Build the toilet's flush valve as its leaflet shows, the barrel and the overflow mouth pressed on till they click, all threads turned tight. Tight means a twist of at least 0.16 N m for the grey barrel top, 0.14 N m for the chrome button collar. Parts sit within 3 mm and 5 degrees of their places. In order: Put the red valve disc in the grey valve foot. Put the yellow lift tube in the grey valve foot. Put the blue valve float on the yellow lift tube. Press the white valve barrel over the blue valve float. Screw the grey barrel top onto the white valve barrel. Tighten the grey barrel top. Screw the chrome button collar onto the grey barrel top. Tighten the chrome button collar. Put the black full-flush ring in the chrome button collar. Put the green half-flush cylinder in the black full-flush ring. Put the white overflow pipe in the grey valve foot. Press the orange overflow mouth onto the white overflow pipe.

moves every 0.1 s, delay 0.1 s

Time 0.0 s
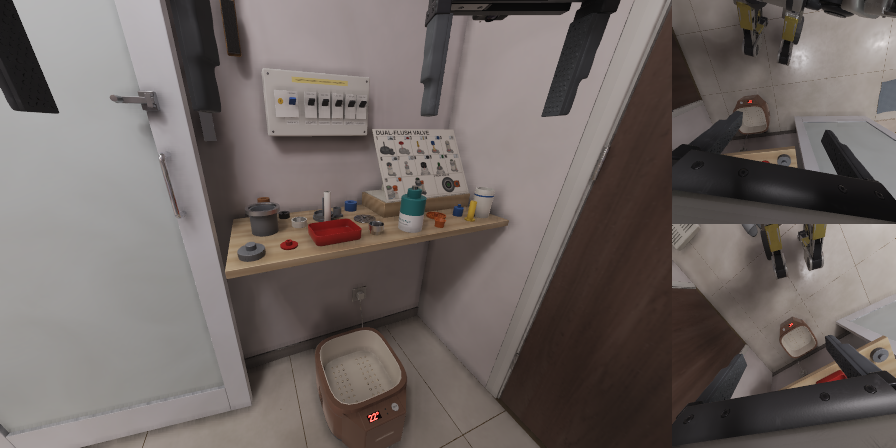C522 R533497312500600500400500502110e566472255 L458498296500600500400500502110e408477257 E501522

hold
R500498500 L500498500
R500493500e500493500 L500493500e500493500
R500487500e500485500 L500487500e499486500
R500481500e500481500 L500481500e500481500
R500476500e499480501 L500476500e502479500
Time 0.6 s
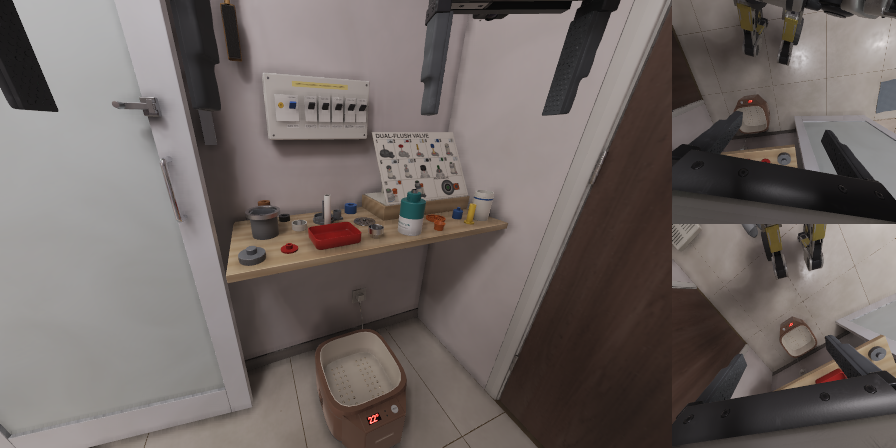C522 R533497312500600500400500502110e566471255 L458497296500600500400500502110e408477257 E501522

R500475500e498479501 L500475500e502478500
R500477500e499479501 L500477500e502478499
R500479500e500480501 L500479500e501479500
R500480500e500480500 L500480500e500480500
R500480500e500480500 L500480500e500480500
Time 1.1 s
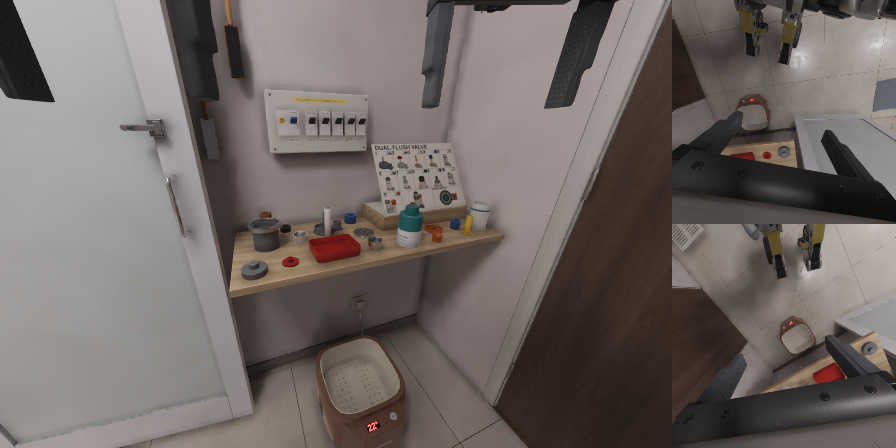C522 R533495312500600500400500502110e565472255 L458496296500600500400500502110e409477257 E501522

R500480500e500480500 L500480500e500480500
R500481500e500480500 L500481500e499480500
R500482500e501480500 L500482500e499481501
R500481500e501480500 L500481500e499481501
R500479500e500480500 L500479500e500480500
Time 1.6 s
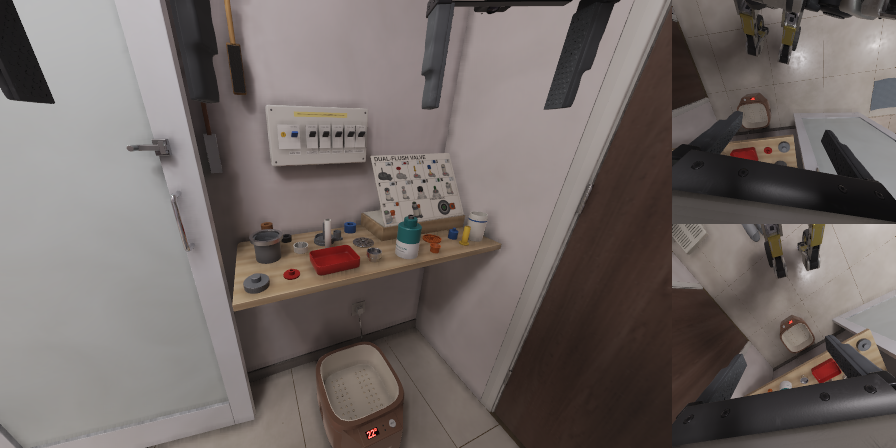C522 R533496312500600500400500502110e565472255 L458496296500600500400500502110e409477257 E501522

R500480500e500479500 L500480500e500480500
R500483500e501480499 L500483500e498481500
R500489500e503482498 L500489500e497484500
hold
R500499500
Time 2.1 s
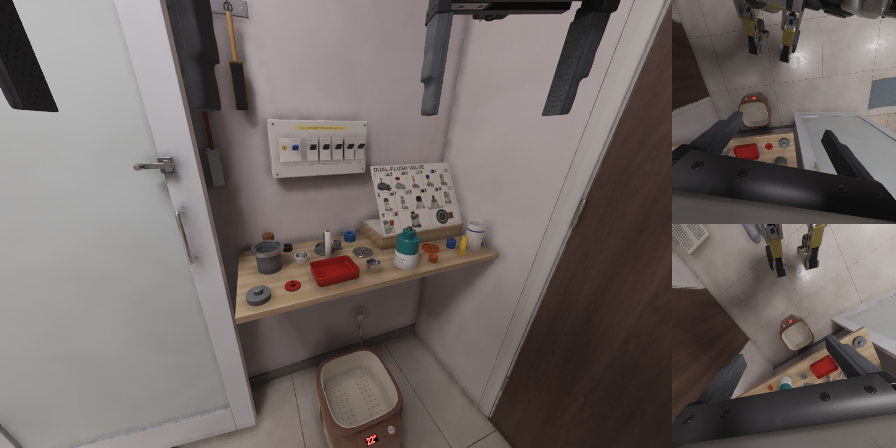C522 R533497312500600500400500502110e566472255 L458498296500600500400500502110e408478257 E501522

hold
hold
L500499500
B500500499
B500500490
B500500475
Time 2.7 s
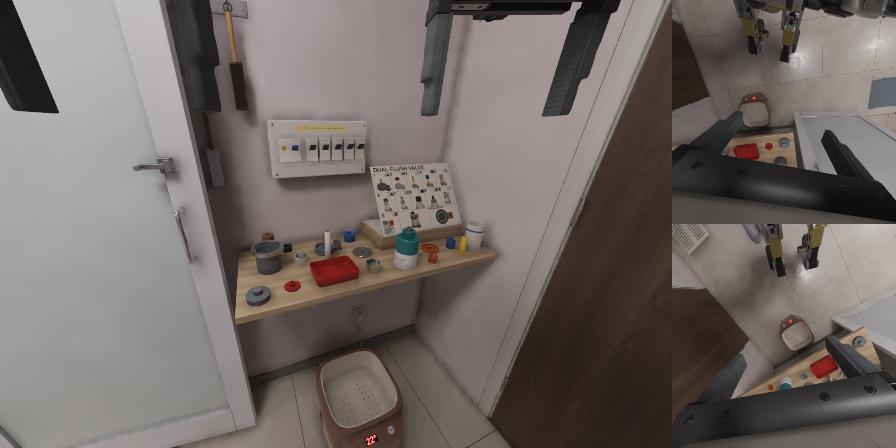C522 R533497312500600500400500502110e566472255 L458497296500600500400500502110e408477256 E501522

B500500458
R502500500 B500500445
L501500500 B500500438
L501500500 B500500438
B500500443
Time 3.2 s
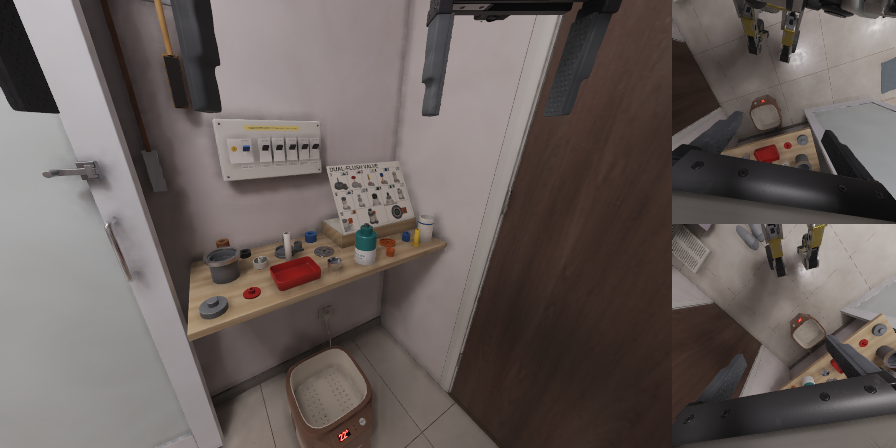C522 R534497312500600500400500502110e566472255 L458498296500600500400500502110e408477257 E501522

B500500453
B500500468
B500500485
R498500500 L498500500 B505500497
B515500501
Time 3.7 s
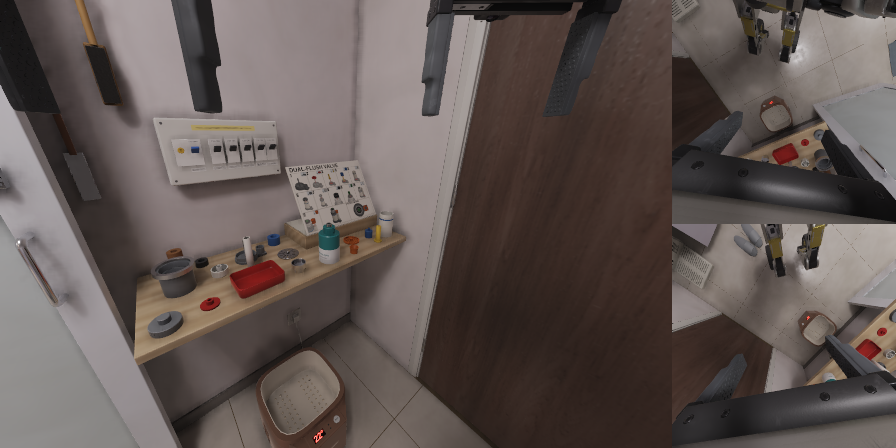C522 R534497312500600500400500502110e566472255 L458497296500600500400500502110e408477257 E501522

B527500501
B539500500
L501500502 B548500500
B555500500
R500500501 B560500500
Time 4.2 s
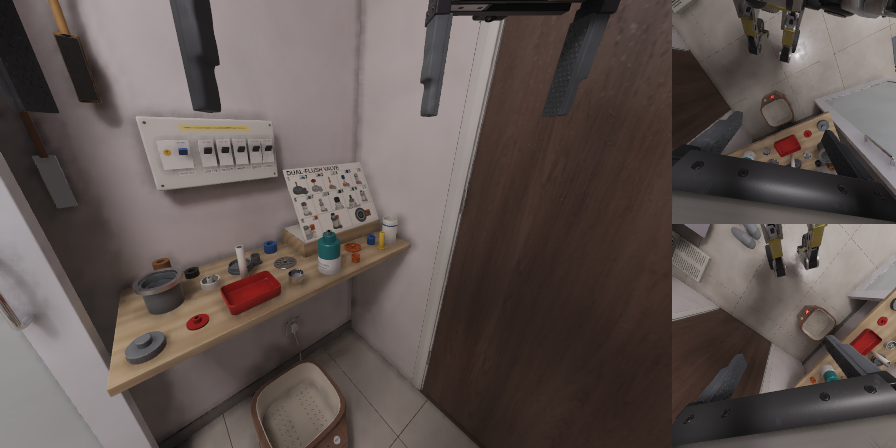C522 R533497312500600500400500502110e566472255 L458497296500600500400500502110e408477257 E501522

B563500500
B562500500
B559500499
B555500499
B548500500
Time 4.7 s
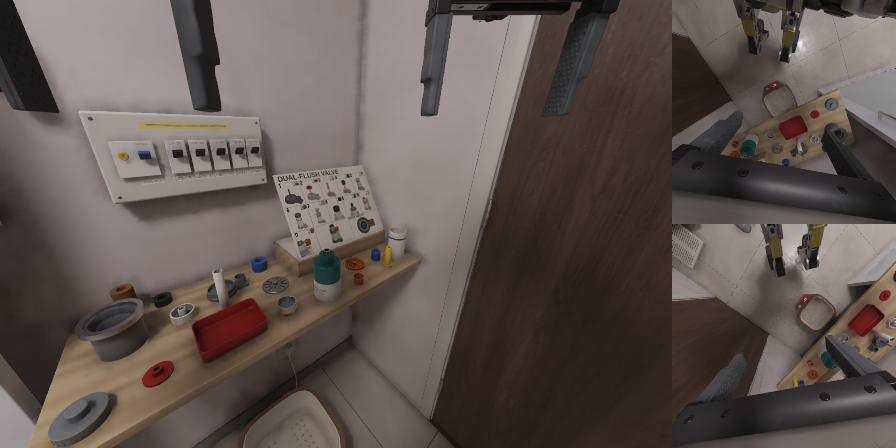C523 R533497312500600500400500502110e566472255 L458497296500600500400500502110e408477257 E501522

B538500501
B527500500
B515500500
B505500501
B500500506
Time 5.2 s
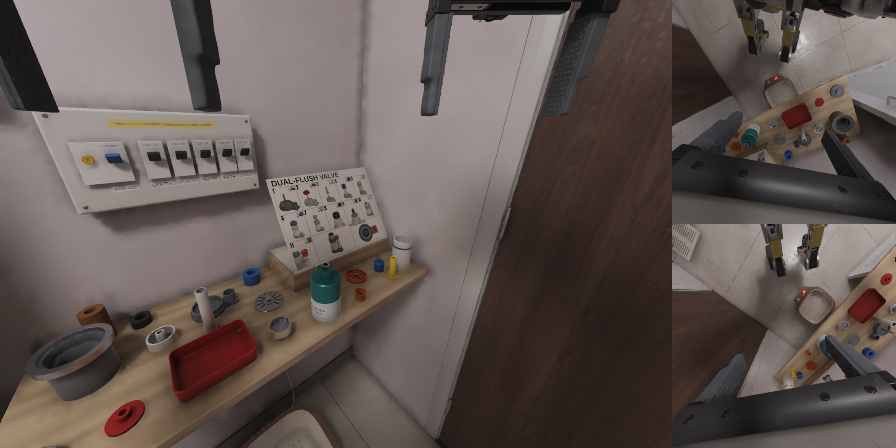C523 R533497312500600500400500502110e566472254 L458497296500600500400500502110e408477256 E501522

B499500514
B500500523
B500500532
L499500500 B500500539
R499500500 B501500546
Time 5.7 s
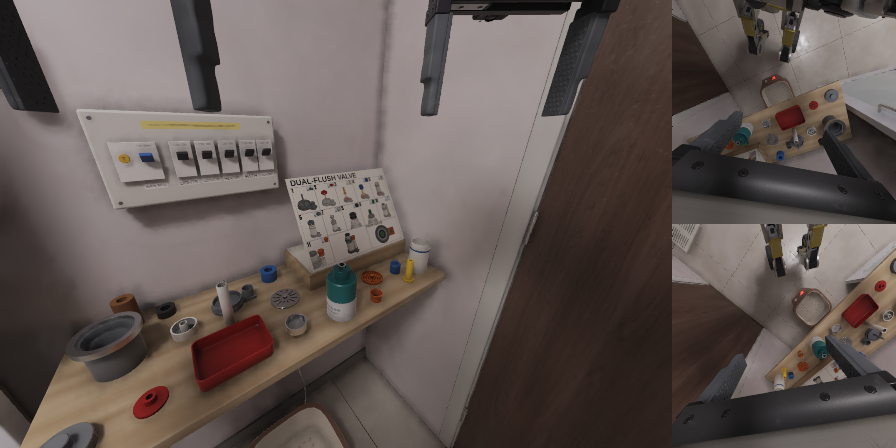C522 R533497312500600500400500502110e566472255 L458497296500600500400500502110e408477257 E501522

B501500553
R499500501 B500500559
B500500565
L499500499 B500500570
B500500573
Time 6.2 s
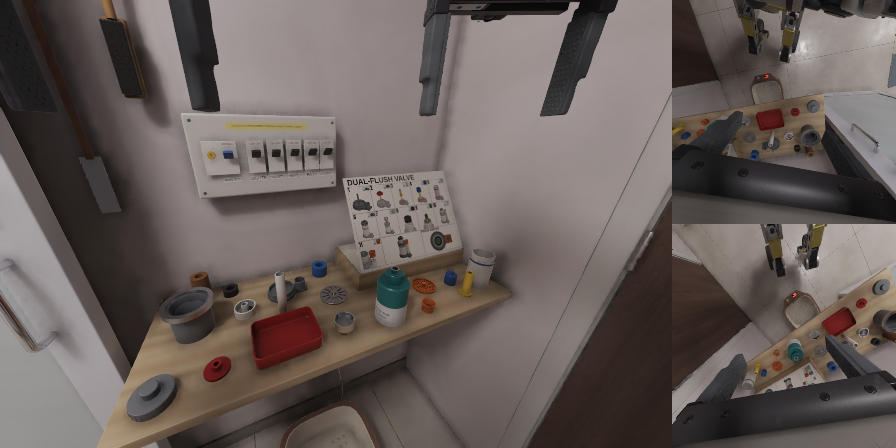C522 R533497312500600500400500502110e566472255 L458497296500600500400500502110e408477257 E501522

B500500576
B500500579
B500500580
B500500580
B500500580
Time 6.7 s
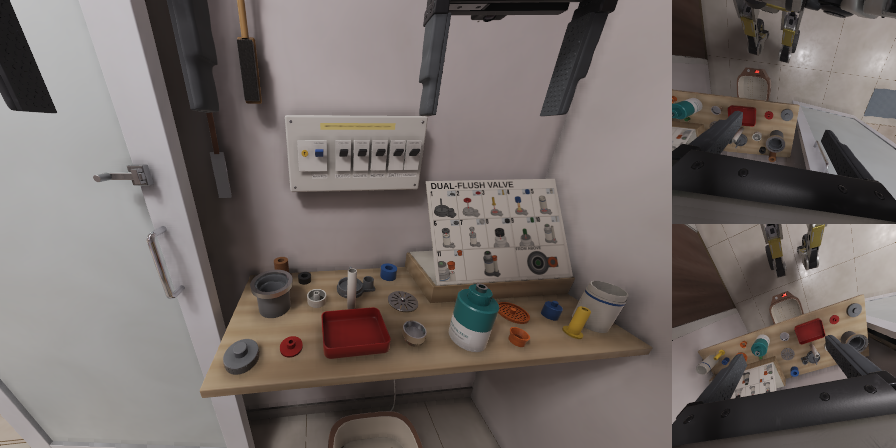C522 R533497312500600500400500502110e566472255 L458497296500600500400500502110e408477257 E501522

B500500579
B500500576
B500500573
B500500569
B500500565
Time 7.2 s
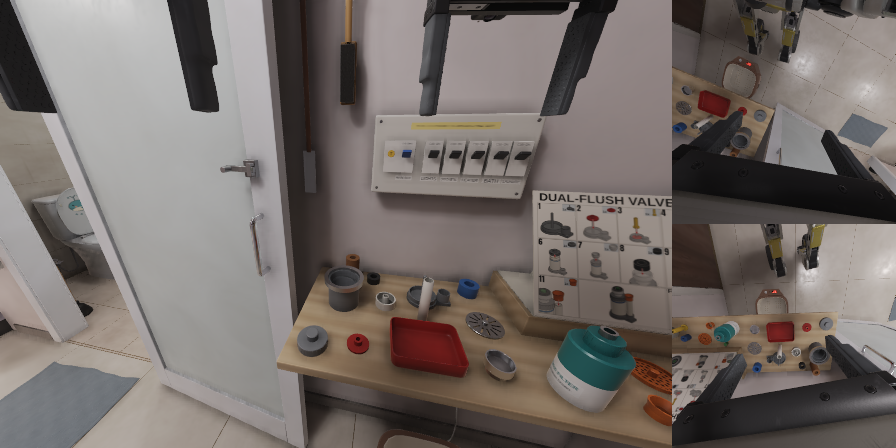C522 R533497312500600500400500502110e566472255 L458497296500600500400500502110e408477257 E501522

B500500559
B500500552
B500500546
L501500500 B500500539
B500500531
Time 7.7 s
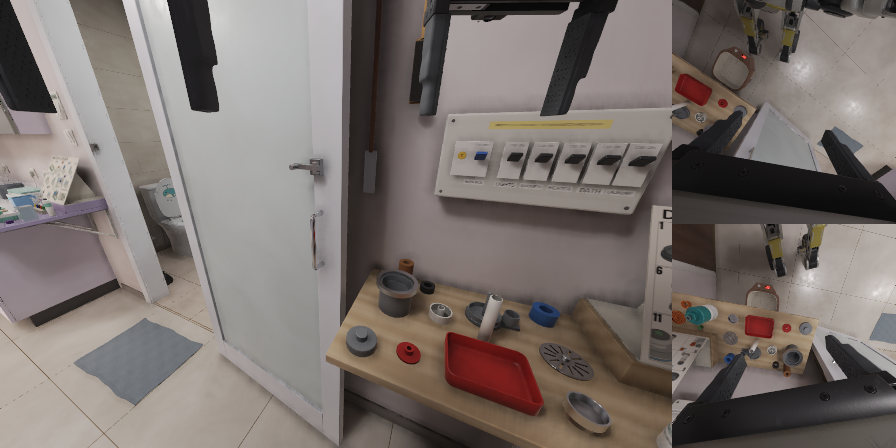C522 R533497312500600500400500502110e566472255 L458497296500600500400500502110e408477257 E501522

R501500500 B500500522
B500500514
R501500499 L501500500 B500500506
hold
hold
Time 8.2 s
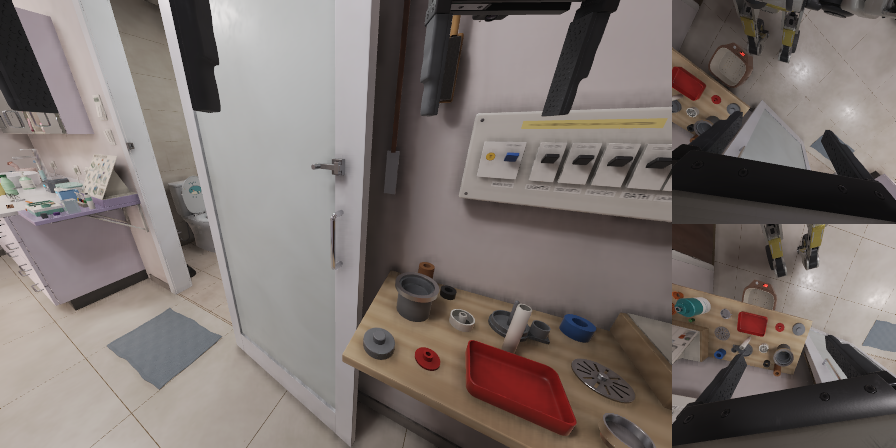C522 R533497312500600500400500502110e566472255 L458497296500600500400500502110e408477257 E501522

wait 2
E494502
E473508
E442516
E408525
E382533
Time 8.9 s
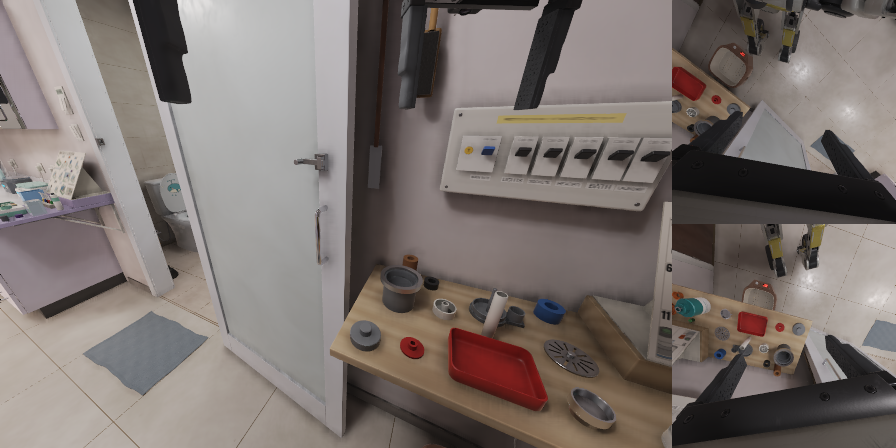C524 R525496315500600500400500492110e563471262 L452497292500600500400500492110e406477248 E495524

E368537
E370536
E385532
E414524
E449514
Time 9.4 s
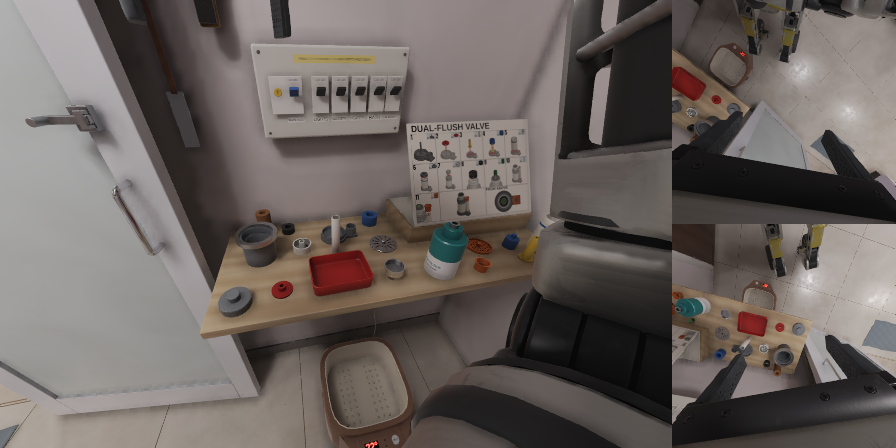C536 R460492314500600500430500428110e524467299 L421493248500600500430500428110e415472185 E454535

hold
hold
hold
hold
hold
hold
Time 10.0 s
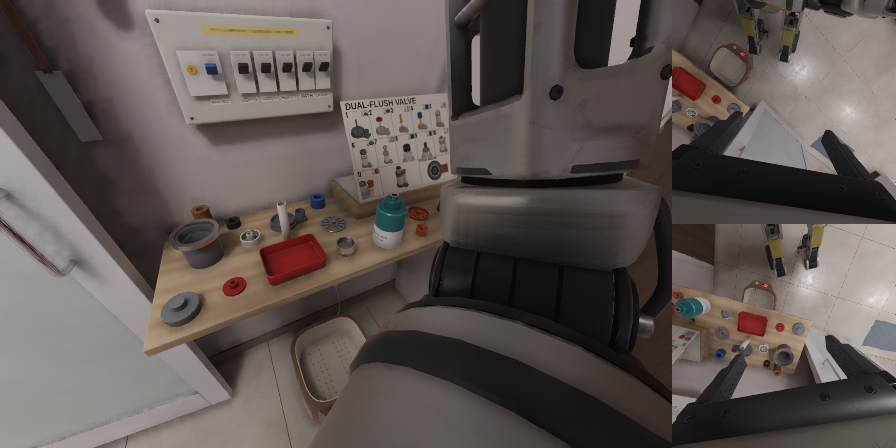C538 R450492310500600500440500420110e516466303 L419492239500600500440500420110e421472176 E447537

R498512503500504500496e503504510
R497526506501509501489e507508520
R495539510501514501500e508512527
R494547512501517501492e506516532
R493552513501519501500e503521535
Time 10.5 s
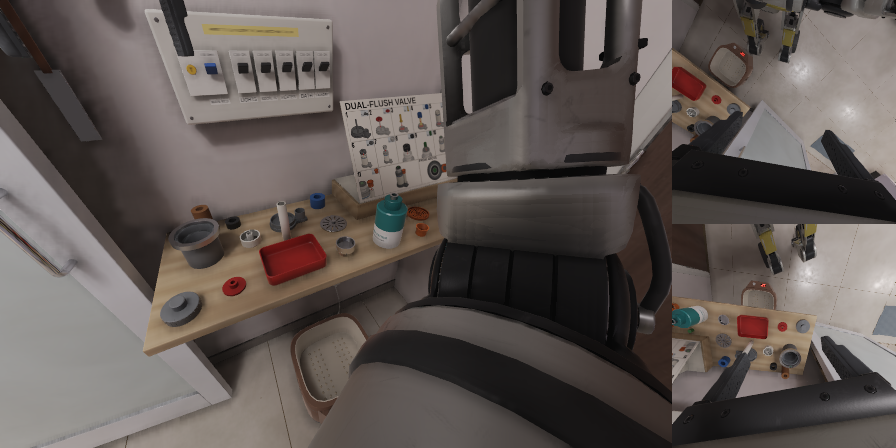C538 R448508313499600502425500433091e518471314 L419492239500600500440500420110e421472176 E447537

R493555513502521502492e499526537
R493557513502521502500e497527533
R492557513502521502492e495522524
R493557513502521501500e493521520
R493557514502521501491
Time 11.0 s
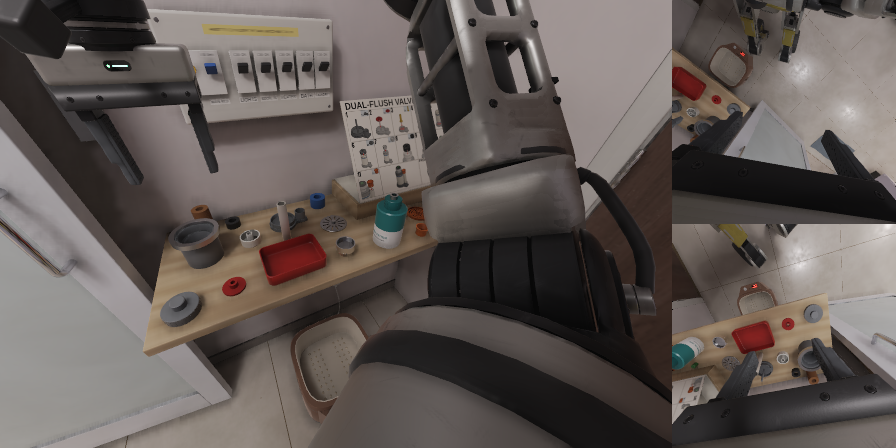C538 R444539321498600506405500468075e516484330 L419492239500600500440500420110e422472176 E447537

R493557514502521501500e488521515
R493556514502521500492e485524516
R493556513502521500500e484527516
R493557513503521501492e483529514
R493557513503520501500e483533514
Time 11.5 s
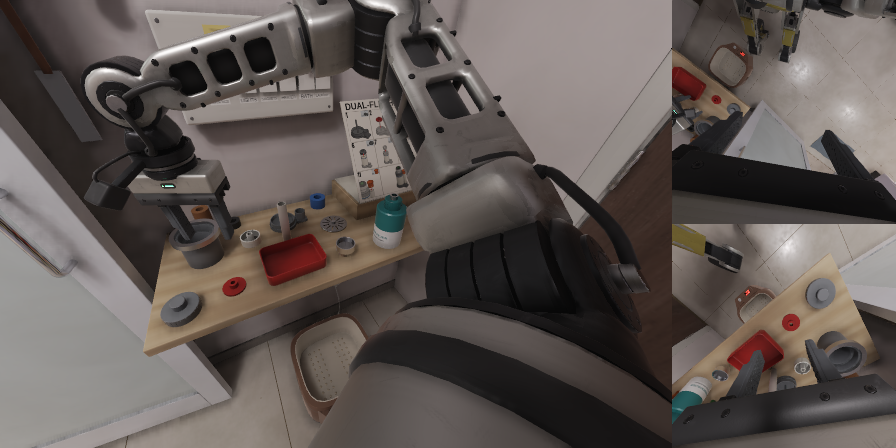C538 R440571328501599511400500508050e508498338 L419492239500600500440500420110e421472176 E447537

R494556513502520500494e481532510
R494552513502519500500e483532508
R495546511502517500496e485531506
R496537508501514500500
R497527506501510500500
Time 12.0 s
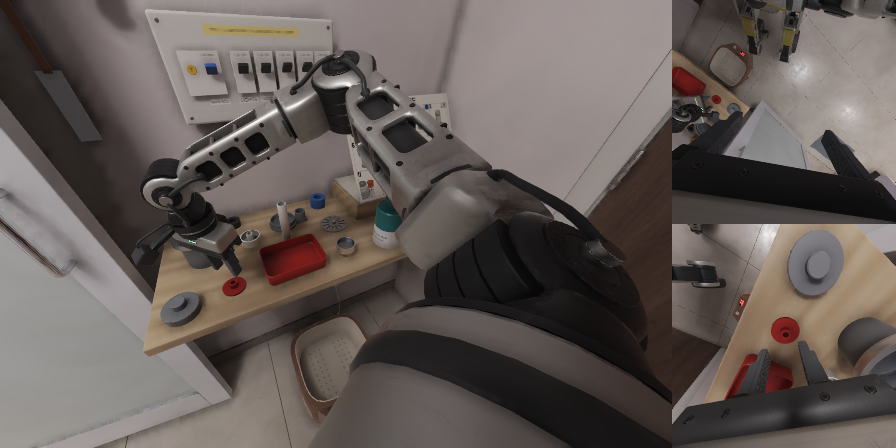C538 R437596334506599513408500539040e500513342 L419492239500600500440500420110e421472176 E447537

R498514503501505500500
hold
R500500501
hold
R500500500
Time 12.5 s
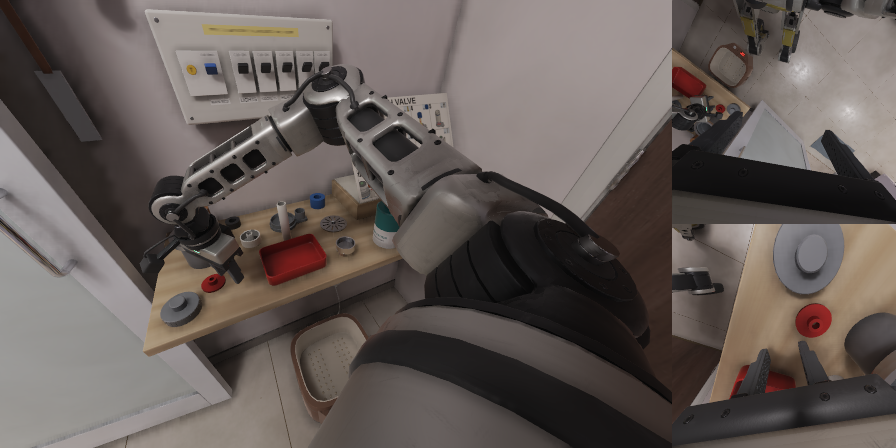C538 R437602336507599513411500545040e497517342 L419492239500600500440500420110e422472176 E447537

R499499500
R494494501500496500500
R487490502500490500500
R476493504500483500500
R469500505500478500500
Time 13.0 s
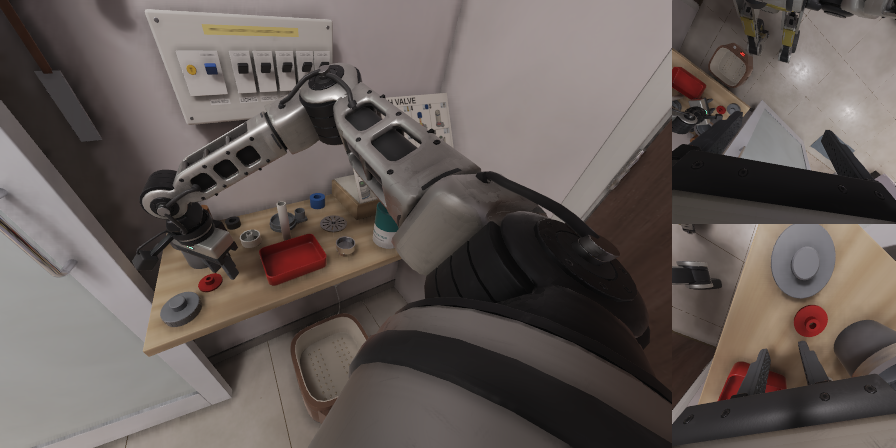C538 R432599336505599514406500535040e496516341 L419492239500600500440500420110e421472176 E447537

R475506505500482500500
R485509503500489500500
R494506502500494501500
R498502500
R500500500
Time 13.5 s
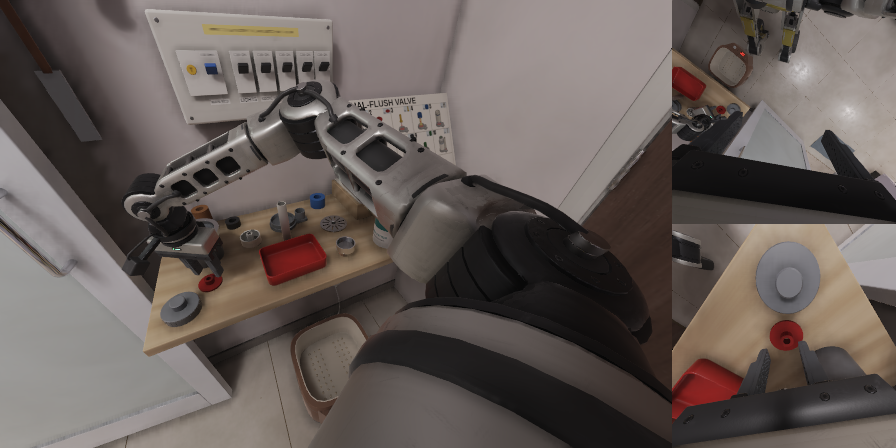C538 R423602338501599514401500511040e489521339 L419492239500600500440500420110e421472176 E447537

hold
R500501500
R497504501
R495509501
R496512500
R498512500
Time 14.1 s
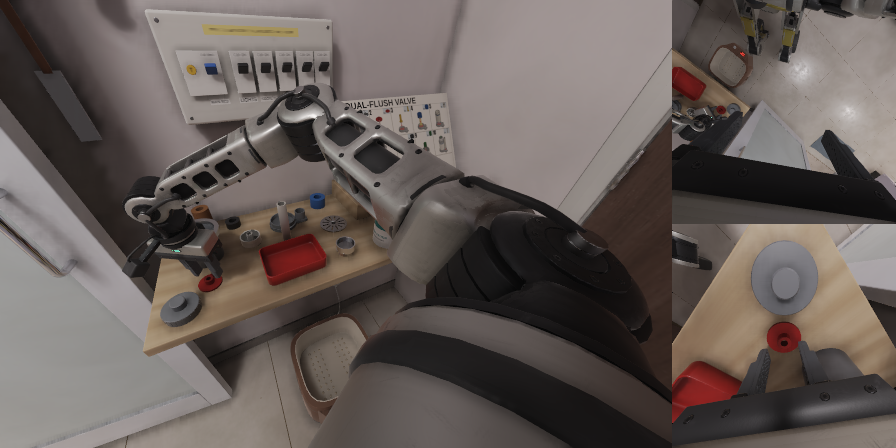C538 R422604338501599515401500512040e488522338 L419492239500600500440500420110e421472176 E447537

R499509500
R500505500500500500460
hold
hold
hold
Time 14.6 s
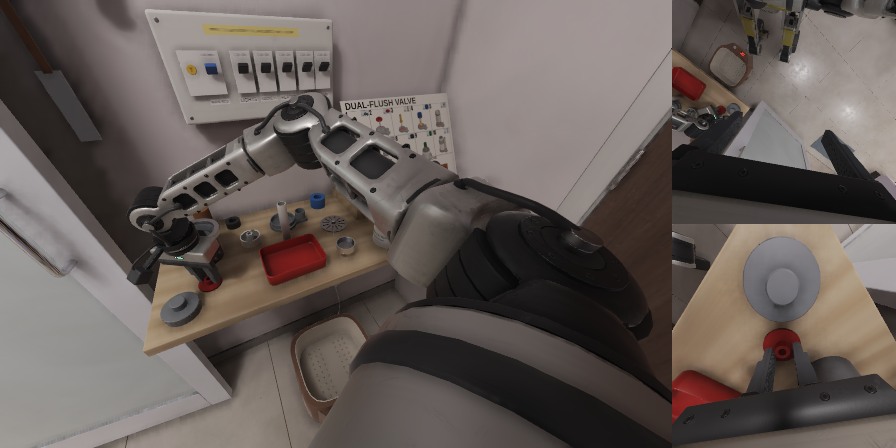C538 R421608338501599514401500512019e486524338 L419492239500600500440500420110e421472176 E447537

R500499500
R502490501
R504479502
R510467507
R517458512
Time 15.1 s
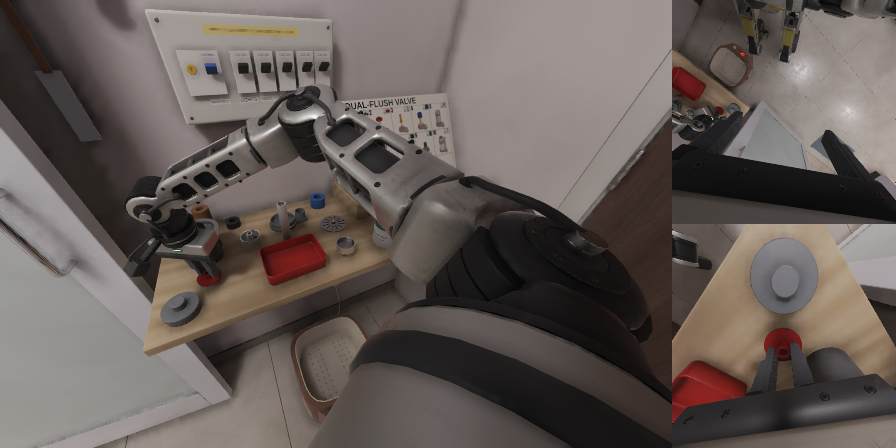C538 R424599340501599515401499512019e490520339 L419492239500600500440500420110e422472176 E447537

R522456519e528474507
R523459527e529479507
R522470537
R521482546
R520493552
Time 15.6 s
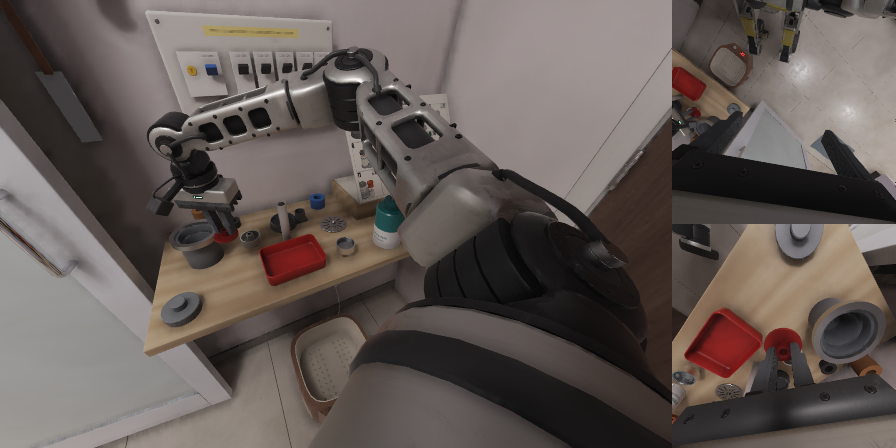C538 R436581357501599514401500512019e506512344 L419492239500600500440500420110e421472176 E447537

R520500554
R522504553501500499500
R523505551
R524506548
R523506544e505507502
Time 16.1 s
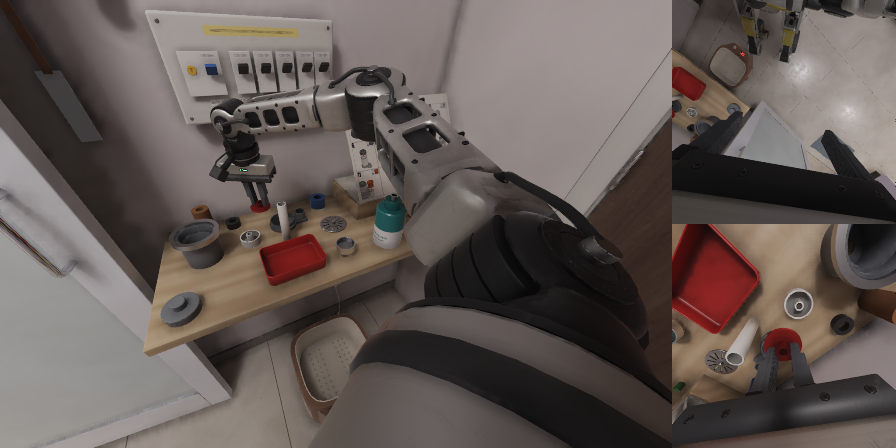C538 R448582386502599514401500512019e512518347 L419492239500600500440500420110e421472176 E447537

R518505533
R511502522
R505501511
hold
hold
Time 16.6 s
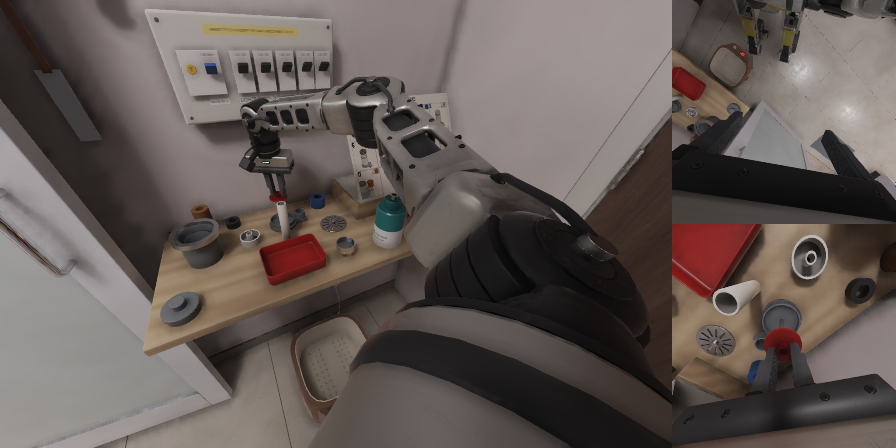C538 R454583396502599515401500512019e512520348 L419492239500600500440500420110e422472176 E447537

hold
R500505500
R500510501
R501512501
R500514500
R500521500
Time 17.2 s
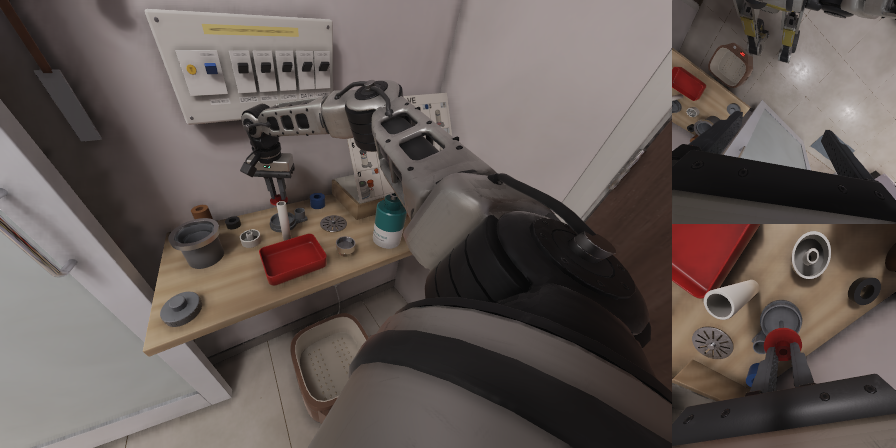C538 R454588396502599515401500512019e512522348 L419492239500600500440500420110e422472176 E447537

R500527500
R500529500
R500528500
R500522500
R500514500
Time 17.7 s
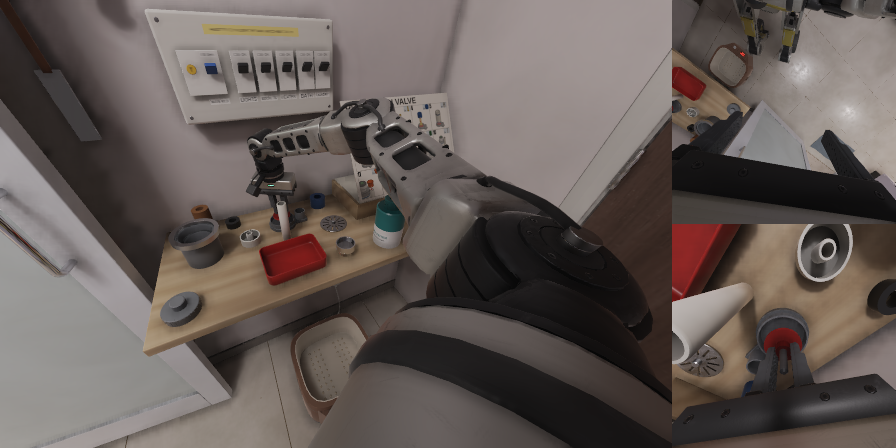C538 R454602396502599515401500512019e510529348 L419492239500600500440500420110e422472176 E447537

R500507500
R499502500500500500513
hold
R500501500
hold
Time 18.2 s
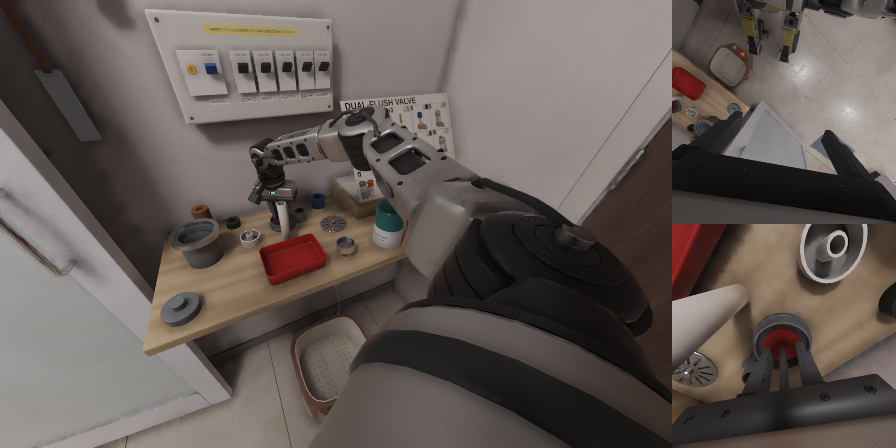C538 R454605396502599515401500512032e510530348 L419492239500600500440500420110e422472176 E447537

R500500500
hold
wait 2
R500489500
R500475500
R500461500
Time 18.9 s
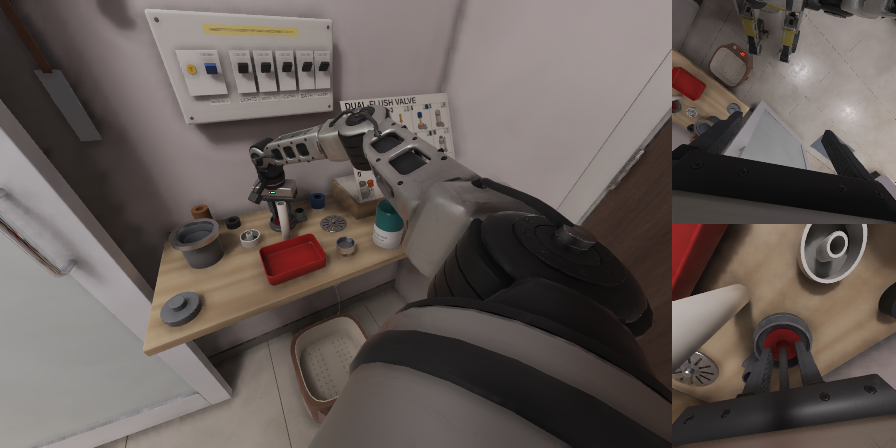C538 R454602396502599515401500512032e511528348 L419492239500600500440500420110e422472176 E447537

R502454499
R513460499500502500500e517477499
R527471499501505500500e529481501
R542482498501508500500e545494503
R554489496501509499500e555504502
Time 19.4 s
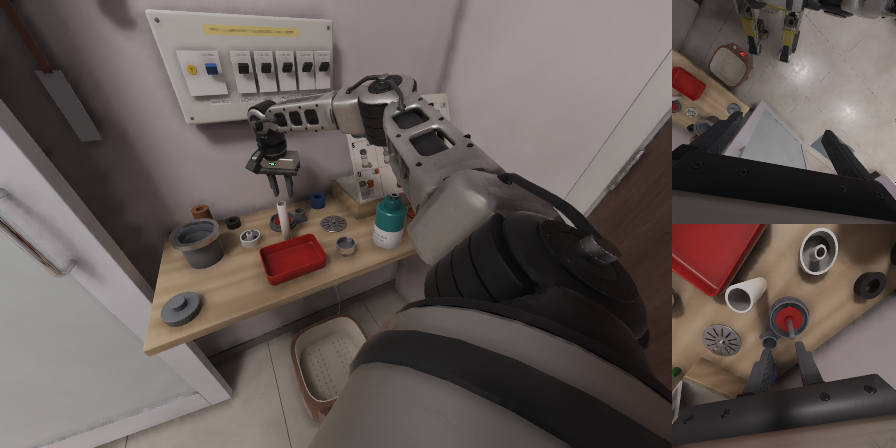C538 R462582396502599516401500517032e525519349 L419492239500600500440500420110e422472176 E447537

R559491496501510499500e558506497
R560491496502511499500e555508493
R560492497502511499500e551511490
R560493497501511499504e547518488
R560493499501511499500
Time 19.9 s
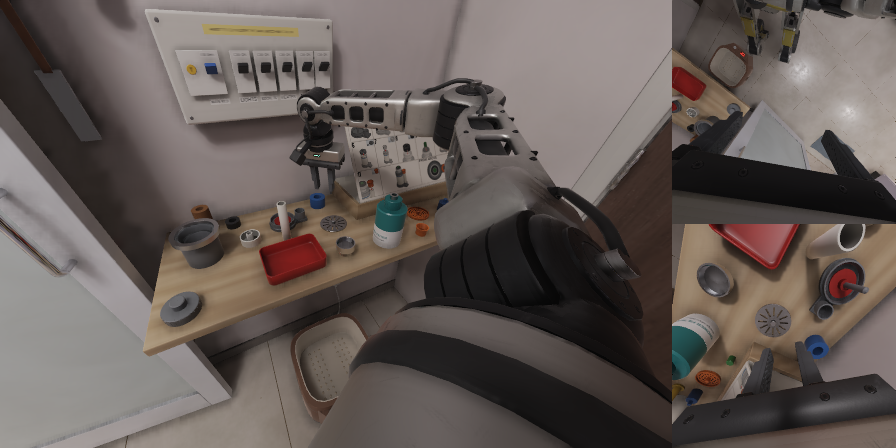C538 R495577394506598519407499536035e555525344 L419492239500600500440500420110e421472176 E447537

R561494501501511499500
R561496504501511498500
R560497506501510498505
R560498509501510498500
R561499510501511498500
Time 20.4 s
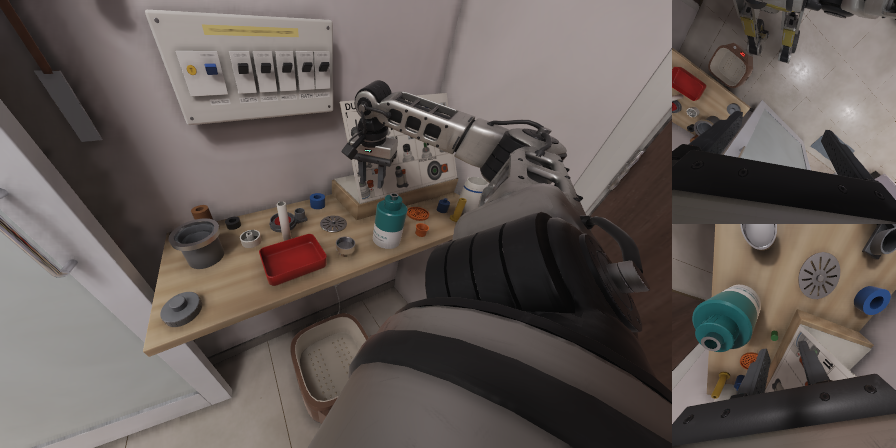C538 R528574395511598519416499554041e572539334 L419492239500600500440500420110e421472176 E447537

R561501511502511498500e514521486
R561503511502511498500e511519487
R560506510501511498500e509514489
R560509508501511498500e509510489
R560514507501510498500e509509488
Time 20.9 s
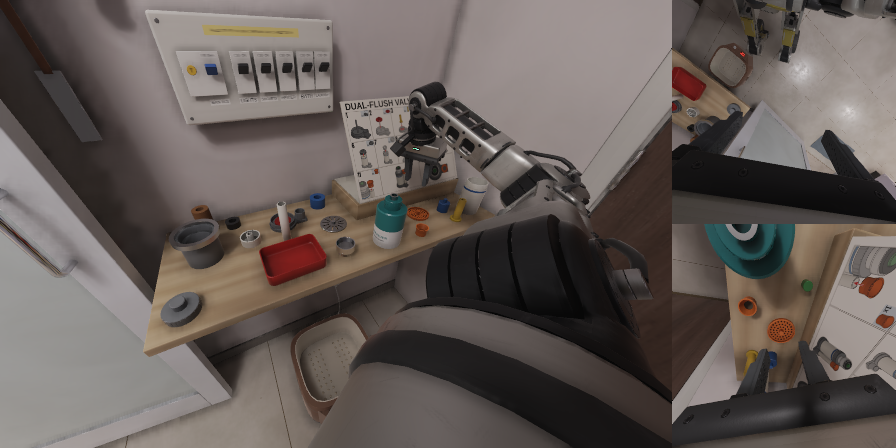C538 R561576400517597518429500570041e579548327 L419492239500600500440500420110e421472176 E447537

R559517505501510498500e507509490
R557518504502510498500
R552518503502509498500
R540514502501507498500
R526509502501505498500
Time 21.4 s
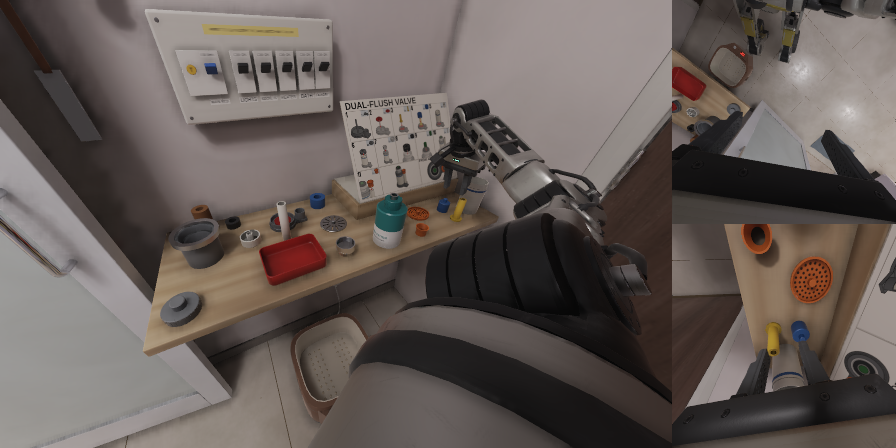C538 R591585401523596517443499582041e582551323 L419492239500600500440500420110e421472176 E447537

R513504502
R505501501
hold
hold
R500510500e499506499
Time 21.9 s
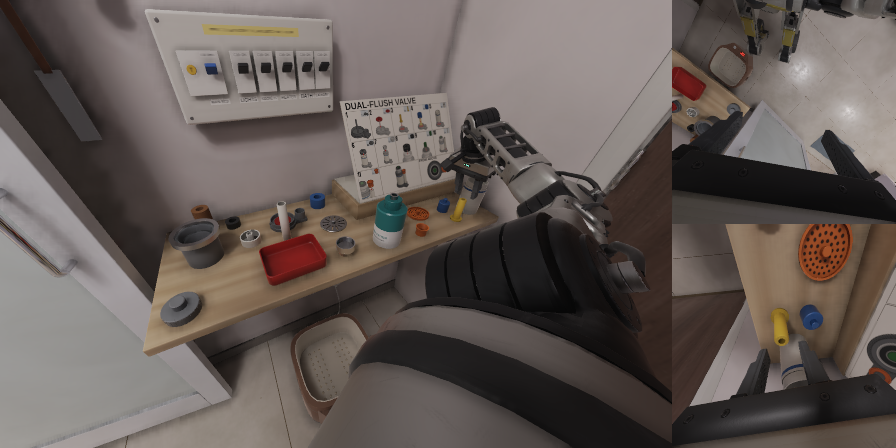C538 R596587402524596517445500584041e582551323 L419492239500600500440500420110e421472176 E447537

R500520499
R500524499
R500522500
R500514500
R500506500500500500460
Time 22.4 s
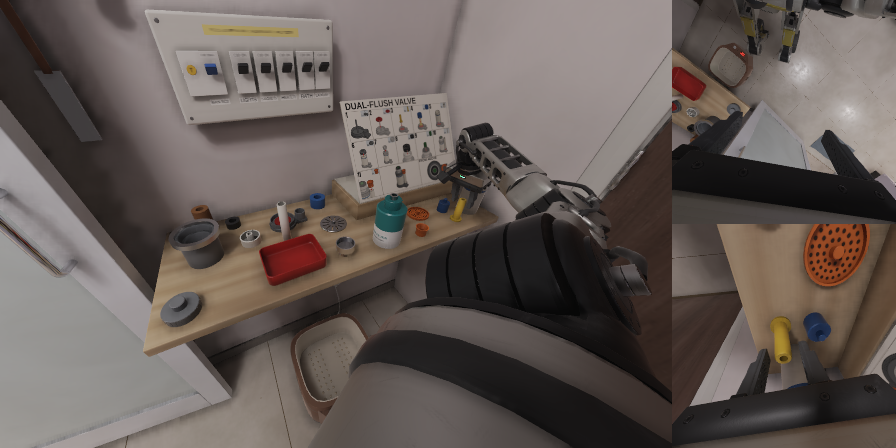C538 R596596402525595517445500584041e582554321 L419492239500600500440500420110e421472176 E447537

R500502500
hold
hold
R500499500
R497490499
R492478498500498500500e500499501
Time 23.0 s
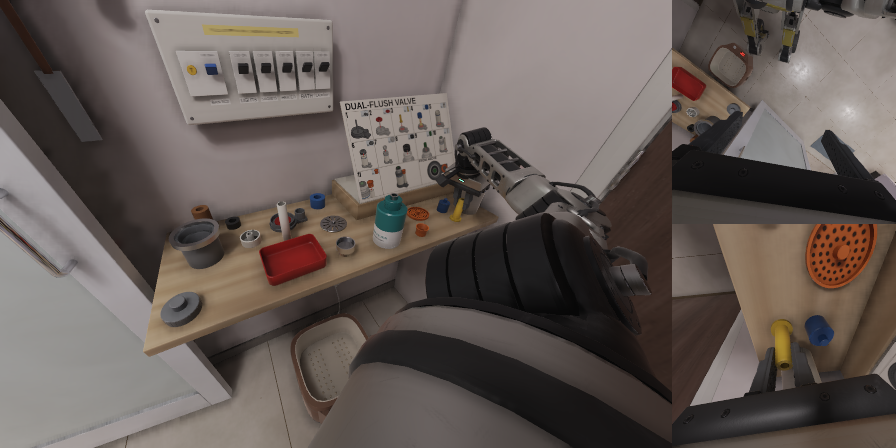C538 R596597402525595516445500584020e583553321 L419492239500600500440500420110e421472176 E447537

R480466495500495500500e500499501
R468460492500492500500e500497502
R462456490500491500500e502488502
R460455489499491500500e503478503
R456457490499491500500e501474506
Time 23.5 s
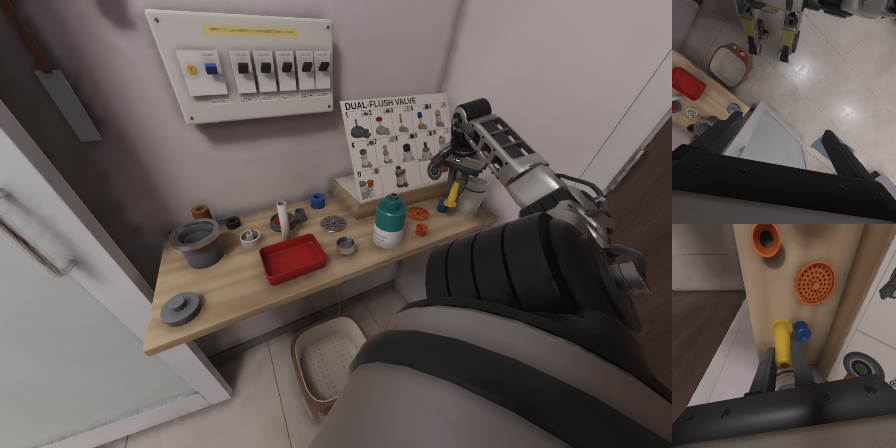C538 R583579399523595520436499577020e583551321 L419492239500600500440500420110e422472176 E447537

R452462492500490500500e498472509
R446469494499489500500e494474511
R441478496499489500500
R439488499499490501500
R438494502500490501500
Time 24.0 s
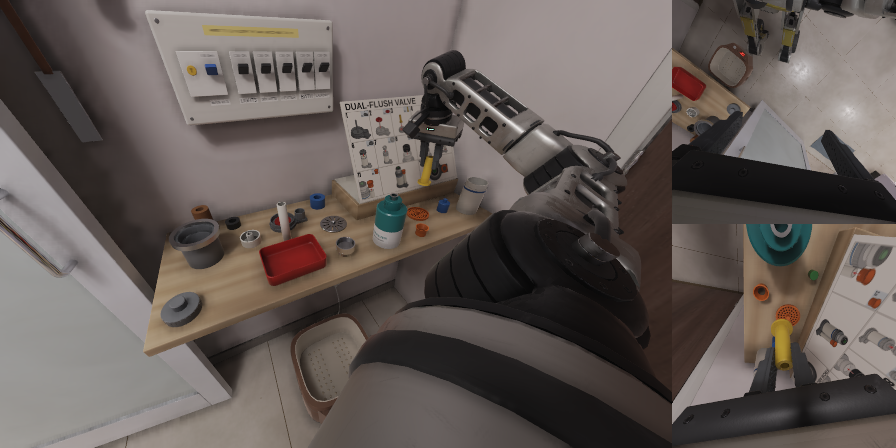C538 R555560395519595523423500563020e580538327 L419492239500600500440500420110e421472176 E447537

R437498502500490500500
R437500502500490500500
R438500503500490501500
R438500503500490501500
R438501502500489500500
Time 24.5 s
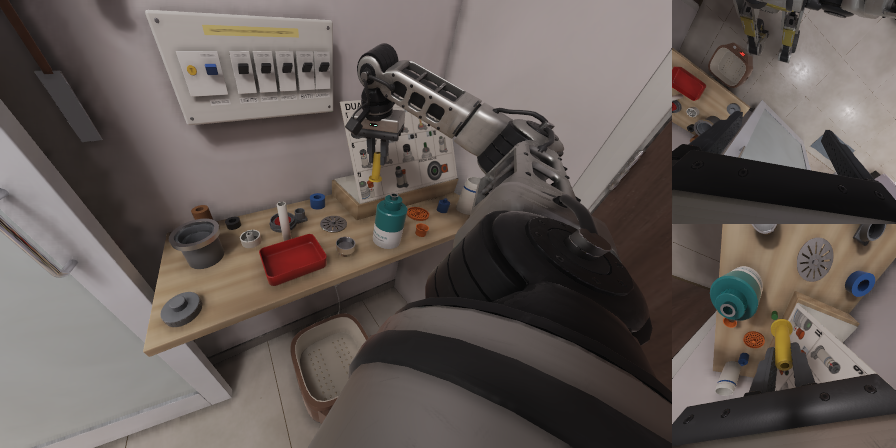C538 R517559396514596526411500546020e561531342 L419492239500600500440500420110e421472176 E447537

R438502502500489500500e460489516
R438506502500490501500
R439509501501490501500
R440516499501490500500
R441519498500491500500
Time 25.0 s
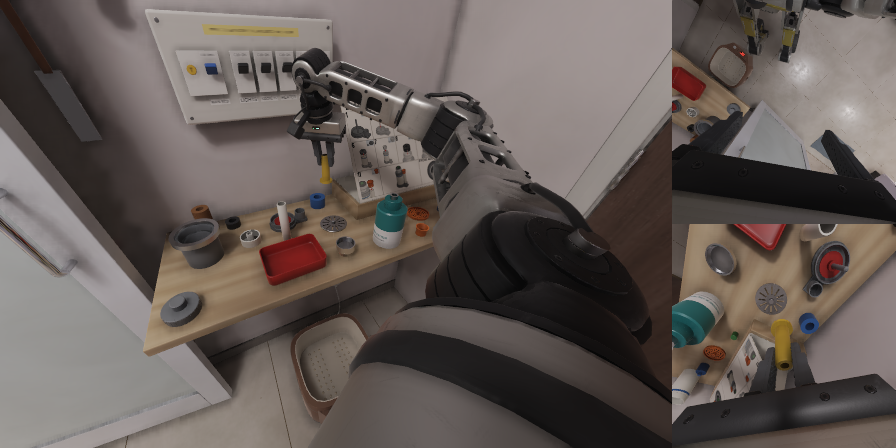C538 R483562397508596528404500527020e538527349 L419492239500600500440500420110e422472176 E447537

R444521498500491500500
R449522498501491501500
R461518498501493501500
R474512499500496500500
R488505500500498500500
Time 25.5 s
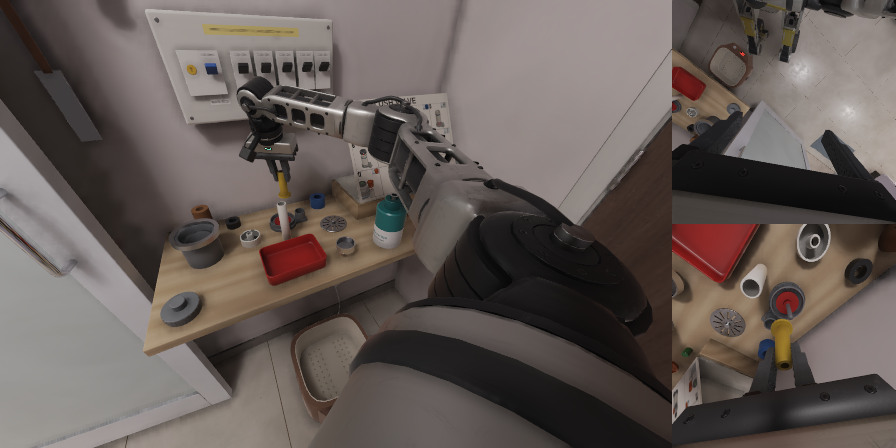C538 R456573396504596529401500513020e518529350 L419492239500600500440500420110e422472176 E447537

R497501500
hold
hold
R500504501
R500508501
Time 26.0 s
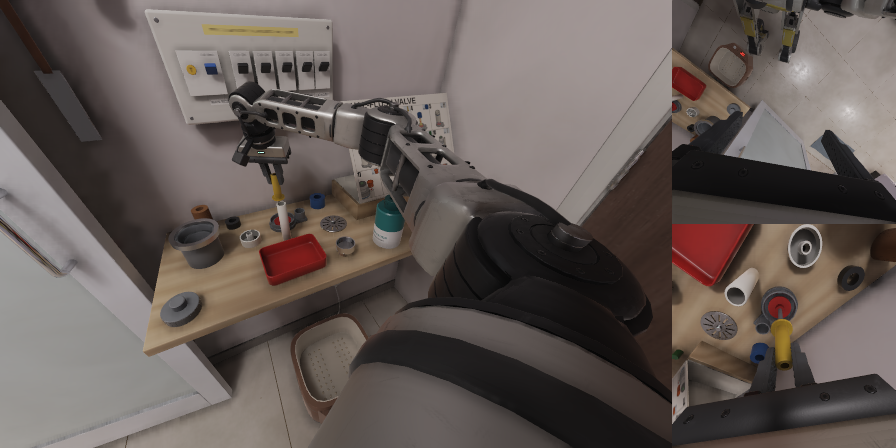C538 R454574396503596529401500512020e517530350 L419492239500600500440500420110e422472176 E447537

R500510501
R500511500
R500516500
R500521500
R500523500
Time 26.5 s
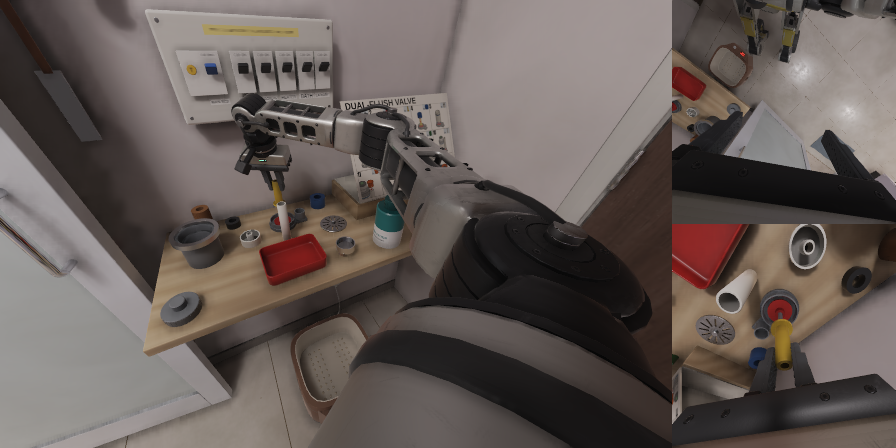C538 R454580396504596529401500512020e517532350 L419492239500600500440500420110e421472176 E447537

R500522500
R500517500
R500511500
R500506500
R500503500500500500514
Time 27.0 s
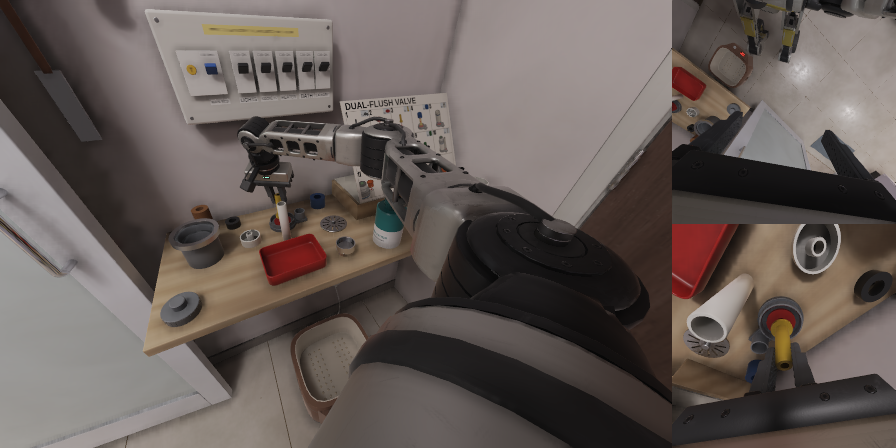C538 R454590396504596529401500512020e518536350 L419492239500600500440500420110e422472176 E447537

hold
hold
R500500500
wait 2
R500488500
R501476501500500500504
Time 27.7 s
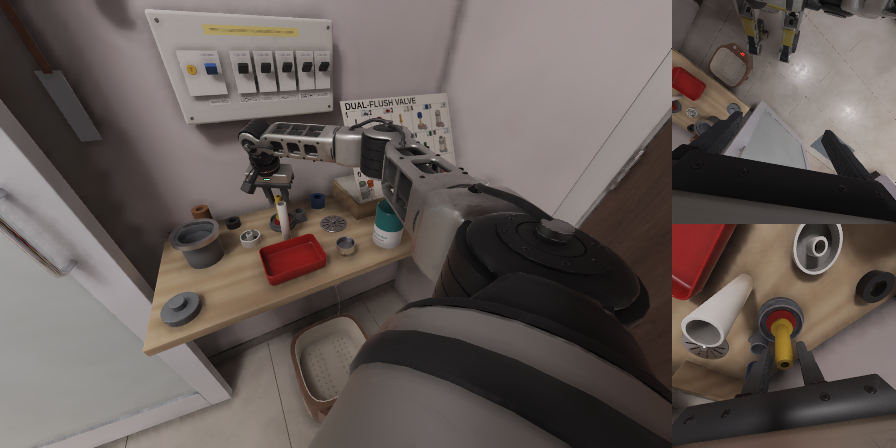C538 R454591396504596529401500512034e518536350 L419492239500600500440500420110e421472176 E447537

R506470507501498500500
R514473515502496500510
R526483528503493500500
R536495539504490500510
R537506540505488500500
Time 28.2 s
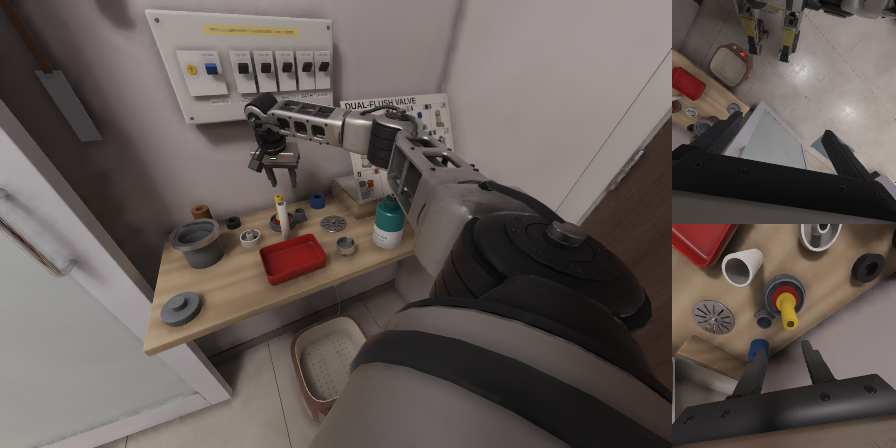C538 R463578406501594533400500504058e525532350 L419492239500600500440500420110e422472176 E447537

R533516536505488500511
R527529531506488500500
R521539525506488501505
R515535517504491501500
R509524510503494501500
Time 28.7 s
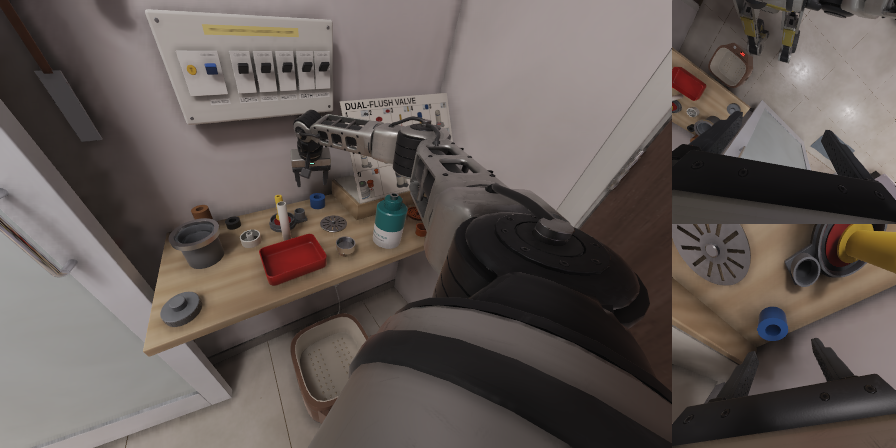C538 R478592423492591541402500481074e535538350 L419492239500600500440500420110e421472176 E447537

R503512504
R501504501
hold
hold
R500509499
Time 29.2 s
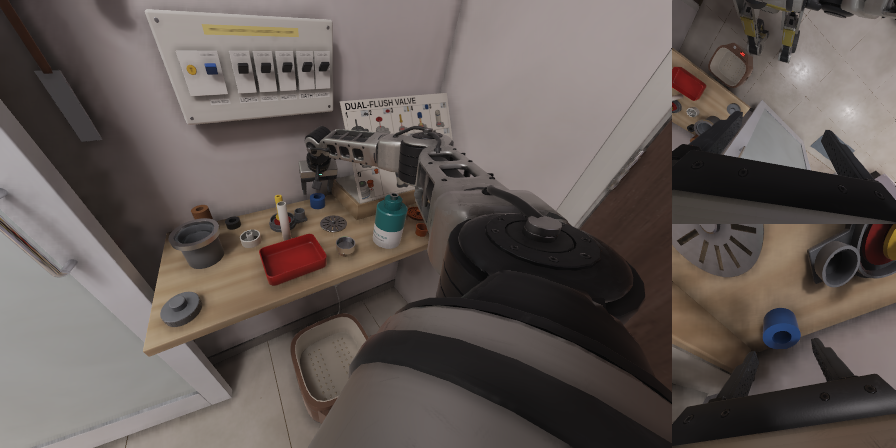C538 R480596424490590543403500477074e536539350 L419492239500600500440500420110e421472176 E447537

R500517499
R500521500e495503501
R499519500
R499512500
R500506500500500500460
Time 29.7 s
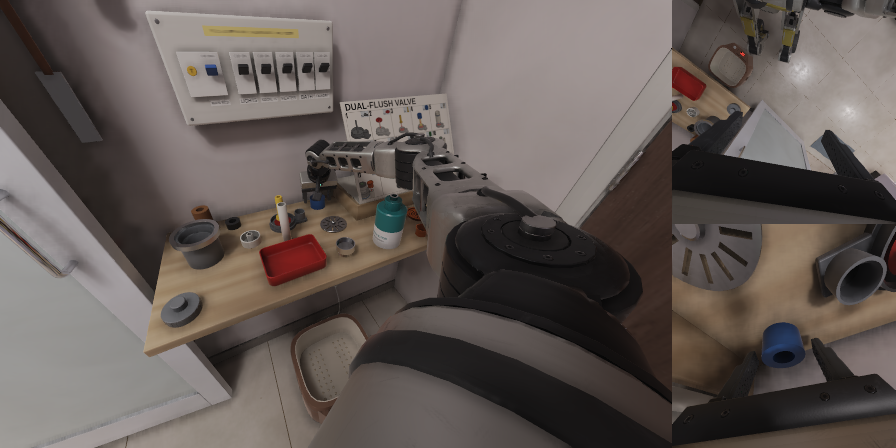C538 R480606424490590542403500477074e534542350 L419492239500600500440500420110e421472176 E447537

R501502500500500500460
R500501500500500500460
R500500500500500500490
R500498500500500500490
R500489499500500500490
R498476497
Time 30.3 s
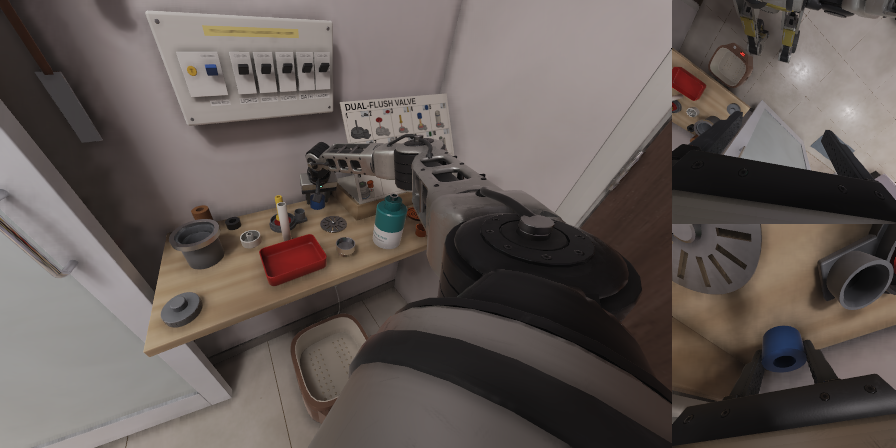C538 R480606424490590542403500477052e534541350 L419492239500600500440500420110e421472176 E447537

R494462493
R489452489
R485447485
R482450480
R476465473
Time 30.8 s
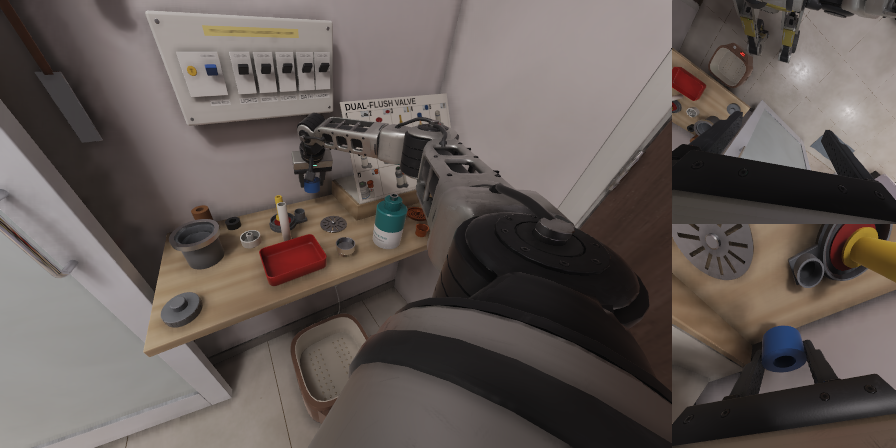C538 R474582418490590543403500477052e536534350 L419492239500600500440500420110e421472176 E447537

R470483468
R466498464
R465507462
R472509470
R482506480
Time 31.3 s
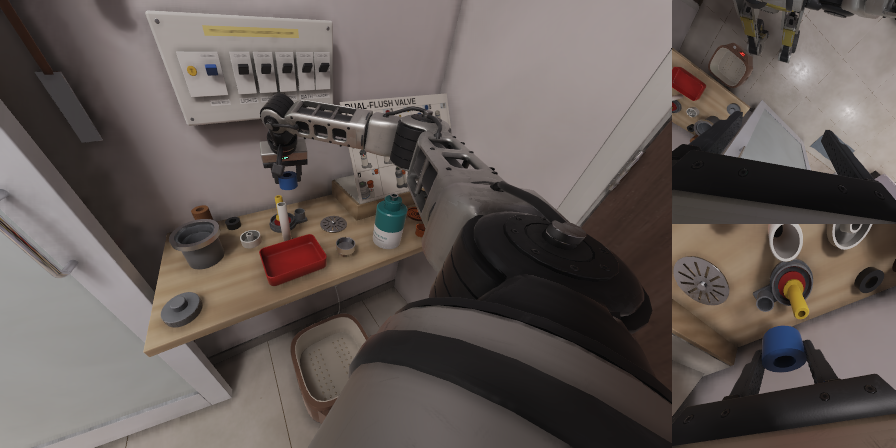C538 R459577402490590543403500477052e531533350 L419492239500600500440500420110e421472176 E447537

R491503490
hold
hold
hold
R499504502
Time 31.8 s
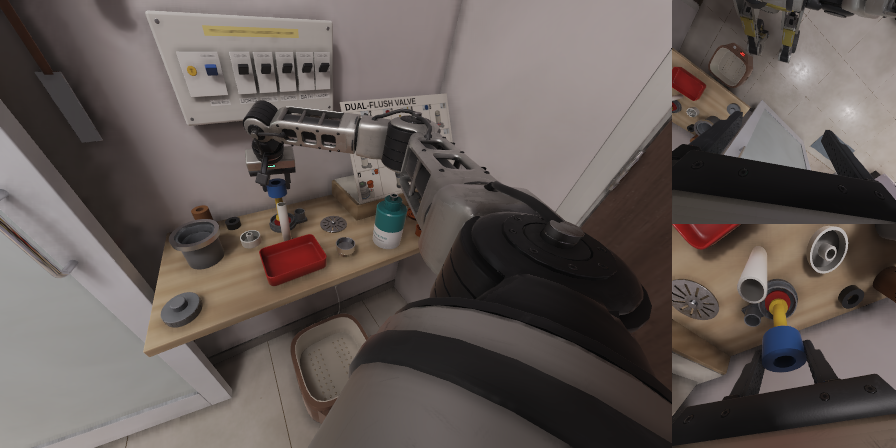C538 R454578396490590543403500477052e528533350 L419492239500600500440500420110e421472176 E447537

R498509503
R499511502
R500512500
R500519499e501503501
R500526500
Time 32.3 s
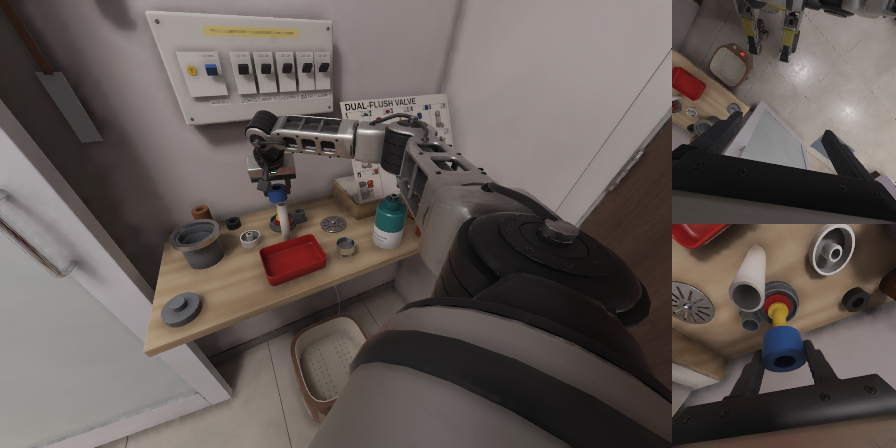C538 R453585397490590543403500477052e527535351 L419492239500600500440500420110e421472176 E447537

R500528500
R500527500
R500521500
R500513500
R500506500
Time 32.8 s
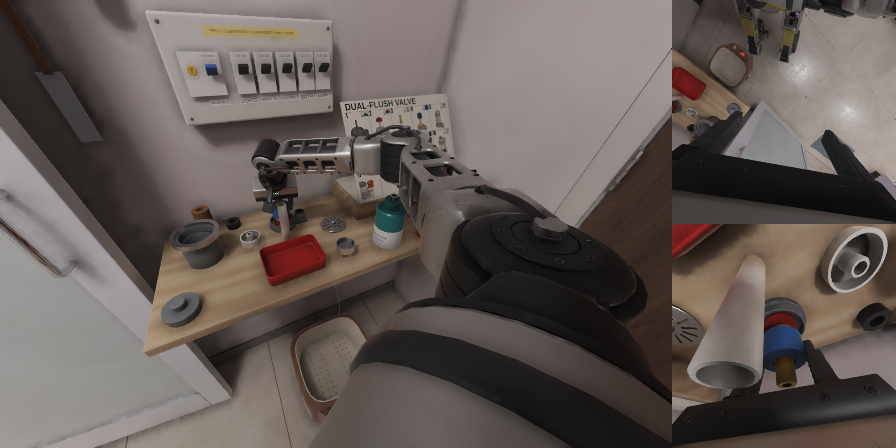C538 R453598397490590543403500477052e527539350 L419492239500600500440500420110e421472176 E447537

R500503500500500500514
hold
hold
hold
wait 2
R500488500
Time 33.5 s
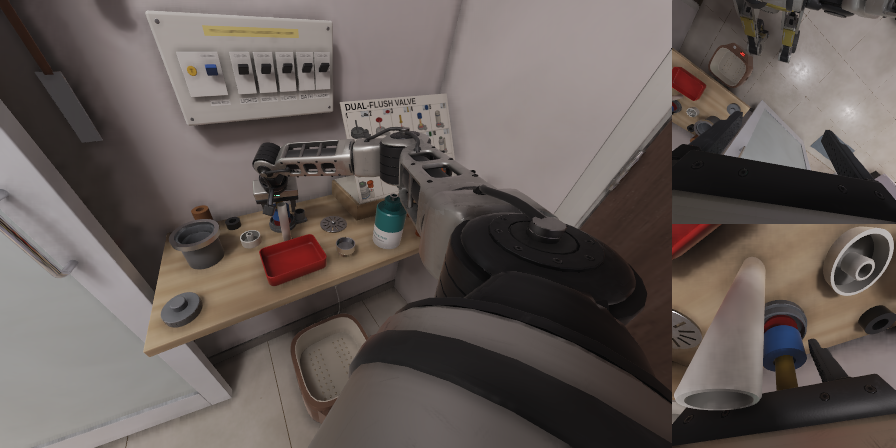C538 R453598397490590543403500477066e527539350 L419492239500600500440500420110e421472176 E447537

R500475500
R501461499
R505454499500501500500
R520459499500503500500
R536469499500506500500
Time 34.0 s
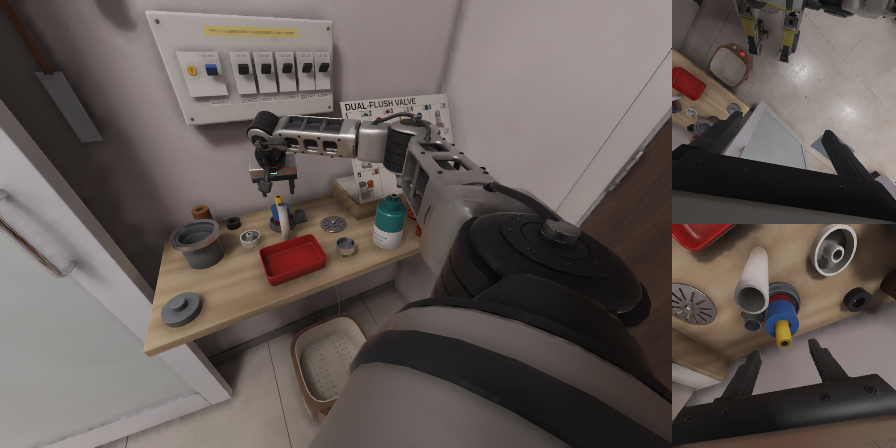C538 R457579396490590543402500479066e531533350 L419492239500600500440500420110e422472176 E447537

R548475499500508500500
R555478499500509499504
R558481499500509499500
R559483499499509500500
R560486501499509500500
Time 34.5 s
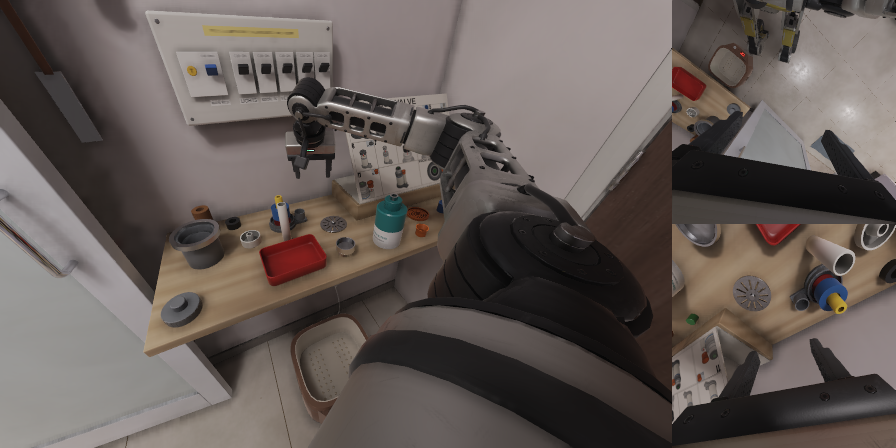C538 R484568396497590544400500493070e549532347 L419492239500600500440500420110e421472176 E447537

R561490503500509500500
R561494505500510500500
R562496507500511499505
R561499508500510499500e529508480
R561500508499509500500e526510478
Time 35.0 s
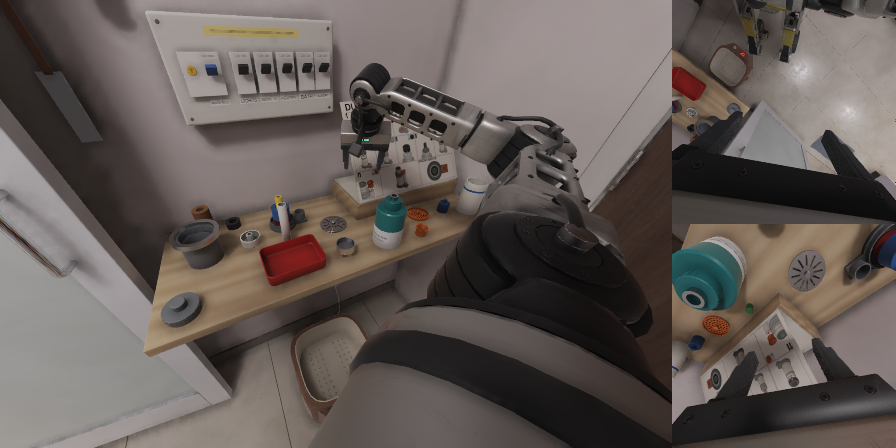C538 R521563398506590544401500514075e574535334 L419492239500600500440500420110e421472176 E447537

R561500508499510500500e522509479
R561500508500510499500e520507480
R560500508500509499500e517508481
R561501508500509500506
R561502508500510500500
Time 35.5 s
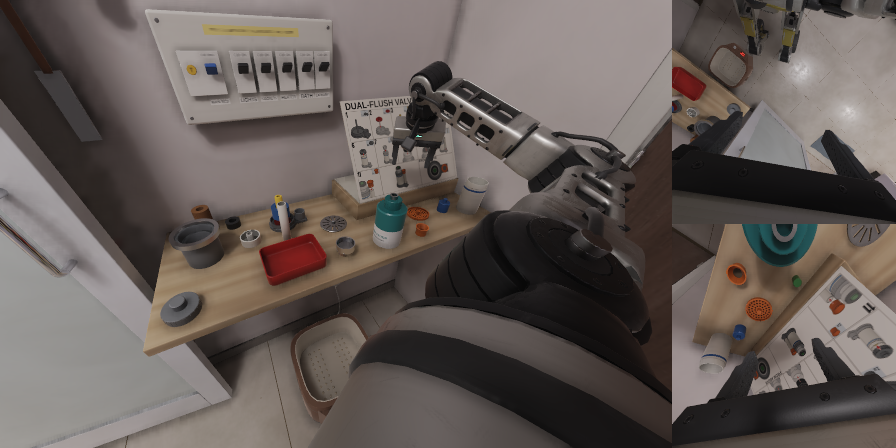C538 R555563402513590541405499531077e584539323 L419492239500600500440500420110e421472176 E447537

R560504509500511499500
R559508511500510499500
R558511513501509500505e503503496
R557515515501509500500e499503502
R555519517500509499500e495499507
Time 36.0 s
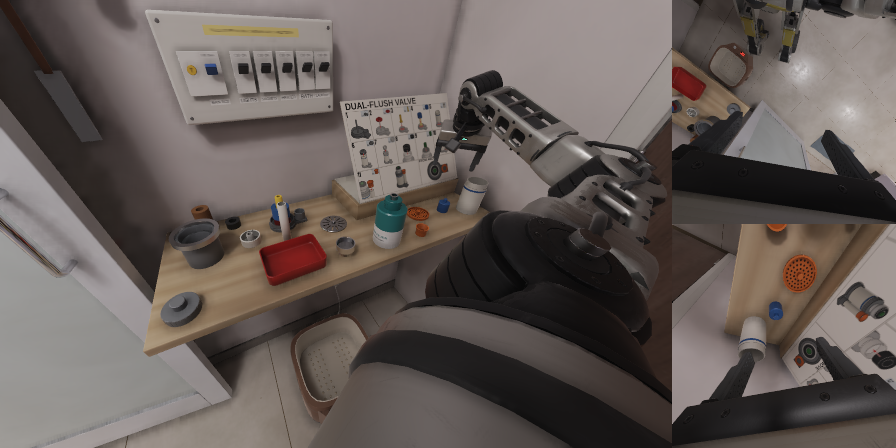C538 R588568409520590538412499548086e587540320 L419492239500600500440500420110e421472176 E447537

R552521517500509499500e492496511
R547520516501508500500e489497514
R536515513501506499500
R523510509501504499500
R510504505
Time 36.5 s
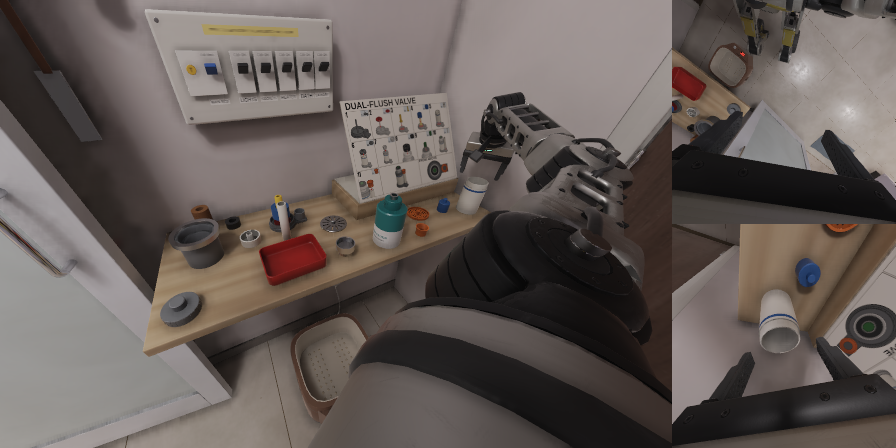C538 R611578415525590535419500559086e581538326 L419492239500600500440500420110e421472176 E447537

hold
R500500501
R500500501
hold
R499501500
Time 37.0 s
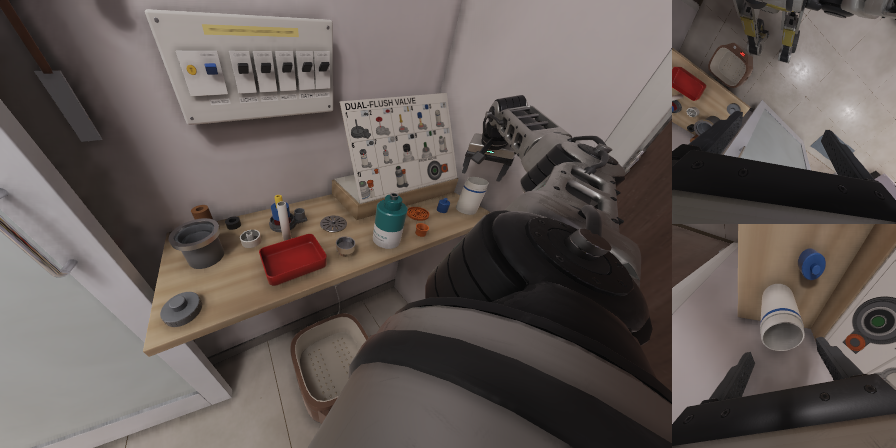C538 R611578416526590535420500559086e581538327 L419492239500600500440500420110e421472176 E447537

R500508501
R500517502
R499523501
R499524500
R500523500
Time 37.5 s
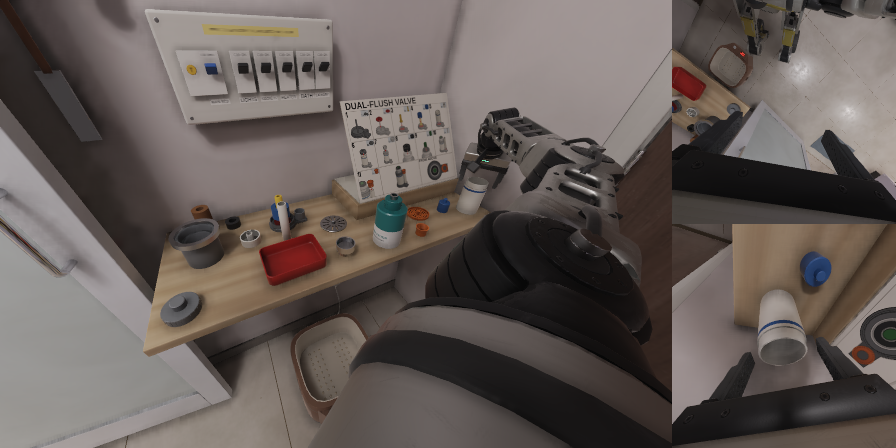C538 R611586416526590535420500560086e581539327 L419492239500600500440500420110e422472176 E447537

R500520500
R500512500
R500505500500500500460
R499502500500500500460
R499501500500500500460
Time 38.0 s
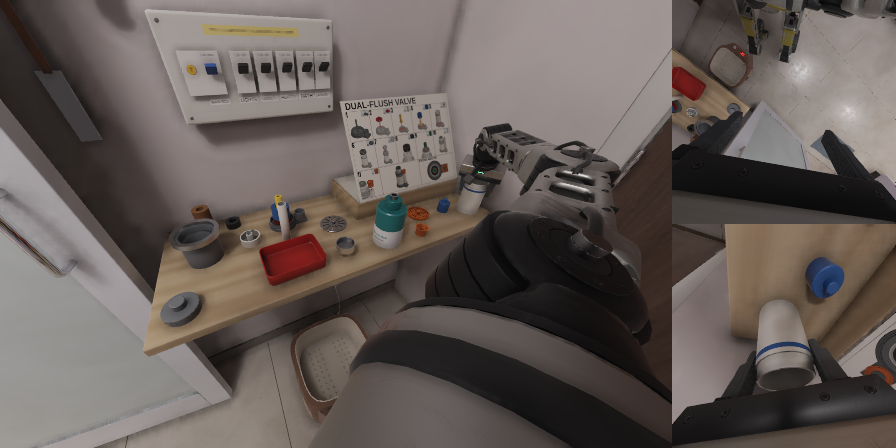C538 R611593416526590535420500560065e581540327 L419492239500600500440500420110e422472176 E447537

R500501500499500500490
R500499500499500500490
R498490500500500500490
R495477499
R487464498e504499496
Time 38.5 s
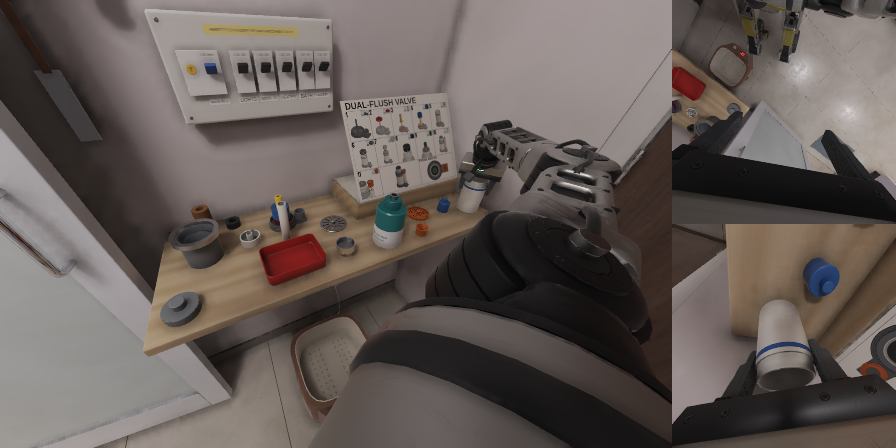C538 R610588416526590535420500560065e581539326 L419492239500600500440500420110e421472176 E447537

R479454497500499500500e503499497
R473450496500498500500
R468451495
R461457492500499500500
R453465490500498500500
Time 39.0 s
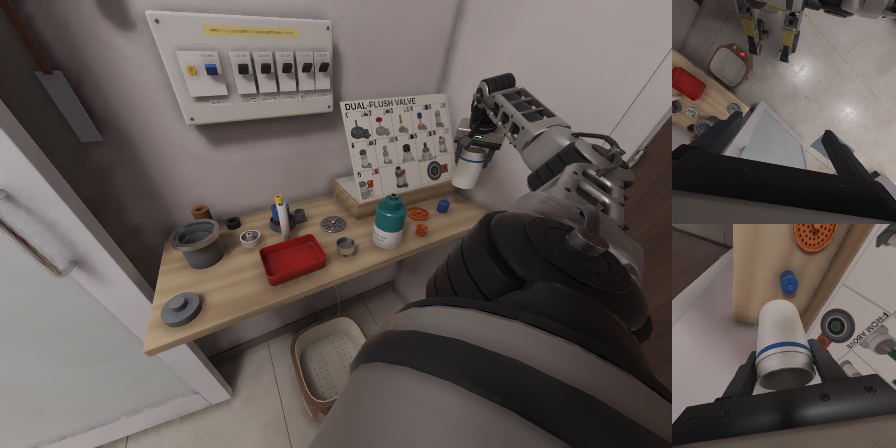C538 R594563414525590536418500558065e582537325 L419492239500600500440500420110e421472176 E447537

R448477487e498501501
R443488485499498500500e497503502
R441495484499498500500
R441499483499498501500
R441501482500498501500
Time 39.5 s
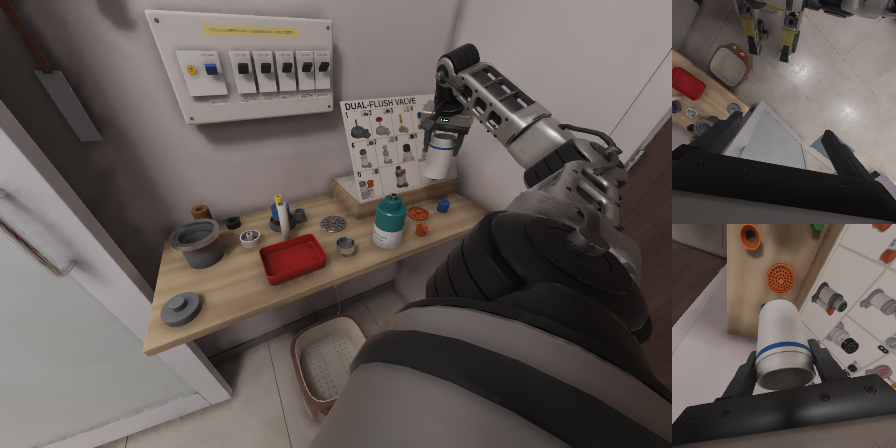C538 R567556406525590537417500555065e581537327 L419492239500600500440500420110e421472176 E447537

R440501482500498501500
R440501483499498500500
R441501483499498500500
R441501483
R441500482500498501500
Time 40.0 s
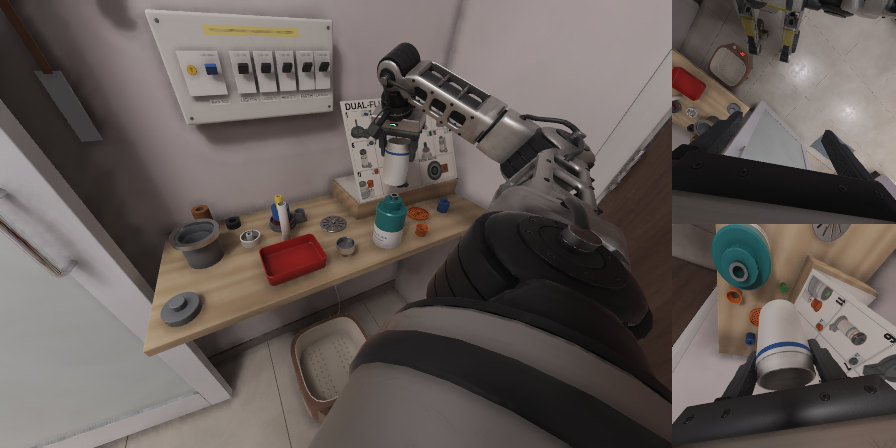C538 R531556396523590538415500552065e572534335 L419492239500600500440500420110e421472176 E447537

R441500482
R442500483499498500500
R442501486499498500500e462492518
R441503489500498500500e459492517
R441504494500498500500e454492515
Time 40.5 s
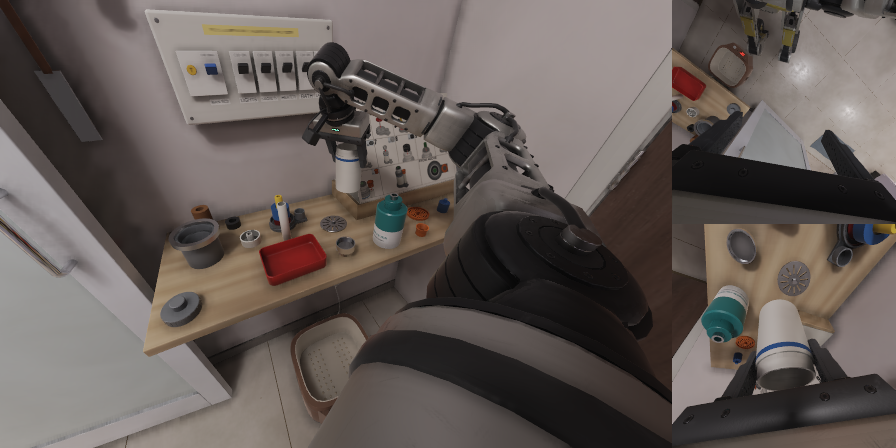C538 R498557388522590538413500549065e552530346 L419492239500600500440500420110e421472176 E447537

R441507500500498500500
R441508507500498501500
R442511512500498501500
R446512515
R450512516501498500500
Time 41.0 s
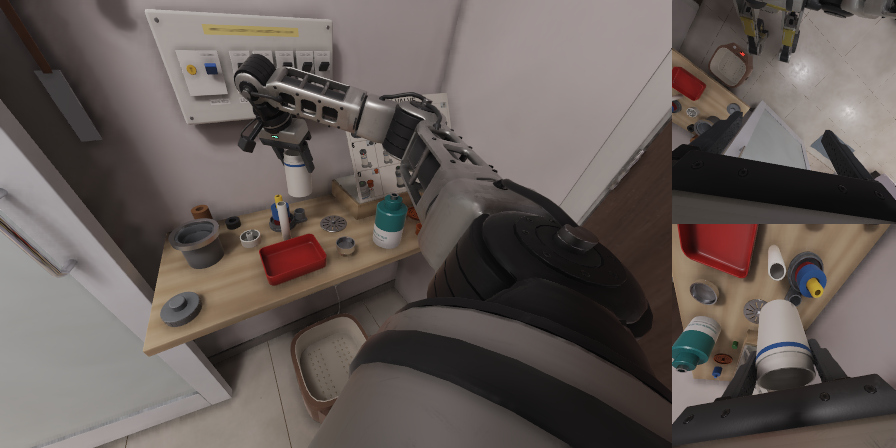C538 R467562392521590538412501547065e522528350 L419492239500600500440500420110e422472176 E447537

R462509514
R476506510
R489503505501499501500
R497500502
hold
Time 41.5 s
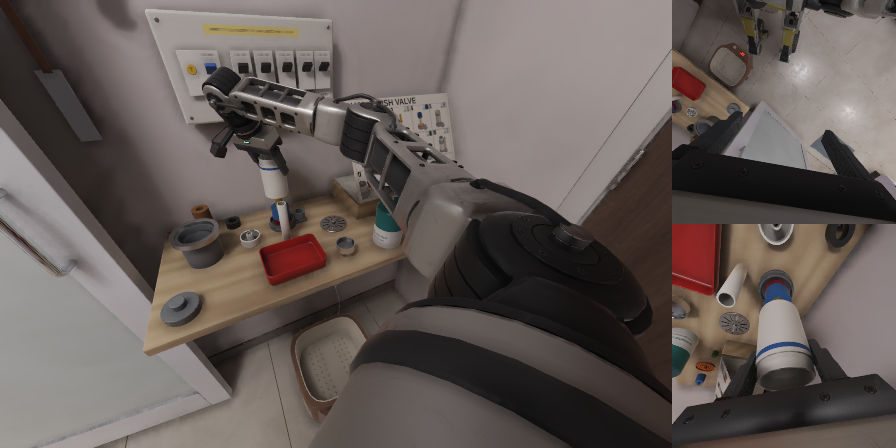C538 R454565396520590539411500545065e509528348 L419492239500600500440500420110e422472176 E447537

hold
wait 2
R500504501
R500509501
R500512501
R500513500
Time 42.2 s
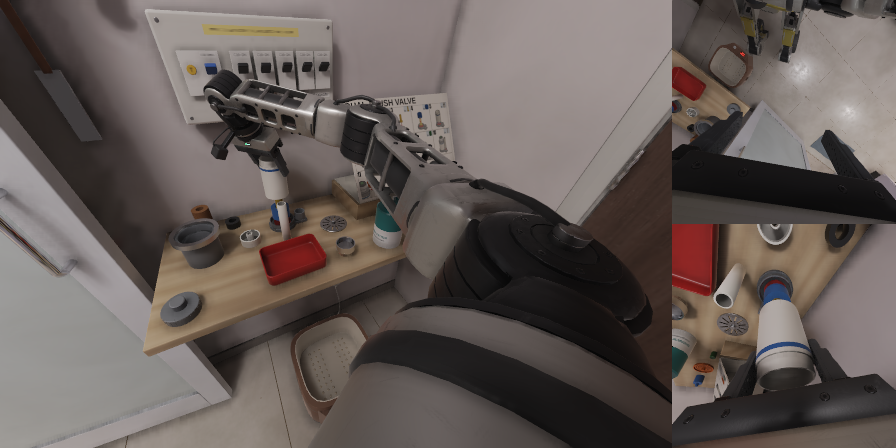C538 R454567397520590539411500545065e510529348 L419492239500600500440500420110e422472176 E447537

R500518500
R500524500
R500528500
R500528500
R500525500
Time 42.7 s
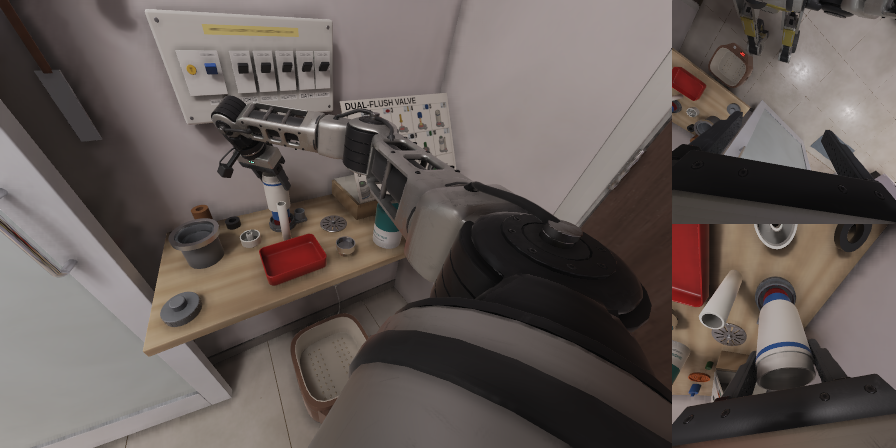C538 R454580397520590539411500545065e510535349 L419492239500600500440500420110e422472176 E447537

R501520499
R501515499
R500511500
R500512501
R500513501
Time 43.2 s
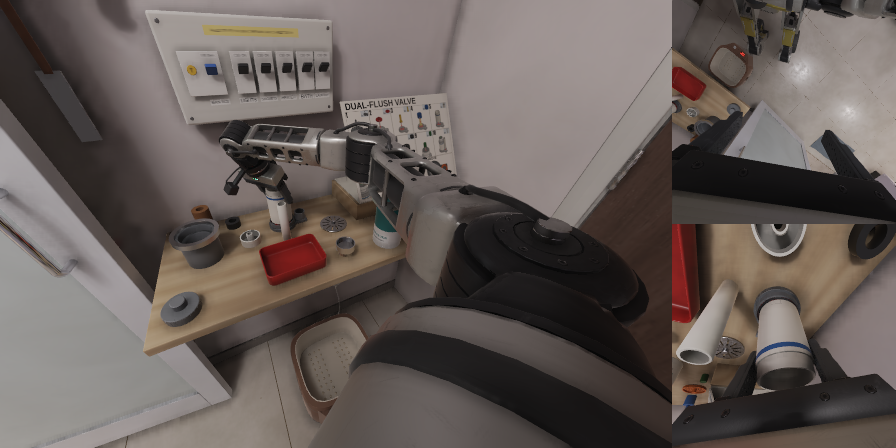C537 R454588397519590540411499545065e511538349 L419492239500600500440500420110e421472176 E447537

R500514502
R500514503
R500512503
hold
R500505502
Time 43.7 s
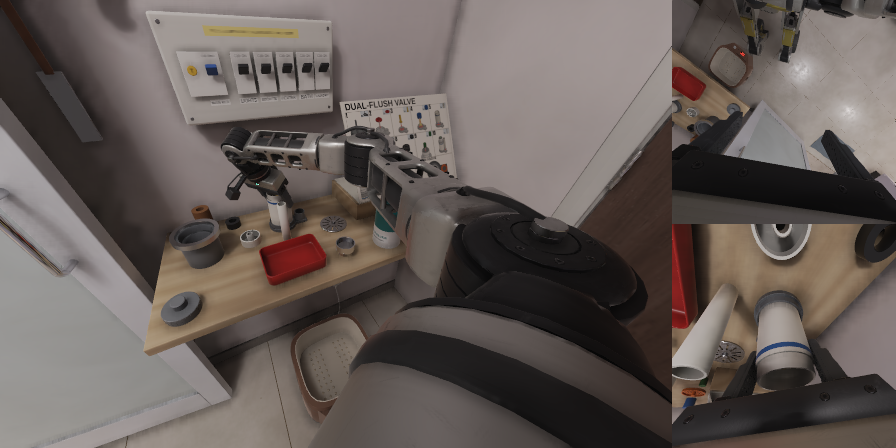C537 R454591397520590539411500545065e510539349 L419492239500600501440500420110e421472177 E447537

R500502501
R499499501
R499497501
hold
R500497500
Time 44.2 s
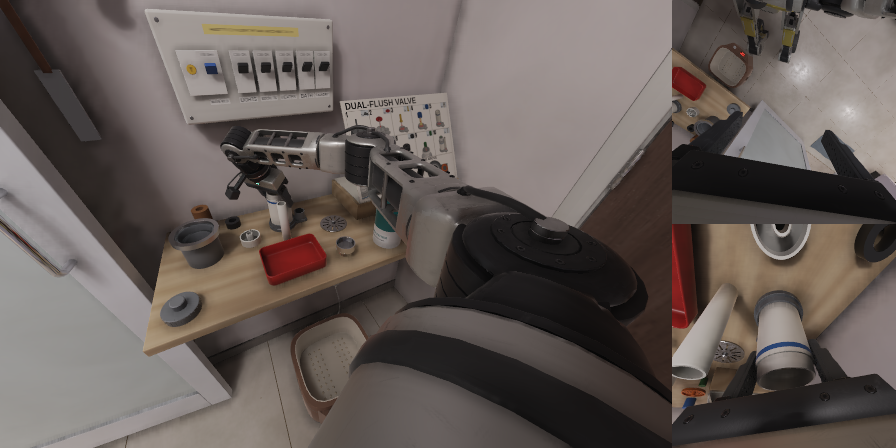C538 R454590397520590539411500545065e511539349 L419492239500600500440500420110e422472176 E447537

hold
hold
hold
R500488500
R499477500
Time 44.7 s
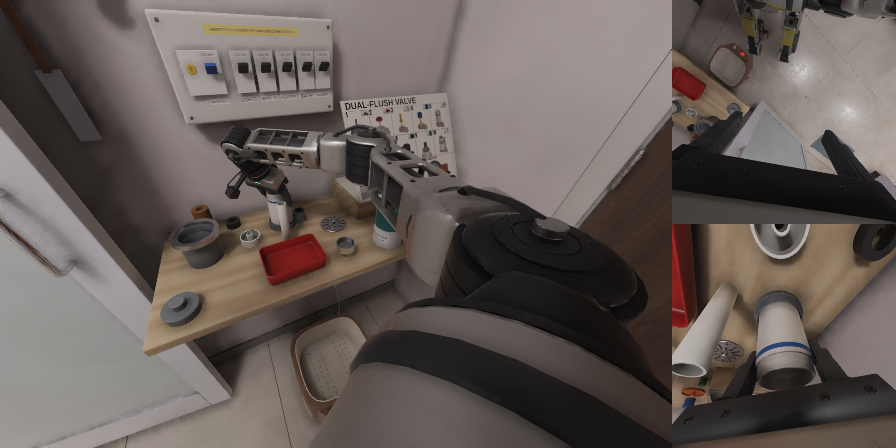C538 R455588397519590539411500545065e511538349 L419492239500600500440500420110e422472176 E447537

R496472497500499500500
R491472493500496500500
R483479486500487500500
R475486479500478500500
R473491472500473500500
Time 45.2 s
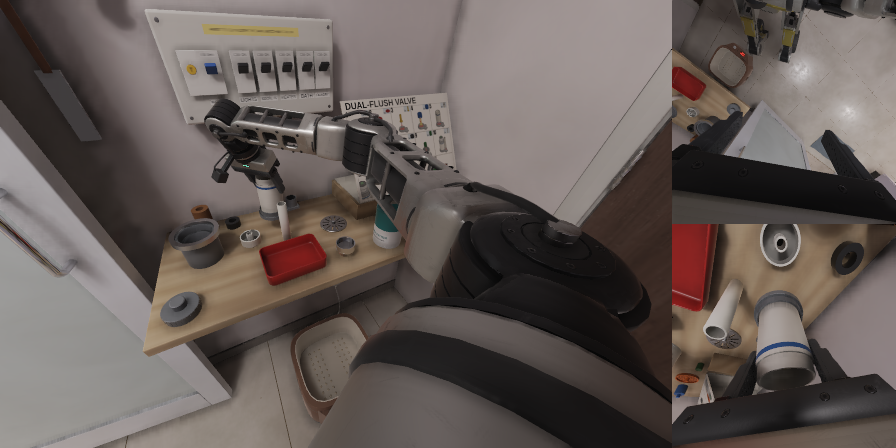C538 R449577392514590541405500532065e510533348 L419492239500600500440500420110e422472176 E447537

R474493467500474500500
R481496463500480500500
R487497460500486500500
R495498458500490500500
R499499457500492500500
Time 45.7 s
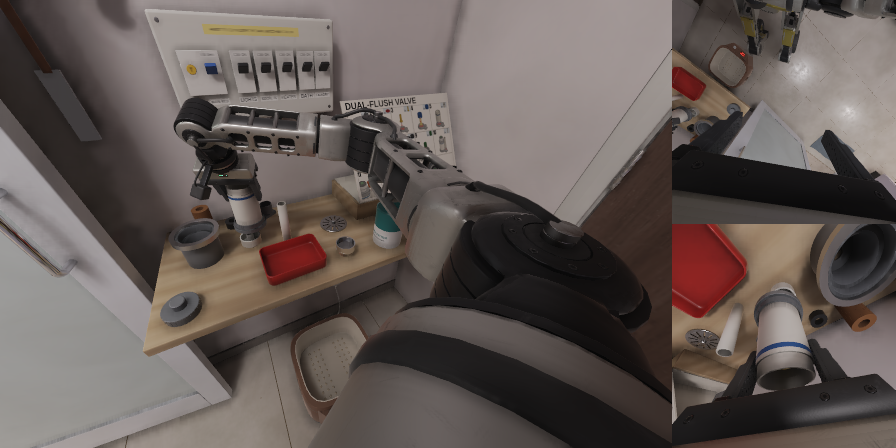C538 R438574370496590544400500492065e512533349 L419492239500600500440500420110e422472176 E447537

R501500458500493500500
R500501458500494500500
R497503458499493500500
R492505460499491499500
R486509465500490499500
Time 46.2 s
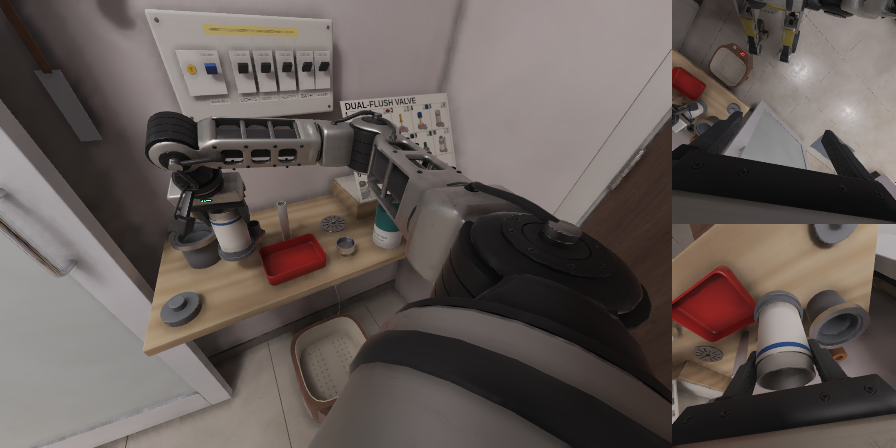C538 R436575347490590542403500477065e509533348 L419492239500600500440500420110e421472176 E447537

R484514473500490500500
R489519483500493500500
R495522492
R498520497
R499517500
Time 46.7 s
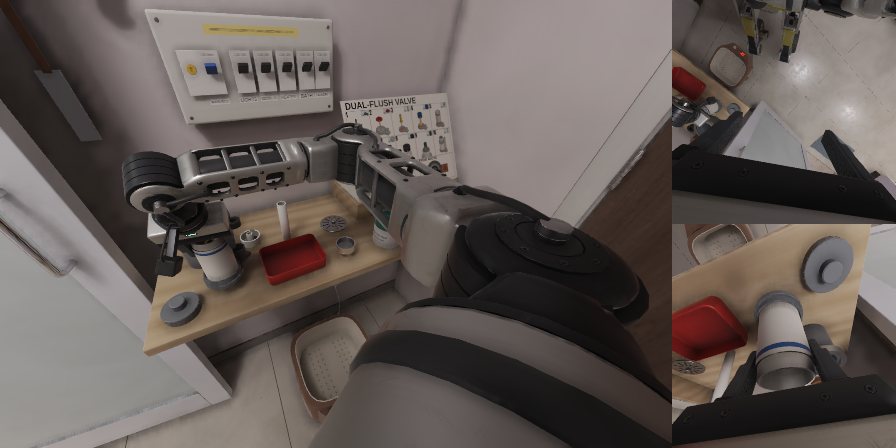C538 R431585339486590541405500467065e504537347 L419492239500600500440500420110e422472176 E447537

R500513500
R500509500
R500504500
R500502500500500500513
hold
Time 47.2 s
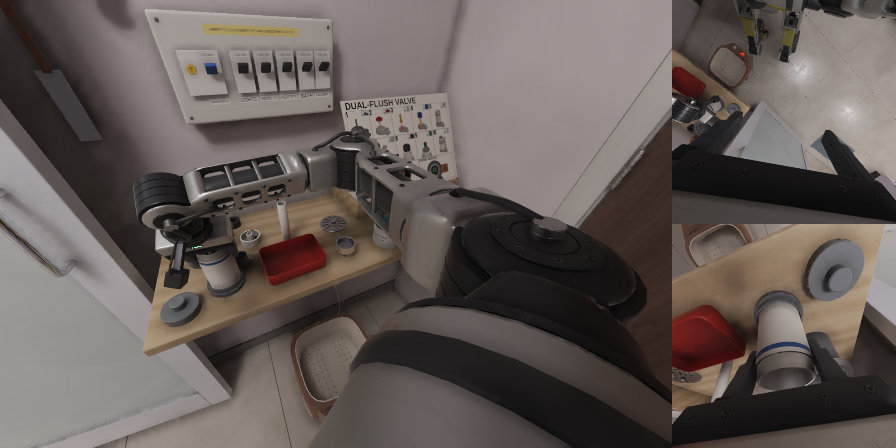C538 R431591339486590541405500468065e504540347 L419492239500600500440500420110e422472176 E447537

hold
hold
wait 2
R500489500
R500477500
R499466499
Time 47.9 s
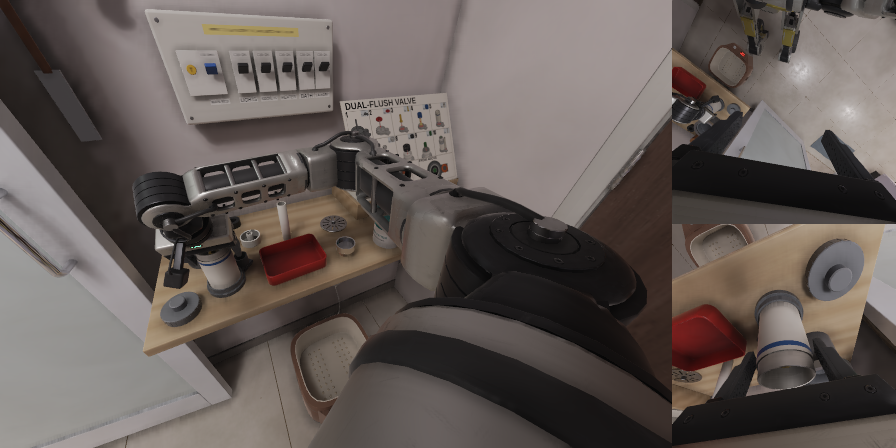C538 R431589339486590541405500468078e504539347 L419492239500600500440500420110e422472176 E447537

R497462496499501500500
R489472485493504498500
R483487474487508496506
R483497466484510495500e472493487
R486504463483511496503e477491488
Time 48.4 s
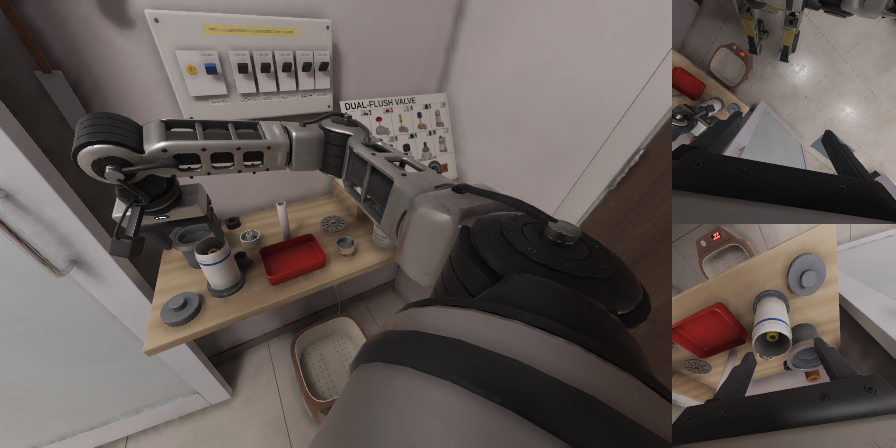C538 R425574331492595529403500476084e494532343 L419492239500600500440500420110e422472176 E447537

R487517470484510497500
R486532479486508498500
R485543490489506499500
R485545498492505499500
R488536501495504500500
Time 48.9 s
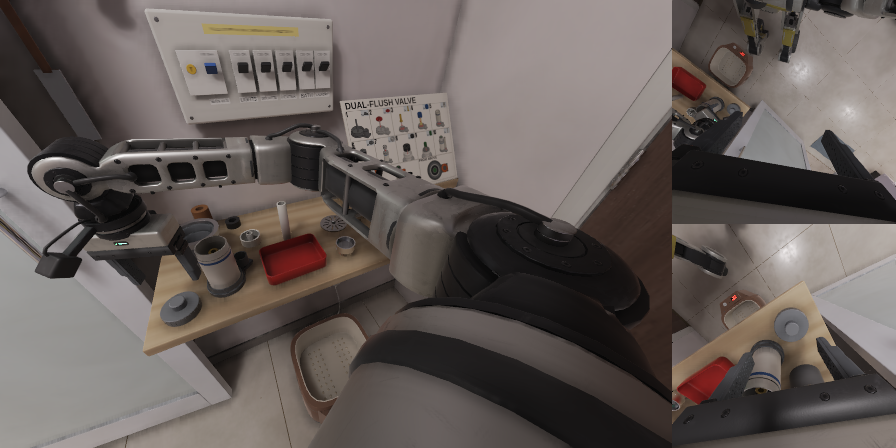C538 R418589319500600504400500492087e486540338 L419492239500600500440500420110e422472176 E447537

R493524502497502500500
R497511501
R499503501
R500500500500500501500
hold
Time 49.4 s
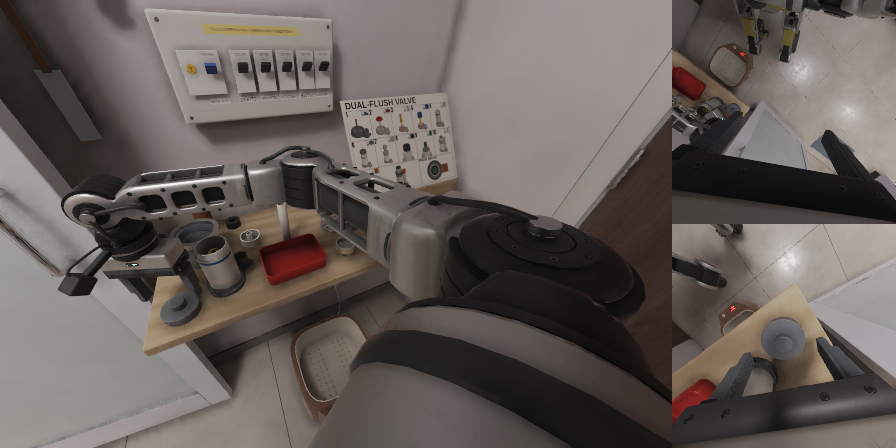C538 R415598319500600500400501494087e484543337 L419492239500600500440500420110e422472176 E447537

hold
R500510500
R500520500
R500525500
R500522500
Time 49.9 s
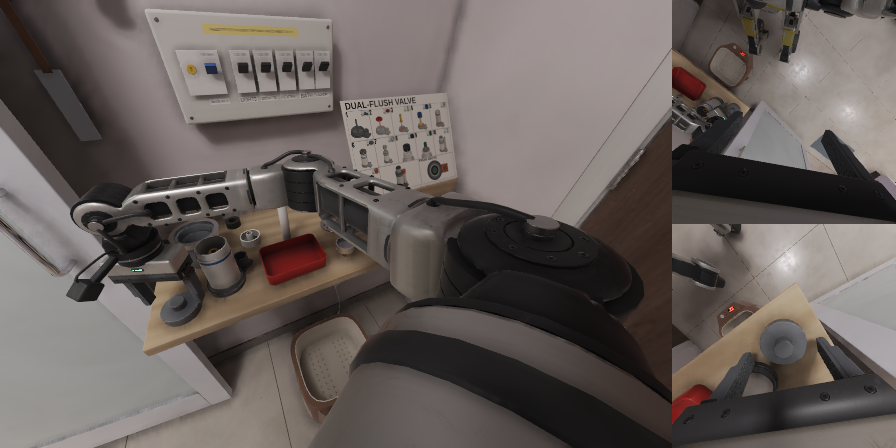C538 R415603319500600500400500494087e485546337 L419492239500600500440500420110e422472176 E447537

R500515500
R500507500500500500460
R500502500500500500460
R500500500500500500460
R500500500500500500490
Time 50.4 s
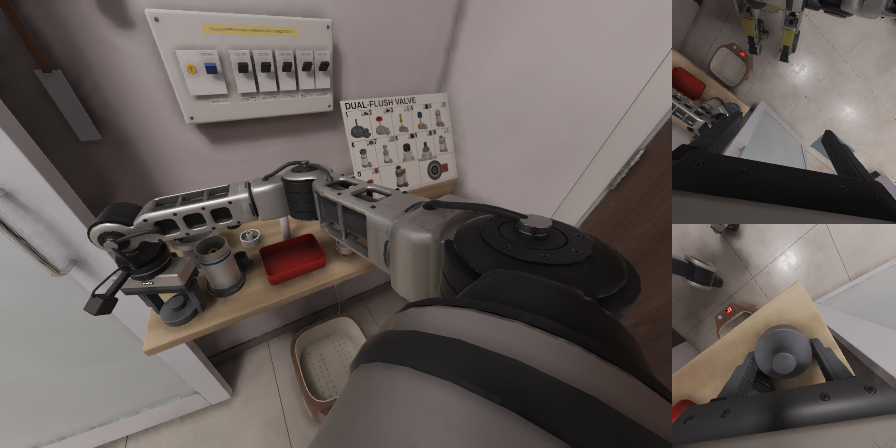C538 R415609319500600500400500494070e485548336 L419492239500600500440500420110e422472176 E447537

R500498500500500500490
R501488499500500500490
R501476498500499500500
R503462495500495500500
R505450491500492500500
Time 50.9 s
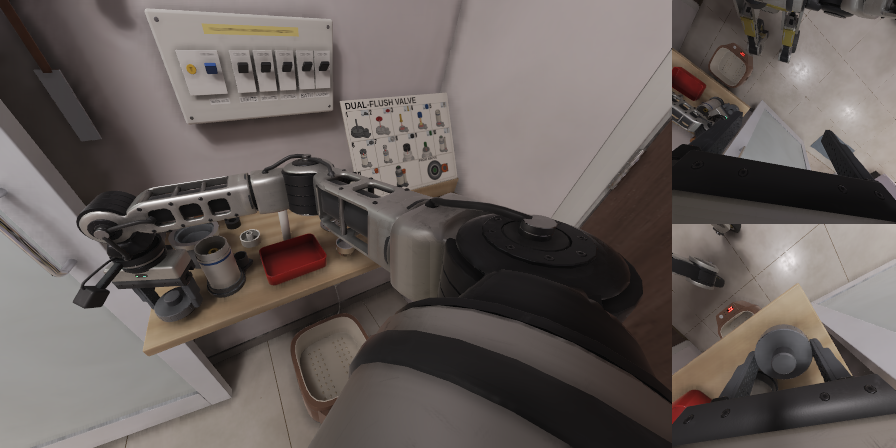C538 R415599318500600500400500491070e485544337 L419492239500600500440500420110e422472176 E447537

R507444492500491500500
R510445498500488499500
R517456514500480499500
R523469530500472499500
R525486541499467500500
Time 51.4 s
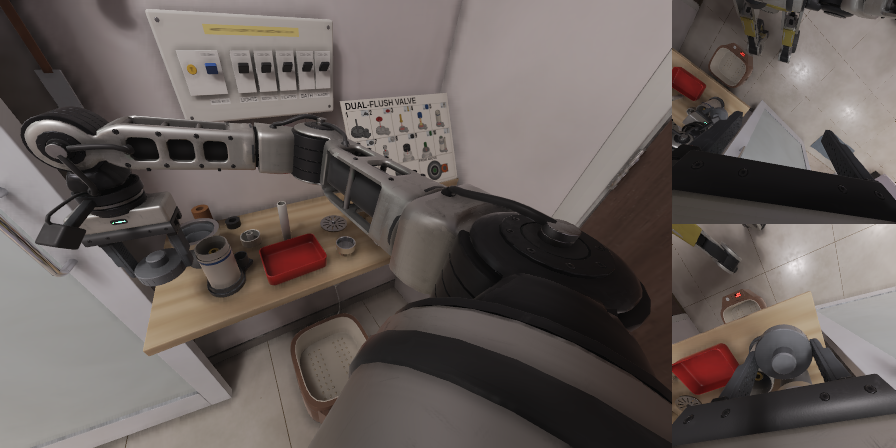C538 R423573323500600501409500459070e492532342 L419492239500600500440500420110e422472176 E447537

R524499542500468500500
R518508532500479499500
R510511519500491499500
R504508509
hold
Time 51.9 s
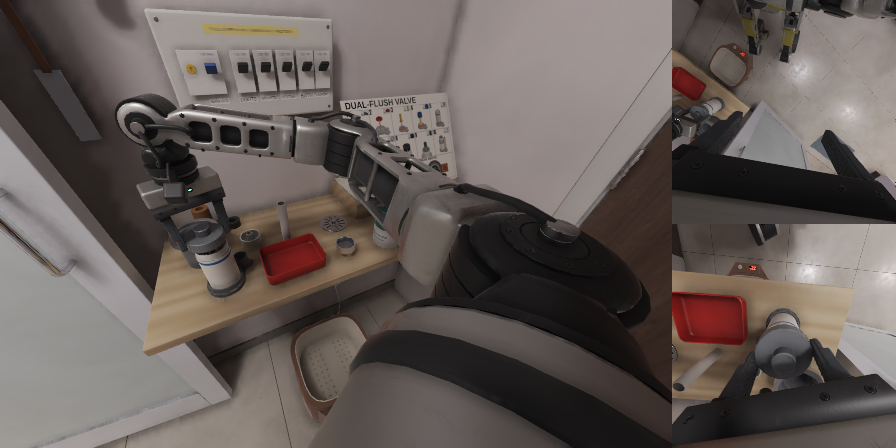C538 R432576337500600500427500431070e502534346 L419492239500600500440500420110e422472176 E447537

hold
hold
R498504500
R497507501
R498509502
R500509501500502500500
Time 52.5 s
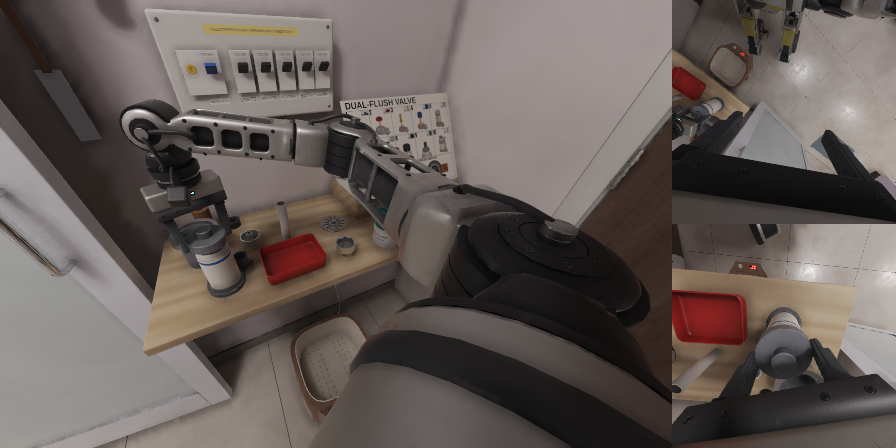C538 R431578338501600500427500432070e501535346 L419492239500600500440500420110e422472176 E447537

R500506500500515500500
R500503500500530500500
R500501500500542500500
R500501500500550501500
R501500500500554500500
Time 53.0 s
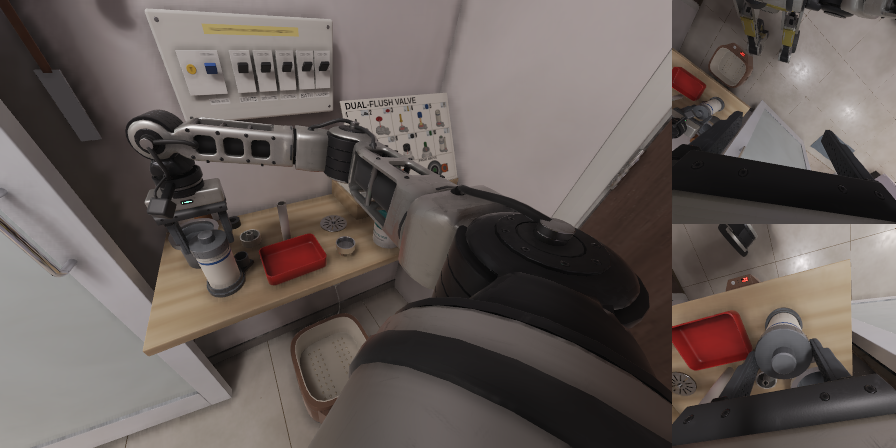C538 R431580338500600500406500467070e502536346 L419492239500600500440500420110e422472176 E447537

R501500500500555500500
R500500500500555501500
R500500500500555501500
R500500500500555501500
R500500500500555501500e503498501
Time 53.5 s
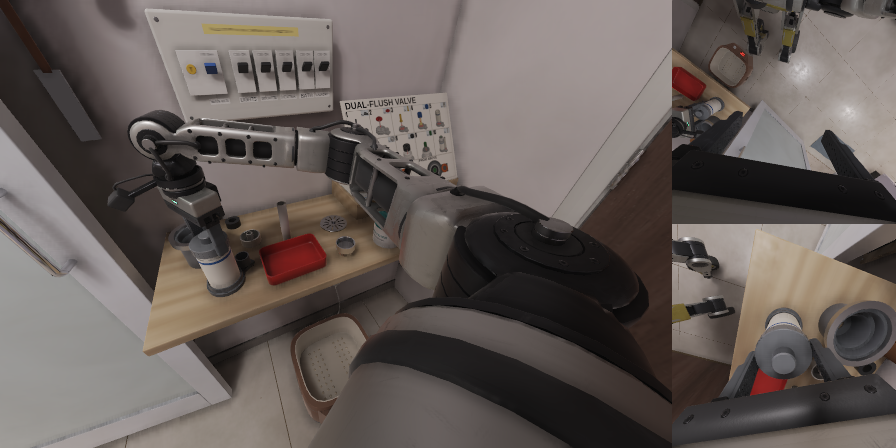C538 R431581338500600500431500572070e502537346 L419492239500600500440500420110e422472176 E447537

R500500499500555501500
R500500499500555501500
R500501499500555501500
R499501500500555501500
R500501500500555500500
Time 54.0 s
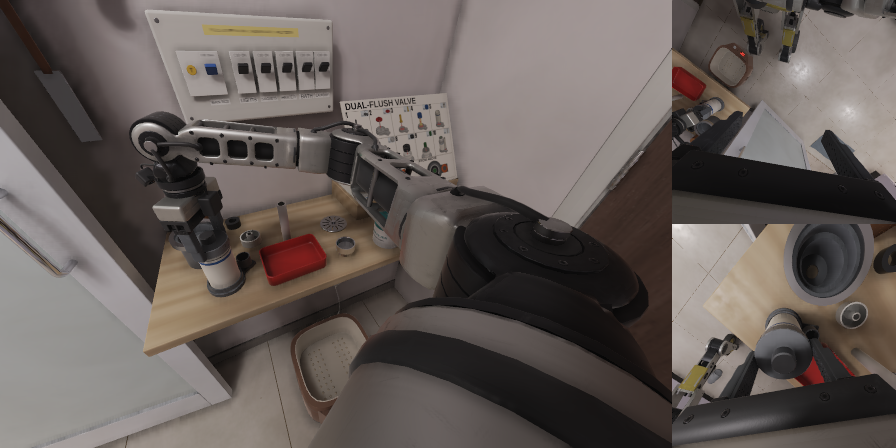C538 R431581338499600500529500596070e503537346 L419492239500600500440500420110e421472176 E447537

R500500500500555500500
R500500499500555500500
R500500499500555500500
R499500499500555500500
R499500499499555500500
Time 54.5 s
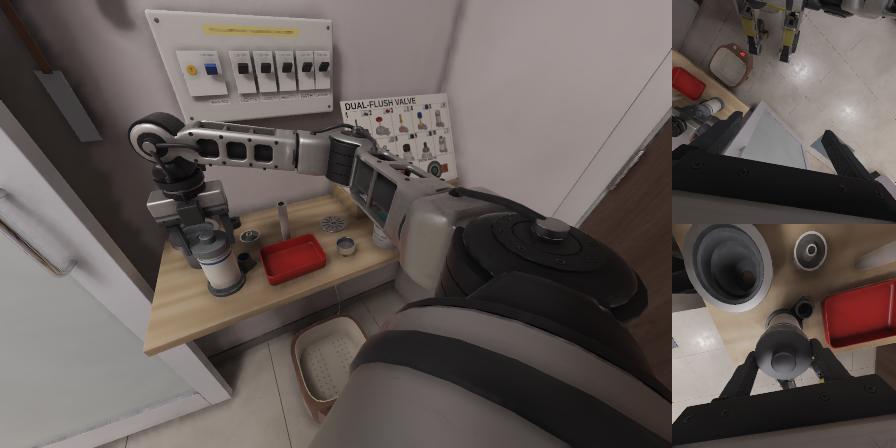C538 R431581338500600501597500523070e502538346 L419492239500600500440500420110e421472176 E447537

R499500500499555501500e499499500
R499500500500555501500
R499500500500555501500
R499500500500553501500
R499500500500541501500
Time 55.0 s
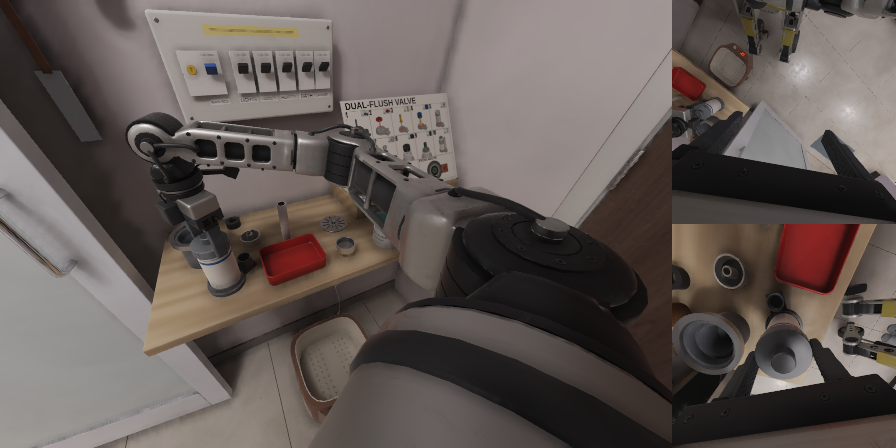C538 R431581337501600501568500427070e501538346 L419492239500600500440500420110e421472176 E447537

R500501500500527500513
R500501500500514500500
hold
hold
R500499501500497501500
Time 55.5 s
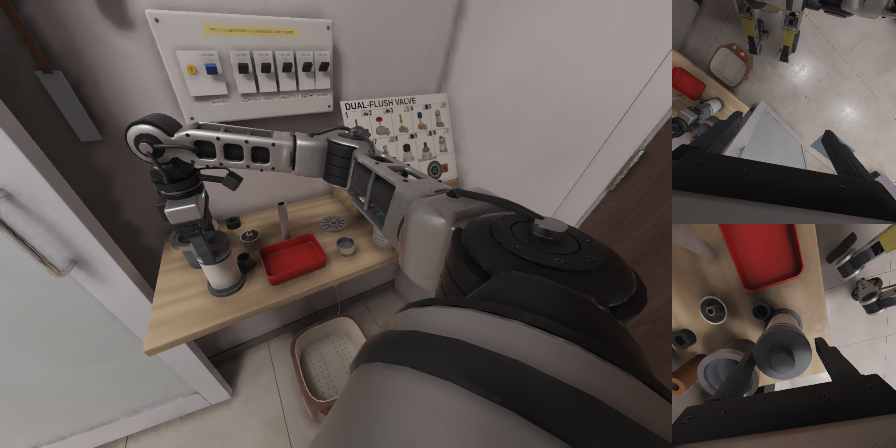C538 R431581337501600501539500408083e501539346 L419492239500600500440500420110e422472176 E447537

R500499501500484501500
R501498501499469500500
R501498500500456500500
R500499500500448500500
R500500500500444500500
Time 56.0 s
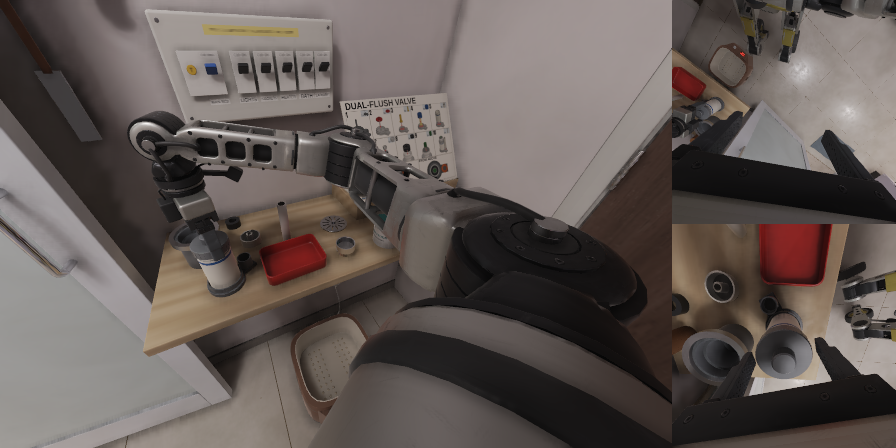C538 R431581338500600500574500432083e502538346 L419492239500600500440500420110e421472176 E447537

R500500500500443500500
R500500500500443500500
R499500500500443500500
R499500500500443500500
R500500500500443500500
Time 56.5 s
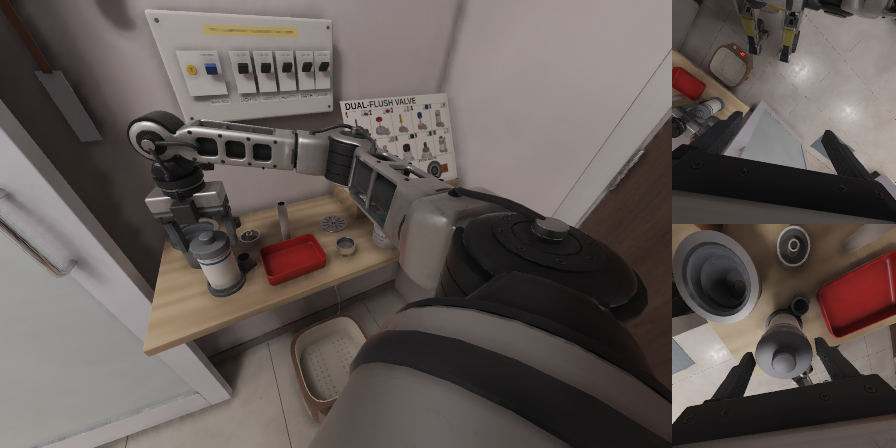C538 R431581338500600500590500543083e501538346 L419492239500600500440500420110e421472176 E447537

R501500500500443500500e503496501
R500501500500443500500
R500500500500443500500
R500500500500443500500
R500500500500443500500
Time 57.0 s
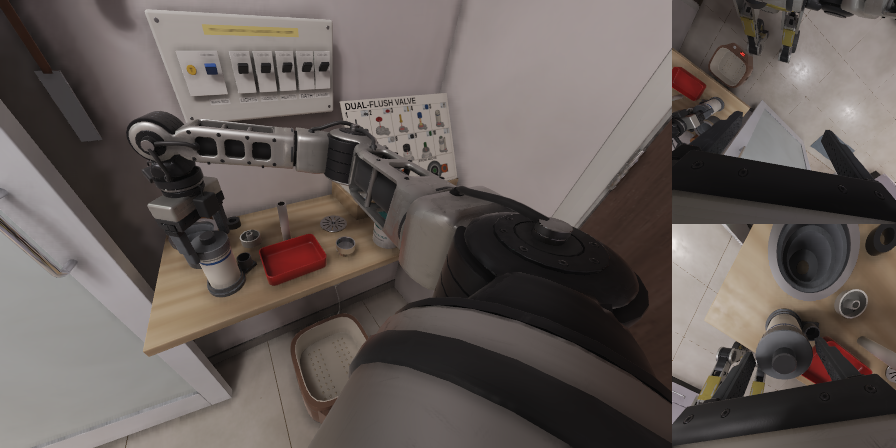C538 R431581338500600500514500599083e502537346 L419492239500600500440500420110e421472176 E447537

R500500500500443500500
R500500500500443500500
R500500500500444500500
R500500500500444500500
R500500500500443500500
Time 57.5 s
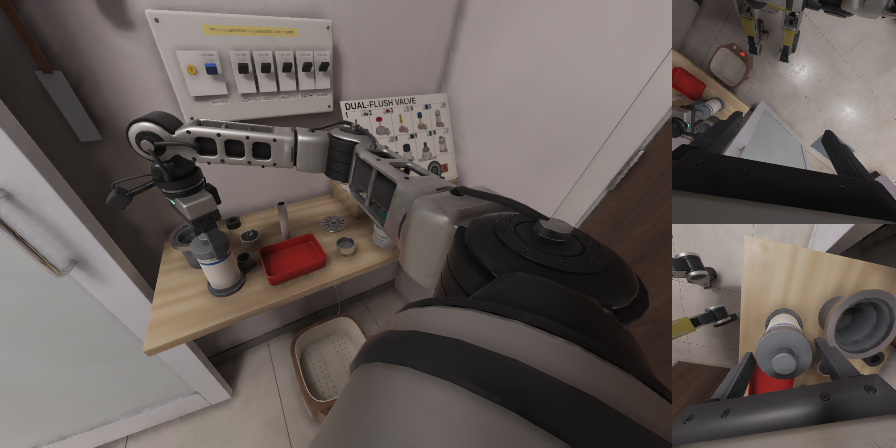C538 R431581338500600500413500549083e502536346 L419492239500600500440500420110e421472176 E447537

R500500500500443500500
R500500500500445500500
R500500500500458500500
R500500500500473500460
R500500500500487500460
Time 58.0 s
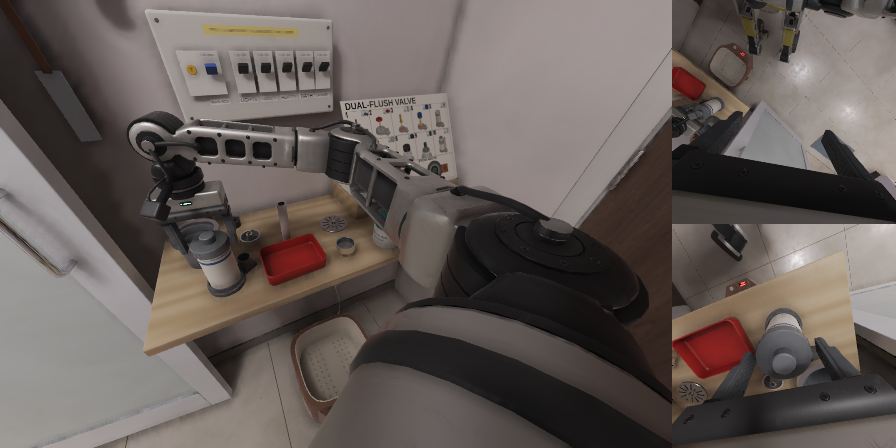C538 R431581338500600500409500459082e502536346 L419492239500600500440500420110e421472176 E447537

R500500500500496500460
R500500500500499500490
R500500500500500500490
R500500500500501500490
hold
R500500500500500500500
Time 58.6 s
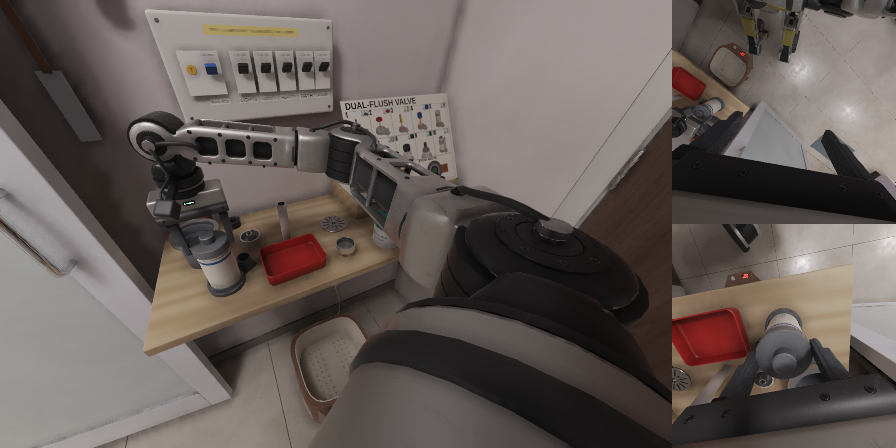C538 R431581338500600500412500453070e502536346 L419492239500600500440500420110e421472176 E447537

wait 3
R500500500500515500500
R500501500500532500500
R500501500500544500500
R500502500499552500500e499499500
R500502500499556500500
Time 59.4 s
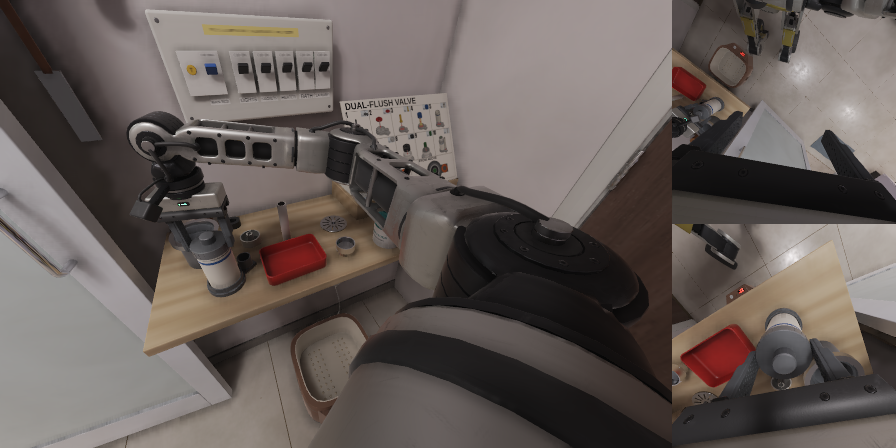C538 R431581338500600500400500503070e502536346 L419492239500600500440500420110e421472176 E447537

R500502500500557500500
R500502500500558500500
R500502500500557501500
R500502500500557501500
R500502500500557501500
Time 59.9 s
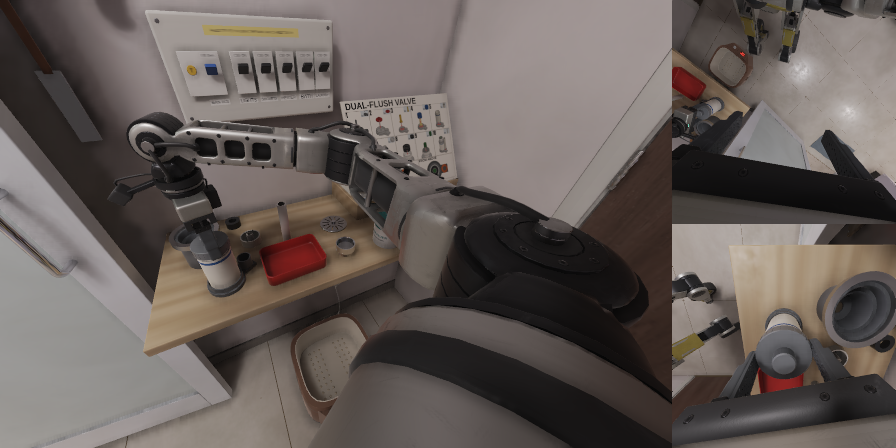C538 R431581338500600500457500590070e502537346 L419492239500600500440500420110e421472176 E447537

R500502500500557500500
R500502500500557500500
R500502500500557500500
R500502500500557500500e500500500
R500502500500557500500
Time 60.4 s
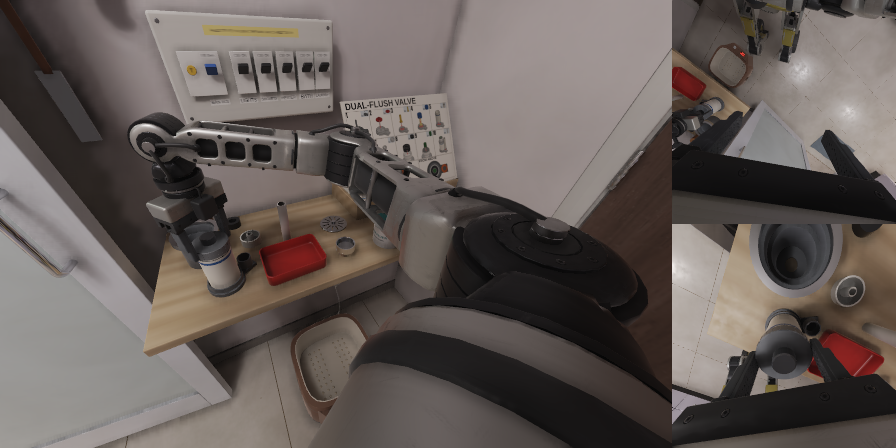C538 R431581338500600500551500586070e502538346 L419492239500600500440500420110e421472176 E447537

R500502500500557501500
R500502500500557500500
R500502500500557500500
R500502499500557500500
R500502500500557500500
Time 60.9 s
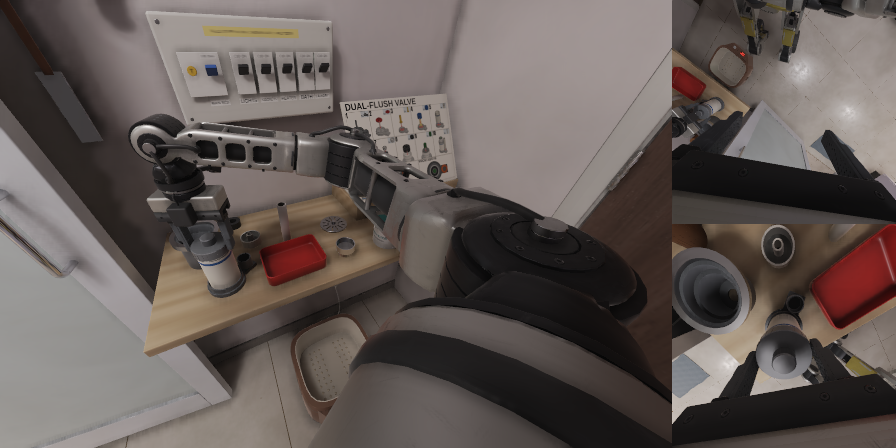C538 R431582338500600500599500484070e502539346 L419492239500600500440500420110e421472176 E447537

R500502500500557500500e500500500
R500502500500555500500
R500502500500542500500
R499502500500527500513
R499502500500514500500
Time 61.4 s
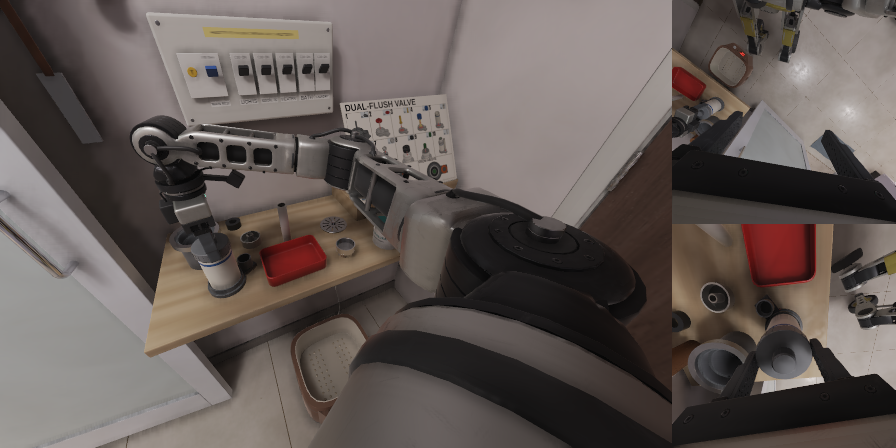C538 R431582338500600500546500411070e501540346 L419493239500600500440500420110e421472176 E447537

hold
hold
R501499500500497501500
R501499500500484500500
R500498500500470500500
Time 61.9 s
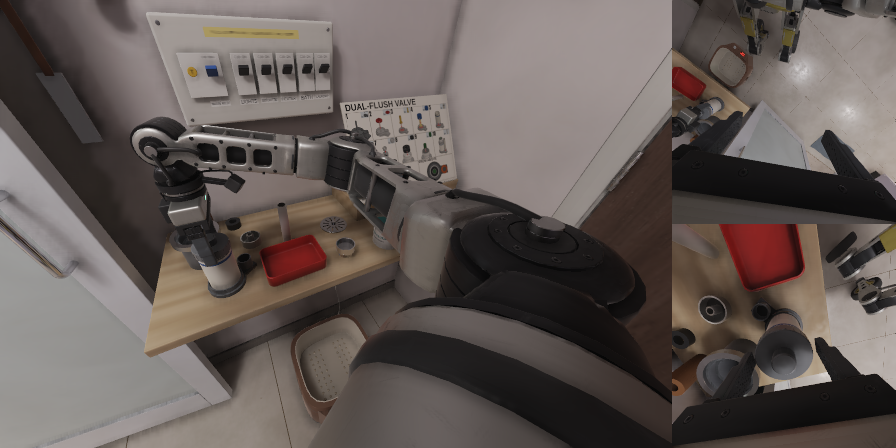C538 R431583338500600500543500410083e502540346 L419493239500600500440500420110e421472176 E447537

R499498499500456500500
R500500500500447500500
R500501500500444500500
R500500500500443500500
R500499500500443501500
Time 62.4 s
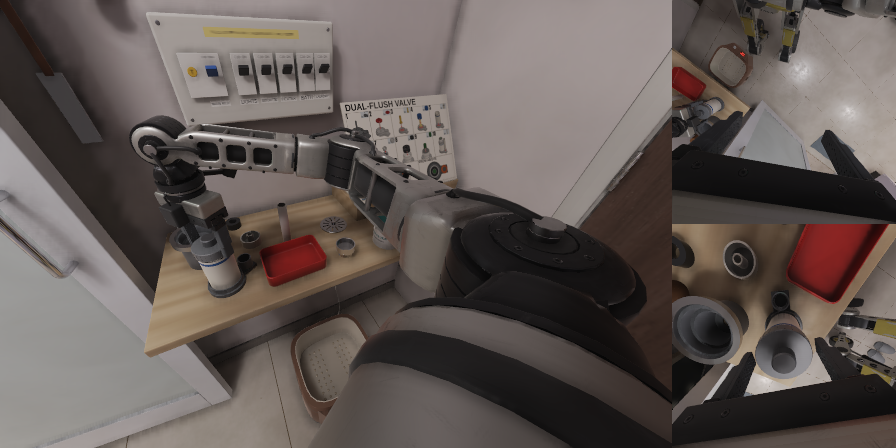C538 R431582338500600500598500479083e502539346 L419493239500600500440500420110e421472176 E447537

R500500500500443501500
R500500500501443500500
R500500500501443500500
R500500500500443500500
R500500500500443500500
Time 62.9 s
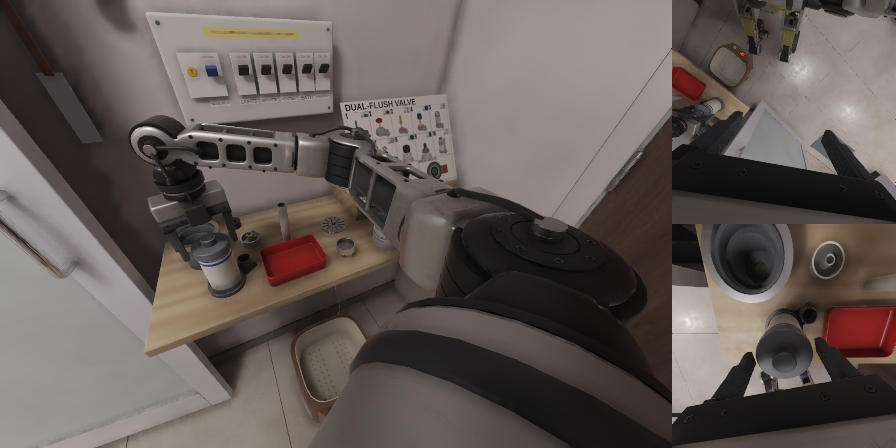C538 R431582338500600500571500570083e502539346 L419493239500600500440500420110e421472176 E447537

R500500500500443500500
R500500500500443500500
R500500501500444500500
R500500500500444500500
R500500500500443500500
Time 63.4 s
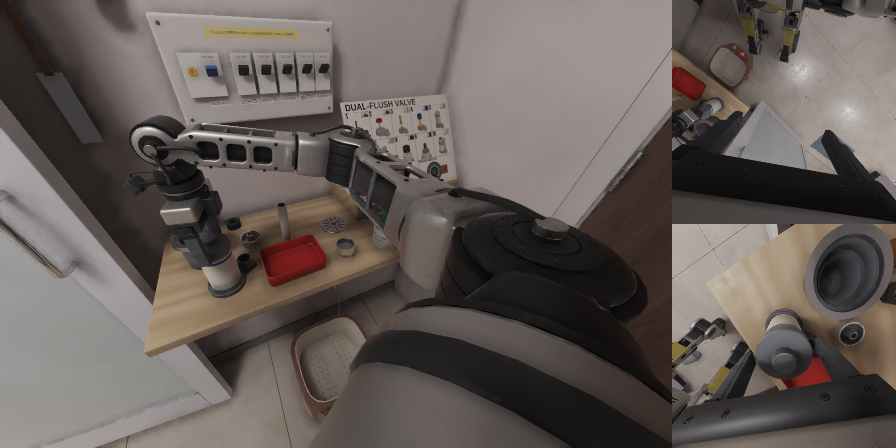C538 R431582338500600500461500592083e502538346 L419493239500600500440500420110e421472176 E447537

R500500500500443500500
R500500500500443500500
R500500500500443500500
R500500500500443500500
R500500500500445500500
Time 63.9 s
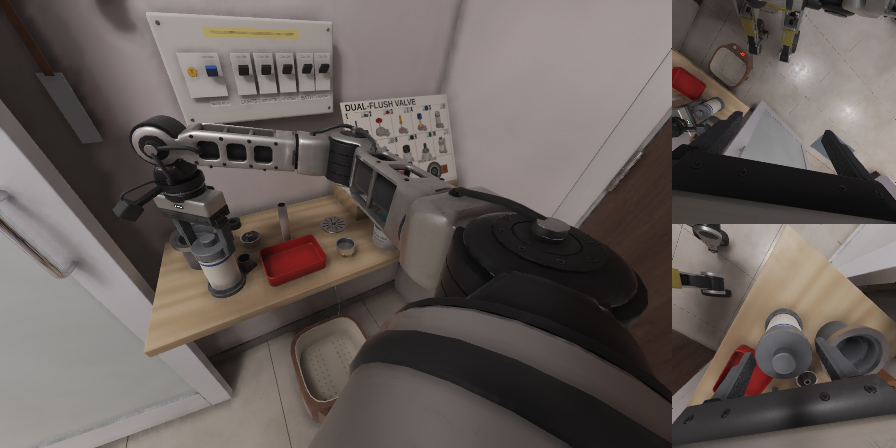C538 R431582338500600500400500508083e502538346 L419493239500600500440500420110e421472176 E447537

R500500500500458500500
R500500500500473500460
R500500500500487500460
R500500500500496500460
R500500500500500500490
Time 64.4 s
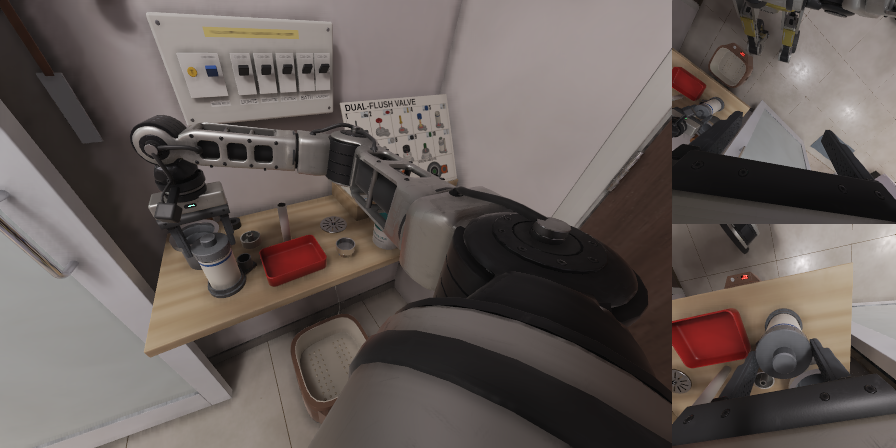C538 R431582338500600500412500453070e502538346 L419493239500600500440500420110e421472176 E447537

R500500500500503500490
R500501500500515500490
R500501500500530500500
R500502500500544500500
R500502500500553500500e499499500
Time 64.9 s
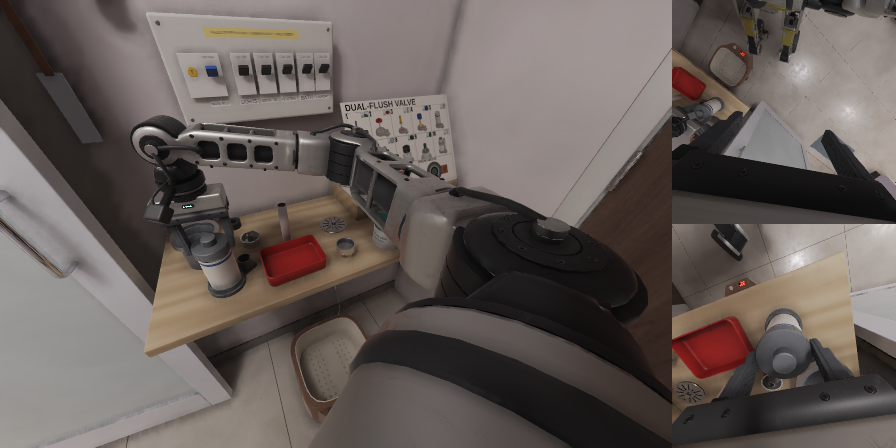C538 R431582338500600500403500475070e502538346 L419493239500600500440500420110e421472176 E447537

R500502500500556500500
R500502500500557500500
R500502500500557500500
R500502500499557500500
R500502500499557500500
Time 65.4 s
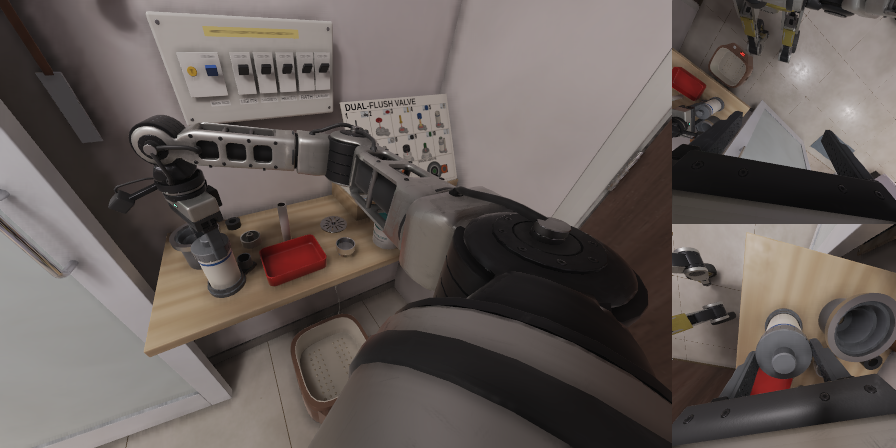C538 R431582338500600500438500579070e502538346 L419493239500600500440500420110e421472176 E447537

R500502500500557500500
R500502500500557500500
R500502500500557500500e500500500
R500502500500557500500
R500502500500557500500
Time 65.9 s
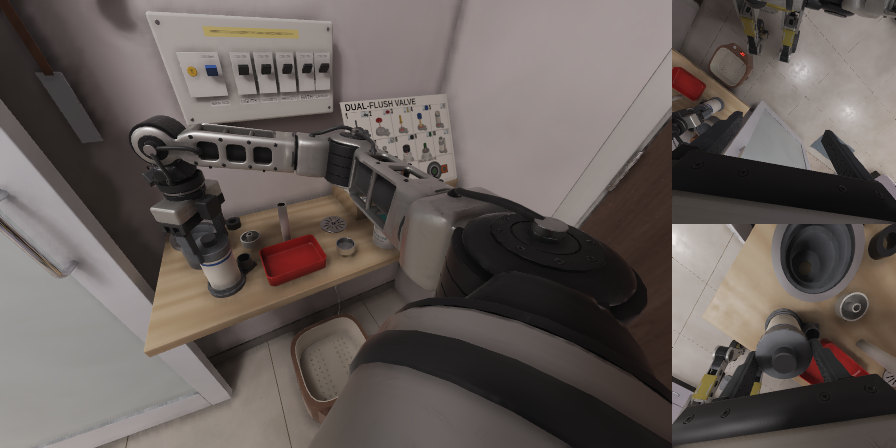C538 R431583338500600500541500591070e502539346 L419493239500600500440500420110e421472176 E447537

R500502500500557500500
R500502500500557501500
R500502500500557501500
R500502500500557500500e502498501
R499502500500557500500
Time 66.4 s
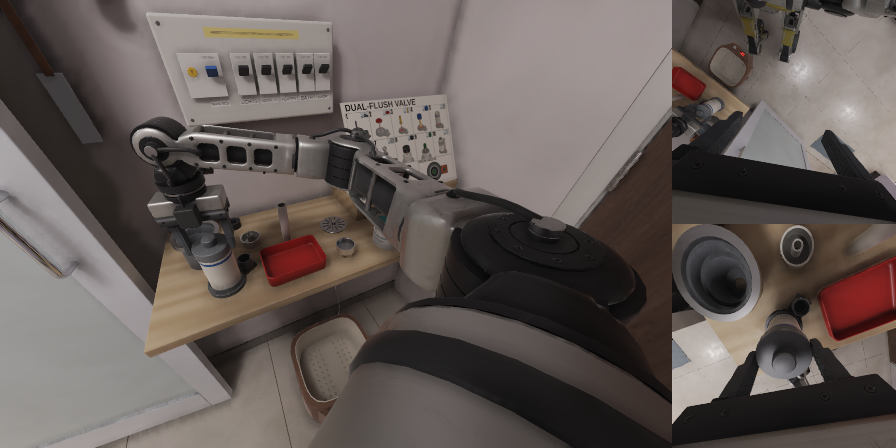C537 R431582338500600500600500505070e502539346 L419493239500600500440500420110e421473176 E447537

R500502500500557501500
R500502500500557501500
R499502500500555500500
R499502500500542500500
R500502500500527501513
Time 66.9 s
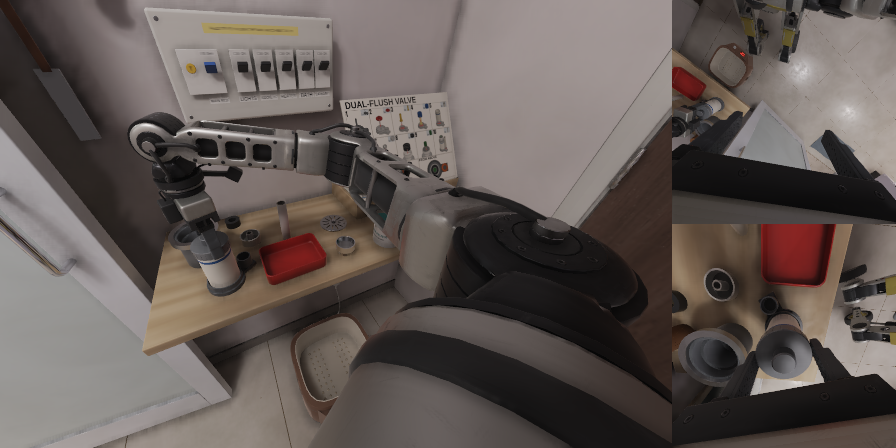C538 R431581338501600500555500416070e501538346 L419491239500600500440500420110e422472176 E447537

R500502500500514501500
hold
hold
hold
hold
R500499500500484500500
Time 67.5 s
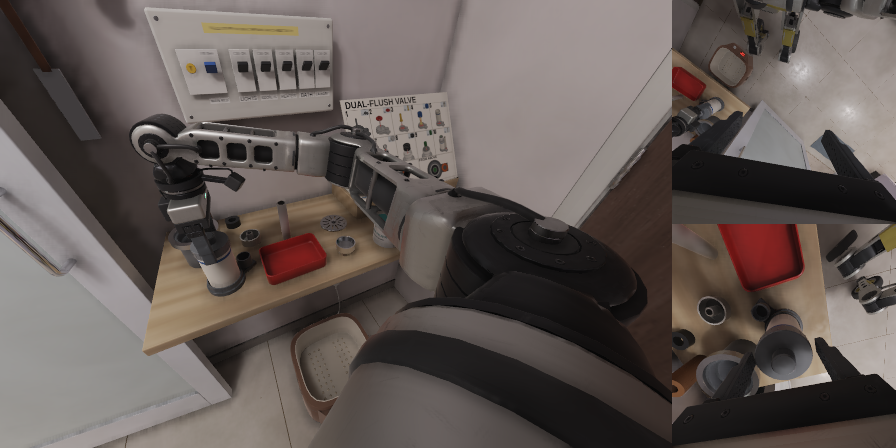C538 R431582338500600500539500408083e502538346 L419491239500600500440500420110e422472176 E447537

R500498500500468500500
R500499500500456500500
R500500500500447500500
R499500500501444500500
R499500500501443500500
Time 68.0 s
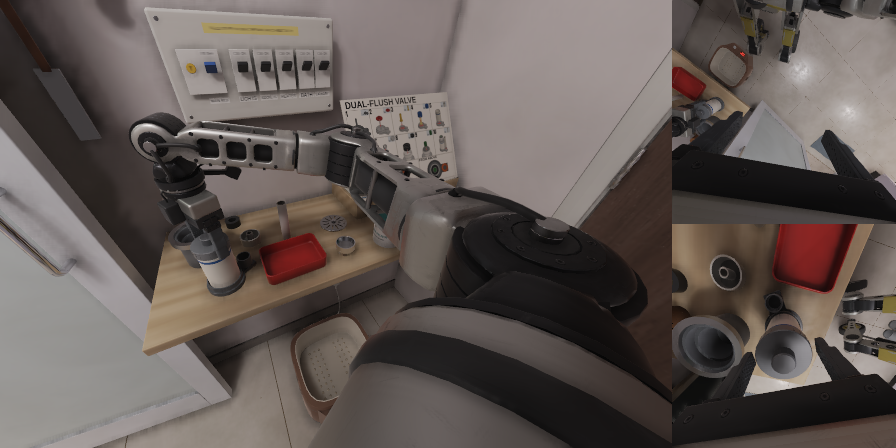C538 R431581338500600500591500459083e502538346 L419491239500600500440500420110e422472176 E447537

R500500500500443500500
R500500500500443500500
R500500500500443500500
R500500500500443500500
R500500500500443500500
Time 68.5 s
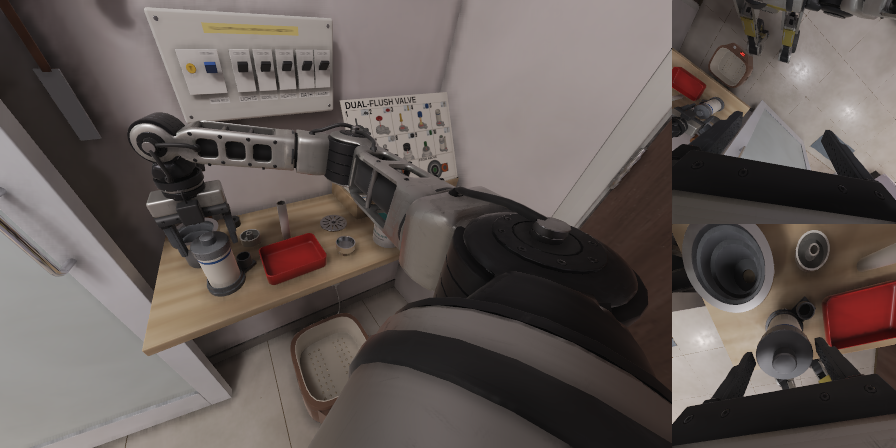C538 R431581338500600500579500562083e502537346 L419491239500600500440500420110e422472176 E447537

R500500500500443500500
R500500500500443500500
R500500500500443500500
R500500500500443500500
R500500500500443500500e500496500
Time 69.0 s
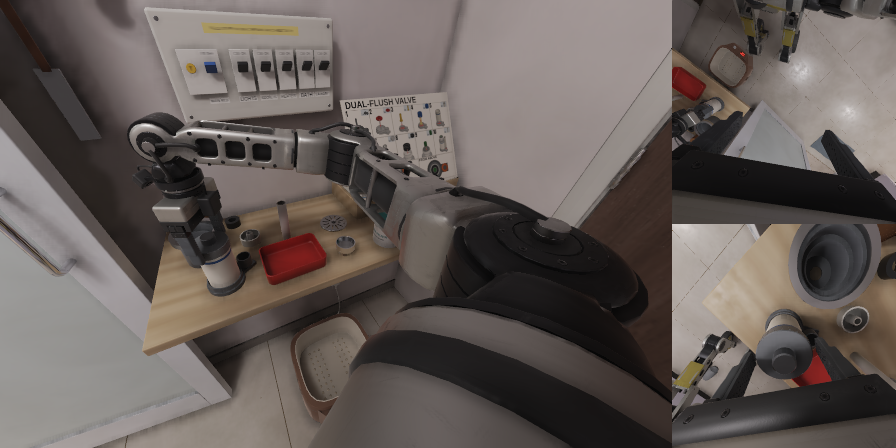C538 R431581338500600500481500598083e502537346 L419491239500600500440500420110e422472176 E447537

R500500500500443500500
R501500500500443500500
R501501500500443500500
R500500500500443500500
R500500500500443500500
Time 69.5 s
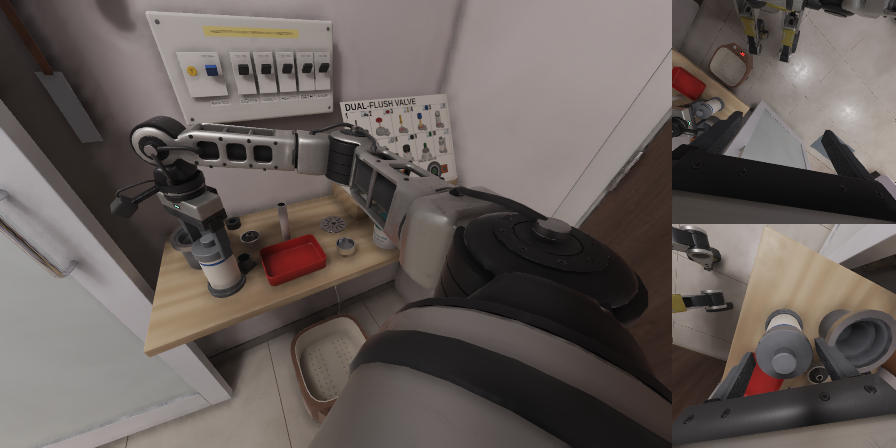C538 R431583338500600500404500529083e502537346 L419493239500600500440500420110e421472176 E447537

R500500500500446500500
R500500500500458500500
R499500500500473500460
R499500500500487500460
R500500500500496500460
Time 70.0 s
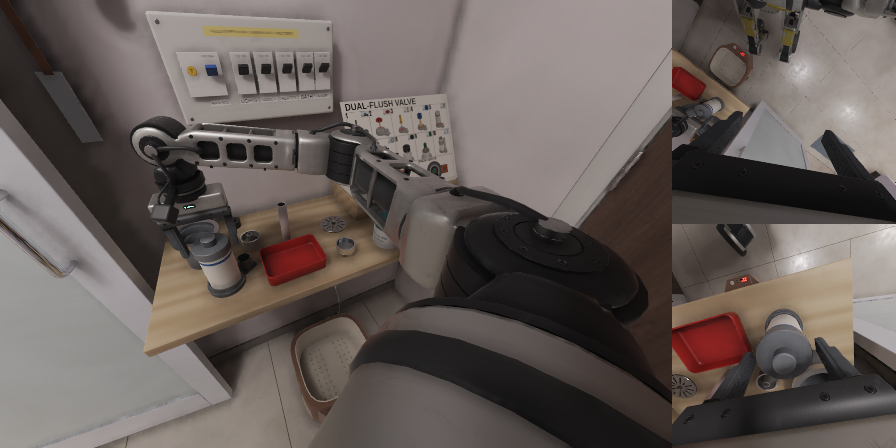C538 R431583338500600500410500456078e502537346 L419492239500600500440500420110e421472176 E447537

R500500500500500500490
R500500500500503500490
R500500500500515500490
R500501500500530500500
R500501500500544500500
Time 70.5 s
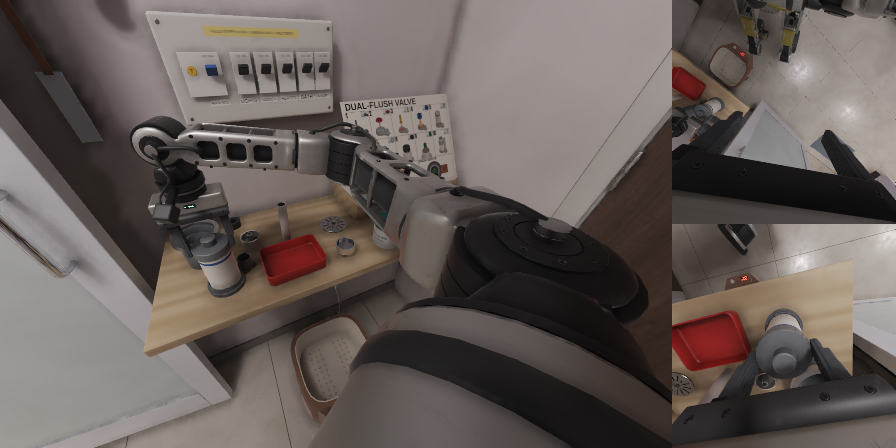C538 R431583338500600500405500467070e502537346 L419492239500600500440500420110e421472176 E447537

R500502500500553500500
R500502500500556500500
R500502500500557500500
R500502500500557500500e500500500
R500502500500557500500
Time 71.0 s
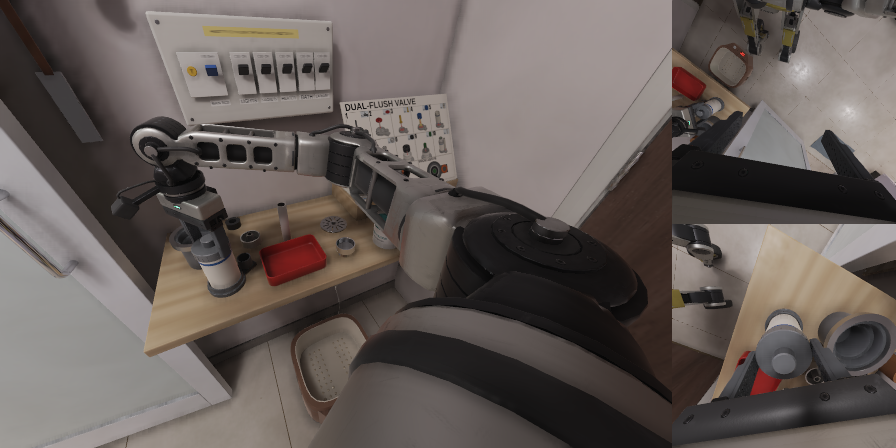C538 R431583338500600500423500564070e502538346 L419493239500600500440500420110e421472176 E447537

R500502500500557500500
R500502500500557500500
R500502500500557500500
R500502500500557500500
R500502500500557500500e502498501
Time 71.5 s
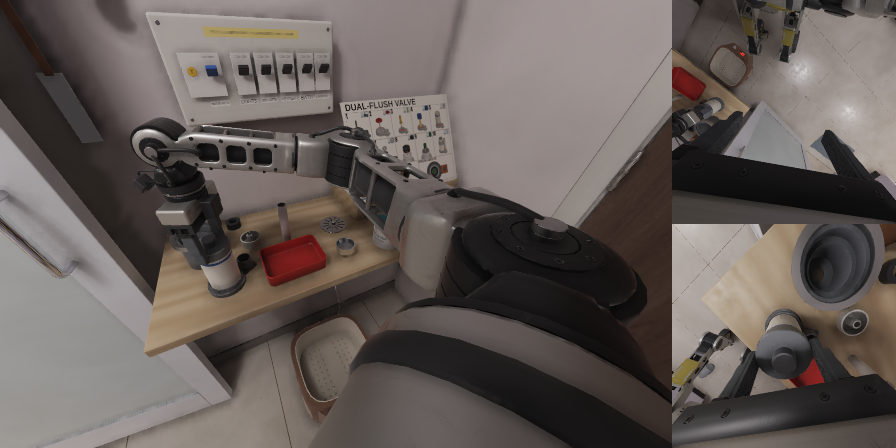C538 R431583338500600500521500598070e502539346 L419493239500600500440500420110e421472176 E447537

R500502500500557500500
R500503500500558500500
R500504499500557500500
R500506499500557500500
R500508500500556500500
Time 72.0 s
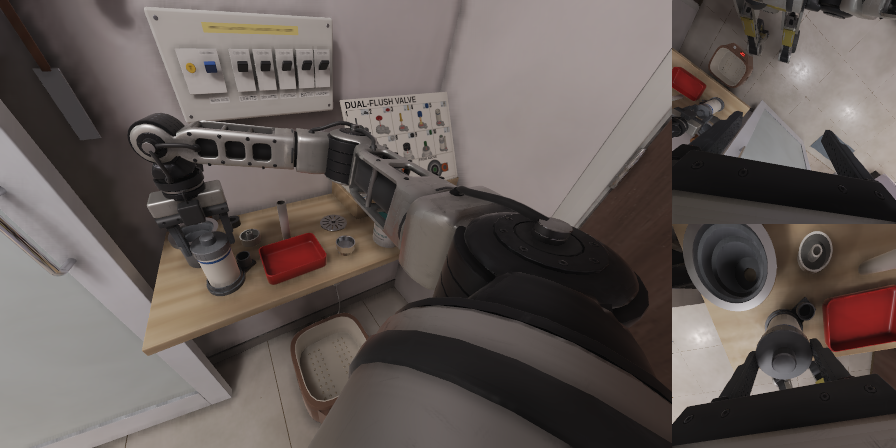C538 R431582338500600500596500527070e502537346 L419491239500600500440500420110e422471176 E447537

R500508500500549500500
R500508500500541500500
R500508500500534500500
R500508500500528500500
R500508500500523500500
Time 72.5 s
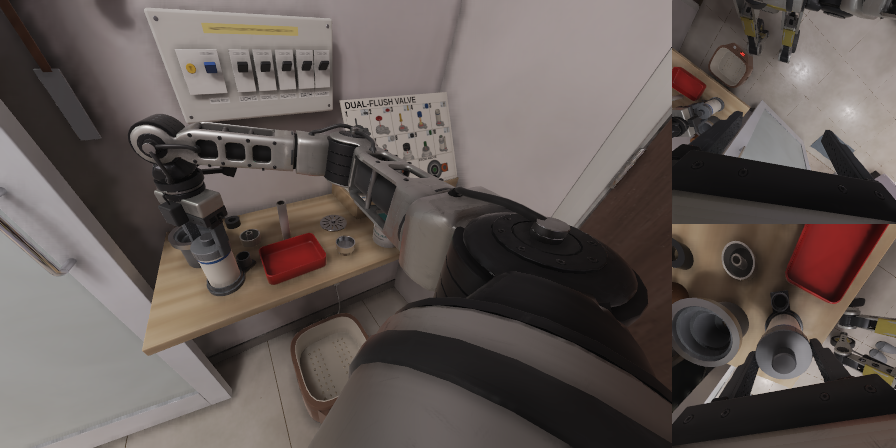C537 R431582338500600500588500453070e501538346 L419491239500600500440500420110e422472177 E447537

R500508500500519500500
R500508500500516500500
R500508500500513500500
R500508500500507500500
hold
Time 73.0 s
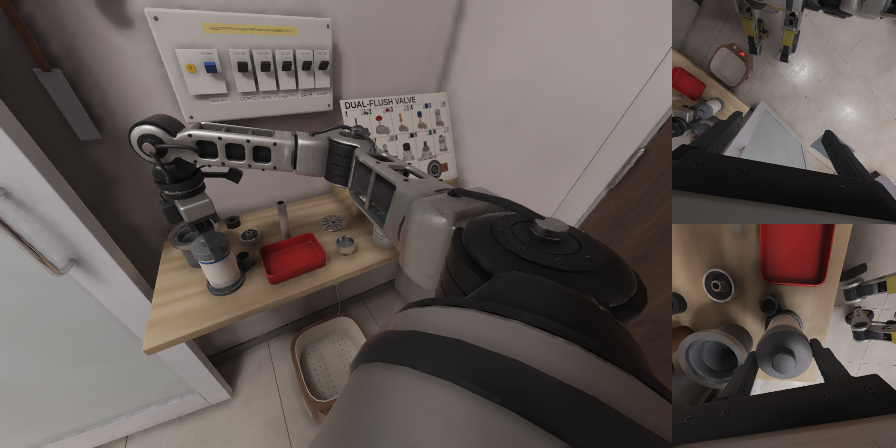C537 R431582338500600500566500425070e501538346 L419491239500600500440500420110e422472177 E447537

hold
R500508500500507500500
R500508500500514500500
R500508500500515500500
R500508500500513500500
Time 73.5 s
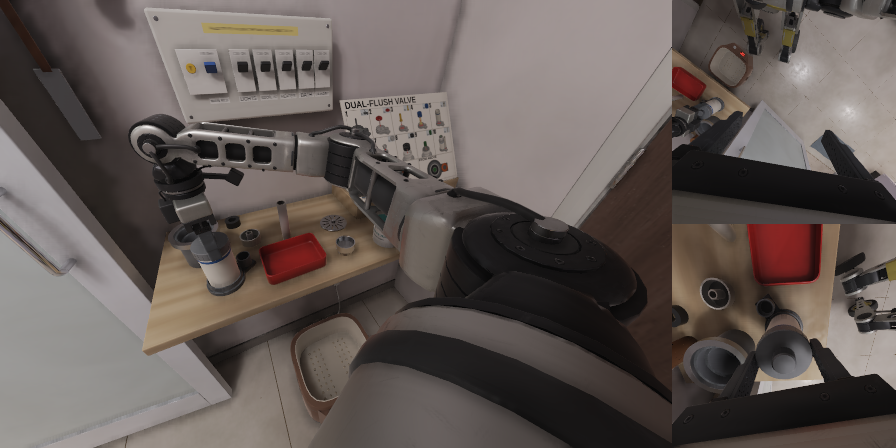C537 R431582338500600500556500417070e501539346 L419491239500600500440500420110e422472177 E447537

R500507500500510500500
R500507500500508500500
hold
hold
R500504500
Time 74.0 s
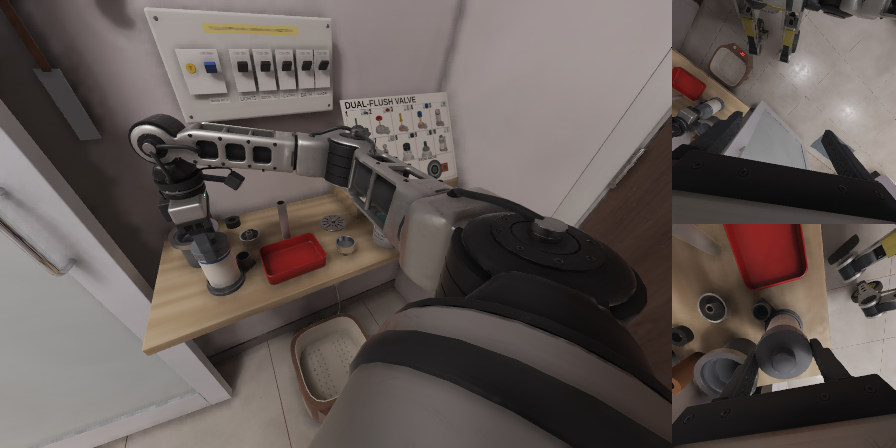C537 R431582338500600500542500409070e501539346 L419491239500600500440500420110e422472177 E447537

R500502500500501500513
R500501500
hold
hold
R500500500500497501500
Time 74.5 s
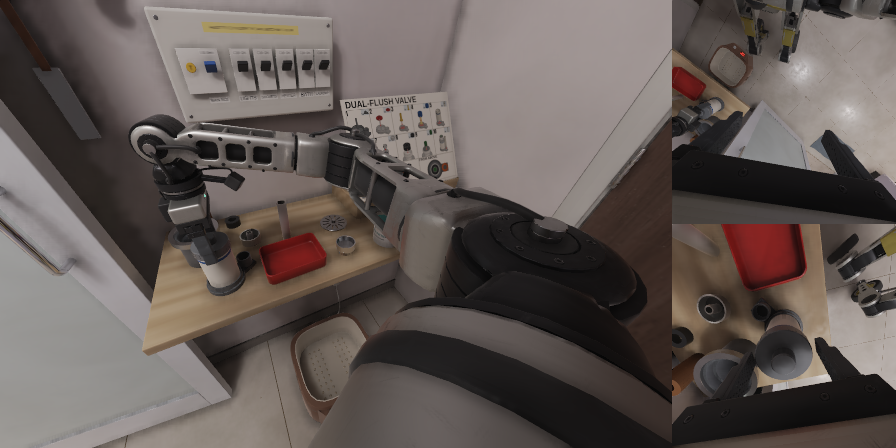C538 R431582338500600500541500409083e502539346 L419491239500600500440500420110e422471176 E447537

R500499500500487500500
R500499500500474500500
R499499500500462500500
R500500500500455500500
R500500500500452500500
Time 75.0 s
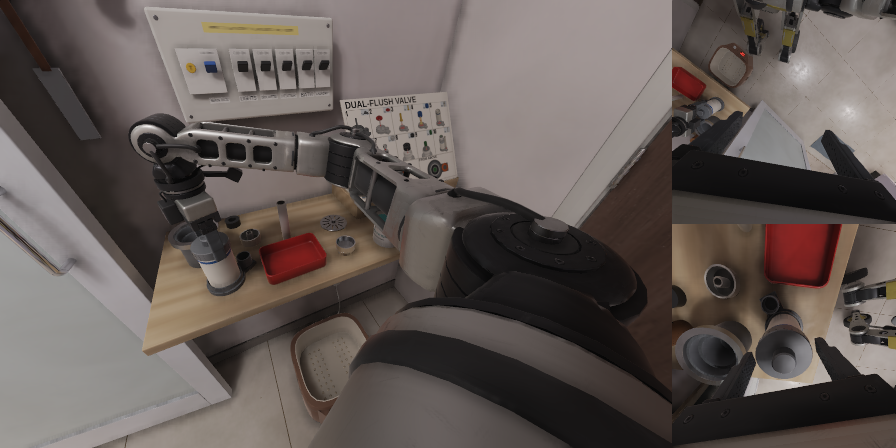C538 R431582338500600500583500444083e502538346 L419491239500600500440500420110e422471176 E447537

R500500500500451500500
R500500500500451500500
R500500500500454500500
R500500500500465500500
R500500500500477500460
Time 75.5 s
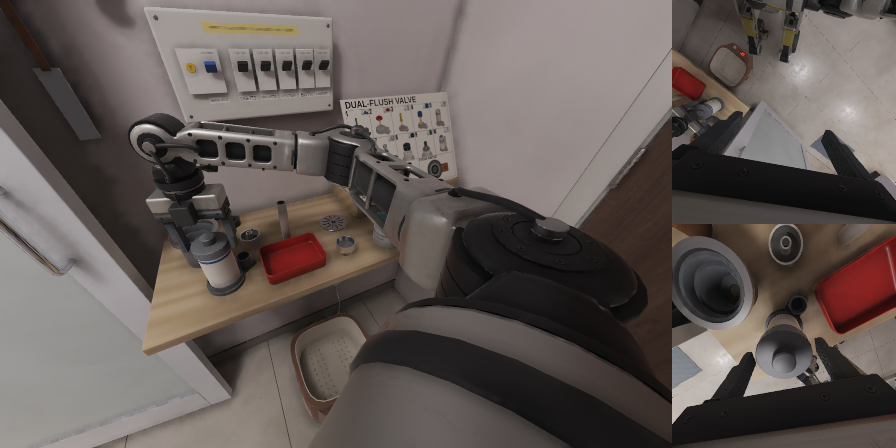C538 R431582338500600500597500525083e502538346 L419491239500600500440500420110e422472176 E447537

R500500500500488500460
R500500500500496501460
R500500500500500500490
R500501500500501500490
R500504500500500500490
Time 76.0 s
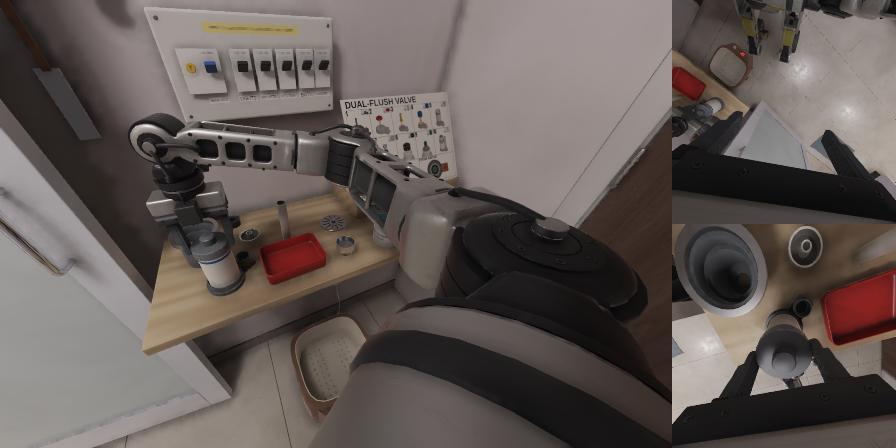C538 R431582338500600500594500535069e502538346 L419491239500600500440500420110e422471176 E447537

R500507500500501500500
R500508500500507500500
R500508500500513500500
R500508500500515500500
R500508500500514500500
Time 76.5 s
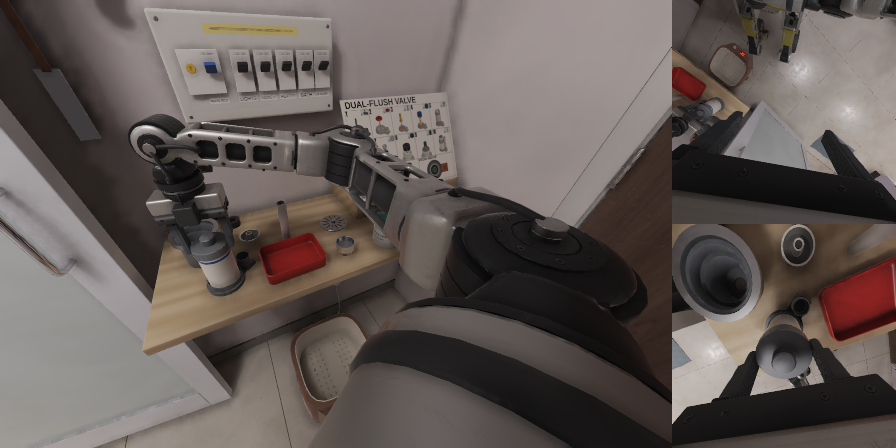C537 R431582338500600501598500522069e502538346 L419491239500600500440500420110e422472177 E447537

R500508500499512500500
R500507500499509499500
R501507500499506499500
hold
hold
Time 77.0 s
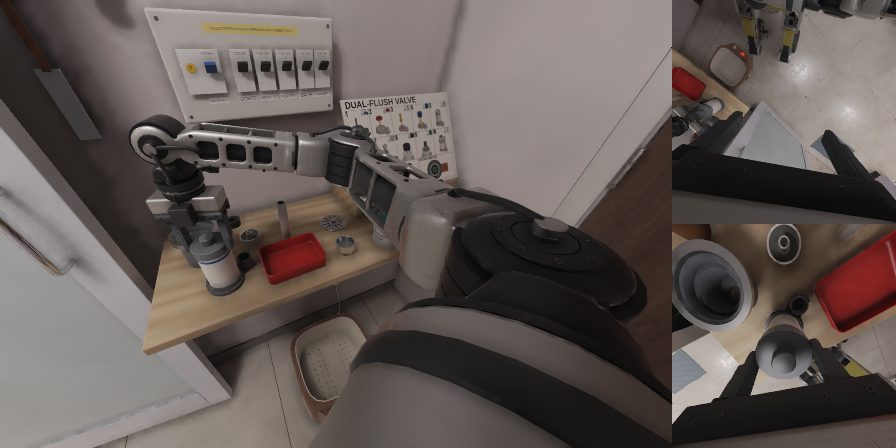C537 R431582338499600501599501510069e502539346 L419491239500600500440500420110e422472177 E447537

R501503500
R501500500499502499514
hold
R501499500500501500500
R500499500
R500498500
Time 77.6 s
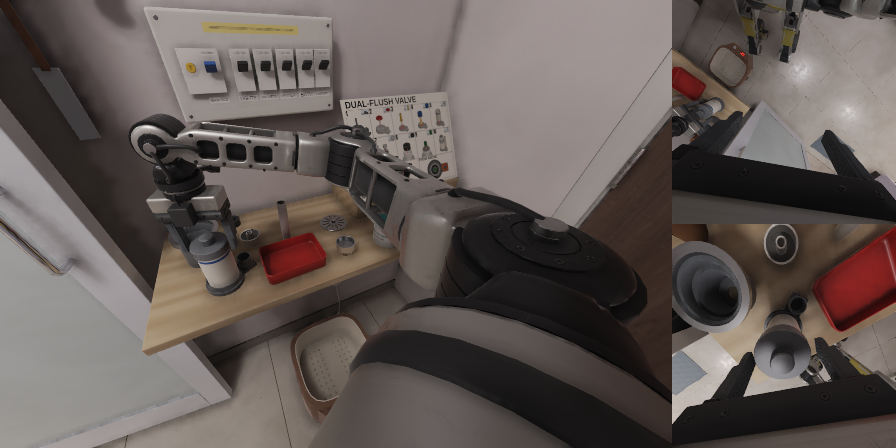C538 R431582338500600500600500509083e502538346 L419491239500600500440500420110e422471176 E447537

R500488500
R501477501
R507471503500499500500
R517472506500498500500e516481505
R533483512500497500500e533482509
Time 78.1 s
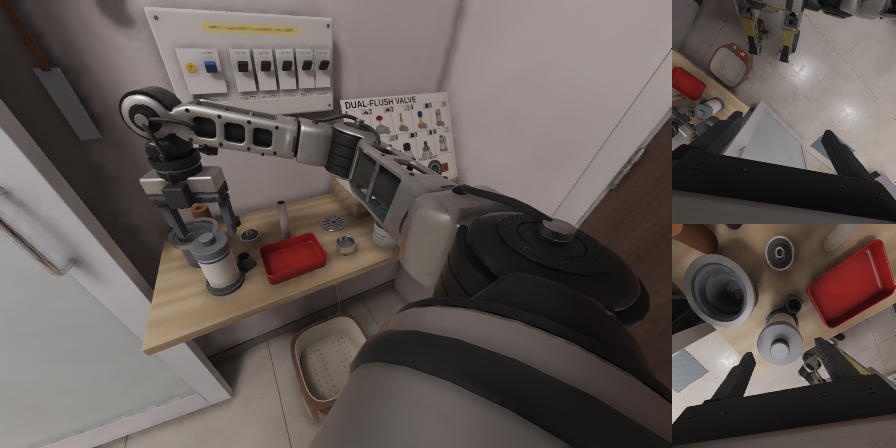C538 R435571339500600500599500510083e505533347 L419492239500600500440500420110e422472176 E447537

R548495518500495500496e547492510
R555501521499494499500 Le500501501
R557500521499494499500
R557499520500494500500
R557502520500494499500
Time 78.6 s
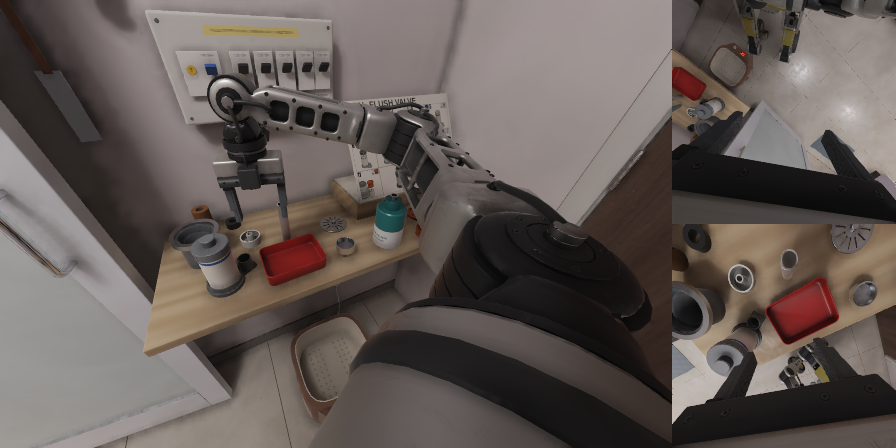C538 R461570348499600500598501520079e528531350 L419492239500600500440500420110e421472176 E447537

R555508521500494499500
R553517520500493500493
R548529518500493500500
R541539515500494499500
R534544513500494499500
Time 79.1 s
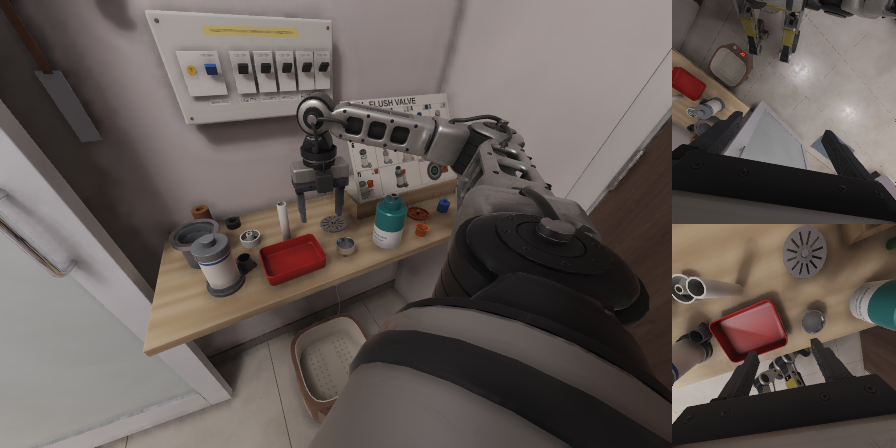C538 R492582359500600500594500533072e561535342 L419492239500600500440500420110e421472176 E447537

R529544511500494500500
R522534508500496500500
R514522505500498500500
R507511503501499500500
hold
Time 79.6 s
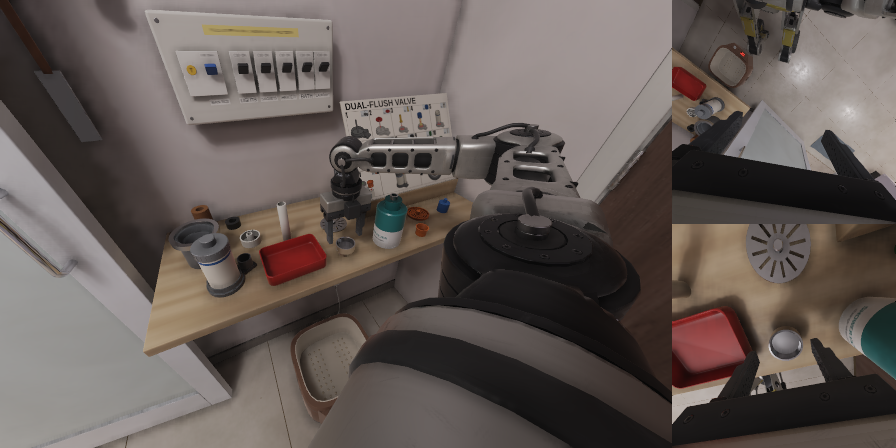C538 R502598363500600500592500539072e569535337 L419492239500600500440500420110e421472176 E447537

hold
hold
R499508499
R499516498
R500519499
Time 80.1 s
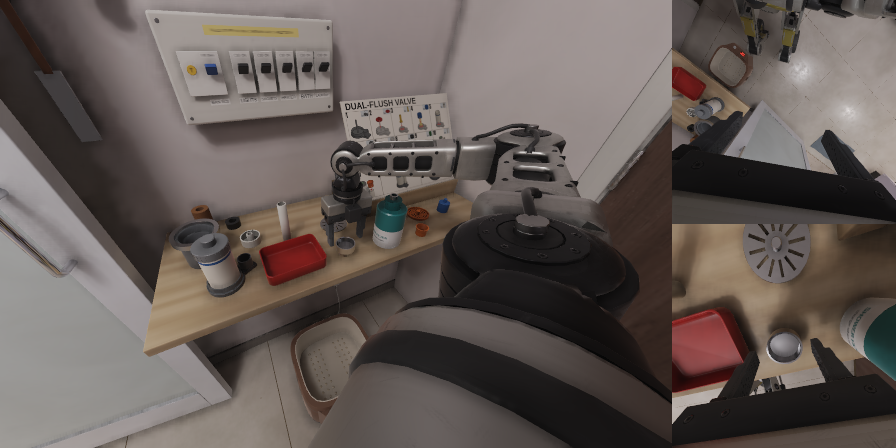C538 R502602363500600500592500539072e569535337 L419492239500600500440500420110e421472176 E447537

R500517500
R500511500
R500505500500500500460
R500502500500500500460
R500501500500500500460
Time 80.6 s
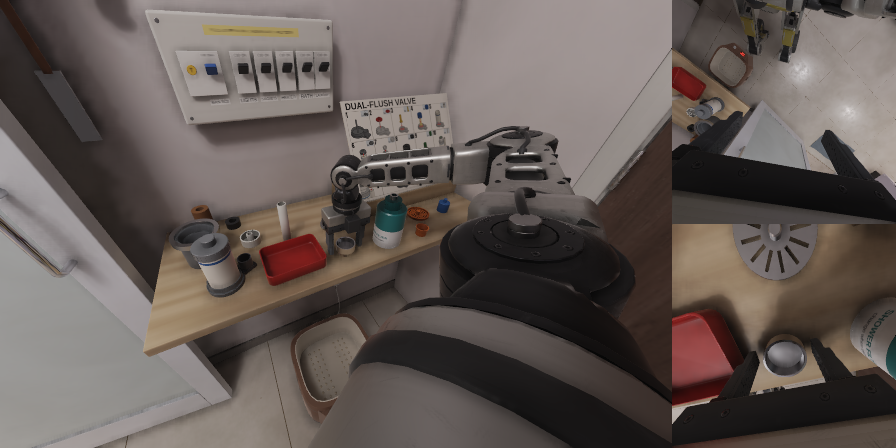C538 R502607363500600500592500539050e568536338 L419492239500600500440500420110e421472176 E447537

R500500500500500500490
R500498500500500500490
R499489499500499500490
R497478497500496500500
R491466491500483500500
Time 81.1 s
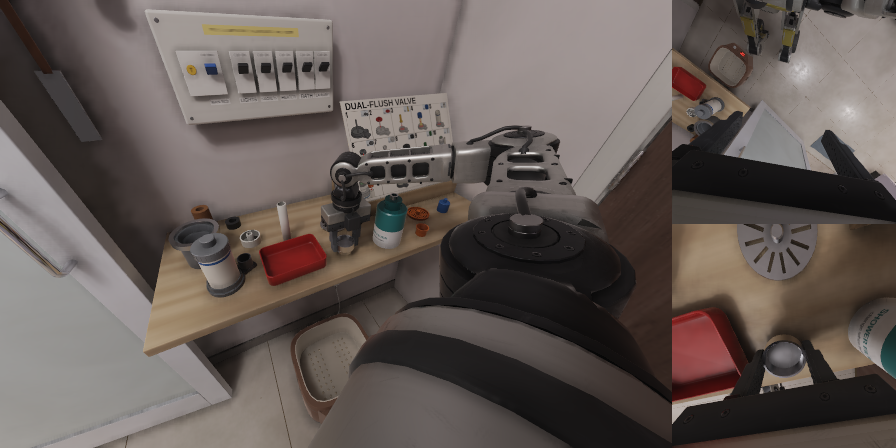C538 R502603363500600500591500541050e568536338 L419492239500600500440500420110e421472176 E447537

R485456486500469500500
R481449483500462500500
R478448482499460499500
R474452482499458499500
R469458484500457500500e466494516 Le500500501
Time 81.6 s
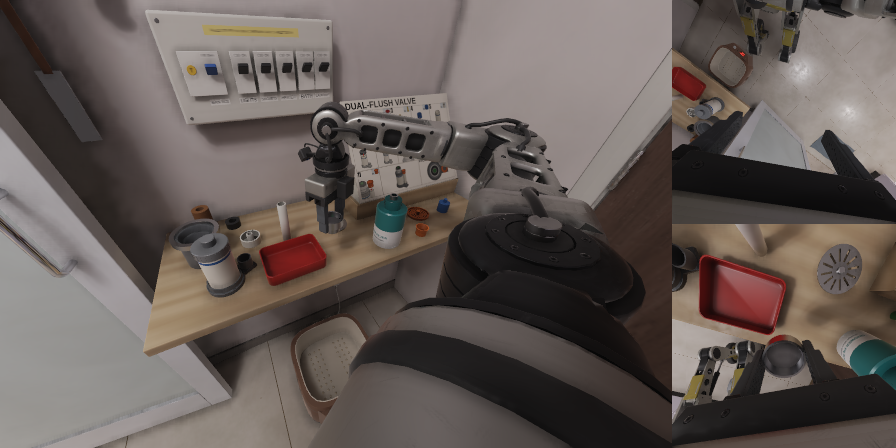C538 R490575353500600500542500591050e560535342 L419492239500600500440500420110e421472176 E447537

R459468487500458500500
R449479489500459500500
R442491489500460500500
R440499490500461500500
R440504488500461500500
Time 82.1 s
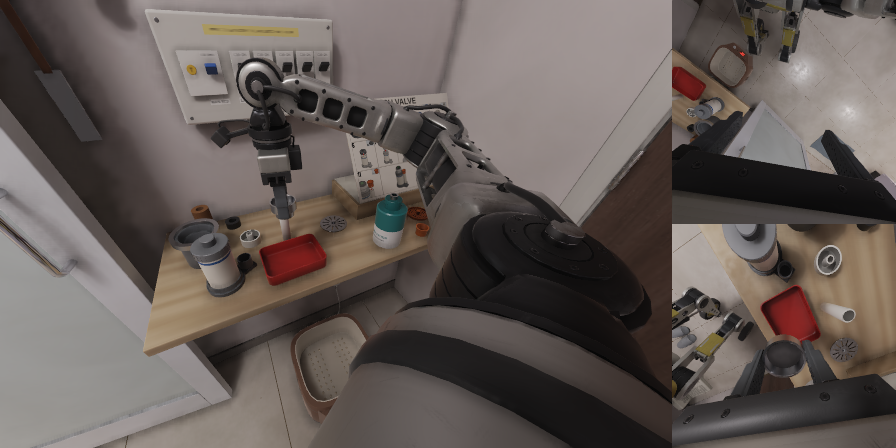C538 R462565347501600500465500594050e531532350 L419492239500600500440500420110e421472176 E447537

R441506485500461501500
R444507483500462501500
R448507483500465501500e453496490
R460506487500473501500e464497490
R474504491500482501500
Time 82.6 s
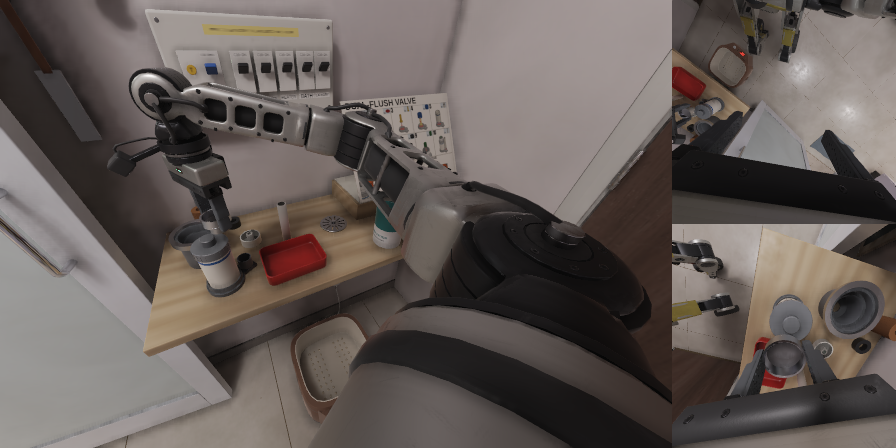C538 R436568339501600500417501555050e507531348 L419492239500600500440500420110e422472176 E447537

R487503496500491501500
hold
hold
hold
R500505501
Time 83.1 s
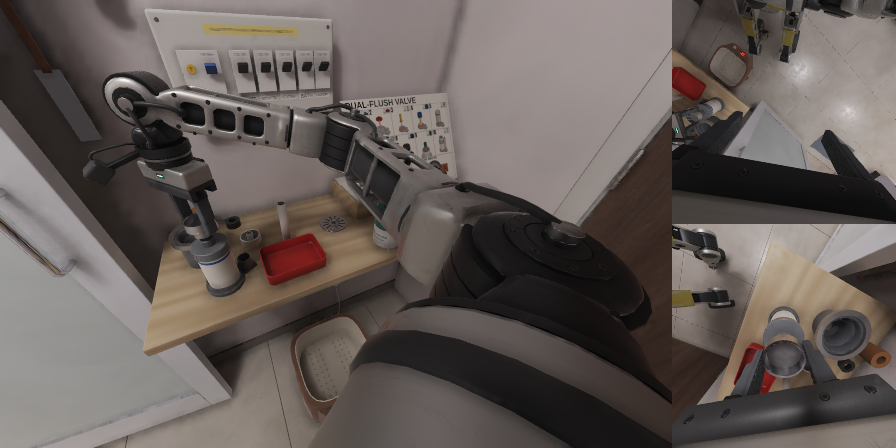C538 R431569338500600500411500545050e500531346 L419492239500600500440500420110e421472176 E447537

R500509501
R500511501
R500510500500502500500
R500506500500515500500
R500503501500530500500
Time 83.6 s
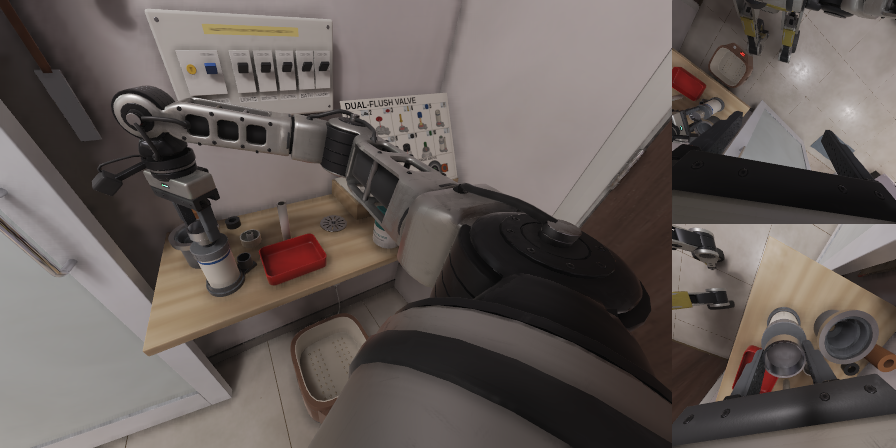C538 R431573338500600500415500553050e501533346 L419492239500600500440500420110e421472176 E447537

R500502501500543500500
R500503501500552500500
R500503501500555500500
R500503502500556500500
R500503502500556500500
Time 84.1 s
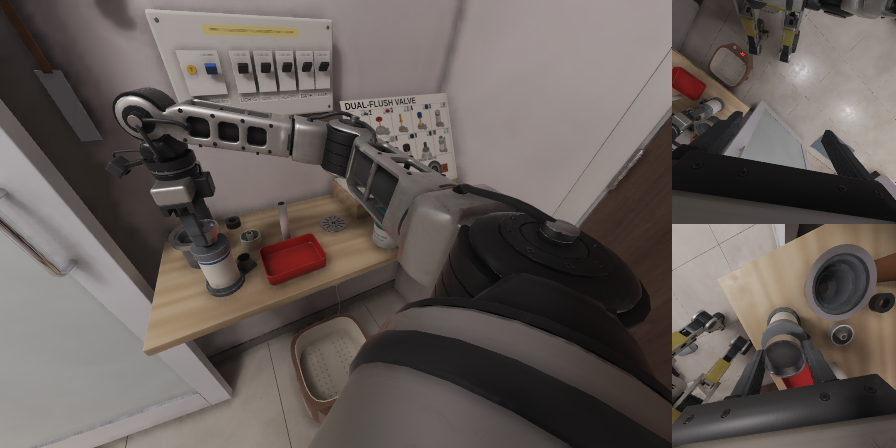C537 R430573338500600500494500600050e501533346 L419492239500600500440500420110e421472176 E447537

R500503501500556500500
R501503501500556500500
R501503501500556500500
R501503501500557500500
R501503501500557500500
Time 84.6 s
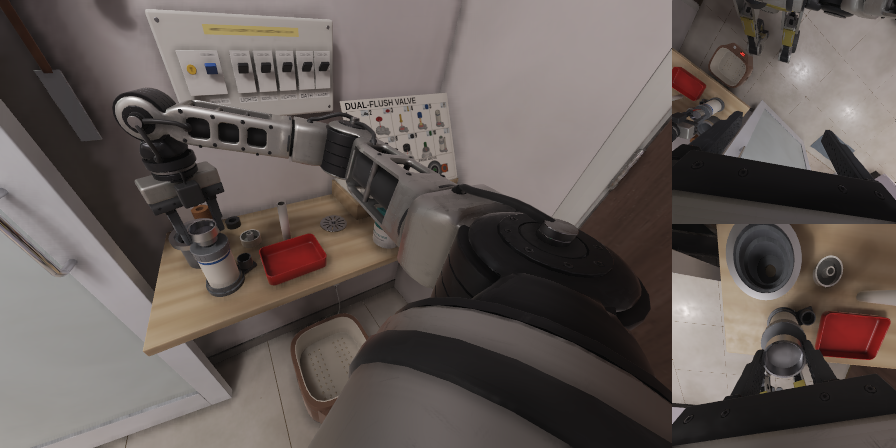C537 R431573338500600500578500562050e501534346 L419492239500600500440500420110e421472176 E447537

R501503501500556500500e503499501
R501503501500556500500
R501503501500556500500
R501503501500556500500
R501503501500556500500
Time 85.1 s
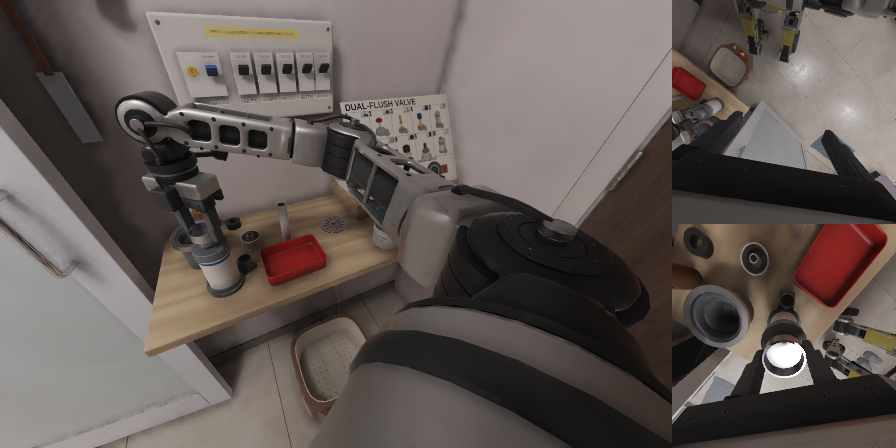C537 R431574338500600500587500451050e501535346 L419493239500600500440500420110e421472176 E447537

R501503501500554500500
R501503501501542500500
R501503501501527500513
R501503501500513500500
R500502500500504500500
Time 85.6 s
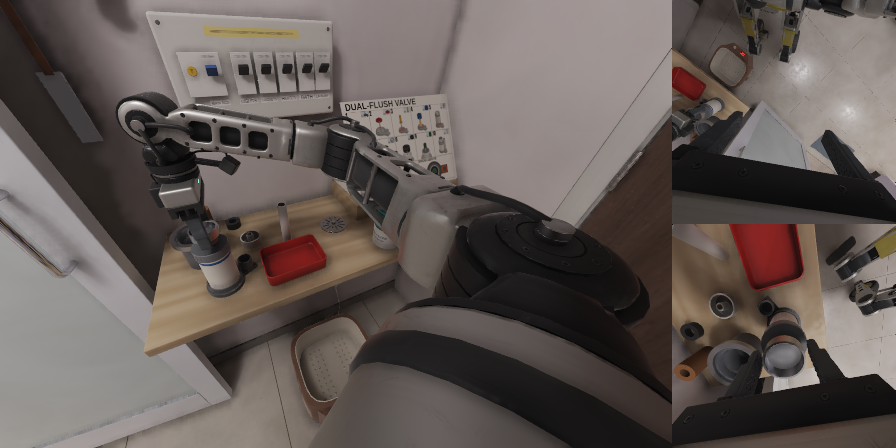C538 R431575338500600500540500408063e501535346 L419493239500600500440500420110e421472176 E447537

hold
R500499500501497500500
R500498500500485500500
R499498500500470500500
R499499500500456500500
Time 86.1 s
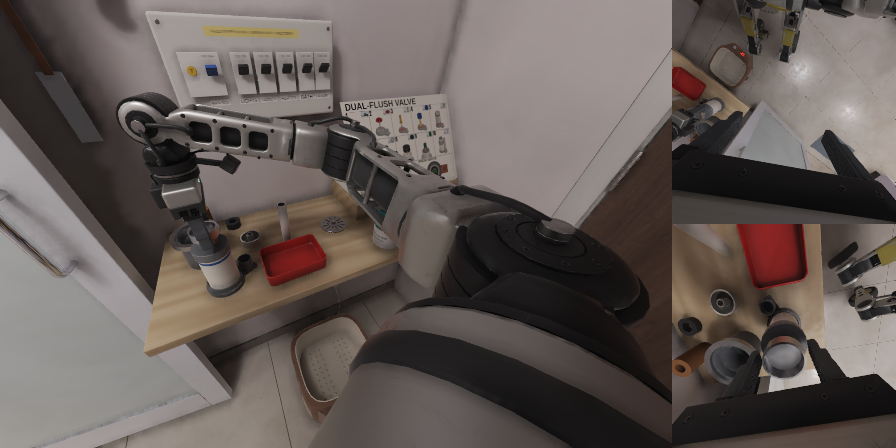C538 R431575338500600500559500419063e501535346 L419492239500600500440500420110e421472176 E447537

R500500500500448500500
R500500500500444500500
R500500500500443500500
R500500500500443500500
R500500500500444500500
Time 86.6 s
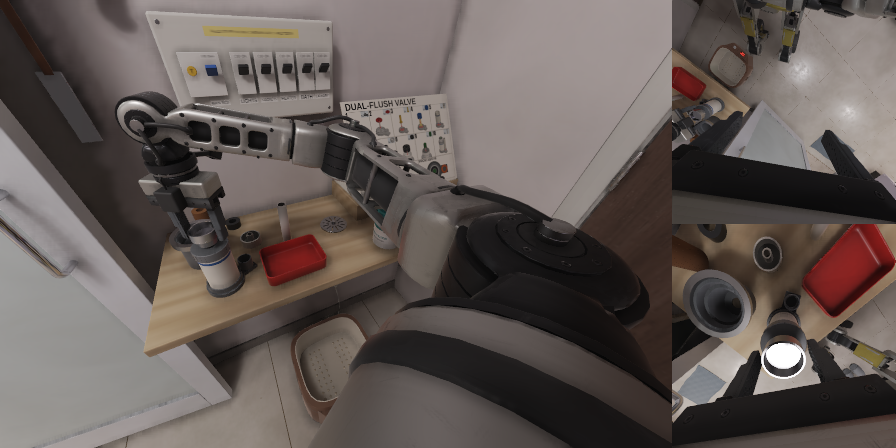C538 R431575338500600500600500500063e501535346 L419493239500600500440500420110e421472176 E447537

R500500500500444500500
R500500500500443500500
R500499500500443500500
R500499500500444500500
R500500500500444500500
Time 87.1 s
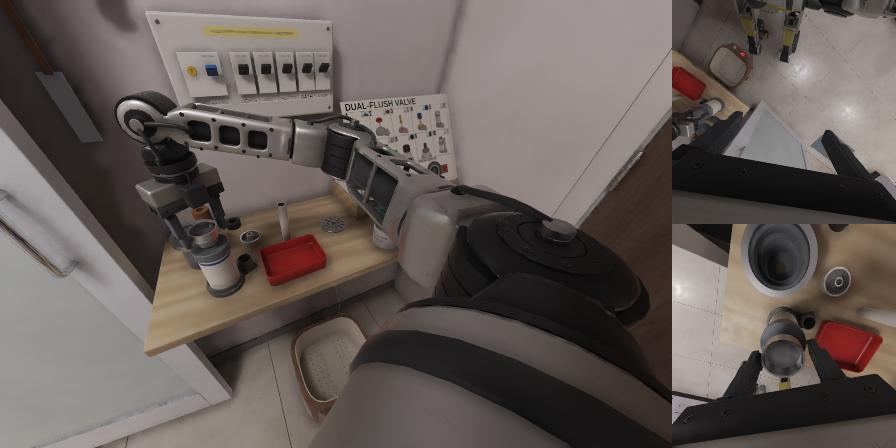C538 R431574338500600500537500593063e501535346 L419493239500600500440500420110e421472176 E447537

R500501500500443500500
R500500500500443500500
R500500500500443500500
R500500500500443500500
R500500500500444500500
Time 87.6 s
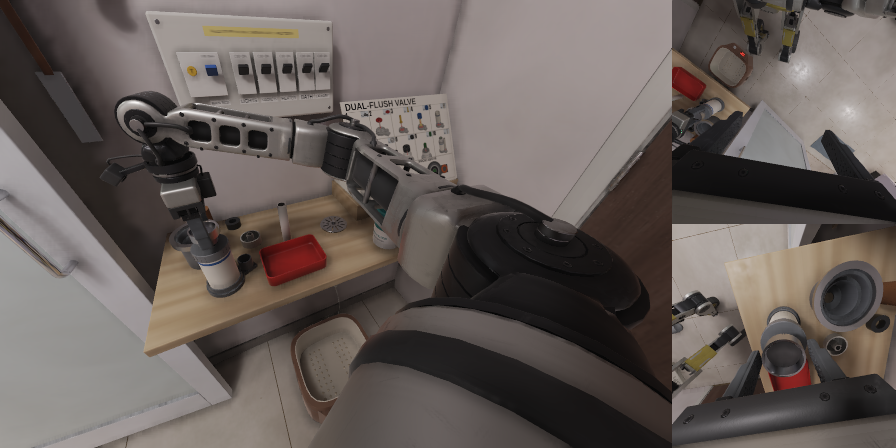C538 R431574338500600500435500576063e501535346 L419493239500600500440500420110e421472176 E447537

R500500500500444500500
R500500500500443500500
R500500500500443500500
R500500500500444500500
R500500500500444500500
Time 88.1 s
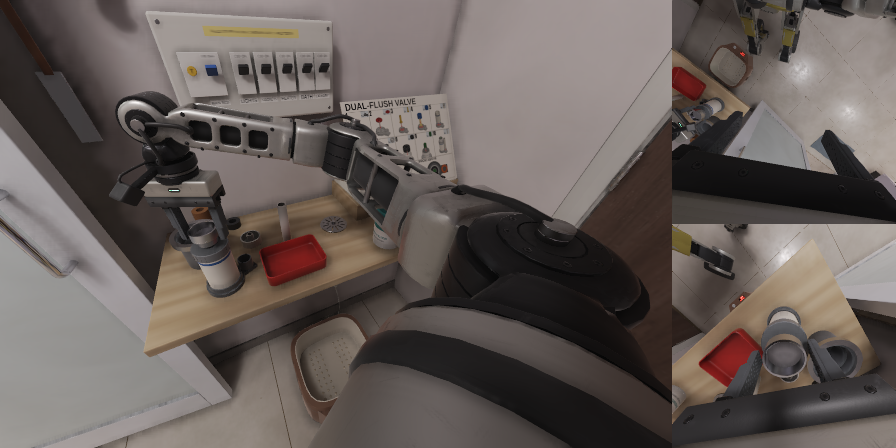C538 R431574338500600500402500479063e501535346 L419493239500600500440500420110e421472176 E447537

R500500500500446500500
R500500501500458500500
R500500501500473500460
R500500500500487500460
R500500500500496499460
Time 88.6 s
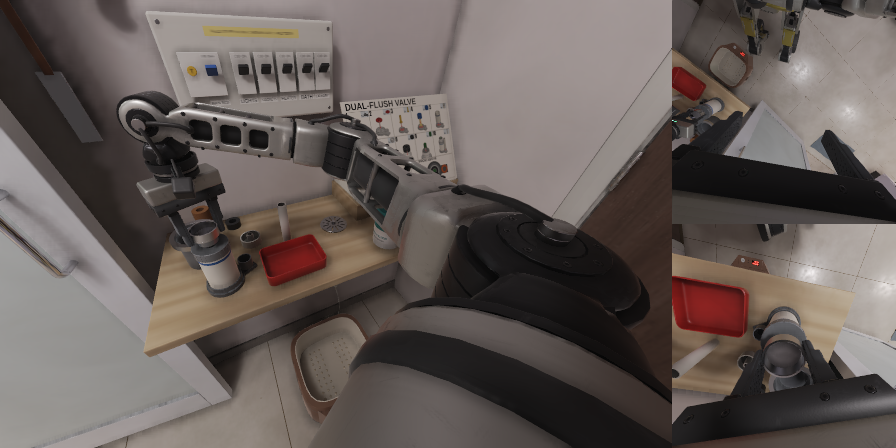C538 R431574338500600500437500423050e501535346 L419493239500600500440500420110e421472176 E447537

R500500500500499500490
R500500500500500500490
R500500500500500500490
hold
hold
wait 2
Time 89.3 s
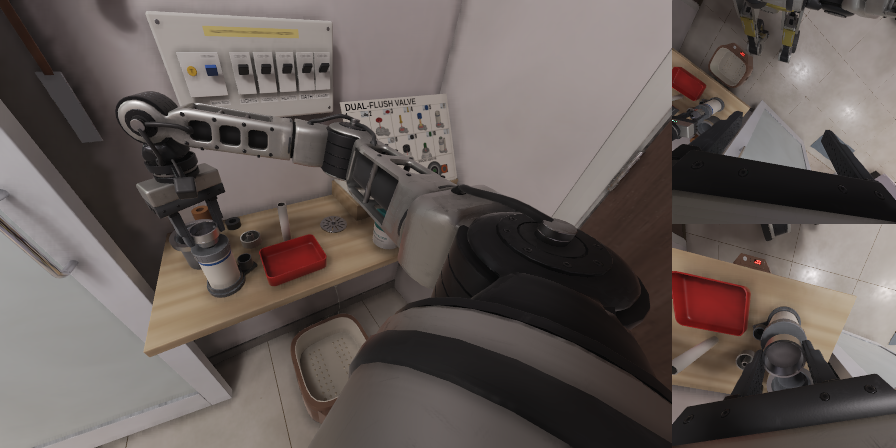C538 R431575338500600500437500422050e501535346 L419493239500600500440500420110e421472176 E447537

R500500500500516500500
R500501500500532500500
R500501500500544500500e501497500
R500502500500552500500
R500502500500556500500
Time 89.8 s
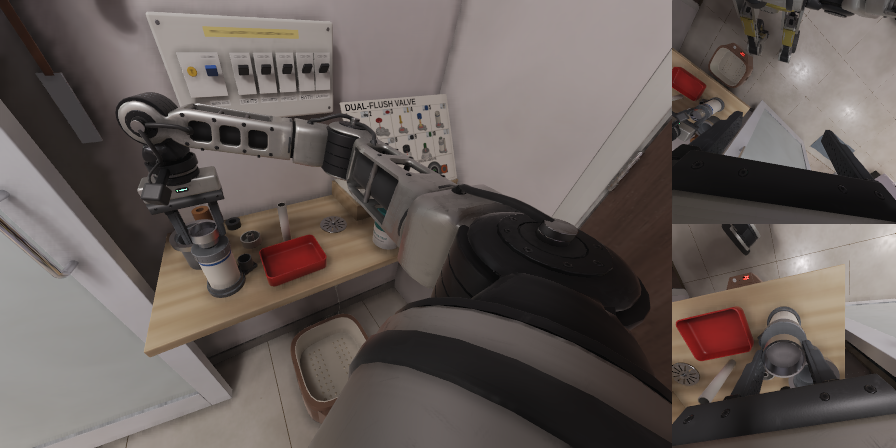C538 R431575338500600500403500474050e501534346 L419493239500600500440500420110e421472176 E447537

R500502500500557500500
R500502500500557500500
R500502500500556500500
R499502500500556500500
R499502500500557500500
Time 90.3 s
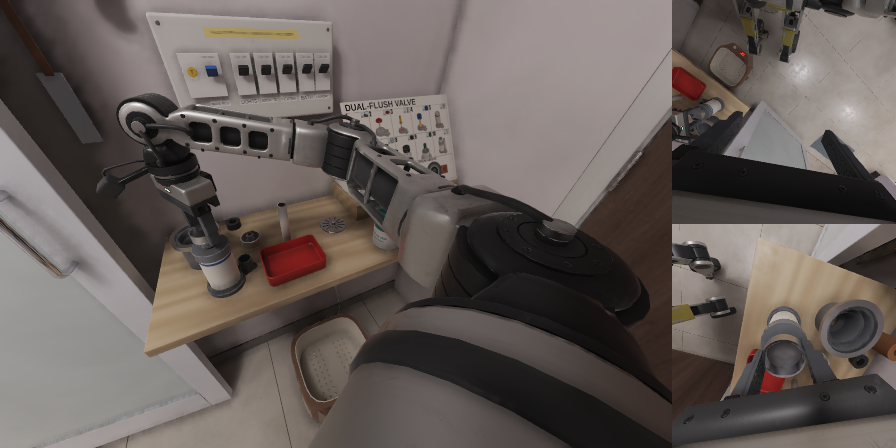C538 R431575338500600500432500573050e501535346 L419493239500600500440500420110e421472176 E447537

R500502500500557500500
R500502500500557501500
R499502501500557500500
R499502501500557500500
R500502500501557500500e501499501
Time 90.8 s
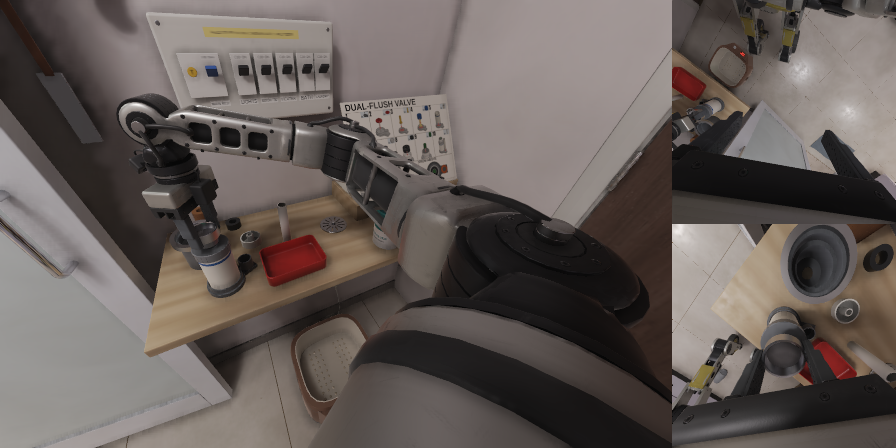C538 R431575338500600499523500597050e501535346 L419493239500600500440500420110e421472176 E447537

R500502501501556500500
R500502501500556500500
R500502501500557500500
R500502501501557500500
R500502501500557500500
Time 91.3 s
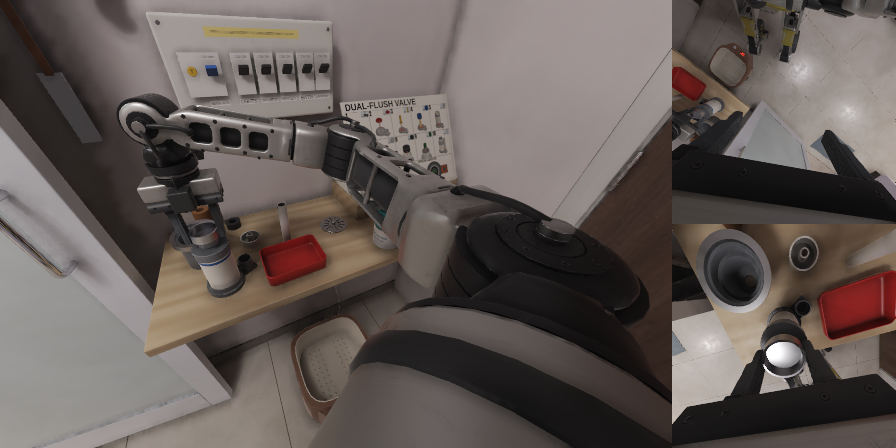C538 R431575338500600500599500515050e501535346 L419493239500600500440500420110e421472176 E447537

R500502501500557500500
R500502501500557500500
R500502501500557500500e500499501
R500502501500554500500
R500502501500542500500
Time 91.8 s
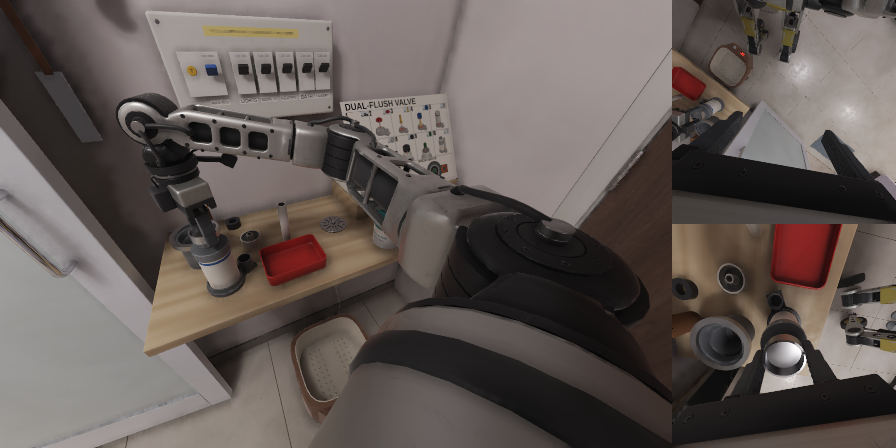C538 R431575338500600500561500420050e501535346 L419492239500600500440500420110e421472176 E447537

R501502501500527500514
R501502501500514500500
hold
hold
R500499500500497500500
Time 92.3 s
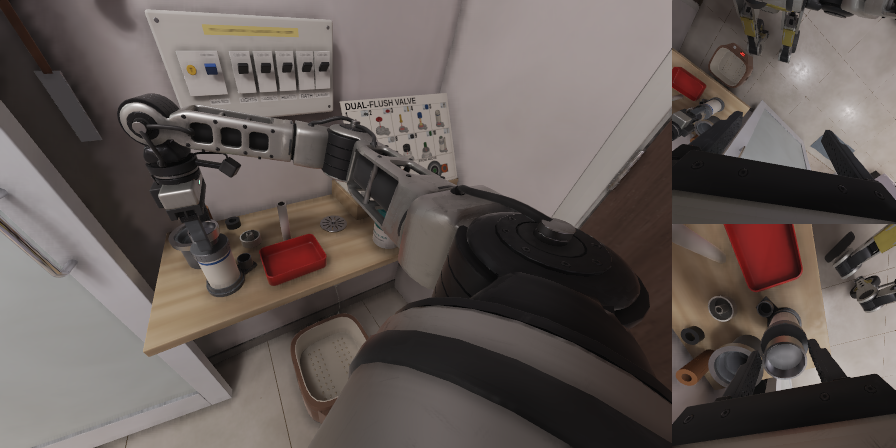C538 R431575338500600500538500407064e501535346 L419492239500600500440500420110e421472176 E447537

R500499500500484500500
R499498500500470500500
R499498500500457500500
R500499500500447500500
R500500500500444500500
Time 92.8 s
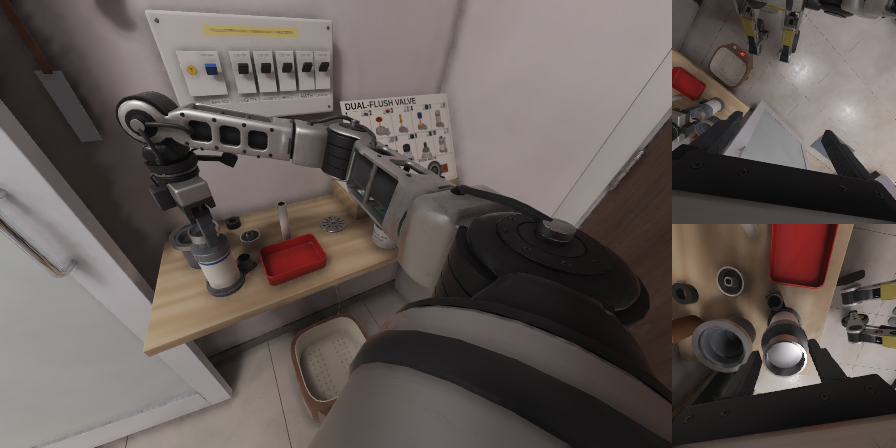C538 R431575338500600500579500439064e501535346 L419492239500600500440500420110e421472176 E447537

R500500500500444500500
R500500500500443500500
R500500500501443500500
R500500500501444500500
R500500500500443500500
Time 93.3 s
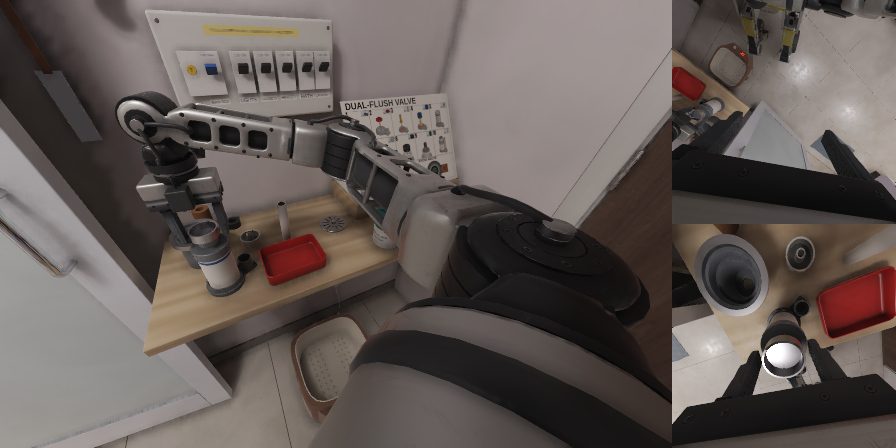C538 R431575338500600500586500551064e501535346 L419492239500600500440500420110e421472176 E447537

R500500500500443500500
R500500500500444500500
R500500500500444500500
R500500500500443500500
R500500500500443500500
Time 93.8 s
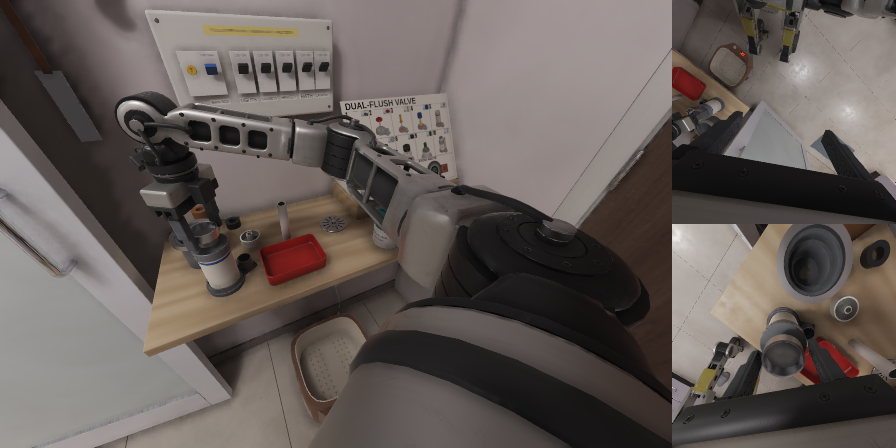C538 R431575338500600500495500600064e501535346 L419492239500600500440500420110e421472176 E447537

R500500500500443500500
R500500500500444500500
R500500500500444500500
R500500500500443500500
R500500500500443500500
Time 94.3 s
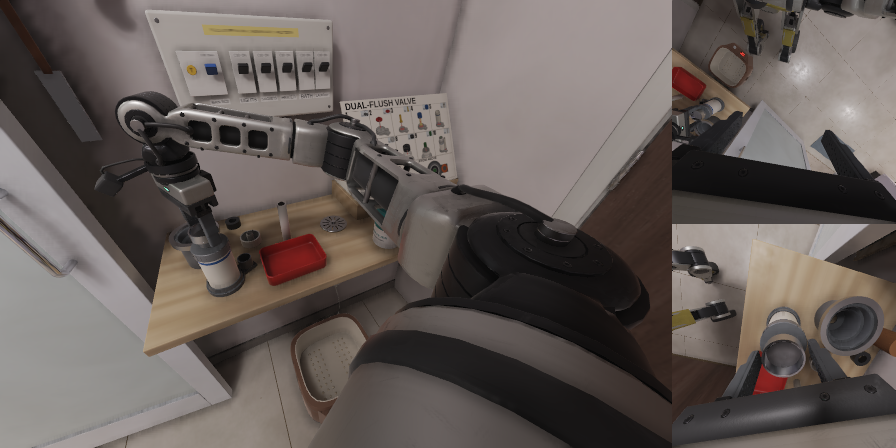C538 R431575338500600500409500542064e501535346 L419492239500600500440500420110e421472176 E447537

R500500500500443500500
R500500500500444500500
R500500500500444500500
R500500500500446500500
R500500500500458500500
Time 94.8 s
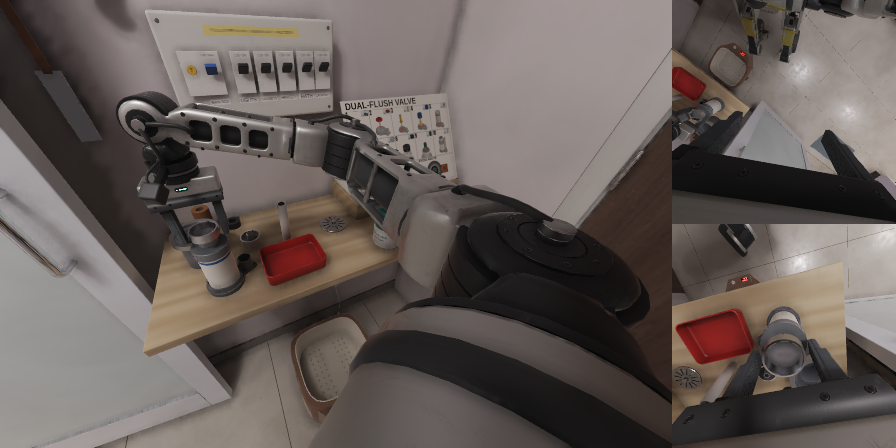C538 R431575338500600500419500441064e501535346 L419492239500600500440500420110e421472176 E447537

R500500500500473500460
R500500500500487500460
R500500500500496500460
R500501500501499500490
R500501500501500500490e501496500
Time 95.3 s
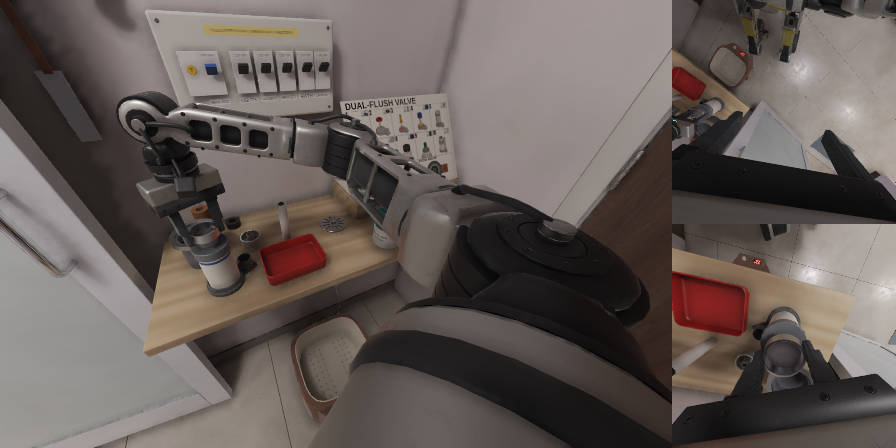C538 R431575338500600500437500422051e501535346 L419492239500600500440500420110e421472176 E447537

R500500501500501500490
hold
hold
hold
hold
R500501500500515499500
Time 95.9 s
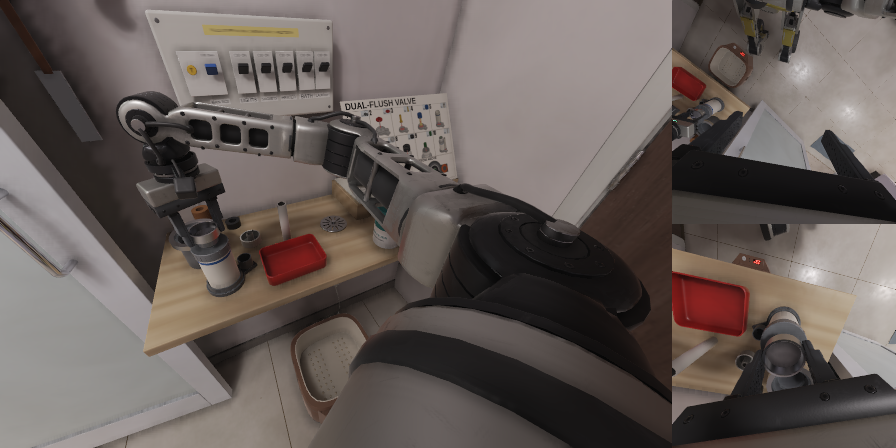C538 R431575338499600500437500423051e501533346 L419492239500600500440500420110e421472176 E447537

R500502500500531499500
R501502500500544500500
R501503500500553500500
R501503500500556499500
R500503500500556499500
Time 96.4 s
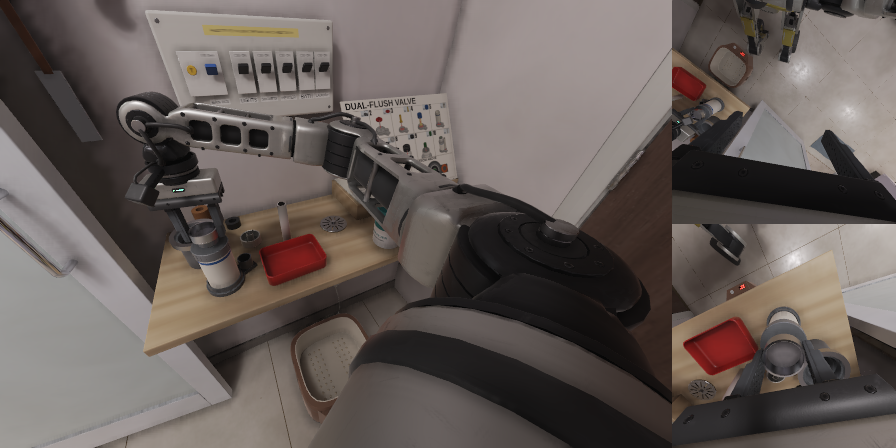C538 R431575338500600500401500485051e501534346 L419492239500600500440500420110e421472176 E447537

R500503500500557500500
R500503500500557500500
R500503500500557500500
R500503500500557500500
R500503500500557500500
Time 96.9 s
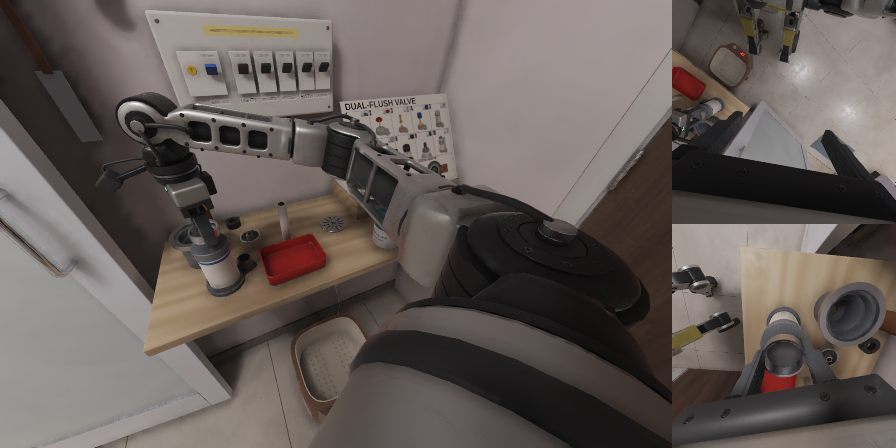C537 R431575338500600500450500586051e501535346 L419492239500600500440500420110e421472176 E447537

R500503500500557500500
R500503500500557500500
R500503500500557500500
R500503500500556500500e500499501
R500503500500556500500
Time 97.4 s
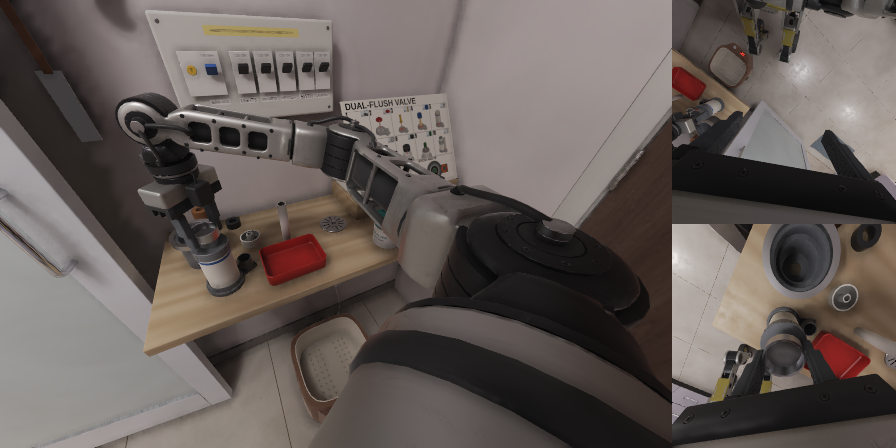C538 R431575338500600500543500590051e501535346 L419492239500600500440500420110e421472176 E447537

R500503501500557500500
R500503501500557500500
R500503501500557500500
R500503501500557500500
R500503501500557500500
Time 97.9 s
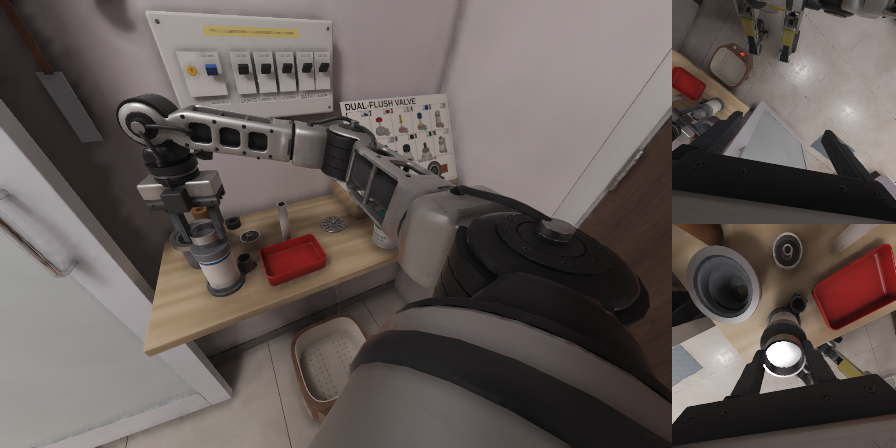C537 R431575338500600500600500504051e501535346 L419492239500600500440500420110e421472176 E447537

R500503501500557500500
R500503501500557500500
R501503501500555500500
R501503501501542500500
R501503501500527500513e501498501
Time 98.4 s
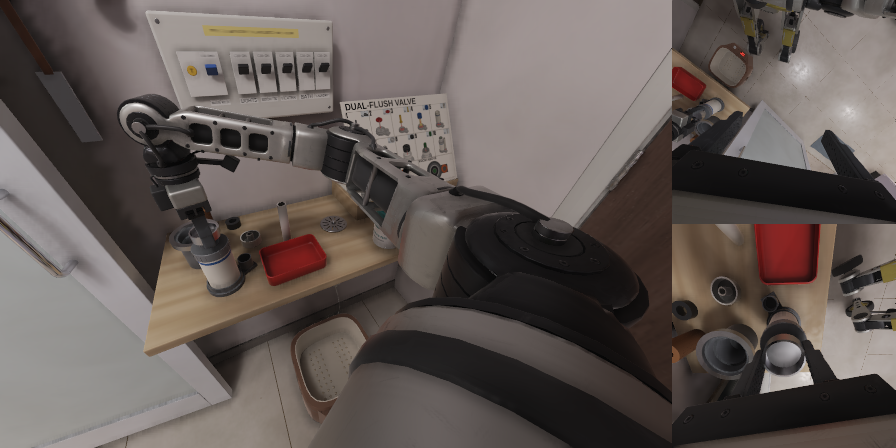C537 R431575338500600500550500413051e501536346 L419492239500600500440500420110e421472176 E447537

R500503501500514500500
R500501500
hold
R500499500500497500500
R500499500500485500500
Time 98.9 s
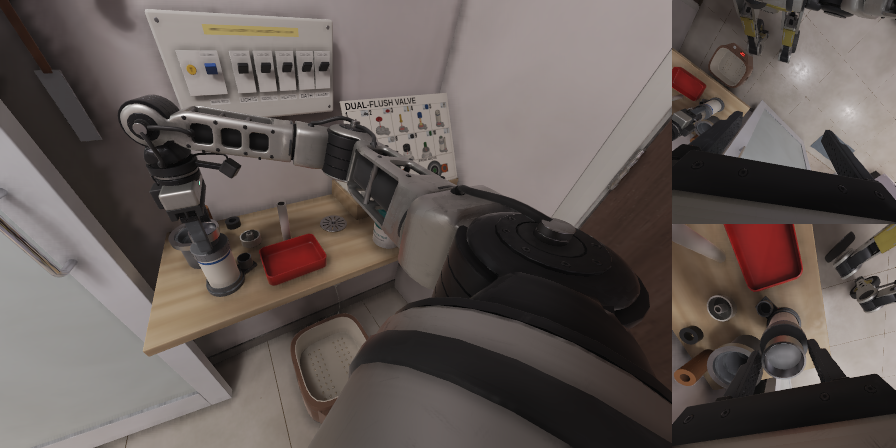C538 R431576338500600500539500408064e501535346 L419492239500600500440500420110e421472176 E447537

R500498500500470500500
R500499500500456500500
R500500500500448500500
R500500500500444500500
R500500500501443500500
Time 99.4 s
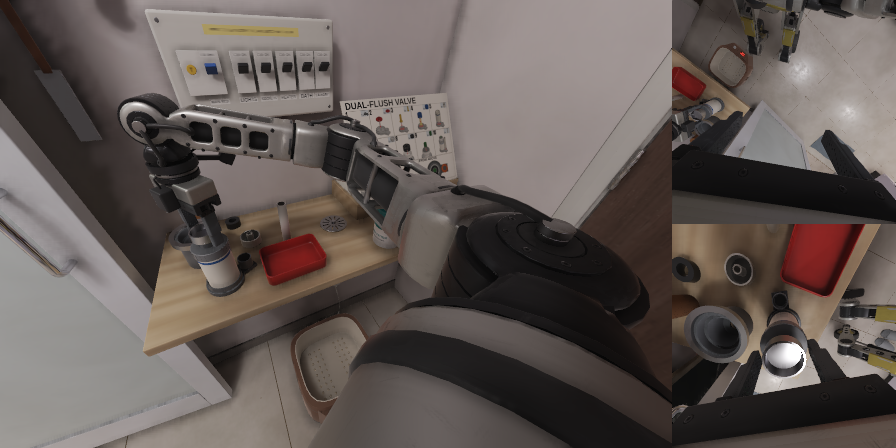C538 R431575338500600500595500468064e501535346 L419492239500600500440500420110e421472176 E447537

R500500500501444500500
R500500500500444500500
R500500500500443500500
R500500500500443500500
R500500500500443500500
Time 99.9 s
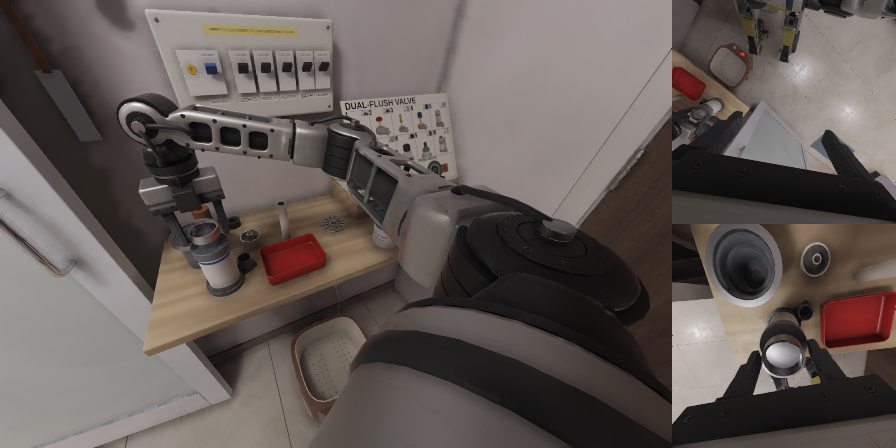C538 R431575338500600500573500569064e501535346 L419492239500600500440500420110e421472176 E447537

R500500500500444500500
R500500500500444500500
R500500500500443500500
R500500500500443500500
R500500500500444500500
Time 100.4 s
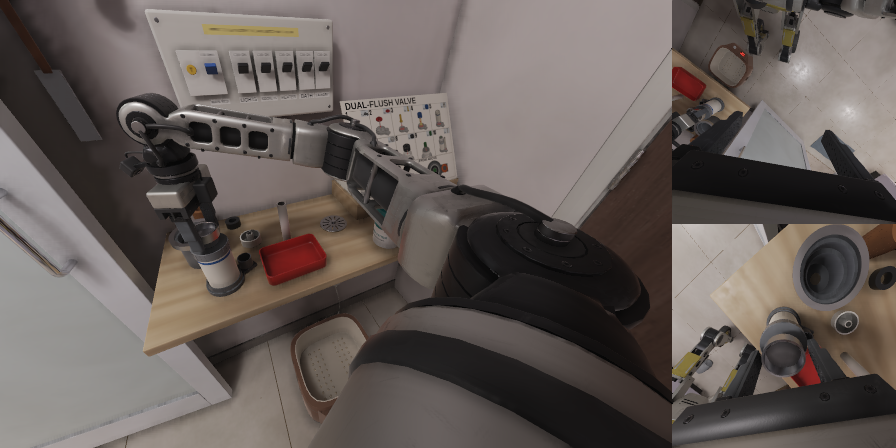C538 R431575338500600500473500596064e501535346 L419492239500600500440500420110e421472176 E447537

R500500500500444500500
R500500500500443500500
R500500500500443500500
R500500500500443500500
R500500500500443500500
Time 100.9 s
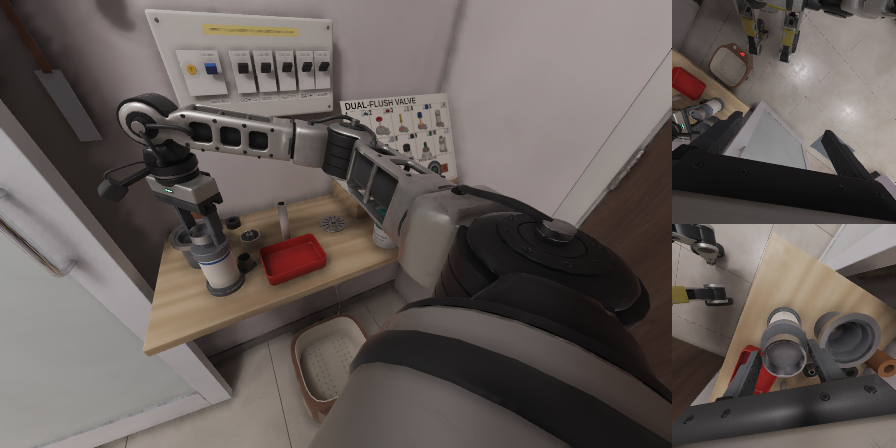C538 R431575338500600500402500521064e501535346 L419492239500600500440500420110e421472176 E447537

R500500500500444500500
R500500500500444500500
R500500500500446500500
R500500500500458500500
R500500500500473500460
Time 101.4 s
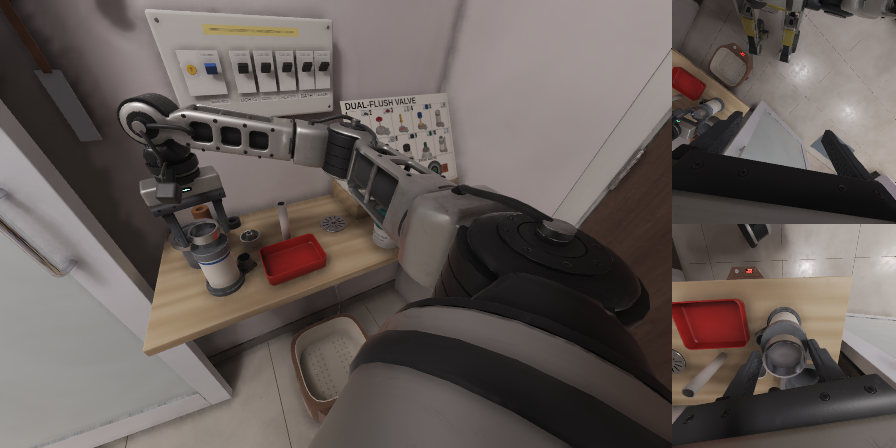C538 R431575338500600500424500435064e501535346 L419492239500600500440500420110e421472176 E447537

R500500500500487500460e501496500
R500500500500496500460
R500500500500500500490
R500500500500500500490
R500500500500500500490
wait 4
R500501500500515500500
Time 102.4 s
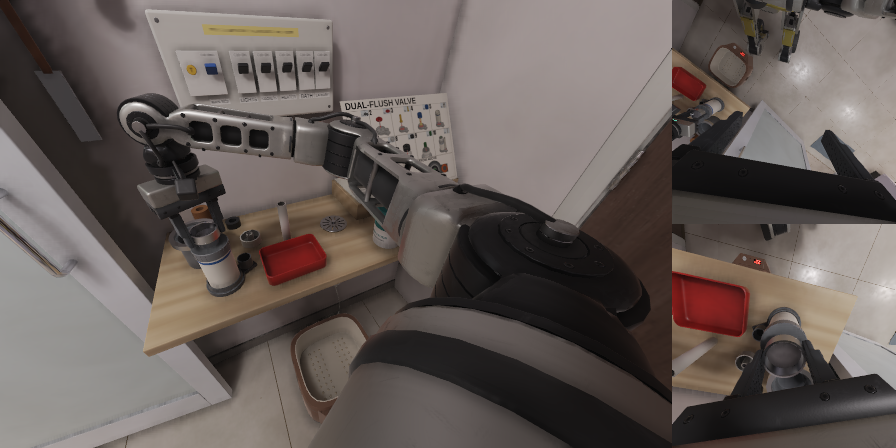C538 R431575338500600500437500422050e501534346 L419492239500600500440500420110e421472176 E447537

R500501500500532500500
R500502500500544500500
R500502501500552500500
R500502501500556500500
R500502501500557500500
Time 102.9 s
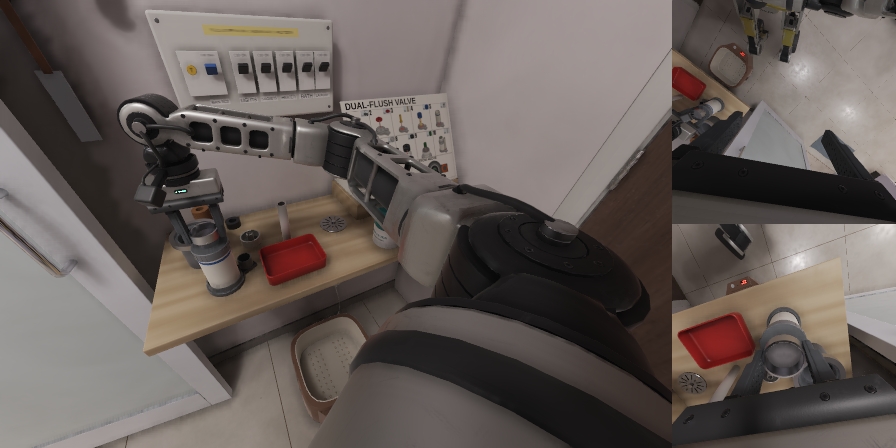C537 R431575338500600500401500485050e501534346 L419492239500600500440500420110e421472176 E447537

R500502501500557500500
R500502501500557500500
R500502501500557500500
R500502500500557500500
R500502500500557500500
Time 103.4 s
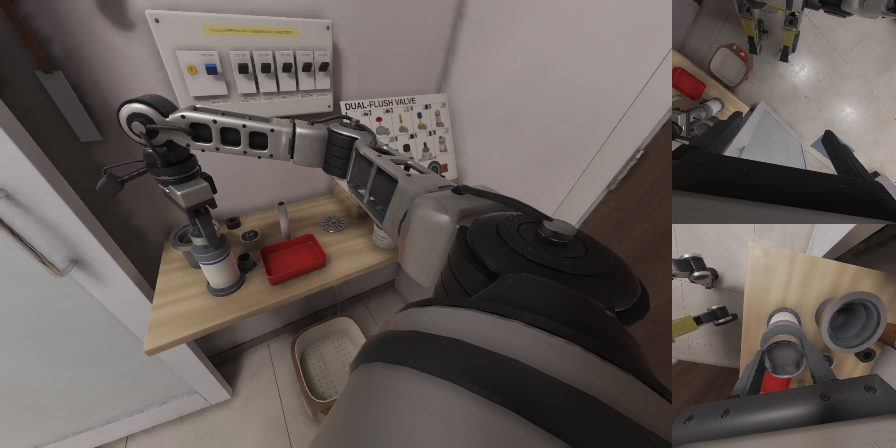C538 R431575338500600500441500581050e501535346 L419492239500600500440500420110e421472176 E447537

R500502500500556500500
R500502500500556500500
R500502500500557500500
R500502500500557500500e501499501
R500503500500557500500
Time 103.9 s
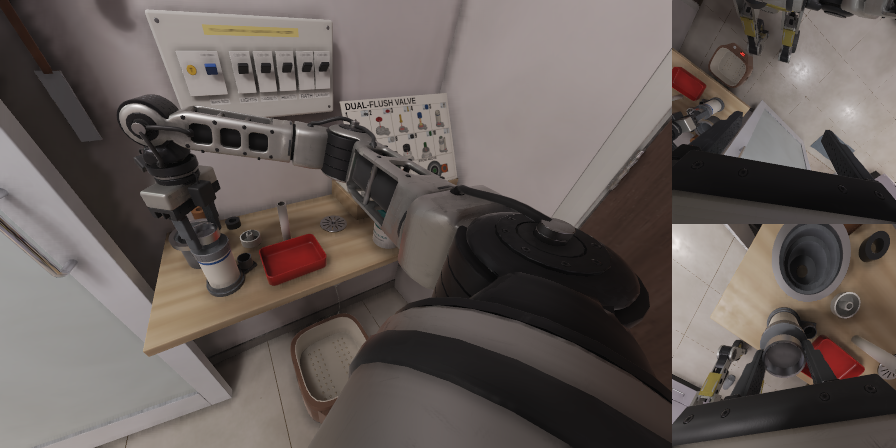C538 R431575338500600500543500590050e501535346 L419492239500600500440500420110e421472176 E447537

R500503500500557500500
R500504500500557500500
R500506500500556500500
R500508500500555500500
R500508500500549500500
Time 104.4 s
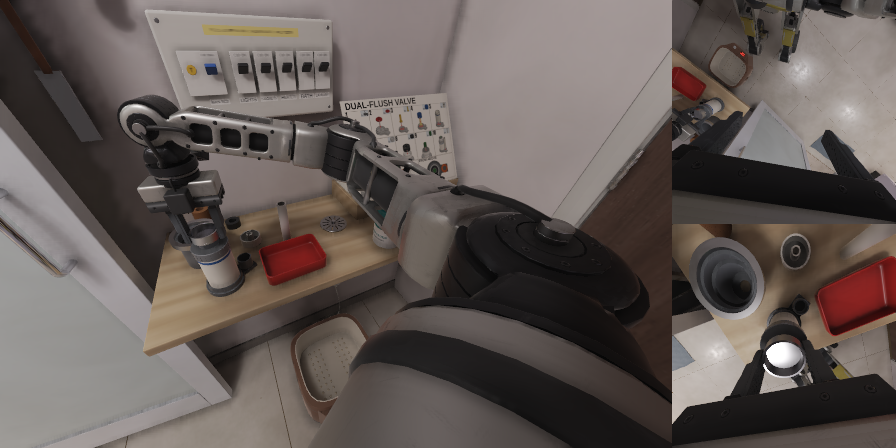C537 R431576338500600500600500504050e501536346 L419492239500600500440500420110e421472176 E447537

R500508500500541500500
R500508500500533500500
R500508500500527500500
R500508500500523500500
R500508500500520500500
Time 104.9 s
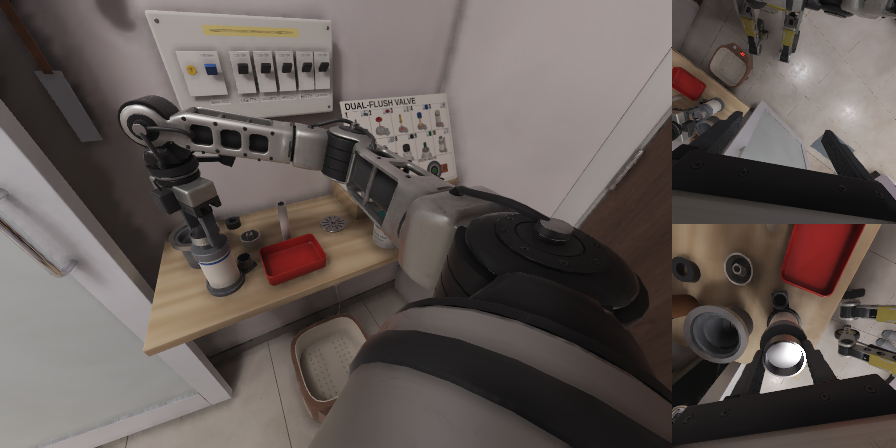C537 R431576338500600500580500441050e501536346 L419492239500600500440500420110e421472176 E447537

R500508500500517500500
R500508501500514500500
R500508501500508500500
hold
hold
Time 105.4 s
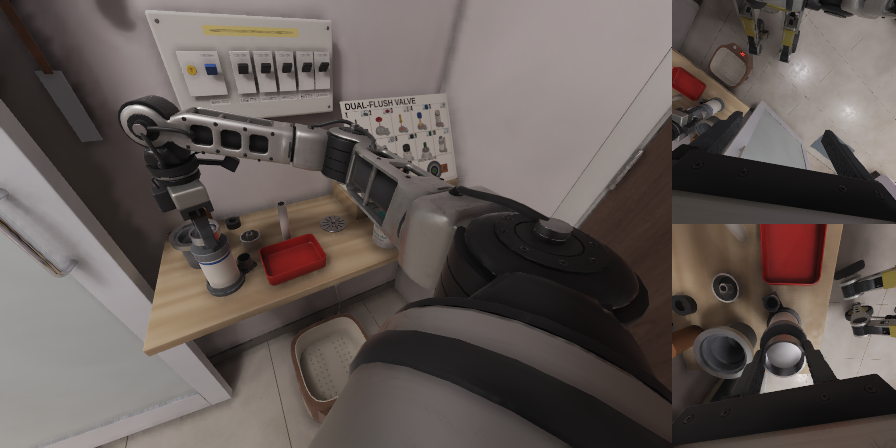C537 R431576338500600500565500424050e501536346 L419492239500600500440500420110e421472176 E447537

R500508500500507500500
R500508500500514500500
R500508500500515500500
R500508501500514500500
R500508501500511500500
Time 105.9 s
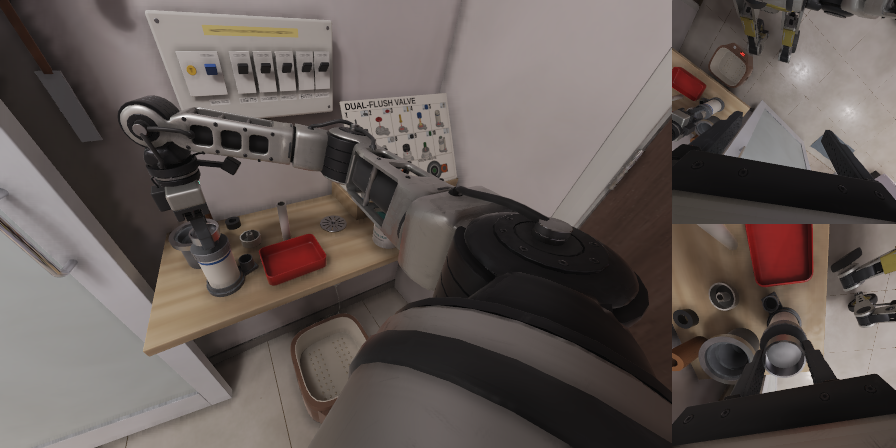C537 R431576338500600500552500415050e501537346 L419492239500600500440500420110e421472176 E447537

R500508501500508500500
hold
hold
R500504501500502499500
R500501501500502499514
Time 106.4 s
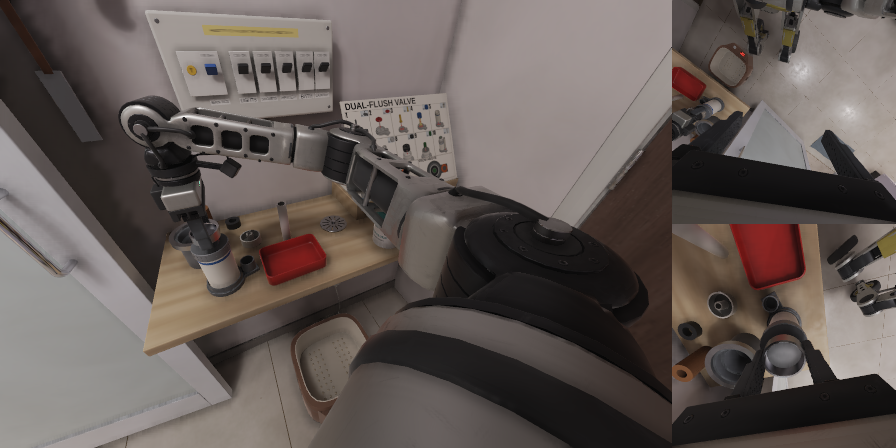C537 R431576338500600500542500409050e501537346 L419492239500600500440500420110e421472176 E447537

hold
R500500500500500500500
hold
R500497500
R500488500e499491501
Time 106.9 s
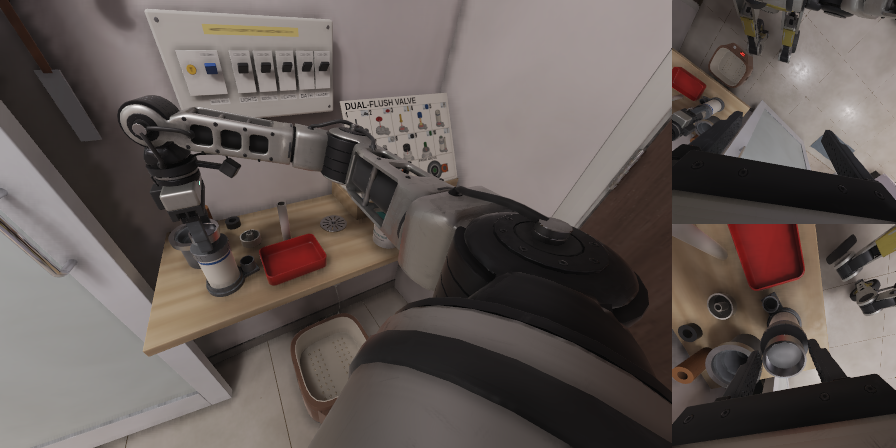C538 R431576338500600500541500409064e501536346 L419492239500600500440500420110e421472176 E447537

R499478502500501500500e499481499
R496475511499504503500e502478500
R492479523497509507500
R488488539496516513500
R483496552495521517500
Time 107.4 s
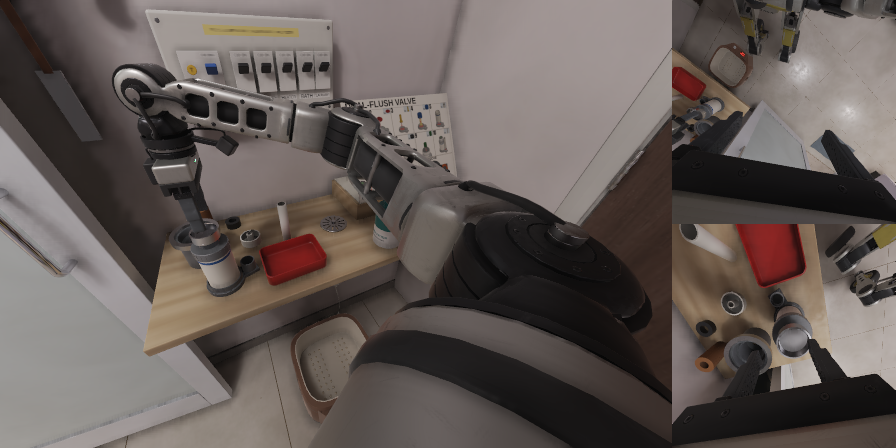C537 R429566343495600498535500406064e502529346 L419492239500600500440500420110e421472176 E447537

R481499559496522519500
R481502560499522519500
R482513557500522518500
R485527552501520517500
R488541542502515513500
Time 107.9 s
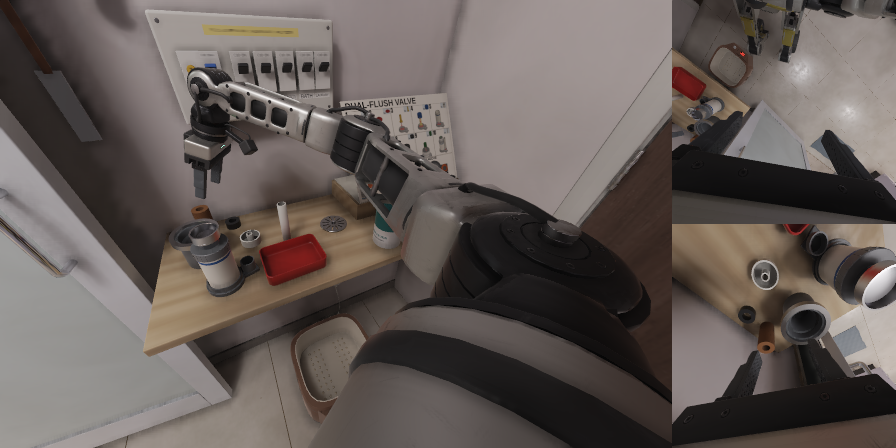C538 R419568377459591503491499400064e507536348 L419492239500600500440500420110e421472176 E447537

R491551532502510509500
R492555525502508507500
R494553520502507506500
R496541515502505504500
R497528509502503503500
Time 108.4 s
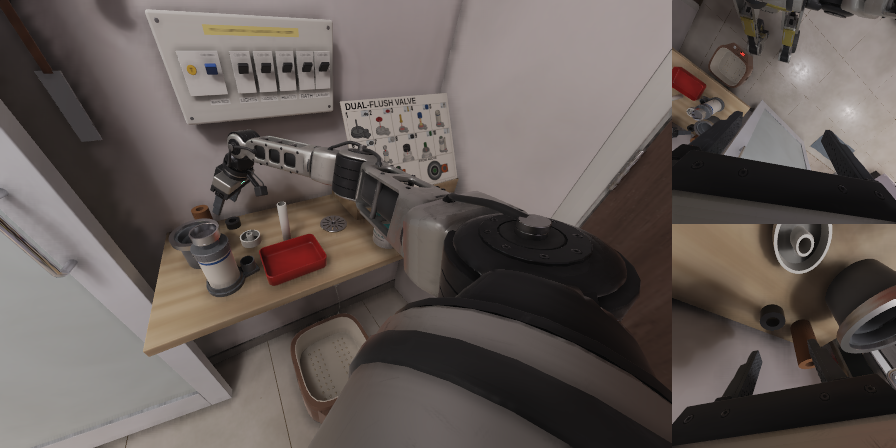C538 R415595392447584514473499404064e504548346 L419492239500600500440500420110e421472176 E447537

R498514504
hold
hold
hold
R500509500
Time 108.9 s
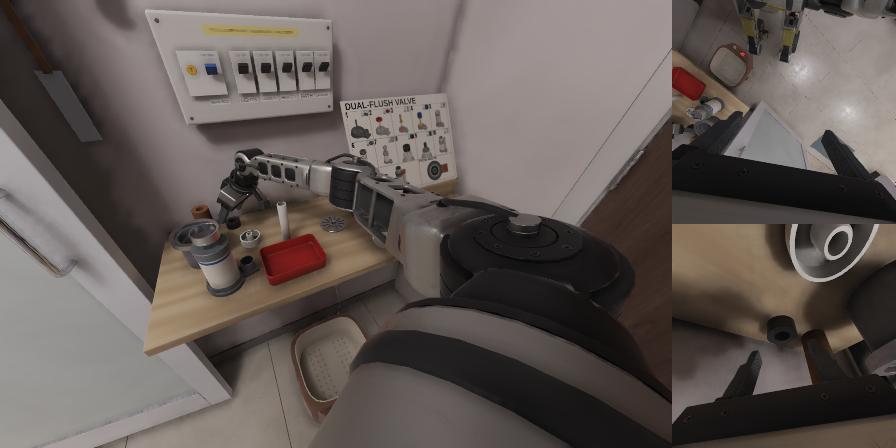C538 R414600394446582517471500404064e504550345 L419492239500600500440500420110e421472176 E447537

R500516500
R500514499
R500506500500500500460
R500502500500500500460
R500500500500500500460
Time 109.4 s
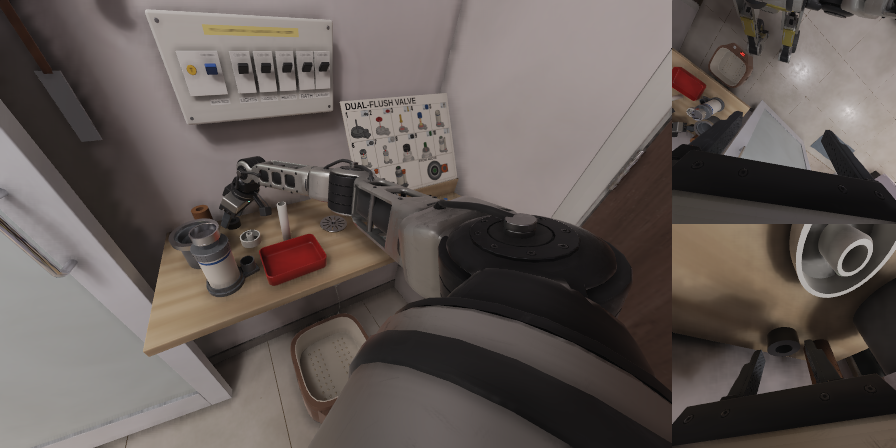C538 R414605394446582516471500404042e503552344 L419492239500600500440500420110e421472176 E447537

R500500500500500500490
R500499500500500500490
R500489499500500500490
R500476498500499500500
R501461496500497500500
R502449493500494500500
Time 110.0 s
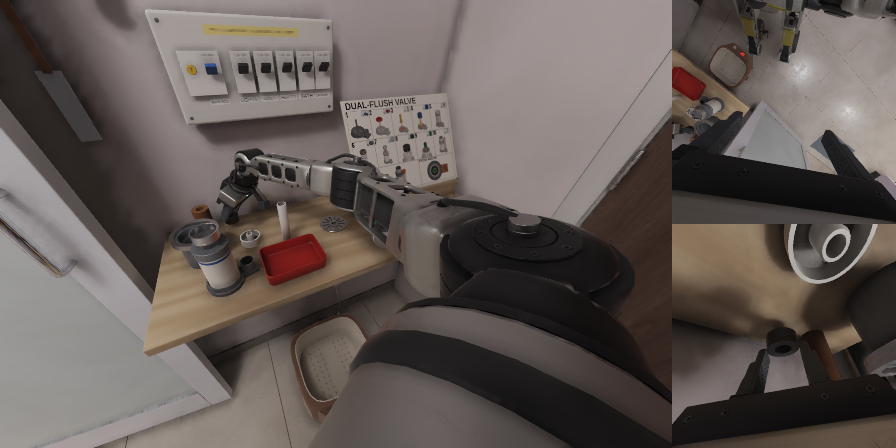C538 R414595393445582515473500404042e505548346 L419492239500600500440500420110e421472176 E447537

R503443491500493500500
R503442488499492500500
R505445480499490500500
R508451469500487500500
R512464456500481500500
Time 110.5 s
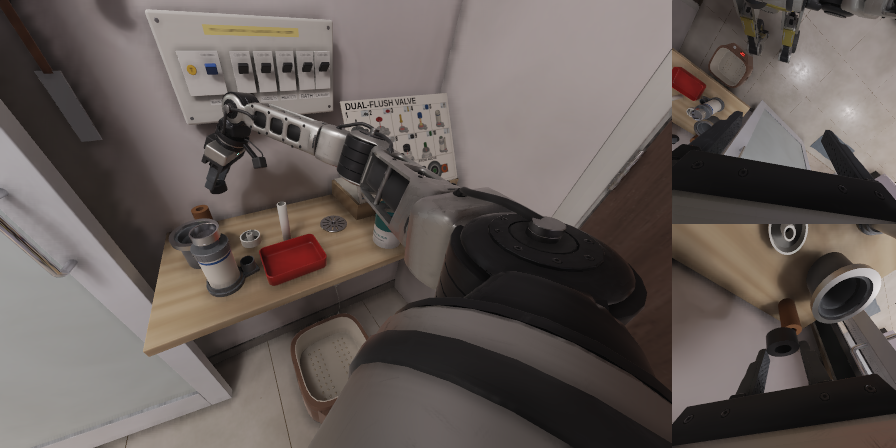C538 R417565383443582505491500400042e511537349 L419492239500600500440500420110e421472176 E447537

R515478445500474500500
R517491439500470499500
R518501438499470499500
R517506440499474500500
R516508444499479500500
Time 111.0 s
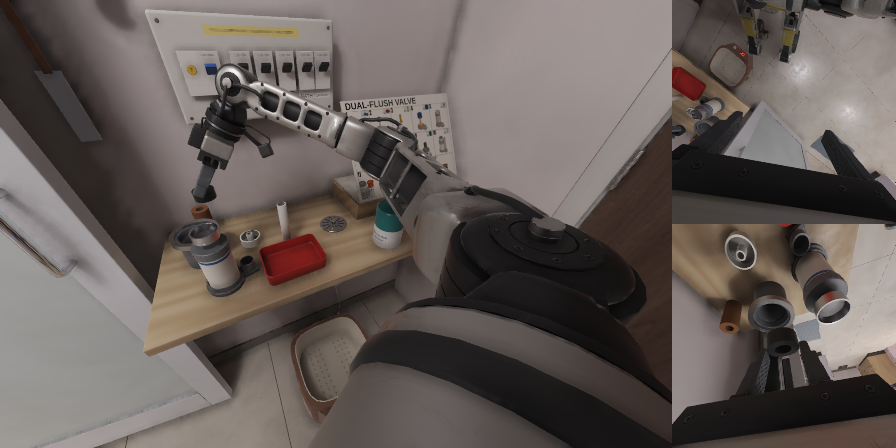C538 R425559354447583480536501407042e519537350 L419492239500600500440500420110e421472176 E447537

R513508457499485500500
R509509472499490499500
R504506486
hold
hold
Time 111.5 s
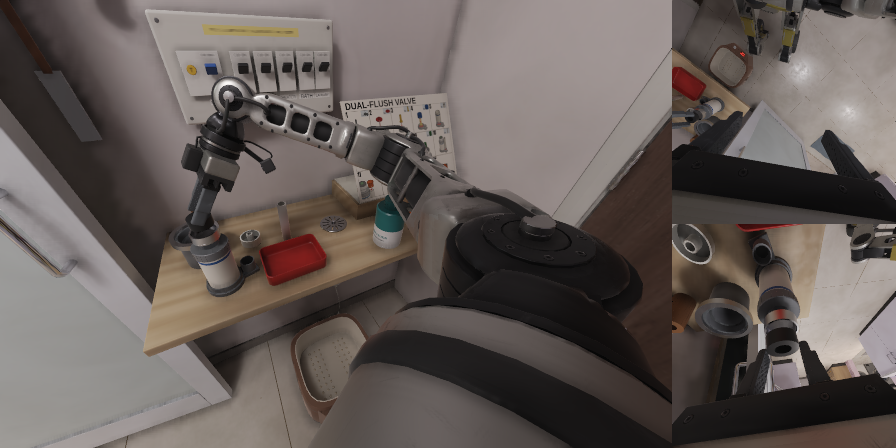C538 R430562338453583469554500416042e524540350 L419492239500600500440500420110e421472176 E447537

hold
R499504499
R498508499
R498509499
R500509500
R500510500
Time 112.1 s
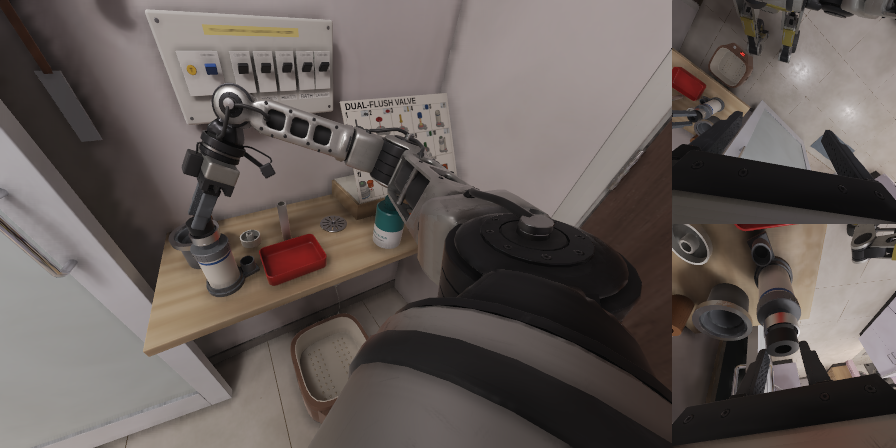C538 R429565337453583469554500416042e524542350 L419492239500600500440500420110e421472176 E447537

R500509500
R500505500
R500502500500500500514
hold
R500501501
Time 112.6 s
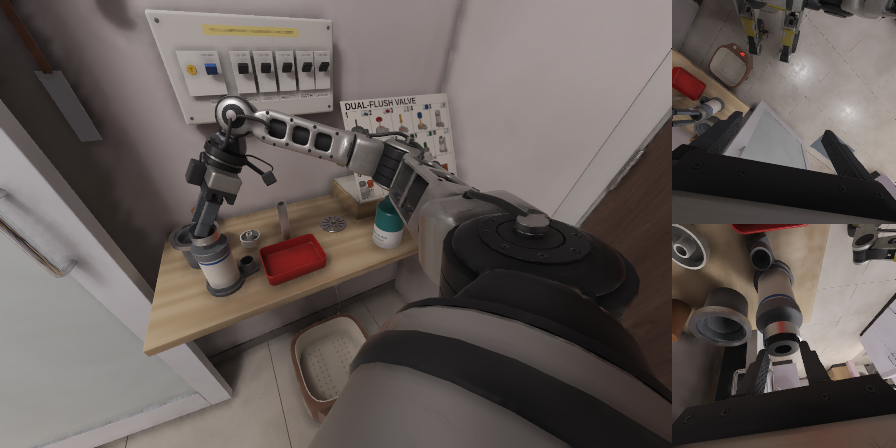C538 R429569337453583469554500416056e525543350 L419492239500600500440500420110e421472176 E447537

hold
R500500500
hold
hold
R502490501
R507481504501499500500
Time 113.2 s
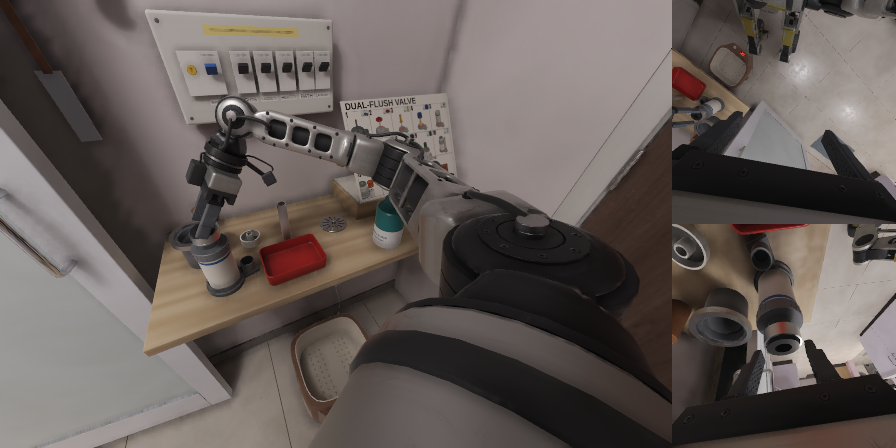C538 R429568337453583469554500416056e525543350 L419492239500600500440500420110e421472176 E447537

R522484513503494497500
R537492521505488494495
R546498526505486493500
R551500528505486493495
R554501528507483493500
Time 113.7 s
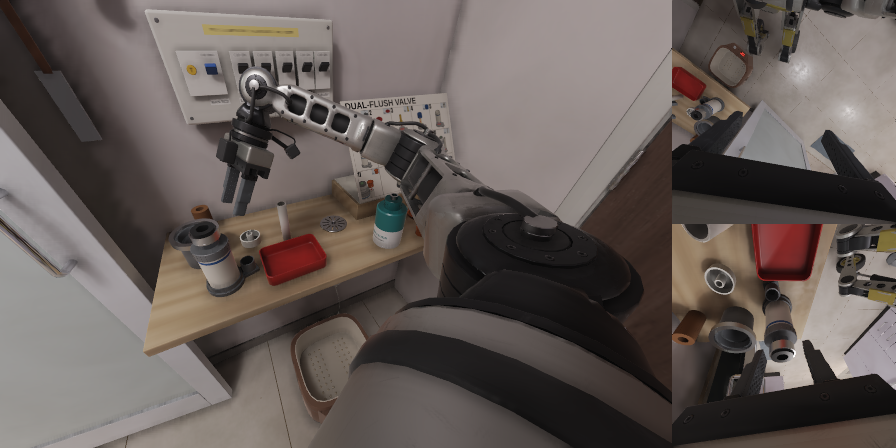C538 R450563349467589468570500429047e534538350 L419492239500600500440500420110e421472176 E447537

R555502528510480492500
R555502528510479492500
R555501529510481493494
R555501529510482494500
R555501529510482495500
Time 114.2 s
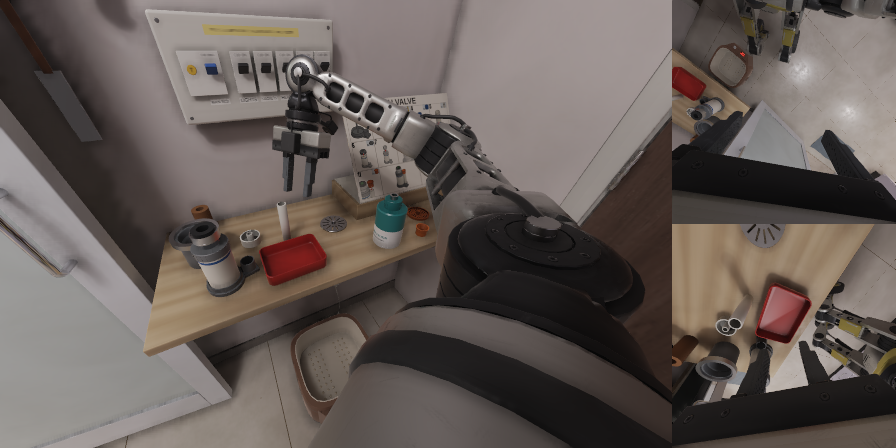C538 R478563363488596476589500455041e544536348 L419492239500600500440500420110e421472176 E447537

R555501529511482496500
R554501529511482497493
R553501529511482497500
R552502530512481498494
R549508530513480499500
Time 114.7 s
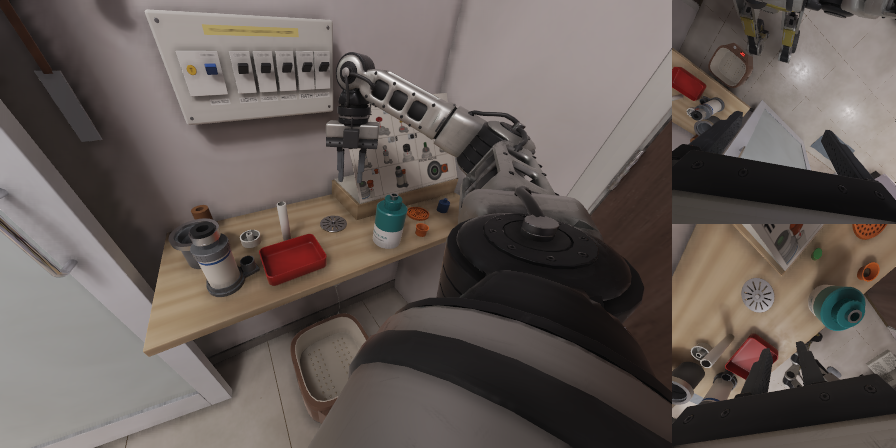C538 R511564380499600496600501492028e564534340 L419492239500600500440500420110e421472176 E447537

R544515529512480500500
R537526528509486500500
R531537527505492500500
R522543524503495500500
R515544520503496501500
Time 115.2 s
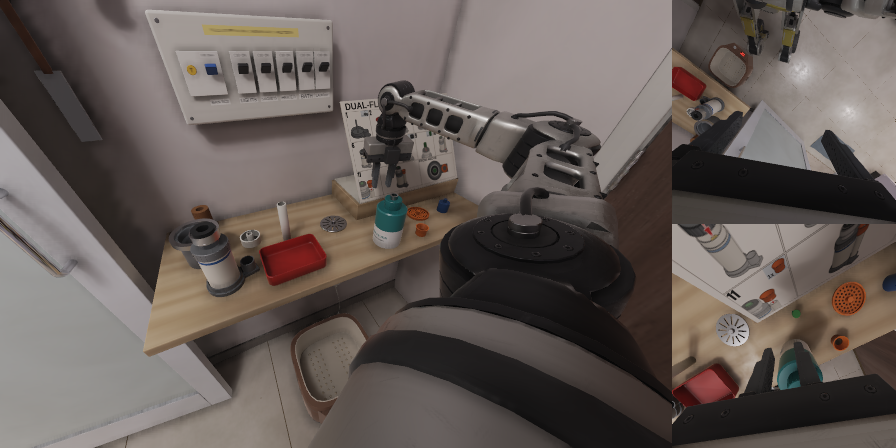C538 R529577394499600510599500515028e574532333 L419492239500600500440500420110e421472176 E447537

R509536515503496501500
R505527511502497500500
R503523508502498500500
R503522508502498501500
R503519507
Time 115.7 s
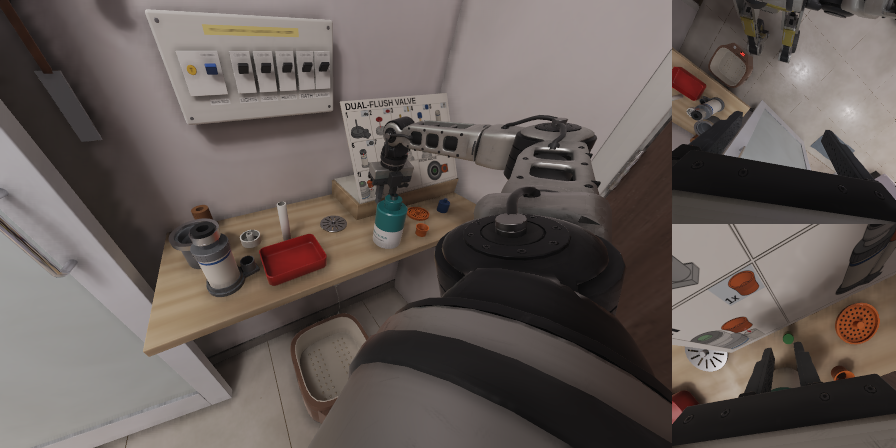C538 R534595401497599514598500521028e574532333 L419492239500600500440500420110e421472176 E447537

R503516506501499500500
R502509503
hold
R500500500
hold
R500502500
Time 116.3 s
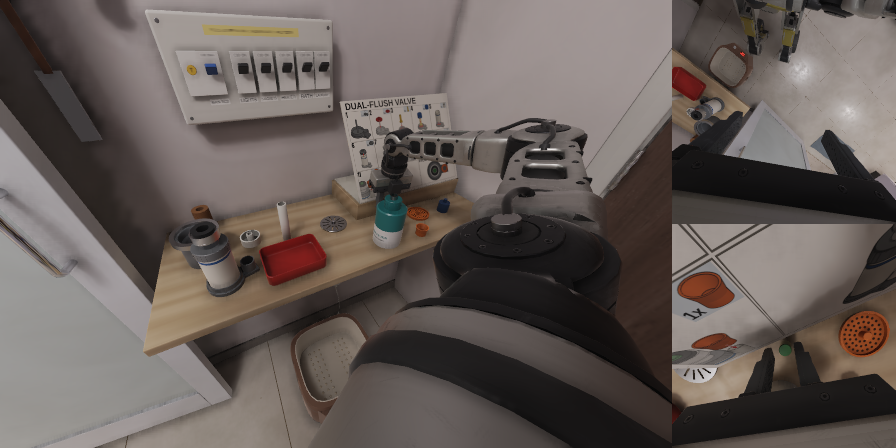C538 R535600403497599515597500523028e573533334 L419492239500600500440500420110e421472176 E447537

R499509499
R499515498
R500512499
R500506500500500500472
hold
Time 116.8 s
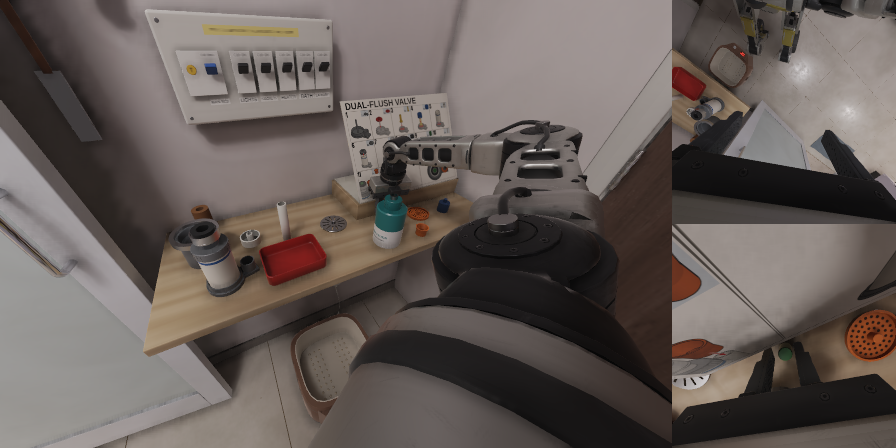C538 R534605403497599515597500523028e572533335 L419492239500600500440500420110e421472176 E447537

hold
hold
R500499500
R500488499
R501474498e507499495
R503459495e510499493
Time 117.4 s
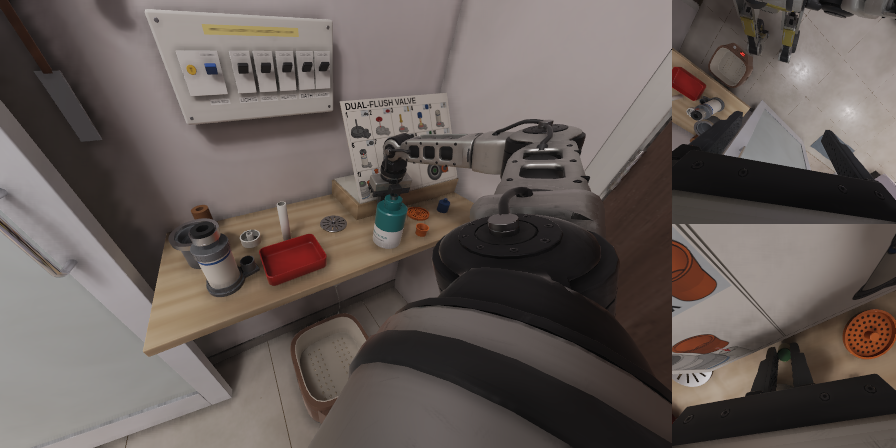C538 R535599402497599515597500523018e574532334 L419492239500600500440500420110e421472176 E447537

R504448493
R504442491
R502440489
R492443484
R480449479499500500500
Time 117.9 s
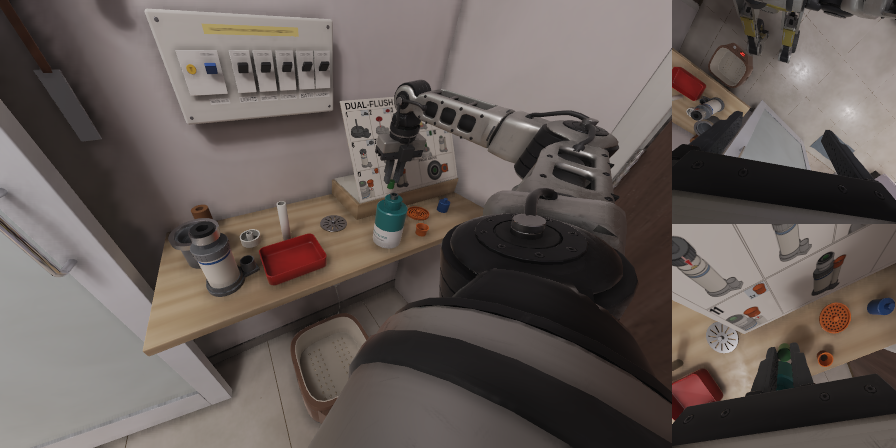C538 R534568396497599515597500522018e577531331 L419492239500600500440500420110e421472176 E447537

R464464474
R452480471
R446491470
R444498470
R443501469
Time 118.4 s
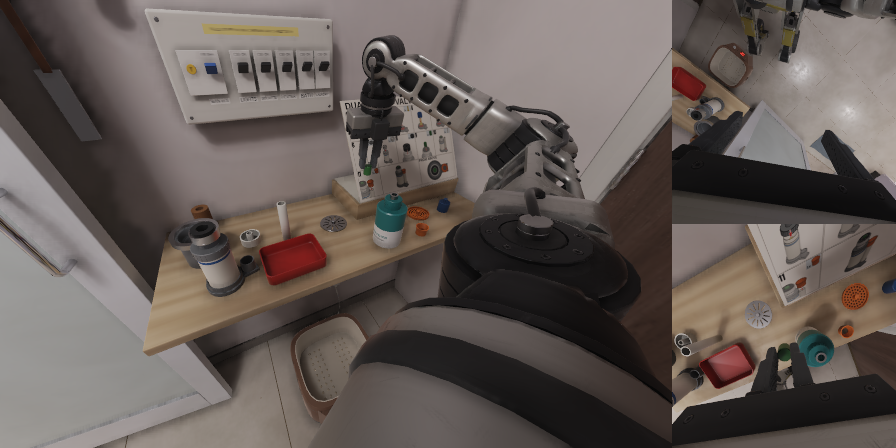C538 R513557383497599515597500522018e570532336 L419492239500600500440500420110e421472176 E447537

R443501469e466503519
R444500470e462501518 Le499498498
R445500470e458502518
R445500470e454501514 Le500502501
R444501470e454492511 Le501501501
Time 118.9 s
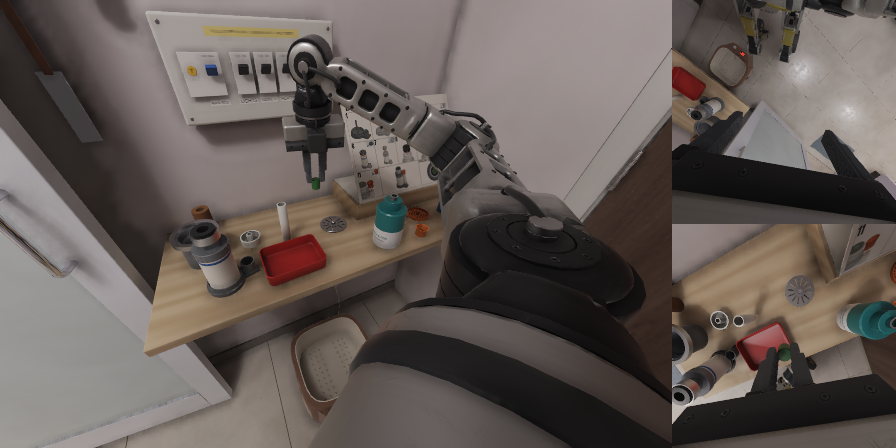C538 R478558364497599515597500523018e545535348 L419492239500600500440500420110e421472176 E447537

R444500470e454483507
R445499470e455477503 Le500500500
R445500470e453474498
R445501471e450480494
R446502472
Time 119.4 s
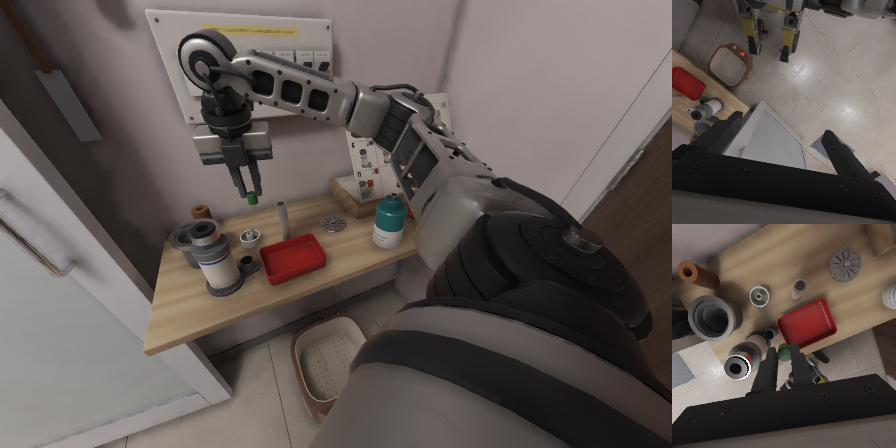C538 R447558348497599515597499522018e518523349 L419492239500600500440500420110e421472176 E447537

R450504473
R464508480
R478511488
R490507495
hold
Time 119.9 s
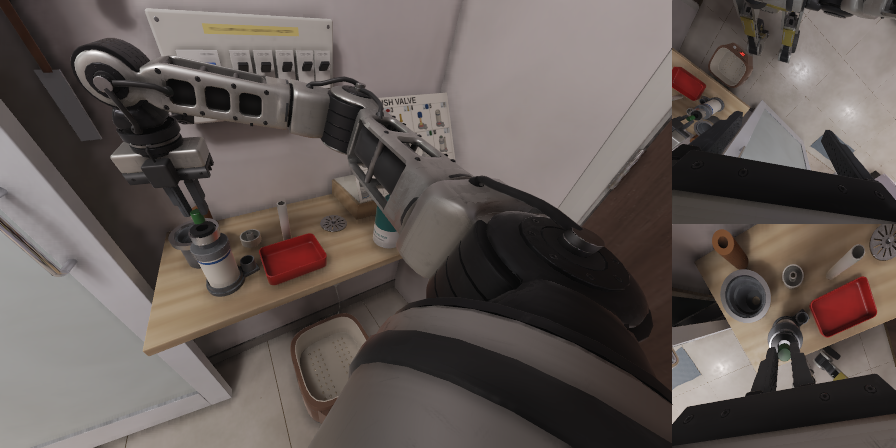C538 R430561339497599515597500523018e501522345 L419492239500600500440500420110e422472176 E447537

hold
hold
hold
R501505501
R501509501
R500510500
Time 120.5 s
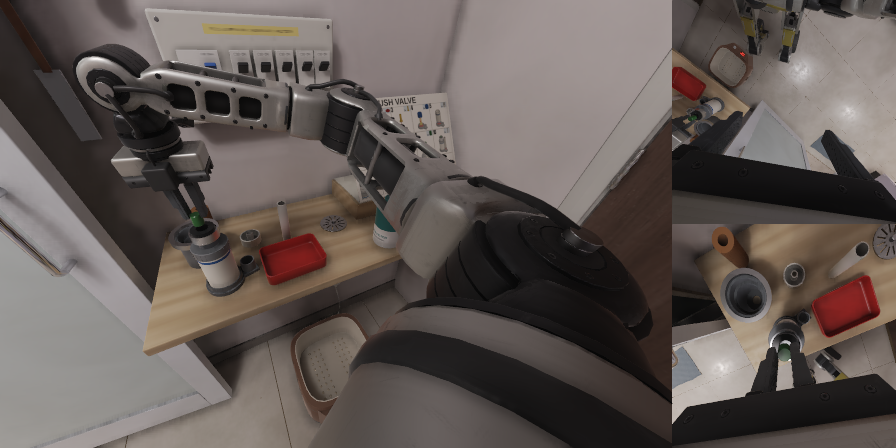C538 R430563339497599514597500523018e501523345 L419492239500600500440500420110e422472176 E447537

R500509500
R500510500
R500510500
R500506500
R500502500500500500514
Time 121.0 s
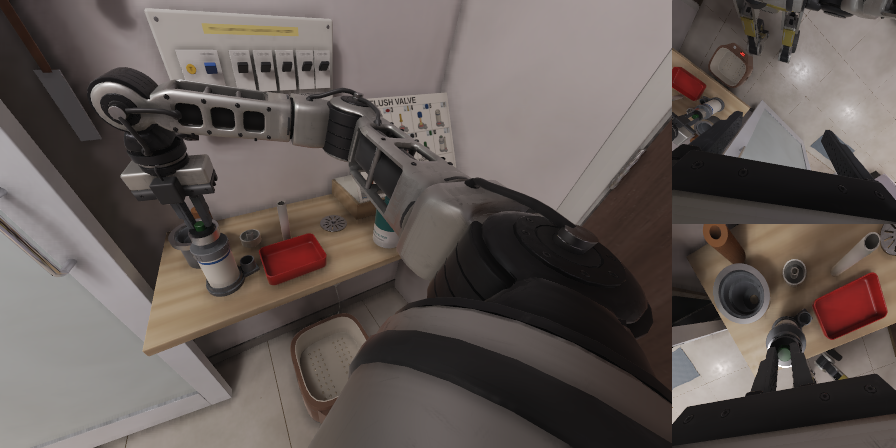C538 R430568339497599514597500523018e502525345 L419492239500600500440500420110e422472176 E447537

hold
hold
hold
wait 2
R502491503
R505483507500501500500
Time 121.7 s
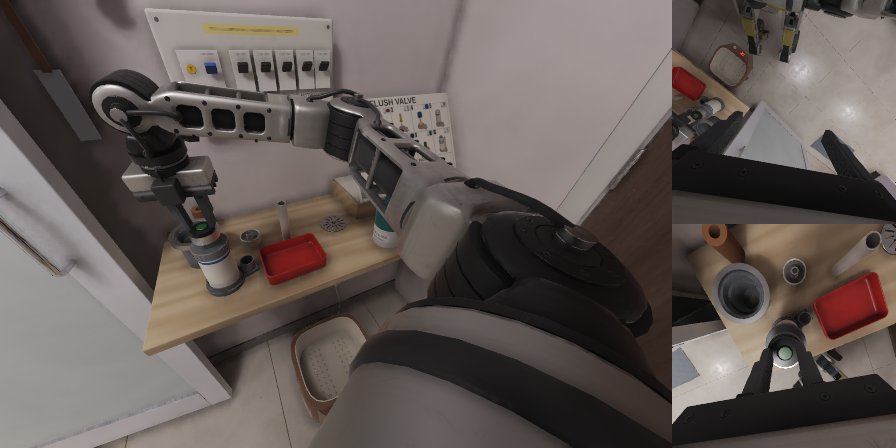C538 R430568339497599515597500523032e502526346 L419492239500600500440500420110e422472176 E447537

R515485518498506500500
R524492530497512499505
R531497539496515499500
R534500542495516500500
R535505543495516500500
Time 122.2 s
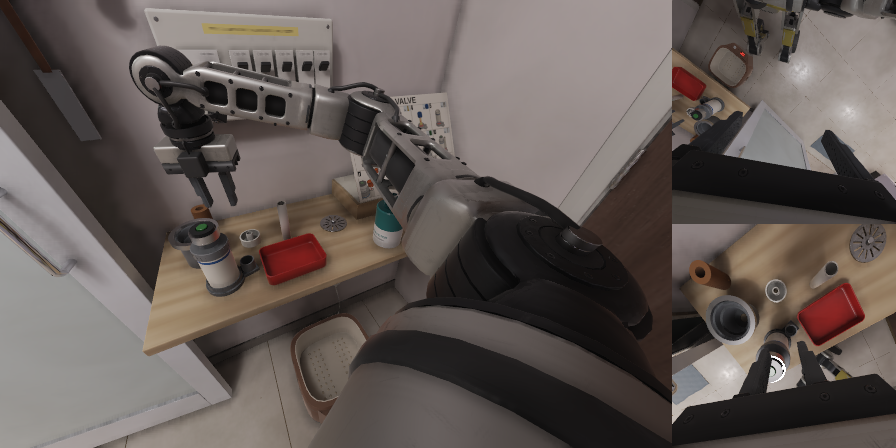C538 R442562354500600510600500504037e514525349 L419492239500600500440500420110e422472176 E447537

R533510542496516500507
R529520538496515500500
R525527532496514501500
R518524522497511501500
R511516513499507500500
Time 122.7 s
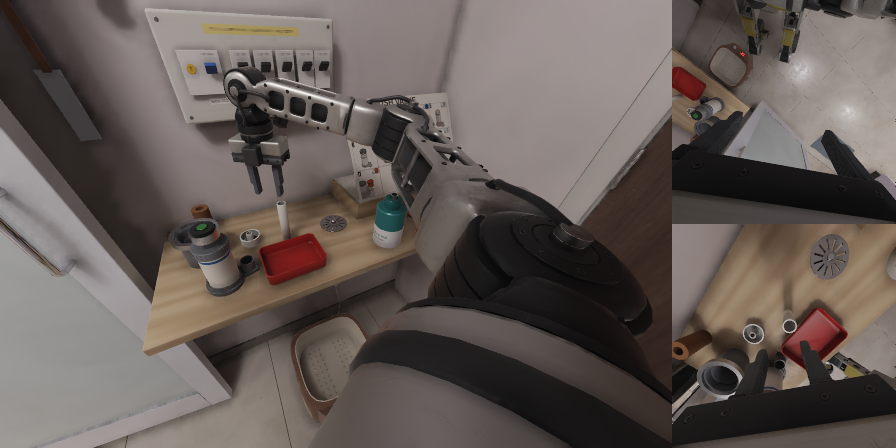C538 R457570373500600502598500478044e525530350 L419492239500600500440500420110e421472176 E447537

R505508506500504500500
R501503502
R500501500500500500500
hold
R500501500
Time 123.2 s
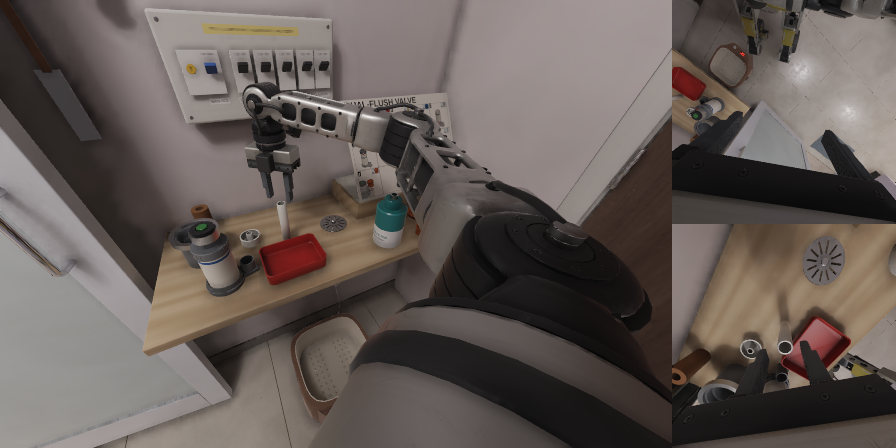C538 R460575376500600500596500471044e527531350 L419492239500600500440500420110e422472176 E447537

R500509499
R499518498
R500522499
R500521500e501504500
R500513500e501501500
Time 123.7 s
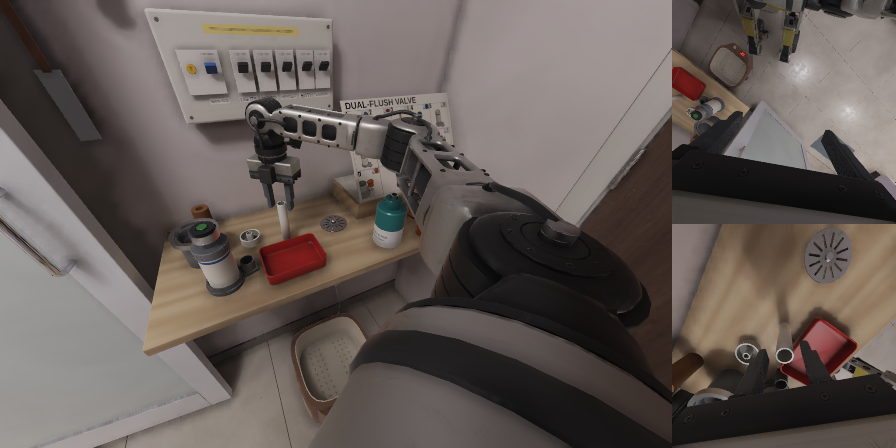C538 R460584376500600500596500471044e528534350 L419492239500600500440500420110e421472176 E447537

R500506500500500500460
R500502500500500500460
R500501500500500500461
hold
R500498500
R499489498500501500500
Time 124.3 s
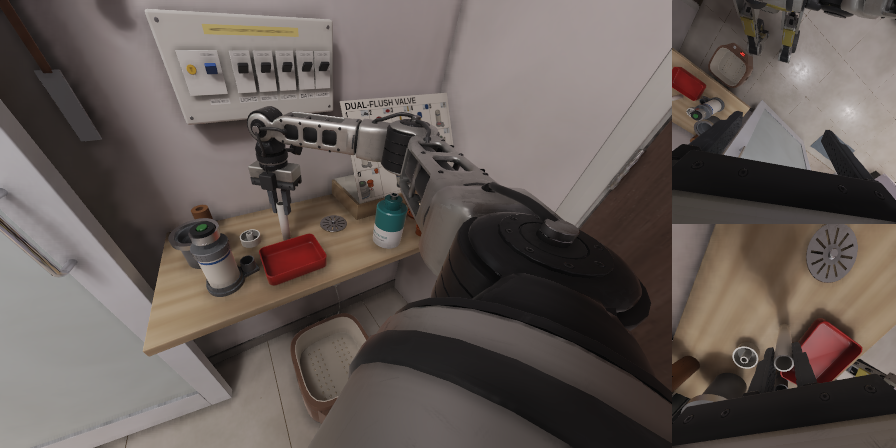C538 R460585376500600500596500471023e528534350 L419492239500600500440500420110e421472176 E447537

R497476495500502500500
R492463488500506500500
R486456479500511500500
R479466468500513500500
R475483461499513500500
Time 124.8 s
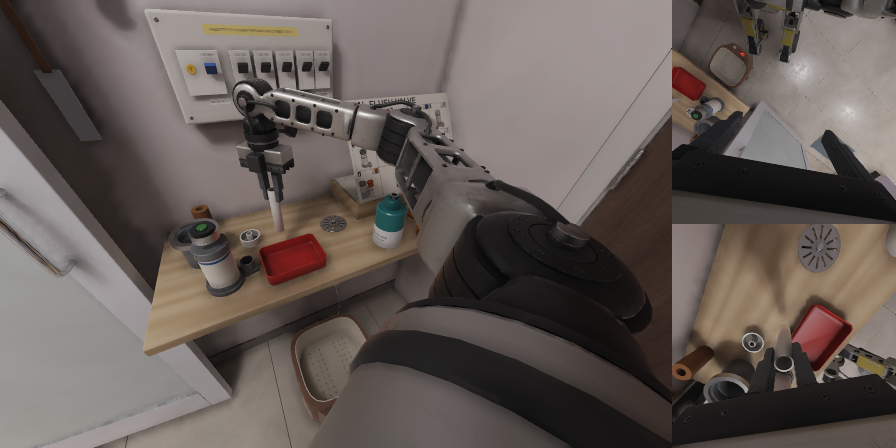C538 R456569369500600501591501459023e523528350 L419492239500600500440500420110e421472176 E447537

R473503458499512500500
R474517459500512500500
R480519468500510500500
R487514480499506500500e488500498
R494507491499503500500e494499499
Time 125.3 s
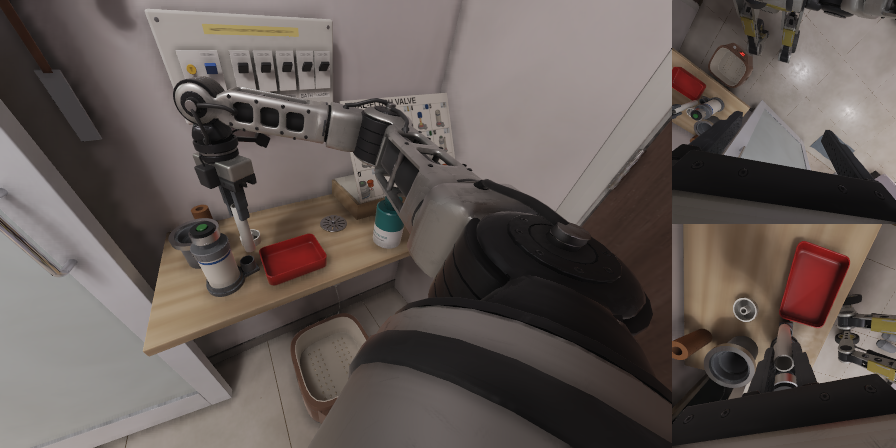C538 R443573349500600500581500441023e513529349 L419492239500600500440500420110e422472176 E447537

hold
R500501500
hold
R500500500
hold
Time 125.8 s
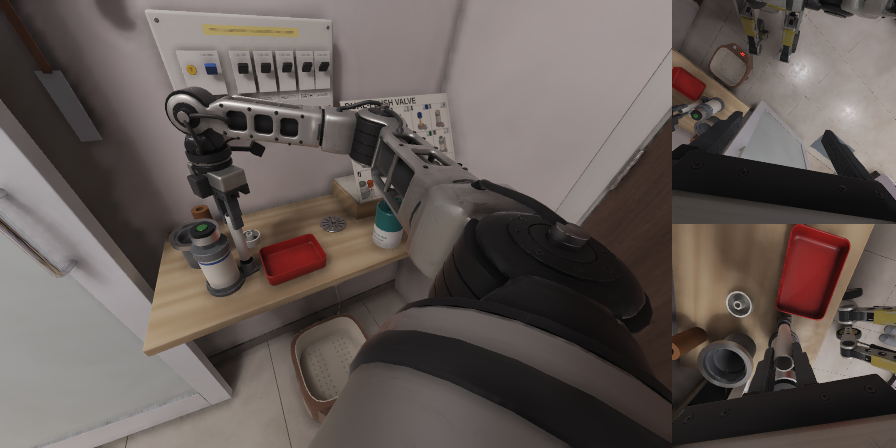C538 R442574347500600500580500440023e513530349 L419492239500600500440500420110e421472176 E447537

R500501500
R499505501
R499508502
R500509501
R500510500
R500512500
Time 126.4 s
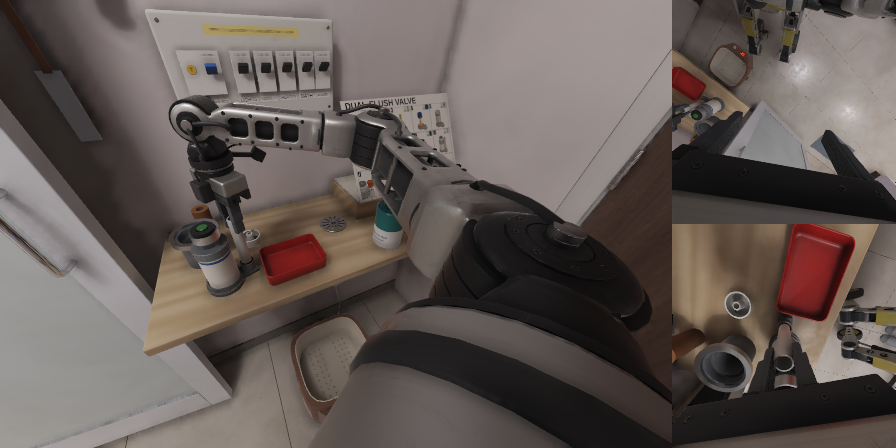C538 R441578348500600500580500440023e513532349 L419492239500600500440500420110e421472176 E447537

R500512500
R500510500
R500507500
hold
R499501500500500500513
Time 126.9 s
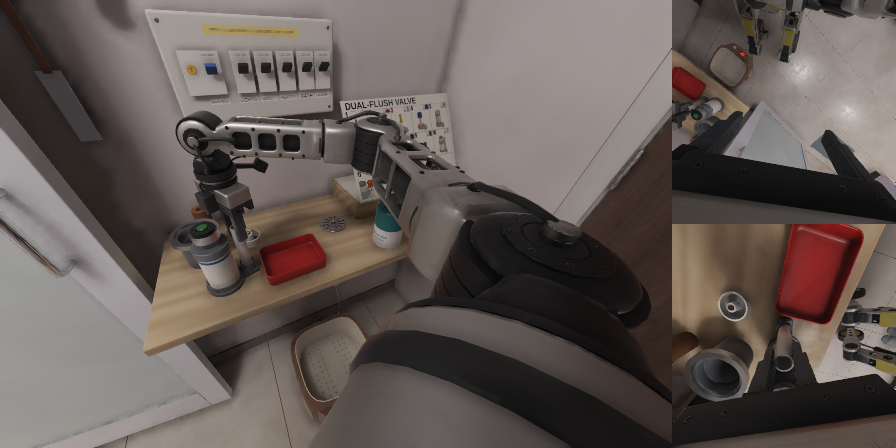C538 R442583347500600500580500440023e513533349 L419492239500600500440500420110e421472176 E447537

hold
hold
hold
hold
hold
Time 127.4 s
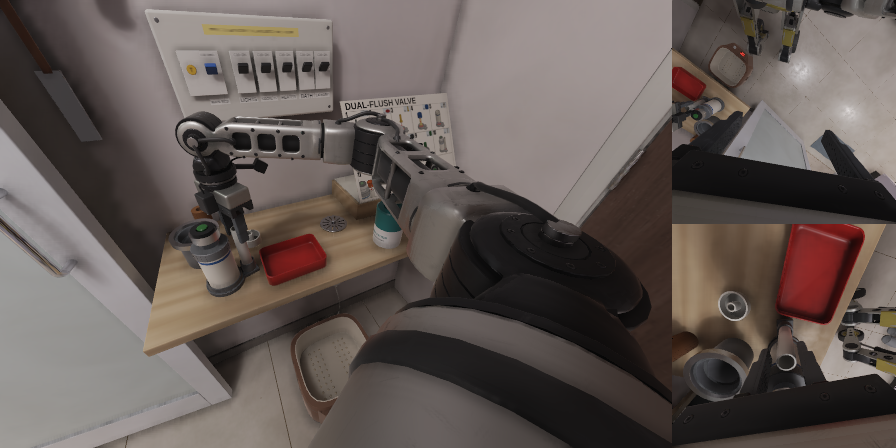C538 R441583347500600500580500440036e513534349 L419492239500600500440500420110e421472176 E447537

hold
hold
hold
R501488500
R502476501
R510470503
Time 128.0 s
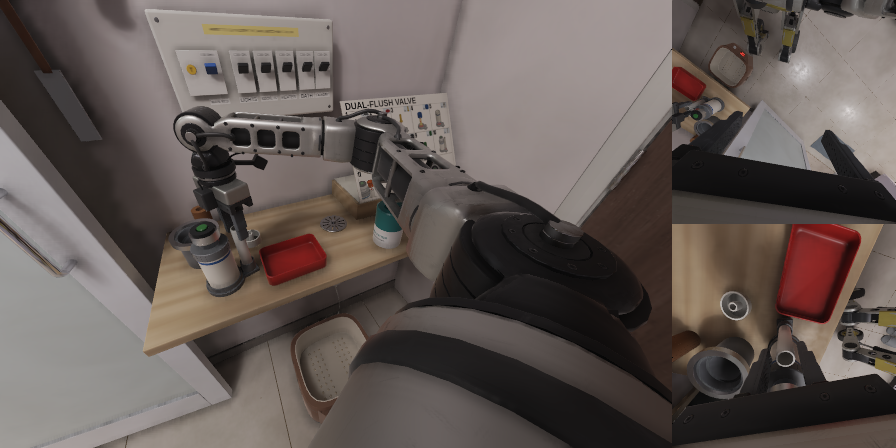C538 R442579348500600500580500440036e513533349 L419492239500600500440500420110e421472176 E447537

R521471506
R537478512
R550487517500500500504
R556494521
R556496523
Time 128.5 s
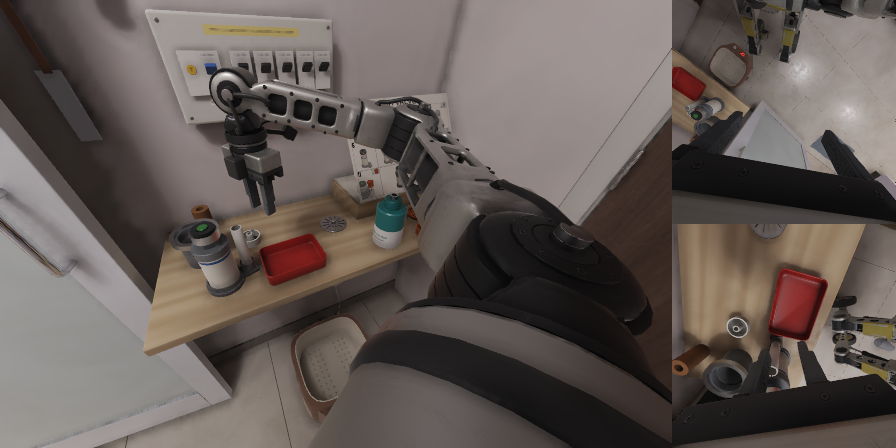C538 R460568354500600500580500440040e527529350 L419492239500600500440500420110e421472176 E447537

R555498525
R555499526500500499505
R554500527
R554500528
R554500528
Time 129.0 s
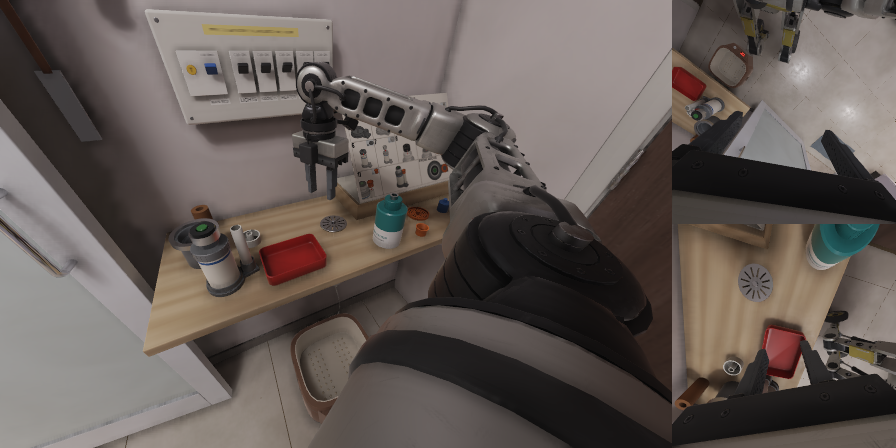C538 R491567368500600500580500440045e554532345 L419492239500600500440500420110e421472176 E447537

R554500527500500500504
R554500527
R555501527
R555503526
R554506524500500499504
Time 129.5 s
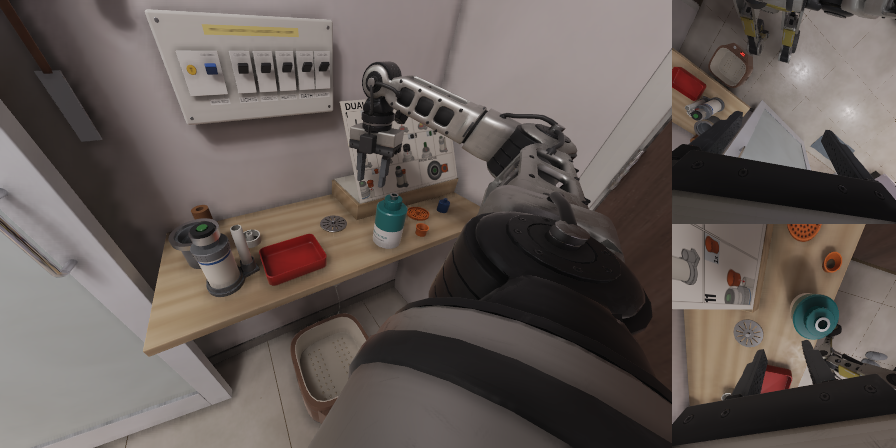C538 R524567384499600500580500440049e572534335 L419492239500600500440500420110e421472176 E447537

R553516518e518506485 Le500500500
R551527511501500500505
R544537501
R538544493
R532547489e519504477
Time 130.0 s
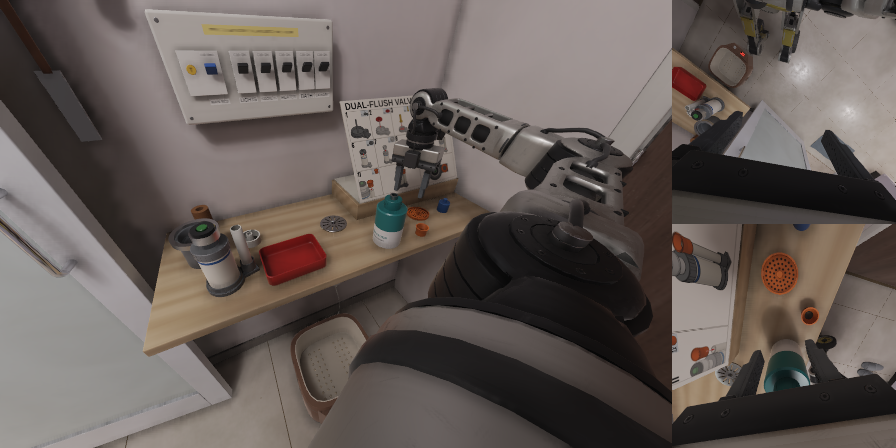C538 R551584388500600500580500440058e583536324 L419492239500600500440500420110e421472176 E447537

R527545487e515506480
R520534489
R512522493
R506511497
R502503499
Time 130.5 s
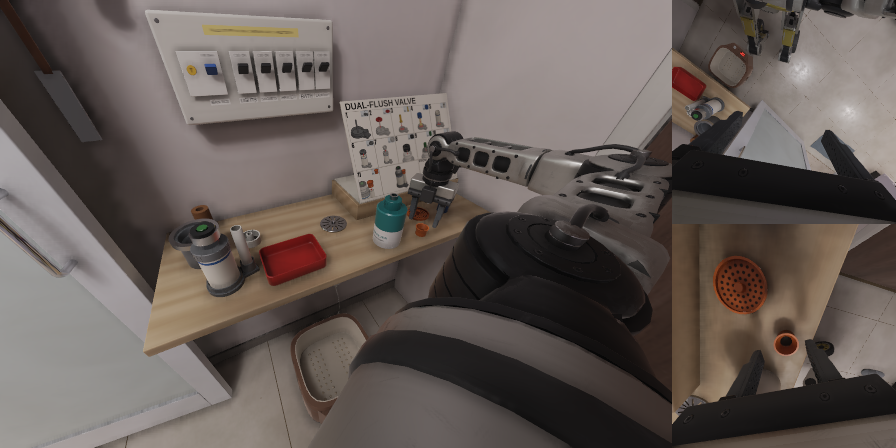C538 R560600383500600500580500440058e589538317 L419492239500600500440500420110e421472176 E447537

hold
hold
R499507500
R499515499
R500517499
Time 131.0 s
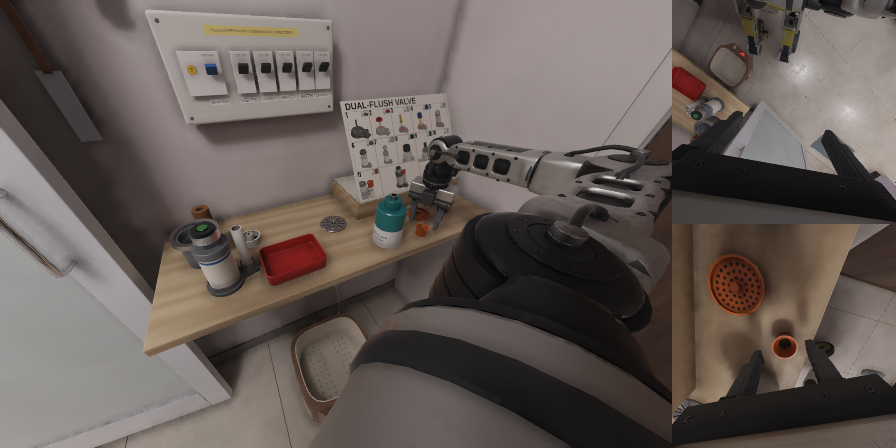C538 R560603382500600500580500440058e589538317 L419492239500600500440500420110e421472176 E447537

R500516500
R500511500
R500505500500500500460
R500502500500500500460
R500500500500500500460
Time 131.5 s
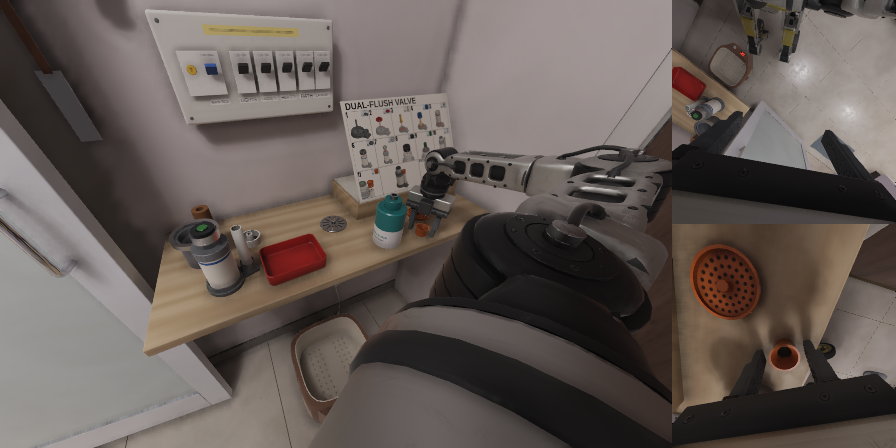C538 R560608382500600500580500440037e588538318 L419492239500600500440500420110e421472176 E447537

R500500500500500500490
R499498500500500500490
R499489498500500500490
R499477495e505503492
R497463487
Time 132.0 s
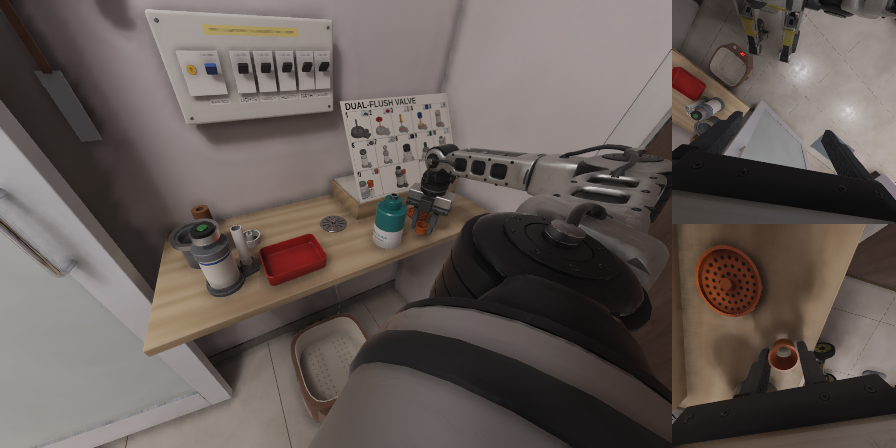C538 R560603381500600500580500440036e589538316 L419492239500600500440500420110e421472176 E447537

R494454479
R493448475
R492446474
R486448474e504487493 Le501500500
R477452475e500475498
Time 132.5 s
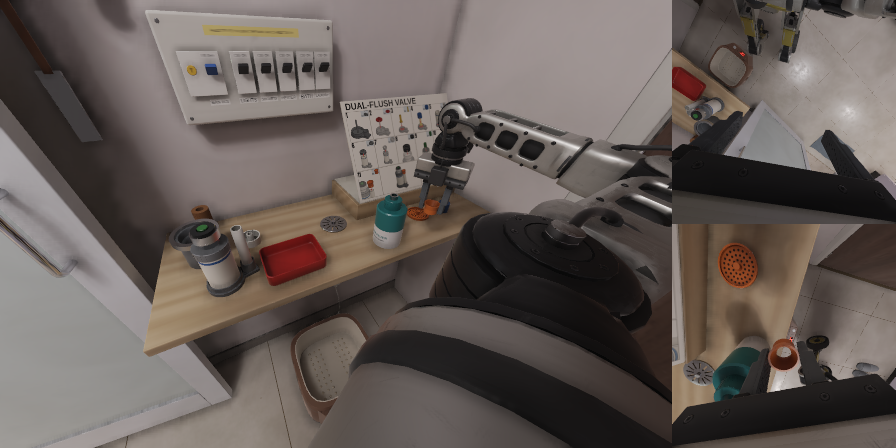C538 R555575369500600501580501440036e593534309 L419492239500600500440500420110e421472176 E447537

R462462478e494468507
R449474482e488470516
R441488488e481484528
R438497492e475502538
R438500493e467513544
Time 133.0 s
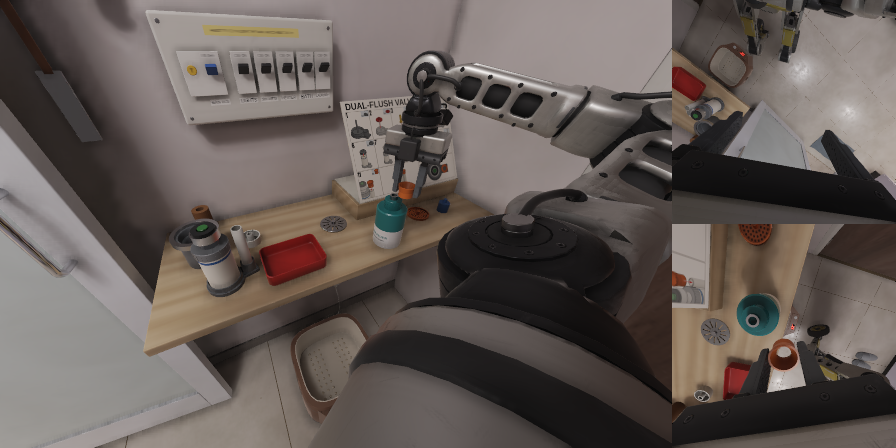C537 R531563361501600500580500440036e589523316 L419492239500600500440500420110e422472176 E447537

R438500493e461519545
R438501493e454524544
R439500494
R439500494
R438501493e440514528
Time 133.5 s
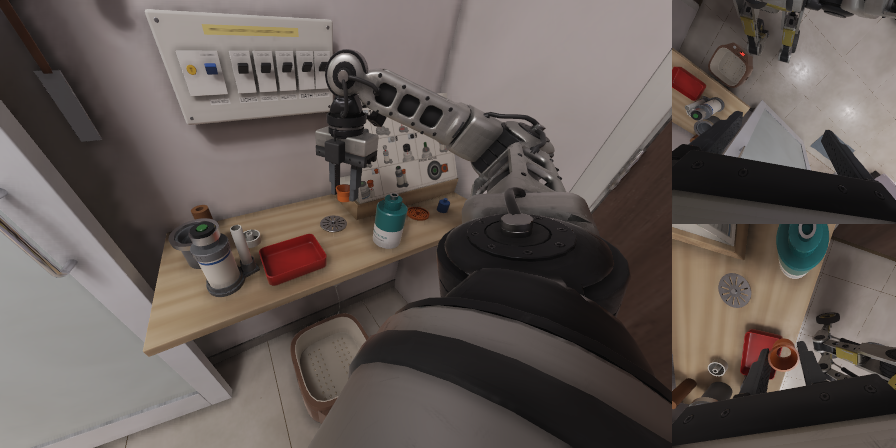C538 R494563357500600500580500440036e558536343 L419492239500600500440500420110e422472176 E447537

R438502492e443504520
R439502492e447493514
R440506490e451485508 Le499500499
R441510489e453483504 Le500502500
R444514488e453489500
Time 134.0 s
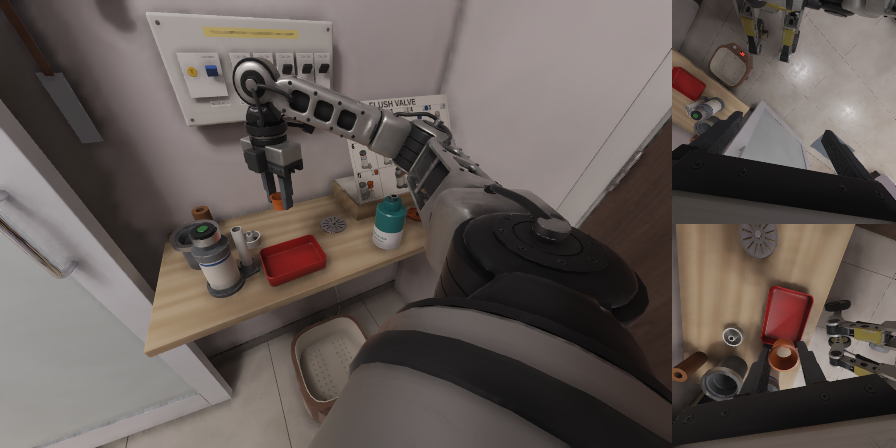C538 R463565352501600500580499440036e534535350 L419493239500600500440500420110e421472176 E447537

R449516488
R461514490
R474511493
R488506496
R497502499
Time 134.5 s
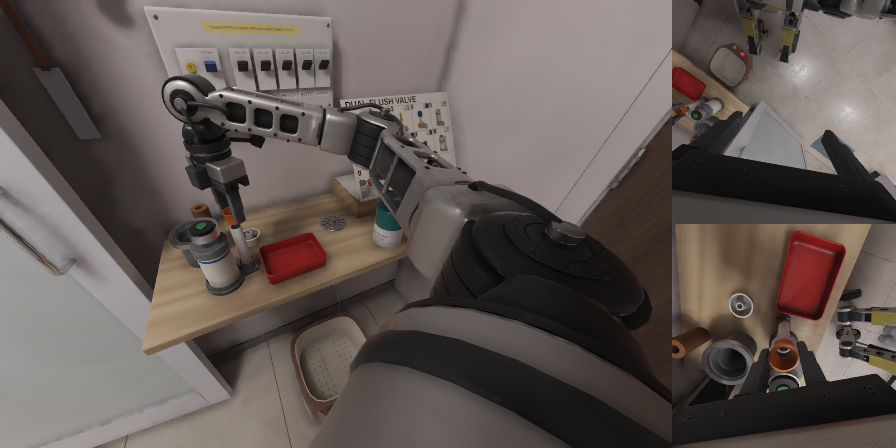C538 R442570347500600500580500440036e512531349 L419491239500600500440500420110e422471176 E447537

hold
hold
R500505500 Le506497499
R500509500
R501510501
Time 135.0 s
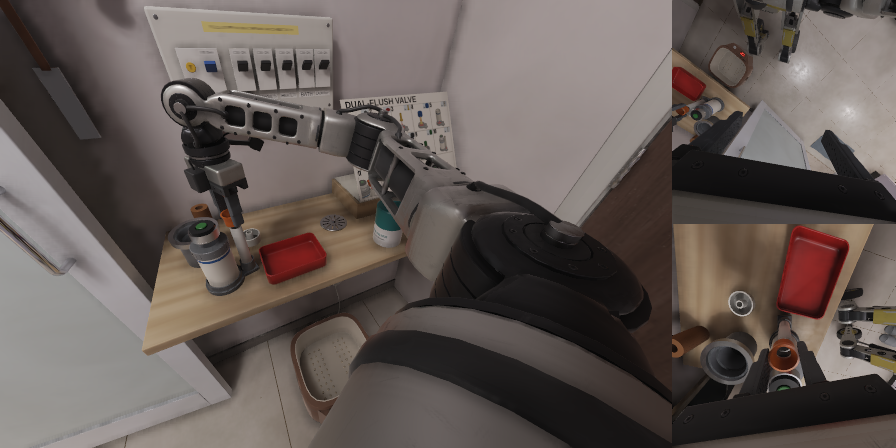C538 R441572347500600500580500440036e512532349 L419491239500600500440500420110e423471176 E447537

R500510501
R500510500
R500509500
R500509500
R500509500
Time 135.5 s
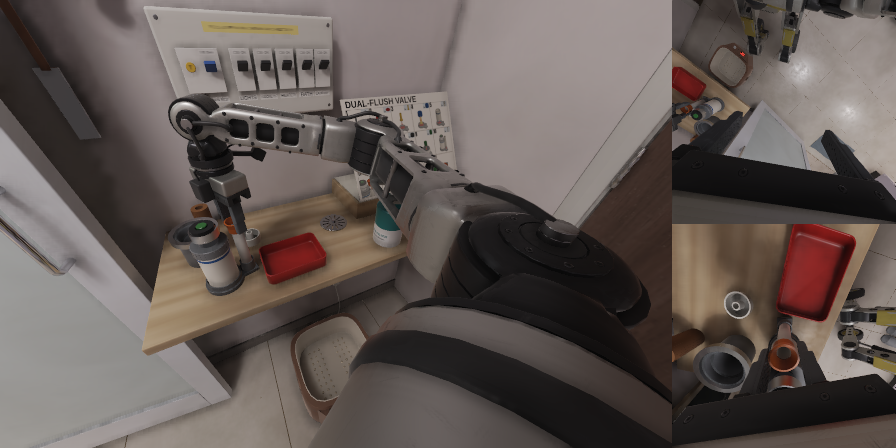C538 R441576347500600500580500440036e513534349 L419491239500600500440500420110e423471176 E447537

R500510500
R501509501
R500504501
R500500501
R500496501
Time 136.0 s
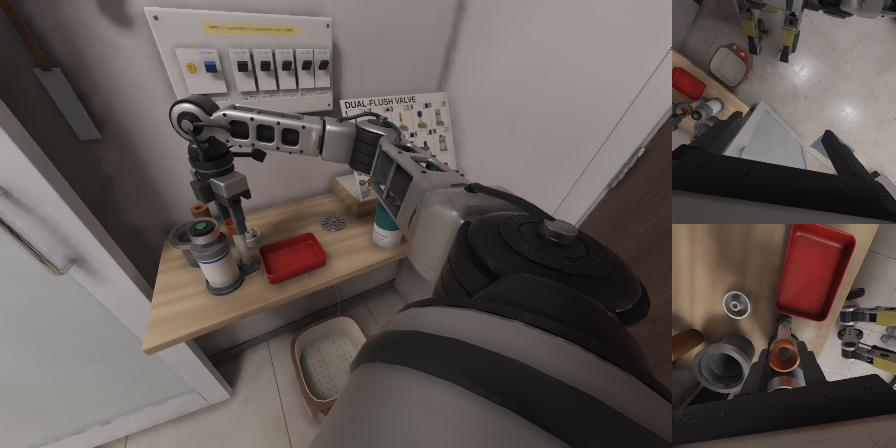C538 R442577347500600500580500440036e513534349 L419491239500600500440500420110e423471176 E447537

R500494500
hold
hold
hold
R499502500
R499504501
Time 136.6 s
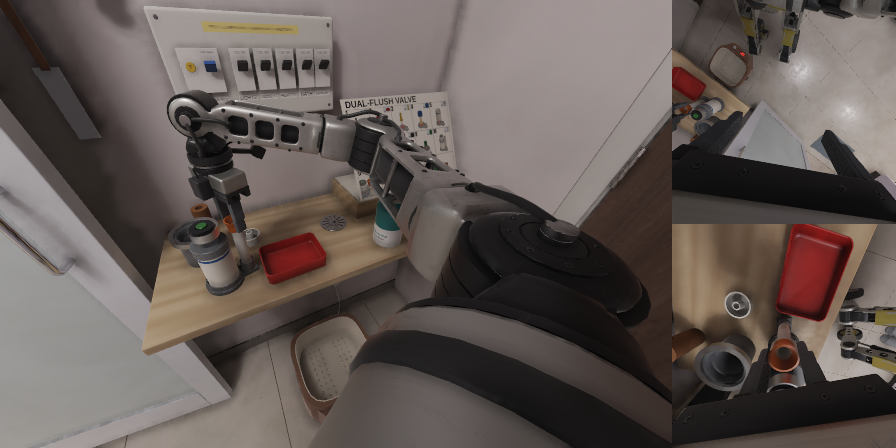C538 R442575347500600500580500440036e512534349 L419491239500600500440500420110e423471176 E447537

R499504501
R499502500500500500514
hold
R500500500
hold
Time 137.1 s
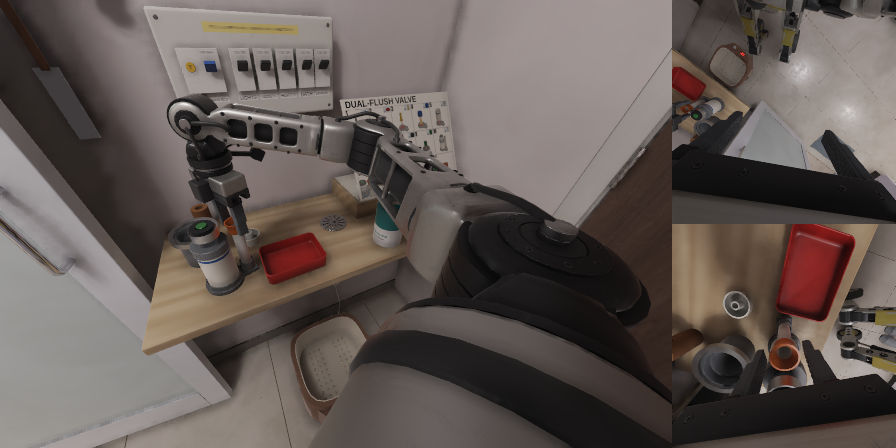C538 R441576347501600500580499440050e512534349 L419491239500600500440500420110e423471176 E447537

R500498500
R500487500
R502475497500500500506
R508469483
R515469468500500500510e509478500
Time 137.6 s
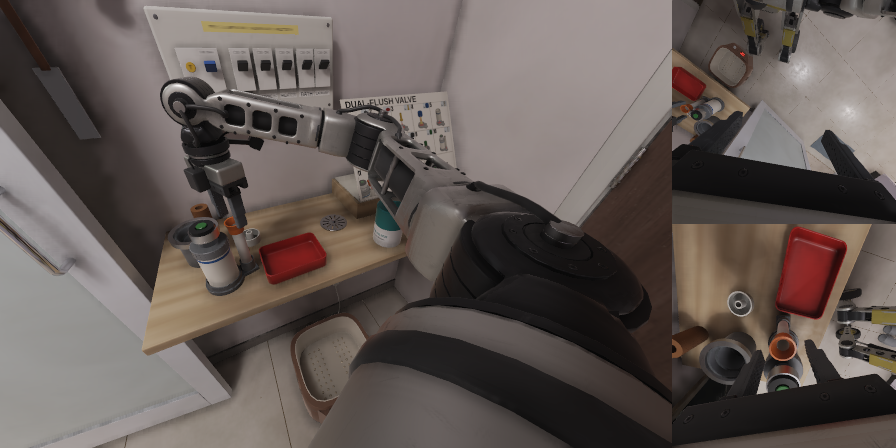C538 R443567344500600500580500440056e512531349 L419491239500600500440500420110e423471176 E447537

R520473458e515473500
R522478453500500500503e513473498
R519485461e509481498
R513491473e505488498
R507496486e503493499
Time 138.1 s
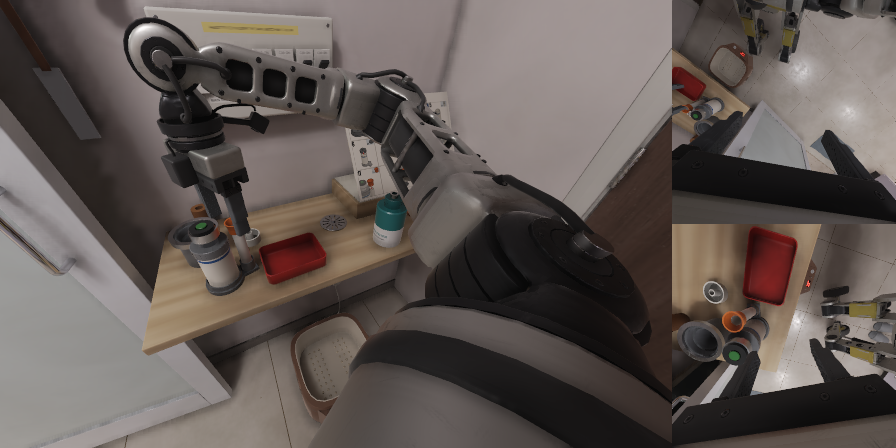C537 R452557325500600501580501440069e518520349 L419491239500600500440500420110e423471176 E447537

hold
hold
hold
hold
hold
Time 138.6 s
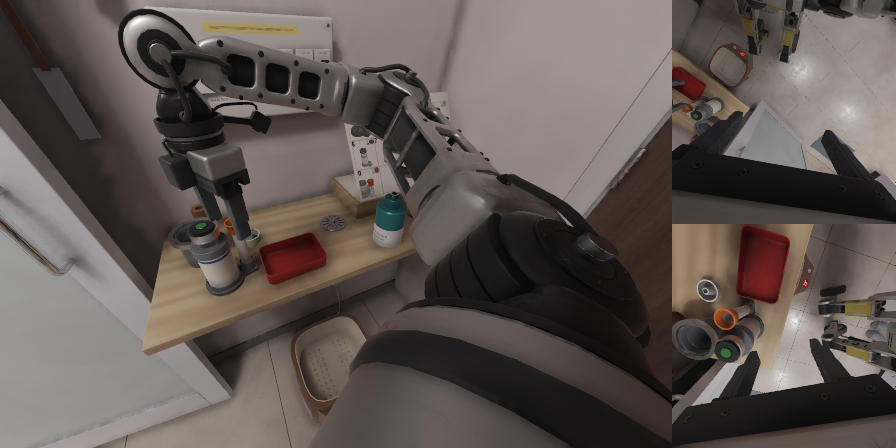C538 R453556322500600500580500440069e518518348 L419491239500600500440500420110e423471176 E447537

hold
hold
hold
hold
hold
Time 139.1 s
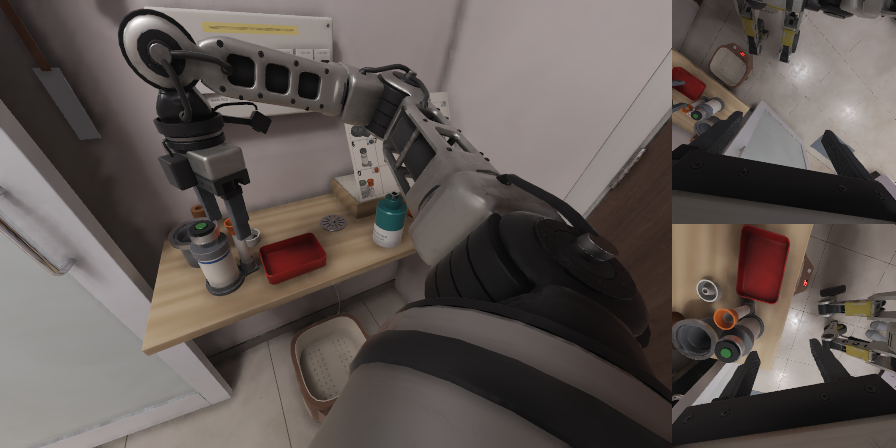C538 R453556322500600500580500440069e518518348 L419491239500600500440500420110e423471176 E447537

done
